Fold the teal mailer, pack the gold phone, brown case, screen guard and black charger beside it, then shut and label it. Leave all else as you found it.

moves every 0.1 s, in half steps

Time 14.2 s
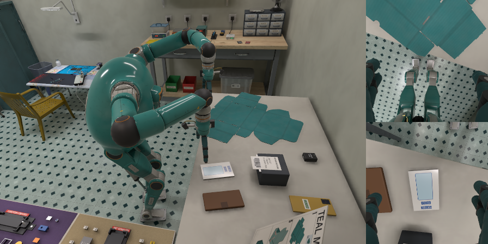C536 R515664429500600500493500600126t500425646i512574647m488574647e454605386 L527651523499600501507501400126t500575645i512426647m488426647e506594594

hold
B500501499
B501503497
B501506495
B502510492
B502513489
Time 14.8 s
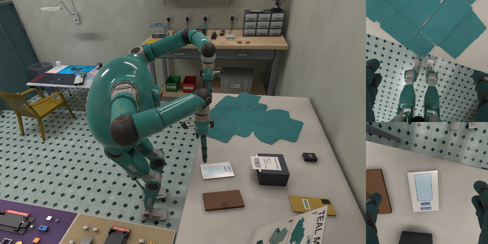C536 R514664430500600500495500600126t500425646i512574647m488574647e452605388 L528651523500600501505501400126t500575645i512426647m488426647e507594595

B503516486
B504519483
B504521480
B505524478
B505526477
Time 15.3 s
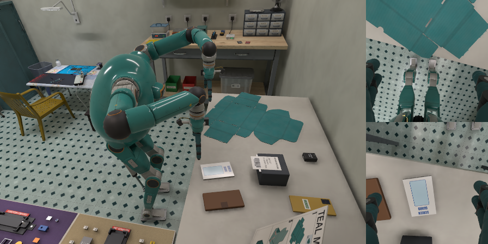C536 R509664435500600500502500600126t500425646i512574647m488574647e445605397 L529651527500600501498501400126t500575645i512426647m488426647e513594599

B506529475
B506531473
B507533470
B507534469
B508536468
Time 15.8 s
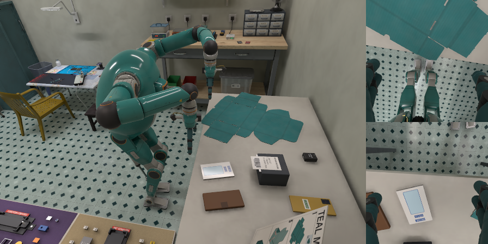C536 R502664443500600500512500599126t500425646i512574647m488574647e434605412 L532651532500600501488501401126t500575645i512426647m488426647e524594606

B508537467
B508538466
B508539465
B508539465
B508539464
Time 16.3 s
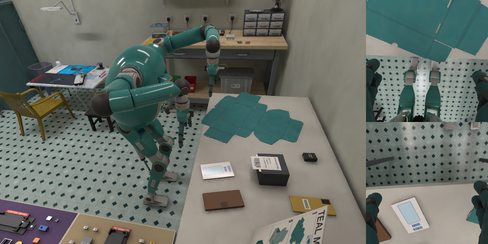C536 R495664454500600500525500597126t500425646i512574647m488574647e423606432 L535651538500600501475501403126t500575645i512426647m488426647e537594612

B508539465
B508539465
B508539465
B508538466
B508537467
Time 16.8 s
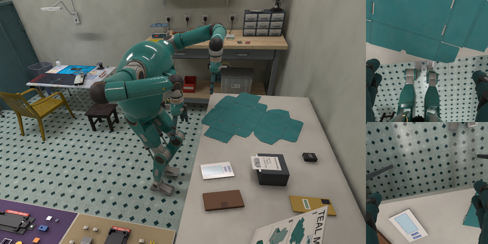C536 R488664466500600500537500593126t500425646i512574647m488574647e415606453 L540651544500600501463501407126t500575645i512426647m488426647e552594617

B508535469
B507533470
B507532471
B506530473
B505528475
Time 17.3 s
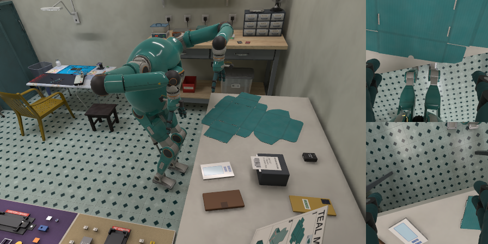C536 R485664476500600500548500588126t500425646i512574647m488574647e410605472 L545651548500600501452501412126t500575645i512426647m488426647e565594620

B505525477
B505523479
B504520482
B503517485
B503515487
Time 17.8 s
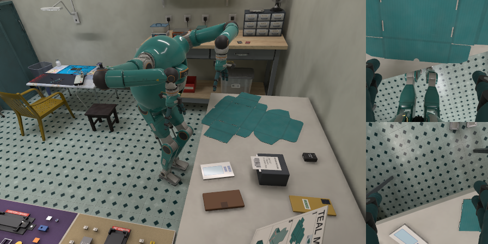C536 R483664483500600500554500584126t500425646i512574647m488574647e408605484 L548651551500600501446501416126t500575645i512426647m488426647e573594620

B502512490
B501508493
B501505495
hold
hold
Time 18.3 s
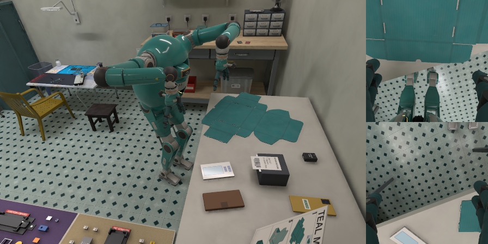C536 R482664486500600500556500583126t500425646i512574647m488574647e408605489 L549651552500600501444501417126t500575645i512426647m488426647e576594621

hold
hold
hold
hold
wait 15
R500510500t500508500i500492500m500492500 L500510500t500492500i500509500m500509500
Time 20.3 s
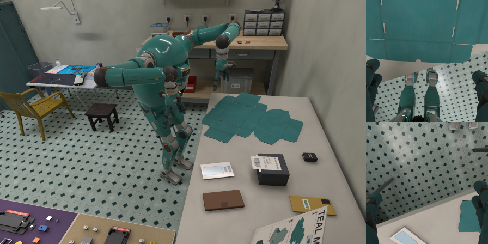C536 R482664486500600500556500583126t500425646i512574647m488574647e408605489 L549651552500600501444501417126t500575645i512426647m488426647e576594621

R500518500t500512500i500488500m500488500 L500518500t500488500i500512500m500512500
R500514500t500511500i500489500m500489500 L500514500t500489500i500511500m500511500
Rt500509499i500490499m500490499 Lt500491500i500511500m500511500
Rt500507500i500489500m500489500 Lt500493500i500511500m500511500
Rt500506500i500489500m500489500 Lt500494500i500511500m500511500
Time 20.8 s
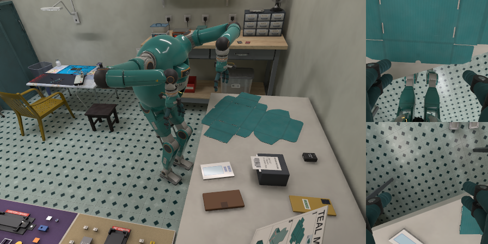C536 R482666486500600500556500583098t500441646i512557647m488557647e408606489 L549654552500600501444501417099t500560646i512444647m488444647e576595620

Rt500506500i500495500m500495500 Lt500494500i500511500m500511500
Rt500507500i500496500m500496500 Lt500494500i500511497m500511497
Rt500503500i500500499m500500499 Lt500493500i500511493m500511493
Rt500505501i500492500m500492500 Lt500492500i500512487m500512487
Rt500501500i500498500m500498500 L496504499500500503500t500491497i500511486m500511486
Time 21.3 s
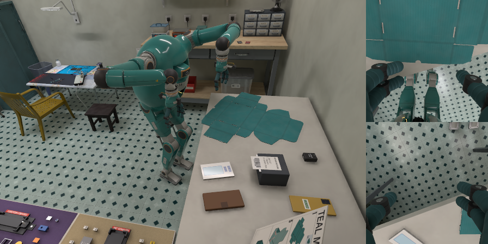C536 R482666486500600500556500583084t500448646i512549646m488549646e408606489 L549654552500600501444501417071t500550646i512462640m488462640e576595620

Ri500498500m500498500 L487508497498500509500t500491494i500504493m500504493
Rt500512499i500491500m500491500 L475514496498500516500t500491491i500503496m500503496
Rt500502499i500501500m500501500 L464516494497498523500t500490488e504514501
L452520493498498532500t500490493i500502499m500502499e506518502
L441522491497496539500t500502501i500500499m500500499e509528502
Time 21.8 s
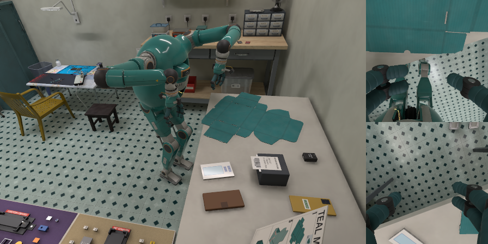C536 R482666486500600500556500583075t500453645i512545647m488545647e408606489 L541657550483598499446489417048t500534634i512469631m488469631e578599621

L432520487495492545500t500501499e512540502
L425512482495488552500t500498496e512544504
L421504478494484559500t500492497i500505498m500505498e511550506
L421494473493480563500t500499498i500500501m500500501e511554509
L428482466492474568500i500499500m500499500e511558512
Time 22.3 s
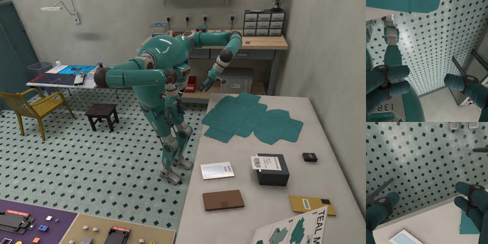C536 R482666486500600500556500583079t500451645i512548647m488548647e408606489 L520659545439578489469463412042t500531632i512471630m488471630e580611621

L437474457494468572500t500502498e510564513
L454462448496462573500i500499500m500499500e509566515
L474456439497456572500e508564516
L497456433499450568500e505558519
L518458432502446562500e504550521
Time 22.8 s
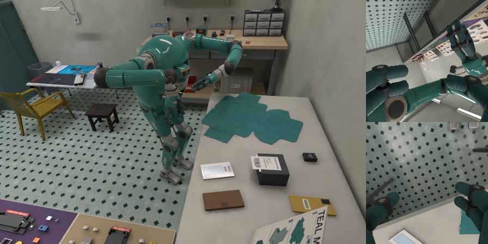C536 R482666486500600500556500583079t500451645i512548647m488548647e408606489 L509648529413527458530459414047t500533630i512469630m488469630e582627625

L537466435505444552500e504540521
L548478439506444543500e504528518
L555486447511444532500e505510517
L556500458514446518500e506498515
L555512469517450508500
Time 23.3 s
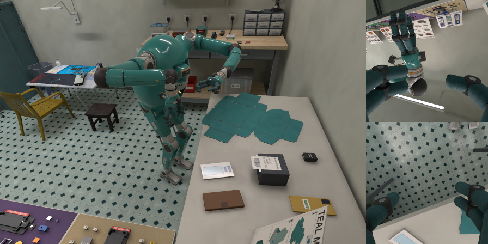C536 R482666486500600500556500583079t500451645i512548647m488548647e408606489 L522642513441505420579484441047t500533630i512469630m488469630e583631629

L549520483521456496500e507474508
L545528498526460487500e507462508
L541538512532464479500e507458508
L540546527537468476500e505456507
L535554543542474472500e505454507
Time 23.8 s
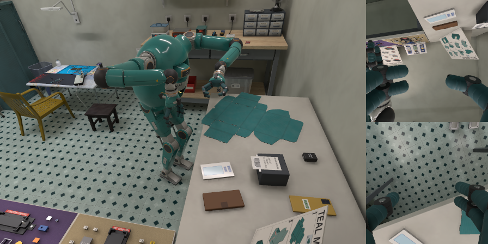C536 R482666486500600500556500583079t500451645i512548647m488548647e408606489 L535652513475533409593484468047t500533630i512469630m488469630e585623631

L532556556544478471500e502452507
L529556569545484469500e502454507
L529552579548488469500e501456508
L527550588549492470500e499462507
L526540592549496470500e498460506
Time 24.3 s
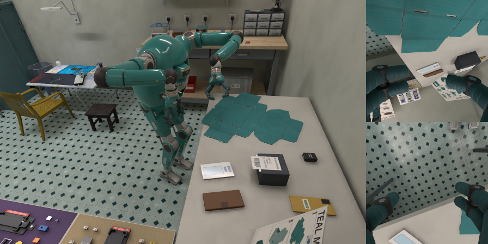C536 R482666486500600500556500583079t500451645i512548647m488548647e408606489 L543667534501571429591469471047t500533630i512469630m488469630e586612634

L522538594547498473500e498466506
L521528593545500475500e496468505
L519520589543502478500e496472505
L517514582539502483500e498476506
L514510572535502485500e497480500
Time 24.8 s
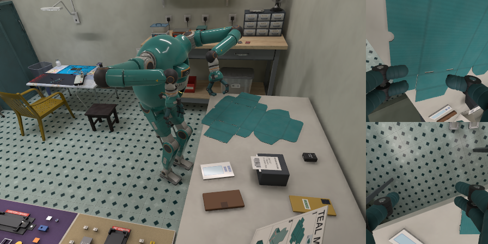C536 R482666486500600500556500583079t500451645i512548647m488548647e408606489 L549675559519591462583465456047t500533630i512469630m488469630e585604637

L512504563530504485500e497484500
L510502551524504489500
L507500539519502492500
L506500525512502494500
L503500512507500498500
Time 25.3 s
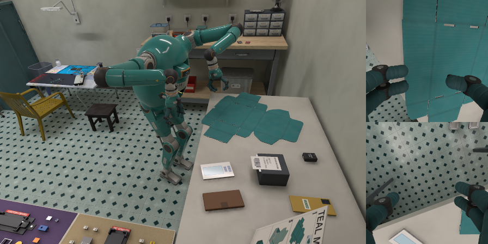C536 R482666486500600500556500583079t500451645i512548647m488548647e408606489 L552675573527594480578467447047t500533630i512469630m488469630e585600637

hold
L500500500
hold
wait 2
R503502500
R505504497502502497500e500514497
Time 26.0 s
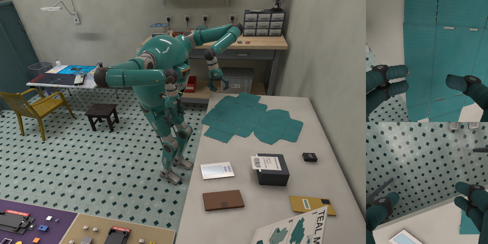C536 R482667486500600500556500583079t500451645i512548647m488548647e408606489 L552675573527595482578468447047t500533630i512469630m488469630e585600637

R509506495505506497500e502520494
R514510496507508495500e503526492
R522512495509508492500
R528518494512510492500
R535522495515512491500
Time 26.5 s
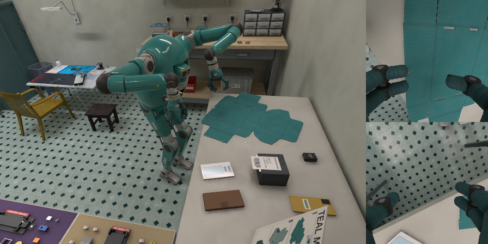C536 R487669484506600507561491578079t500451645i512548647m488548647e409614486 L552675573527595482578468447047t500533630i512469630m488469630e585600637

R544524496515512491500e527546486
R553528501515510491500e535546485
R562530508517510491500e545550485
R572530516519508492500e555552485
R581530521519506495500e568548485
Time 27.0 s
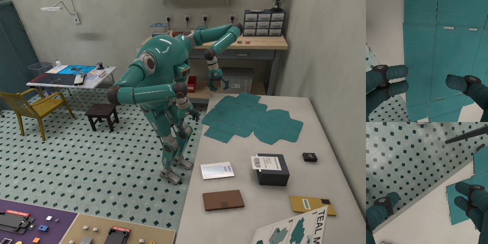C536 R503677486515596522567474569079t500451645i512548647m488548647e420627482 L552675573527595482578467447047t500533630i512469630m488469630e584600637

R589532530518502496500e581548488
R596526540514500498500e590538492
R600520548512498502500e598524496
R601520557510496503500e607516500
R601516562505492504500e611508509
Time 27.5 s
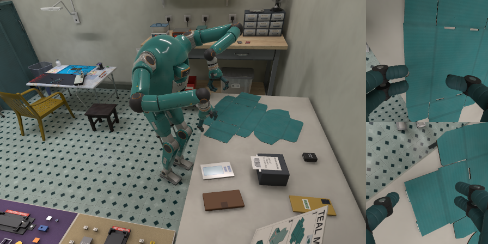C536 R529684498513593535567465566079t500451645i512548647m488548647e446637481 L552676573527595482578468447047t500533630i512469630m488469630e585600637

R599506565499490504500e613494515
R593502569495490506500e613484521
R588500570491490508500e611476527
R581492565487490507500e605466535
R574488558483490505500e597458541
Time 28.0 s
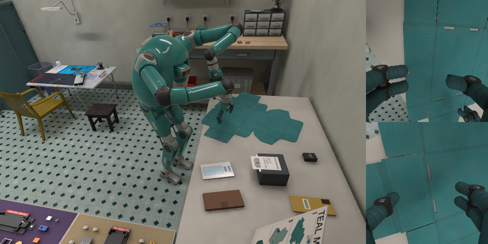C536 R553684516503595531562474574079t500451645i512548647m488548647e477632488 L552675573527595482578468447047t500533630i512469630m488469630e585600637

R567486553481492505500e588454544
R560486547479494504500e579454545
R553482539478494503500e568454546
R546476532477494500500e558452546
R537480527479496501500e548458543
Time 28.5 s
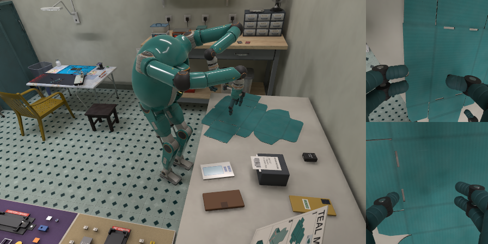C536 R569680528499599512558491581079t500451645i512548647m488548647e497619500 L552675573527595482578468447047t500533630i512469630m488469630e585600637

R532482520480496499500e539462538
R527482514483496499500e530468534
R523484510487498497500e522474527
R514488508491500498500e515482520
R506494505494500501500
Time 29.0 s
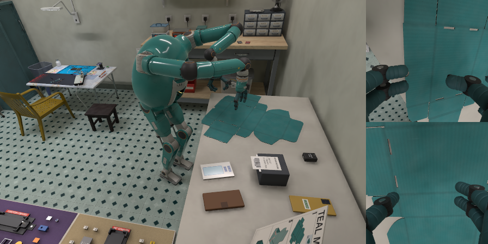C536 R575675531499600497556503583079t500451645i512548647m488548647e505611509 L552675573527595482578468447047t500533630i512469630m488469630e585600637

R503498502497500500500
hold
R500500500
hold
L500502500
R500512500 L500514500
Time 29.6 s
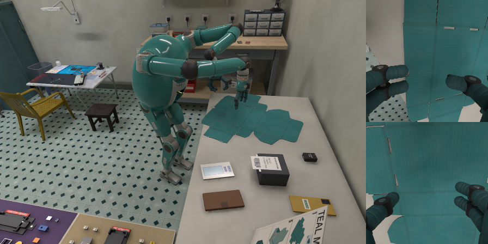C536 R576675532499600496556504583079t500451645i512548647m488548647e506611509 L552676573527595482578468447047t500533630i512469630m488469630e585600637

R500528500 L499530502
R500546500 L499550502
R501554498501498498500 L499562502
R501560498 L499568502
R501558498 L499568502498502499500
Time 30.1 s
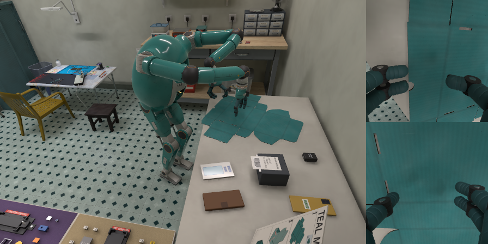C536 R576689531500600497555503583079t500451645i512548647m488548647e506618509 L552691574527595482578468447047t500533630i512469630m488469630e585609634

R500550500 L498558503
R500538500 L498544503
R500520500e502504501 L500524500
hold
hold
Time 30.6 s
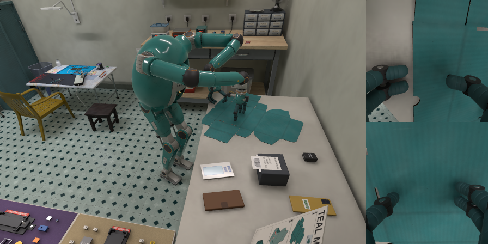C536 R576695531500600497555503583079t500451645i512548647m488548647e507622510 L551699574527594481578467446047t500533630i512469630m488469630e586617633

hold
R500500500
R500506500
R500512500
R498514499
R500514497
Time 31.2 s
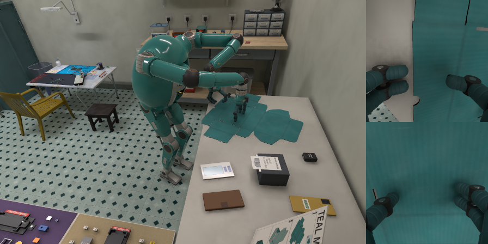C536 R576697531500600497555503583079t500451645i512548646m488548647e507623510 L551698574527594481578467446047t500533630i512469630m488469630e586616633

R500518497
R500524497
R500528497m500501500
R498532496i500502501
R498532496m500503501
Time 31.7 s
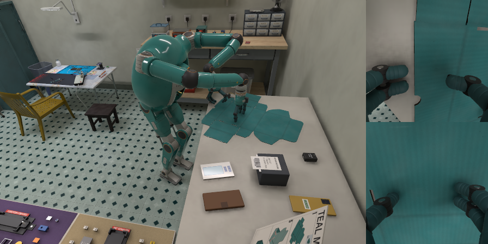C536 R576697532502600499555500584078t500451645i512546645m488546646e506624509 L551698574527594481578467446047t500533630i512469630m488469630e586617633

Rt500500501i500503502
hold
Ri500504502m500504501
hold
R498536496i500505502m500505501 L504502498
L504508498
Rt500499500 L504512498
R498538496i500506502m500506501 L504510498
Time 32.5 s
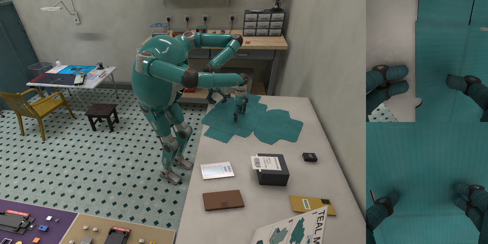C536 R576697532502600499555500584078t500451645i512546646m488546646e506624509 L551700574527594481578467446046t500533630i512469630m488469630e586618633

L504502498
Ri500507502 Lm500499501
Rt500499501m500507501 Li500498501
Ri500507502 Lm500498501
Ri500508502 Li500498501
Ri500508501m500507500
Rt500498500 L508502496m500498501
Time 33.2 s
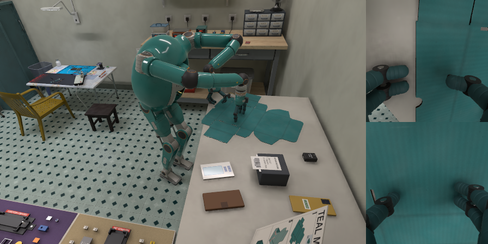C536 R576697532502600499555500584078t500452646i512547647m488547647e506624509 L551700574527594481578467446046t500533630i512469630m488469630e586618633

Rt500497500m500507500 L517504488i500498502
Rm500507500 L524504483
Ri500509501m500506500 L522504485
L519504489m500499501
Rt500497500 L515506491
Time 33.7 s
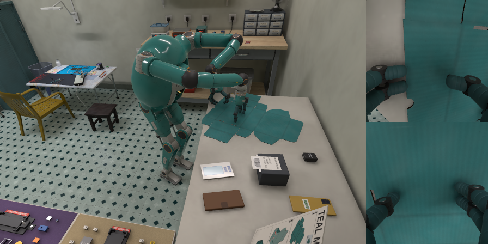C536 R576697532502600499555500584080t500452646i512547647m488551647e506624509 L554699572526595482578468446048t500533630i512467631m488467631e586617634

Ri500510501m500503500 L515506491
Rt500497500 L516506492
Rt500500501i500504501m500502500 L517506491500498497500i500502501m500502501
Rt500505500i500499500m500498500 L517508491i500503501m500503501
Rt500509500i500495500m500494500 L517506491i500505500m500505500
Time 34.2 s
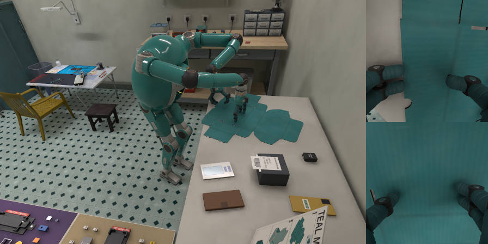C536 R576697532502600499555500584081t500451646i512546646m488553647e506624510 L554699572526595482578469446051t500533630i512464631m488464631e586617633

Rt500511499i500493500m500492500 L517502491i500506500m500506500
Rt500509500i500495501m500493501 L519498489i500507500m500507500
R497540495t500506500i500497501m500495501 L517496488i500508500
Rt500502501i500500502m500495501 L516494490i500508499m500509499
Rt500500501m500496501 L514492488495500496500i500509498m500510498
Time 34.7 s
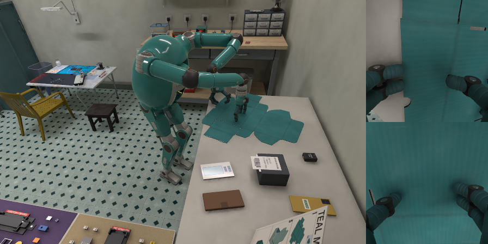C536 R577697532502600498555500583075t500455645i512544645m488551646e506624510 L555698571526595482578468446051t500533630i512464632m488464632e586616634

R492542497t500499501i500501502m500497501 L516492487495500493500i500510497m500511497
Ri500502501 L517488488493500489500i500511497m500512497
Rt500498500m500499500 L516486487490498487500i500512497m500512497
Ri500503501 L517482485488498483500i500512497m500513497
R490544500 L517482485486498482500i500512496m500513496
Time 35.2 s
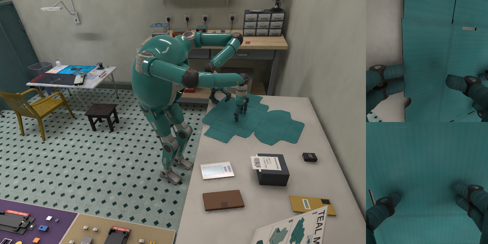C536 R577697531502600498556501583075t500454645i512544645m488550646e507624510 L556696571534591477575459448050t500533630i512465632m488465632e586615633

L517486485i500513496m500514496
Rm500499501 Li500502499m500502499
Li500495502m500494502
Rt500498501 Li500493502m500492502
L500500500502500501500
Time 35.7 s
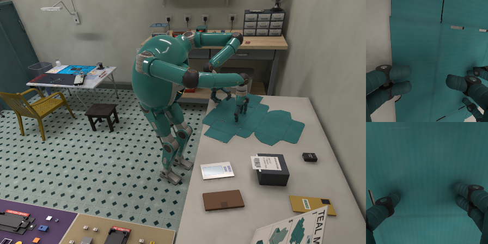C536 R578697531502600498556500583076t500453645i512544645m488550646e507624510 L558694569539588474573453450044t500533630i512472630m488472630e585615632

L495496503503502505500
L488498508507502511500
L480518515512504517500i500499500
L478536515514504518500
L488540508508502512500
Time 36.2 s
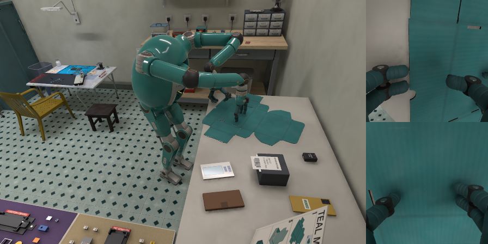C536 R578697531502600498556501583076t500453645i512544645m488549646e507624510 L553697573529594480576465445046t500533630i512469630m488469630e586616634

Ri500504502 L499532502
L503518500
Li500499501m500499501
hold
Li500498502m500498502
L507506495i500497502m500497502
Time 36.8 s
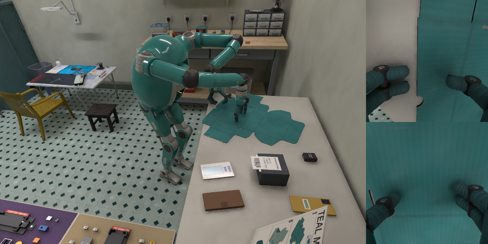C536 R578697531502600498556501583076t500453645i512544645m488549646e507624510 L552700573526595481577467445045t500533630i512470629m488470629e586618634

L516506490
L522506485i500497502m500497502
L521508486i500497502
L515508491
L512508494
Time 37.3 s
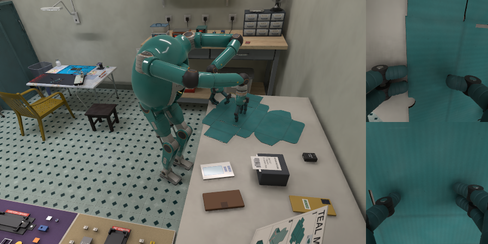C536 R578697531502600498556501583076t500453645i512544645m488549646e507624510 L555700571526595481577468444047t500533630i512468630m488469630e586617634

L512508494i500498503m500498503
L513508493
L516510492m500499502
L517510491i500500502
L517510491
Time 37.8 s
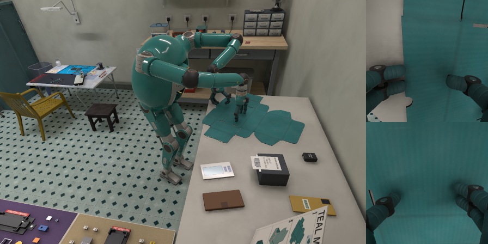C536 R577697531503600498556501583076t500454645i512544645m488550646e507624510 L556699571525595481577469444050t500533630i512466631m488466631e586617634

L517506491i500502501m500502501
L519500489i500504501m500503501
L519498489m500505501
L519498489i500507500m500506500
L519496489497500495500i500509499m500508499
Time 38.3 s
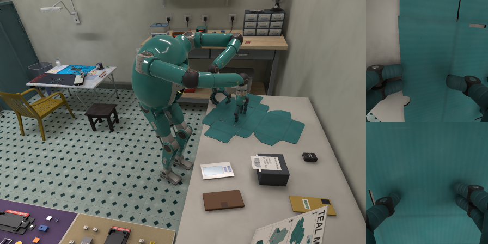C536 R577697531502600498556501583076t500454645i512544645m488550646e507624510 L556699570525595482577469444053t500533630i512462633m488462633e586616634

L519494489495500493500i500510498m500510498
L520490488493498489500i500512497m500512497
L520486488488498486500i500513497m500513497
L518482486486500482500i500514496m500514496
L518482486485498480500i500515495m500515495
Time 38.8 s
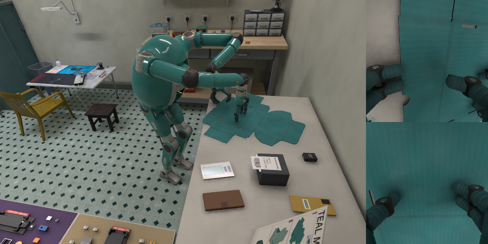C536 R578697531503600498556500583077t500453645i512545645m488549646e507624510 L558695569534591476573458446049t500533630i512467632m488466632e586615634

L510492490t500500501i500509497m500509497
Li500497501m500497501
Lt500499500i500494502m500494502
Lt500500499
L501500498t500500499i500497500m500497500
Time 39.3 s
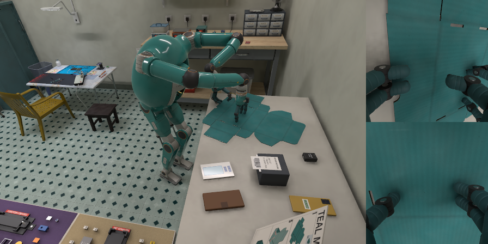C536 R578697531502600498556500583077t500453645i512545645m488549646e507624510 L559694568538588472572453449044t500532630i512471630m488470630e586615634

L499492502503500502500i500498500m500498500
L492490507505502507500
L480504515512502514500
L474522520515502520500
L482534514512502514500
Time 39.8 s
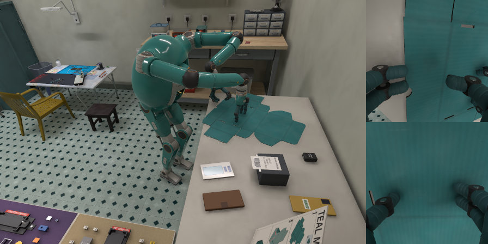C536 R578697531502600498556500583077t500453645i512545645m488549646e507624510 L555694572530593478575463445046t500533629i512469630m488469630e586614634

L493536505
L500530500502500504500
L503522500500500503500
hold
hold
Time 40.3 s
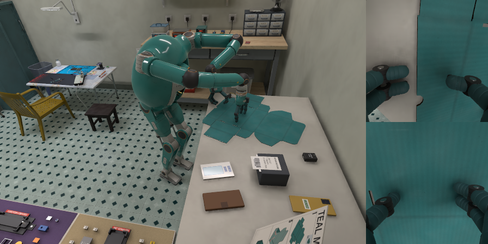C536 R578697531503600498556500583077t500453645i512545645m488549646e507624510 L553700573526595480576467443045t500533629i512470629m488470629e586618634

L504508498
L511508493i500498502m500498502
L520508488
L521508486
L517508491i500498502m500498502
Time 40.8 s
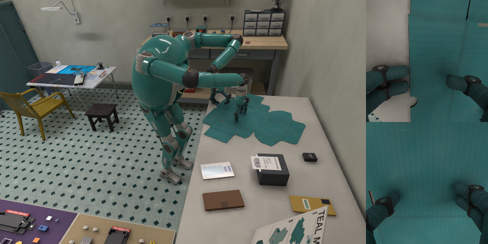C536 R578697531502600498556500583077t500453645i512545645m488549646e507624510 L555700571525595481576468443046t500533629i512470630m488470630e586618634

L513508493i500497503
L513508493m500497503
L515508491500500497500
L516510492
L517512491
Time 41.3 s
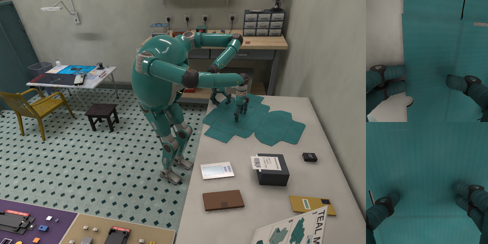C536 R578697531503600498556500583077t500453645i512545645m488549646e507624510 L556699570525595481576469443049t500533629i512466631m488466631e586617634

L517512491
L519508489i500502502m500502502
L519502489
L519498489i500505501m500505501
L519498489i500507500
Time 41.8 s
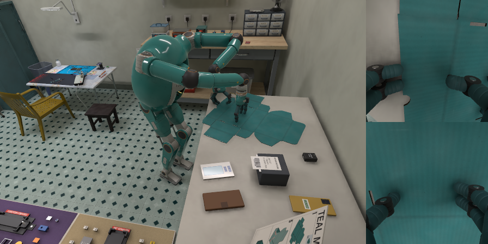C536 R578697531503600498556500583077t500453645i512545645m488549646e507624510 L557699570525595482576469443053t500532630i512462633m488462633e586617635

L520498488497498495500i500509499m500508499
L520496488495498493500i500511498m500510498
L520492488493500489500i500513497m500512497
L520488488490500487500i500514496m500514496
L518484486487498484500i500515496m500515496
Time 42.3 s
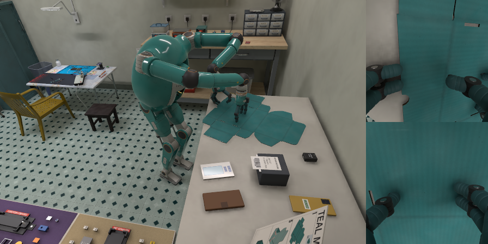C536 R578697531503600498556500583077t500452645i512545645m488549646e507624510 L558697569530593478574463444053t500532630i512462633m488462633e586616635

R486546502 L520480485485498480500i500517495m500516495
L521484483488498483500i500517495m500517495
Li500517495m500517495
Li500509497m500510497
Li500495501m500496501
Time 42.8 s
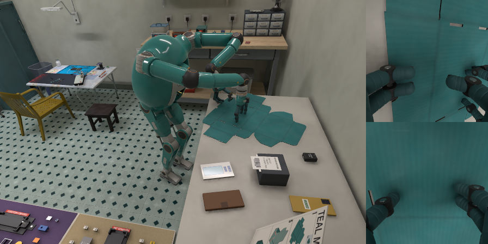C536 R578697531503600498556500583078t500452645i512545645m488549646e506624510 L561694567538588473571453447038t500533629i512478628m488477628e586615634

Li500492503m500492503
L493502499502502504500i500492502
L482502501505502509500i500496501m500496501
L469504504509502515500
L462508506512504517500
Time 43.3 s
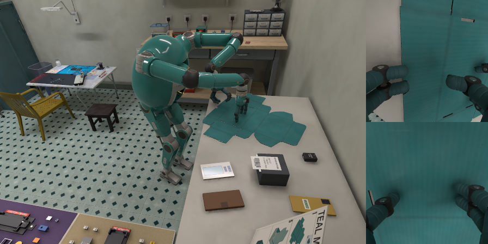C536 R578697531503600498556500583078t500452645i512545645m488549646e506624510 L555695568531592476573461444046t500533629i512469630m488469630e586615633

L470516502512504514500m500499500
L487528500
L498530499502500504500
L502522497
L502512497
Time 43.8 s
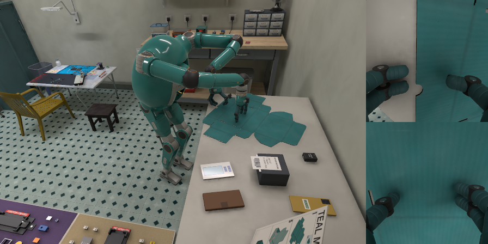C536 R578697531503600498556500583078t500452645i512545645m488549646e506624510 L552700569526594479574467442046t500533629i512470630m488469630e585619631

hold
L503506500i500499501m500499501
Li500498501
hold
L509506495i500498502
L517506488i500497502m500498502
L521506486
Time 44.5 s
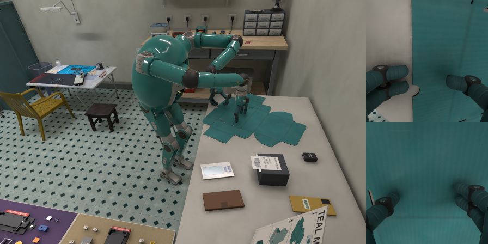C536 R578697531503600498556500583078t500452645i512545645m488549646e506624510 L554700567525595480575468442046t500533629i512469630m488469630e585619631

L517506488m500498502
L512506492i500498502
L511506493
L513508493
L515508491
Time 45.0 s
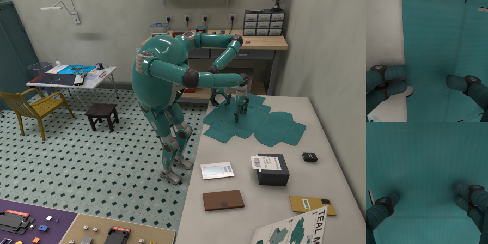C536 R578697531503600498556500583078t500452645i512545645m488549646e506624510 L555700566524595480575469441049t500533629i512467630m488467631e585618632

L515508491
L515508491i500501502
L516508490i500502502m500503501
L516510490i500504501
L516510490i500505501m500505501
L516510490i500506501m500506500
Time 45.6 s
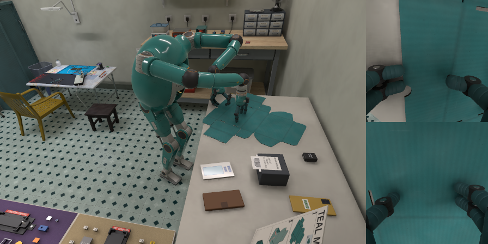C536 R578697531503600498556500583078t500452645i512545645m488549646e506624510 L555699566524595481575469441051t500532630i512464631m488464631e585618632

L519510489i500507501m500507500
Li500508501m500508500
hold
Li500509500m500509499
Li500510500m500510499
L517508488497498495500i500511500m500511499
L517504488495498493500i500511500m500511499
L519500489493498492500i500512499m500512499
L520500488492498491500i500512499m500512498
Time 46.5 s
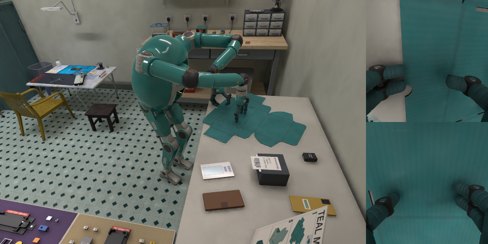C536 R578697531503600498556500583078t500452645i512545645m488549646e506624510 L555699566525595480574468442050t500532629i512465632m488465632e585618632

L520498488i500513498m500513497
L518498486493498492500
L518496486495498491500i500514497m500514496
L518494486493500492500i500515497m500515496
L518494486493500492500i500515496
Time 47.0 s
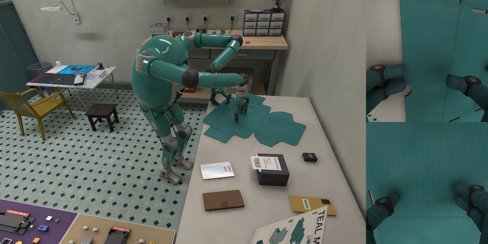C536 R578697531503600497556500583078t500452645i512546645m488549646e506624510 L555698566529593477573463442050t500532629i512465632m488465632e585618631

L520494488493498492500i500516496m500516495
L520492488493498492500
L518492486i500516495m500516495
R486546504 L520494485495498493500i500516495m500516495
Lm500515495
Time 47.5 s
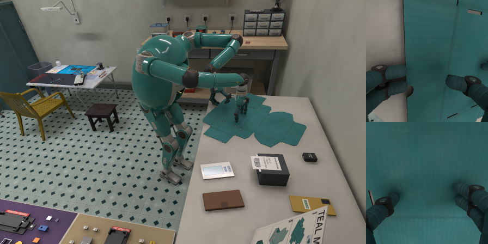C536 R578697531503600497556500583078t500452645i512546645m488549646e506624510 L555697566532591475572460443047t500533629i512468631m488468631e585617631

Lm500515495
hold
hold
L520496485m500514496
L520492485493498492500
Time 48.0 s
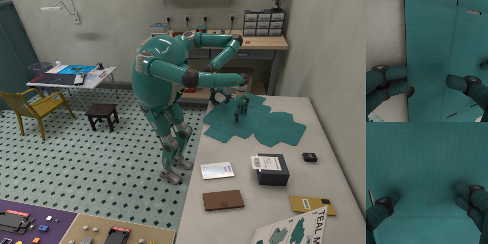C536 R578697531503600497556500583078t500452645i512546645m488549646e506624510 L555697567532591475572459443046t500533629i512469630m488469630e585617631

L520490485492498491500
L520488485492498491500i500513497m500513497
L520486485492498491500
L520486485490498490500
L521484483490498490500i500511498m500511498
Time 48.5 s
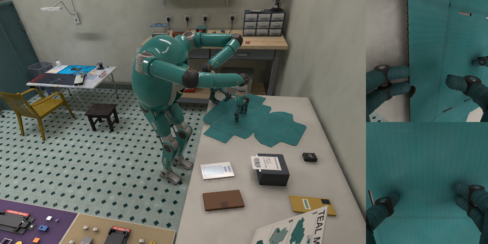C536 R578697531503600497556500583078t500452645i512546645m488549646e506624510 L555693567537588470569452446044t500533629i512472629m488472629e585616631

L521484483492500488500i500509498m500509498
L520488485i500508499m500508499
Li500506500m500506500
L517502488497498498500i500504501m500504501
Li500503502m500503501
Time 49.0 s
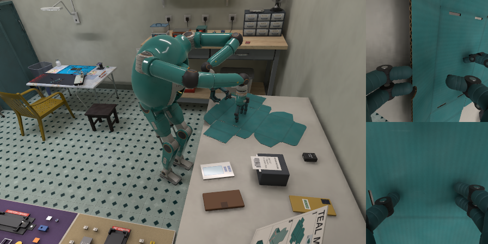C536 R578697531503600498556500583078t500452645i512545645m488549646e507624510 L555691566541585468567448447041t500533630i512474628m488474628e585615631

Li500502502m500502502
L520498485495498493500i500501502m500501502
L522488482490498487500i500501502m500501502
L526484480487498484500i500502502m500502501
L529482477487498484500i500503501m500503501
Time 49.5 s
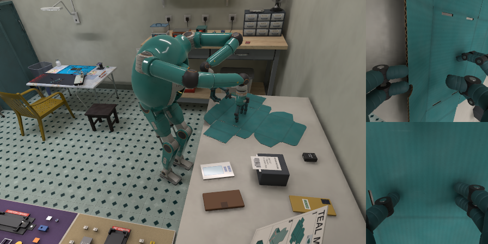C536 R578697531503600497556500583078t500452645i512545645m488549646e507624510 L556688565545582464564442449046t500533629i512469630m488469630e584614630

L534484473489498488500
L536488470
L540490468
L540494468i500500503m500500503
L547500476500500500500i500497504m500497504
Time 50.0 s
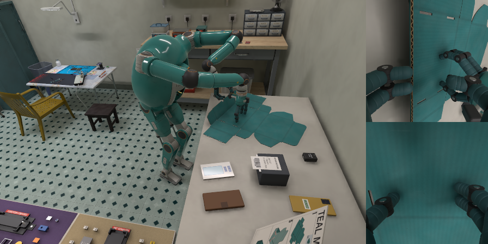C536 R578697531503600498556500583078t500452645i512545645m488549646e507624510 L562682561549578461562438452040t500533629i512476628m488475628e585611631

L556506488503500502500i500494505m500494505
L566514501507498508500i500492506m500492505
L570518505510498513500i500492504m500493503
L569516503515500517500m500497501
R485544503 L566520501518500519500m500499500
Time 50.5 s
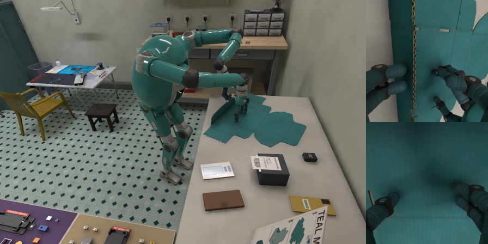C536 R578697531503600498556500583078t500452645i512545645m488549646e506624510 L576685561540586468568449447050t500533629i512466633m488466633e587609640

L557524492517500521500i500501499m500501499
L548530482517500521500m500502498
L531534481515500520500i500503498m500503498
L520538488513500516500i500504498m500504498
L512538494510500513500i500504499
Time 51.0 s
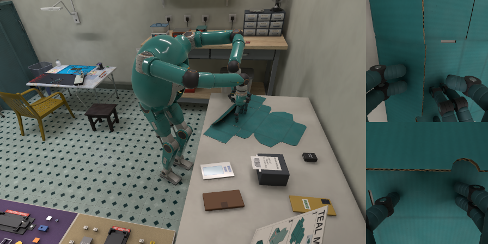C536 R578697531503600498556500583078t500452645i512545645m488549646e506624510 L584691558523595482575470441048t500532630i512467630m488468630e587612637

R486544504 L508538496508500512500i500503500
L508534496507500508500m500501502
R486546504 Li500501503
Li500500504m500498505
L511524496i500499505m500497506
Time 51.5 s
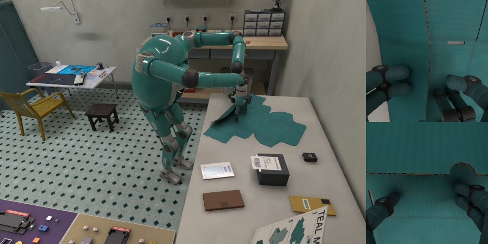C536 R578697531503600497556500583078t500452645i512546645m488549646e506624510 L584694558517598486577478440044t500533629i512470627m488471627e586614636

Li500499506
L513510493i500498506m500496507e498496496
L517492491i500498506m500495507
L521466486i500498505m500496506
L525442484500498500500
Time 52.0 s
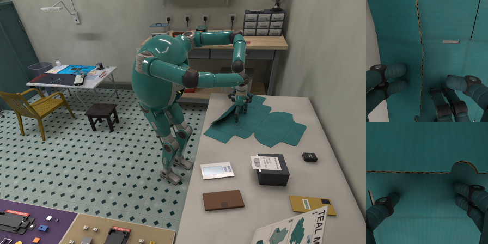C536 R578697531503600498556500583078t500452645i512546645m488549646e506624510 L586690557517598487577479440051t500533629i512465634m488465634e586611635

L524432483i500503500
L517444488i500504499m500503499
L509468492i500503497m500503497
R486544504 L505490497i500501497m500502496
Lm500501497
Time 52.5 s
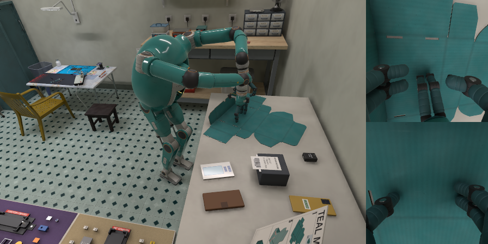C536 R578697531503600498556500583078t500452645i512545645m488549646e506624510 L589678555517598487577479440046t500532629i512469632m488468632e585606635

hold
hold
hold
hold
L505506497
hold
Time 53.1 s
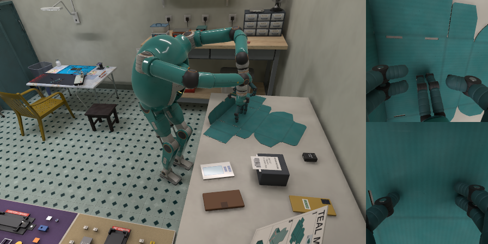C536 R578697531503600498556500583078t500452645i512545645m488549646e506624510 L589678555517598487577478440047t500533629i512469631m488469631e585606635

hold
hold
L497504526503500502500
L492506555505500507500
L486508586507500508500e514486570
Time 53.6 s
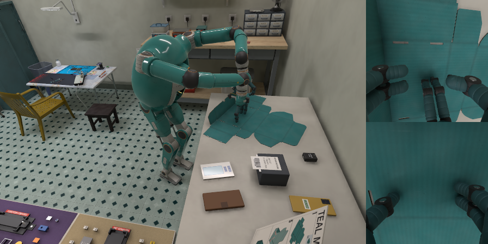C536 R578697531503600498556500583078t500452645i512545645m488549646e506624510 L588678560515598488578481440047t500533629i512469631m488469631e586606640

L482508603508502509500e513484584
L480506612508502512500e508488593
L483512609508500512500e503494589
L492536581508500509500
L500568548507500508500
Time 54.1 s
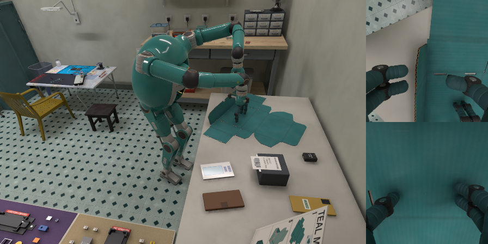C536 R578697531503600498556500583078t500452645i512545645m488549646e506624510 L583682588507600494578491438047t500533629i512469631m488468631e588604662

L510582513506500505500
L518586494
L533564475503500502500
L549538464503500505500
L555518457503500505500e499516453
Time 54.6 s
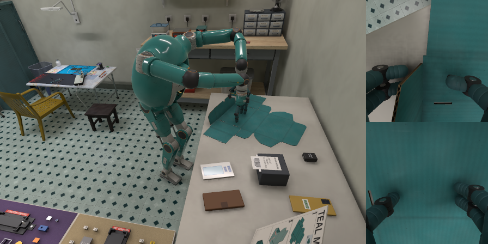C536 R578697531503600498556500583078t500452645i512545645m488549646e506624510 L590699585503600498579497438047t500533629i512469631m488468631e590614656

L553508450e495510448
L544502441
L531504432500500500500m500502500
L510504429
L492500430m500503500
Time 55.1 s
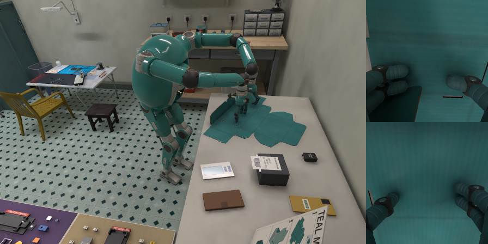C536 R578697531503600498556500583078t500452645i512545645m488549646e506624510 L599700570501600499578499438047t500533629i512469631m488468631e587619640

L469500440
L450502453m500502499
L443502475e495490478
L447498493
L466478501
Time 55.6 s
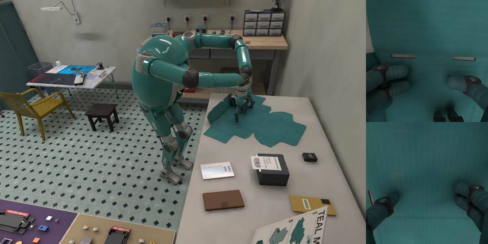C536 R578697531503600498556500583078t500452645i512545645m488549646e507624510 L586700560501600499578498438046t500533629i512469631m488471630e585618631

L490450500
L507430498m500499501
L515422494m500498501
L516432492e496462502
L515448494
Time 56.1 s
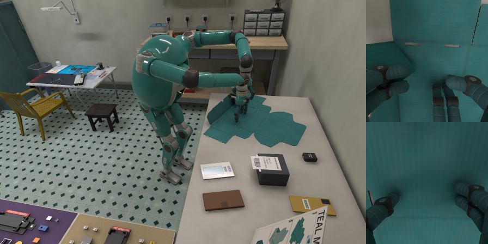C536 R578697531503600498556500583078t500452645i512545645m488549646e506624510 L587682560501600499578498438046t500533629i512469631m488469631e585609633

L508472496
hold
hold
hold
hold
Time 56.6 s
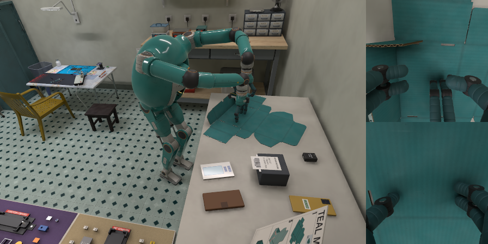C536 R578697531503600498556500583078t500452645i512545645m488549646e506624510 L588678559501600499578498438047t500533629i512469631m488469631e585607633

hold
hold
L518496504496478502500
L531488506495458503500
L537488509493452505500
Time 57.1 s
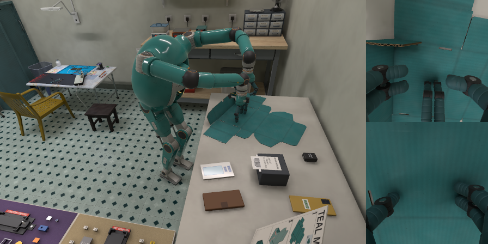C536 R578697531503600498556500583078t500451645i512545645m488549646e507624510 L591677560501600497587498451047t500533629i512469631m488469631e585607635

L532492508493454505500
L532494508493454505500e504494518
L533494506493454505500e503492515
L535500505496454505500
L536508503498454506500
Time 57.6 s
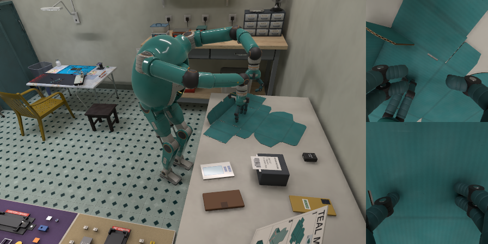C536 R578697531503600498556500583078t500451645i512545645m488549646e507624510 L599675562499600492600501492047t500533629i512469631m488469631e586606639

L538508500495454506500
L537512501495454506500
L538520500498456506500
L541528497499456507500
L542534495498454509500e498518483
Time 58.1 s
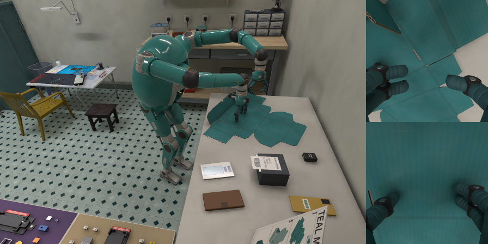C536 R578697531503600498556500583078t500451645i512545645m488549646e506624510 L609679562497599488594507534047t500533629i512469631m488469631e587610639

L543536494498452509500
L553548491498442512500
L557568492499436514500
L542578492500452510500
L519576492500476503500
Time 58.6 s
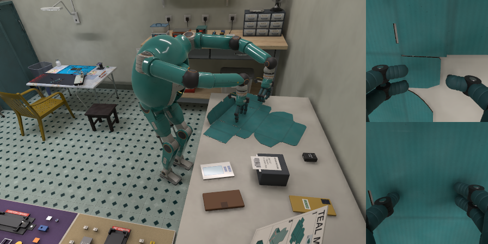C536 R578697531503600498556500583078t500451645i512545645m488549646e506624510 L621693560493599485565516575047t500533629i512469631m488469631e585621630

L507560495
L502542497
L502522497
hold
hold
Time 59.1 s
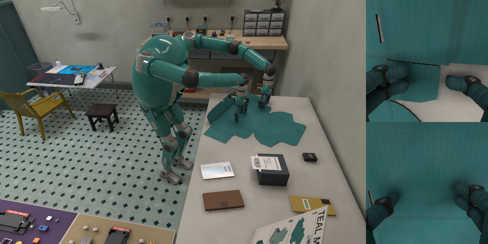C536 R578697531503600498556500583078t500451645i512545645m488549646e506624510 L622701560495599485562515577046t500532628i512469631m488469631e583627628

L497510495t500501502
L493508489
L492508488
Lt500501503
hold
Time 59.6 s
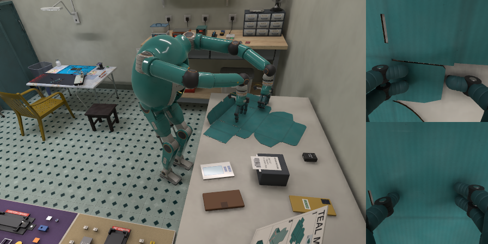C536 R578697531503600498556500583078t500451645i512545645m488549646e507624510 L621701559495599485562515577047t500533629i512469631m488469631e583627627

L498510496
L497510495t500500502
L495512493
hold
L495512493
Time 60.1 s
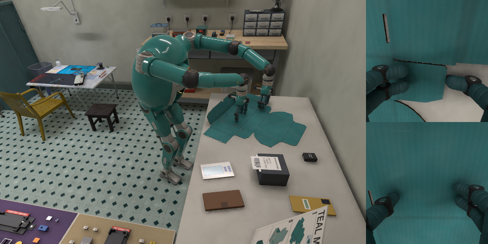C536 R578697531503600498556500583078t500451645i512545645m488549646e507624510 L621701558495599485562514577047t500533629i512469631m488469631e583627627

L495510493
L495504493496502505500
L495502493t500499502
L497502495496500505500
L497502495495500506500
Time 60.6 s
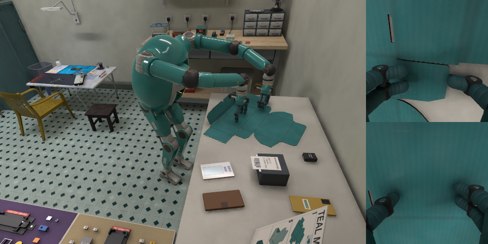C536 R578697531503600498556500583078t500451645i512545645m488549646e506624510 L620700557494598483562517577048t500534631i512469631m488469631e583627627

L495500493493502505500t500497500
L495498493493502505500
L495496493492502507500t500496499
L493494492491502508500t500495498
L493490492490502510500
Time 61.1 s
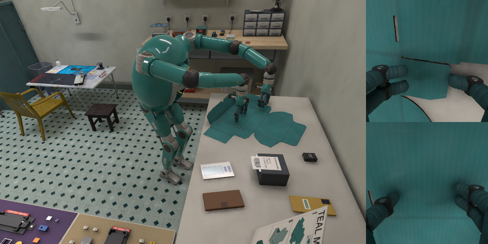C536 R578697531503600498556500583078t500451645i512545645m488548646e506624510 L620699557489597477561525575050t500536632i512469631m488469631e584627630

L492488491488502511500t500493497
L492486491488502511500t500492497
L492488491490502510500t500491497
Lt500491497
hold
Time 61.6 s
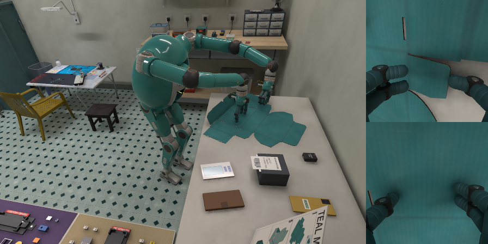C536 R578697531503600498556500583078t500451645i512545645m488548646e506624510 L620695557483594470560534573049t500535630i512469631m488469631e585628632

R486544502 Lt500491498
Lt500490498
L490496487492502507500
L488486486483502515500
L485478483477502520500t500489499
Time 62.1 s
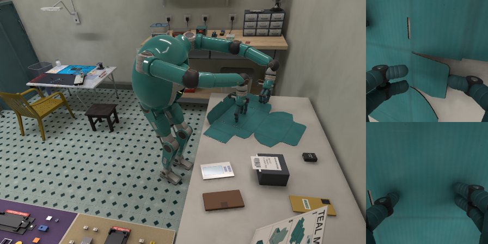C536 R578697531503600498556500583078t500451645i512545645m488548646e506624510 L620693557478591464558542570048t500535630i512469631m488469631e585628634

L482476478477504520500
L477478474481504518500
L472480468487502513500t500491500
L470486464493502509500
L469490462t500499504
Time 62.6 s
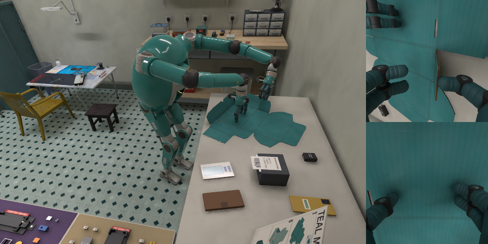C536 R578697531503600498556500583078t500451645i512545645m488548646e506624510 L616685552469583454554556563035t500521625i512469631m488469631e586629635

L469496462499502502500t500504505
L467504461504502498500t500508506
L467514458509500495500t500511506
L467524458512500492500t500512506e489490468
L471520459512500489500t500508502
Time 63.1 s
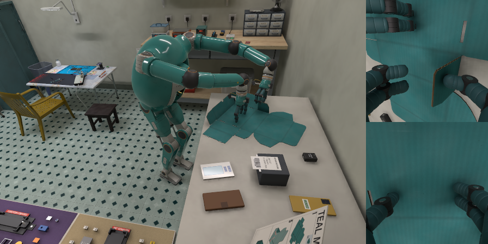C536 R578697531502600498556500583078t500451645i512545645m488548646e506624510 L607686542473587459557549567045t500531631i512469631m488469631e584627629

L474524462514500488500t500505501
L476532466514498488500
L479534468514498488500
L484536475513500490500t500501500
L488534480512500492500
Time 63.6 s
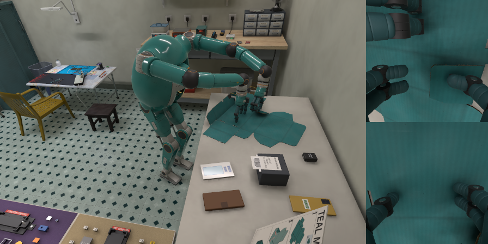C536 R578697531502600498556500583078t500451645i512545645m488548646e506624510 L602694535483594471560534572049t500535632i512469631m488469631e578627618

L494530488511498493500t500499500
L496524492507498495500
L499504494504500498500t500499500
L500480497t500499500
L502454497501500498500t500499500
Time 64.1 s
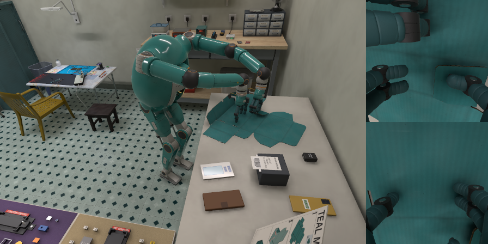C536 R578697531502600498556500583078t500451645i512545645m488548646e506624510 L601694534486596475561528574048t500534631i512469631m488469631e576627613

L504432498502500497500
L501428498504500498500t500499500e502450501
L501440498t500499499
L503462500503500500500t500499498
hold
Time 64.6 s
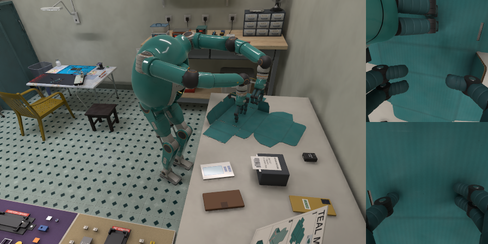C536 R578697531502600498556500583078t500451645i512545645m488548646e506624510 L601678534488597477561525575046t500532630i512469631m488469631e577616614

hold
L502504497
hold
hold
hold
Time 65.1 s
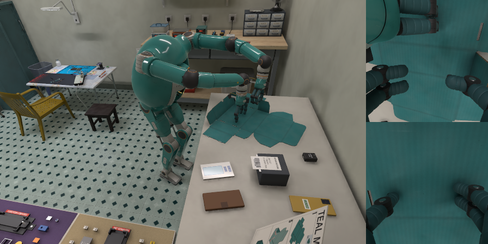C536 R578697531502600498556500583078t500451645i512545645m488548646e506624510 L600678534488597478561525575046t500532629i512469631m488469631e576616614

L510504526501500498500
L519506556502500497500
L532506589505498497500
L535504607507498495500e542476602
L536504615507500495500e535474607
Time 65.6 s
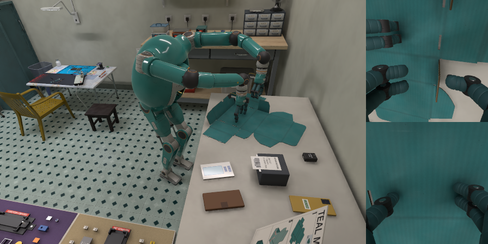C536 R578697531502600498556500583078t500451645i512545645m488548646e506624510 L606679554493598481562519576046t500532629i512469631m488469631e585613632

L535510617505500497500e526482602
L536524615505500497500e519494599
L534536611504500498500e511502593
L532550607e507512585
L530556598
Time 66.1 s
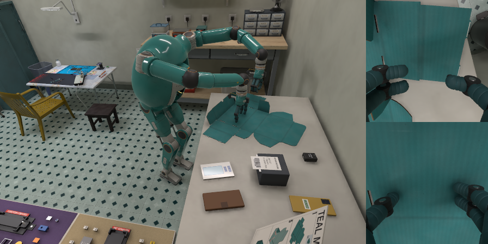C536 R578697531502600498556500583078t500451645i512545645m488548646e506624510 L615687585495599484562516577046t500532629i512469631m488469631e589611658

L521570570
L514574537
L507564513
L503546502
L502524497
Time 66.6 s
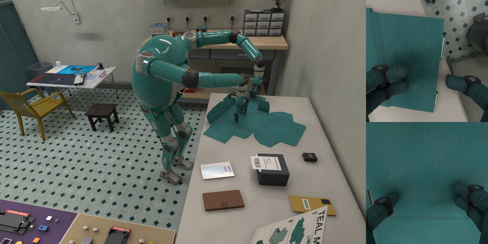C536 R578697531502600498556500583078t500451645i512545645m488548646e506624510 L617701593495599484562516577046t500532628i512469631m488469631e589619665

hold
L501510496
Lt500501502
hold
L496508489
L495508483500502503500
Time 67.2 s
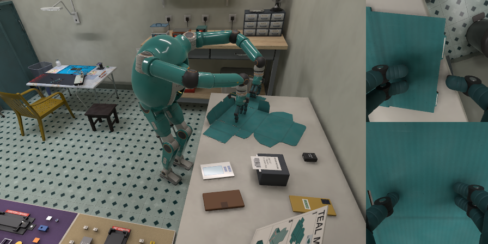C536 R578697531503600498556500583078t500451645i512545645m488548646e506624510 L616701592495599484562515577046t500532628i512469631m488469631e589619665

Lt500501503
hold
hold
L499510494
L498510493
L496510492
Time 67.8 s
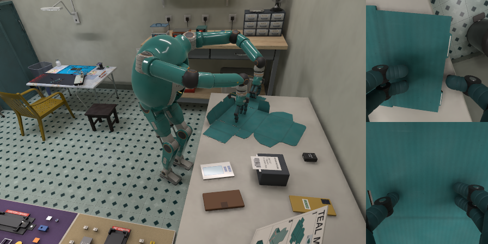C536 R578697531503600498556500583078t500451645i512545645m488548646e506624510 L616701591495599485562515577047t500533629i512469631m488469631e590619663

hold
L498510493
L498506493
L498502493498500503500t500500502
L498502493496500505500
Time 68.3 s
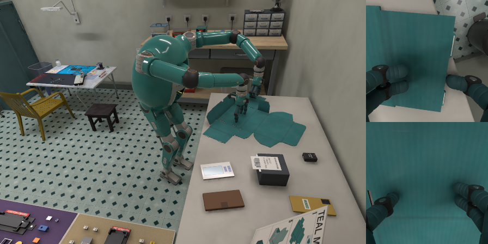C536 R578697531502600498556500583078t500451645i512545645m488548646e506624510 L615701590495599485562515577047t500533630i512469631m488469631e590619663

L498500496495500503500
L498500496493500505500
L498498493495500506500t500499500
L498496493494502508500
L498492493492502507500t500497499
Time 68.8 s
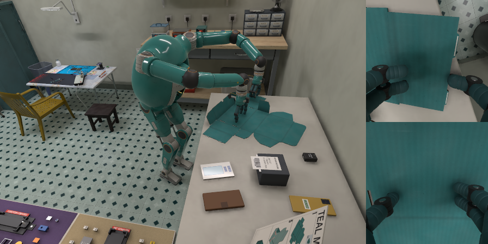C536 R578697531502600498556500583078t500451645i512545645m488548646e506624510 L615700590491598480562521576049t500536632i512469631m488469631e589619665

L499490494491500508500t500496498
L498488493490500510500t500495498
L496484492487502510500t500494497
L495480491487502510500
L495478491486500512500t500493498
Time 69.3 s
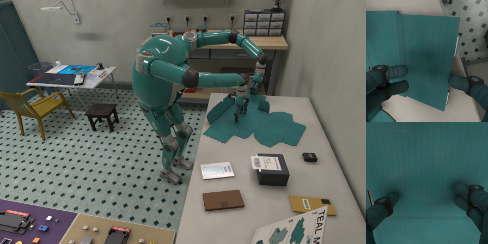C536 R578697531502600498556500583078t500451645i512545645m488548646e506624510 L614695589484594471560533573050t500536631i512469631m488469631e589620669

L495478491483502515500t500492499
L495478491482502516500t500492499
L495482491483502515500t500491499
L494490488
L496498489496500505500
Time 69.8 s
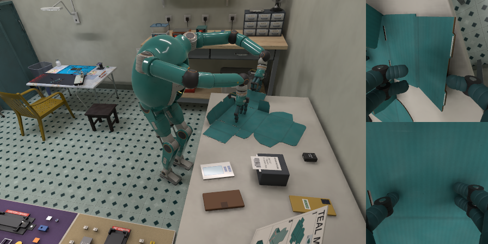C536 R578697531502600498556500583078t500451645i512545645m488548646e506624510 L614689589474588460557547567046t500533630i512469631m488469631e589622672

hold
L495504491
Lt500495500
hold
Lt500496501e500518500
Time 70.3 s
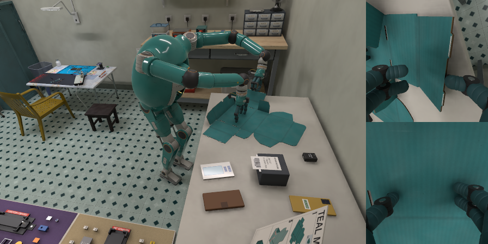C536 R578697531502600498556500583078t500451645i512545645m488548646e506624510 L614689589474588459557548567045t500531630i512469631m488469631e588622672

Le499536502
L493506489t500497501e498544503
Le496546502
Le496548499
Le494546498
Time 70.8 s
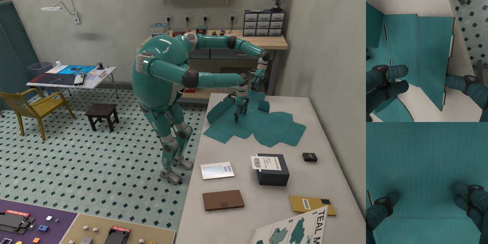C536 R578697531502600498556500583078t500451645i512545645m488548646e506624510 L614689589474588459557548567046t500532631i512469631m488469631e588631674

Le492550494
L493506489e491552493
Lt500497501e490552490
L492508491499500504500e490554487
Le488554483
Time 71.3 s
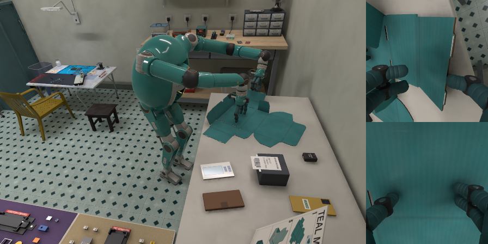C536 R578697531502600498556500583078t500451645i512544645m488548646e506624510 L614689589474588459557548567048t500534631i512469631m488469631e585644672

Lt500496500e485552480
Le485550478
Lt500495499e483550474
Lt500494499e482550471
L493508489e480548467
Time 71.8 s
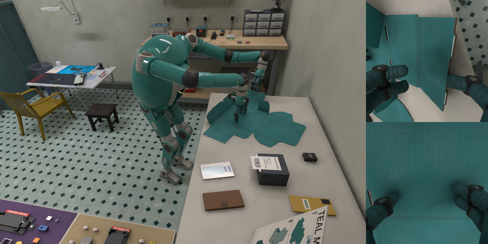C536 R578697531502600498556500583078t500451645i512544645m488548646e506624510 L614689589474588459557548567048t500534631i512469631m488469631e581656666

Le480546464
L492506488498500506500e484534472
L488500486493502509500t500494500e493516487
L483494479488502511500e498506493
L480490474488502511500
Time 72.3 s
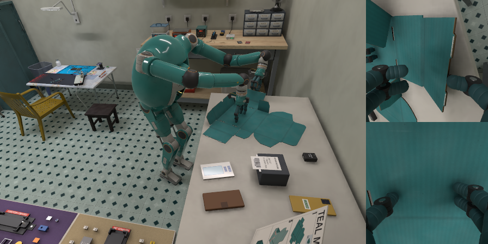C536 R578697531502600498556500583078t500450645i512544645m488547646e506624510 L613686588471584455555553564047t500533630i512469631m488469631e579661662

L475490467
L473492463t500495502
L471500462
L473510466t500501505
L475522470499500504500t500505506
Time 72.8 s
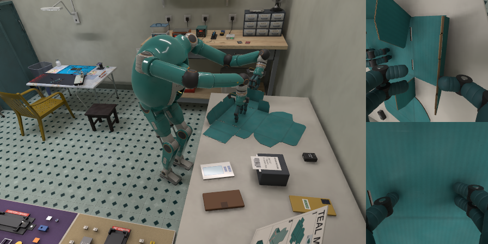C536 R577697531502600498556500583078t500451645i512544645m488548646e506624510 L608682581469583454555555563035t500521625i512469631m488469631e579661659

L476532473t500508506
L482534481t500508504
L494530495t500504501
R489542501 L496532505t500503500
L496522505
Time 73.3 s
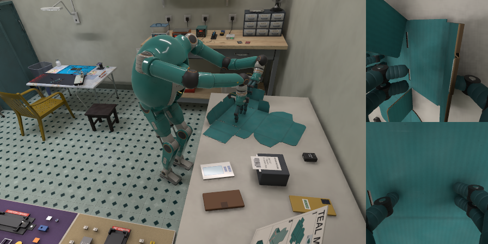C536 R577697531502600498556500583078t500451645i512544645m488548646e506624510 L604691579468583454554556563048t500534632i512469631m488469631e576666659

L491500498500500500500
L485474490504500498500
L476454481508500493500t500499499e506490479
L468446470513498490500t500498499e507486465
L460450458516498490500e509482453
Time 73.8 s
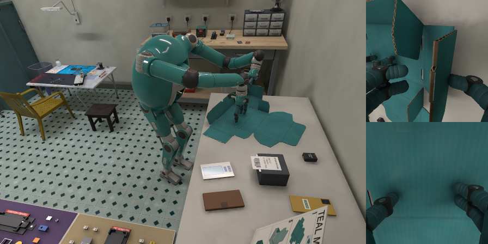C536 R577697531502600498556500583078t500451645i512544645m488548646e506624510 L598681575473587459557549567049t500535631i512469631m488469631e577665656

L451456449517500488500t500497500
L446468442518500486500t500497500
L447482438518498486500t500497500
L454494438517498488500
L461504446517500488500t500498500
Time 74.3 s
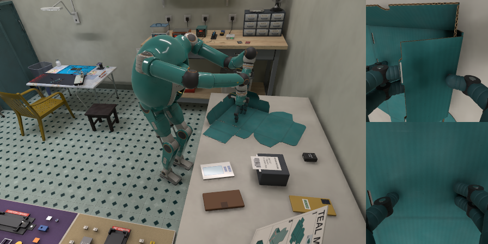C536 R577697531502600498556500583078t500451645i512544645m488548646e506624510 L585674561485595474561530574047t500533631i512469631m488469631e578658639

L473498460512500492500
L488482480505500497500
L499464492
L502448497
L502444497
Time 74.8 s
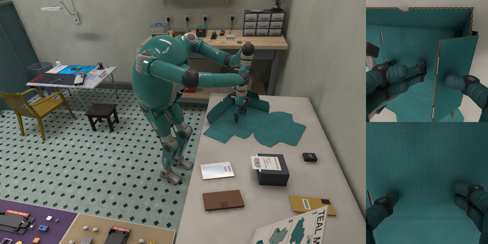C536 R577697531502600498556500583078t500451645i512544645m488548646e506624510 L582665557488597478562525575046t500532631i512469631m488469631e578652631

L502454497t500501500e509466492
L502472497e508474499
L503490500t500501499
hold
Lt500500499
L504502498t500500499
hold
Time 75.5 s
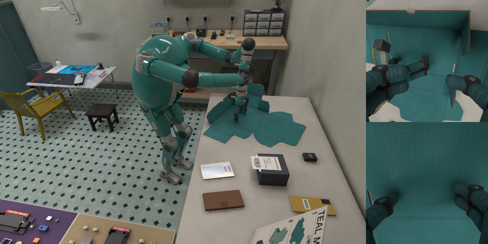C536 R577697531502600498556500583078t500451645i512544645m488548646e506624510 L582660557488597478562525575046t500532630i512469631m488469631e580647630

hold
L504502495
hold
hold
hold
R485522496t500512499i500492498m500495501 L513508503508500496500t500504506i500491511m500491511
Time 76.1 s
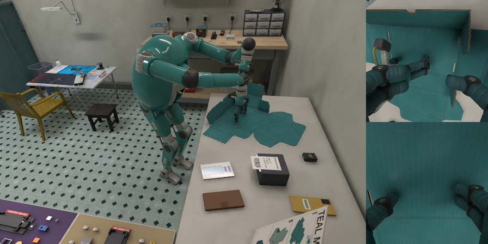C536 R577697531502600498556500583078t500451645i512544645m488548646e506624510 L582660557488597478562525575046t500532630i512469631m488469631e580646630

R483500489495500506500t500524497i500484497m500487500 L525512507515498491500t500512514i500488515m500487515e509476502
R482466481494504508500t500533493i500475494m500477498 L528512510516498490500t500515514i500489512m500489512e512466504
R484430475493506505500t500527491i500479493m500475497 L524512509517500488500t500511509i500493506m500493506e509466502
R486412473496506502500t500516490i500487492m500483497 L522524502519500489500i500495502m500495502e503468492
R486434479498504503500t500479499i500512495m500508494 L519530495517498491500e502476488
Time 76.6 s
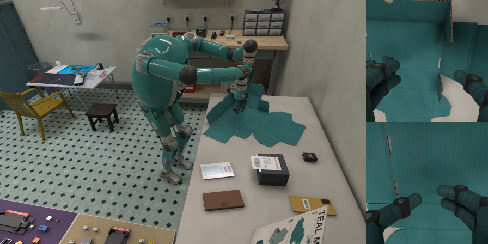C536 R573684526499600495559505581018t500486636i512519637m488525644e503616506 L588663559497600493563507578077t500548646i512454646m488453646e582639629

R493468489t500477499i500512493m500507487
Rt500480499 Lt500501500
Rm500503494 L500504500
Rt500499498m500501498
Rt500502496m500500499
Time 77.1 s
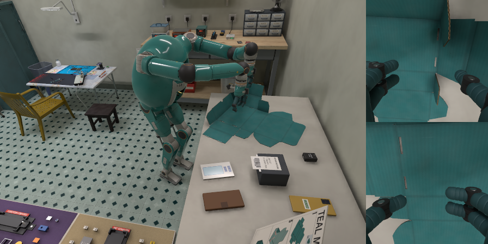C536 R572680524498600494559506580050t500464635i512531631m488532632e502613505 L590665558500600496562503578080t500549646i512452646m488452646e582637628

R498500499t500506497i500498500m500498499 L500500500
R475486496501476498500t500500499i500501500m500501499 L497516485501500498500e497494490
R442470492504444498500t500501498i500501500m500500499 L493542461502500497500e493486477
R429476490503436500500t500500498i500501500 L489548456504502498500e491482473
R438494494500444500500 L492536465e493482479
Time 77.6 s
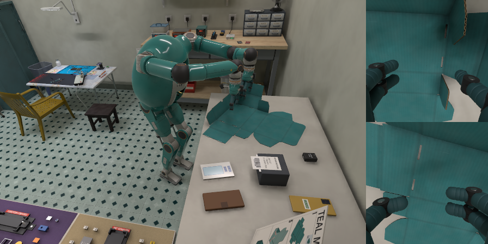C536 R563675523501600495532505595047t500467631i512531631m488531630e493610497 L589672552501600499563500578080t500549646i512452646m488452646e581634624

R450506499499450502500 L496526473e495486483
R454508500499452502500 L496526476e492494484
R453506498499454502500 L495528478
R451506497499454502500 L495530481
R450508499500454503500 L495534483
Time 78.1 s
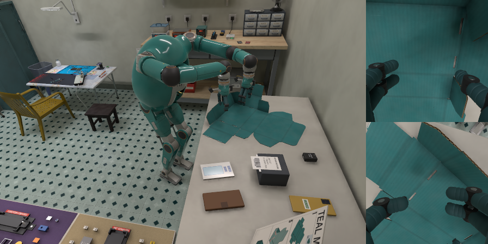C536 R550676522503600494487506599046t500467630i512531631m488531630e483609490 L587679546501600499563501578080t500549646i512452646m488452646e579633619

R453506498499454502500 L497534485
R454506500500454500500 L499534489
R453508498500454500500 L499536492
R450506499499454502500e457492484 L499536494
R452506500499454502500 L498536496
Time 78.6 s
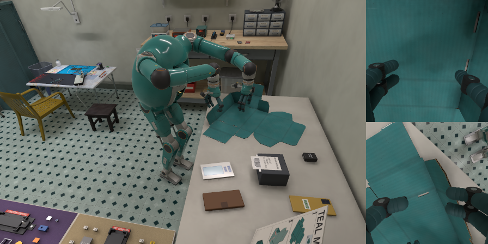C536 R537677522505600495446507584046t500467630i512531631m488531630e471609485 L587688543501600499563501578080t500549646i512452646m488452646e576637617

R452506500499452502500 L498536496
R450508499499452502500 L499538494
R464504497500466500500 L501528496
R486502499500484500500
hold
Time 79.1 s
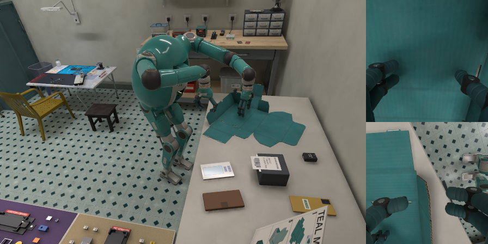C536 R527678521506600495421508561046t500467630i512531631m488531630e462608482 L587695542501600499563501578080t500549646i512452646m488452646e575641616

hold
hold
hold
L497500500
L496500502
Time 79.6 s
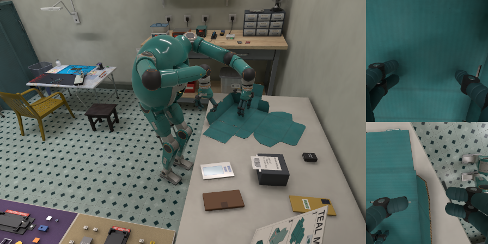C536 R527678522506600495421507561046t500467630i512531631m488531630e462608482 L586695542501600498563501578080t500549646i512452646m488452646e575641616

hold
L499500502
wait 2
L500502500
L500506500
L500512500
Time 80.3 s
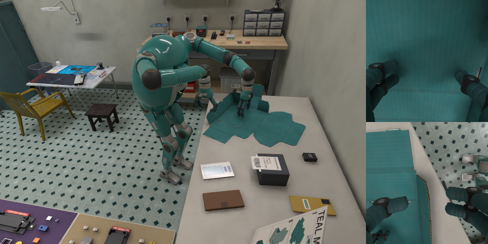C536 R527678522506600495421507561046t500467630i512531631m488531630e462608482 L586696542501600498563501578080t500549646i512452646m488452646e575641617

L500514500
L500514500
L500514500
L500518500
L500524500
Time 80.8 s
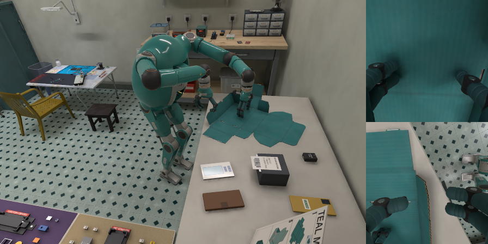C536 R527678522506600495421507561046t500467630i512531631m488531630e462608482 L586697542501600498563501578080t500550645i512453646m488452646e574642616

L500530500i500499501
Lm500499501
L502530501i500498502
Lt500498501
Lt500497501i500497502
Lm500498501
R505516497502500501500 L502534501i500496502m500497501
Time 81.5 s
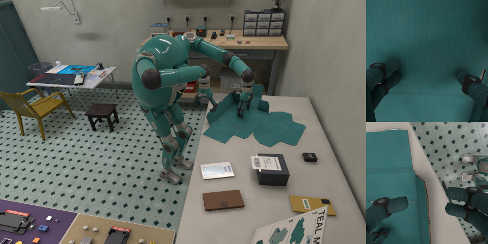C536 R527679522506600495421507561046t500467630i512531631m488531630e463609482 L586697542500600498563502578080t500551645i512454646m488453647e574642616

R509538495 L502536501t500496501
R514560488
R519572482502500501500 Li500495501
R527572478e522532505 Lm500497500
R535560472503500502500 Lt500496501i500495501
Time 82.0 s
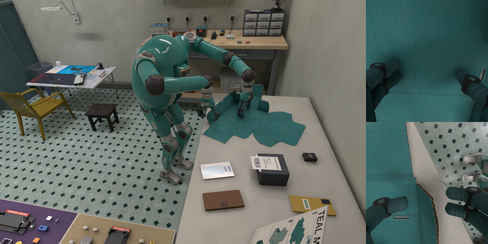C536 R530694519504600497421505561046t500467630i512531631m488531630e466617483 L586697542500600498563502578080t500550645i512453647m488453647e574642616

R545536462502500504500 Lm500496500
R553516455502500504500 Lt500496501i500495501
R561502459 Li500494501
R565500467
R570502479m500499500 Lt500496501
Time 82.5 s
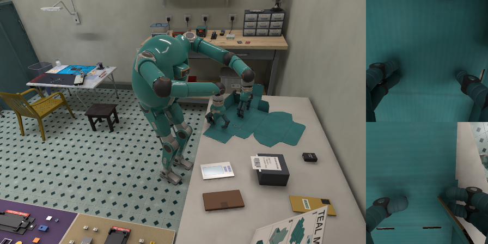C536 R543699510501600499421502561047t500467630i512531631m488533630e475621486 L586697542500600498563501578080t500550646i512453647m488452647e574642616

R572502493500500500500
R568500511m500498500 Li500494501
R562500528
R544500548e544498528 Lt500495500
R525500558 Li500493501m500496500
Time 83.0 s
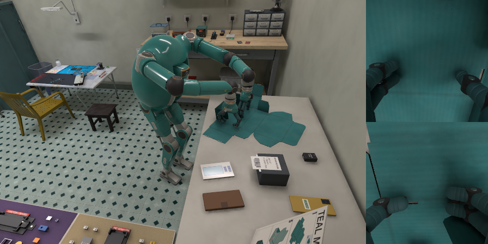C536 R559699516501600499420502561046t500467630i512531631m488531630e489624494 L586697542500600498563501578080t500550646i512453647m488452647e574642616

R504502557500502500500m500499501
R489500550 Lm500496499
R487480533498500499500
R494456521497500498500m500501500 Lm500498500
R500434510498500496500m500502500 Lm500502501
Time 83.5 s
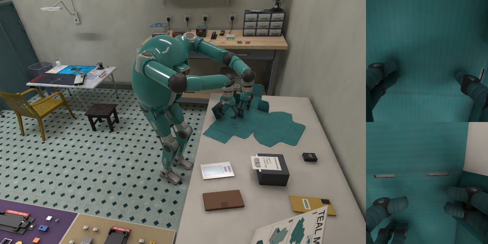C536 R558694527503600497421504561045t500467630i512531631m488529631e491621495 L586697542500600498563502578082t500549645i512452646m488448646e574642616

R501424508498500496500e492452497 Lm500503501
R481436524m500502500 L498538499t500496501m500503500
R453462547498500499500 Lm500503500
R442500554
R448526546
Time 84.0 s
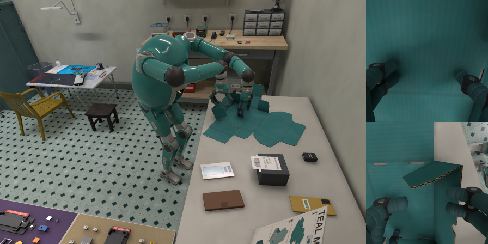C536 R549681537506600495421508561046t500467630i512531631m488531631e488612493 L586697542500600498563501578080t500549645i512452646m488451647e574642616

R484538518
R524532483 L500538500
R543504465
R544476461m500498500e506484505 Li500493501
R527458473e500470503
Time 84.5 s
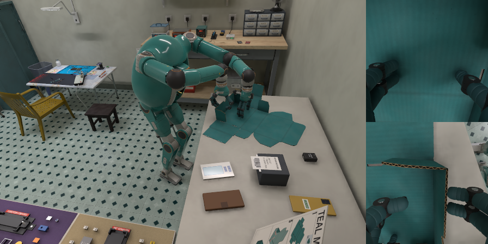C536 R552683535505600496421507561047t500467630i512532631m488532631e489614494 L586697542500600498563501578080t500549645i512452646m488451647e574642616

R510454485i500498500
R502470491i500499500
hold
R502500497 Li500492501
hold
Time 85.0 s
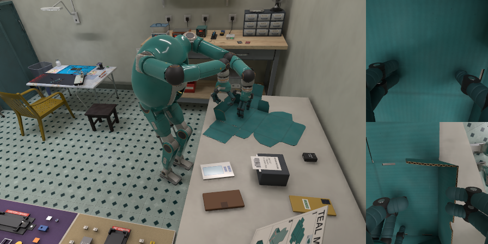C536 R553676533506600496421507561046t500467630i512531631m488531631e488610493 L586697542500600498563501578080t500549645i512452646m488451647e574642616

Lm500502500
hold
R505504497
R507506495 Lm500501500
R507506495
hold
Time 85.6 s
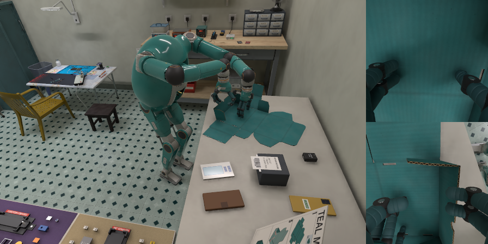C536 R553677533506600496421507561046t500467630i512531631m488531631e488610494 L586697542500600498563501578080t500549645i512452646m488452647e574642616

hold
R511496473504522498500
R520490449507542498500
R522490441510548497500
R521492445508546496500
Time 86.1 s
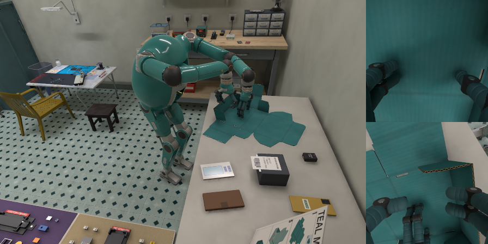C536 R556674524507600499441505581046t500467630i512531631m488531631e486611492 L586697542500600498563501578080t500549645i512452646m488452647e574642616

R522492446508546496500
R522494446508546496500 Li500492501
R521502448508546499500
R520510452508546499500e497502498 Lm500499500
R520514455508546499500
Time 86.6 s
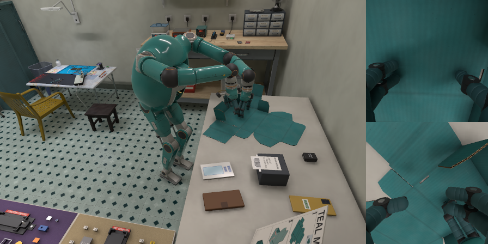C536 R561674511510599503481499598046t500467630i512531631m488531631e483611490 L586697542500600498563501578080t500549645i512452646m488452647e574642616

R520514452508546499500
R519522454508544499500
R518530458507544501500 Lt500496501
R517534460509546502500
R519536457509548502500
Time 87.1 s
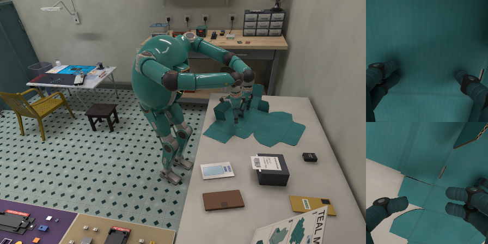C536 R565680500511599506524491597046t500467630i512531631m488531631e484616491 L586697542500600498563501578080t500549646i512452646m488452647e574642616

R522552446512558502500e512526507
R526568441514566501500e520536511
R521576458510548500500e518542512 Li500492501
R512578482504524501500e514542511
R507562495
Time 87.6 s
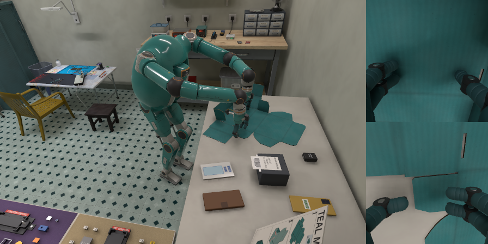C536 R570697491514599510560484578046t500467630i512531631m488531631e489625494 L586697542500600498563501578080t500549646i512452646m488452647e574642616

R504544498
R504522498
hold
Lt500497501
hold
R503508500
R509506505
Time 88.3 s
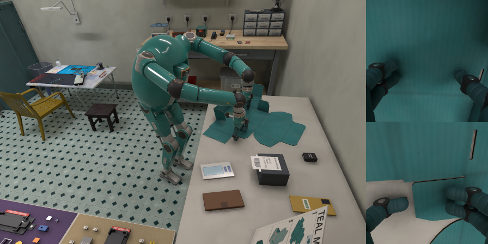C536 R570701491514599509560484579046t500468629i512531631m488531631e489628494 L586697542501600498563501578080t500549646i512452646m488452647e574642616

R513506510
R511506512 L500540500t500497500
R508506506
R508506503
hold
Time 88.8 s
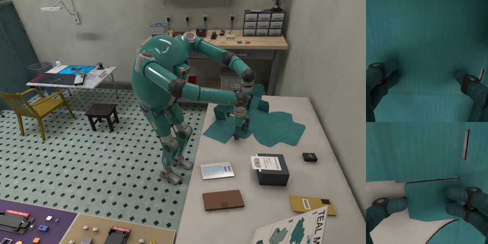C536 R571701492514599509560485579047t500467629i512531631m488531631e491628495 L586697542500600498563501578080t500549645i512452646m488452647e574642616

R508506503 Li500491501
R506506505
hold
R508506503t500503500 Lt500497501
R508502506
R508498506504500498500t500504500
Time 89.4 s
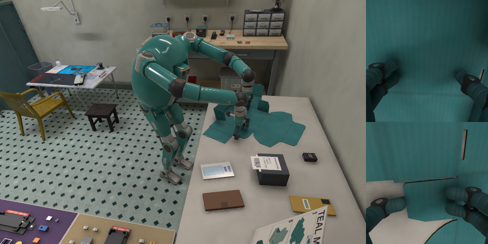C536 R572700493513599508560485579049t500465630i512531631m488531631e491628496 L586697542500600498563502578080t500549645i512452646m488452647e574642616

R508498506
R508498506505498497500t500506499
R508496506507498495500
R508494506507498495500t500507498
R509494507507498495500t500508498
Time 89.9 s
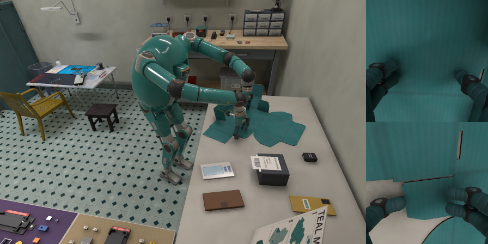C536 R572699493516598512560480578050t500464631i512531631m488531631e490628494 L586697542500600498563501578080t500549645i512452646m488452647e574642616

R509492507509498495500
R509490507512498492500t500509498 Li500490500
R509490507512498492500t500510498
R511486509513498490500
R513486510513498490500t500511498
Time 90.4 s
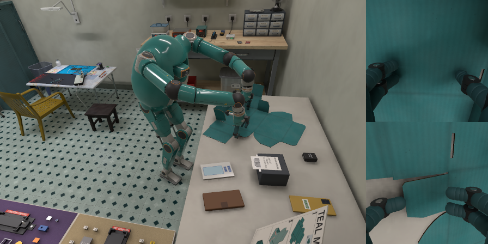C536 R572696493522595520558471576049t500464631i512531631m488531631e486629492 L586697542500600498563501578080t500549645i512452646m488452646e574642616

R511492512
Rt500511498 Li500490501
R513502513t500511498
hold
R513500513505498497500t500512498
R514490514516498490500 Lt500496501
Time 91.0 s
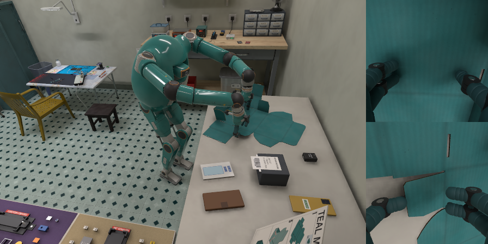C536 R572694493525594523557467575048t500466631i512531631m488531631e485629491 L586697542501600498563501578080t500549645i512452646m488452646e574642616

R516482515525496481500
R518476519527496478500 Li500489501m500500501
R521478525525496481500
R526480531518496486500
R527486534512498492500
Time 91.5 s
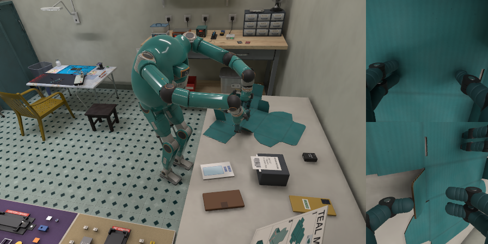C536 R574686496537584540549446568037t500477626i512531631m488531631e481631489 L586697542501600498563501578080t500549646i512452647m488452647e574642616

R527488534508498496500t500499504
R526492531t500495505 Lm500501500
R528498535499498502500t500491505
R531506538493500505500t500489505
R534512537491500508500t500490503e537486521
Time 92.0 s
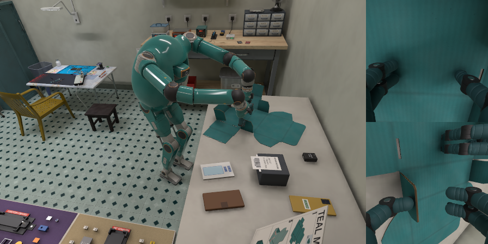C536 R580684505537584541549446568041t500472630i512531631m488531631e486631492 L586697542500600498563501578080t500549646i512452647m488451647e574642616

R534516537487500510500t500494502
R531526535486502512500t500496501
R531532532486502512500t500498500 L498540499
R527536527486502512500 Lm500502499
R525536523486500512500 Lt500497500
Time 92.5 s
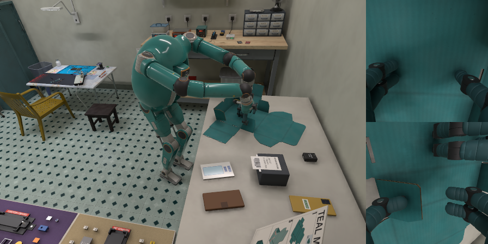C536 R588690514528592529554460574048t500466632i512531631m488531631e497629501 L586697542500600498563501578080t500549646i512452647m488452647e574642616

R519536518488500511500
R514534511490500510500 Lm500499500
R511528506492502507500t500501500 L498540499501500498500t500498501
R508516503 Li500490500
R503492500499500502500t500501500
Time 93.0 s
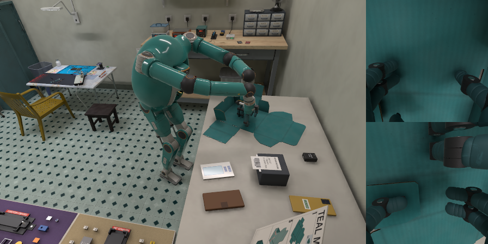C536 R590696517522595521557471576048t500466631i512531631m488531631e504630508 L586697542500600498563502578079t500549645i512452647m488452646e574642616

R501468498498500503500t500501500
R502442497498500503500t500501500
R502428497498500503500e499452494
R502434497t500501499e500454497
R501452498499500502500t500501498
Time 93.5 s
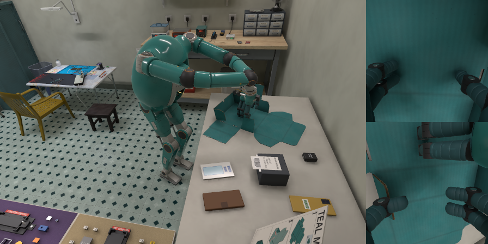C536 R590681517520596518558473577047t500467631i512531631m488531631e504621507 L586697542501600498563501578080t500549645i512452646m488452646e574642616

R501476498499500502500
R502496497
hold
Lm500499501
Li500489501
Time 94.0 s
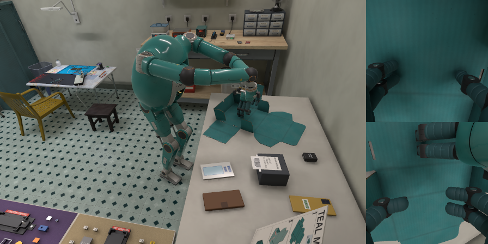C536 R590677518520596517558474577046t500468629i512531631m488531631e504618507 L586697542501600498563501578080t500549646i512452646m488452646e574642616

hold
hold
hold
R504506495 Lm500499500
hold
hold
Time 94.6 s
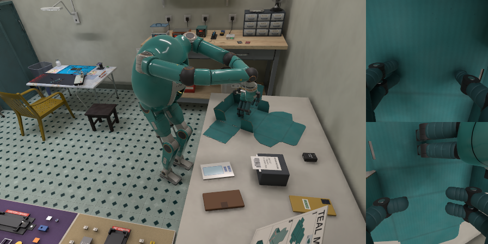C536 R590677517520596517558474577046t500468629i512531631m488531631e504619507 L586697542501600498563501578080t500549646i512452647m488452647e575642616

hold
R477504484499500502500
R448506469496500505500
R420506449495500506500 Lm500499500
R402506440495500506500
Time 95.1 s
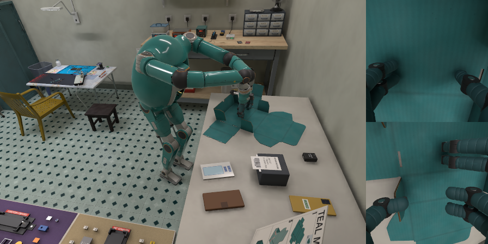C536 R577678510517598514559479578046t500468629i512531631m488531631e495618498 L586697542500600498563501578080t500549646i512452647m488452647e574642616

R393508435495502506500e401480435 Lt500499501
R392512440495502506500
R393522445495500506500 Lt500499500
R393538451
R395548455
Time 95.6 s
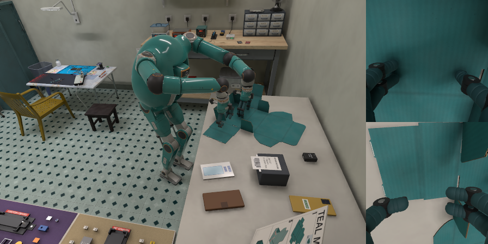C536 R547683496514599509560484578046t500468629i512531631m488531631e468615483 L586697542500600498563502578080t500549645i512452647m488452647e574642616

R401556460
R431566471e440510488
R462574483e475516496 Li500489500
R488564493
R498550496 Lt500499501
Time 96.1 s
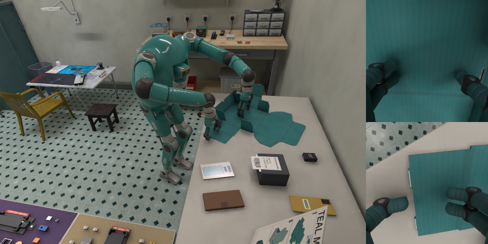C536 R533699491514599510560484579046t500468629i512531631m488531631e454619480 L586697542500600498563502578080t500549645i512452646m488452647e574642616

R504526495
hold
R504506498
Rt500499501
hold
R505506504
R507506508t500499502
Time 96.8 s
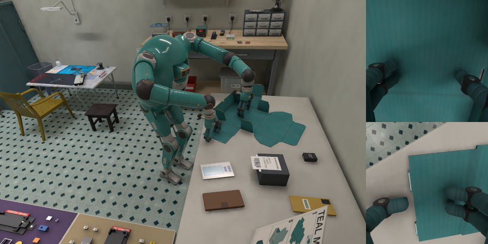C536 R533701491514599509560484579046t500468629i512531631m488531631e455620480 L586697542500600498563501578080t500549645i512452646m488452647e574642616

R508506509t500499502 Lt500498502m500500499
hold
Lm500501500
R504506501 Lm500500501
R506506502
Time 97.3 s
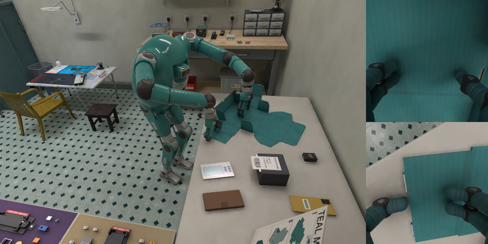C536 R534701492513599509560485579046t500467629i512531631m488531631e455620480 L586697542501600498563501578080t500549646i512452646m488452646e574642616

R508508503 Lt500499500
hold
R506506502
R506502502
R508500503 Li500488500
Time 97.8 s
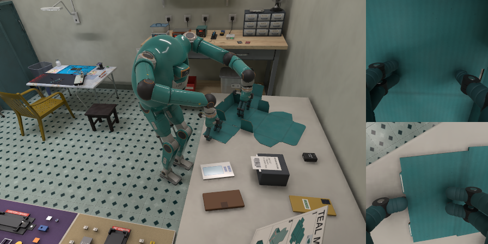C536 R534701493513599509560485579047t500467630i512531631m488531631e456620480 L586697542501600498563501578080t500549646i512452646m488452647e574642616

R508498503504500498500t500501501
R506498502505500497500t500502500
R506496502507500495500
R508496503507498495500t500504499
R508494503507498495500t500505498
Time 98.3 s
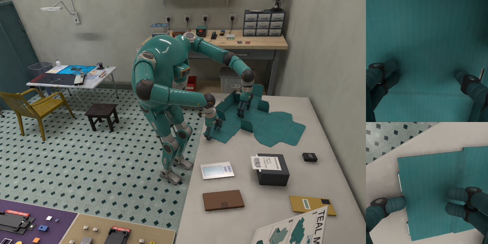C536 R535699493516598513559480578050t500464631i512531631m488531631e454620480 L586697542501600498563501578080t500549646i512452646m488452647e574642616

R508492503509500495500
R508488503511500493500t500506497 Lt500498500
R509486505512498492500t500507497
R509484505512498492500t500508498 Li500487501
R509480505513500490500t500509498
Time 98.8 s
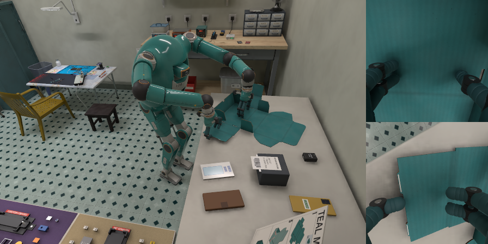C536 R535696494522595521557470577050t500464630i512531631m488531631e450620480 L586697542500600498563502578080t500550645i512452646m488452647e574642616

R511478506516500487500
R511476506518498486500t500510498
R511478506518498486500t500510499 Li500487500m500500499
R511480506517498488500
R509490505512498492500t500508500
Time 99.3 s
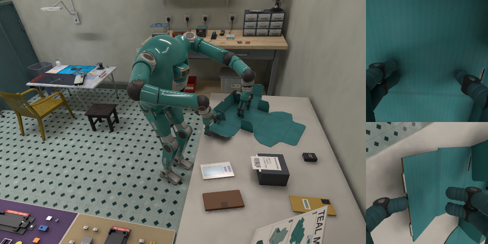C536 R535689494531589533553454572045t500468630i512531631m488531631e444620479 L586697542500600498563502578080t500549645i512452647m488452646e574642616

Lt500498501
Lm500500501
Rt500503501
Rt500502501
R511502506504500498500t500501501
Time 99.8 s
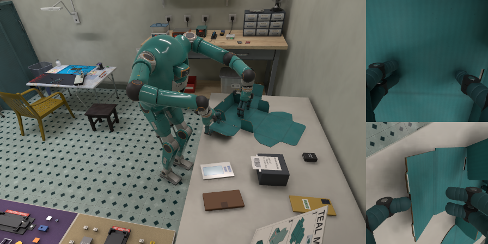C536 R535688494533588535551452571043t500471630i512531631m488531631e444620479 L586697542500600498563502578080t500549645i512452647m488452647e574642616

R513498510508500496500t500501501
R516492515512500492500t500501501
R519488518513500490500t500501501
R523488523511500493500t500501502
R524488527 Lt500498501
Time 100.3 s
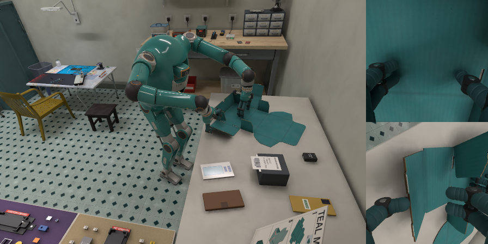C536 R537685497537583541549445567044t500470629i512531631m488531631e443620479 L586697542500600498563502578080t500549645i512452647m488452647e574642616

R528492530t500500503
R526502528t500499503
R524510527504500498500t500497503
R523522526t500495504 Li500487500m500500499
R519534521t500493505
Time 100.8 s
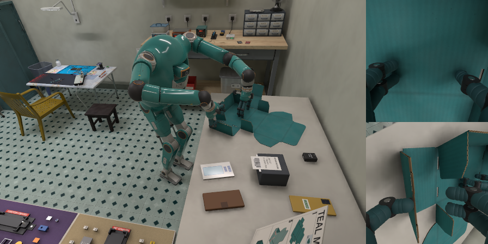C536 R542682503538582542549444567040t500474627i512531631m488531631e446621479 L586697542501600498563501578080t500549646i512452647m488452647e574642616

R511544512t500492504
R504534498 Li500487500
R501526496 Lm500500501
R503512500 L498538499
R509486507498500503500e510482500 Lt500499501
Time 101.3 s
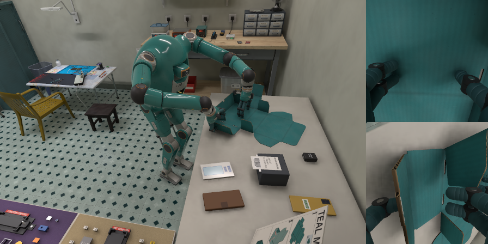C536 R543690505538582542548443566048t500465631i512531631m488531631e448625479 L586697542500600498563501578080t500549646i512452647m488452647e574642616

R516464518493500505500t500501500
R526450528488500508500
R533448539487500513500t500502500
R541452551486500514500 L500540500
R546462557483502515500t500503500
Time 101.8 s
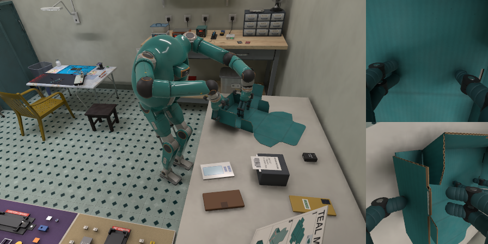C536 R549677513531589533553455572049t500465632i512531631m488531631e458617481 L586697542501600498563501578080t500549646i512452647m488452647e574642616

R550476560482502514500
R552490559483500515500t500503500e593478531
R549500554483500515500e589480535 Lt500499500
R542504544486502512500e575486534
R525492523492502507500 Lm500500499
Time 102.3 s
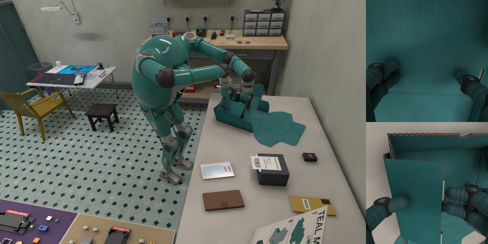C536 R560674528520596518558473577046t500467632i512531631m488531631e480611489 L586697542500600498563501578080t500549645i512451646m488452647e574642616

R511474506 L498540499
R504454498
R504444498
R504450498 Lm500500501
R504464498
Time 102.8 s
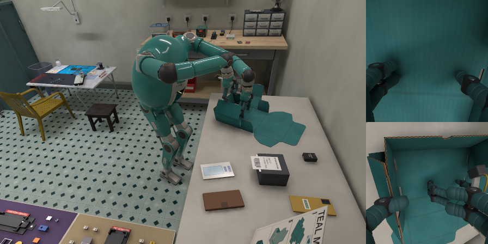C536 R561662530520597517559475577045t500468632i512531631m488531631e481606490 L586697542500600498563501578080t500549645i512451646m488452646e575642616

R505482497t500500498
R504496495
Rt500499498
hold
R505504494t500502500i500496500m500496500 Lt500500501
R515508478499500502500t500504500i500495500m500495500 Li500488500
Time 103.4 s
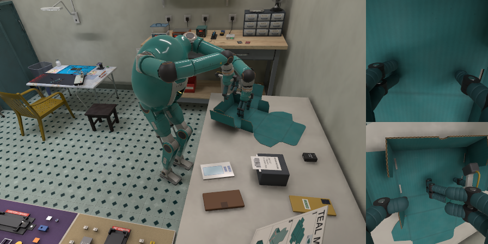C536 R562659529520597517559475577043t500469630i512530631m488529631e481605490 L586697542500600498563501578080t500549645i512451646m488452647e575642616

R525514459496500502500t500504500
R537518440493500502500t500503499i500499499m500499499e520504511
R546522426492500504500t500506498i500497499m500497499e529506515
R551522420492500504500t500501500i500499500m500499500e535510520
R551526420490500503500t500502499i500496499m500496499
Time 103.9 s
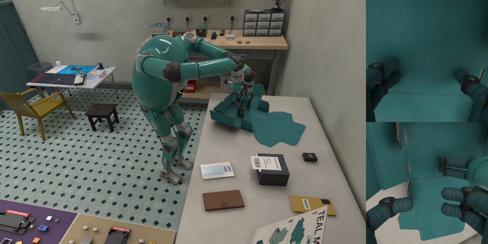C536 R572663512517598511559481578034t500474629i512526630m488525630e488607494 L586697542501600498563501578080t500549645i512452646m488452647e574642616

R548528423490500503500t500498501i500501501m500501501
R543540432492500504500
R538552449
R530560465
R523554477
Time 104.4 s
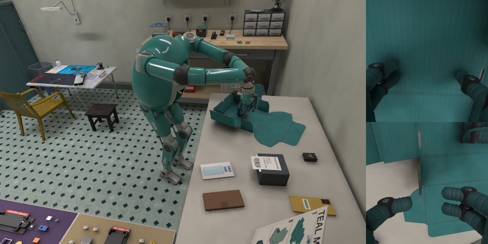C536 R581675499515599507559486579036t500473629i512526631m488526631e498614501 L586697542501600498563501578080t500549645i512452646m488452647e574642616

R518542486498500499500
R512524492
hold
hold
hold
R502528497t500506500i500495500m500495500
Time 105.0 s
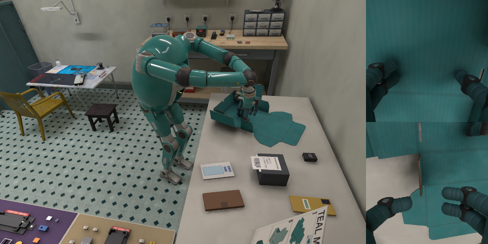C536 R583678498515599506559486579036t500473629i512526631m488526631e500617502 L586697542501600498563501578080t500549645i512452646m488452647e574642616

R504550498
R504560498i500495500m500495500e505524504
R504554495i500495500m500495500
R504536495t500501500i500495500m500495500
Rt500502500i500495500m500495500
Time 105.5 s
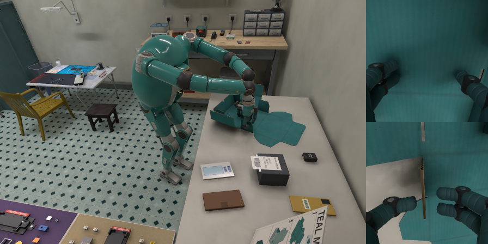C536 R583690498515599506559486579023t500479629i512519631m488519631e501623503 L586697542501600498563501578080t500549645i512452646m488452647e574642616

Rt500503500i500495500m500495500
Rt500504500i500495500m500495500
Rt500504500i500495500m500495500
Rt500504500i500495500m500495500 Lt500499501
Rt500504500i500495500m500495500
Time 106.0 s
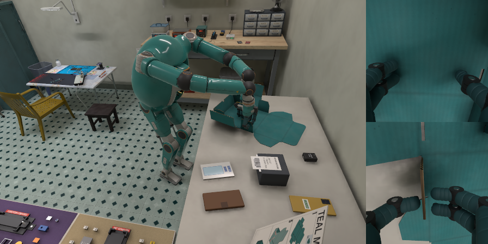C536 R583690498515599506559486579011t500483630i512512631m488512631e501623503 L586697542501600498563501578080t500549645i512452646m488452647e574642616

Rt500504500i500495500m500495500 Lm500499499
Rt500504500i500495500m500495500
Rt500504500i500495500m500495500 Li500488501m500499500
Rt500505500
Rt500500499i500499499m500499499 Lm500500501
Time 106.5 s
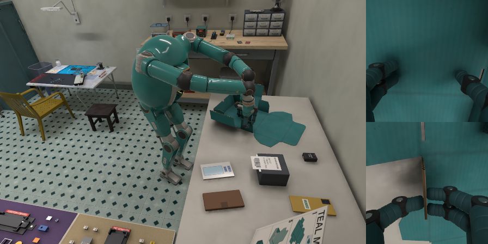C536 R583690498515599506559486579000t500489630i512506632m488506631e501623503 L586697542501600498563501578081t500549646i512452647m488451646e574642616

Rt500504496i500496497m500497497
Rt500508494i500493495m500493495 Lm500501500
Rt500511493i500491494m500492495 Li500488500
Ri500492495
Ri500491495m500492496
Rt500510494
hold
R504504498
hold
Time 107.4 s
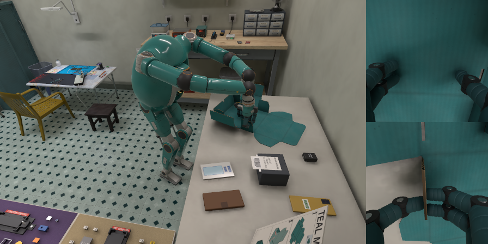C536 R583690498515599506559486579000t500490629i512505630m488505630e501623503 L586697542501600498563501578080t500549646i512452647m488452647e574642616

R500502500
R489492507500500503500
R478482518
R467482525499500504500
R462486529499500507500
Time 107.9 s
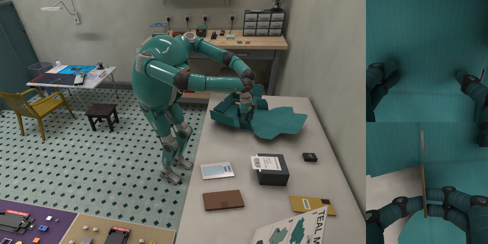C536 R579687501514599505559488579000t500489629i512504631m488504630e496620499 L586697542500600498563501578080t500549646i512452647m488452647e574642616

R461494530498500509500
R461502530498500509500e480482484 Lt500498500
R459510529495502509500
R459518529494502511500 Li500488500
R465524525494502511500 Li500488500
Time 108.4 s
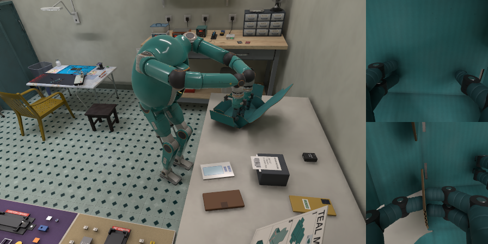C536 R569686509509600500560495580000t500489629i512504631m488505630e491616495 L586697542500600498563501578080t500549645i512451646m488452646e574642616

R469528519494502511500
R473528514493502512500 Lt500499501
R477530513493502512500
R481532511494502511500
R483532509494500511500
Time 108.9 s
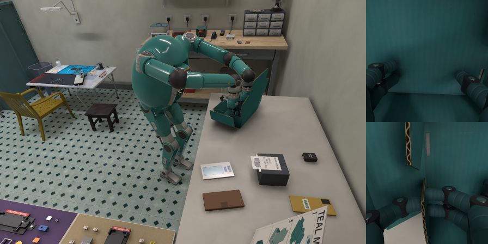C536 R562692513501600493561505579000t500490629i512504631m488505630e492617496 L586697542500600498563501578080t500549645i512451646m488451646e574642616

R488524503
R493516499 Lm500501500
Li500489500
hold
R494516498t500512492i500489492m500490495
R494520498t500515490i500487490m500487493 Lt500499501
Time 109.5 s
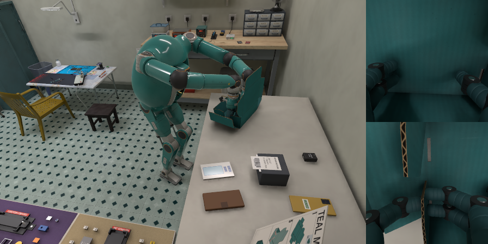C536 R562693514499600491560507579000t500490629i512505631m488505630e493617496 L586697542501600498563501578080t500549645i512451646m488452646e574642616

R494526498499502504500i500486490 Li500489501m500501501
R494528498
R494528495t500516489i500487491m500486492
R494530495
R494532495
hold
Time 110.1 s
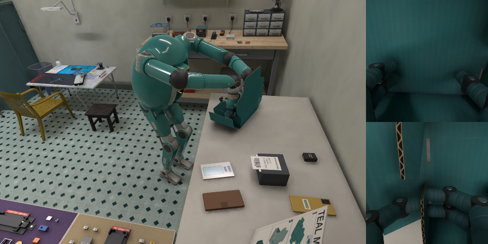C536 R562694514499600491561508579000t500490627i512505629m488505628e493618497 L586697542501600498563502578080t500549645i512452647m488452647e574642616

Lm500501500
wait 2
R494532495 L502500504t500492496i500505496m500508495
L500490510t500491494i500507495m500507495
L500456513t500488500i500512500m500507500
L501424521501498498500t500477494i500521496m500517497
L503408522500498500500t500500497i500504495m500503495
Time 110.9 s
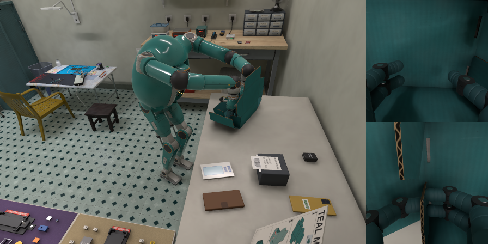C536 R562694514499600491561508579000t500490627i512505629m488505629e493618496 L586688545501600498562501578054t500534643i512463644m488463644e578639620

L504412527t500501498i500500499m500500499
R492530497 L517420546496498505500t500496497i500503499m500503499e533448549
R492532497 L534434570494500508500t500504498i500496499m500496499e542452579
L550450588491500511500t500498501i500503498m500503498e540460604
R494534495 L557464599489500514500t500493500i500507497m500507497e533476613
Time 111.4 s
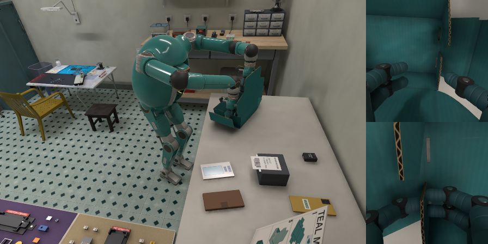C536 R562694514499600491561508579000t500490627i512505629m488505629e493618497 L592667561497600493562507578050t500533638i512466640m488466640e586627636

L559468603488500516500t500505499i500496500m500496500e523488615
L556472603488498516500t500502500i500499500m500499500
L548480604487486520500t500510499i500493499m500493499
L534492601487474526500t500502501i500499499m500499499
L516510592491462531500t500496499i500503499m500503499
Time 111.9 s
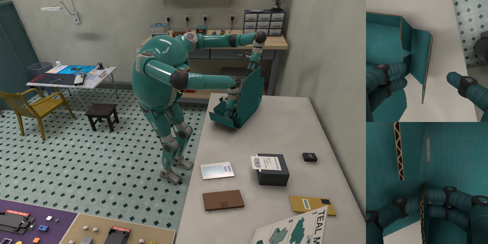C536 R562694514499600491561508579000t500490627i512505629m488505629e493618497 L604660589482596479551527582054t500536638i512465639m488465639e589626667

L499520578491454534500t500503499i500498500m500498500
L490528571493450535500t500504499m500497500
L486534566494450533500
L484556549495458529500
L485578529497468523500
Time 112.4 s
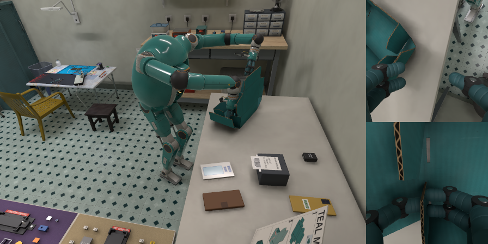C536 R562694514499600491561508579000t500490627i512505629m488505629e493618497 L600668608468586461502542591058t500538637i512463639m488463639e582631693

L487590507497484513500
L487588490499494504500
L490574484
L496554486
R492532497 L501530493
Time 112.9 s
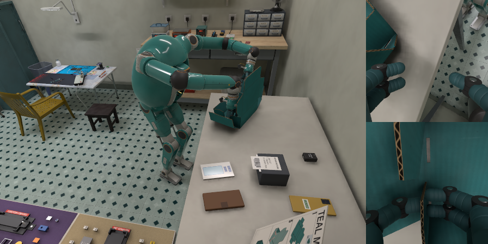C536 R562694514499600491561508579000t500490627i512505629m488505629e493618497 L597687607466584457492543590058t500539637i512463639m488463639e579640696

hold
hold
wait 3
L502502497
L504502495
hold
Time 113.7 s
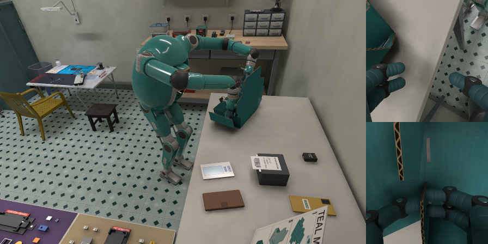C536 R562694514499600491561508579000t500490627i512505629m488505629e493618497 L597688606466584457492542590058t500539637i512463639m488463639e579641695

hold
hold
L491500485
L480494471499502502500
L470482458492502507500
L464472451486500512500
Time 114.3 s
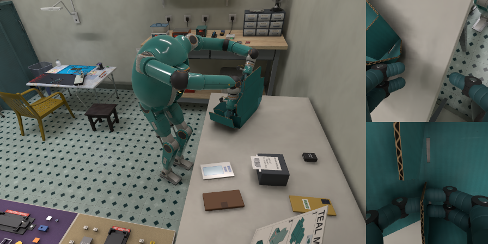C536 R562694514499600491561508579000t500490627i512505629m488505629e493618497 L593686601464582456492544589058t500539637i512463639m488463639e580642693

L461468449483500515500
L460470448482500516500
L461476446480500515500
L461484446480500515500i500499500
L463490447481500518500e496528482
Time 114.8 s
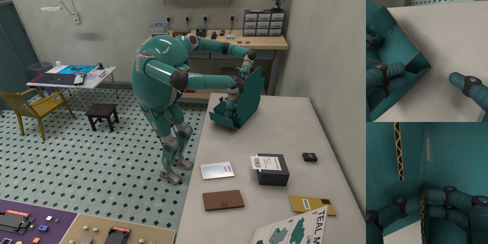C536 R562694514499600491561508579000t500490627i512505629m488505629e493618497 L582679587454568443485557581058t500539637i512463639m488463639e580648689

L464496449481500518500i500498500
L464504451482500514500
L469512455486500512500
L484514459492500507500i500500499
L501518463i500501500m500498501
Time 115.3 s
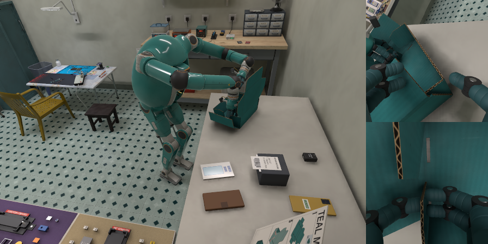C536 R562694514499600491561508579000t500490627i512505629m488505629e493618497 L573679575447554434478566572059t500539637i512462638m488463638e578656683

L519518466
L525520471
L522532482
L512546494
L506536499502500501500m500502500
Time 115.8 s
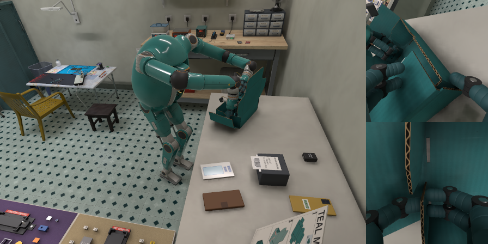C536 R562694514499600491561508579000t500490627i512505628m488505629e493618497 L577684570447553434478567571061t500539637i512463638m488458639e578660676

L504520498
Lm500505499
Lm500506499
L504508498504500498500i500504494m500505500
L504514498512498494500i500511492m500504500
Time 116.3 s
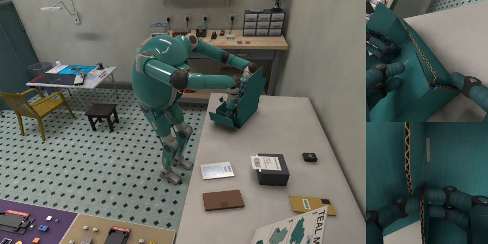C536 R562694514499600491561508579000t500490627i512505628m488505629e493618497 L577686570447553434478567571061t500539637i512464637m488459638e578660676

L501518496522498489500i500511493
L499520492528496487500i500510497
L499520492532494485500
L499518494532494485500i500505500
L500518497532492485500t500493498i500502498m500509499
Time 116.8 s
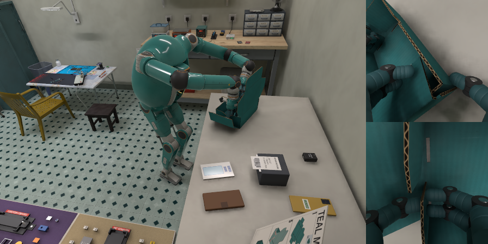C536 R562694514499600491561508579000t500490627i512505628m488505629e493618497 L576690569457573446482552584054t500539637i512477631m488459638e582654671

L500516497532492485500t500486496i500505497m500514498e519462469
L503512500532492485500t500482495i500507496m500518497e516464467
L504510501530492485500e513472467
L506508499527490486500t500489494i500506499m500514494
L506508499524490486500t500490492i500510499m500518488
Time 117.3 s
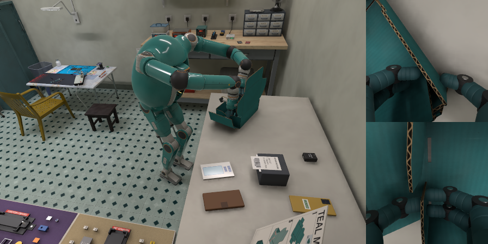C536 R562694514499600491561508579000t500490627i512505628m488505629e493618497 L576693569472590465481530593030t500525633i512485627m488470636e586646663

L506504499523492487500t500489491i500511499
R492532497 L507504501523492487500m500513492
L509506502520490488500t500494497i500506500m500508497
L508506503513494493500t500497498i500504500m500505499
Lt500499499i500503499m500503499
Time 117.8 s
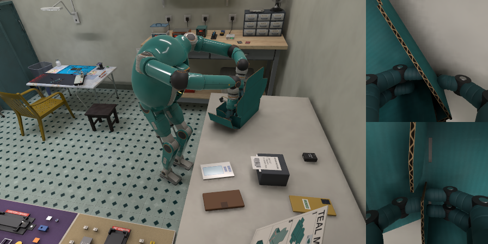C536 R562694514499600491561507579000t500490627i512505628m488505629e493618497 L576694569483596479477517596020t500521630i512491628m488477631e587642655

L508506503503498500500t500501500i500502499m500502500
Lt500501500i500501500m500501500
Lt500501500i500500501
L506506505m500501500
L504508511500500497500m500501500
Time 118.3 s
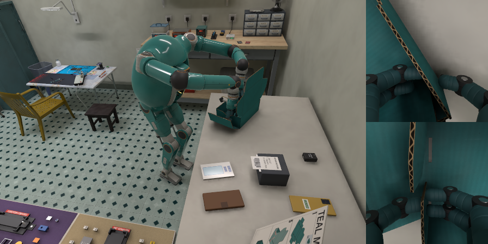C536 R562694514499600491561507579000t500490627i512505628m488505629e493618497 L576694569484597479477517596023t500523630i512490629m488476631e587642655

L503508515497500495500i500500499m500500499
L505510517497508495500t500502500i500499499m500499499
L509510515499518494500t500504500i500499498m500499499
L513510513499526494500t500505500i500500498m500499499
L516510512498532493500t500510501i500485499m500492504
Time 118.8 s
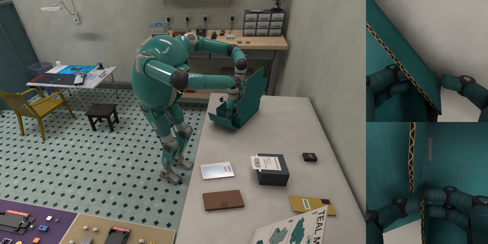C536 R562694514499600491561507579000t500490627i512505628m488505629e493618497 L577695572486597478493521597034t500527629i512482630m488470632e587642658

L518508509496538492500t500507501i500483499m500491505
L519508505496536492500i500483500m500492505
L513504500497522495500t500501500i500494501
L507502498500508497500t500500499i500500501
Lm500501501
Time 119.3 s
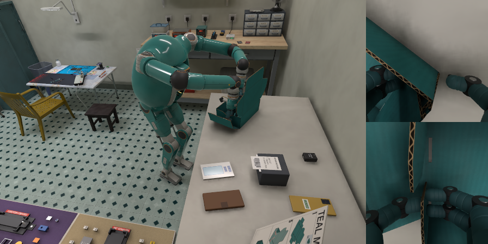C536 R562694514499600491561508579000t500490627i512505628m488505629e493618497 L580695573487597478515524596052t500533630i512467630m488460637e587642660

Lm500503500
hold
L504504498500502500500t500498500i500504501m500503501
L508506496500516497500t500497500i500505500m500503500
L516508492499532492500i500505500
L520508491502538488500i500505500
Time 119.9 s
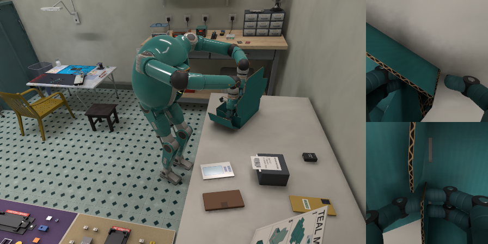C536 R562694514499600491561508579000t500490627i512505628m488505629e493618497 L581696572487597479527524593046t500530629i512472630m488461637e587641658

L520506488503536487500i500501500
L518506486504534488500t500496500i500501500
L517506488504532488500t500492500
L514506488504526488500t500493500i500501500
L512504489504522488500i500501499
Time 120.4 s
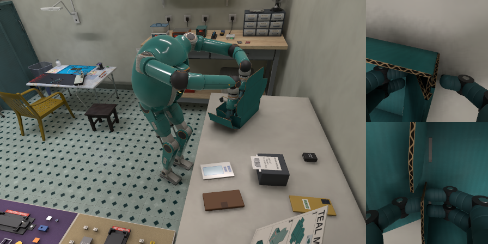C536 R562694514499600491561508579000t500490627i512505628m488505629e493618497 L586697569493599485557516581040t500524629i512470631m488463637e587640652

L507504491506512489500t500498500
L503504492506504492500i500501499
L499506494508500493500i500501500
L500506497508498493500
L501504498508498493500t500501500i500500501
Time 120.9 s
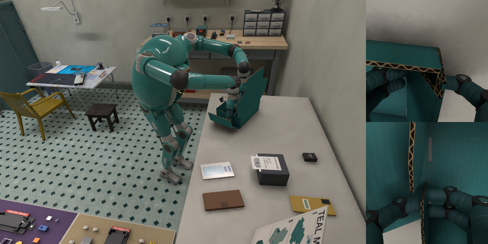C536 R562694514499600491561508579000t500490627i512505628m488505629e493618497 L586697568500600491562507578039t500522629i512469630m488463637e587638647

L503504500508500496500t500505500
L503506500505500497500t500501499i500504499m500505499
L504506501505500497500t500497498i500507498m500508499
L505504504505500497500t500499499i500504499m500504499
L505504504i500503500m500501500
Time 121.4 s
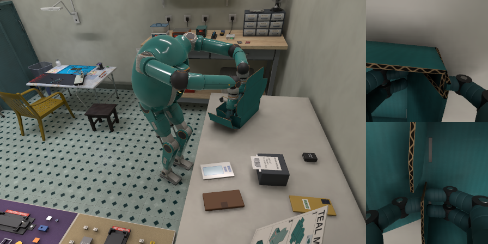C536 R562694514499600491561507579000t500490627i512505628m488505629e493618497 L587697569504600496562500578036t500522628i512470630m488467637e587638645

L504504501503500500500
L504504501
hold
hold
hold
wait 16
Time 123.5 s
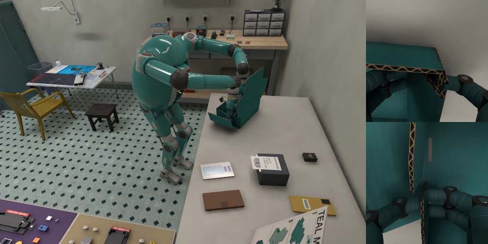C536 R562694514499600491561508579000t500490627i512505628m488505629e493618497 L587697569504600497562499578038t500523628i512470630m488466637e587638645

hold
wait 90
L504504501
L506504499500502500500
L506502499
L507502501
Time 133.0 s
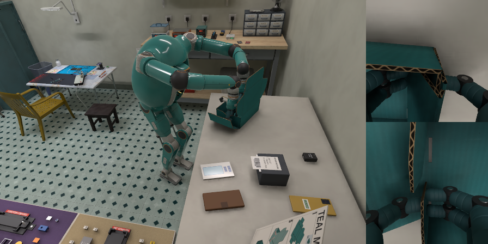C536 R562694514499600491561507579000t500490627i512505628m488505629e493618497 L587698569504600497563499578038t500523628i512469631m488466637e587638645

L507502501500502500500
Li500503499
L507502501
L507502501500502500500
L508502499
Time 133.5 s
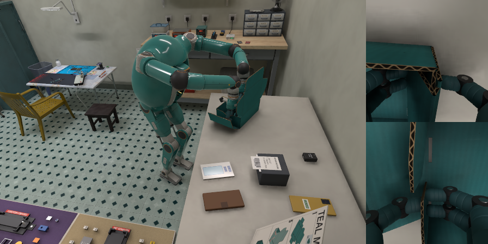C536 R562694514499600491561507579000t500490627i512505628m488505629e493618497 L588698569504600497564499577039t500523628i512469631m488466637e587637645

hold
L507502501500502500500
L507502501i500504499m500502500
L507502501t500499500i500505499e502492501
Lm500503500
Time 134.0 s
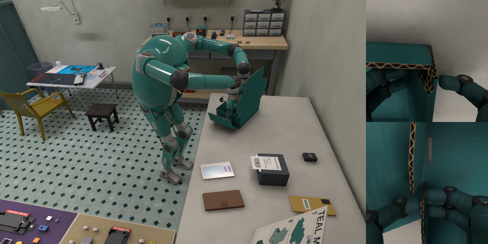C536 R562694514499600491561508579000t500490627i512505628m488505629e493618497 L588698569504600497565499576039t500523628i512469631m488466637e587637645

L506502499500500500500t500498499i500506498m500503499
L506502499t500498499m500503499
Lt500498499i500506498m500503499
Lm500504499
Lt500498499i500506498
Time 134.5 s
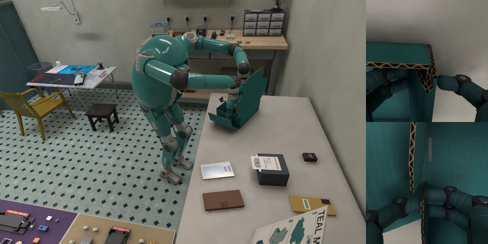C536 R562694514499600491561507579000t500490627i512505628m488505629e493618497 L589698569504600497566499575034t500521627i512470630m488468636e587636645

Li500506498m500504499
Lt500498499i500507498m500504498
Lt500498500i500507498m500505498
Lt500497500i500508498m500505498
Lt500497500m500505498
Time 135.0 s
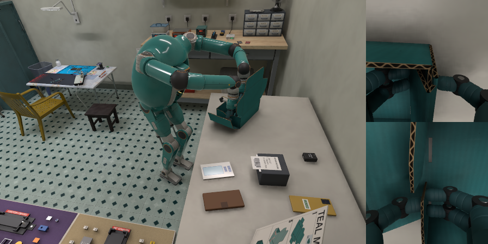C536 R562694514499600491561507579000t500490627i512505628m488505629e493618497 L588698569504600497566499575029t500518626i512472630m488471635e587636645

Lt500497499i500508497m500505497
Lt500497499i500509497m500505496
Lt500497499i500509497m500506496
Lt500494499i500512497m500508494
Lt500494498i500512496
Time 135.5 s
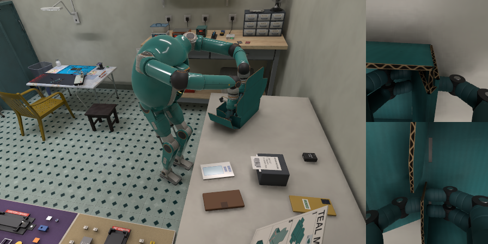C536 R562694514499600491561507579000t500490627i512505628m488505629e493618497 L588698569504600497566499575021t500513625i512475630m488475631e587637645

Lt500494498i500513496m500507495
Lt500494498i500513495m500506497
Lt500494498i500513495m500507498
Lt500493497i500514494
Lt500492496i500515493m500508497
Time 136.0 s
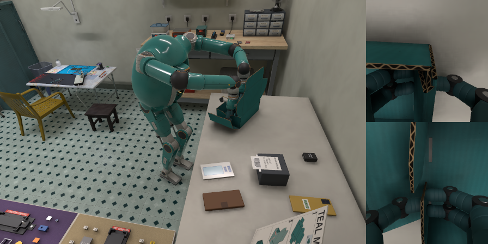C536 R562694514499600491561507579000t500490627i512505628m488505629e493618497 L589698569505600497565499576016t500511626i512478631m488478629e587636645

Lt500491495i500515493m500508497
Lt500491495i500516493m500509497
Lt500491495i500516492
Lt500490495i500517492m500509497
Lt500489494i500517491m500509496
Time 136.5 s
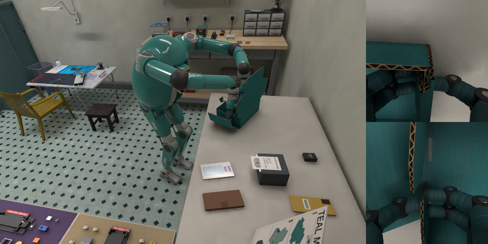C536 R562694514499600491561508579000t500490627i512505628m488505629e493618497 L589698569505600497565499576013t500509625i512479631m488479630e587636645

hold
hold
hold
Li500518490m500510496
hold
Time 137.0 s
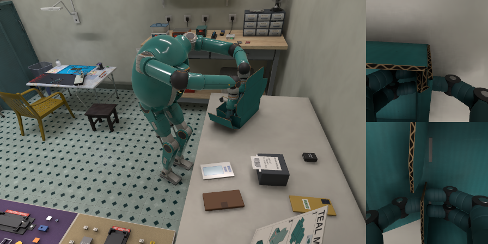C536 R562694514499600491561508579000t500490627i512505628m488505629e493618497 L589698570505600497565499576011t500509625i512480631m488480630e587636645

hold
hold
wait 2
R497510498500498503500t500509496i500492497m500492497 Lt500489494m500509497
R492516497t500501500i500499500m500499500
R491516495t500498500i500501500m500501500
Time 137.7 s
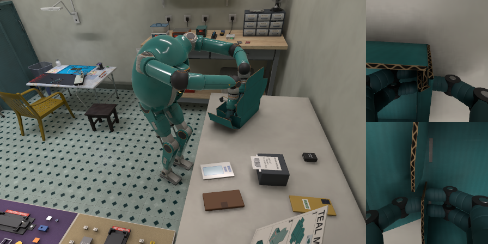C536 R562694514499600492561507579000t500489627i512505629m488505629e493618496 L589698569505600497565499576009t500508626i512482631m488481630e587636645

R490506497t500497500i500502500m500503500 Lt500488493i500517490
R497476498503500500500t500496501i500504500m500504500
R501446498508502496500t500493500i500510500m500511500 Li500517490m500509496
R503426500513506493500t500485502i500518501m500518501
R508420503520506488500t500488502
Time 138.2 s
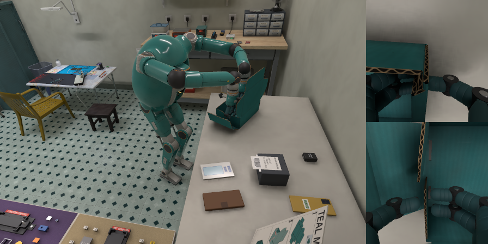C536 R561684514501600497562502578017t500481628i512515629m488515629e489614494 L589697569505600497565499576006t500506625i512483630m488482630e587636645

R531438519532504479500t500492502e476488486
R556466539542502470500m500505501e483514489
R573492553547500460500t500499501e489544491
R578508557546500458500t500500499e495562493 Lt500489494i500518489
R567514548540500463500t500500499
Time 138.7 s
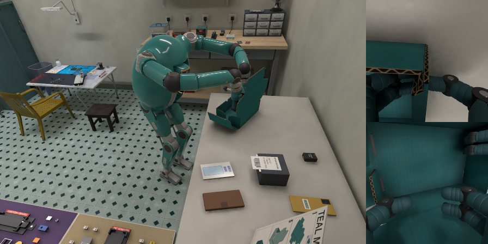C536 R576675525529590533557456569036t500472630i512526630m488526631e486619491 L589698569504600497565499576006t500506625i512483630m488483630e587636645

R548512536530500472500
R528504520515500484500
Rt500500501
R502504501501500498500
hold
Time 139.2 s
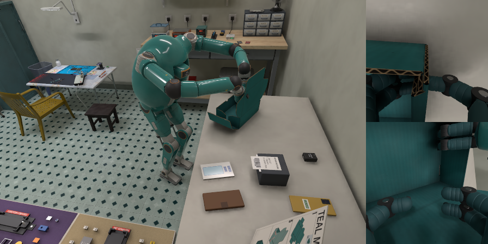C536 R583676531540580544550440563036t500473630i512526630m488526631e486627492 L589698569504600497565499576005t500505625i512484630m488483630e587636645

Rt500502506i500492504m500492504
Rt500513504i500501504m500502504
Rt500514503i500506505m500506505
Rt500522493i500513504m500513504
Rt500522490i500518503m500518503
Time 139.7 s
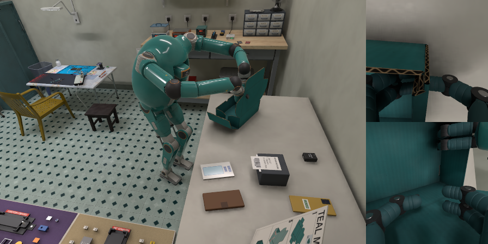C536 R583677531540580544550440562025t500487633i512529636m488530637e486627492 L589698569504600497565499576004t500505625i512484630m488483630e587636645

Rt500521489i500519502m500519502
Rt500519487i500519501m500519501
Rt500518486i500515501m500515501
Rt500516484i500511501m500512501
Rt500514484i500509501m500510501 Li500518488m500509497
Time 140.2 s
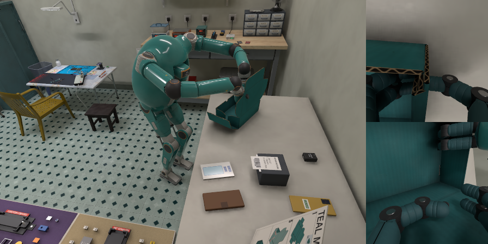C536 R583677531540580544550440562019t500518613i512554639m488555639e486627492 L589698569504600497565499576004t500505625i512484630m488483630e587637645

Rt500508488i500508501m500508501
Rt500503492i500507501m500508501
Rt500500495i500507501m500508500
Rt500499496i500507501m500508500
Rt500499497i500507501m500508500
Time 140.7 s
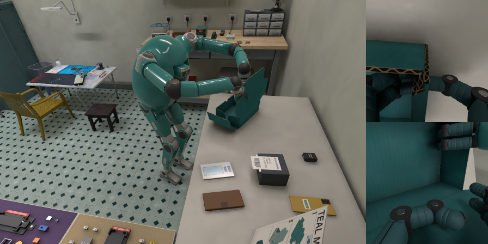C536 R583677531540580544550440562025t500525599i512566640m488568641e486627492 L589698569504600497565499576004t500505625i512484630m488483631e587637645

R499500502i500507500m500507500
R498498503i500507499m500507499
Ri500508499m500507499
R499498502i500507499m500507499
Rt500501501i500507499m500507499
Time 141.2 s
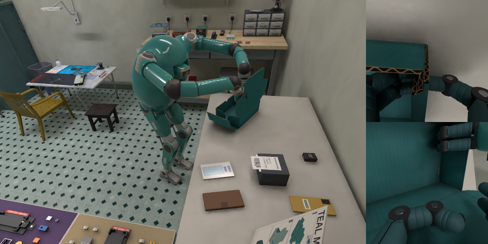C536 R583676531540580544550440562037t500524597i512578640m488580640e486627491 L589698569504600497565499576004t500505625i512484630m488483631e587637645

Ri500507499m500507498
Rt500501501i500506498m500507497 Lt500491495i500517488m500507497
Rt500501502i500507498m500507497 Lt500494497i500515490m500504498
Ri500507497m500507497 Lt500496499i500513491m500502499
Rt500501502i500506497m500506497 Lt500498500i500512492m500501500
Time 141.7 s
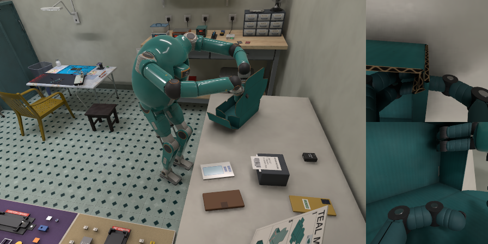C536 R583676531540580544550440562046t500526600i512589637m488591636e485627491 L589698569504600497565499576005t500506625i512484630m488483631e587637645

Rt500501502i500506497m500506497 Li500510494m500499500
Rt500501503i500506498m500506497 Lt500499500i500509495
Ri500505498m500505497 Lt500499500i500507496
Rt500501503i500506497m500506496 Lt500500501i500507497m500502497
Ri500507494m500505496 Li500506497
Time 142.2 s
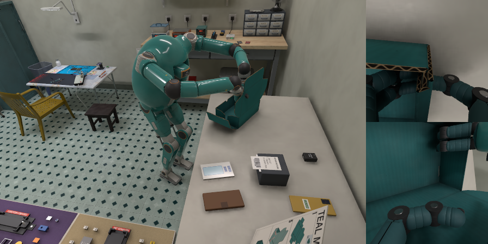C536 R583676531540580544550440562054t500527603i512598633m488600631e485627491 L589698569504600497565499576006t500507627i512485630m488482631e587637645

Rt500501502 L499500502m500501498
Rt500500501 Lm500499500
Ri500504496 L499500502m500499501
Li500505498m500501500
Lm500501500
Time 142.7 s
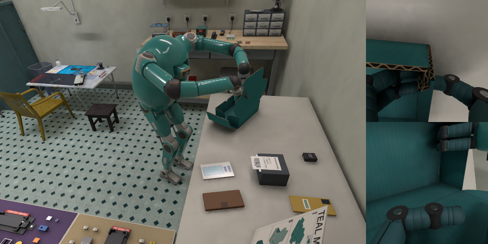C536 R583676531540580544550440562057t500528605i512601630m488603628e485627491 L589698569504600497565499576006t500508628i512485630m488483630e587637645

hold
R505504504
R512510514t500500501
R522518527
R530524536
R536526539
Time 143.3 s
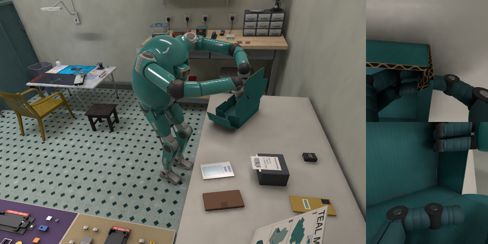C536 R587680536540580544550440562057t500528606i512602630m488603628e490629495 L589698569504600497565499576006t500508628i512485631m488483630e587637645

R539526541
R535530540e537512534
R530536536i500503497e531514532
R523540526501500498500e521520525
R510550513 Lt500498499i500504498
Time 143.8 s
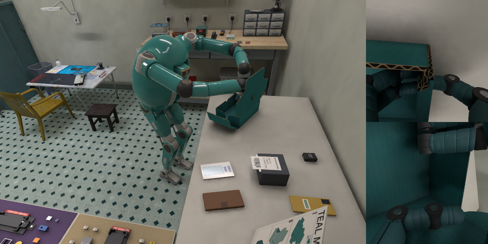C536 R595689546540580545550440562057t500528606i512602630m488603628e499633503 L589698569504600497565499576006t500508628i512485631m488483630e587636645

R505548504502500497500 L500498500
R503540500
R502534501501500498500
R502528501501500498500
R500528500502500497500i500505495
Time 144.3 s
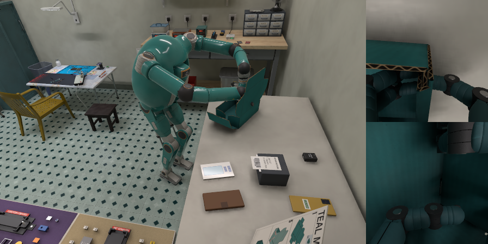C536 R596699547542578547549438561058t500528606i512604628m488603628e499640506 L589697569504600497565499576006t500508628i512485631m488483630e587636645

R499532502i500504496
R500536500
R498540499499500502500i500498502m500497503
R497540500t500500499i500495505m500493507
R497540500498500506500t500500503m500488511 Li500504499
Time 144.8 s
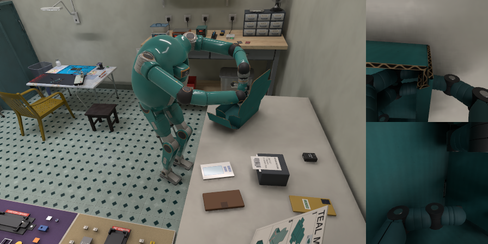C536 R597701547545575548546434560063t500529605i512610622m488608623e498644506 L589698570505600497565499576006t500508628i512485631m488483630e587636645

Rt500499507i500494506m500486513 Lt500497498
Rt500498508i500490509m500483515
Rt500497508i500487511m500482515
hold
hold
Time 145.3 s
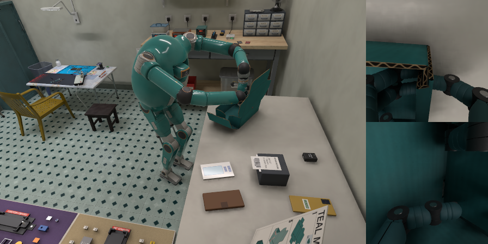C536 R597701547545574549545433559060t500527614i512605627m488605627e498645506 L588698570504600497565499576006t500508628i512485631m488483630e587637645

R496544499
R496546499497500508500
hold
hold
Ri500499502m500499501
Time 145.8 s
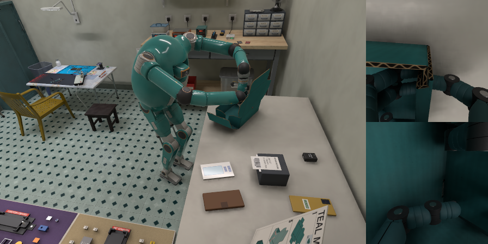C536 R597701547546574549545433559059t500527615i512604627m488604627e498645506 L588698570504600497565499576006t500508628i512485631m488483630e587637645

Ri500496505
Rm500497503
Ri500489511m500493507
Ri500485514m500490509
R499546502501500506500i500483516m500488511
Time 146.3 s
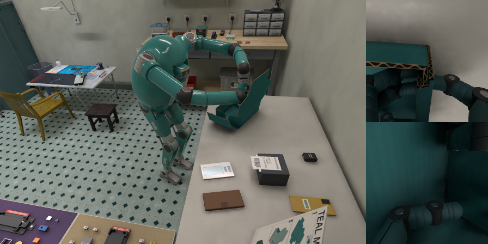C536 R597701547545574549545433559062t500529613i512609622m488607624e498645506 L588698570504600497565499576006t500508628i512485631m488483630e587637645

R499548502502500504500
hold
hold
hold
hold
R498550503502500504500
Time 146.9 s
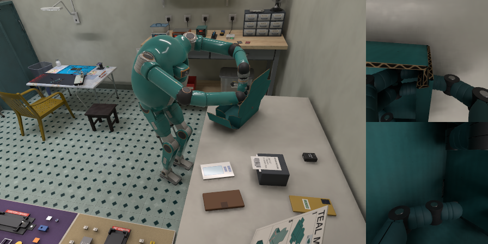C536 R597701547546573550544432558060t500529613i512608624m488605626e498645506 L588698570504600497565499576006t500508628i512485631m488483630e587637645

R499552504503500502500
hold
R498552503502500504500i500496503m500499501
Ri500497502m500498501
Rm500497502
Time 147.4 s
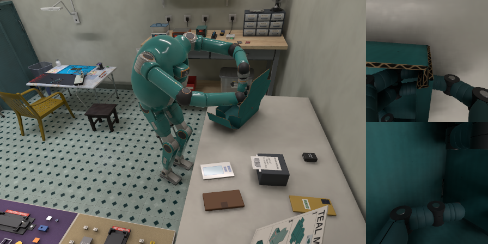C536 R598701547547572550544431558057t500530612i512605626m488605626e498646506 L588698570504600497565499576006t500508628i512485631m488483630e587637645

R498550503i500493506m500495505
Ri500493507m500495505 Li500503499
R496550502501500506500i500491508m500494506
R493546499493500512500
R488542496488500518500i500495505m500496504e515486510
R488540493490500515500i500491508m500492508e511490509
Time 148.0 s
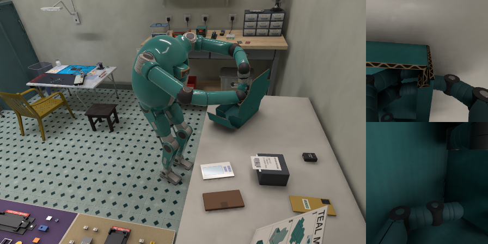C536 R597702547544576548546435560062t500529613i512608624m488609623e499643506 L589698570504600497565499576006t500508628i512485632m488483630e587637646

Rt500498500i500487511m500488510
Rt500499498i500483515m500486513
Rt500500496i500484514m500484514 Li500504498
Rt500500496i500485513m500484514
hold
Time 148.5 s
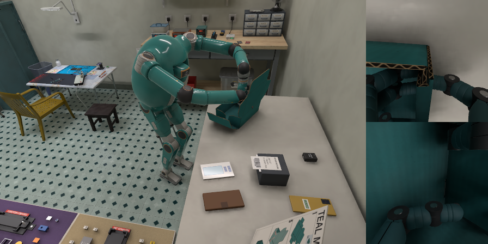C536 R597701547544576548547435560062t500528609i512608624m488607625e499643506 L589697570505600497565499576006t500508628i512485632m488483630e587636646

R492538497t500489509i500464524m500465523 Lt500495496i500505497m500502499
R491522498t500473520i500463523m500462524 Lt500490492i500509494m500506497
R491502498 Lt500485488i500514492m500511495
R491478495490500513500t500483510 Lt500485488i500515491
R491452493i500479511m500480510
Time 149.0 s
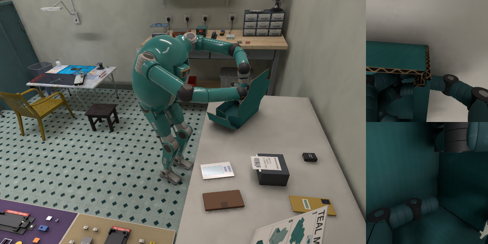C536 R596697547542578547549437561062t500503627i512583642m488583642e499639505 L589698570504600497566500575004t500506627i512485631m488484629e587637646

R492428491t500499500
R489414488496500505500i500492503m500493502e495440483
R471426469491500508500t500472501m500496501 L499506502
R451440446488500511500t500465505i500501499m500500499 L499510502
R438454430487500513500t500467505i500494498m500493498 L500512500
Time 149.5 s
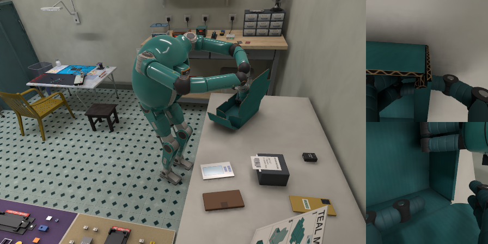C536 R590677539537584540553445565069t500482630i512568648m488568648e495625498 L589698569504600497565499576004t500506627i512485631m488484629e587636646

R434456425486500514500i500492498m500492498 L500510500
R433458424486500514500i500491499m500490499e454452468 L500512500
R434458425486500514500i500490500m500489500e453452473 L499514502
R426464429486500514500i500488500m500488500e448458472
R418470433486500514500t500497505i500489500m500488500e441466471
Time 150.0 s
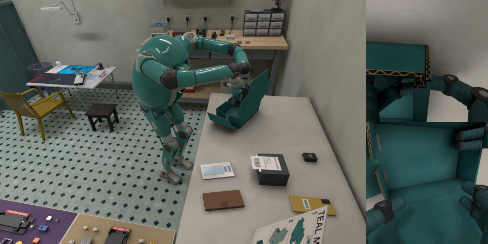C536 R571665519527592528559461571072t500464633i512554647m488553647e481613489 L589698569505600497566500575004t500506627i512485631m488484629e587636646

R408472439489500514500t500495506i500489498m500488496e428470471
R401474445493500512500i500489493m500488491e421472473 Lm500509497
R399480448494500511500t500497503i500488488m500487485e416476477
R397488446497500510500t500502502i500490492m500492494e414486480
R402502443506500502500t500515496i500492501m500494502e401494483
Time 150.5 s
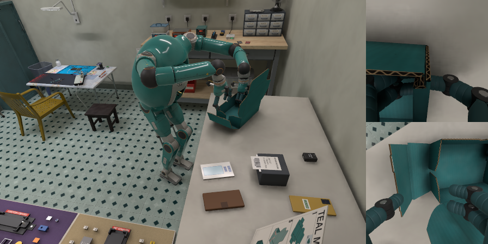C536 R544659503518596521562472573058t500459640i512535637m488533634e459606482 L589698569505600497566500575004t500506626i512485631m488484629e587637646

R406524441515500494500t500502498i500499497m500499498
R416544439527500486500t500500494i500498493m500498494
R428558443532500479500t500497495i500500494m500500494
R453576460525500481500t500501494i500499496m500500497
R476588481516500490500t500503495
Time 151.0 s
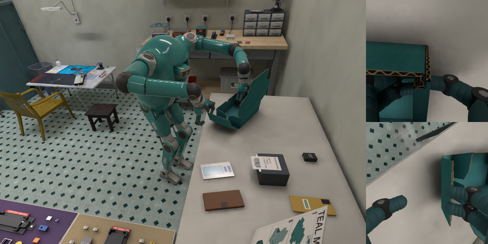C536 R523671489530586540557450565049t500465633i512532632m488531631e433610480 L589698569505600497566500576004t500506626i512485631m488484629e587637646

R500592500508500496500t500505499i500496498m500497498
R511588512t500511498i500491496m500491496e519532495
R513572513t500500501i500500499m500500499e521526496
R510548510t500497499i500503501m500503501e514518498 Lt500485488i500516491m500508498
R503526505
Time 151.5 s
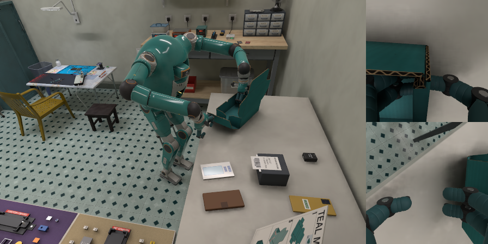C536 R525691491532584544556446563041t500470630i512529630m488528629e436618479 L589698569505600497566500576004t500506626i512485631m488484629e587637646

R502510501
hold
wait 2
R501500498
R505500507501500498500
R511500522
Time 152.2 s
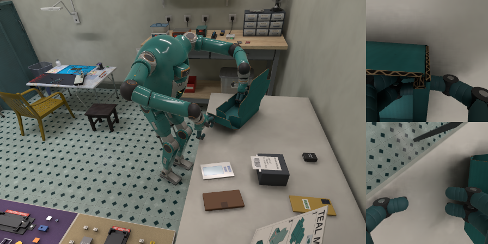C536 R525692492532584544556446563046t500468630i512531631m488531630e437619479 L589698569505600497566500576004t500506626i512485631m488484629e587636646

R520490533505500497500
R530470536509502492500
R536460541513502490500
R539462544514500488500
R542470546516500487500
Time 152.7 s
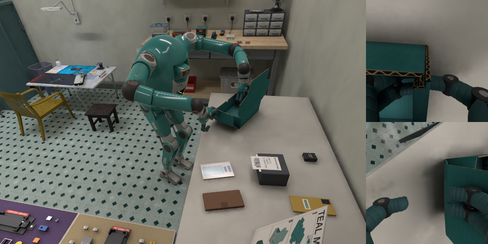C536 R533685503538578550552437558046t500468630i512531631m488531630e439620479 L589698569505600497566500576004t500506626i512485631m488484629e587637646

R544478548514500488500e521508499
R544484548512500489500e524508499 Lt500485487i500517490m500507499
R544488548510502490500e526512500
R542494546509502492500m500501501
R539500544508500493500
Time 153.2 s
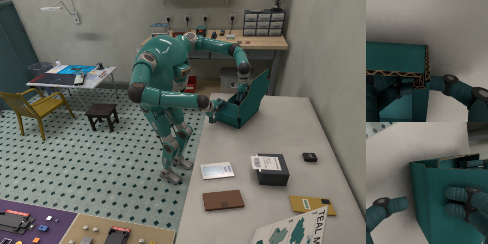C536 R545680516546568558546426550046t500468630i512531631m488531630e445623479 L589698569505600497565500576004t500506626i512485631m488484630e587637646

R536510541
R533518536499500502500
R526522528493500505500
R516524518490500510500
R508518509490500510500
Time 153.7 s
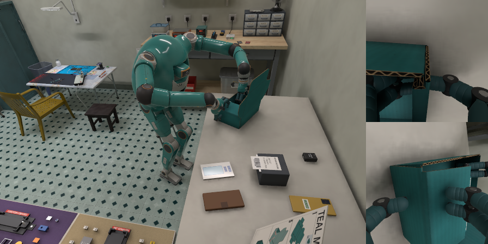C536 R552684525544570556547429552046t500467629i512531631m488531630e454625480 L589698569505600497565500576004t500506626i512485631m488484630e587637646

R505510504
hold
hold
R500510500490498510500t500503500i500496500e519482502
R500516503482498516500t500504500i500495500e532472505
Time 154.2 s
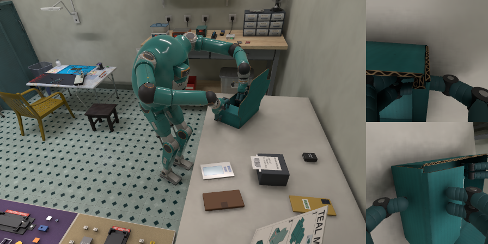C536 R552685525541574553550433555046t500468629i512531631m488532631e457623480 L589698569505600497565500576004t500506626i512485631m488484630e587637646

R500518503478498521500t500505500i500499500e542472508
R500520500475498521500t500505500i500501500
R501520498475498521500t500504500
R500518497477500520500t500503500
R498518499478500518500t500502500
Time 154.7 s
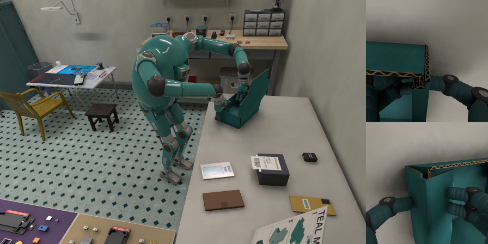C536 R552690525525590536560457568040t500475630i512531631m488532631e468617483 L589698569504600497565500576004t500506626i512485631m488484630e587637646

R498516499478500515500t500500499i500497499m500498499
R498516496478500515500m500497499
R498516496479500514500
R498516496479500514500i500497500
R498514496480500512500t500501500m500498500e536486519
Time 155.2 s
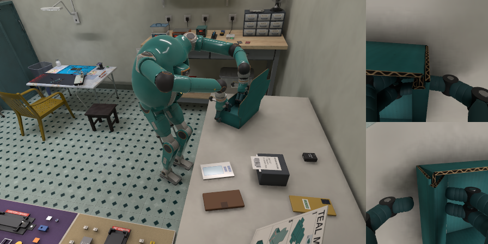C536 R551694524513598517564479574038t500475629i512530630m488530630e478614487 L589698569505600497565500576004t500506626i512485631m488484630e587637646

R498512496481500511500t500502499i500497500m500498499
R497510495483500509500i500497500m500497499
R494512495484500510500t500502499i500496499
R494510495485500509500t500502500m500497500
R497508495486500504500t500503500i500495500m500497500
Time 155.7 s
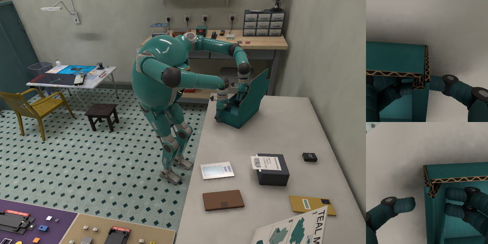C536 R550696523504600501565496576034t500477628i512529629m488529629e485611491 L589698569504600496565500576004t500506626i512485631m488484630e587637646

R495508493489500501500t500503499i500495499m500496499
Rt500503499i500494499m500496499
Rt500503499i500493499m500495499
R498506496499500502500
Rt500503499i500493499m500495499
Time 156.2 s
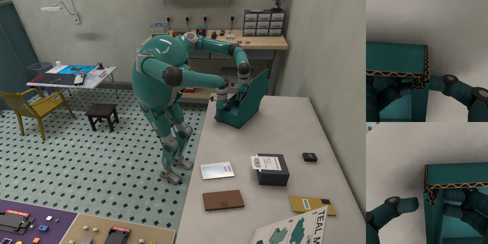C536 R550696522504600496565501576027t500481627i512526629m488526629e486611492 L589698569504600496565500576004t500506626i512484631m488484630e587637646

Rt500503499i500493499m500494499
Rt500504499i500492499m500494499
Rt500504499i500492498m500494499
Rt500504499i500492498m500493498
R497502498t500504499i500491498m500493498
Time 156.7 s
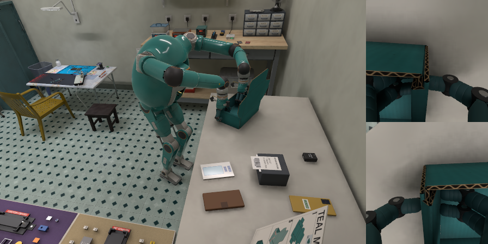C536 R550696522504600495565501576019t500486625i512523629m488522629e486611492 L589698569504600496566500576004t500506626i512484631m488484630e587637646

Rt500504499i500491498m500492498
Rt500504499i500490497m500492498
Rt500505499i500490497m500491498 L502512504
Rt500505498i500489496m500491497
Rt500506497i500489495m500490496
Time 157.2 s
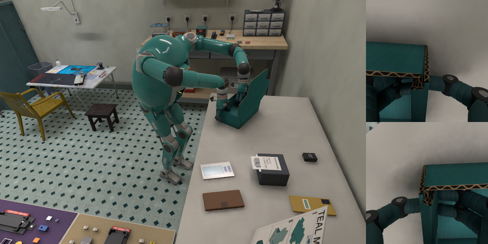C536 R550696522504600495565501576012t500490625i512519630m488519630e486611492 L589698569504600496566500575004t500506626i512484631m488484630e587637645

Rt500507497i500488495m500490495
Rt500507497i500488495m500490495
Rt500507497m500490495
Rt500508497i500488495m500489495
Ri500487494m500489495
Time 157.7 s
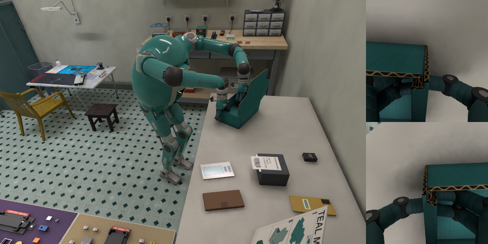C536 R550697522504600495565501576007t500492625i512516630m488516629e486611492 L589698569504600496566500575004t500506626i512484631m488484630e587637645

Rt500509496m500488494 Li500518489m500507499
Rt500510496i500486493m500487494
Rt500511495i500486492m500487493
Ri500486492
hold
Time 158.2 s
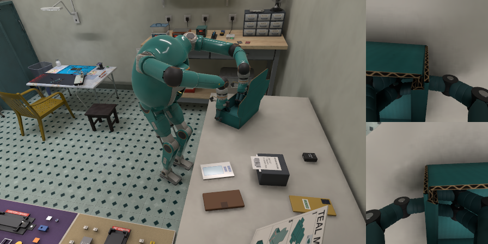C536 R550697522504600495565501576005t500492625i512515631m488515630e486611492 L589698569504600496566500576004t500506626i512484630m488484630e587637645

L502510504t500491493i500512494m500505499
L501506506t500498499i500503499m500501500
L501500506t500501500i500499500m500499500
L501494506503500500500t500503500i500498500m500498500
L501478506502500501500t500504500i500497500m500496500
L502450501499500504500t500509502i500494500m500494500
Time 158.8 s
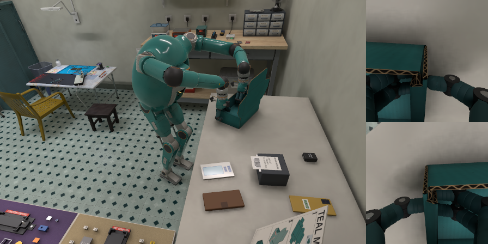C536 R550697522504600495565501576005t500493625i512515630m488515630e486611492 L589696570504600498565499576010t500508626i512481631m488481631e587636646

Ri500485492m500486492 L500426497497502508500t500517504i500488500m500488500
L500418497497502510500t500516504i500488499
L500426484493502512500i500495499m500496499
R500502500 L495446458482502519500i500502500m500502500
L492468433474502526500t500502499
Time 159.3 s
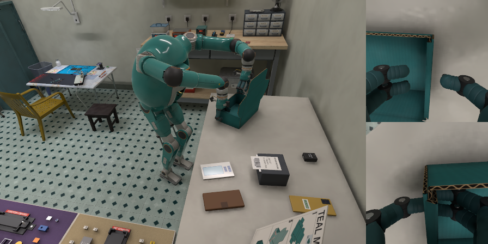C536 R550697522504600495565501576004t500493626i512514631m488515630e486611492 L588677565493599490566512574037t500526630i512471630m488471630e588629645

L490492416469502529500
L488506409465502531500m500501500
L489512407464502530500
L490512413466500527500e483536464
L492512430473500522500e484528469
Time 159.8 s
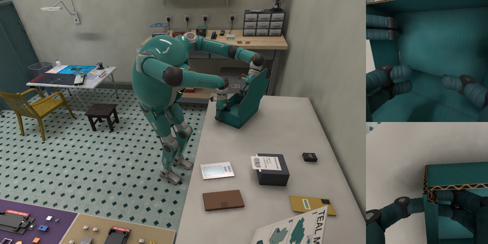C536 R550697522504600495565501576004t500493626i512514631m488514630e486611492 L585677541467586462559551563036t500527629i512474631m488474631e584637635

L494508452480500515500
L499504476489500507500
hold
hold
Lt500502505i500506503m500507503
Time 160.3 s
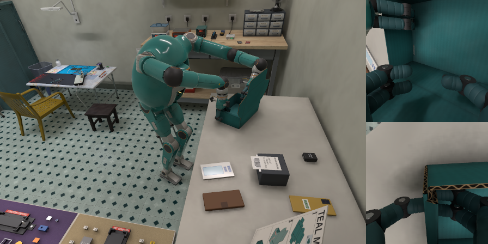C536 R550697522504600495565501576004t500493626i512514631m488514630e486611492 L584677534461580454555560558036t500527629i512474631m488474631e583640631

Lt500486503i500500504m500501504
Lt500487504i500493504m500494504
Lt500480495i500489504m500489504
Lt500478490i500483503m500482503
Lt500479489i500481502m500481502
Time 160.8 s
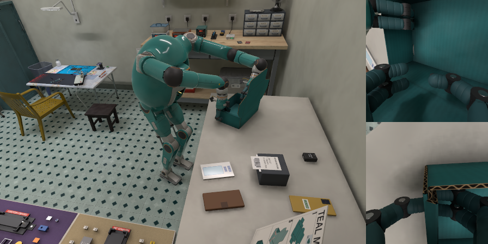C536 R550697522504600495565501576004t500493626i512514631m488514630e486611492 L584677534461580454555560558024t500507629i512465637m488466637e583640631

Lt500480487i500481501m500481501
Lt500482486i500485501m500485501
Lt500484484i500489501m500489501
Rt500510495i500485491 Lt500486483i500491501m500491501
Lt500491487i500492501m500492501
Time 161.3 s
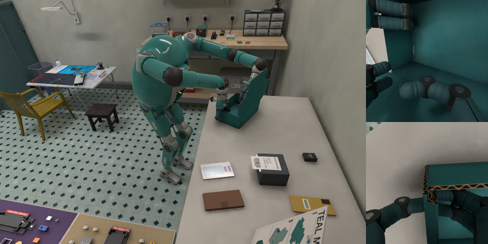C536 R550697522504600495565501576004t500493626i512514631m488514630e486611492 L584677534461580454555560558018t500479607i512443639m488443639e583640631

Lt500496491i500493501m500493501
Rt500509496i500486491m500488492 Lt500499495i500493501m500493501
Rt500505499i500489493m500491494 Lt500501497i500493501m500493501
Rt500503500i500491494m500492495 Lt500501498i500493501m500493501
Rt500502501i500493495m500494496 Li500493500m500493500
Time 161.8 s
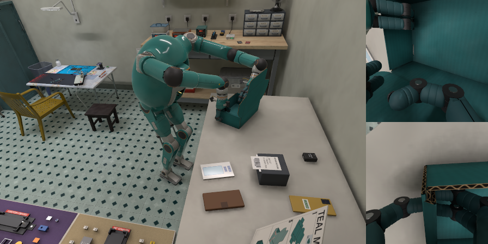C536 R550697522504600495565501576005t500492627i512514630m488514630e486611492 L584677534461580454555560558028t500476597i512430641m488431641e583640631

Rt500501501i500494496m500495497 Li500493500m500493500
Rt500501501i500495497m500496498 Li500492499m500493499
Rt500501501i500496498m500497499 Li500493499m500493499
Lt500499500i500493498m500493498
Rt500501500i500497498 L498500499t500499501i500493498m500493498
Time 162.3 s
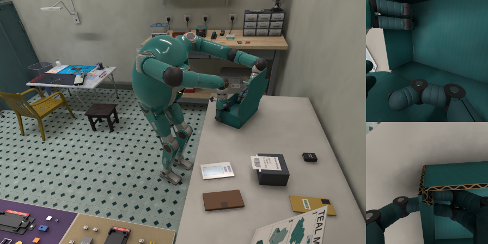C536 R550697522504600495565501576006t500490629i512514630m488514630e486611492 L584677534461580454555560558038t500475597i512419639m488420639e583640631

Rm500498498 L490506490i500493498m500493498
L481514479t500499502i500494498m500494499
Rm500498499 L471522469i500494498m500494498
L466526463t500499502i500494498m500494498
L464528459t500499502i500494497m500494497
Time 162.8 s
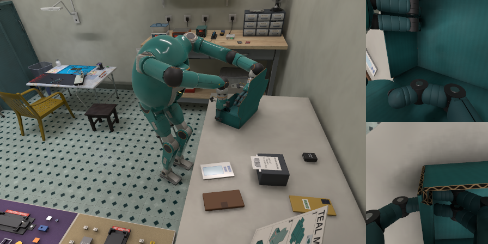C536 R550697522504600495565501576007t500490629i512514630m488515630e486611492 L577682527461580454555560558047t500474600i512409636m488410636e580642626

Ri500497499 L464528459t500499502i500494497m500494497
Rt500502499 L467532464t500499503i500494497m500494497
Rm500498499 L472538470i500494497m500494497
L484546482t500500503i500494496m500495497
L493550492i500494496m500494496
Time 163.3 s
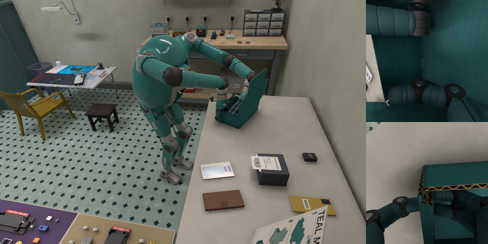C536 R550697522504600496565501576007t500490628i512514630m488515630e486611492 L571693519461580454555560558055t500472604i512400631m488401632e574647619

L498546499t500500502m500495496
L500538500
L499532502
L500530503500500500500m500497496
L500538503m500497497
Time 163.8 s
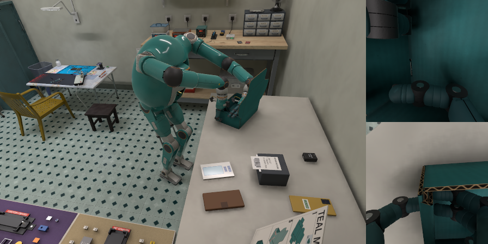C536 R550697522504600495565501576006t500490628i512513630m488514630e486611492 L570699519460578452554562557063t500472605i512393625m488391623e572651618

L500544503i500504503
Rt500503498i500498499m500499500 L499548504i500507507
L499552504i500512511m500505505e492508494
L499552504t500500503i500515513e492506494
Lt500501506i500518515m500506506e492510494
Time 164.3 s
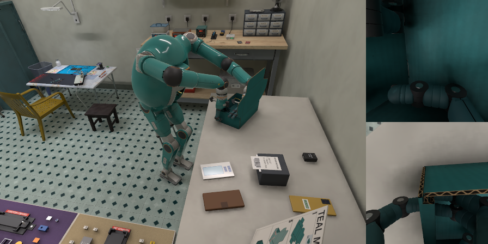C536 R549697522504600495565501576006t500490628i512513630m488514630e486611492 L570701519459577450553564555062t500471605i512392624m488392624e572652618

hold
hold
L501530506
Ri500499500 L501506506
L502470504t500500496i500503503m500505505
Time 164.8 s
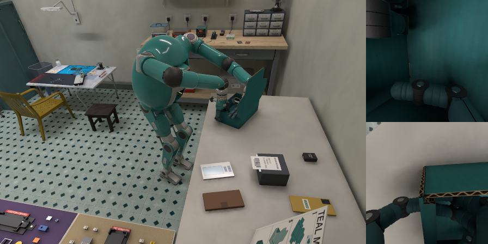C536 R549697522503600496565501576005t500491627i512513630m488514630e486611492 L570700519459578452553563557059t500472610i512397628m488394626e572652619

L502436504i500503504m500507507
L508408506505500494500i500503503m500504504
L516406518505500494500i500498499m500501501
L524430527507500495500m500498498
L518470519505500497500i500497497
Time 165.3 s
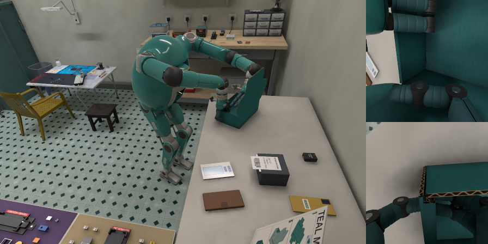C536 R550697522504600496565501576006t500491628i512514631m488514630e486611492 L574680524464582456556557560057t500472605i512397629m488398629e578641621

Lt500500501
hold
hold
R500500500 L549462554510498490500
L595426606521498481500
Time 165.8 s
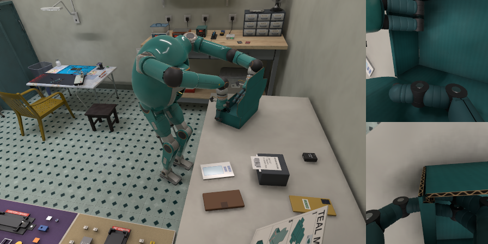C536 R550697521504600496565501576006t500491628i512514631m488514630e486611492 L581675531469586460559551563058t500472606i512397628m488397628e580639624

L595422619522498479500
L564448609521498483500
L526466612518496486500e528466584
L496478624519494489500
L478486633519494489500
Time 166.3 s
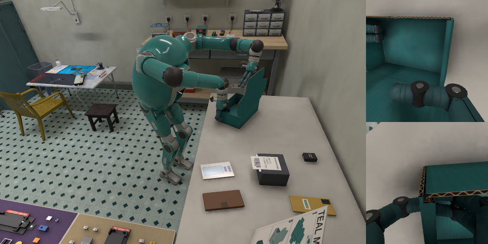C536 R550697522504600496565501576006t500491628i512514631m488514630e486611492 L591664564483595475562530573058t500472606i512397628m488397628e589627646

L470488634517494491500
L468490633516494492500
L468490633516494492500
L467490632516494492500
L467490632517492491500e475458605
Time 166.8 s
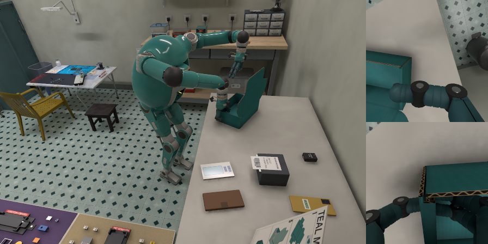C536 R550697522504600496565501576006t500491628i512514631m488514630e486611492 L583661600493599488559514580058t500472606i512397628m488397628e588621676

L468490633517492491500
L468492630516494492500
L473492609514496496500
L479494581511496496500
L489498543
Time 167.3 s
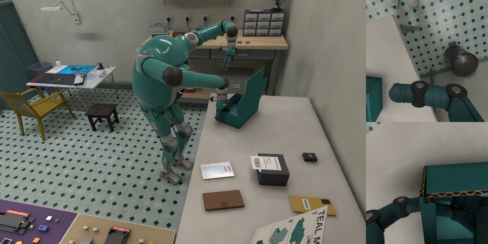C536 R550697522504600496565501576006t500491628i512514631m488514630e486611492 L576659628501600499555500583058t500472606i512397628m488397628e576609702

L496500515
L502500501502500501500
hold
Rt500503498i500499500m500500501 L500500500
Rt500496506i500505506m500506507
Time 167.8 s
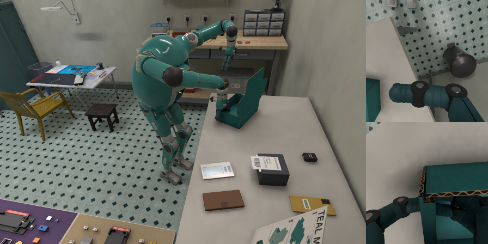C536 R550697522504600496565501576006t500491628i512514631m488515631e486611492 L576659629500600500555500583058t500472606i512397628m488397628e575608703

Rt500478517i500524516m500524516
Rt500451521i500540517m500540517
Rt500445512i500548509m500547509
Rt500456501i500534502
hold
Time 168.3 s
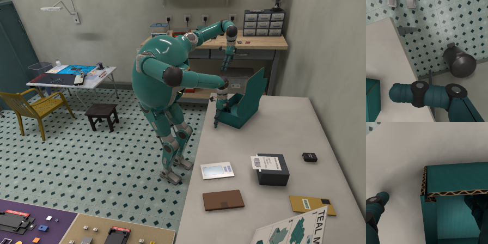C536 R550697522504600496565501576117t500431647i512565648m488566648e486611492 L576659629500600500555500583058t500472606i512397628m488397628e575608703

Rt500490497i500510498m500510498
Ri500508498m500507499
Ri500507498 Lt500500501
Ri500503499 Lt500508514i500504503m500504503
Lt500537538i500513510m500513510
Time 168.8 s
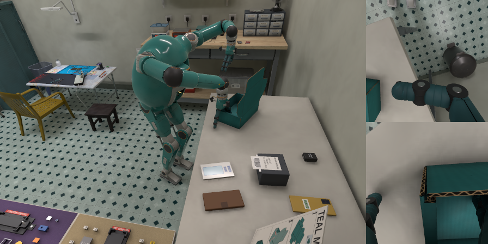C536 R550697522504600496565501576126t500425645i512574646m488574647e486611492 L576659629500600500555500583059t500476614i512399630m488399630e575608703

Lt500570543i500522515m500522515
Lt500588526i500524515m500524515
Lt500567505i500518510m500518510
Lt500539494
Lt500518494
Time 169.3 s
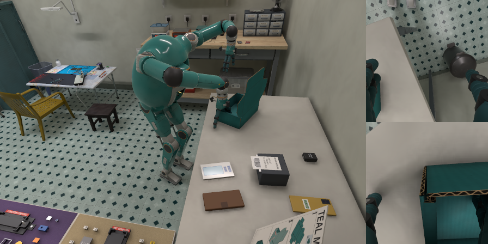C536 R550697522504600496565501576126t500425645i512574646m488574647e486611492 L576659629500600500555500583126t500569648i512425646m488425646e575608703

hold
R500496500 L497496498m500501500
R500480500 L485480483
R500456500 L472458465
R500432500 L454434446
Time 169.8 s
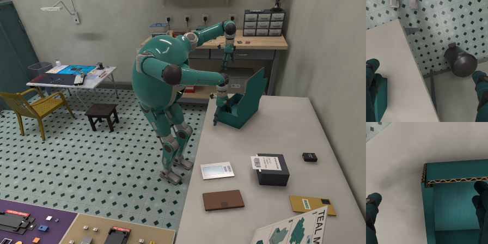C536 R550690522504600496565501576126t500425645i512574646m488574647e485609492 L572652624500600500555500583126t500575645i512425647m488426647e578609698

R496418499 L443418434
R478414498 L439412429e534458396
R454420500502500501500 L438410427e513418403
R423440500503500502500e434458481 L436410429499500502500e496406412
R399460499503500505500 L439412432e489414414
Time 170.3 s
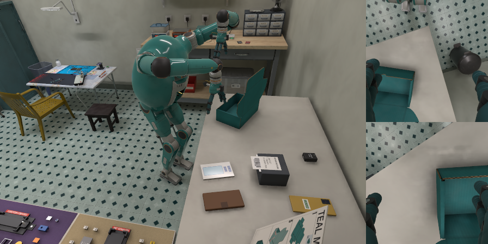C536 R537670522503600497565500576126t500425645i512574646m488574647e474598488 L555628605500600500555500583126t500575645i512425647m488426647e585595672

R392466498505500504500 L449424442
R393472500505500504500e443492488 L462448457e484452446
R410478500503500505500e420490488 L480472477
R432482499e431488494
R464486500e460488499
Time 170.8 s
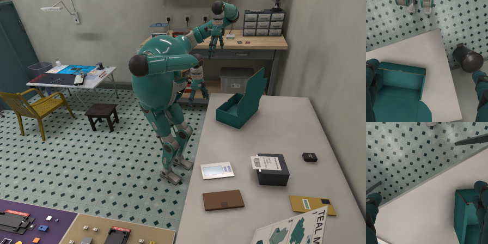C536 R514663521501600499565500576126t500425645i512574646m488574647e451592484 L548618597500600500555500583126t500575645i512425647m488426647e581583660

R489500501503500502500e491504498
Re501506498
R501500498
hold
hold
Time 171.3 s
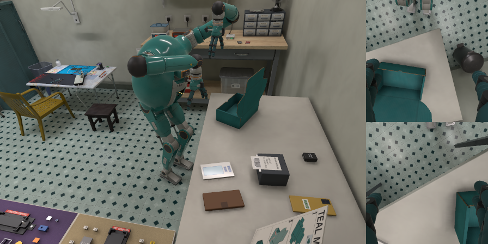C536 R513664522500600501565499576126t500425645i512574646m488574647e449593484 L549619597500600500555500583126t500575645i512425647m488426647e582583660

hold
B501499498
B505495491
B510489482
B515483473
R499502494500500500500 B520478464
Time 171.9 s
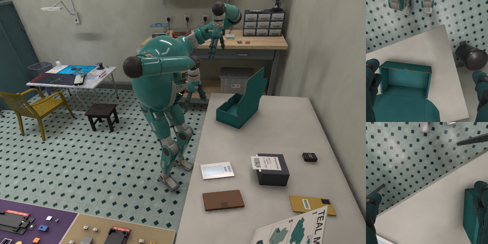C536 R509664514500600500569500573126t500425645i512574646m488574647e444593479 L548619588500600499559501581126t500575645i512425647m488426647e584583649

B524473456
R501500498 B528469450
B530466445
B531463441
B532462439
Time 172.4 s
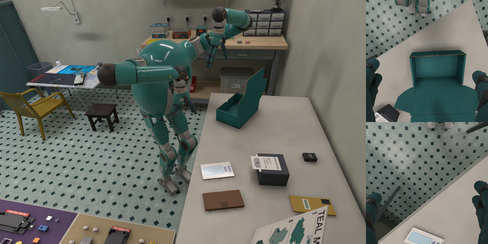C536 R491664484500600500581500558126t500425645i512574646m488574647e419593463 L543619549500600500574500568126t500575645i512425647m488426647e590583602

B533462439
B532463440
B531464443
R499500502 B529467446
B526470452
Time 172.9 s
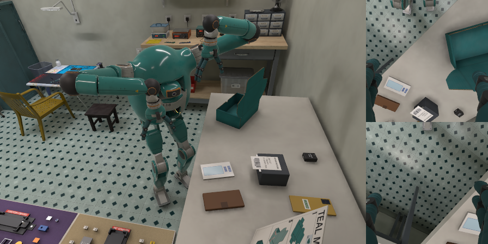C536 R462664455500600500592500539126t500425645i512574646m488574647e388593450 L527619507500600500587500550126t500575645i512425647m488426647e585583549

B522474458
B518479466
B514485475
B509491485
B504497493
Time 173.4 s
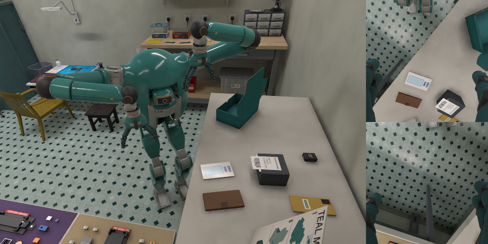C536 R445664442501600500596499528126t500425645i512574646m488574647e371593446 L515619486500600500592500540126t500575645i512425647m488426647e577583522

B506499492
B514497481
B525493467
B535489454
B544487443
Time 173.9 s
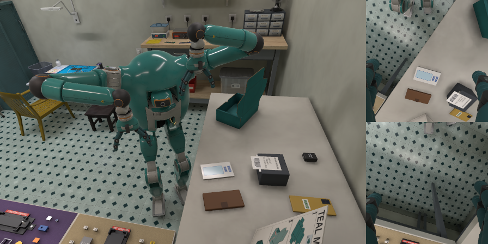C536 R436664435500600500598500519126t500425645i512574646m488574647e363593444 L511619472500600499595500531126t500575645i512425647m488426647e576583501

B550485435
B554483429
B556482426
B556482425
B554483428
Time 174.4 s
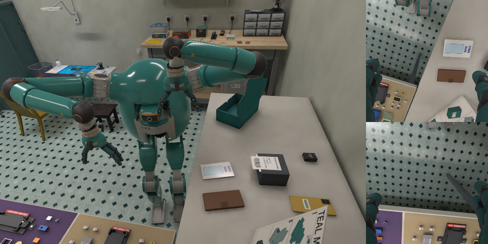C536 R407664413500600500600500493126t500425645i512574646m488574647e339593442 L489619429500600500600500505126t500575645i512425647m488426647e559583440

B551484433
B545486440
B538489449
B529492461
B519495475
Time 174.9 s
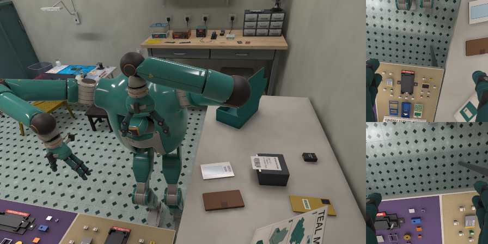C536 R380664402501600500596500472126t500425645i512574646m488574647e320593445 L463619401500600500599500484126t500575645i512425647m488426647e534583397

B508498489
hold
hold
hold
hold
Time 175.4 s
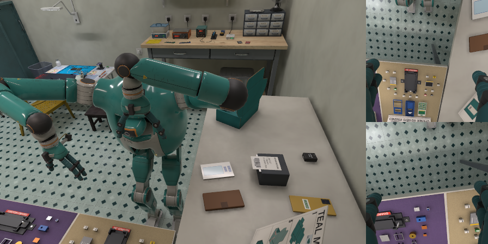C536 R378664402500600500595500470126t500425645i512574646m488574647e318593446 L461619400500600500598500482126t500575645i512425647m488426647e532583394

hold
hold
hold
L530510498500492500500t500493500i500507500m500507500
L563524491500482500500t500488500i500513500m500512500
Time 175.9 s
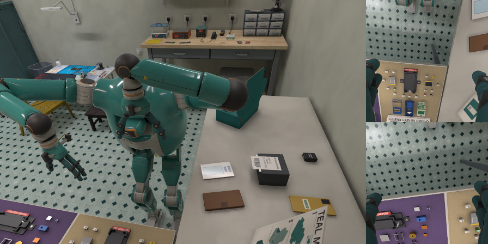C536 R378664402500600500595500470126t500425645i512574646m488574647e318593446 L463620399500600500599500484126t500574646i512427647m488428647e534584394

L597536487500472500500t500488500m500511500
L619544485500464500500t500491500i500511500m500511500
L629548485500462500500t500493500i500504500m500504500
L629548485500462500500i500504500m500504500
L626546485500462500500t500504500i500501500m500501500
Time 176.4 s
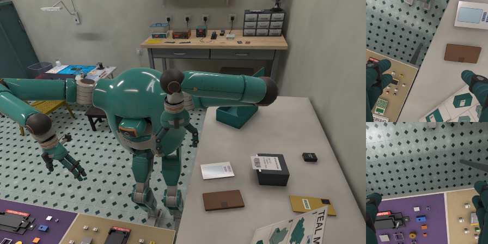C536 R378664402500600500595500470126t500425645i512574646m488574647e318593446 L494631395499600500599501516099t500558646i512442647m488442647e564592415

L628546484498462499500t500497501i500508500m500508500
L629548485498462499500t500498500i500502500m500502500
L631548486500462497500t500492500i500505500m500505500
L629548485501462498500t500499499i500498500m500498500e523498603
L629548485500462500500e513500587
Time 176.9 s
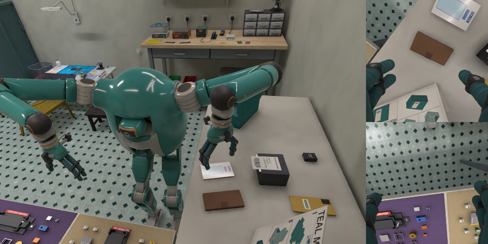C536 R378664402500600500595500470126t500425645i512574646m488574647e318593446 L528644392499600500587501549091t500555646i512447647m488447647e577593448

L629546485498462499500e507498572
L628546487498462499500e501494554
L628548487498462499500e499494537
L628548484498462499500e498496522
L628548484498462499500e499500504
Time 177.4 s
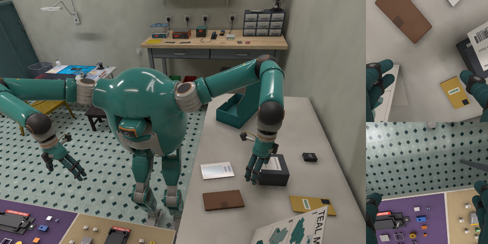C536 R378664402500600500595500470126t500425645i512574646m488574647e318593446 L563657388498600499564502577095t500557646i512444647m488445647e578592461

L626548485500462497500
L625548484498462499500
L623548483498462499500
L626548483500462500500
L620546483500464500500
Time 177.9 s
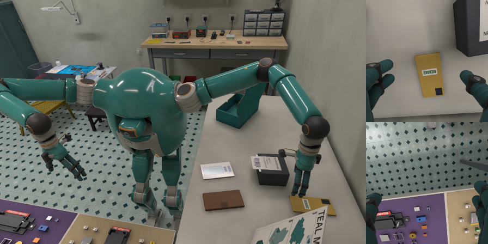C536 R378664402500600500595500470126t500425645i512574646m488574647e318593446 L598670384499600499533502594095t500557646i512444647m488445647e578594454

L599538484498470499500
L574530487498476499500
L539516490
L511506493498496499500
hold
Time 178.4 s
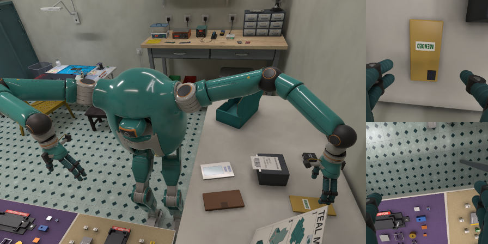C536 R378664402500600500595500470126t500425645i512574646m488574647e318593446 L615676382499600498516502599095t500557646i512444647m488445647e578597444

hold
hold
hold
L498516499
L497536498
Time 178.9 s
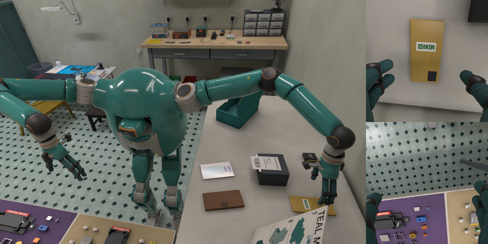C536 R378664402500600500595500470126t500425645i512574646m488574647e318593446 L614679382500600498516502599095t500557646i512444647m488444647e578598444

L492558497
L494566495
L494560495
L495544496
L497524498
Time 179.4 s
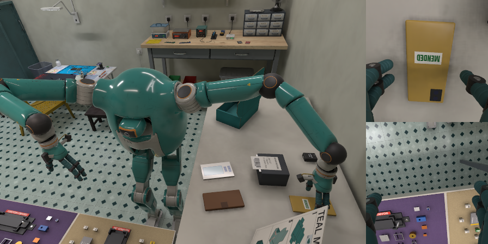C536 R378664402500600500595500470126t500425645i512574646m488574647e318593446 L613693381499600498516502599095t500557646i512444647m488444647e578601438

hold
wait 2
L500502500
L500506500
L500510500
L500512500
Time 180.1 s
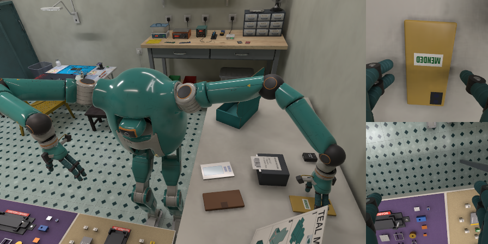C536 R378664402500600500595500470126t500425645i512574646m488574647e318593446 L613695381500600498516502599095t500557646i512444647m488444647e577602437

L502512501
L502510501
L500510500
L500510500
L500512500
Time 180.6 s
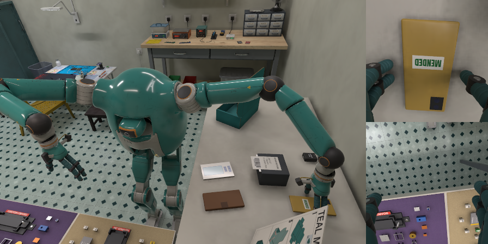C536 R378664402500600500595500470126t500425645i512574646m488574647e318593446 L613698381500600498516502599095t500557646i512444647m488444647e577603436

L500512500
L500500500
hold
hold
hold
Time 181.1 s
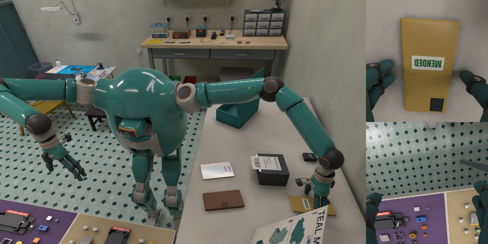C536 R378664402500600500595500470126t500425645i512574646m488574647e318593446 L613698381500600498516502599095t500557645i512444647m488444647e577603436

hold
hold
L500506500
L500510500
hold
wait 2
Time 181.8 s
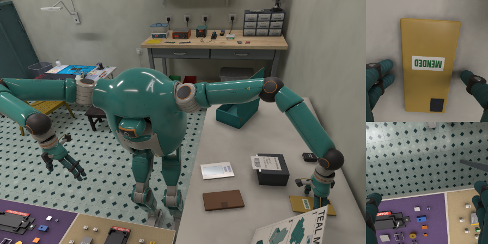C536 R378664402500600500595500470126t500425645i512574646m488574647e318593446 L613698381500600499515501599095t500557645i512444647m488444647e577603435

Lt500495501i500503500m500503500
Lt500494501i500504500m500504500
hold
Lt500495500i500505500m500504500
Li500505500m500504500
Lt500495500i500505500m500504500
Lt500499500i500505500m500505500
Li500505500m500505500
Li500505500m500505500
Lt500499501i500506500m500505500
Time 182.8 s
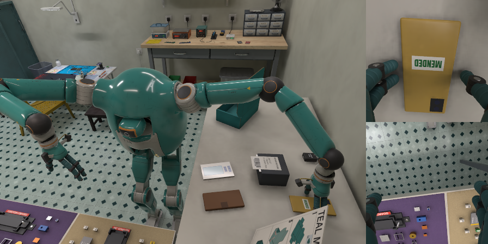C536 R378664402500600500595500470126t500425645i512574646m488574647e318593446 L613698381500600498515502599087t500557645i512452646m488452646e577603435

Lm500505500
Li500506500m500505500
Li500505500m500505500
Li500505500m500505500
Li500505500m500505500
Li500505500m500505500
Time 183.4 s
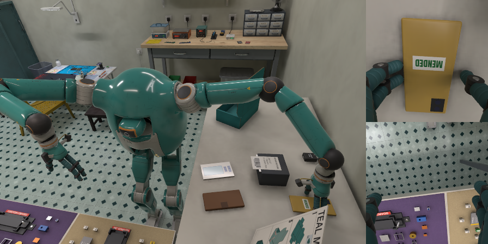C536 R378664402500600500595500470126t500425645i512574646m488574647e318593446 L613698380500600498515502599081t500557645i512458646m488458646e577603435

Li500505500m500505500
Li500505500m500505500
Li500505500m500505500
Li500505500m500505500
Li500505500m500505500
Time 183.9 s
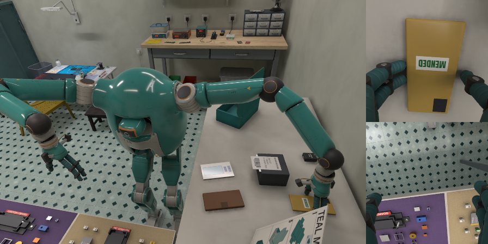C536 R378664402500600500595500470126t500425645i512574646m488574647e318593446 L613698380500600498515502599077t500557645i512463646m488463646e577603435

Lm500505500
Li500505500m500505500
Lm500505500
Li500505500m500505500
Lm500505500
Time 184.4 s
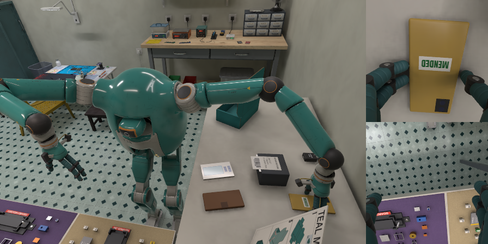C536 R378664402500600500595500470126t500425645i512574646m488574647e318593446 L613698380500600498515502599073t500557645i512467646m488466647e577603436

Li500505500m500505500
Lm500505500
Li500505500m500505500
Lm500505500
Lt500490500i500502500m500502500
Lt500481500i500507499m500507499
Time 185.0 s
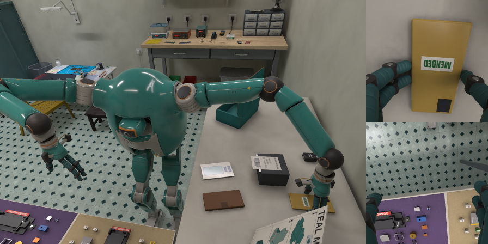C536 R378664402500600500595500470126t500425645i512574646m488574647e318593446 L613698380500600497515503599069t500555645i512470646m488469647e577603436

Lt500474499i500513497m500513497
Lt500474499i500516496m500517496
Lt500474498i500518495m500518495
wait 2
L500498500
L500486500
L500464500
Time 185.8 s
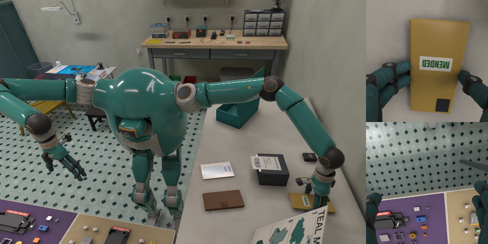C536 R378664402500600500595500470126t500425645i512574646m488574647e318593446 L613696381499600498515502599066t500553645i512470646m488469646e577603436

L499444502
L490420503
L474408500
L439422500
L399448502
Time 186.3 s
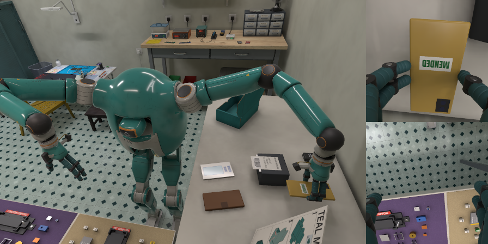C536 R378664402500600500595500470126t500425645i512574646m488574647e318593446 L603677381500600497516503599066t500553645i512470646m488469646e578596447

L379464501
L374468502
L374470502502502501500e499496520
L375472503
L374472502
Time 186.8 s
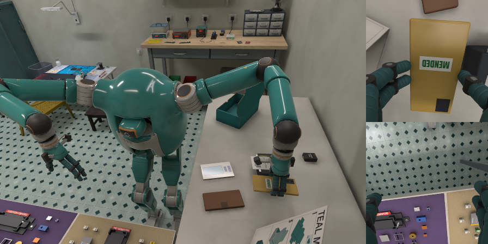C536 R378664402500600500595500470126t500425645i512574646m488574647e318593446 L570668382500600498517502599066t500553645i512470646m488469646e577592455

L374472502
L372472501
L372472501
L372472501
L371472502502502501500
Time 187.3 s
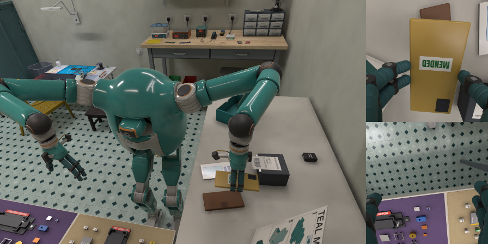C536 R378664402500600500595500470126t500425645i512574646m488574647e318593446 L535661382501600498517502599066t500553645i512470646m488469646e577593446

L372470503
L372470503
L374472502500500503500e464518397
L371472502e452512393
L372470503e436508391
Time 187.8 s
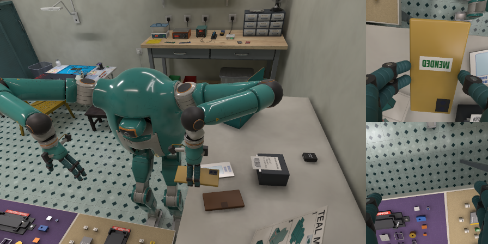C536 R378664402500600500595500470126t500425645i512574646m488574647e318593446 L501653383500600498518501598066t500553645i512470646m488469646e569598420

L377474504502502501500e424504396
L396476502e428498417
L423482503502500501500
L460490502
L487496500
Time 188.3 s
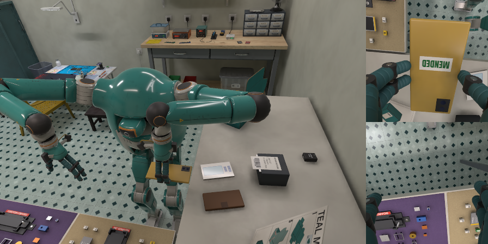C536 R378664402500600500595500470126t500425645i512574646m488574647e318593446 L481648383500600499519501598066t500553645i512470646m488469646e553599400

hold
hold
hold
B500500505
B500499513
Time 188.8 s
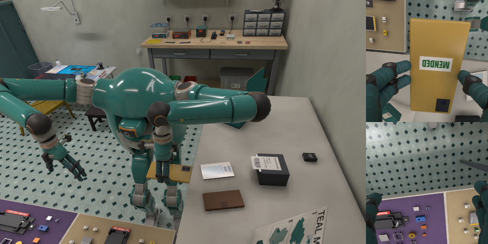C536 R379664401500600500596500471126t500425645i512574646m488574647e318593445 L482648384500600499518501598066t500553645i512470646m488469646e553599401

B500498522
B500497531
B500496540
B499495549
B499495556
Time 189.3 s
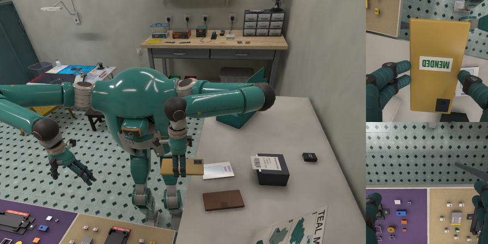C536 R390664393500600500599500485126t500425645i512574646m488574647e323593430 L494648390500600499503501600066t500553645i512470646m488469646e561599416

B500495562
B500494568
B500494573
B500493576
B500493579
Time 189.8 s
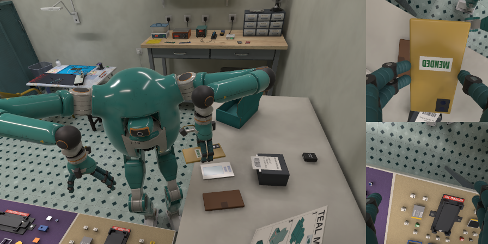C536 R413664381500600500599500512126t500425645i512574646m488574647e339593400 L515648407500600499477501597066t500553645i512470646m488469646e573599448

B499493581
B499493581
B500493581
B500493580
B500493577
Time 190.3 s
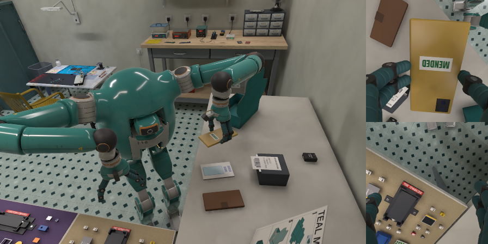C536 R443664377500600500591500541126t500425645i512574646m488574647e366593372 L532648431500600499448501586066t500553645i512470646m488469646e574599489

B499493573
B499494568
B500494563
B500495556
B500496549
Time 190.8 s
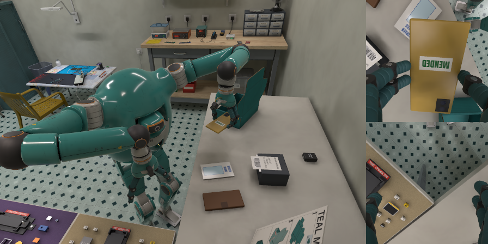C536 R465664379500600500579500562126t500425645i512574646m488574647e393593356 L539648454500600499430501571066t500553645i512470646m488469646e566599521

B500497541
B500497533
B500498523
B500499514
hold
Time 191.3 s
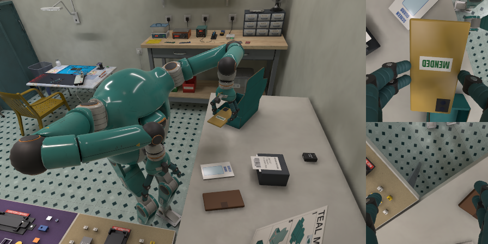C536 R474664382500600500573500569126t500425645i512574646m488574647e407593351 L541648463501600500423501564066t500553645i512470646m488469646e561599534

hold
hold
hold
L499506527
L500514558
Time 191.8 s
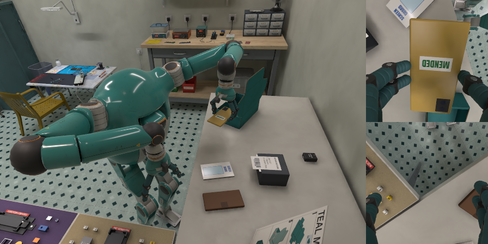C536 R474664382500600500573500569126t500425645i512574646m488574647e407593351 L541649467501600500423501564066t500553645i512470646m488469646e560599536

L499522591
L500526610
L501530618
L502530619
L514530618501500498500
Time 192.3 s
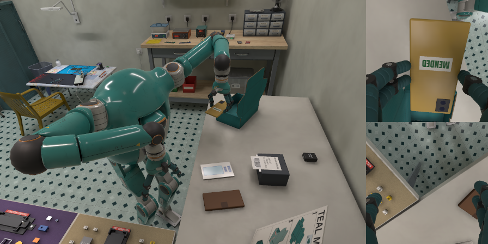C536 R474664382500600500573500569126t500425645i512574646m488574647e407593351 L541657496500600499423501564066t500553645i512470646m488469646e543596568

L528530616
L545532610
L560532601
L576532591
L587530584
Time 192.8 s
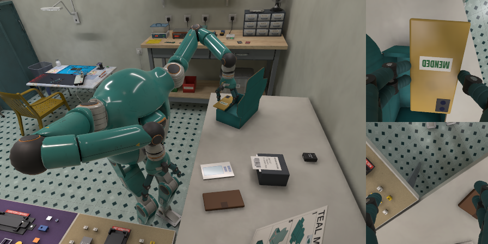C536 R474664382500600500573500569126t500425645i512574646m488574647e407593351 L556666523500600499423501564066t500553645i512470646m488469646e518588585

L590530579501500498500
L587528577
L573524563e514510498
L554518545
L531508522
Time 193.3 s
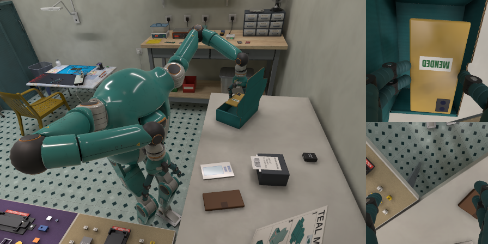C536 R474664382500600500573500569126t500425645i512574646m488574647e407593351 L575673540501600498423502564066t500553645i512470646m488469646e519589584

hold
hold
L498498499
L500502500
L500514500
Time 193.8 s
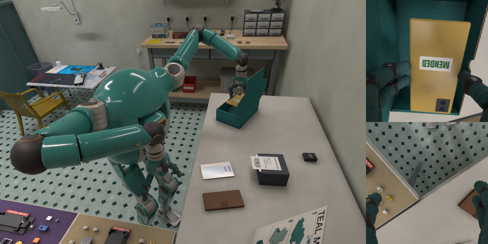C536 R474664382500600500573500569126t500425645i512574646m488574647e407593351 L575673540501600499423502564066t500553645i512470646m488469646e520589584

L498530499
L498546499
L500558500
L500564500
L497562500
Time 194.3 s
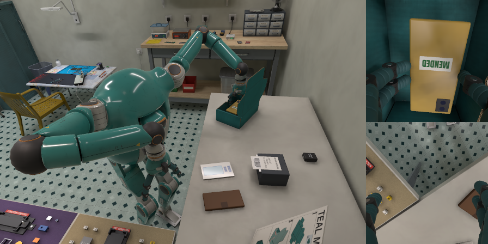C536 R474664382500600500573500569126t500425645i512574646m488574647e407593351 L575688540501600499423502564066t500553645i512470646m488469646e525591582

L497552500
L500536500
L500520500
hold
hold
hold
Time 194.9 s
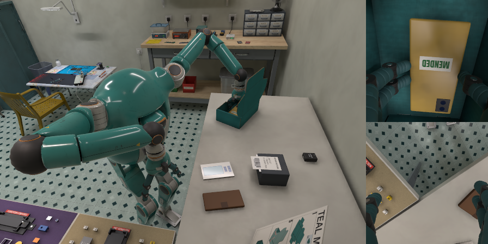C536 R474664382500600500573500569126t500425645i512574646m488574647e407593351 L575695540501600499423502564066t500553645i512470646m488469646e529592580

L500500500
L500504500
L500508500
L500510500
L500508500
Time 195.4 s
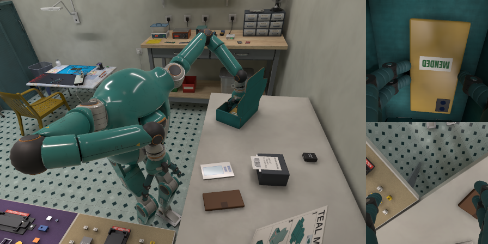C536 R474664382500600500573500569126t500425645i512574646m488574647e407593351 L575697540501600499423502564066t500553645i512470646m488469646e529593580

L500508500
L500508500
L500498500
hold
L500500500
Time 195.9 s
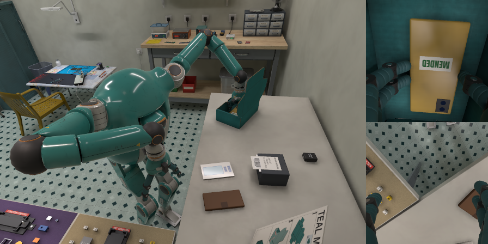C536 R474664382500600500573500569126t500425645i512574646m488574647e407593351 L575697540501600499423502564066t500553645i512470646m488469646e530593580

hold
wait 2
Lt500476499i500517496
L500500500500502500500t500488500i500508498m500508498
Lt500501500i500500501m500500501
Lt500502500i500499500m500499500
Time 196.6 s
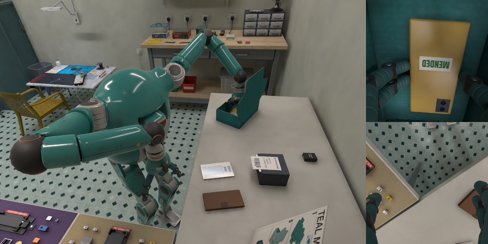C536 R474664382500600500573500569126t500425645i512574646m488574647e407593351 L575697540502600498423502564069t500554645i512468647m488468647e530593580

Lt500503500i500498500m500498500
Lt500503500i500496500m500496500
Lt500507500i500486500m500486500
Lt500504500i500483500m500483500
Lt500499500i500482499m500485499
Lt500494500i500491499m500493499
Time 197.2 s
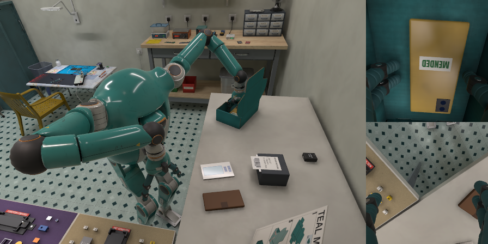C536 R474664382500600500573500569126t500425645i512574646m488574647e407593351 L575697540501600499423502564090t500560645i512452647m488452647e530593580

Li500498500m500498500
hold
Lt500498500
Lt500498501
hold
Lt500498501
hold
Lt500499500i500498500m500498500
R489496494500498500500 L500486500t500508500i500491500m500491500
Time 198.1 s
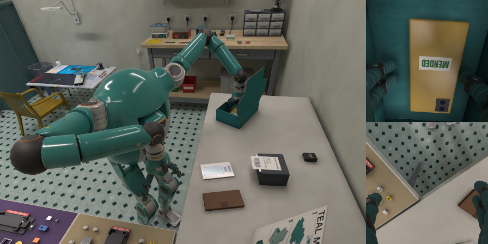C536 R474664382500600500573500569126t500425645i512574646m488574647e407593351 L575697540501600499423502564088t500554646i512449647m488449647e530593580

R470492486500494500500 L500460500t500509500
R447486476500490500500 L500430500
R429482467500488500500 L498408499t500501500
R431482465500488500500 L488396486t500498500
R443486472500490500500 L473396466500504500500
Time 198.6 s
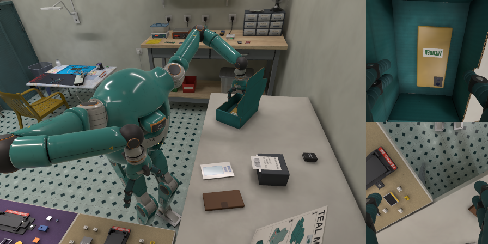C536 R459660374501600500566499575126t500425645i512574646m488574647e389593354 L573675538502600499424502565102t500561646i512441647m488442647e521588583

R465492483 L458406444500510500500
R485496493499498502500 L443418424500512503500e492504507
L434426412500514503500
L433428411499514502500
L432430408499514502500
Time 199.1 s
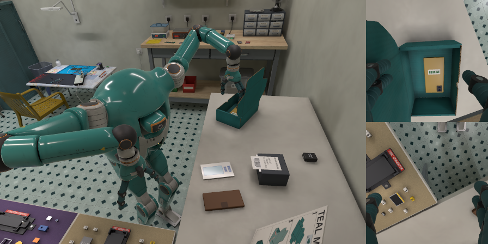C536 R456659373500600500564500576126t500425645i512574646m488574647e383594355 L557653517502600499432502573102t500560646i512441647m488442647e520588584

L432434403499516502500
L438448392499516502500
L446466381499516502500
L460492374500518503500
L472514371499518502500e612542365
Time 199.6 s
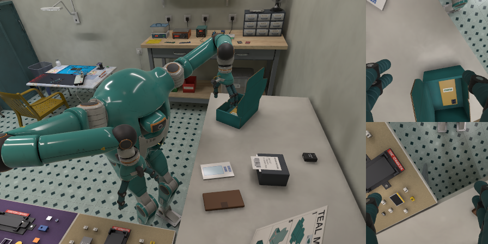C536 R456659373500600500565500576126t500425645i512574646m488574647e383594355 L543644487501600499445502583102t500560646i512441647m488442647e546596565

L481530370499518502500e591536360
L485538371499518502500
R500500500 L488544373499518502500
L488546373500518500500
L489546372498518499500
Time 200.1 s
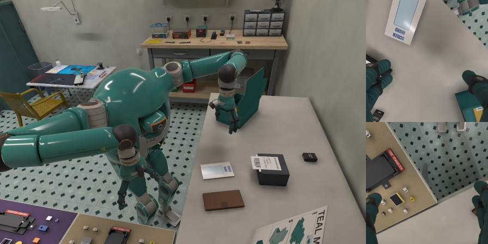C536 R456659373500600500565500576126t500425645i512574646m488574647e383593355 L540654452501600499459501591102t500560646i512441647m488442647e564607526

L489546372497518500500
L491546373497518500500
L491544373498518499500
L491546373498518499500e471522388
L493546374498518499500
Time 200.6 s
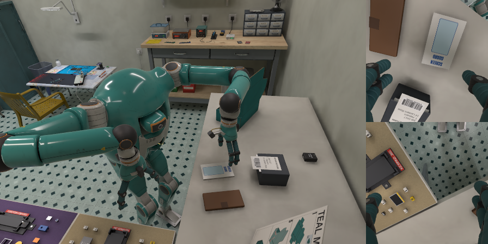C536 R456659373500600500565500576126t500425645i512574646m488574647e383593355 L537666418500600499475501597102t500560646i512441647m488442647e560616492

L493546374498518499500
L493544374497518500500
L494540388496516499500
L496532412497512498500
L499520446498508499500
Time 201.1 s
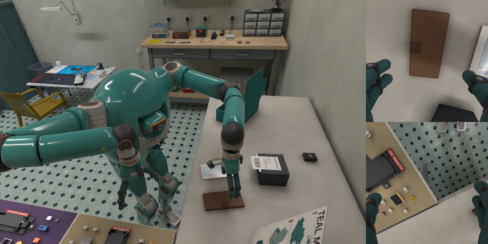C536 R456659373500600500565500576126t500425645i512574646m488574647e383593355 L535676389500600499488501599102t500560646i512441647m488442647e545621465

L502510478
L505502497
hold
hold
hold
hold
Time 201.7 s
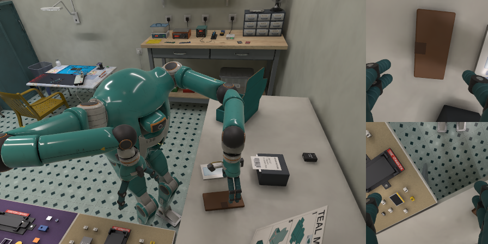C536 R456659373500600500565500576126t500425645i512574646m488574647e383593355 L535676388500600498489502599102t500560646i512441647m488442647e543621463

R500498497
hold
hold
L497504500
L490518503500502500500
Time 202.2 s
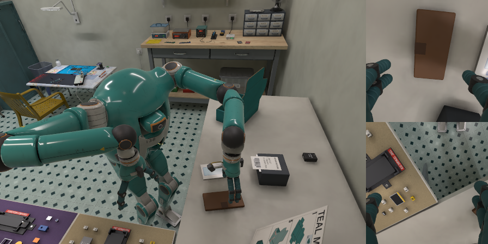C536 R456659373500600500565500576126t500425645i512574646m488574647e383593356 L535677388500600498489502599102t500560646i512441647m488442647e543621463

L482534504500506500500
L478554505500508500500
L475564506498508499500e500528503
L483560505500506500500
L493542502
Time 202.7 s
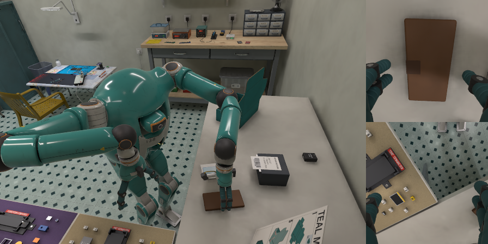C536 R456658373500600500565500576126t500425645i512574646m488574647e383593356 L530691389500600498495502600102t500560646i512441647m488442647e543628463

L499524502
hold
hold
L500500500
L500504500
L500510500
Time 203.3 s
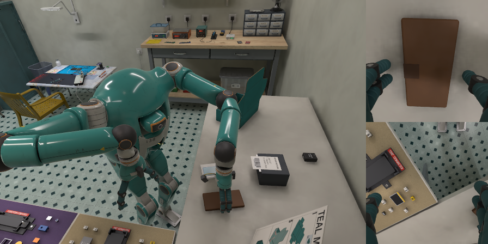C536 R456659373500600500565500576126t500425645i512574646m488574647e383593356 L530694389500600498495502600102t500560646i512441647m488442647e543630463

L500512500
L500512500
L500512500
L500512500
L500512500
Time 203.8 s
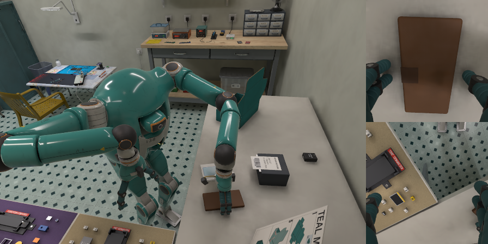C536 R456659373500600500565500576126t500425645i512574646m488574647e383593356 L530697389500600498495502600102t500560646i512441647m488442647e542632463

L500510500
L500510500
L500512500
L500500500
Lt500499500
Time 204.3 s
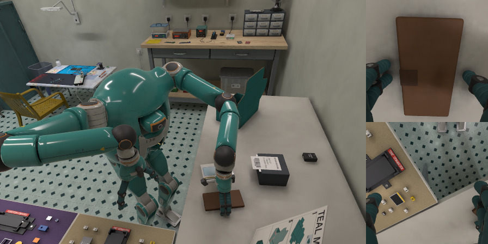C536 R456659373500600500565500576126t500425645i512574646m488574647e383593356 L529698389500600499496501600102t500560646i512441647m488442647e542632463

hold
hold
hold
hold
L500504500
L500508500
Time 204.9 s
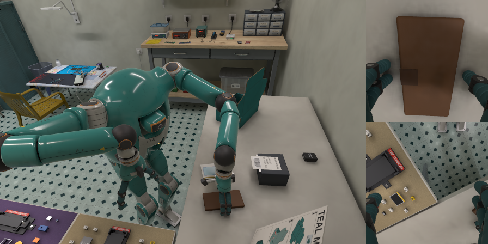C536 R456658373500600500565500576126t500425645i512574646m488574647e383593356 L530698389500600498495502600102t500560645i512441647m488442647e542632463

L500510500
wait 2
Lt500495501i500504500m500504500
Lt500494500i500505500
Lm500505500
Li500505500m500505500
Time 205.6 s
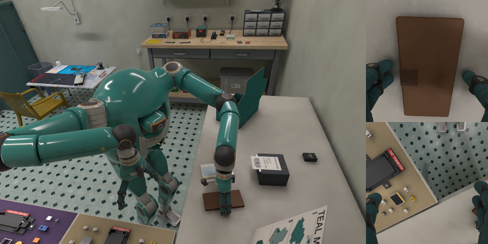C536 R456659373500600500564500576126t500425645i512574646m488574647e383593356 L530698389500600499495501600098t500559645i512444646m488445646e542633463

Li500506500m500505500
Lt500494501m500506500
Lt500499501i500506500m500506500
Li500506500m500506500
Li500506501m500506501
L502508501i500506501m500506501
Li500506500m500506500
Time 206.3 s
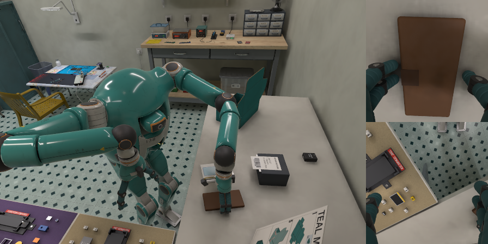C536 R456659373500600500565500576126t500425645i512574646m488574647e383593356 L530698389500600498495502600090t500560645i512452647m488452647e542633463

Li500505500m500505500
Li500505500m500505500
Li500505500m500505500
hold
Li500505500m500505500
Li500505500m500505500
Li500505500m500505500
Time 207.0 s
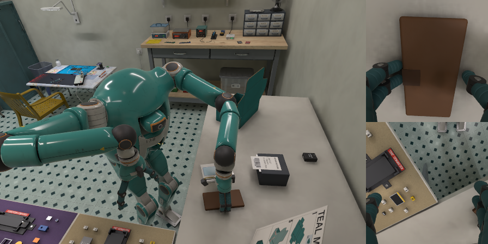C536 R456659373500600500565500576126t500425645i512574646m488574647e383593356 L530698389500600498495502600084t500559645i512458646m488458646e542633463

Li500505500m500505500
Li500505500m500505500
Li500505500m500505500
Li500505500m500505500
Li500505500m500505500
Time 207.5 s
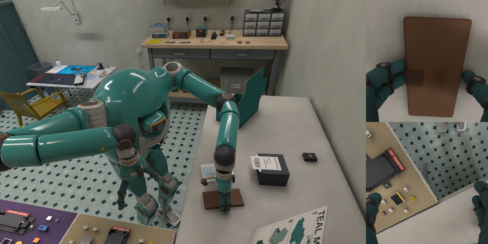C536 R456659373500600500565500576126t500425645i512574646m488574647e383593356 L530698389500600498495502600079t500559645i512463646m488463646e542633463

hold
Li500505500m500505500
hold
Li500504500m500505500
Li500505500
Lt500491500i500500501m500500501
Lt500483500i500505499m500505499
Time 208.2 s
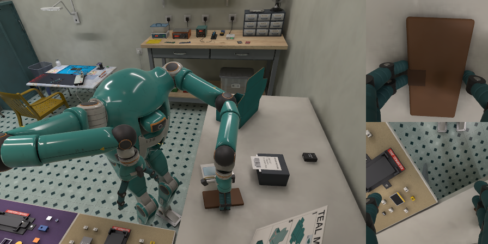C536 R456658373500600500565500576126t500425645i512574646m488574647e383593356 L530698389500600498495502600074t500558645i512466646m488466646e542633463

Lt500475500i500511498m500511498
Lt500473499i500517496m500517496
Li500518496m500518496
Lt500474499i500519496m500519496
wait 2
L500496503
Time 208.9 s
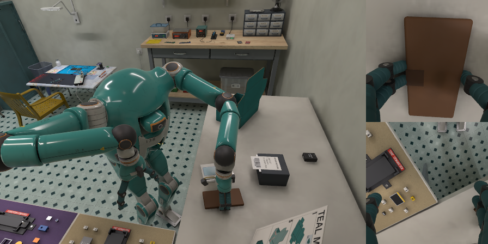C536 R456659373500600500565500576126t500425645i512574646m488574647e383593356 L530698389500600498495502600072t500555645i512465646m488466646e542633463

L500482503
L500458500
L499436502
L502414517500498500500
L506404538500494500500
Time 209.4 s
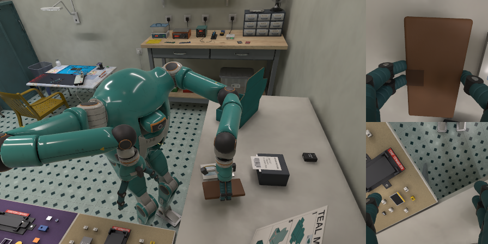C536 R456658373500600500565500576126t500425645i512574646m488574647e383593356 L530682392501600498494502600072t500555645i512465646m488466646e545626465

L510418574500488500500e551456564
L513440610500484500500e565466592
L516454628502480501500e562476608
L516456630502480501500e553478613
L515454629502480501500e543474616
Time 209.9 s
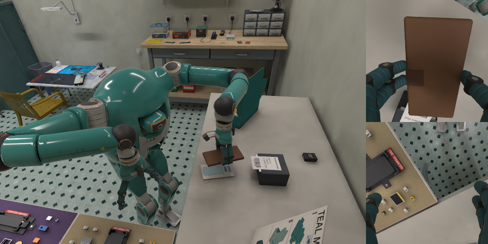C536 R456658373500600500564500576126t500425645i512574646m488574647e383593356 L533666422502600497479503598072t500555645i512465646m488466646e559617489

L515456629502480501500e534474619
L516454630502480501500e523470623
L516454630502480501500e511466628
L516456630503480502500e498464634
L515454629503482502500
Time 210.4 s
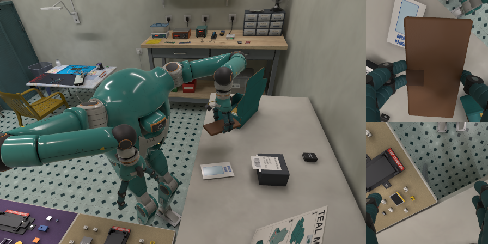C536 R456658373500600500565500576126t500425645i512574646m488574647e383593356 L538654457502600497461503592072t500555645i512465646m488466646e564608524

L515454629502482501500
L516454630502480501500
L519458630502480501500
L524466631502480501500
L535484630502480501500
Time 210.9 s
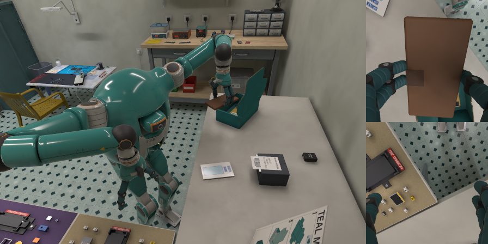C536 R456659373500600500565500576126t500425645i512574646m488574647e383593356 L543643492502600497445504583072t500555645i512465646m488466646e547596564

L547506627502480501500
L559534616502480501500e383464580
L568554605501482498500e412478550
L575568595501484498500e442486528
L575574592501484498500
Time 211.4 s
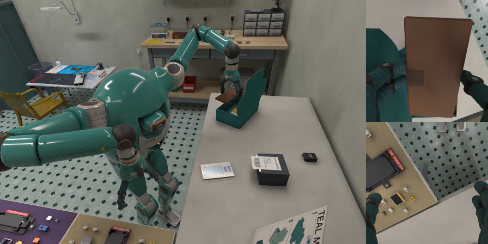C536 R456659373500600500565500576126t500425645i512574646m488574647e383593356 L559656521501600497431503573072t500555645i512465646m488466646e519587584

L574578590501484498500
L573574588501484498500
L561562574501486498500
L546546552501490498500
L524526527
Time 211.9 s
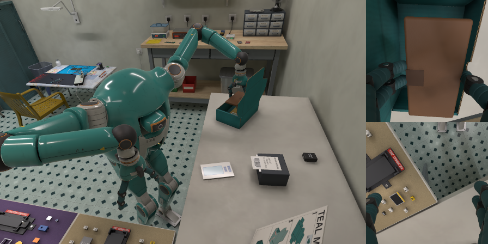C536 R456658373500600500565500576126t500425645i512574646m488574647e383593356 L575672540502600497423503564072t500555645i512465646m488466646e518586584

hold
hold
L501500498
L501502498
L500514500
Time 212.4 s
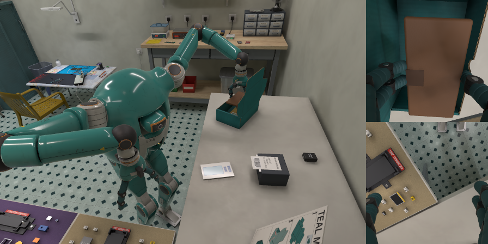C536 R456659373500600500565500576126t500425645i512574646m488574647e383593356 L575673540503600498423503564072t500555645i512465646m488466646e519586583

L500528500
L500544500
L501554498
L501558498
L500556500500502500500
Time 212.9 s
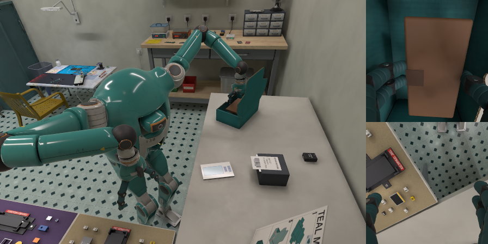C536 R456659373500600500565500576126t500425645i512574646m488574647e383593356 L575686540502600498423503564072t500555645i512465646m488466646e524588581

L500546500
L500534500
L500518500
hold
hold
hold
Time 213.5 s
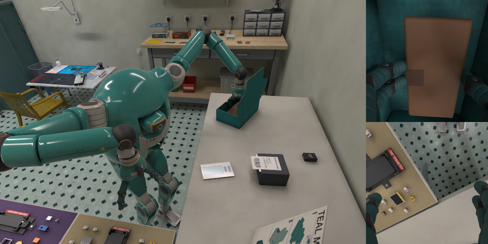C536 R456659373500600500565500576126t500425645i512574646m488574647e383593356 L575692540502600498424503565072t500555645i512465646m488466646e527590580

L500502500
L500506500
L500510500
L500510500
L500508500
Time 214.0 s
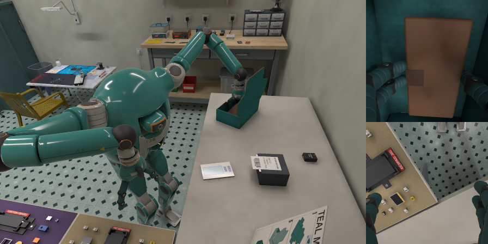C536 R456659373500600500565500576126t500425645i512574646m488574647e383593356 L575694540502600498424503565072t500555645i512465646m488466646e528591580

L500508500
L500510500
L500510500
L500508500
hold
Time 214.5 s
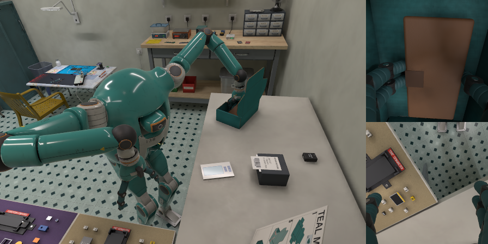C536 R456659373500600500565500576126t500425645i512574646m488574647e383593356 L575696540502600498424503565072t500555645i512465646m488466646e529592579

L500500500
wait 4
L500500500
Lt500483500i500512498m500513498
Lt500496501i500503500m500503500
Lt500501500i500499500m500499500
Lt500502500i500498500m500498500
Lt500503500i500497500m500497500
Lt500504500i500493500m500493500
Lt500507500i500484500m500484500
Lt500502500
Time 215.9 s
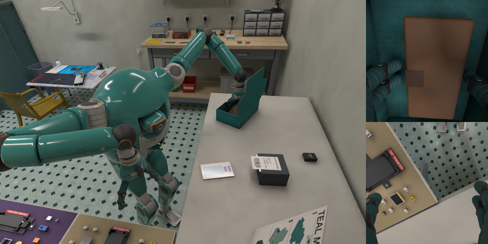C536 R456659373500600500565500576126t500425645i512574646m488574647e383593356 L575696540502600498424503565091t500562645i512453647m488454647e529592579

Lt500497501
Lt500493501
Lt500493500
hold
Lt500498500
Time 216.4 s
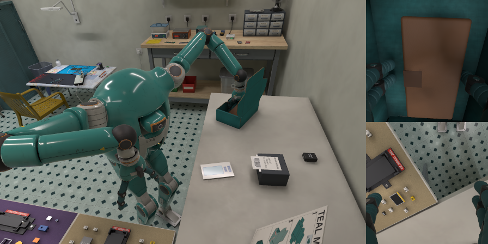C536 R456659373500600500565500576126t500425645i512574646m488574647e383593356 L575696540502600498424503565090t500555645i512447646m488447646e529592579

hold
Lt500499500
hold
hold
Lt500499500
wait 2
L500474500t500504500i500494500m500494500
L500444500t500511500i500489500m500489500
L498414499
L492402491
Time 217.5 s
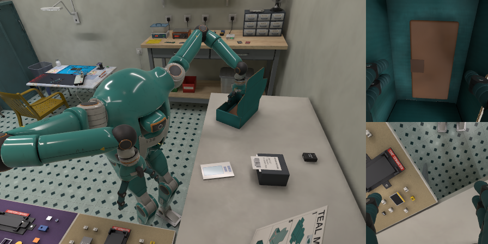C536 R456659373500600500565500576126t500425645i512574646m488574647e383593356 L575682540503600498424504565109t500564645i512437647m488438647e524588581

L470416461500508500500t500502500
L445440428502516501500m500499500
L425468405502520501500
L418484391499522502500e529516492
L415492389499524502500m500499500e549528483
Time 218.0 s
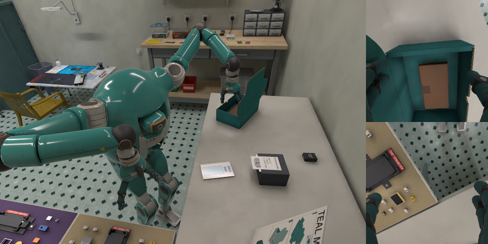C536 R456658373500600500565500576126t500425645i512574646m488574647e383593356 L558670518502600498435503576111t500565645i512437646m488437647e522587582

L418494394499524502500m500498500
L441496420499518502500
L464496446499510502500
L475500460499508502500
L476500463500508500500
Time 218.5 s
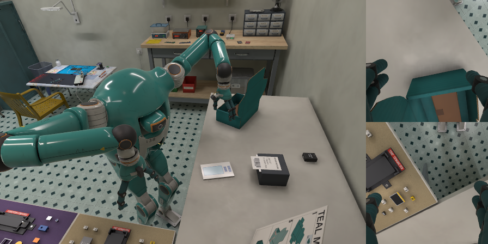C536 R456658373500600500565500576126t500425645i512574646m488574647e383593356 L545670500502600498446503584112t500565645i512437646m488436647e536593574

L477500461500508500500
L477500459500508500500m500501500
L470502435499512502500e567560441
L465504406499518502500e592588400
L468510380500520503500
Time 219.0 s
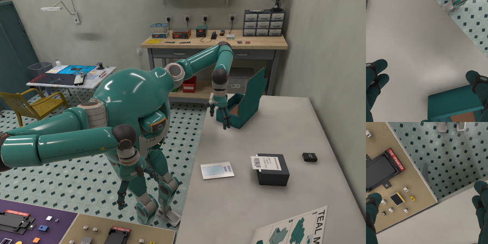C536 R456659373500600500565500576126t500425645i512574646m488574647e383594355 L537671482501600498457502590111t500565645i512437646m488436647e552607560

L479510366500522500500
L487512362500524500500
L488518363500524500500
L491518363500524500500
L494518363500524500500
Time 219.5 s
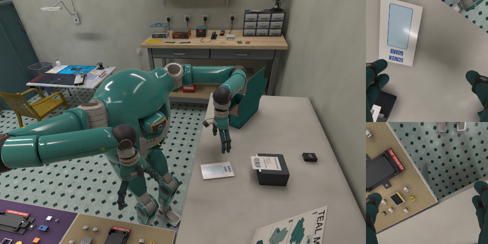C536 R456658373500600500565500576126t500425645i512574646m488574647e383594355 L535674445500600499477501597111t500565645i512437646m488436647e565625517

L496518377498522499500
L497514401498518499500e480506413
L498508438498512499500
L500504472
hold
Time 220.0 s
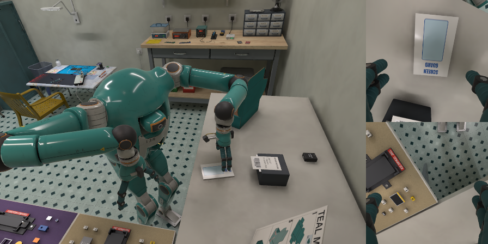C536 R456659373500600500565500576126t500425645i512574646m488574647e383593356 L534677427500600499489501599111t500565645i512437646m488436647e561627496

hold
hold
hold
L492516504500502500500
L483536509
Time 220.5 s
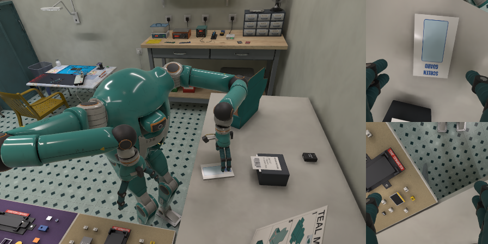C536 R456659373500600500565500576126t500425645i512574646m488574647e383593356 L533679427501600498489502599111t500565645i512437646m488436647e561628496

L477558513500504500500
L476568511500506500500
L484560508
L493544502
L499524502
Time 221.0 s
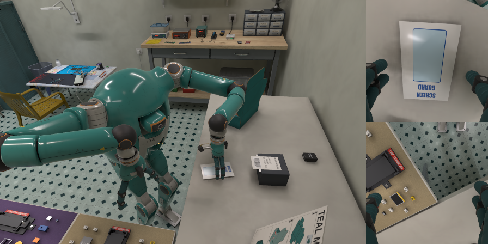C536 R456658373500600500565500576126t500425645i512574646m488574647e383593356 L529693429501600498492502600111t500565645i512437646m488436647e560636497

hold
hold
hold
hold
L500504500
L503510500
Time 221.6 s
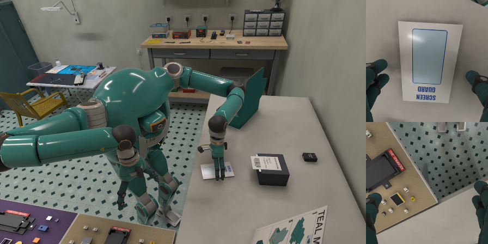C536 R455659373500600500565500576126t500425645i512574646m488574647e383593356 L529694429501600498492502600111t500565645i512437646m488436647e560637497

L502512501
L502514501
L502514501
L502516501
L500516503
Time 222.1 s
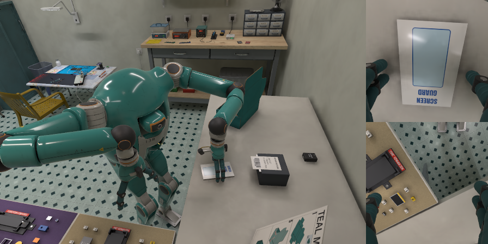C536 R455659373500600500565500576126t500425645i512574646m488574647e383593356 L529696429501600498492502600111t500565645i512437646m488436647e560638498

L500516503
L500518503
L499518504
L499518504
R507500501 L506502502500500500500
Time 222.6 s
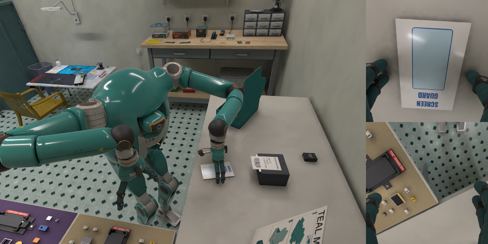C536 R455659373500600500565500576126t500425645i512574646m488574647e383593355 L529698428501600499492501600112t500566645i512437646m488436647e560639498

L506502502
L503504502499500502500
hold
hold
L500506503
L500508503
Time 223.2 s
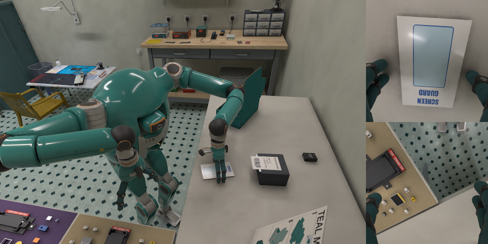C536 R455659372500600500565500576126t500425645i512574646m488574647e383593355 L530697428502600498492502600111t500565645i512437646m488436647e560639498

L500512503
L499516504
hold
hold
Lt500495500i500506500m500504500
hold
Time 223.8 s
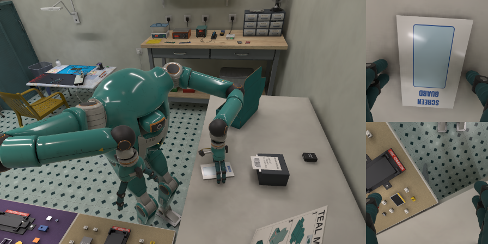C536 R455659372500600500565500576126t500425645i512574646m488574647e383593355 L530698428502600498492502600110t500565645i512438646m488437647e560639498

Lt500495500m500504500
L500512503t500495501i500506501m500504500
Li500506500m500504500
Lt500495501m500504500
Lt500494501i500504500m500504500
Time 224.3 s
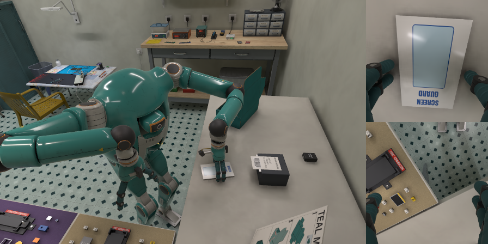C536 R455659373500600500565500576126t500425645i512574646m488574647e383593355 L530698428502600499492502600099t500562645i512447646m488444647e560639498

Lt500494500i500505500m500505500
Lt500494500i500505500m500505500
Lt500494500i500505500m500505500
Lt500494501i500505500m500505500
Lt500494501i500505500m500505500
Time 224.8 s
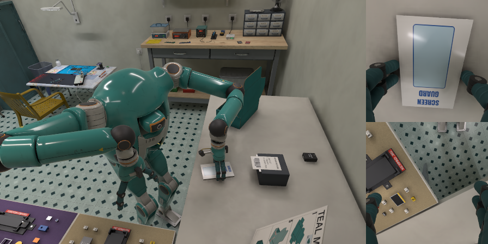C536 R455659372500600500565500576126t500425645i512574646m488574647e383593355 L530698428502600498492502600088t500557645i512454647m488451647e560639497

Lt500493501i500505500m500505500
Lt500498500i500500501m500505500
Lt500498500i500499500m500505500
Lt500495500i500502500m500501500
Lt500489501i500506500m500504500
Lt500483501i500510500m500508500
Lt500482500i500512499m500511499
Lt500481500i500513499m500512499
Lm500512499
Li500513499
hold
L499510502
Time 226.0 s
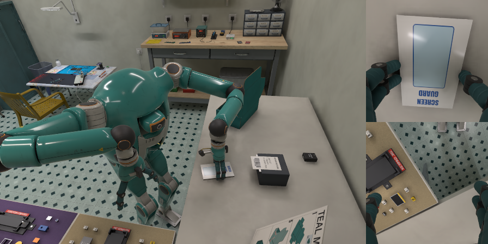C536 R455659373500600500565500576126t500425645i512574646m488574647e383593355 L530698428502600498492502600082t500554645i512455647m488455647e560639498

L498498503
L499482504
L500462503i500514499m500512500
L501442508t500488498i500511499m500511499
L501416524499496502500t500488498i500511499m500512499
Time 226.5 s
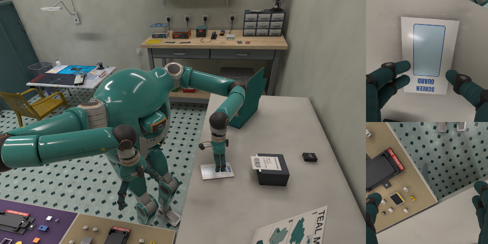C536 R456659373500600500564500576126t500425645i512574646m488574647e383594355 L530687430501600498492502600046t500534645i512471646m488470646e561636498

L503412538500492500500t500497501i500502501m500503501
L502452530t500497501i500503501m500503501
L500490510502498501500t500497501i500503501m500503501
hold
L500504500t500495500i500504500m500505500
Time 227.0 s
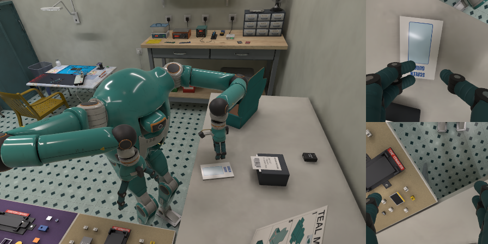C536 R456658373500600500565500576126t500425645i512574646m488574647e383593356 L530678434501600498488502599033t500527645i512476646m488476647e563629502

Lt500496500i500505500m500505500
R500500500 L500500500500500500500t500496500m500505500
R500500500 Lt500496500i500504500m500505500
Lt500496500i500504500m500505500
Lt500496500i500504500m500505500
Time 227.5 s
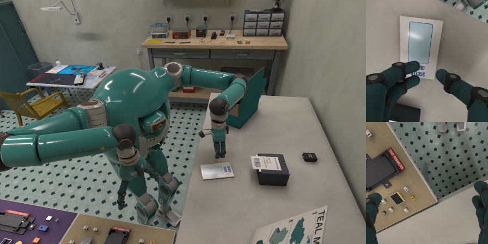C536 R456658373500600500564500576126t500425645i512574646m488574647e383593356 L530677434502600498488502599020t500521645i512482646m488483647e563629502

Lt500496500i500504500m500505500
Lt500496500i500505500m500505500
Lt500496500m500505500
Lt500496500i500505500m500505500
Lt500496500i500505500m500505500
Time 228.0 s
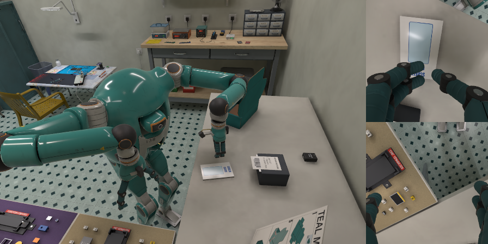C536 R456658373500600500565500576126t500425645i512574646m488574647e383593356 L530677434501600498488502599008t500515645i512489646m488490647e563629502

Lt500496500i500505500m500505500
Lt500496500i500505500m500505500
Lt500496500i500505500
Lt500496500e502490501
Lt500496500e503464502
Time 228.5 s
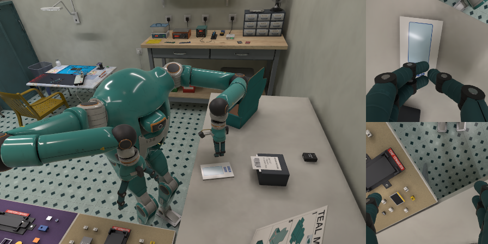C536 R456658373500600500565500576126t500425645i512574646m488574647e383593356 L530678434501600498488502599000t500509645i512495647m488496647e563628502

L500500500e503442502
Lt500496498i500504498m500504498e502436501
Lt500491496i500508497m500508497e500436500
Lt500489494i500510495m500510495e495436496
Lt500494497i500505498m500505498e492438497
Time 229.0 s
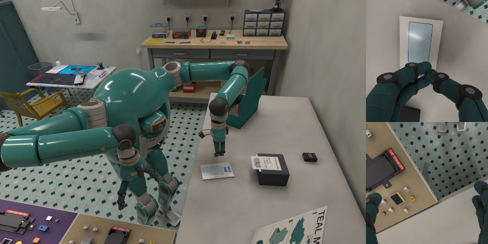C536 R456658373500600500565500576126t500425645i512574646m488574647e383593356 L530678435501600498488502599000t500505644i512498645m488498646e563612502

Lt500501500i500501500m500501500e489438494
Lt500501500e486440492
L501500498500502500500t500499500m500501500e485442490
Le486454492
L500500500500500500500m500501499
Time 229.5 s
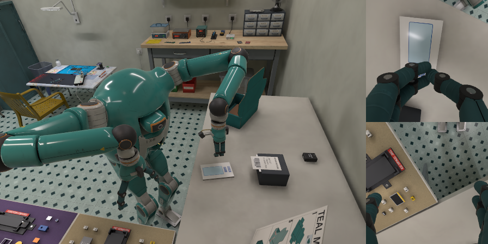C536 R456658373500600500565500576126t500425645i512574646m488574647e383593355 L530678434501600498488502599000t500507645i512498646m488498646e560596500

L500498500
hold
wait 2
Lt500506503i500493503m500493503
Lt500530508i500475507m500475507
Lt500554505i500447505m500440503
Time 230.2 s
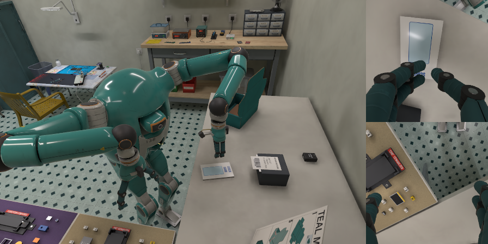C536 R456658373500600500565500576126t500425645i512574646m488574647e383593356 L530677434501600498488502599022t500523651i512483651m488483651e559596500

Lt500558498i500443499m500443499
Lt500536496i500455495m500455495
Lt500521494i500472493m500476494
hold
Lt500506497
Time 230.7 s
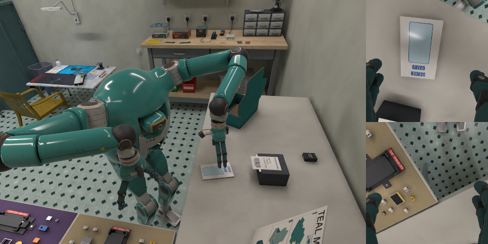C536 R456658373500600500565500576126t500425645i512574646m488574647e383593356 L530677434501600498488502599126t500573646i512427647m488427647e559596500

Li500499499m500499499
L498510493500502500500t500496499i500505500m500509500
L494528485502506501500t500495500m500505500
L492546478502508501500t500495500i500505500m500504500
L491562475502508501500t500496500i500504500m500503500
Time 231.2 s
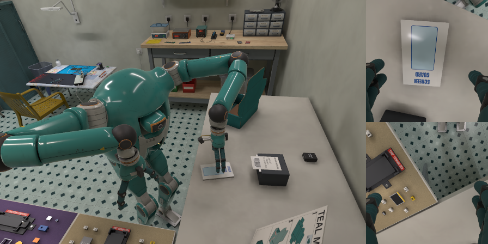C536 R456658373500600500565500576126t500425645i512574646m488574647e383593356 L529685431501600499492501600119t500569646i512433647m488433647e559599496

L492560481502506501500t500497500i500504500
L497550490t500497500
L500530497500502500500
Lt500494502i500505501m500505501
L500502500t500499500i500501500m500501500
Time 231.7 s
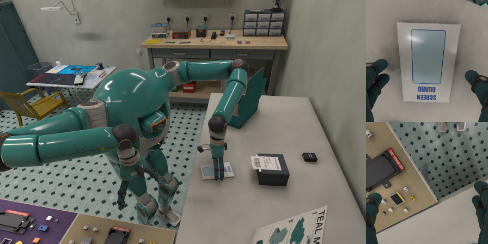C536 R456658373500600500564500576126t500425645i512574646m488574647e383593356 L528694429500600500495500600108t500563647i512438647m488438648e559606491

Lt500494501i500505501m500505501
Lt500502499i500498499m500498499
L500502500e498494499
L500506500500498500500
L501510498500496500500
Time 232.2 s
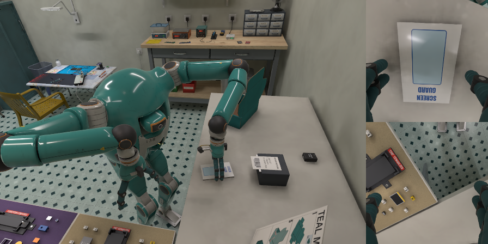C536 R456658373500600500565500576126t500425645i512574646m488574647e383593356 L528694429500600499494501600111t500565646i512437647m488437647e559606490

L503514500500496500500
L503512500
L500510500
L500510500
L500510500
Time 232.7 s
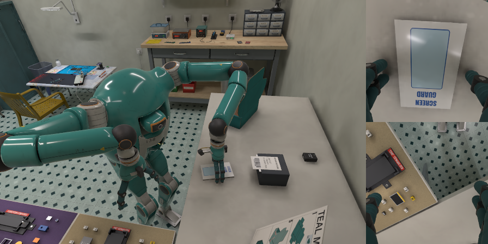C536 R456658373500600500565500576126t500425645i512574646m488574647e383593356 L529698429500600499493501600111t500565646i512436646m488436647e559608490

L500510500
L500512500
L500500500
Lt500499500
hold
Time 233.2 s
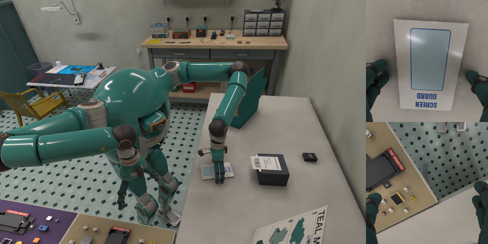C536 R456658373500600500565500576126t500425645i512574646m488574647e383593356 L529698429500600500493500600111t500565646i512436646m488436647e559608489

hold
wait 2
L500506500
L500510500
hold
hold
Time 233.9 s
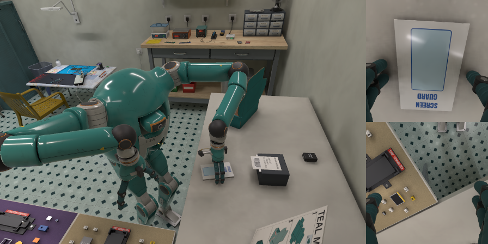C536 R456658373500600500565500576126t500425645i512574646m488574647e383593356 L529698429500600500493500600112t500566645i512436646m488436647e559609489

Lt500495500i500505500m500504500
Lt500494500i500506500m500505500
hold
Lt500494501i500507500m500506500
Lt500494501i500507500m500506500
Li500507501m500506501
Lt500499501i500507501m500507501
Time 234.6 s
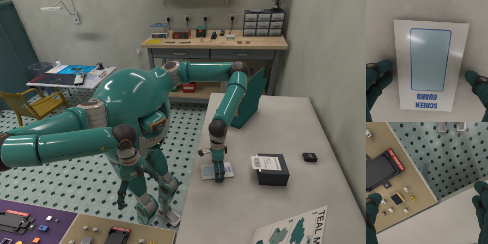C536 R456658373500600500565500576126t500425645i512574646m488574647e383593356 L529698429500600499493501600104t500564644i512443646m488442646e559609489

Li500508501m500507501
hold
Lm500506500
Li500506500
Lm500505500
Li500506500m500506500
Li500506501
Li500507501m500506501
Lm500506501
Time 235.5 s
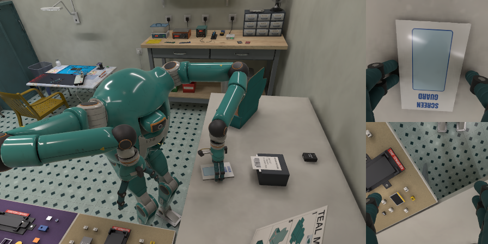C536 R456658373500600500565500576126t500425645i512574646m488574647e383593356 L529698428500600499493501600096t500565645i512451646m488452646e559609490

Lm500506500
Lm500505500
L501510506503498500500i500505500m500505500
Lm500505500
Li500501500m500505500
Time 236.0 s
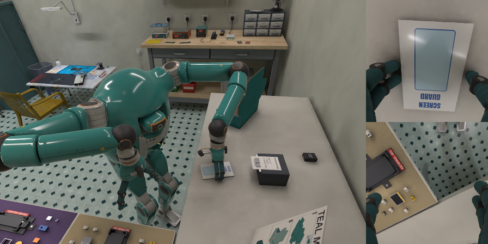C536 R456658373500600500565500576126t500425645i512574646m488574647e383593356 L529698428500600498492502600093t500564645i512454646m488456646e559609490

hold
Lm500505500
Lm500505500
hold
Lm500505501
Lm500505501
hold
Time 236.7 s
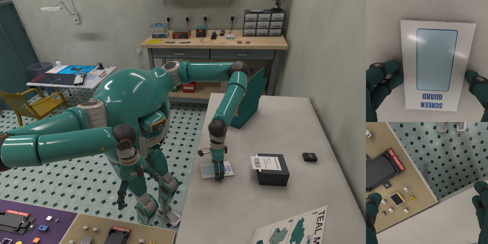C536 R456658373500600500565500576126t500425645i512574646m488574647e383593356 L529698428500600498492502600091t500564645i512453646m488459646e559609490

hold
Lm500505500
hold
Lt500487501i500503500m500503500
Lt500481501i500507500m500506500
Lt500477501i500512500m500511500
Lt500480501i500511500m500514499
Lt500481500i500511499m500517498
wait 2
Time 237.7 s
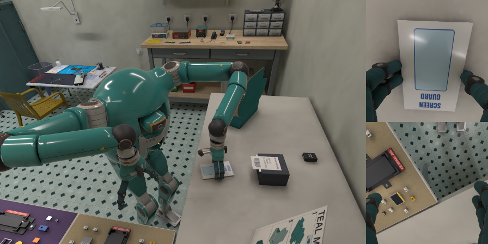C536 R456658373500600500565500576126t500425645i512574646m488574647e383593356 L529698429500600499492501600082t500557645i512457646m488458646e559609490

L500498503
L500484503i500510500m500515499
L500458500m500517499
L500436503
L500414516500498500500
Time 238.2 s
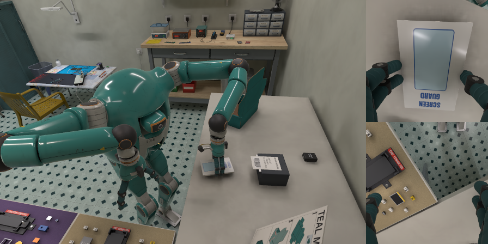C536 R456658373500600500565500576126t500425645i512574646m488574647e383593356 L529690429500600499492501600081t500556645i512457647m488458647e559604492

L501404537500494500500e500438548
L507416575502486501500t500481500i500512499m500514498e505440583
L510438610502478501500t500486499i500512499m500510499e509456617
L510450623500476500500t500498500i500502500m500501501e503470628
L506470579t500496501i500504501m500502502e498484583
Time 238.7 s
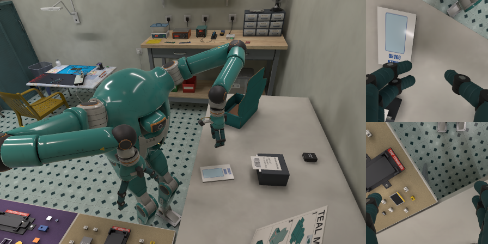C536 R456658373500600500565500576126t500425645i512574646m488574647e383593356 L530670451501600498478502597042t500533645i512472646m488476645e560591517

L502490527502496501500t500496501i500503501m500502501e498492529
Lt500495500m500504500e500498503
Lt500495500i500505500m500505500
Lt500495500i500505500m500505500
Lt500495500i500505500m500505500
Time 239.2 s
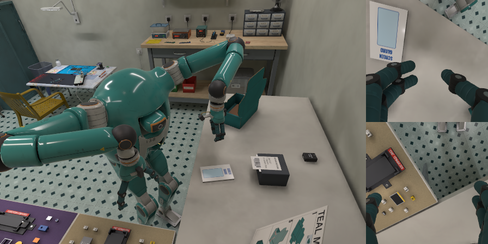C536 R456658373500600500565500576126t500425645i512574646m488574647e383593356 L531668454500600499476501597033t500528646i512476647m488480647e560590520

L500500500t500495500i500505500m500505500
Lt500495500i500505500m500505500
Lt500495500i500505500m500505500
Lt500495500i500505500m500505500
Lt500495500i500505500m500505500
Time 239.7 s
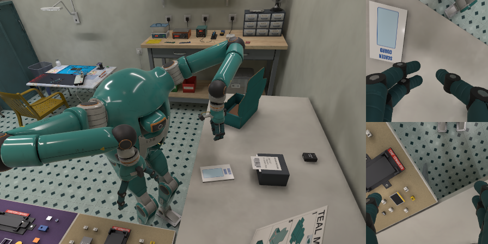C536 R456658373500600500565500576126t500425645i512574646m488574647e383593356 L531668454500600499476501597018t500521646i512483647m488487647e560590520

Lt500495500i500505500m500505500
Lt500495500i500505500m500505500
Lt500495500i500505500m500505500
Lt500495500i500505500m500505500
Lt500495500i500505500
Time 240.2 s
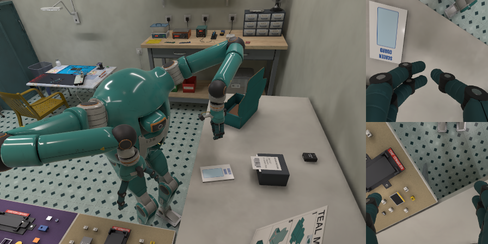C536 R456658373500600500565500576126t500425645i512574646m488574647e383593356 L531668454500600499476501597004t500513646i512490647m488494647e560590520

L505504494t500506500i500491500m500488500
L516512480t500516500i500481500m500479500
L531522461t500522500i500477500m500473500
L543530445i500482500
L550536437500498500500
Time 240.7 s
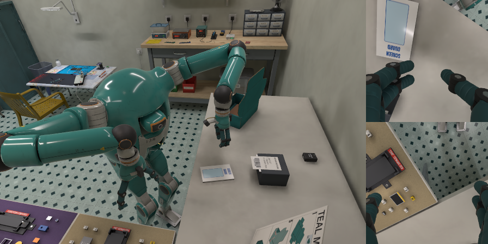C536 R456658373500600500565500576126t500425645i512574646m488574647e383593356 L537673446500600499476501597042t500531646i512471647m488471647e561594514

L552538434
L553538437e500524449
L547540440
L539548451
L524558470
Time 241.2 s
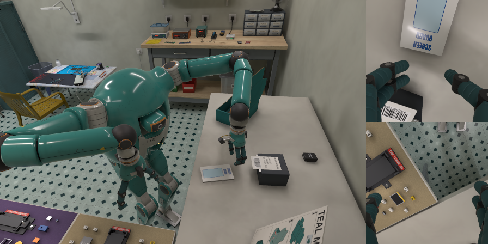C536 R456658373500600500565500576126t500425645i512574646m488574647e383593356 L550684430500600500475500597050t500534646i512467647m488467647e561602500

L512556484498498499500
L505546494
L501530498
hold
hold
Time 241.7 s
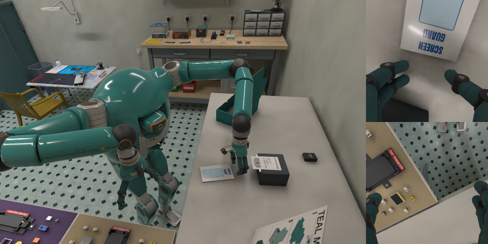C536 R456658373500600500564500576126t500425645i512574646m488574647e383593356 L551694428500600499474501597050t500534646i512467647m488467647e561608497

hold
L499514502
L494526501
L484522498500502500500e497506488
L475508493500504500500e496496486
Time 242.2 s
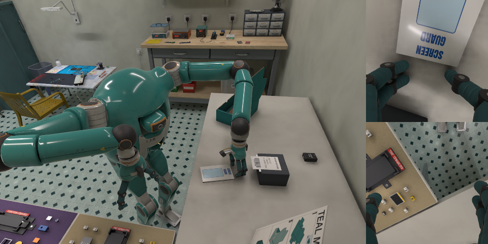C536 R456658373500600500565500576126t500425645i512574646m488574647e383593356 L550698428500600499475501597050t500534646i512467647m488467647e561610496

L469502491500510500500
L467502490500514500500
L467502490500516500500
L467502490500516500500
L467502490500516500500
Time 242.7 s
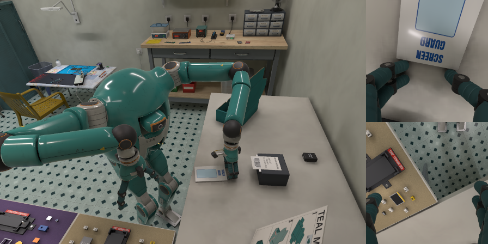C536 R456658373500600500565500576126t500425645i512574646m488574647e383593356 L542698426500600499487501599050t500534646i512467647m488467647e560610492

L466500491500516500500
L466500491500516500500
L468500492500516500500
L467500494500518500500
L467500494500516500500
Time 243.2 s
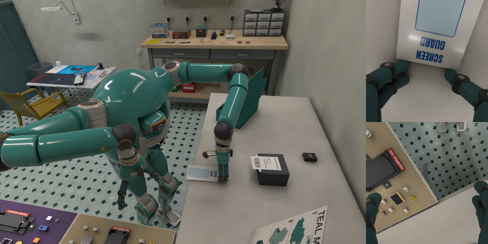C536 R456658373500600500565500576126t500425645i512574646m488574647e383593356 L533698423500600500503500600050t500534646i512467647m488467647e558610487

L470500496500514500500
L474500497500512500500
L477500497499512502500e494494488
L481500498499510502500
L494490498500506500500
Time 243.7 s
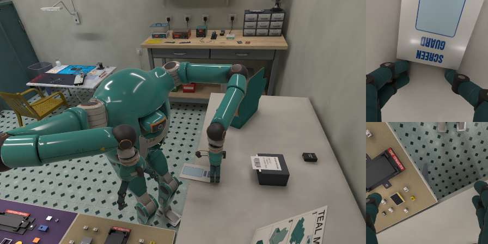C536 R456658373500600500565500576126t500425645i512574646m488574647e383593356 L526698423500600499514501599050t500534646i512467647m488467647e557609484

L505478497
L508470496
L504470498
L502482501
hold
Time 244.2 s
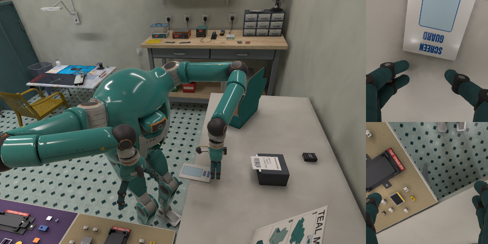C536 R456658373500600500565500576126t500425645i512574646m488574647e383593356 L527692422500600499515501599050t500534646i512467647m488467647e557606485

L500500500
hold
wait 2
L488498503500502500500t500508500i500492500m500492500
L474496507500506500500t500517500i500484500m500484500
L460492512500510500500t500524500i500477500m500476500
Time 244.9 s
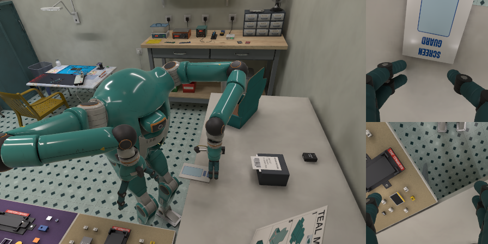C536 R456658373500600500565500576126t500425645i512574646m488574647e383593356 L524691423500600499517501599064t500541646i512460647m488460647e556606485

L452492516500512500500t500521500i500476500m500476500
L448492517500512500500t500516499
L448492517500512500500t500510499i500491499e490486487
L448492517500512500500m500497499
L449492516500510500500t500502500
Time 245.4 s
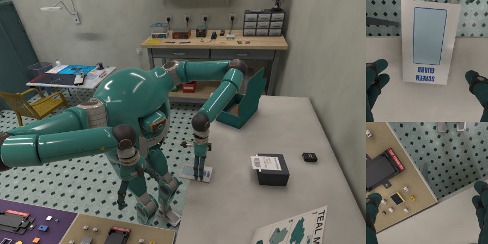C536 R456658373500600500565500576126t500425645i512574646m488574647e383593356 L511689427500600499528501596111t500565645i512436647m488437647e554603482

L452500516502508501500
L456504514t500499500
L459508513500502500500
L462510513
L464512513
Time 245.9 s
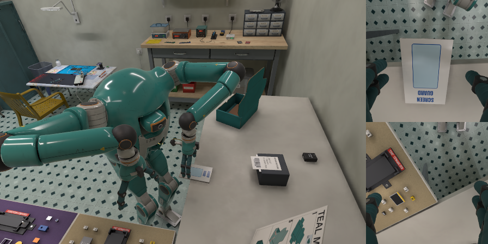C536 R456658373500600500565500576126t500425645i512574646m488574647e383593356 L499690431500600499532501595111t500565645i512436647m488436646e551603476

L467512512
L478508508
hold
hold
hold
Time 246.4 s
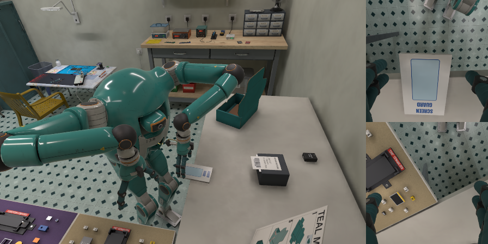C536 R456658373500600500565500576126t500425645i512574646m488574647e383593356 L494691433500600499532501595111t500565645i512436647m488436646e550605474

L501514496e498502496
L502526494500496500500
L502528494
L502526497
L500522500
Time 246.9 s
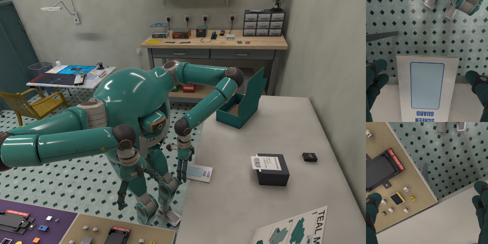C536 R456658373500600500565500576126t500425645i512574646m488574647e383593356 L495698432500600500530500595111t500565645i512436647m488436646e549608472

L500518500
L500512500
L500504500
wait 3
Lt500496500i500504500m500505500
Lt500495500i500505500
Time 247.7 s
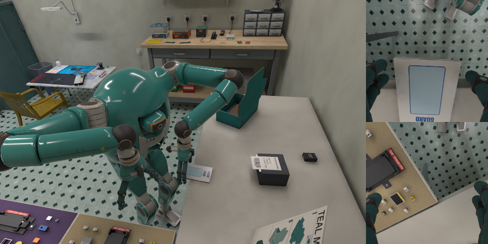C536 R456658373500600500565500576126t500425645i512574646m488574647e383593356 L495700432500600499530501595110t500564645i512437647m488437646e549610472

Li500505500m500505500
Lt500497500i500505500m500505500
Li500505500m500506500
Lt500498500i500506500m500506500
Lt500497500i500506500m500506500
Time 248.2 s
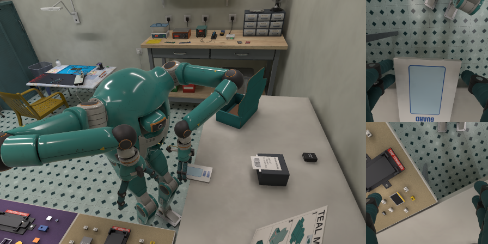C536 R456658373500600500565500576126t500425645i512574646m488574647e383593356 L495700432500600499530501595095t500558645i512446646m488447646e549610472

Lt500497500i500506500m500506500
Lt500496500i500506500m500506500
Lt500496500i500506500m500506500
Lt500496500i500506500m500506500
Lt500501500i500505500m500501500
Lt500495500i500503500m500504500
Lt500489500i500506500m500507500
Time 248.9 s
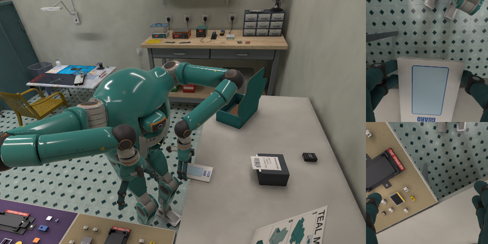C536 R456658373500600500565500576126t500425645i512574646m488574647e383593356 L495700432500600499530501595084t500555645i512453646m488453646e549610472

Lt500483500i500509500m500511500
Li500510500
Lt500483500i500513499m500514499
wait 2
L500490500
L500476500
L500458500
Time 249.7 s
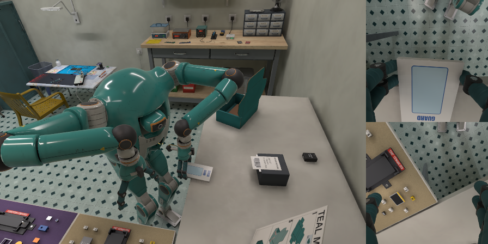C536 R456658373500600500565500576126t500425645i512574646m488574647e383593356 L495697432500600499530501595082t500553645i512454646m488454646e549608472

L500444500
L500420503502498501500e502446520
L505400507502496501500e504432531
L515388520500492500500e509430550
L524382534500490500500e512432568
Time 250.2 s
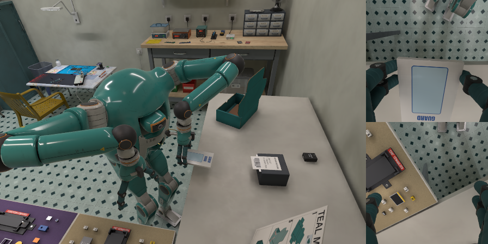C536 R456658372500600500565500576126t500425645i512574646m488574647e383593356 L496675434500600499527501596082t500553645i512454646m488454646e551593480

L530380542500486500500e512434581
L535384546502484501500e510440587
L542392554502482501500e506446599
L549404567503478500500
L562428583501472498500
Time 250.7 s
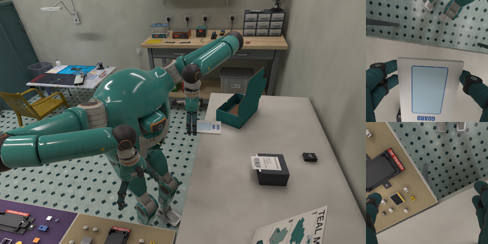C536 R456659372500600500565500576126t500425645i512574646m488574647e383593356 L506645448500600499511501599082t500553645i512454646m488454646e553578506

L572456596500466500500
L579480603502464501500
L580494605503464500500
L582500606503464500500e474532645
L581500607501462498500
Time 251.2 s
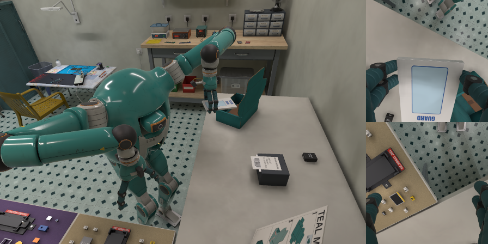C536 R456658373500600500564500576126t500425645i512574646m488574647e383593356 L526638475499600499479501598082t500553645i512454646m488454646e552584546

L579500606501462498500
L581504607503464500500
L581504607503464500500
L581506607503462500500
L580518605502464497500e437538570
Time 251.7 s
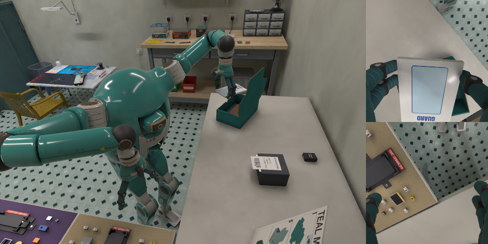C536 R456658373500600500565500576126t500425645i512574646m488574647e383593356 L547639503499600498447501585082t500553645i512454646m488454646e535595576

L576536601502466497500e440532557
L567564589503470500500e447526545
L559588577503474500500e455516534
L550606565502478497500e467510522
L542608556502480497500e476502514
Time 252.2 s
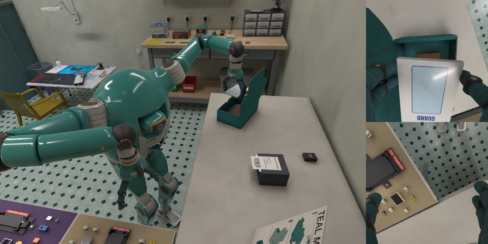C536 R456658373500600500565500576126t500425645i512574646m488574647e383593356 L563657525500600499427501568082t500553645i512454646m488454646e522601588

L534596545501486498500e489500504
L525572533501490498500e497500500
L514538518
L505514507501498498500
hold
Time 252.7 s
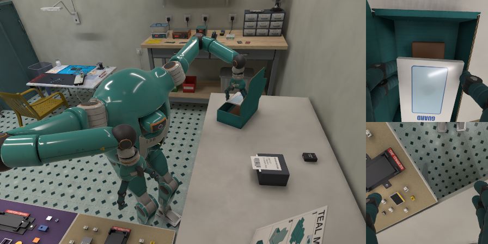C536 R456658373500600500565500576126t500425645i512574646m488574647e383593356 L569673533500600499422501562082t500553645i512454646m488454646e520601588

hold
L503516500500496500500
L504538498500494500500
L503558500
L503570500
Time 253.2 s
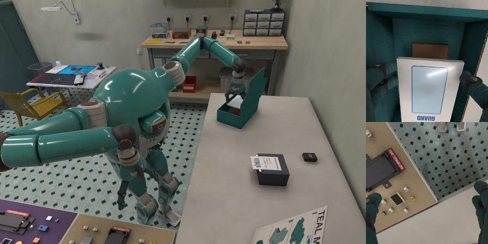C536 R456658373500600500565500576126t500425645i512574646m488574647e383593356 L569680532500600500420500560082t500553645i512454646m488454646e523600587

L500564500
L500548500
L500524500
hold
hold
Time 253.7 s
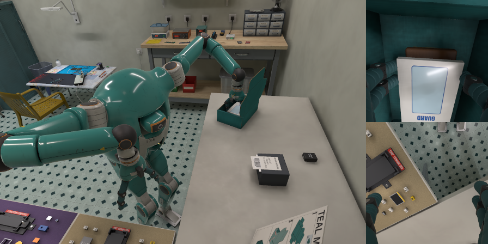C536 R456658373500600500564500576126t500425645i512574646m488574647e383593356 L569691532500600500420500560082t500553645i512454646m488454646e527599584

hold
hold
hold
hold
L501500498
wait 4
L500504500
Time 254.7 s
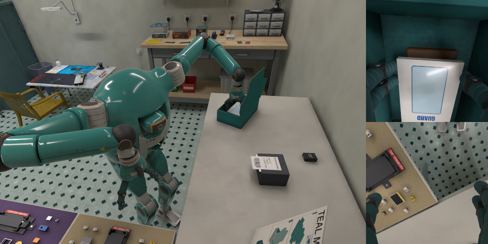C536 R456658373500600500565500576126t500425645i512574646m488574647e383593356 L570691532500600499420501560082t500553645i512454646m488454646e527599584

L500510500
L500512500
L500510500
L499508502
L499510502
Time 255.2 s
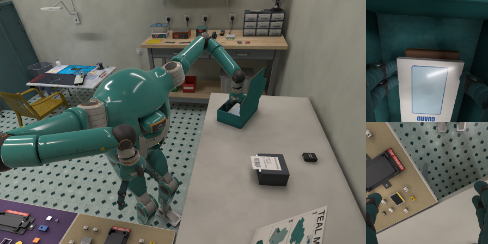C536 R456658373500600500565500576126t500425645i512574646m488574647e383593356 L569693532500600500420500560082t500553645i512454646m488454646e528599583

L500510500
L500508500
L500500500
hold
hold
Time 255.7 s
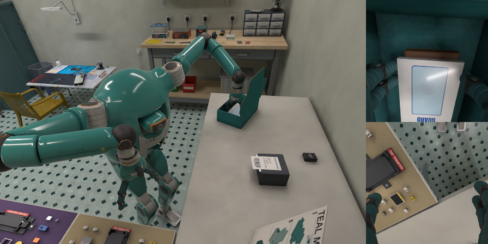C536 R456658373500600500565500576126t500425645i512574646m488574647e383593356 L569694532500600500420500560082t500553645i512454646m488454646e528599583

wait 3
Lt500492500i500506500m500506500
Lt500499500i500500501m500500501
Lt500501500i500498500m500498500
L500500500t500502500i500497500m500497500
Lt500503500i500497500m500497500
Lt500507500i500491500m500492500
Li500490500m500491500
Lt500502500i500493500
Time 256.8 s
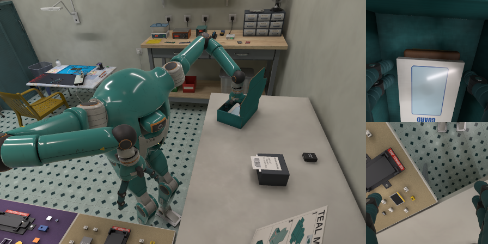C536 R456658373500600500565500576126t500425645i512574646m488574647e383593356 L569694532500600500420501560100t500561645i512444647m488444647e528599583

Lt500499500
hold
Lt500499500
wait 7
L500478500t500491500i500509500m500509500
L500452500t500487500i500512500m500513500
L498428499i500512500m500512500
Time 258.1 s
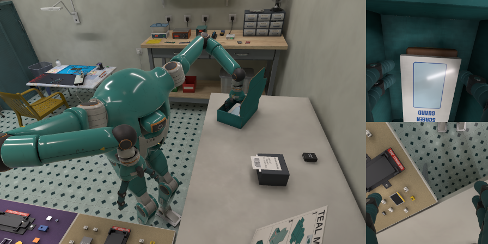C536 R456658373500600500565500576126t500425645i512574646m488574647e383593356 L570689532500600499420501560086t500552645i512449647m488449646e526599584

L494416495500502500500t500493500i500505500m500505500
L477420471500512500500t500496500i500505500m500505500
L455436444500524500500t500496500i500505500m500505500e503506500
L438458423502534501500t500503500i500504500m500504500e523504487
L432476413502540501500t500491500i500512499m500512499e541496474
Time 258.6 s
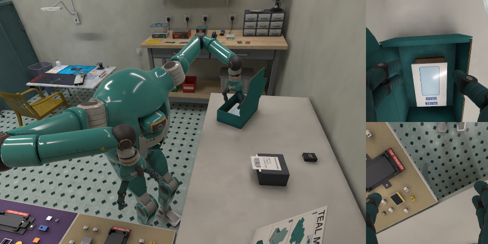C536 R456658373500600500565500576126t500425645i512574646m488574647e383593356 L561670522501600500430501572070t500545645i512458647m488458646e524599586

L425484408502542501500t500497500i500501500m500501500e553492463
L427484409499542502500t500488499i500507499m500507499
L439486426499534502500t500501500i500496500m500496500
L457488445499524502500
L475494470499514502500m500495501
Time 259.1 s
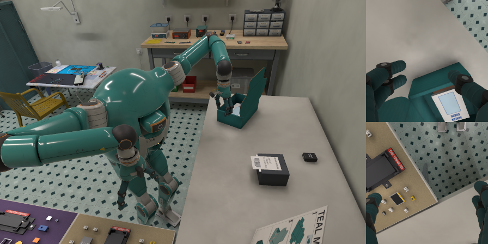C536 R456658373500600500565500576126t500425645i512574646m488574647e383593356 L544666501501600500458500591061t500540645i512461646m488462646e538597575

hold
hold
hold
hold
hold
B501500497
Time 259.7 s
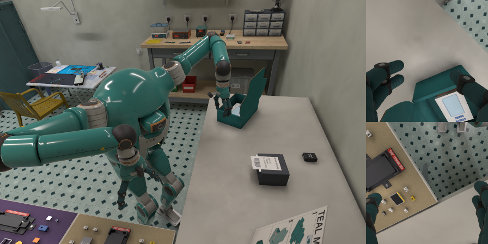C536 R456658373500600500565500576126t500425645i512574646m488574647e383593356 L543666500500600500460501592065t500542645i512460646m488459647e538596574

B506499487
B512497472
B518495458
B523494446
B527493438
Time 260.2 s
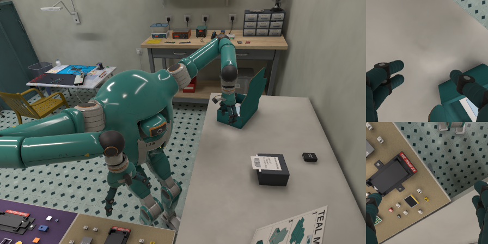C536 R447658365500600500573500568126t500425645i512574646m488574647e373593356 L548666481500600499471501596065t500542645i512460646m488459647e552596555

B529492431
B531491427
B531491427
L498500499 B529492430
B527492436
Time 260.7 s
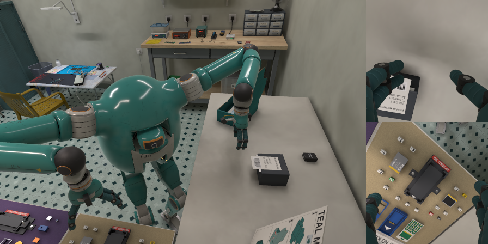C536 R424659351500600500589500547126t500425645i512574646m488574647e350593363 L553666436500600500497500600065t500542645i512460646m488459647e576596506

L499500502500500500500 B523493444
B519495456
B513497469
B507499483
hold
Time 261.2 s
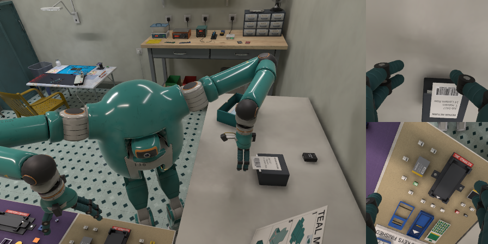C536 R409659346500600500594500533126t500425645i512574646m488574647e338593369 L549666411500600500512500599065t500542645i512460646m488459647e583596477

hold
hold
hold
hold
L528504510
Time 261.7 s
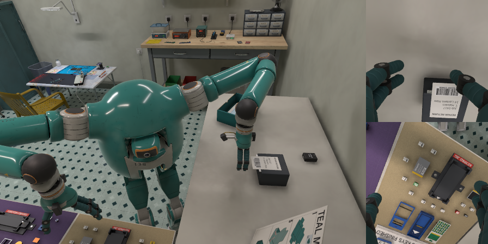C536 R409658346500600500594500533126t500425645i512574646m488574647e338593369 L549666411500600500512500599065t500542645i512460646m488459647e583596477

L559506522
L591510534
L611512540
L620512542e475510557
L621512540501500498500e482510542
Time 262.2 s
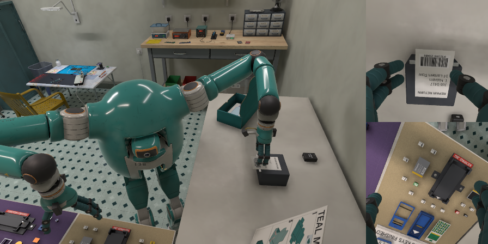C536 R409658347500600500594500533126t500425645i512574646m488574647e338593369 L573669420499600499512501599065t500542645i512460646m488459647e577599493

L621514540e486506527
L619514540e492502514
L619514540e497504508
L619512540
L619512540
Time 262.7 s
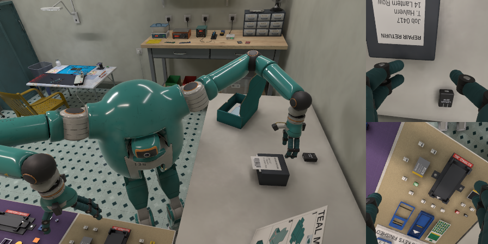C536 R409658346500600500594500533126t500425645i512574646m488574647e338593369 L606673431499600499512501599065t500542645i512460646m488459647e576600497

L620512539
L618514538501500498500
L615514538
L598510531
L572506522
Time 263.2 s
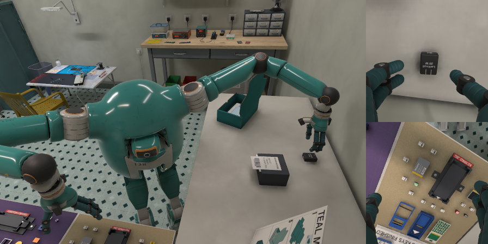C536 R410658346500600500594500533126t500425645i512574646m488574647e338593369 L637676441499600500512501599065t500542645i512460646m488459647e581599487

L538504510
hold
L500500500
hold
hold
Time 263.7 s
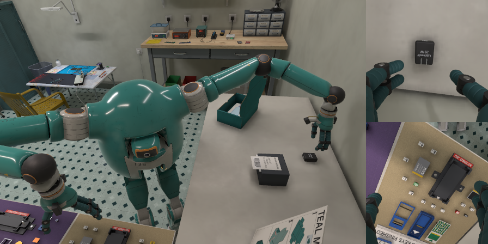C536 R409658346500600500594500533126t500425645i512574646m488574647e338593369 L642676443500600500512500599065t500542645i512460646m488459647e582599483

hold
L500502500
L499502502
hold
hold
hold
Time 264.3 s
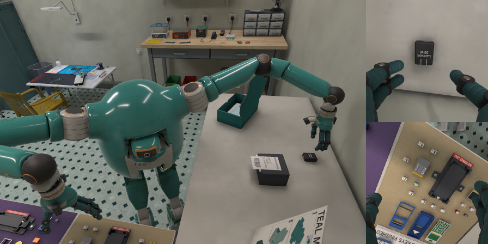C536 R409658346500600500594500533126t500425645i512574646m488574647e338593369 L641677443500600500512500599065t500542645i512460646m488459647e582599484

L495516496
L491532493500502500500
L490548490500504500500
L492556491500504500500
L495550493
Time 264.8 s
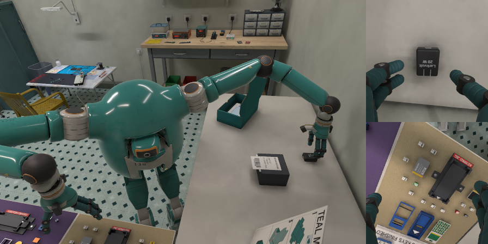C536 R409658346500600500594500533126t500425645i512574646m488574647e338593369 L639688441500600500514500599065t500542645i512460646m488459647e583600481

L497536498
L499518502
hold
L500500500
hold
L500504500
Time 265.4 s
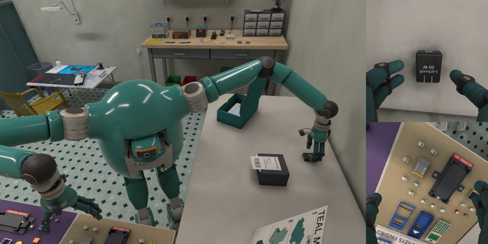C536 R409658346500600500594500533126t500425645i512574646m488574647e338593369 L639691441500600500514500599065t500542645i512460646m488459647e584600479

L502522501
L500540503
L500532503
hold
L499500502
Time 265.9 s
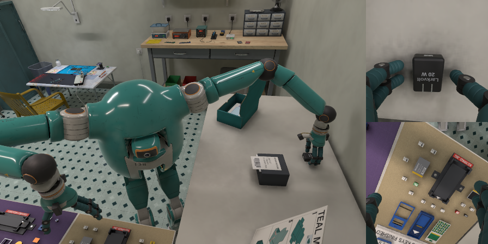C536 R410658346500600500594500533126t500425645i512574646m488574647e338593369 L639697441500600500514500599065t500542645i512460646m488459647e585601476

hold
Lt500496500i500504500m500504500
Lt500495500i500505500m500505500
Lt500495500m500505500
L500500500t500495500i500505500m500505500
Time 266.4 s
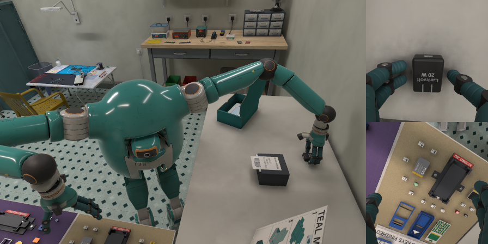C536 R409658346500600500594500533126t500425645i512574646m488574647e338593369 L639697441500600500514500599056t500537645i512464646m488463647e585601476

Lt500495500i500505500m500505500
Lt500495500m500505500
Lt500495500i500505500m500505500
Lt500495500i500504500m500505500
Lt500495500i500504500m500505500
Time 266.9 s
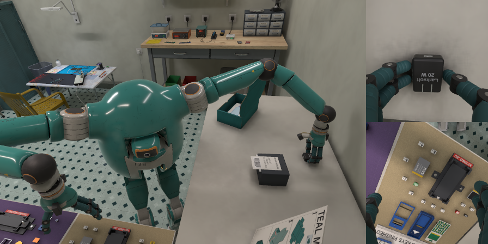C536 R409658346500600500594500533126t500425645i512574646m488574647e338593369 L639697441500600500514500599042t500530645i512470646m488470647e585601476

Lt500495500i500504500m500506500
Lt500495500i500504500m500506500
Lt500497499i500502500m500503499
Lt500489497i500507499m500508498
Lt500482494i500513497m500514496
Lt500480493i500514496m500515495
Lt500480493i500515496m500517495
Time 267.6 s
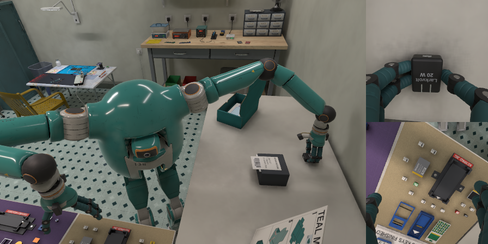C536 R409658346500600500594500533126t500425645i512574646m488574647e338593369 L639697441500600500514500599036t500526645i512472646m488473647e585601476

hold
Li500515496
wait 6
L500488500
L500474500
L502460501
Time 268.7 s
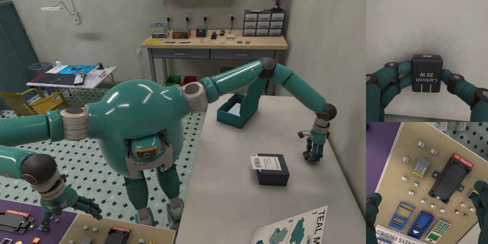C536 R410658346500600500594500533126t500425645i512574646m488574647e338593369 L639693441500600500514500599036t500526645i512473646m488473647e584601478

L500446500
L496422499
L484408495500498500500
L449422480500494500500
L413448464500492500500
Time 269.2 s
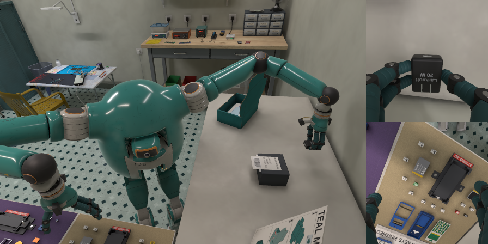C536 R410658347500600500594500533126t500425645i512574646m488574647e338593369 L632674438501600500511500599036t500526645i512473646m488473647e580598488

L391468454500490500500
L383478451500488503500e486502530
L382484450500486503500
L380484448499486502500
L379484450499488502500
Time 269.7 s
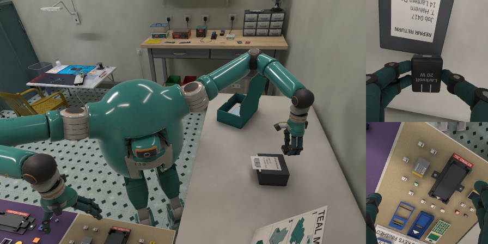C536 R410658346500600500594500533126t500425645i512574646m488574647e338593369 L600668425501600500500500600036t500526645i512473646m488473647e576597495

L379484450500488503500
L380484448500488503500
L380484448500488503500e520504462
L379484450499488502500
L379482450499488502500
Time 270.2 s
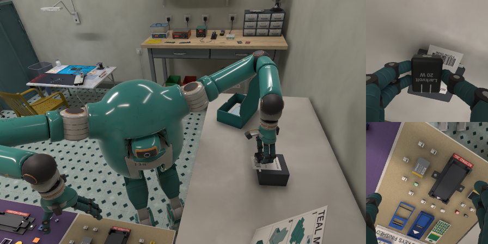C536 R410658346500600500594500533126t500425645i512574646m488574647e338593369 L568663412501600500489500599036t500526645i512473646m488473647e580597487

L379482450499488504500
L379482447499486504500
L377482449499486502500
L379482450499488502500e504484370
L380484451500488503500e490478364
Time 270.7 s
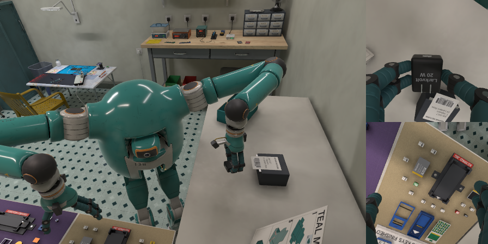C536 R410658346500600500594500533126t500425645i512574646m488574647e338593369 L535658399501600500478500598036t500526645i512473646m488473647e585594458

L379482450500488503500e475476358
L379482450500486503500e459478358
L382482452499488502500e446476368
L402488463499490502500e444482394
L426488472499492502500e453484427
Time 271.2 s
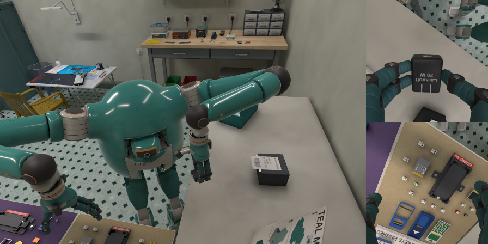C536 R409659346500600500594500533126t500425645i512574646m488574647e338593369 L506654387501600500468500595036t500526645i512473646m488473647e573588422

L461494485e475490465
hold
hold
hold
hold
hold
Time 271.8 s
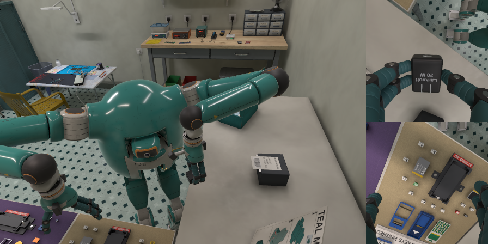C536 R409658346500600500594500533126t500425645i512574646m488574647e338593369 L503654385500600500467500594036t500526645i512473646m488473647e570586417

B499501501
B497503502
B493505504
B489508507
B486512509
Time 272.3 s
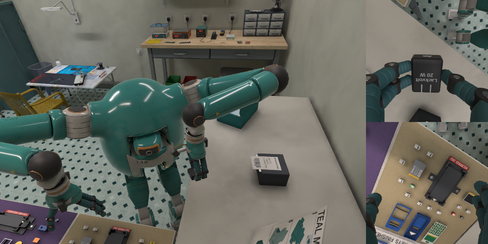C536 R412659350500600500594500534126t500425645i512574646m488574647e340593371 L506654390500600500465500594036t500526645i512473646m488473647e572586422

B483515511
B480517513
B476519516
B473522518
B470524519
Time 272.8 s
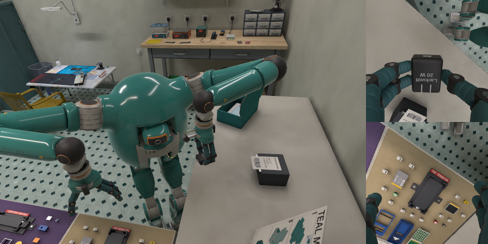C536 R424659363500600500592500540126t500425645i512574646m488574647e350593379 L514654409500600500460500592036t500526645i512473646m488473647e578586443

B468527521
B466529523
B463530524
B460532526
B458533527
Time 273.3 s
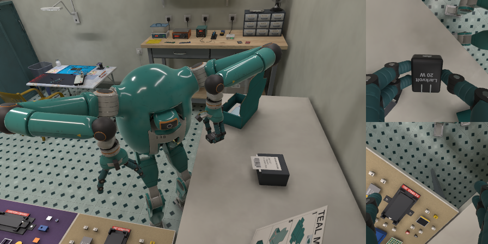C536 R440658386500600500588500548126t500425645i512574646m488574647e365593395 L526654440500600500452500588036t500526645i512473646m488473647e586586478

L499498502 B457535528
B456536529
B455537530
Lt500481494i500516496 B453537530
B452538530
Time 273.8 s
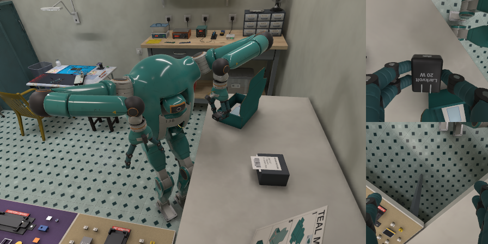C536 R457658416500600500582500557126t500425645i512574646m488574647e381593416 L537654479500600500442500582036t500526645i512473646m488473647e592586523

B452538531
B452539532
B453539531
B453538530
B453537530
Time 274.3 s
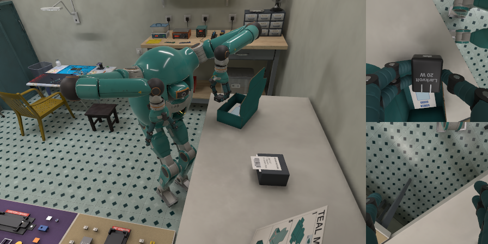C536 R472658449500600500575500566126t500425645i512574646m488574647e396593440 L543654521500600500433500574036t500526645i512473646m488473647e593586571

B454536530
B456536529
B458535528
B459533527
B461531525
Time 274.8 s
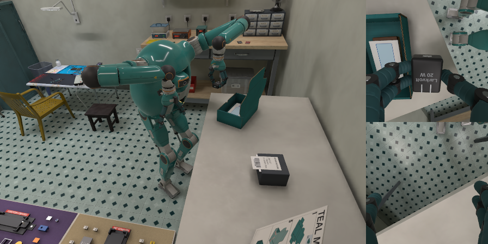C536 R481658480500600500567500574126t500425645i512574646m488574647e407593463 L545654559500600500426500567036t500526645i512473646m488473647e589586615

B463530524
B466528522
B468526521
B471524519
B474522517
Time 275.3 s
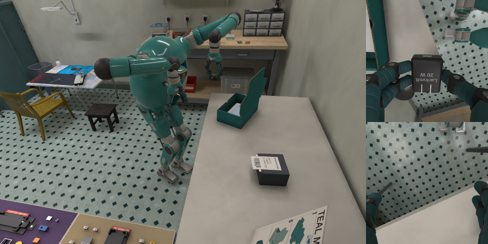C536 R486658504500600500561500579126t500425645i512574646m488574647e413593482 L543654588500600500421500561036t500526645i512473646m488473647e582586649

B477519515
B480516513
B484514511
B487511509
B491508506
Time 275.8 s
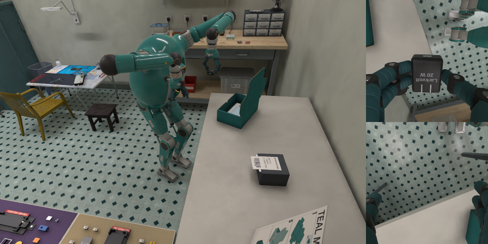C536 R488658517500600500558500582126t500425645i512574646m488574647e416593493 L541654604500600500418500557036t500526645i512473646m488473647e577586667

B494505504
hold
hold
hold
L514508473
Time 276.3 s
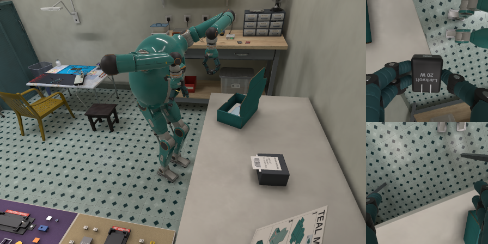C536 R488658518500600500557500582126t500425645i512574646m488574647e417593495 L541654604500600500418500557036t500527645i512473646m488473647e577586670

L530516442
L546526414500502500500
L555532393
L559536384e496530408
L560536382498502499500e489530407
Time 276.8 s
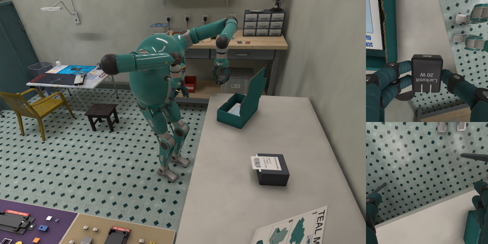C536 R488658518500600500557500582126t500425645i512574646m488574647e417593495 L555662578499600501418499558036t500527645i512473646m488473647e578593651

L562534383e483534405
L561536385498502499500e477540403
L559532386e467540403
L556530391
L548526408497502498500
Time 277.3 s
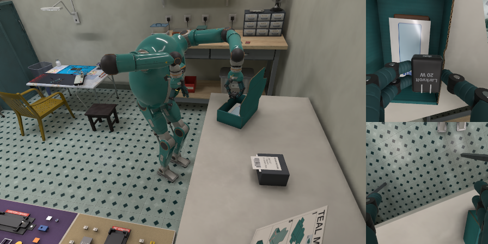C536 R488658518500600500557500582126t500425645i512574646m488574647e417593495 L571670548499600500419499559036t500527645i512473646m488473647e570604624

L537524427
L522512456
L509504482
L502498497
hold
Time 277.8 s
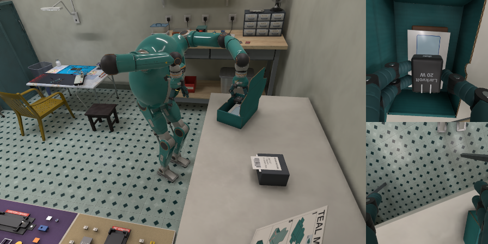C536 R488658519500600500557500582126t500425645i512574646m488574647e417593495 L575673540500600499420500560036t500527645i512473646m488473647e563609614

L500500500
L501510498
L501524498
L501542498
L501554498500502500500
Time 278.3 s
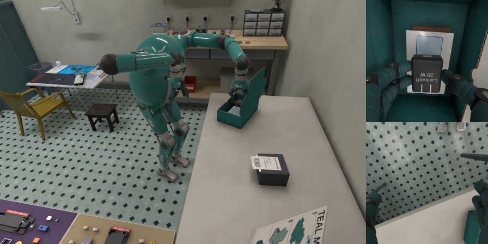C536 R488658519500600500557500582126t500425645i512574646m488574647e417593495 L575680540500600499420500560036t500527645i512473646m488473647e564612614

L501550498i500516495m500516496
L501538498
L501522498
hold
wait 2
L500500500
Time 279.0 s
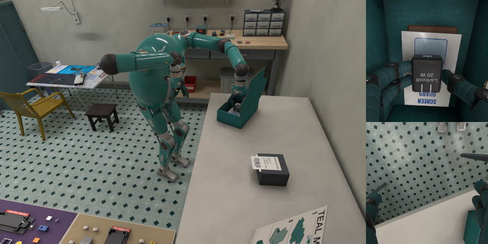C536 R488658518500600500557500582126t500425645i512574646m488574647e417593495 L575687539500600499420501560036t500527645i512473646m488473647e563617613

L500504500
L500508500
L500510500
L500510500e499498494
L500510500
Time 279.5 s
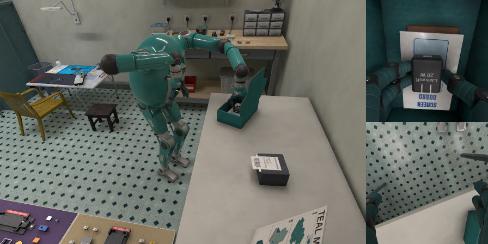C536 R488658519500600500557500582126t500425645i512574646m488574647e417593495 L575689539500600499420501560036t500527645i512473646m488474647e563618612

L500500500
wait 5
Lt500483495i500515496m500514497
Lt500492498i500507498m500506498
L499500502t500501500i500499500m500499500
Lt500502500i500498500m500498500
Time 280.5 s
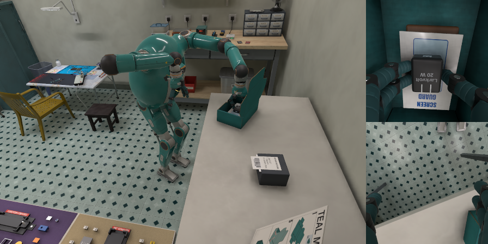C536 R488658518500600500557500582126t500425645i512574646m488574647e417593495 L575689540500600499420501560039t500528645i512472646m488472647e563617613

Lt500503500i500497500m500497500
Lt500504500i500497500m500497500
Lt500507500i500494500m500494500
Li500496500
Li500497500
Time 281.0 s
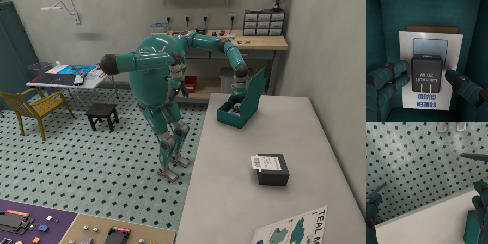C536 R488658519500600500557500582126t500425645i512574646m488574647e417593495 L575689540500600499420501560052t500535645i512466646m488466647e563617613

hold
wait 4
R525486504501516496500t500507500i500493500m500494500 L500476500t500495500i500505500m500505500
R552470508503534490500t500513500i500487500m500488500 L502448501
R578454514502548484500t500512500i500488500m500489500 L508420512496498502500t500495500m500505500
R596444515502560481500t500509500i500489500m500490499 L516408528491494505500
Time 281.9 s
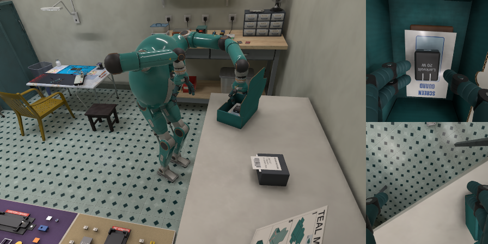C536 R498653520507600500574495567109t500436646i512562647m488563647e423592494 L576679541500600498420501560045t500532645i512470646m488470647e565612615

R604438516503566480500t500507500i500488500m500490500 L532414559480490509500t500489498i500508499m500509498
R606438518505568478500t500505500i500488500m500489500e571468508 L546428590470486515500t500496499i500503499m500504499
R606440520503568477500t500505500i500488500m500489500 L554436606465482518500t500490497i500508498m500509498
R606438520503568477500t500506500i500488500m500489500 L554436606464482520500t500504501i500498501m500497501
R605440519505568478500t500507500i500488500m500489500 L554442606464482520500e526496666
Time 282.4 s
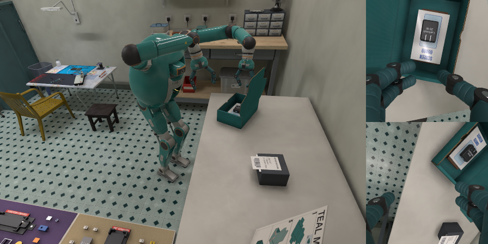C536 R527636525525597493596476511084t500445646i512545647m488548647e444584497 L587658563490595471412505548029t500523643i512476645m488477645e581605653

R606440518503568480500t500508500i500488500m500489500 L554440606464482520500e507496659
R604442516502566478500t500509500i500488500m500488500 L554438606465482518500e492502649
R606446515502560478500t500509500i500490500m500488500 L556440600464484517500e481504630
R605458509502550481500t500509500i500495500m500490500 L564446577466484517500
R603468502501538486500t500510500i500496500m500495500 L573448543470486515500
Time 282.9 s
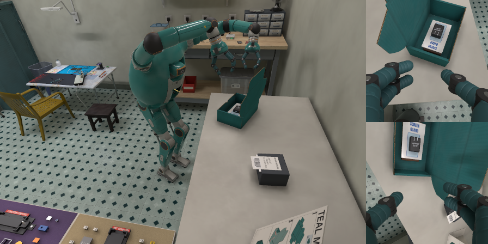C536 R556621529535591479581459458055t500458646i512530647m488531647e468576508 L601642588483578439405504531039t500529645i512473647m488472647e579605690

R600484493502526491500t500512500m500496500e580496553 L573470492481490511500
R595494486499514494500t500501499m500497499e574504551 L564488449491496505500
R593502482498506496500t500507498i500493498m500492498e568514549 L547498438
R587508480t500502500i500499500m500499500 L531500451
R572508483t500510499i500494499m500495499 L516500474
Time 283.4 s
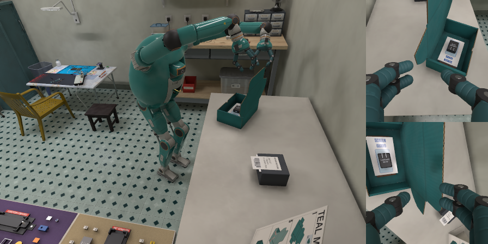C536 R581619526535590474573457447039t500468645i512525646m488525646e489579523 L617637579482570431404501527039t500529645i512473647m488472647e582608677

R554504489t500502501i500503501m500503501 L506500492
R528504494
R510502497t500499501
hold
hold
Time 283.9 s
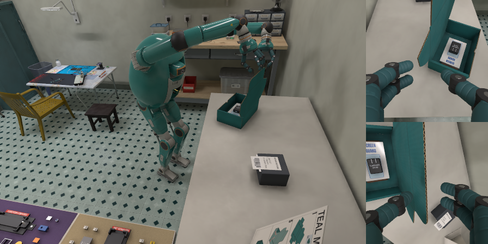C536 R589620525536590474573456448039t500471646i512527647m488527647e495582528 L617637578482571431404502527039t500529645i512473647m488472647e582608676

hold
hold
hold
L501500498
hold
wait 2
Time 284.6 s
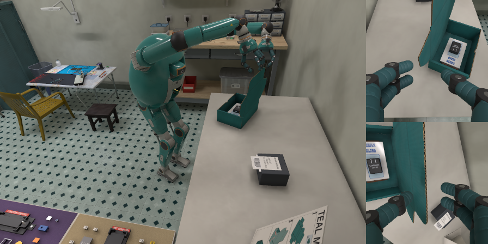C536 R589620524536590474573456448039t500471646i512528647m488527647e495582528 L618637578482571431404502526039t500529645i512473647m488472647e582608675

R500512497505500504500t500506500i500495500m500495500
R502524494507500508500
R506532492507502511500t500506500i500495500m500495500
R508530493507502511500t500506500i500495500m500495500 L502500501
R505530494507500511500t500506500i500495500m500495500
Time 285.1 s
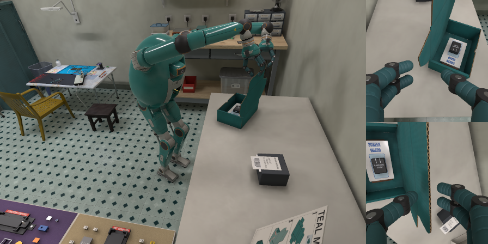C536 R589627523528594479576465445024t500479646i512521647m488521647e499586530 L618637578482571431404502526039t500529645i512473647m488472647e582608675

R502528494505500509500t500506500i500495500m500495500
R502518497503500505500t500506500i500495500m500495500
Rt500506500i500495500m500495500
Rt500506500i500495500m500495500
Rt500506500i500494500m500495500
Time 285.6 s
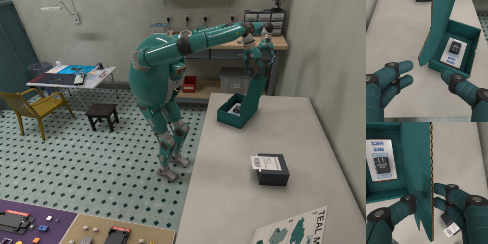C536 R590630523525595481577469444008t500488646i512514647m488514647e502589532 L618637578482571431404502526039t500529645i512473647m488472647e582608675

Rt500506500i500494500m500495500
Rt500506500i500494500m500494500
Rt500502500i500494500m500494500
Rt500502499i500498499m500499499
Rt500508496i500494497m500495497
Rt500515492i500491495m500491495
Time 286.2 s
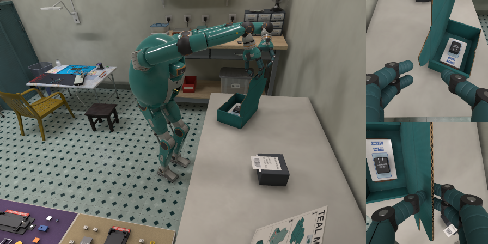C536 R590630522525595481577469444001t500492646i512510647m488509647e502589532 L618637578482571431404502526039t500529645i512473647m488472647e582608675

Rt500518491i500487494m500488495
hold
Rt500516492m500488495
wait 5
R500498500
hold
hold
R493500505493502489500
R487502510485502480500
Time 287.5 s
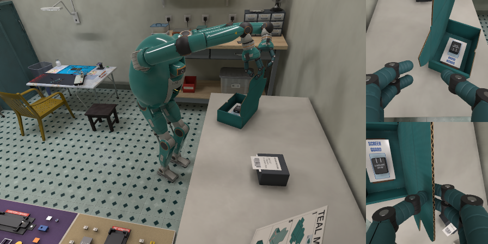C536 R589630523529593478575463444000t500494645i512509647m488509646e500588530 L618637578482571431404502526039t500529645i512473647m488472647e582608675

R479504514480500474500e442466444
R476508517478500470500
R474512517476500466500
R474518517471500462500
R471526518466500455500
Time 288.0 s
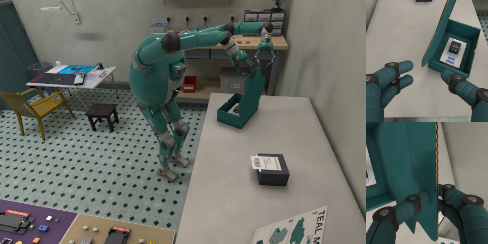C536 R584631527557570457557429458000t500495644i512511647m488511647e486581518 L618637578482571431404502526039t500529645i512473647m488472647e582608675

R474536517465500454500t500513493i500485493m500485493
R478546511465500454500
R488556506465500454500t500509496i500481492m500482492
R496564499465500454500t500506498i500479491m500480491e545564505
R507572491466502455500t500507497i500482493m500483493e557580515
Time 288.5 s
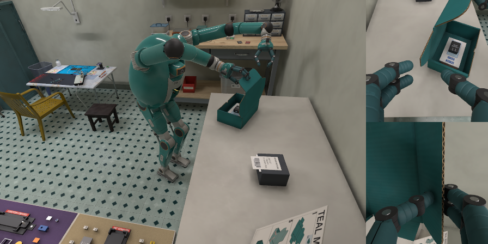C536 R580639530579522442517402487000t500501641i512514648m488514648e488587516 L617637578482571431404502526039t500529645i512473647m488472647e582608675

R516576482467502458500e559592519 L502500497
R526568477473500466500t500509495i500483493e549590519
R532554472480500474500e536574519
R531538474487502484500e525554517
R523528480493502492500e514534511
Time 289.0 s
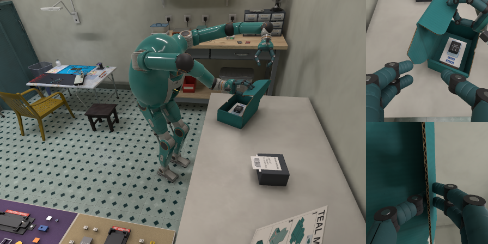C536 R587651525580489441491401506000t500498643i512514648m488514648e499606521 L618637578482571431404502526039t500529645i512473647m488472647e582608675

R501506496500502503500t500513493i500484494m500484494
R476484514507502513500
R463468524514502521500
R463464524519500528500e468434485
R469466519517500526500
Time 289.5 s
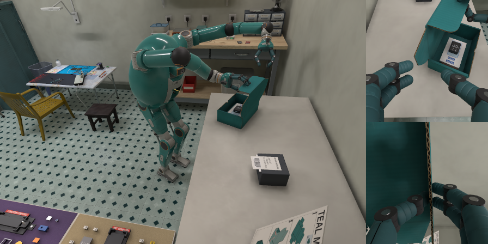C536 R581645530581508441506400495000t500498643i512513648m488513648e495598518 L618637578482571431404502527039t500529645i512473647m488472647e582608675

R478474515515502522500
R488486508510502513500
hold
hold
hold
Rt500507496i500492497m500492497 L500502497
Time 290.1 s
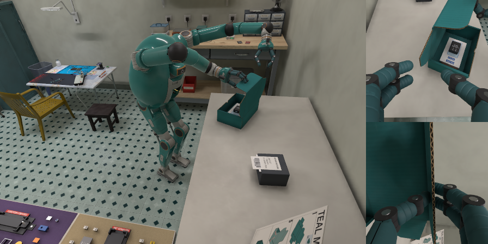C536 R578642531579517441514401490000t500499643i512513648m488513648e491592517 L618637578482571431404502526039t500529645i512473647m488472647e582608675

Rt500501500i500499500m500499500 L499506494
Rt500499500i500501500m500501500 L499508492502500501500
Rt500497500i500502500m500502500 L500508490
Rt500496500i500503499m500503499 L499506492
R497500500t500489501i500506499m500506499 L501506493
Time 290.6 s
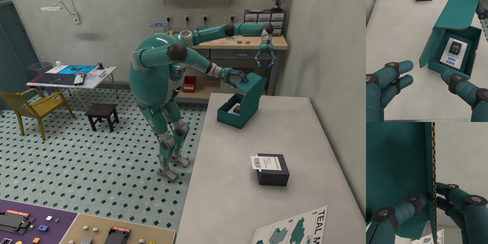C536 R578642531579517441514401490004t500495643i512517648m488517648e491592517 L617639576482571432404501527039t500529645i512473647m488472647e582609673

R488498506t500481502i500513498m500514498 L501506493500500503500
R476494511t500479502i500513499m500514499 L499506492
R461490517t500484501i500509499m500509499e490482497 L499506492
R448488517506498502500m500502500 L498506493
R441490494527496508500 L499508494
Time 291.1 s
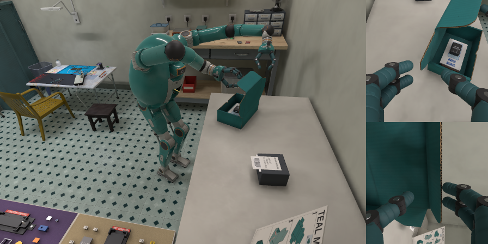C536 R568640534580521443516402486040t500472645i512530647m488529647e489589516 L617640574481571432404500527039t500529645i512473647m488472647e583610671

R438492466550494514500i500498500m500498500 L499508492502500501500
R440496447563492520500e353474419 L497506490
R446498439569490522500e337482435 L497506490
R453496440568488521500e345496451 L499506494
R456500442566490519500e367506468 L501508496502500501500
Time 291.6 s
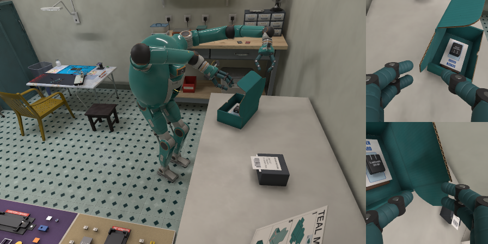C536 R554641520575561474535431437039t500471645i512528647m488528647e452585498 L617642572480571433404499527039t500529645i512473647m488472647e583611669

R462496445560490517500e394502485 L502502494
R467498451554492515500e423510490 L501504493
R470498454550494514500e444530486 L499506494
R472502452550492514500e462548483 L501508496
R475504447552492515500e478552483 L501506496
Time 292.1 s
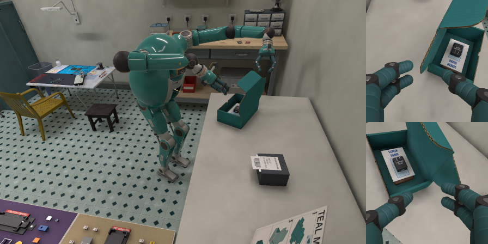C536 R545641507566574514547474415039t500471645i512528647m488528647e432591494 L617644570480571433404498527039t500529645i512473647m488472647e583611668

R484506446550492514500e502546484 L499504494502500501500
R512506446543492511500 L499500492
R543512445532492508500 L499506492
R566516455518496506500 L502512494
R573512466 L502506494
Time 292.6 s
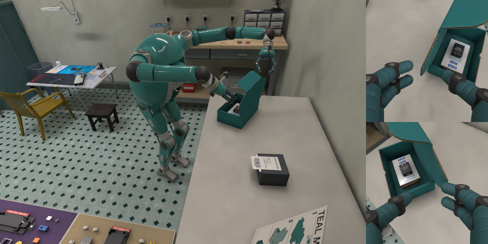C536 R553643494558572539553504415039t500471645i512528647m488528647e444601491 L617645568480572433404498527039t500529645i512473647m488472647e583612666

R561510474 L498504493500502503500
R543508481 L498506493
R522502489
R508500496
hold
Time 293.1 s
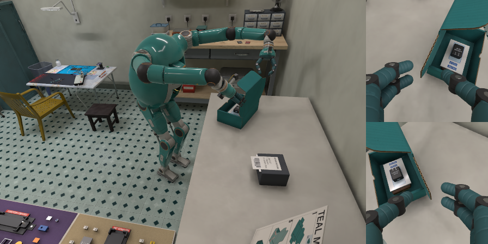C536 R561645491558572538552504415039t500471645i512528647m488528647e456604492 L617646567478572434404496527039t500529645i512473647m488472647e583612664

hold
R508514509498500496500t500505500i500495500m500495500e501500498 L494514488498500496500t500496500i500505500m500505500
R519528518497500495500e503506500 L490528474497500495500
R524536521495500493500i500495500m500495500e506510499 L488536470495500493500t500496500i500505500m500505500
R525532520495500493500t500505500i500495500m500495500 L488530470495500493500t500496500i500505500m500505500
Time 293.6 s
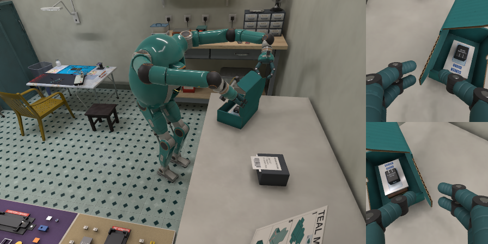C536 R565650494561571536552499415029t500476645i512523647m488523647e457605492 L615651562481571432404501528030t500525645i512477647m488477647e583615663

R522532520495500493500i500495500m500495500 L487532472495502493500t500496500i500505500m500505500
R521530519495500493500t500505500i500495500m500495500 L488530473495502493500t500496500i500505500m500505500e499512492
R513520513t500504500i500494500m500495500 L495520483t500496500i500505500m500505500e499504494
Rt500504500i500495500m500495500 L498506493t500496500i500505500m500505500
Rt500504500i500494500m500495500 Lt500496500i500505500m500505500
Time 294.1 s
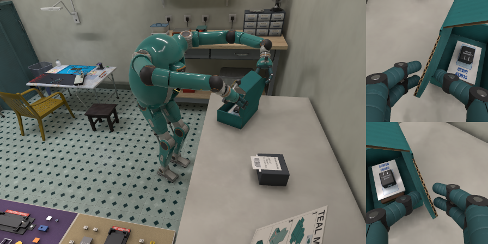C536 R569656497563569535552495415015t500483645i512515647m488516647e459608493 L613657558483570430404505528017t500518645i512485647m488484647e583617662

R500500500t500504500i500494500m500495500 Lt500496500i500505500m500505500
R500500500t500504500i500494500m500495500 Lt500496500i500505500m500505500
Rt500504500i500494500m500495500 Lt500496500i500505500m500505500
Rt500504500i500494500m500494500 Lt500496501i500505500m500506500
Rt500504501i500495500m500494500 Lt500496501i500506500m500506500
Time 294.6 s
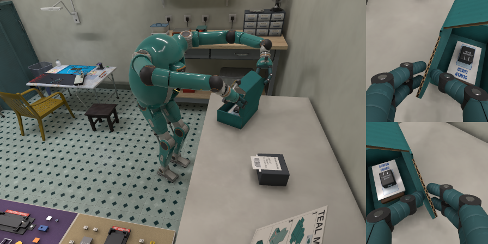C536 R569656497563569535552495415003t500488646i512507647m488510647e459608493 L613656558483570430404505528004t500513646i512492647m488491647e583617662

Rt500501500i500499499m500498499 Lt500495500i500505500m500501500
Rt500504498i500498498m500497498 Lt500498499i500501499m500503499
Rt500507496i500496497m500494496 Lt500496497i500502498m500506497
Rt500508496i500495498m500493497 Lt500493496i500504497m500509496
Lt500492496
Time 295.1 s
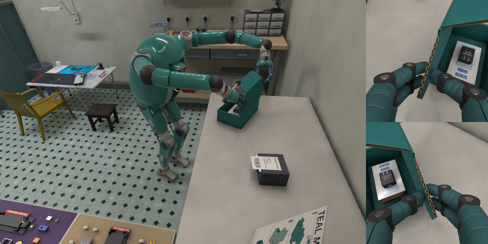C536 R569656497563569535552495415000t500490645i512505646m488509647e459608493 L613656558483570430404505528000t500511645i512495645m488492647e583617662

Ri500495498m500493497 Li500504498
hold
R496500505505502504500 L496498502503498505500
R494498508507506508500 L489498504505494509500
R492500514505522507500 L486498504505478507500
R491500518502538504500 L482498504503462502500
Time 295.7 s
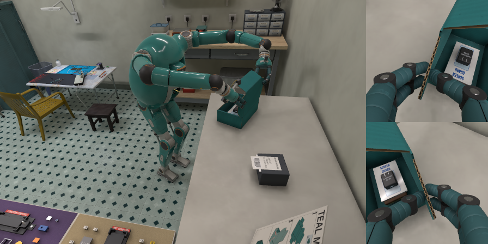C536 R568656498563571532546499411000t500490645i512504645m488509646e457606492 L612657558485571431402500521000t500510645i512496645m488492647e583616663

R490500525502546501500 L475496503500454500500
R492500529500546500500 L472496500498454499500
R496500530501540498500m500490497e501428521 L472496496497460500500t500494498i500503499m500511496
R500502528503534500500e519420531 L475498490497466500500
R502502530502532501500e530422539 L474498487499468502500t500496499i500505498m500513495e497476495
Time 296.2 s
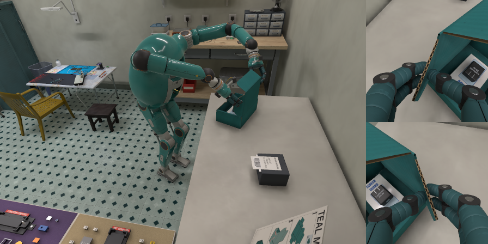C536 R566656503570571506509500400000t500492644i512506646m488510647e454589496 L607657560513571431402501483000t500508644i512494646m488490648e582605672

R502502530502530501500e531440535 L473498486499470502500e497474485
R503504528502530501500t500504499i500491497m500493497e525472523 L474500487499470502500t500497499i500508497m500511495e498486483
R507504526500530500500e524498509 L477498484498470499500
R512506527498534499500e525522497 L475500480497466498500i500509496m500508496
R512508533497540498500i500492497m500495498e533536493 L472502478495460496500i500508497m500506497
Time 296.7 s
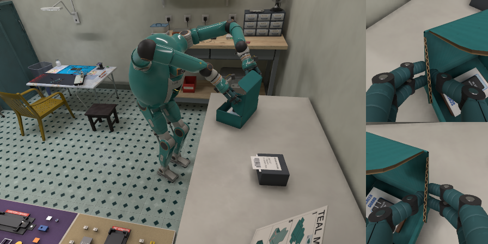C536 R566655508569570484479499402000t500491644i512508647m488506646e460583501 L602657558533571437411500454000t500509645i512491647m488494646e581602667

R509514537495530491500e527572478 L469506481491468493500e501502470
R504516537491516485500i500490496m500497499e511612463 L470510486487482487500m500504498e505534481
R499518527488510483500e501634463 L469512491485490483500e509552492
R490524525483504476500m500499500e494646469 L467520500482496478500m500503499e510572503
R480532528478500470500e483654479 L465530508478502470500e509598517
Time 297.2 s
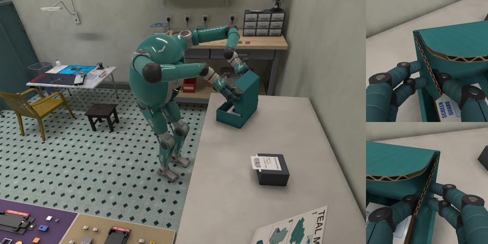C536 R566657515574557465461495408001t500490645i512512648m488505646e462610493 L596658557553557438422505438002t500510645i512486648m488495645e583611664

R478536528476498469500e479644491 L466536514476504469500i500515495m500502500e503618525
R479540524480498471500t500506497i500487496m500496498e476624501 L469540514478504473500e493620525
R481542521483496476500e475604509 L473544512483504479500e487608523
R482546519486496482500e476590511 L476546511485502483500e484594520
R485546516490498487500e478580515 L478546511488502486500e481580518
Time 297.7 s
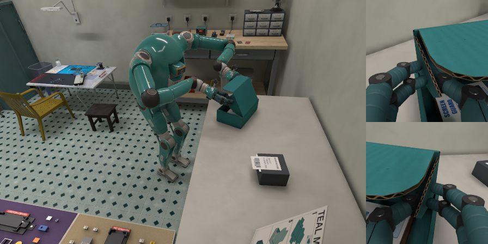C536 R559665520585530457459489410001t500491645i512512648m488505645e455641493 L589666562563530429424511436002t500509645i512487648m488494646e581639671

R485542516493498489500e476572517 L481544511493502489500i500515494e479568517
R492528514495498493500e483546512 L488530506496502492500
R498516509 L493518499
hold
hold
Rt500504498i500492497m500498499
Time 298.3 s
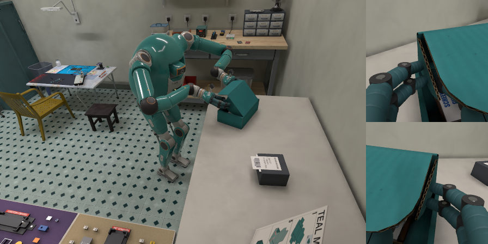C536 R556670522587523456458487410001t500490645i512512648m488505645e452651496 L587671564565523428424513436001t500510645i512488647m488495646e578648674

Rt500501500i500499500m500499500
Rt500499500i500501500m500501500
Rt500497500i500502500m500503500
Rt500496500i500502500m500504500
Rt500493500i500504499m500508500 L498506496502502501500
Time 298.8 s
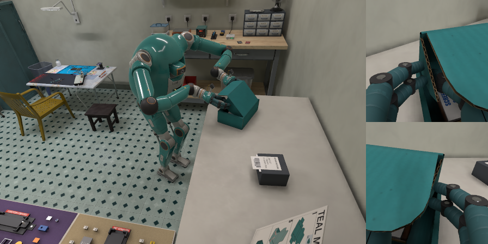C536 R556671522587524456458487410009t500487645i512518649m488509646e452651496 L586671563565523427424513436001t500510645i512489647m488495646e578648673

Rt500486500i500511498m500518500 Lt500496498i500515494m500501499
Rt500479500i500519496m500529499
Rt500474500i500527496m500536498
Rt500479500i500527495m500536496
Ri500515499m500516499
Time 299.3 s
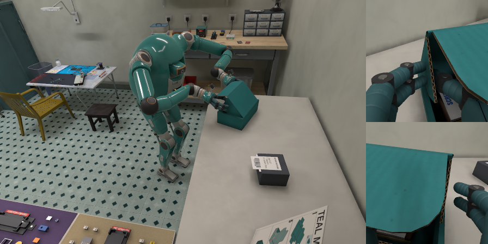C536 R557671522587524457459487410075t500458645i512549644m488551644e452651496 L586671563564523427424512436000t500510645i512492647m488494646e578648673

Ri500502501m500500501
Ri500495503m500492503
Ri500494502m500493502
hold
hold
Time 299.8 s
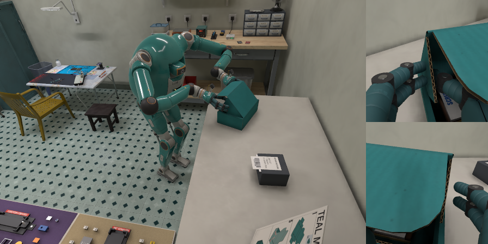C536 R557671522587524457459487410073t500455645i512545647m488545646e452651496 L586671563564523427424512436000t500510645i512492647m488494646e578648673

R496498502
R481492508e485516503
R469486516e475528506
R465484518e474530507
R465484515e474528507
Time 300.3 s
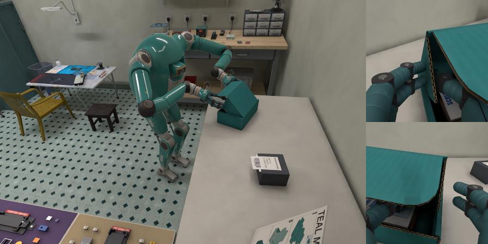C536 R550668525587524457459487410073t500455645i512545647m488545646e448655497 L586671563564523427424512437000t500510645i512492647m488494646e578648673

R461484507e465526505
R458484492e452518503
R455486467e428508497 Lt500495498m500501500
R458488446e413498494 L498504499
R464488436e413490497
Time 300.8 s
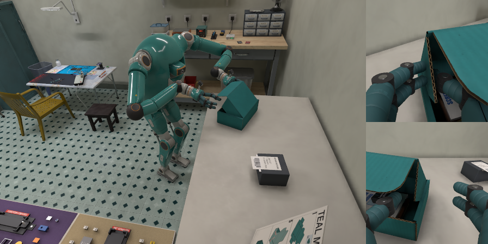C536 R539664518587524457459487410073t500455645i512545647m488545646e432658497 L586671563564524427424512437000t500510645i512492647m488494646e578649673

R473488435498500499500e423488500
R482492445e442492502
R491492463499494504500e462488500
R501486483502482517500e477460487
R507484498503470528500e488420473
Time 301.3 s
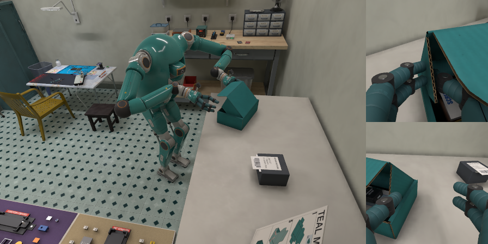C536 R536661508588532465468485406073t500455645i512545647m488545646e418653496 L586671563564524427424512437000t500510645i512492647m488494646e578649673

R510482503502466532500e498396470
R510484503502468532500e504394475
R509484505504468531500
R509486505505468532500
R509484502504470531500
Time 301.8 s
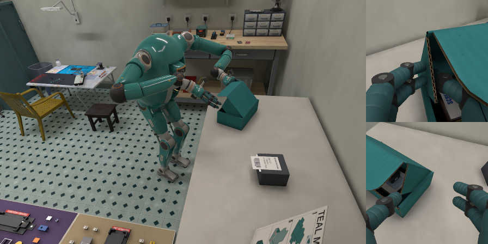C536 R539657510581557492502482402073t500455645i512545647m488545646e420627490 L586671563564524427424512437000t500510645i512492647m488494646e578649673

R512484502504470531500
R512484502504468531500
R512484504505468532500
R512486504505468532500
R512486507504466531500
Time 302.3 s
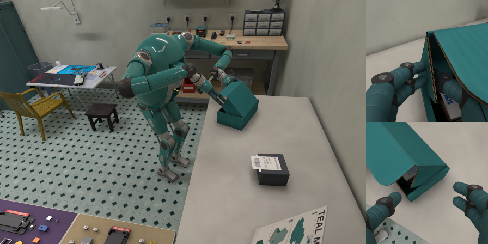C536 R541654511560578515535491407073t500455645i512545647m488545646e432621488 L586672563564524427424512437000t500510645i512492647m488494646e578649673

R513486506502466530500
R513486506504468531500
R513486506504470531500
R513484506502470530500
R513486506502468530500
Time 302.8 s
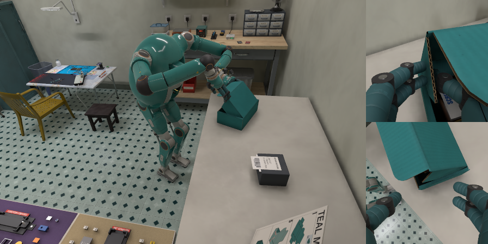C536 R544650513529590532561508421073t500455645i512545647m488545646e453619490 L586671563564524427424512437000t500510645i512492647m488494646e578649673

R518488509502466532500e596472530
R531488519501462537500e618466548
R539486531503460538500e633460567
R550496550502472530500e612466571
R559500564500488513500e584478561
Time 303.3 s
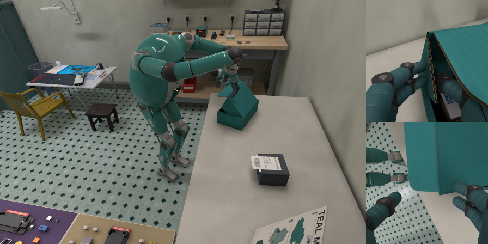C536 R553647522491592537576530443073t500455645i512545647m488545646e483611504 L586672563564524427424512437000t500510645i512492646m488494646e578649673

R559510570
R557512566
R547518553
R536526539
R529528528500500500500
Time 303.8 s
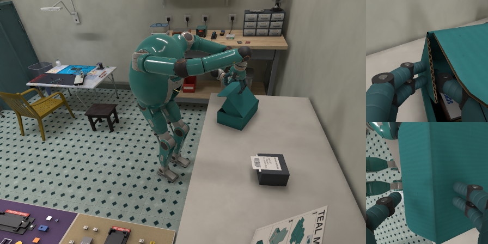C536 R565652537491592537577531443073t500455645i512545647m488545646e497611516 L586672563564524427424512437000t500510645i512492646m488494646e578649673

R524528521
R516518512
hold
hold
R500500500
hold
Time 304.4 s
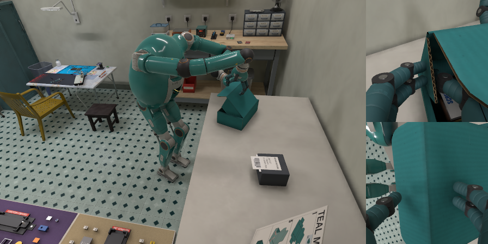C536 R568655540491592537577531443073t500455645i512545647m488545646e500613520 L586672563564524427424512437000t500510645i512492646m488494646e578649673

hold
R500502500
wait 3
Lt500497499i500507497
Lt500499500i500501500m500501500
Lt500501500i500499500m500498500
Lt500503500i500497500m500497500
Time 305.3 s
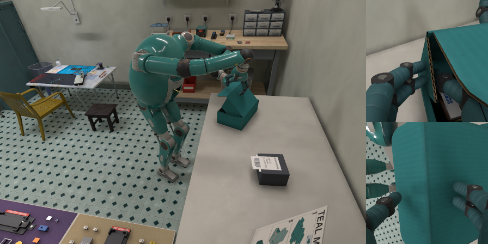C536 R568655540491592537577531443073t500455645i512545647m488545646e500613520 L586672563564524427424512437002t500511645i512490647m488493646e578649673

Lt500504500i500497500m500496500
Lt500507500i500492500m500490500
Lt500515500i500485500m500483500
Lt500514500i500485500m500483500
R500502500
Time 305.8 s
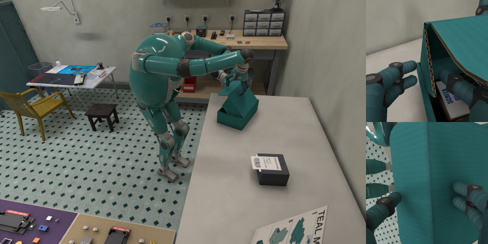C536 R568655540491592537577530443073t500455645i512545647m488545646e500613520 L586672563564524427424513437033t500527645i512476647m488476646e578649673

Rm500499500
Lm500497500
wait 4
Rm500499501
L495498506
L486492517e492514517
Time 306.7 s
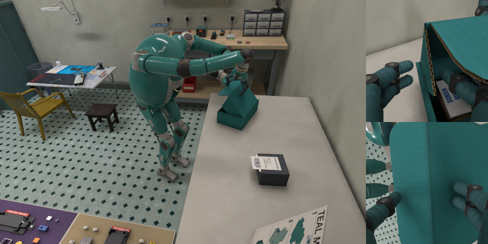C536 R568655540491592537577530443073t500454645i512545647m488545647e500613520 L585671564564524427424513437039t500529645i512473647m488472646e578649674

Rm500498500 L477486525e487524526
L474484530e484528526
L477484533e485526529
L483484538e485522534
L498484544e484514549
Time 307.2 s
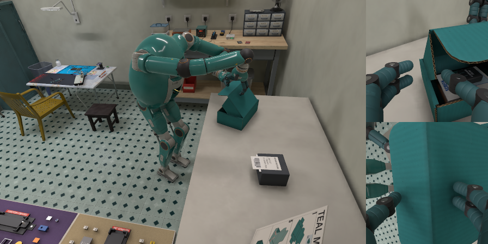C536 R568655539491592537577530443073t500454645i512545647m488545647e500613520 L579667573564524427423513437039t500529645i512473647m488472646e575655682

L523488551e481506569
L545488556500500500500e477496581
L557490553e476492578
L555488543e477492564
L546490532e481496543
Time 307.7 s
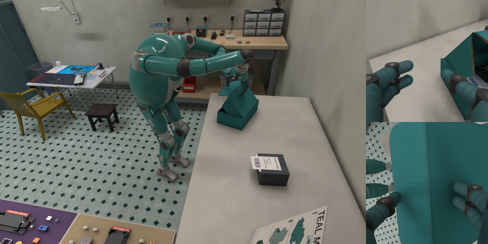C536 R568655540491592537577530443073t500454645i512545647m488545647e500613520 L592664586564524427423513437039t500529645i512473647m488472646e569654701

R500500500 L534494519501506493500e480502535
L519504508505522481500e475506539
L509510502508532471500e472506542
L506510499508534468500e480494535
L504508498508534468500e490480528
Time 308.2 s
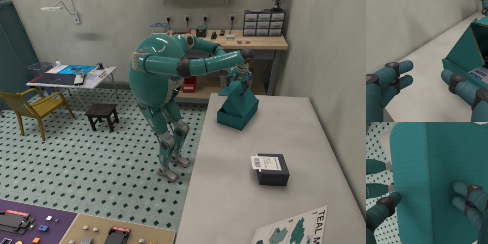C536 R568655540491592537577530443073t500454645i512545647m488545647e500613520 L595665587550516415416533457039t500529645i512473647m488472646e563654711

L504508498508536471500e495476522
L503510500510536472500e499478517
L503510500508534471500e503480510
L504510498508534471500
L505508497508536471500
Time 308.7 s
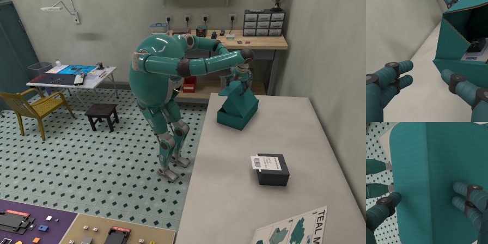C536 R568655540491592537577530443073t500454645i512545647m488544647e500613520 L596667586524513404420558488039t500529645i512473647m488472646e563648714

L504508498508536471500
L502506497508534471500
L504506495508534471500
Rm500499500 L504506495508534471500
Rm500499500 L502508497508534471500
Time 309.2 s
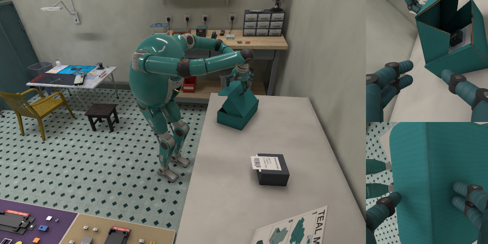C536 R568655540491592537577530443073t500454645i512545647m488544647e500613520 L596669585496517402440578516039t500529645i512473647m488472646e567647710

Rm500500499 L505508497508534471500
Rm500500499 L504506495508534471500
Rm500500499 L504506495509534469500
Rm500500501 L504506495509534469500
L504506495510534472500
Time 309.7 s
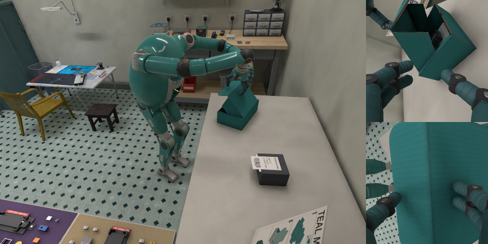C536 R568655540491592537577530443073t500454645i512545647m488545646e500613520 L597671585472529408473589536039t500529645i512473647m488472646e572645701

L502506494510534472500
L502506494508534471500
L502508494508534471500
Rm500499500 L501508493508534471500
L499508492508534471500
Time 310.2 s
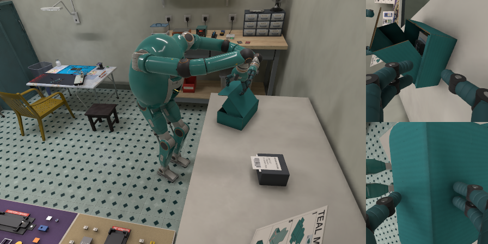C536 R568655540491592537577530443073t500454645i512545647m488545647e500613520 L597673584455545423511588545039t500529645i512473647m488472646e578642689

L500508490508532471500
L492514484508528473500
L481524469508522481500
L473530463504514488500
Rm500498500 L475526467
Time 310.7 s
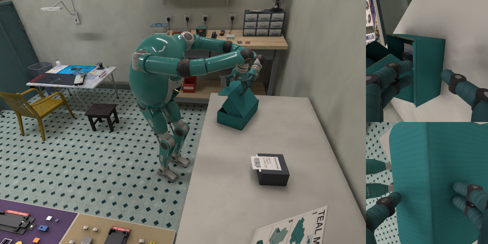C536 R568655539491592537577530443073t500454645i512545647m488545647e500613520 L593679577449558436536582545039t500529645i512473647m488472646e580641677

L483516479
L492508491
hold
hold
L502500501
R498500499 L495504496500498500500
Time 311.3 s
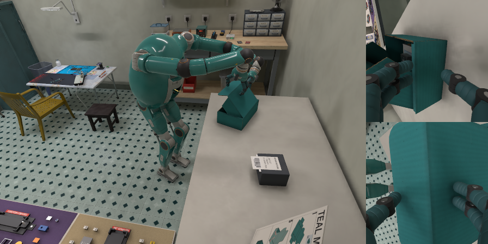C536 R568655539491592537577530443073t500454645i512545647m488545647e500613520 L591681575450558435536582545039t500529645i512473647m488472646e580642676

R495502496500498500500 L483510489500496500500
R493502492 L477516484500494500500
R492502491498498499500 L480520487
R492502491498496499500 L488524493500498500500
R493502492 L494528498
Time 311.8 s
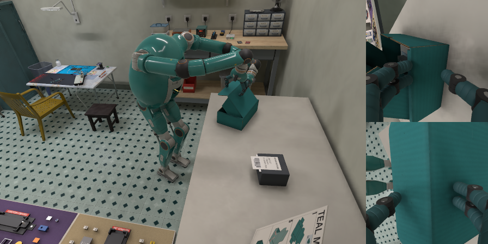C536 R567655537491593536579529445073t500454645i512545647m488545647e498613518 L587685572452557434534582546041t500529645i512470647m488471646e579644676

R495506493497498498500 L497528500
R498514496493498489500m500497500 L497526500m500503500
R501524496488500480500 Li500507499m500506500
R504532495483502474500 L495518496504500498500i500509499m500509500
R505538494481502472500e460510461 Li500511499m500510500
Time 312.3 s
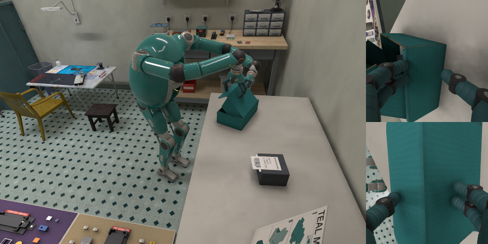C536 R567661536506597525582510443073t500453645i512545647m488543646e492616511 L587686573452556432533583545046t500529645i512465647m488466647e579646677

R508542493483500476500m500499500 Li500512498m500511499
R512542492488500480500 Li500513498m500512499
R513544490491500485500m500501500 Li500514498m500513499
R510542490488500483500 Li500515498m500513499
R500542497481500475500t500503501m500502500 Li500516498m500514499
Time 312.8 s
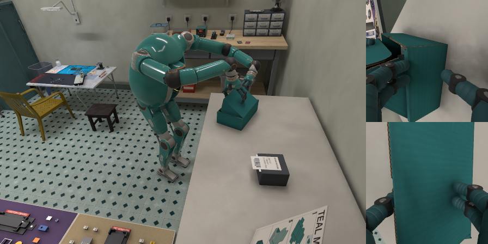C536 R569671535523596512582487444076t500451645i512545647m488544646e485620506 L587686573452555432533583544044t500529645i512467647m488468647e579646676

R493534502484500475500t500504501 Li500516497m500514498
R496520502493500487500t500505501 Li500517497m500515498
Rt500503500 Lm500515498
Rt500505500i500497500m500495501 Li500517496m500515498
Rt500507500i500495500m500493501 Li500517496m500515498
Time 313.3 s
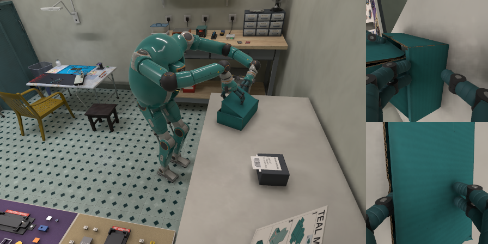C536 R568674536532594507580477445075t500452646i512544647m488546646e480622502 L587685572452555432533584544042t500529645i512469647m488470647e579646676

R498502499502500504500 Li500506499m500505499
R487502507507500511500t500506500m500494500 Lt500494499i500507499m500506499
R480502512515500522500 Li500506499m500506499
R479506514522500533500m500489500 Lm500507499
R482512514522500533500m500489500 L497514500
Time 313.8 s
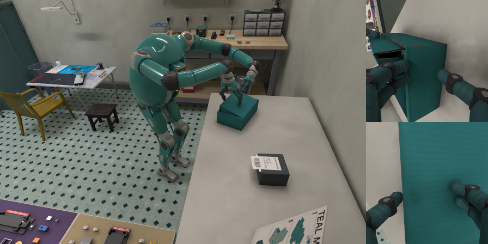C536 R564674538517597517582495444069t500458646i512541647m488548646e483622503 L587686573452555432533583544040t500524644i512466647m488467647e579646677

R480522515515500522500t500497500i500503500m500494501 L501504506
R483522512m500497500e500506500 L508488512508500496500
R489512507 L513474516509500495500
Lt500498499i500506499m500506499
R499502502503500502500 L503492502t500496499i500505499m500505499
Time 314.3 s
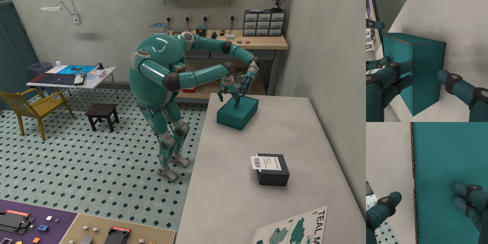C536 R561677540511597521582503443073t500454646i512544647m488546646e483623504 L589683575453560435535580548030t500522644i512475646m488475646e580642678

Rm500497501 L500502500t500501501i500503501m500502501
Lt500495500i500504500m500504500
R500500500500500500500 L500500500t500486495i500511497m500510497
Lt500479491i500517494m500517494
Rm500497500 Lt500484493i500515495m500515495
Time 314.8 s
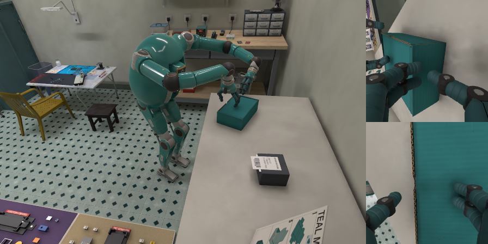C536 R561677540511597522582503443072t500454646i512544647m488544647e483623504 L589682575453560435535580548000t500506638i512489642m488488642e580641678

Rm500498500 Lt500493497i500508497m500509498
Lt500499501i500503500
Lt500519508i500487505m500488505
Rm500501500 Lt500521508i500484505m500484505
Rm500502500
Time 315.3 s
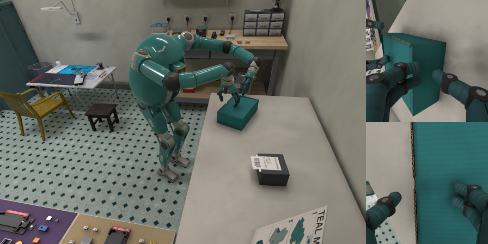C536 R561677540511597522582503443072t500454646i512544647m488543647e483623504 L589682575453560435535580548020t500519645i512482646m488482646e580641678

L504488501507500495500
R500502503502500501500 L521450506529502480500
R499504504 L534416509549502464500
L533412500555500459500
L521428486557500461500
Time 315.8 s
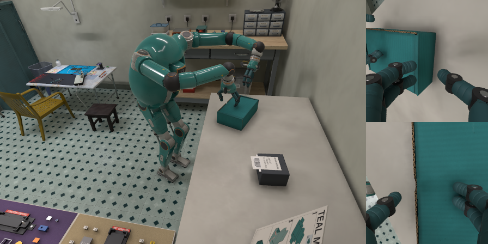C536 R561677541511597522582504443073t500454646i512544647m488545647e484623504 L596667577471587461552548570029t500524646i512477646m488477646e583623670

L507438465558500459500
L496446451555500459500
L490460451545500466500
L490474464533500475500
R500504500500500503500 L495490483517500488500
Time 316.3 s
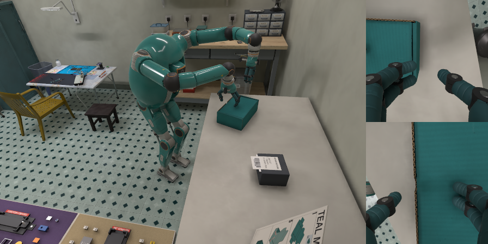C536 R561677541511597522582504444073t500454646i512544647m488545647e484624504 L596656567500600499559501581029t500524646i512477646m488477646e578606641

L499498494
Rm500500499
hold
hold
hold
Rm500500501 L498502499
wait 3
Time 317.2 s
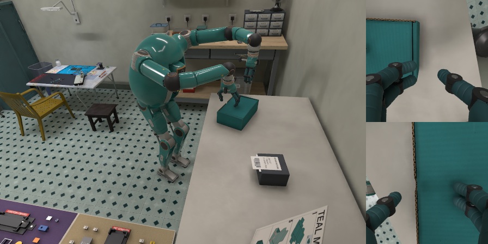C536 R561677541510597522582504444073t500454646i512544647m488545646e484623505 L596656567500600500559500581029t500524646i512477646m488477646e577605639

R498486499m500500501
R494466498
R471450495497500500500
R439450490495500503500
R405464481489500507500
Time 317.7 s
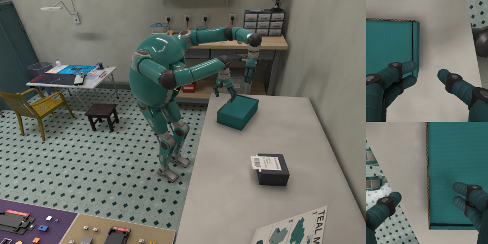C536 R552667539509598519582504443073t500454646i512544647m488545647e479619501 L596656567500600500559500581029t500524646i512477646m488477646e577605639

R384482479487500507500
R375492477487500507500e410472459
R373492476487500507500
R374492479485500509500
R377492479485500509500
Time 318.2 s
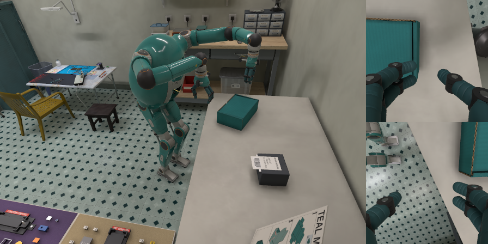C536 R518664532504600505582500443073t500454646i512544647m488545647e455611491 L596656567500600500559500581029t500524646i512477646m488477646e578606639

R398496480488500508500
R424496486492500507500
R459498493
hold
hold
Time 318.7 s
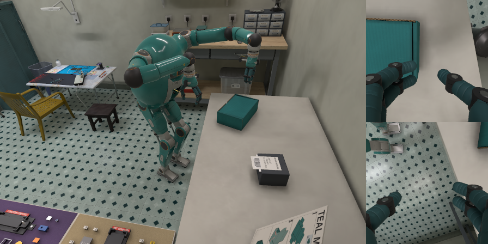C536 R505664530500600500582500443073t500454646i512544647m488545647e441608489 L596656567500600500559500581029t500524646i512477646m488477646e578606639

hold
R500500500
B503495503
B509487507
B515479512
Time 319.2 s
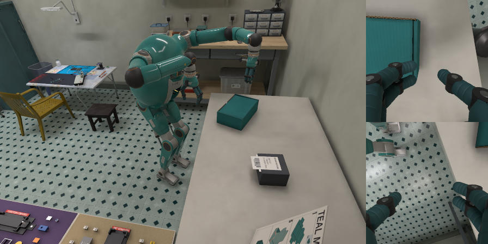C536 R506663527500600500583500444073t500454646i512544647m488545647e443608486 L596656566500600499558501581029t500524646i512477646m488477646e577605637

B518474515
B520472516
B519473516
B516477514
B511485509
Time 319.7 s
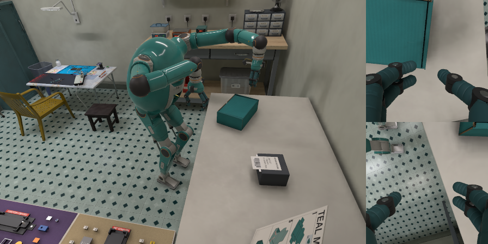C536 R512664512500600501586500449073t500454646i512544647m488545647e451608469 L600656555500600500553500585029t500524646i512477646m488477646e577606627

B505493504
hold
hold
hold
hold
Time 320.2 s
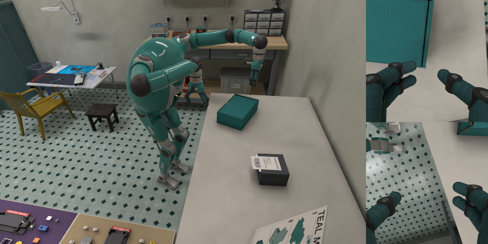C536 R513664512500600500586500449073t500454646i512544647m488545647e452608467 L600656556500600500553500585029t500524646i512477646m488477646e577605626

hold
hold
hold
R510498475498496493500t500507500i500492500m500493500
R524496445496494486500t500511500i500488500m500489500
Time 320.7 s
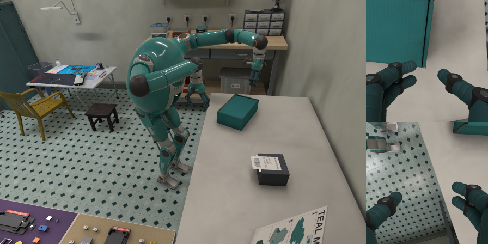C536 R514663508503600499587497450067t500457646i512541647m488542647e451608466 L600656556500600500553500585029t500524646i512477646m488477646e577606626

R535494418493490479500t500511500i500488500m500489500
R542492398490486474500t500512500i500488500m500488500
R544492390490486471500t500512500i500488500m500487500
R545492388490486471500t500512500i500489500m500487500
R547492386490486471500t500505499i500497500m500496499
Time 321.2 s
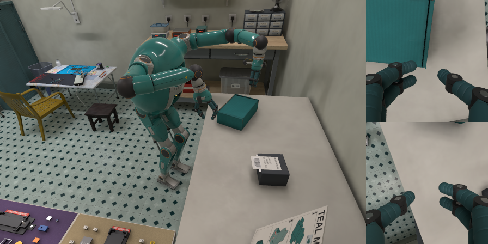C536 R526661480527596493589472463031t500475646i512523647m488524647e439608466 L600656555500600500553500585029t500524646i512477646m488477646e577606626

R547494386488486470500t500504500i500497500m500496500
R547492389488486470500t500504499i500497499m500496499e479502501
R547492389490486471500t500508498i500494499m500493499e487506500
R547492389490486471500t500502499i500498499m500498499e498510499
R547494386488486470500t500498500i500500501m500501500
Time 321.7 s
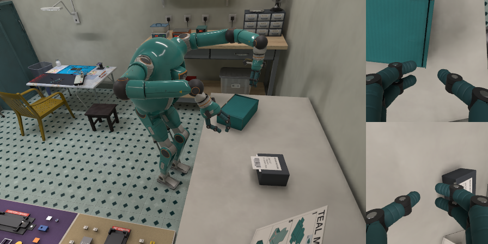C536 R539659449552585490582447478021t500481644i512520646m488519646e434610466 L600656555500600500553500585029t500524646i512477646m488477646e577606626

R548494388489486468500t500496501
R547494392490488471500
R539494409491490475500
R531496432494492482500
R517498465496496489500
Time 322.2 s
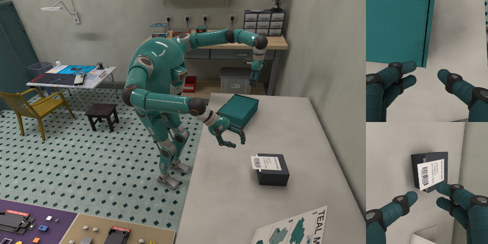C536 R550657425569571491571430490025t500478645i512521647m488521646e442618465 L600656555500600500553500585029t500524646i512477646m488477646e577606626

R507500491
hold
hold
hold
hold
R506518499499500492500
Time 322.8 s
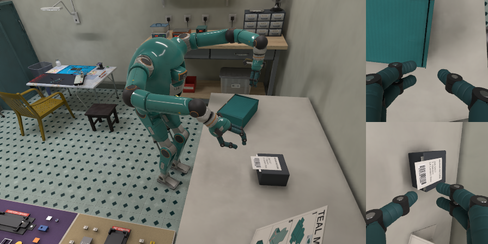C536 R550658425570571490570429491025t500478645i512521647m488521646e442619465 L600656555500600500553500585029t500524646i512477646m488477646e577605626

R512538497498498483500
R519560495498498473500
R525570494496498466500
R526578493496498463500
R527572491495498465500
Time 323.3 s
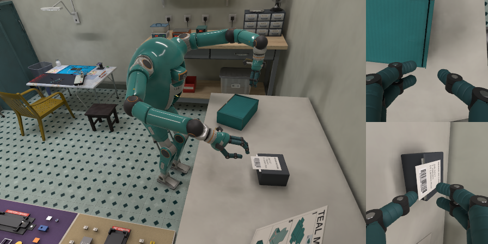C536 R556673424586551491550414494026t500478645i512521647m488521646e441634466 L600656555500600500553500585029t500524646i512477646m488477646e577606626

R530558491496500473500
R537538491496500482500e538562520
R539520495497500490500
R535508497
R521500496
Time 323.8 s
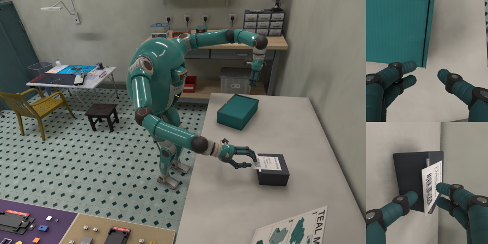C536 R566682422592537490537407496026t500478645i512521647m488521646e450649470 L600656555500600500553500585029t500524646i512477646m488477646e577606626

hold
R500500500
hold
Rt500504500i500495499m500497500
Ri500494499m500496500
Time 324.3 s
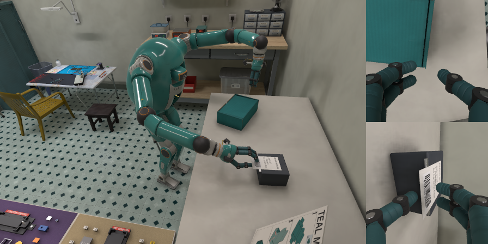C536 R566682422592538490537407496024t500478645i512520647m488521646e451649470 L600656555500600500553500585029t500524646i512477646m488477646e577606626

Rt500504500m500496500
Rt500504500i500495500m500496500
Rt500504500i500496500m500496500
Rt500504500i500496500m500496500
Rt500504500i500495500m500496500
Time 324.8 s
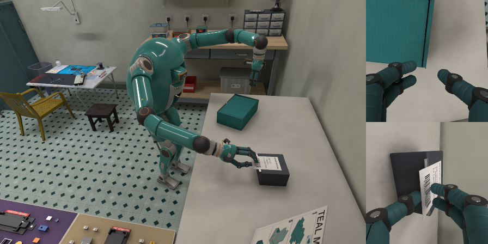C536 R566682422592538490537407496011t500485645i512513646m488515646e451649470 L600656555500600500553500585029t500524646i512477646m488477646e577606626

Rt500504500m500496500
Rt500504500i500496500m500496500
Rt500504500i500495500m500496500
Rt500504500i500495500m500495500
Rt500504500m500495500
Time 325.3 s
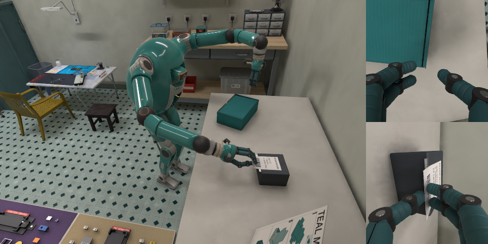C536 R566682422592538490537407496000t500490645i512507647m488509646e451649470 L600656555500600500553500585029t500524646i512477646m488477646e577606626

Rt500499500i500500499m500495500
Rt500502498i500497498m500499499
Rt500507497i500494497m500497498
Rt500512495i500492497m500495497
Ri500492497m500494497
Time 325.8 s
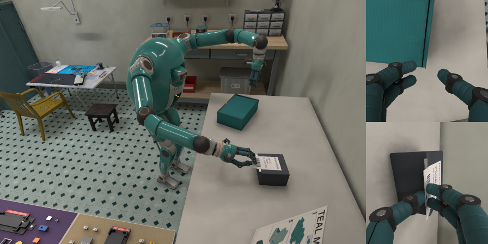C536 R566682422592537490537407496000t500492645i512506646m488507646e451649470 L600656555500600500553500585029t500524646i512477646m488477646e577606626

Rt500509496i500491497
hold
hold
Ri500491496
hold
hold
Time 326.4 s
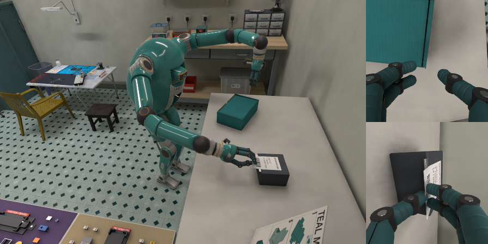C536 R566682422592537490537407496000t500492645i512506646m488506646e451649470 L600656555500600500553500585029t500524646i512477646m488477646e577606626

hold
R494492501
R489484501
R480478502
R478476503
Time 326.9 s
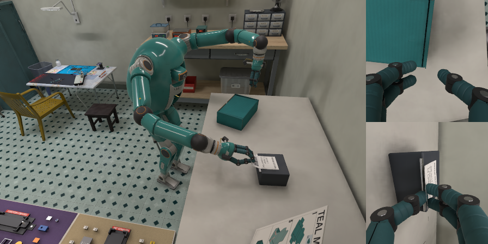C536 R564678422592538490537407496000t500493645i512505646m488506646e448647469 L600656555500600500553500585029t500524646i512477646m488477646e577606626

R476476504
R476474504
R472472503
R468470505
R465470505
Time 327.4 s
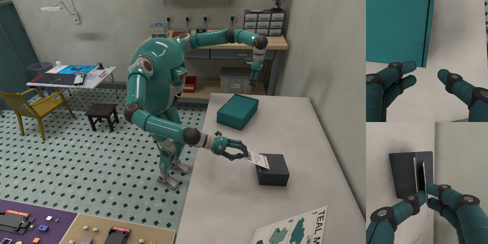C536 R556671423592538490537407496000t500493645i512505646m488506646e439642467 L600656555500600500553500585029t500524646i512477646m488477646e577606626

R463470504
R461468505
R461464505e457464499
R462460506e460460499
R465456505e464460500
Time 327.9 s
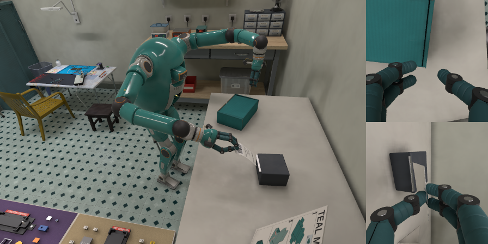C536 R546661425592537489537407496000t500493645i512505646m488506646e427633466 L600656555500600500553500585029t500524646i512477646m488477646e577605626

R471464505
R478466503
R489484501
R497494500
hold
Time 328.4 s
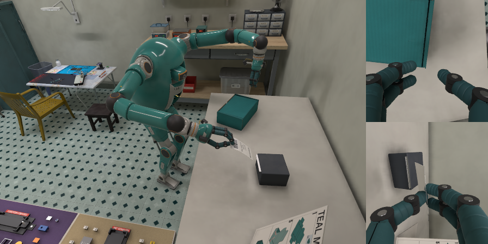C536 R542656425592537490537407496000t500493645i512505646m488506646e422627467 L600656555500600500553500585029t500524646i512477646m488477646e577606626

hold
hold
R502500501e499516502
Re500538503
Re501552506
R500498500e505556507
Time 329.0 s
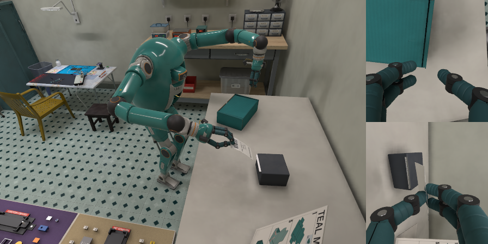C536 R542656425592537490537407496000t500493645i512505646m488506646e422634467 L600656555500600500553500585029t500524646i512477646m488477646e577606626

R500498500e508558509
Re514562511
Re522566515
R500500500e528568517
Re534568519
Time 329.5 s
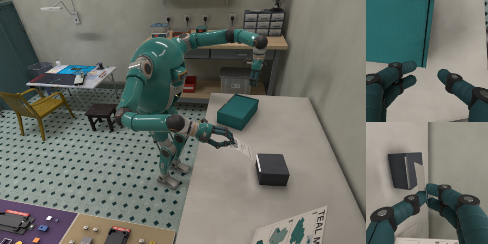C536 R542655425592538490537407496000t500493645i512505646m488506646e427651471 L600656555500600500553500585029t500524646i512477646m488477646e577605626

R501500498e541566522
R501496498498500499500e549562526
Re556556529
R498502499e559552532
Re565544531
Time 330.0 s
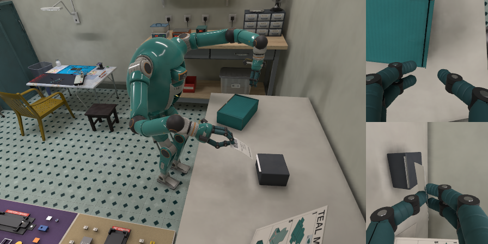C536 R541655425592537490537407496000t500493645i512505646m488506646e440667478 L600656555500600500553500585029t500524646i512477646m488477646e577605626

R502502504e562540531 L498502506
R508498529500504500500e536536531 L490498525500504500500
R514498557500508500500 L483496548500508500500
R520496587500512500500 L480496558500510500500
R525500607500514500500 L482500552500510500500
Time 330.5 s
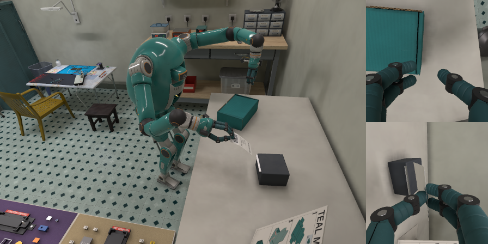C536 R544655436592537485537407494000t500493645i512505646m488506646e447678487 L597656564500600500557500582029t500524646i512477646m488477646e579605636

R527500614500514500500e510546549 L489500530
R527498614500512500500e521542550
R529498612500512500500e529536551
R529498612500514500500e535532553
R527498614500514500500e541528555
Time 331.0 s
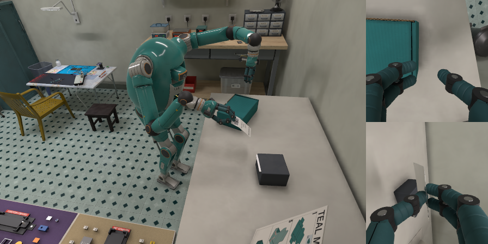C536 R551655467589537473536407489000t500493645i512505646m488506646e453689501 L596656568500600500559500581029t500524646i512477646m488477646e579605640

R526498612500514500500e545526559
R527498611500514500500
R527498611502514501500
R527498611502514501500
R529498612500514500500
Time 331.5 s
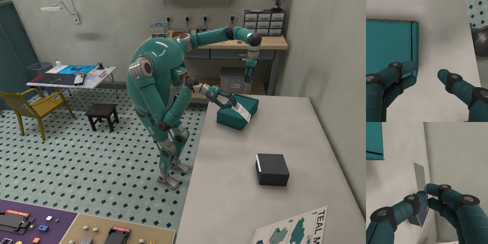C536 R558654497584538461534407484000t500493645i512505646m488506646e466694518 L596656568500600500559500581029t500524646i512477646m488477646e579605640

R527500611500516500500
R527498611500516500500
R527498611500514500500
R527498608500514500500
R522500589500512500500
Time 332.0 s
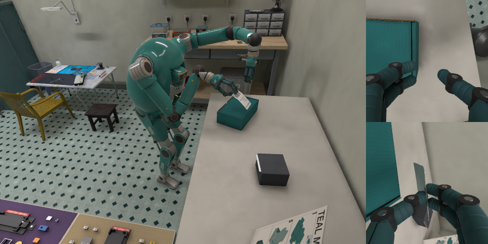C536 R565653527578537450531407480000t500493645i512505646m488506646e479693539 L596656568500600500559500581029t500524646i512477646m488477646e579605640

R516498564500508500500
R508500532e510494533
R503500510
hold
hold
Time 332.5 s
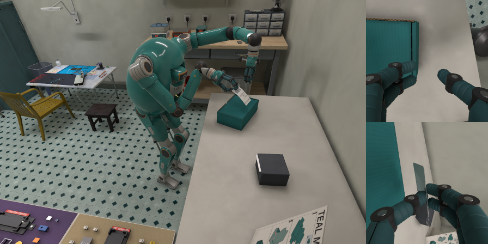C536 R567653536576537447531407479000t500493645i512505646m488506646e482691546 L596656568500600500559500581029t500524646i512477646m488477646e579605640

hold
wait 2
L500500503
hold
hold
R499502502 L498500496
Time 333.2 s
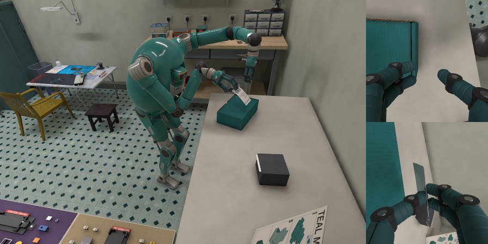C536 R567653536576537447531407479000t500493645i512505646m488506646e482691546 L596656568500600500559500581029t500524646i512477646m488477646e580605640

R497512500 L493504479
R496524502 L487508459
R493538502 L478514437
R490546503500502500500 L472516422
R490546503 L469518417500500497500
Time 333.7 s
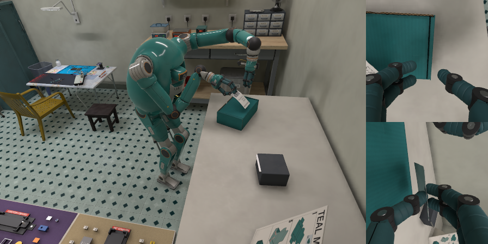C536 R566661536576537447530407479000t500493645i512505646m488506646e476695546 L592658555500600500559500581029t500524646i512477646m488477646e578606628

R491540505 L467520415
R491536508 L469520417
R489532507 L469520417498500499500
R489530507e475510493 L469528427
R489528507 L466538443
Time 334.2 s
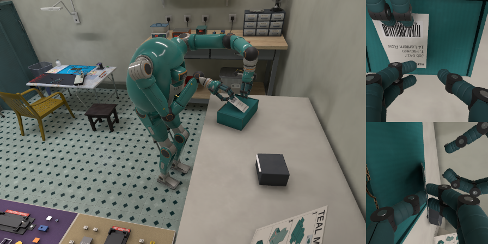C536 R563670538576537446530407479000t500493645i512505646m488506646e468699546 L583664533501600500559500581029t500524646i512477646m488477646e570610607

R493516505 L468548467
R498506503502500501500 L472552488
L479546501
L485534503
L490520503
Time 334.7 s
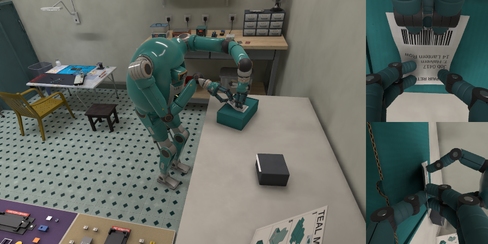C536 R562672539576538447531407478000t500493645i512505646m488506646e466699546 L576676529501600499559500581029t500524646i512477646m488477646e568616604

hold
hold
Li500499501
hold
L500506500i500498501
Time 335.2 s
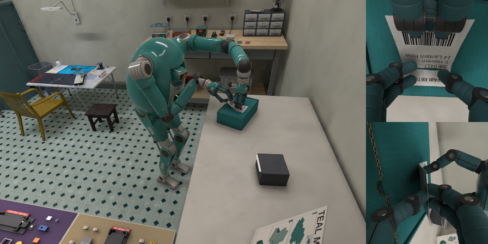C536 R562672539576538447531407478000t500493645i512505646m488506646e466699546 L576677529501600499559500581029t500524646i512478646m488477646e568616604

L500512500
L500516500
L502518501
L502520501i500496502
L502522504i500495503
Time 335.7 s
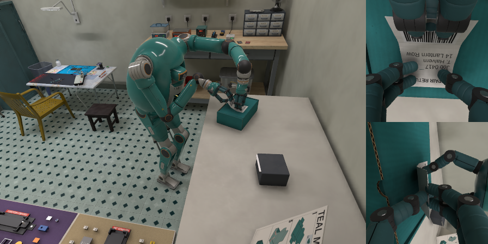C536 R562673539576538447531407478000t500492645i512506647m488506646e466699546 L576678529501600498559501581028t500524646i512480645m488477646e568617604

L502522504
L502524504i500494504
hold
Li500493504
Li500492505
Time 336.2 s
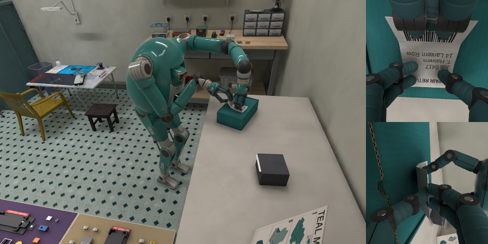C536 R562673539576538447531407478000t500492645i512506647m488506646e466699546 L576678529500600498559501581028t500524645i512480645m488477646e568617604

hold
R501500498500500500500 Li500491505
Li500490505
hold
L502524504502500497500i500489505
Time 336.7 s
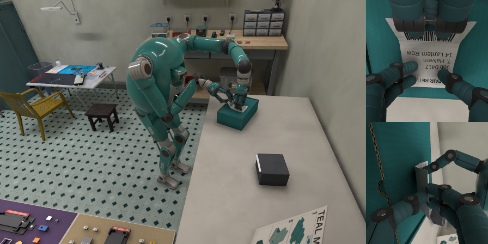C536 R562673539576538447531408478000t500492645i512506647m488506646e466699546 L576678529500600498559502580028t500524645i512480645m488477646e568617604

Rt500507497i500492497m500495498
Rt500503499i500497499m500498499 L502526504t500501500i500488505
Rt500499500i500501500m500501500
Rt500499500i500502500m500502500 Li500487505
Rt500499499i500504500m500504500 L502526501i500487505
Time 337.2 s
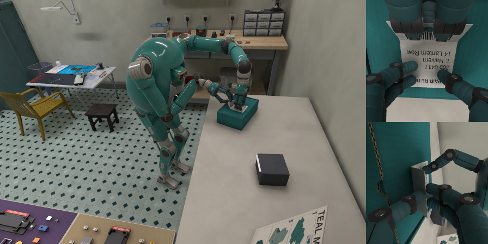C536 R562673538576538447531407478002t500487647i512506647m488507646e466699546 L576678529500600498560501580028t500523645i512479646m488477646e569617604

Rt500500498i500505500m500505500 Li500487505
Rt500493498i500512500m500511500 Lt500502501i500486504
Rt500491498i500512500m500511501
Rt500492498 Li500485504
Rt500494499 Li500485504
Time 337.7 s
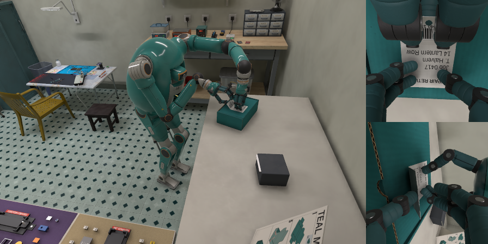C536 R562673539576538447531407478024t500477645i512519647m488519647e466699546 L576678529501600498560501580028t500523645i512479647m488477646e568617604

Rm500502500 Li500484504
Lt500503502
hold
Rt500500501 Li500483504
Rt500501501 Li500483503
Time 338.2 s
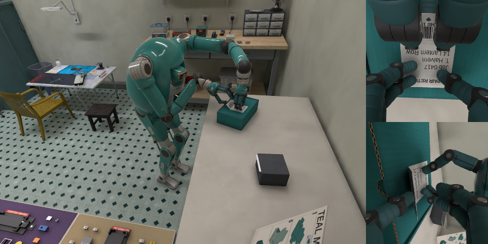C536 R562673539576538447531407478029t500474644i512521647m488521647e466699546 L576678529501600498560501580027t500523645i512478647m488477646e568617604

Rt500502501 Lt500504501
Lt500505501
Rt500502501 Li500483503
hold
Lt500506502
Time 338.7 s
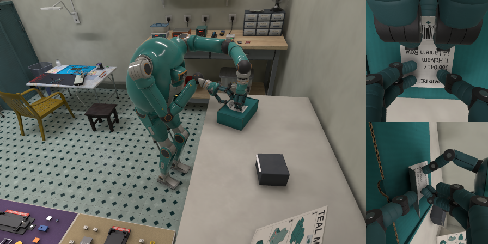C536 R562673539576538447531407478026t500477646i512521647m488521647e466699546 L576678529501600498560500580027t500522645i512478646m488477646e568617604

hold
Lt500507502i500482503
Lm500499501
R504502498
R505504497
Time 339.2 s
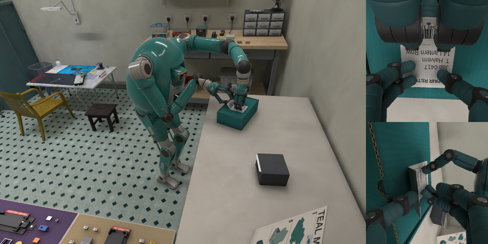C536 R562673539576538447531407478025t500478646i512521647m488521647e466699546 L576678529502600498560500580029t500523645i512476647m488478646e568617604

Rt500499500 Lt500507502
L502526501t500507502i500485503
Rt500498500 Lt500508502m500498501
Li500486503
R501502498t500498500
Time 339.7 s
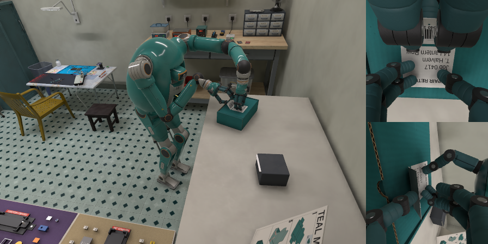C536 R562673539576538447531407478025t500478645i512521647m488521647e466699546 L576678529502600498560501580029t500523645i512475647m488478646e568617604

R496498502t500498500 Li500487504m500497501
R492496504t500498500
R491498505 Lt500508503i500488504
R491498505t500503499 Li500488503
R489496507t500505499 Lt500508502
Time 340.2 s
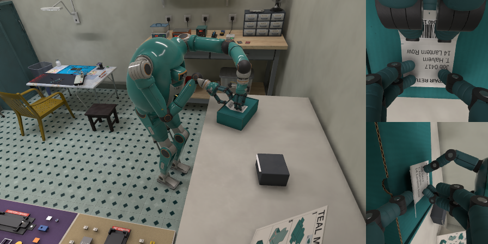C536 R561673540576538447531407478031t500472647i512521647m488521647e465700546 L576678529501600498560501580032t500525646i512475647m488476647e568617604

R501500498t500506498 Li500489503
R504498498t500507498 Lm500499500
Rt500506498 Li500491503
Lt500506502i500491502
Li500491502m500500499
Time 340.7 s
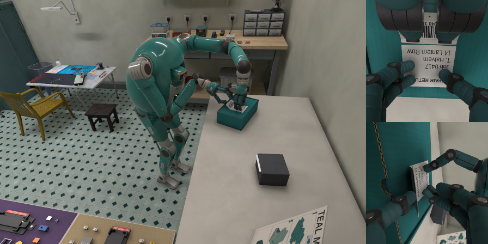C536 R561673539576538446531407478027t500476645i512521647m488521647e465700546 L576678529501600498560501580033t500525646i512475647m488476647e568617604

Rt500505499 Li500492502m500501500
Lm500501500
R499496502 Lt500505501i500493502m500501500
R495496506 Li500494502
R491496508
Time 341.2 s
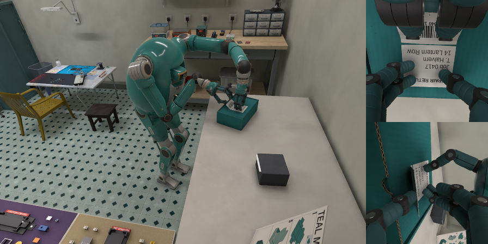C536 R560673540575538446531407478027t500476646i512521647m488521647e465700547 L576678529501600498560500580033t500526646i512475647m488477647e568617604

R490496510t500504498 Li500495502
R490494510500498497500 Lt500504502
R488494511t500506497 Li500495502
R486492514t500508497 Lt500503502i500496502
R504502495t500503499 Lt500503501
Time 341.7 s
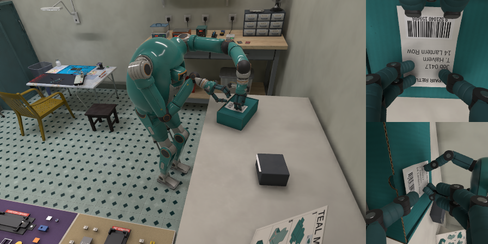C536 R557672542577536447530407479022t500481644i512521647m488521647e463700547 L576678529502600498560500580032t500525646i512474647m488477647e568617604

R516506487t500498501 Li500497501
Lt500503501
Li500498501
Lt500502501
Li500499501
R500500497t500494500i500506500m500506500 Li500500501
R490494490500494503500t500485500i500514500m500514500 Lt500501501
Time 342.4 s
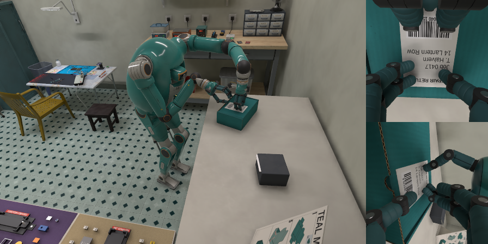C536 R559672540577537447530407479030t500475645i512523647m488523647e463700547 L576678529502600498560500580032t500525646i512474647m488477647e568617604

R478490480503488505500t500484500i500516500m500516500 Li500501501
R465488467504482508500m500512500
R455484460504480508500 Li500502501
R452482451504478511500e479502450 Lt500500501
R455480447504480511500 Li500503501
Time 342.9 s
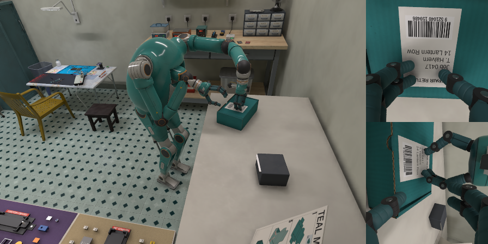C536 R547668531581545463541411482058t500462645i512537647m488537647e458701538 L576678529502600498560500580032t500525646i512474647m488477647e568617604

R472482452504488508500e501498480 L503528502
R486490466502496507500e509504569 Li500504501
R496498482e509504589
Re504500547 Lt500499500
Lt500499500i500504500
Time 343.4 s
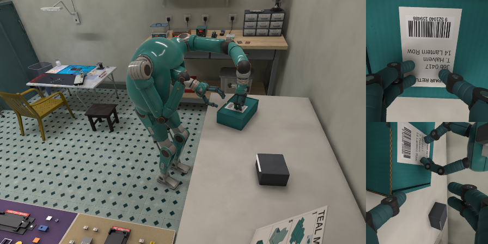C536 R544666525581549467545413482058t500461645i512537647m488538647e458702546 L576678529502600498559501580032t500525646i512475647m488477647e568617604

Lt500498500i500505500
hold
Li500505500
Rt500499500i500501500m500501500 Lt500497500
R504496482500502503500t500491500i500509500m500509500 Li500506500
R504486457503504505500t500485500i500516500m500515500 Li500506499
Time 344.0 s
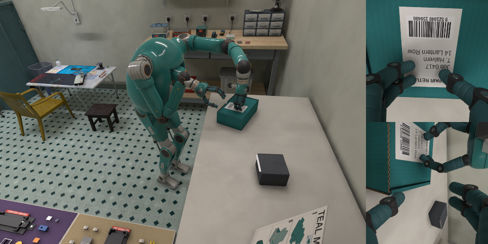C536 R544665522580550466546413481067t500457645i512542647m488542647e460701546 L576678529502600498559500580032t500526646i512475647m488477647e568617604

R504476427505508509500 Lt500496500
R505468404507510513500t500492500 Li500507499
R506462390506512515500
R504460386506512515500 Li500502500
R503466400507512513500m500501500 Li500499500
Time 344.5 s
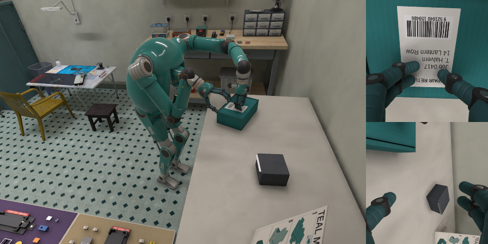C536 R544655496570561463554421471089t500446645i512553647m488552647e478692531 L576678529503600499559499581028t500524645i512482646m488476646e568617604

R504472424505510509500e550458469 Li500497500m500502500
R503482448502506507500e558466530 Li500496500
R503494474e540480542 Li500496501m500503501
Li500496501
hold
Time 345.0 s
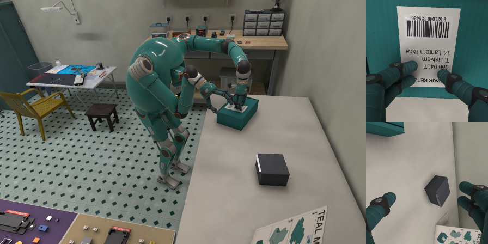C536 R545652487566564462556423468089t500446645i512553647m488553647e489684532 L576678529503600499559500580029t500524646i512478646m488476646e568617604

R501502498500502500500 Li500496501
Lt500498500m500503501
hold
L506526499m500504500
L514522496
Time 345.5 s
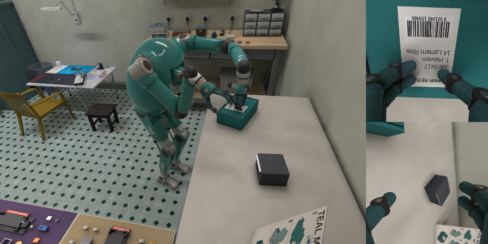C536 R544652487566564461555423468089t500446645i512553647m488553647e489684532 L576678529502600498560500580030t500524646i512477647m488476647e568617604

R504504498 L516518492503500502500
L508516499t500499500
L497514508502500501500
L486514514t500501501m500500501
L477514520t500502501
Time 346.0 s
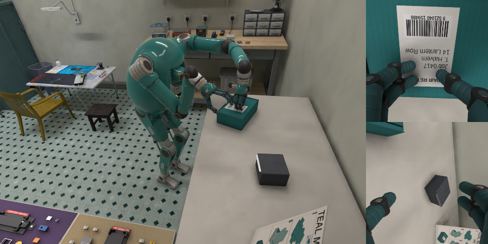C536 R545652487566564461555423468089t500446645i512553647m488553647e489684532 L576678530501600499559500580026t500521645i512476647m488480646e568617604

L473514522m500498501
L473514522t500503501
L474514520i500499501m500497501
L474516520t500503501m500496501
L473516522t500503501i500500501
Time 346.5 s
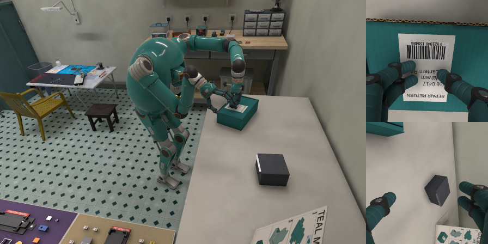C536 R545652487566564461555423468089t500446645i512553647m488553647e489684532 L569678535502600499559500580028t500523646i512476647m488479647e571616609

L473514522t500503500m500496500
L473514522t500503500m500496500
L473514522t500503500
L473514522
L475514519
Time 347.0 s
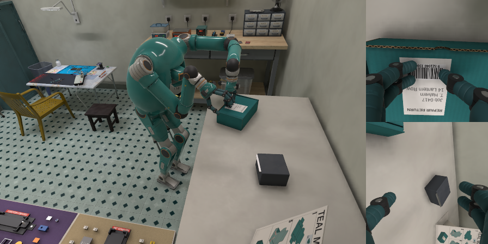C536 R545652487566564461555423468089t500446645i512553647m488553647e489684532 L563679539501600499559500580031t500526645i512478647m488476646e573616613

hold
Lt500499500i500501500m500501500
Lt500495499i500503499m500504499
Lt500491498i500506499m500506499
Rt500493500i500507500m500507500 L498506503t500494499i500503500m500504500
Rt500487501i500515500m500515500 L499488502t500514505i500484504m500486504
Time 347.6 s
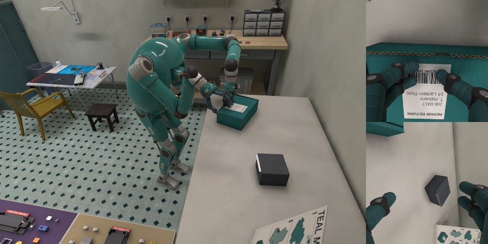C536 R545653487566564461555423468092t500445645i512554647m488554647e489684532 L561679540501600499560500580022t500520644i512482646m488480646e574616614

Rt500482501i500515501m500516501 L503464510t500544505i500460504m500462504
Ri500512500m500512500 L513440528t500553500i500452501m500454501
Ri500508499m500508499 L522436553t500538496i500465497
Rt500496499 L532446576i500478495m500478496
L539456589500500503500t500506498
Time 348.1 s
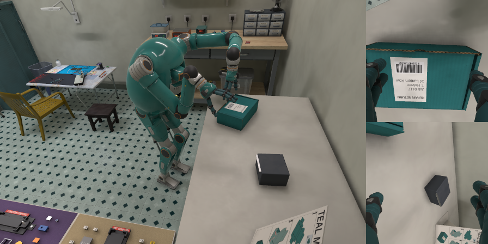C536 R545652487566564461555423468126t500427646i512573647m488573647e489684532 L566666551501600500560500580124t500573646i512432648m488432648e577609625

L542458595
L542460595
L541460596i500499500
L537464588503500502500
L531470570
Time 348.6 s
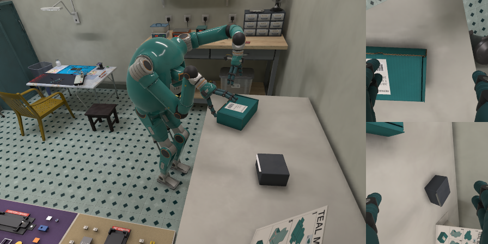C536 R545652487566564461555423468126t500425645i512574646m488573646e489684532 L576654576500600500559501580126t500575646i512426646m488426647e579603651

L523480549
L510490523
hold
hold
hold
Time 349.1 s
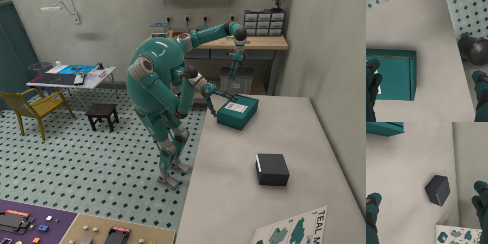C536 R545653487566564461555423468126t500425645i512574646m488573646e489684532 L579652583499600500560500580126t500575646i512426646m488426647e579602657

hold
R499500502
hold
R499500502
hold
hold
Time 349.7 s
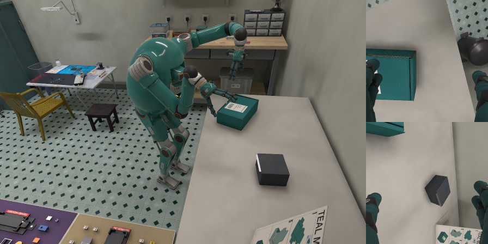C536 R545652487566564461555423468126t500425645i512574646m488573646e489684532 L579652583499600501559500580126t500575646i512426646m488426647e579602656

hold
hold
hold
hold
hold
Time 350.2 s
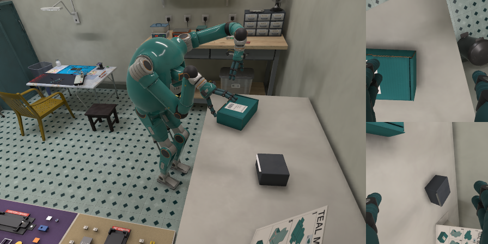C536 R545652487566564461556423468126t500425645i512574646m488573646e489684532 L579652583499600501559500580126t500575646i512426646m488426647e579602656

done
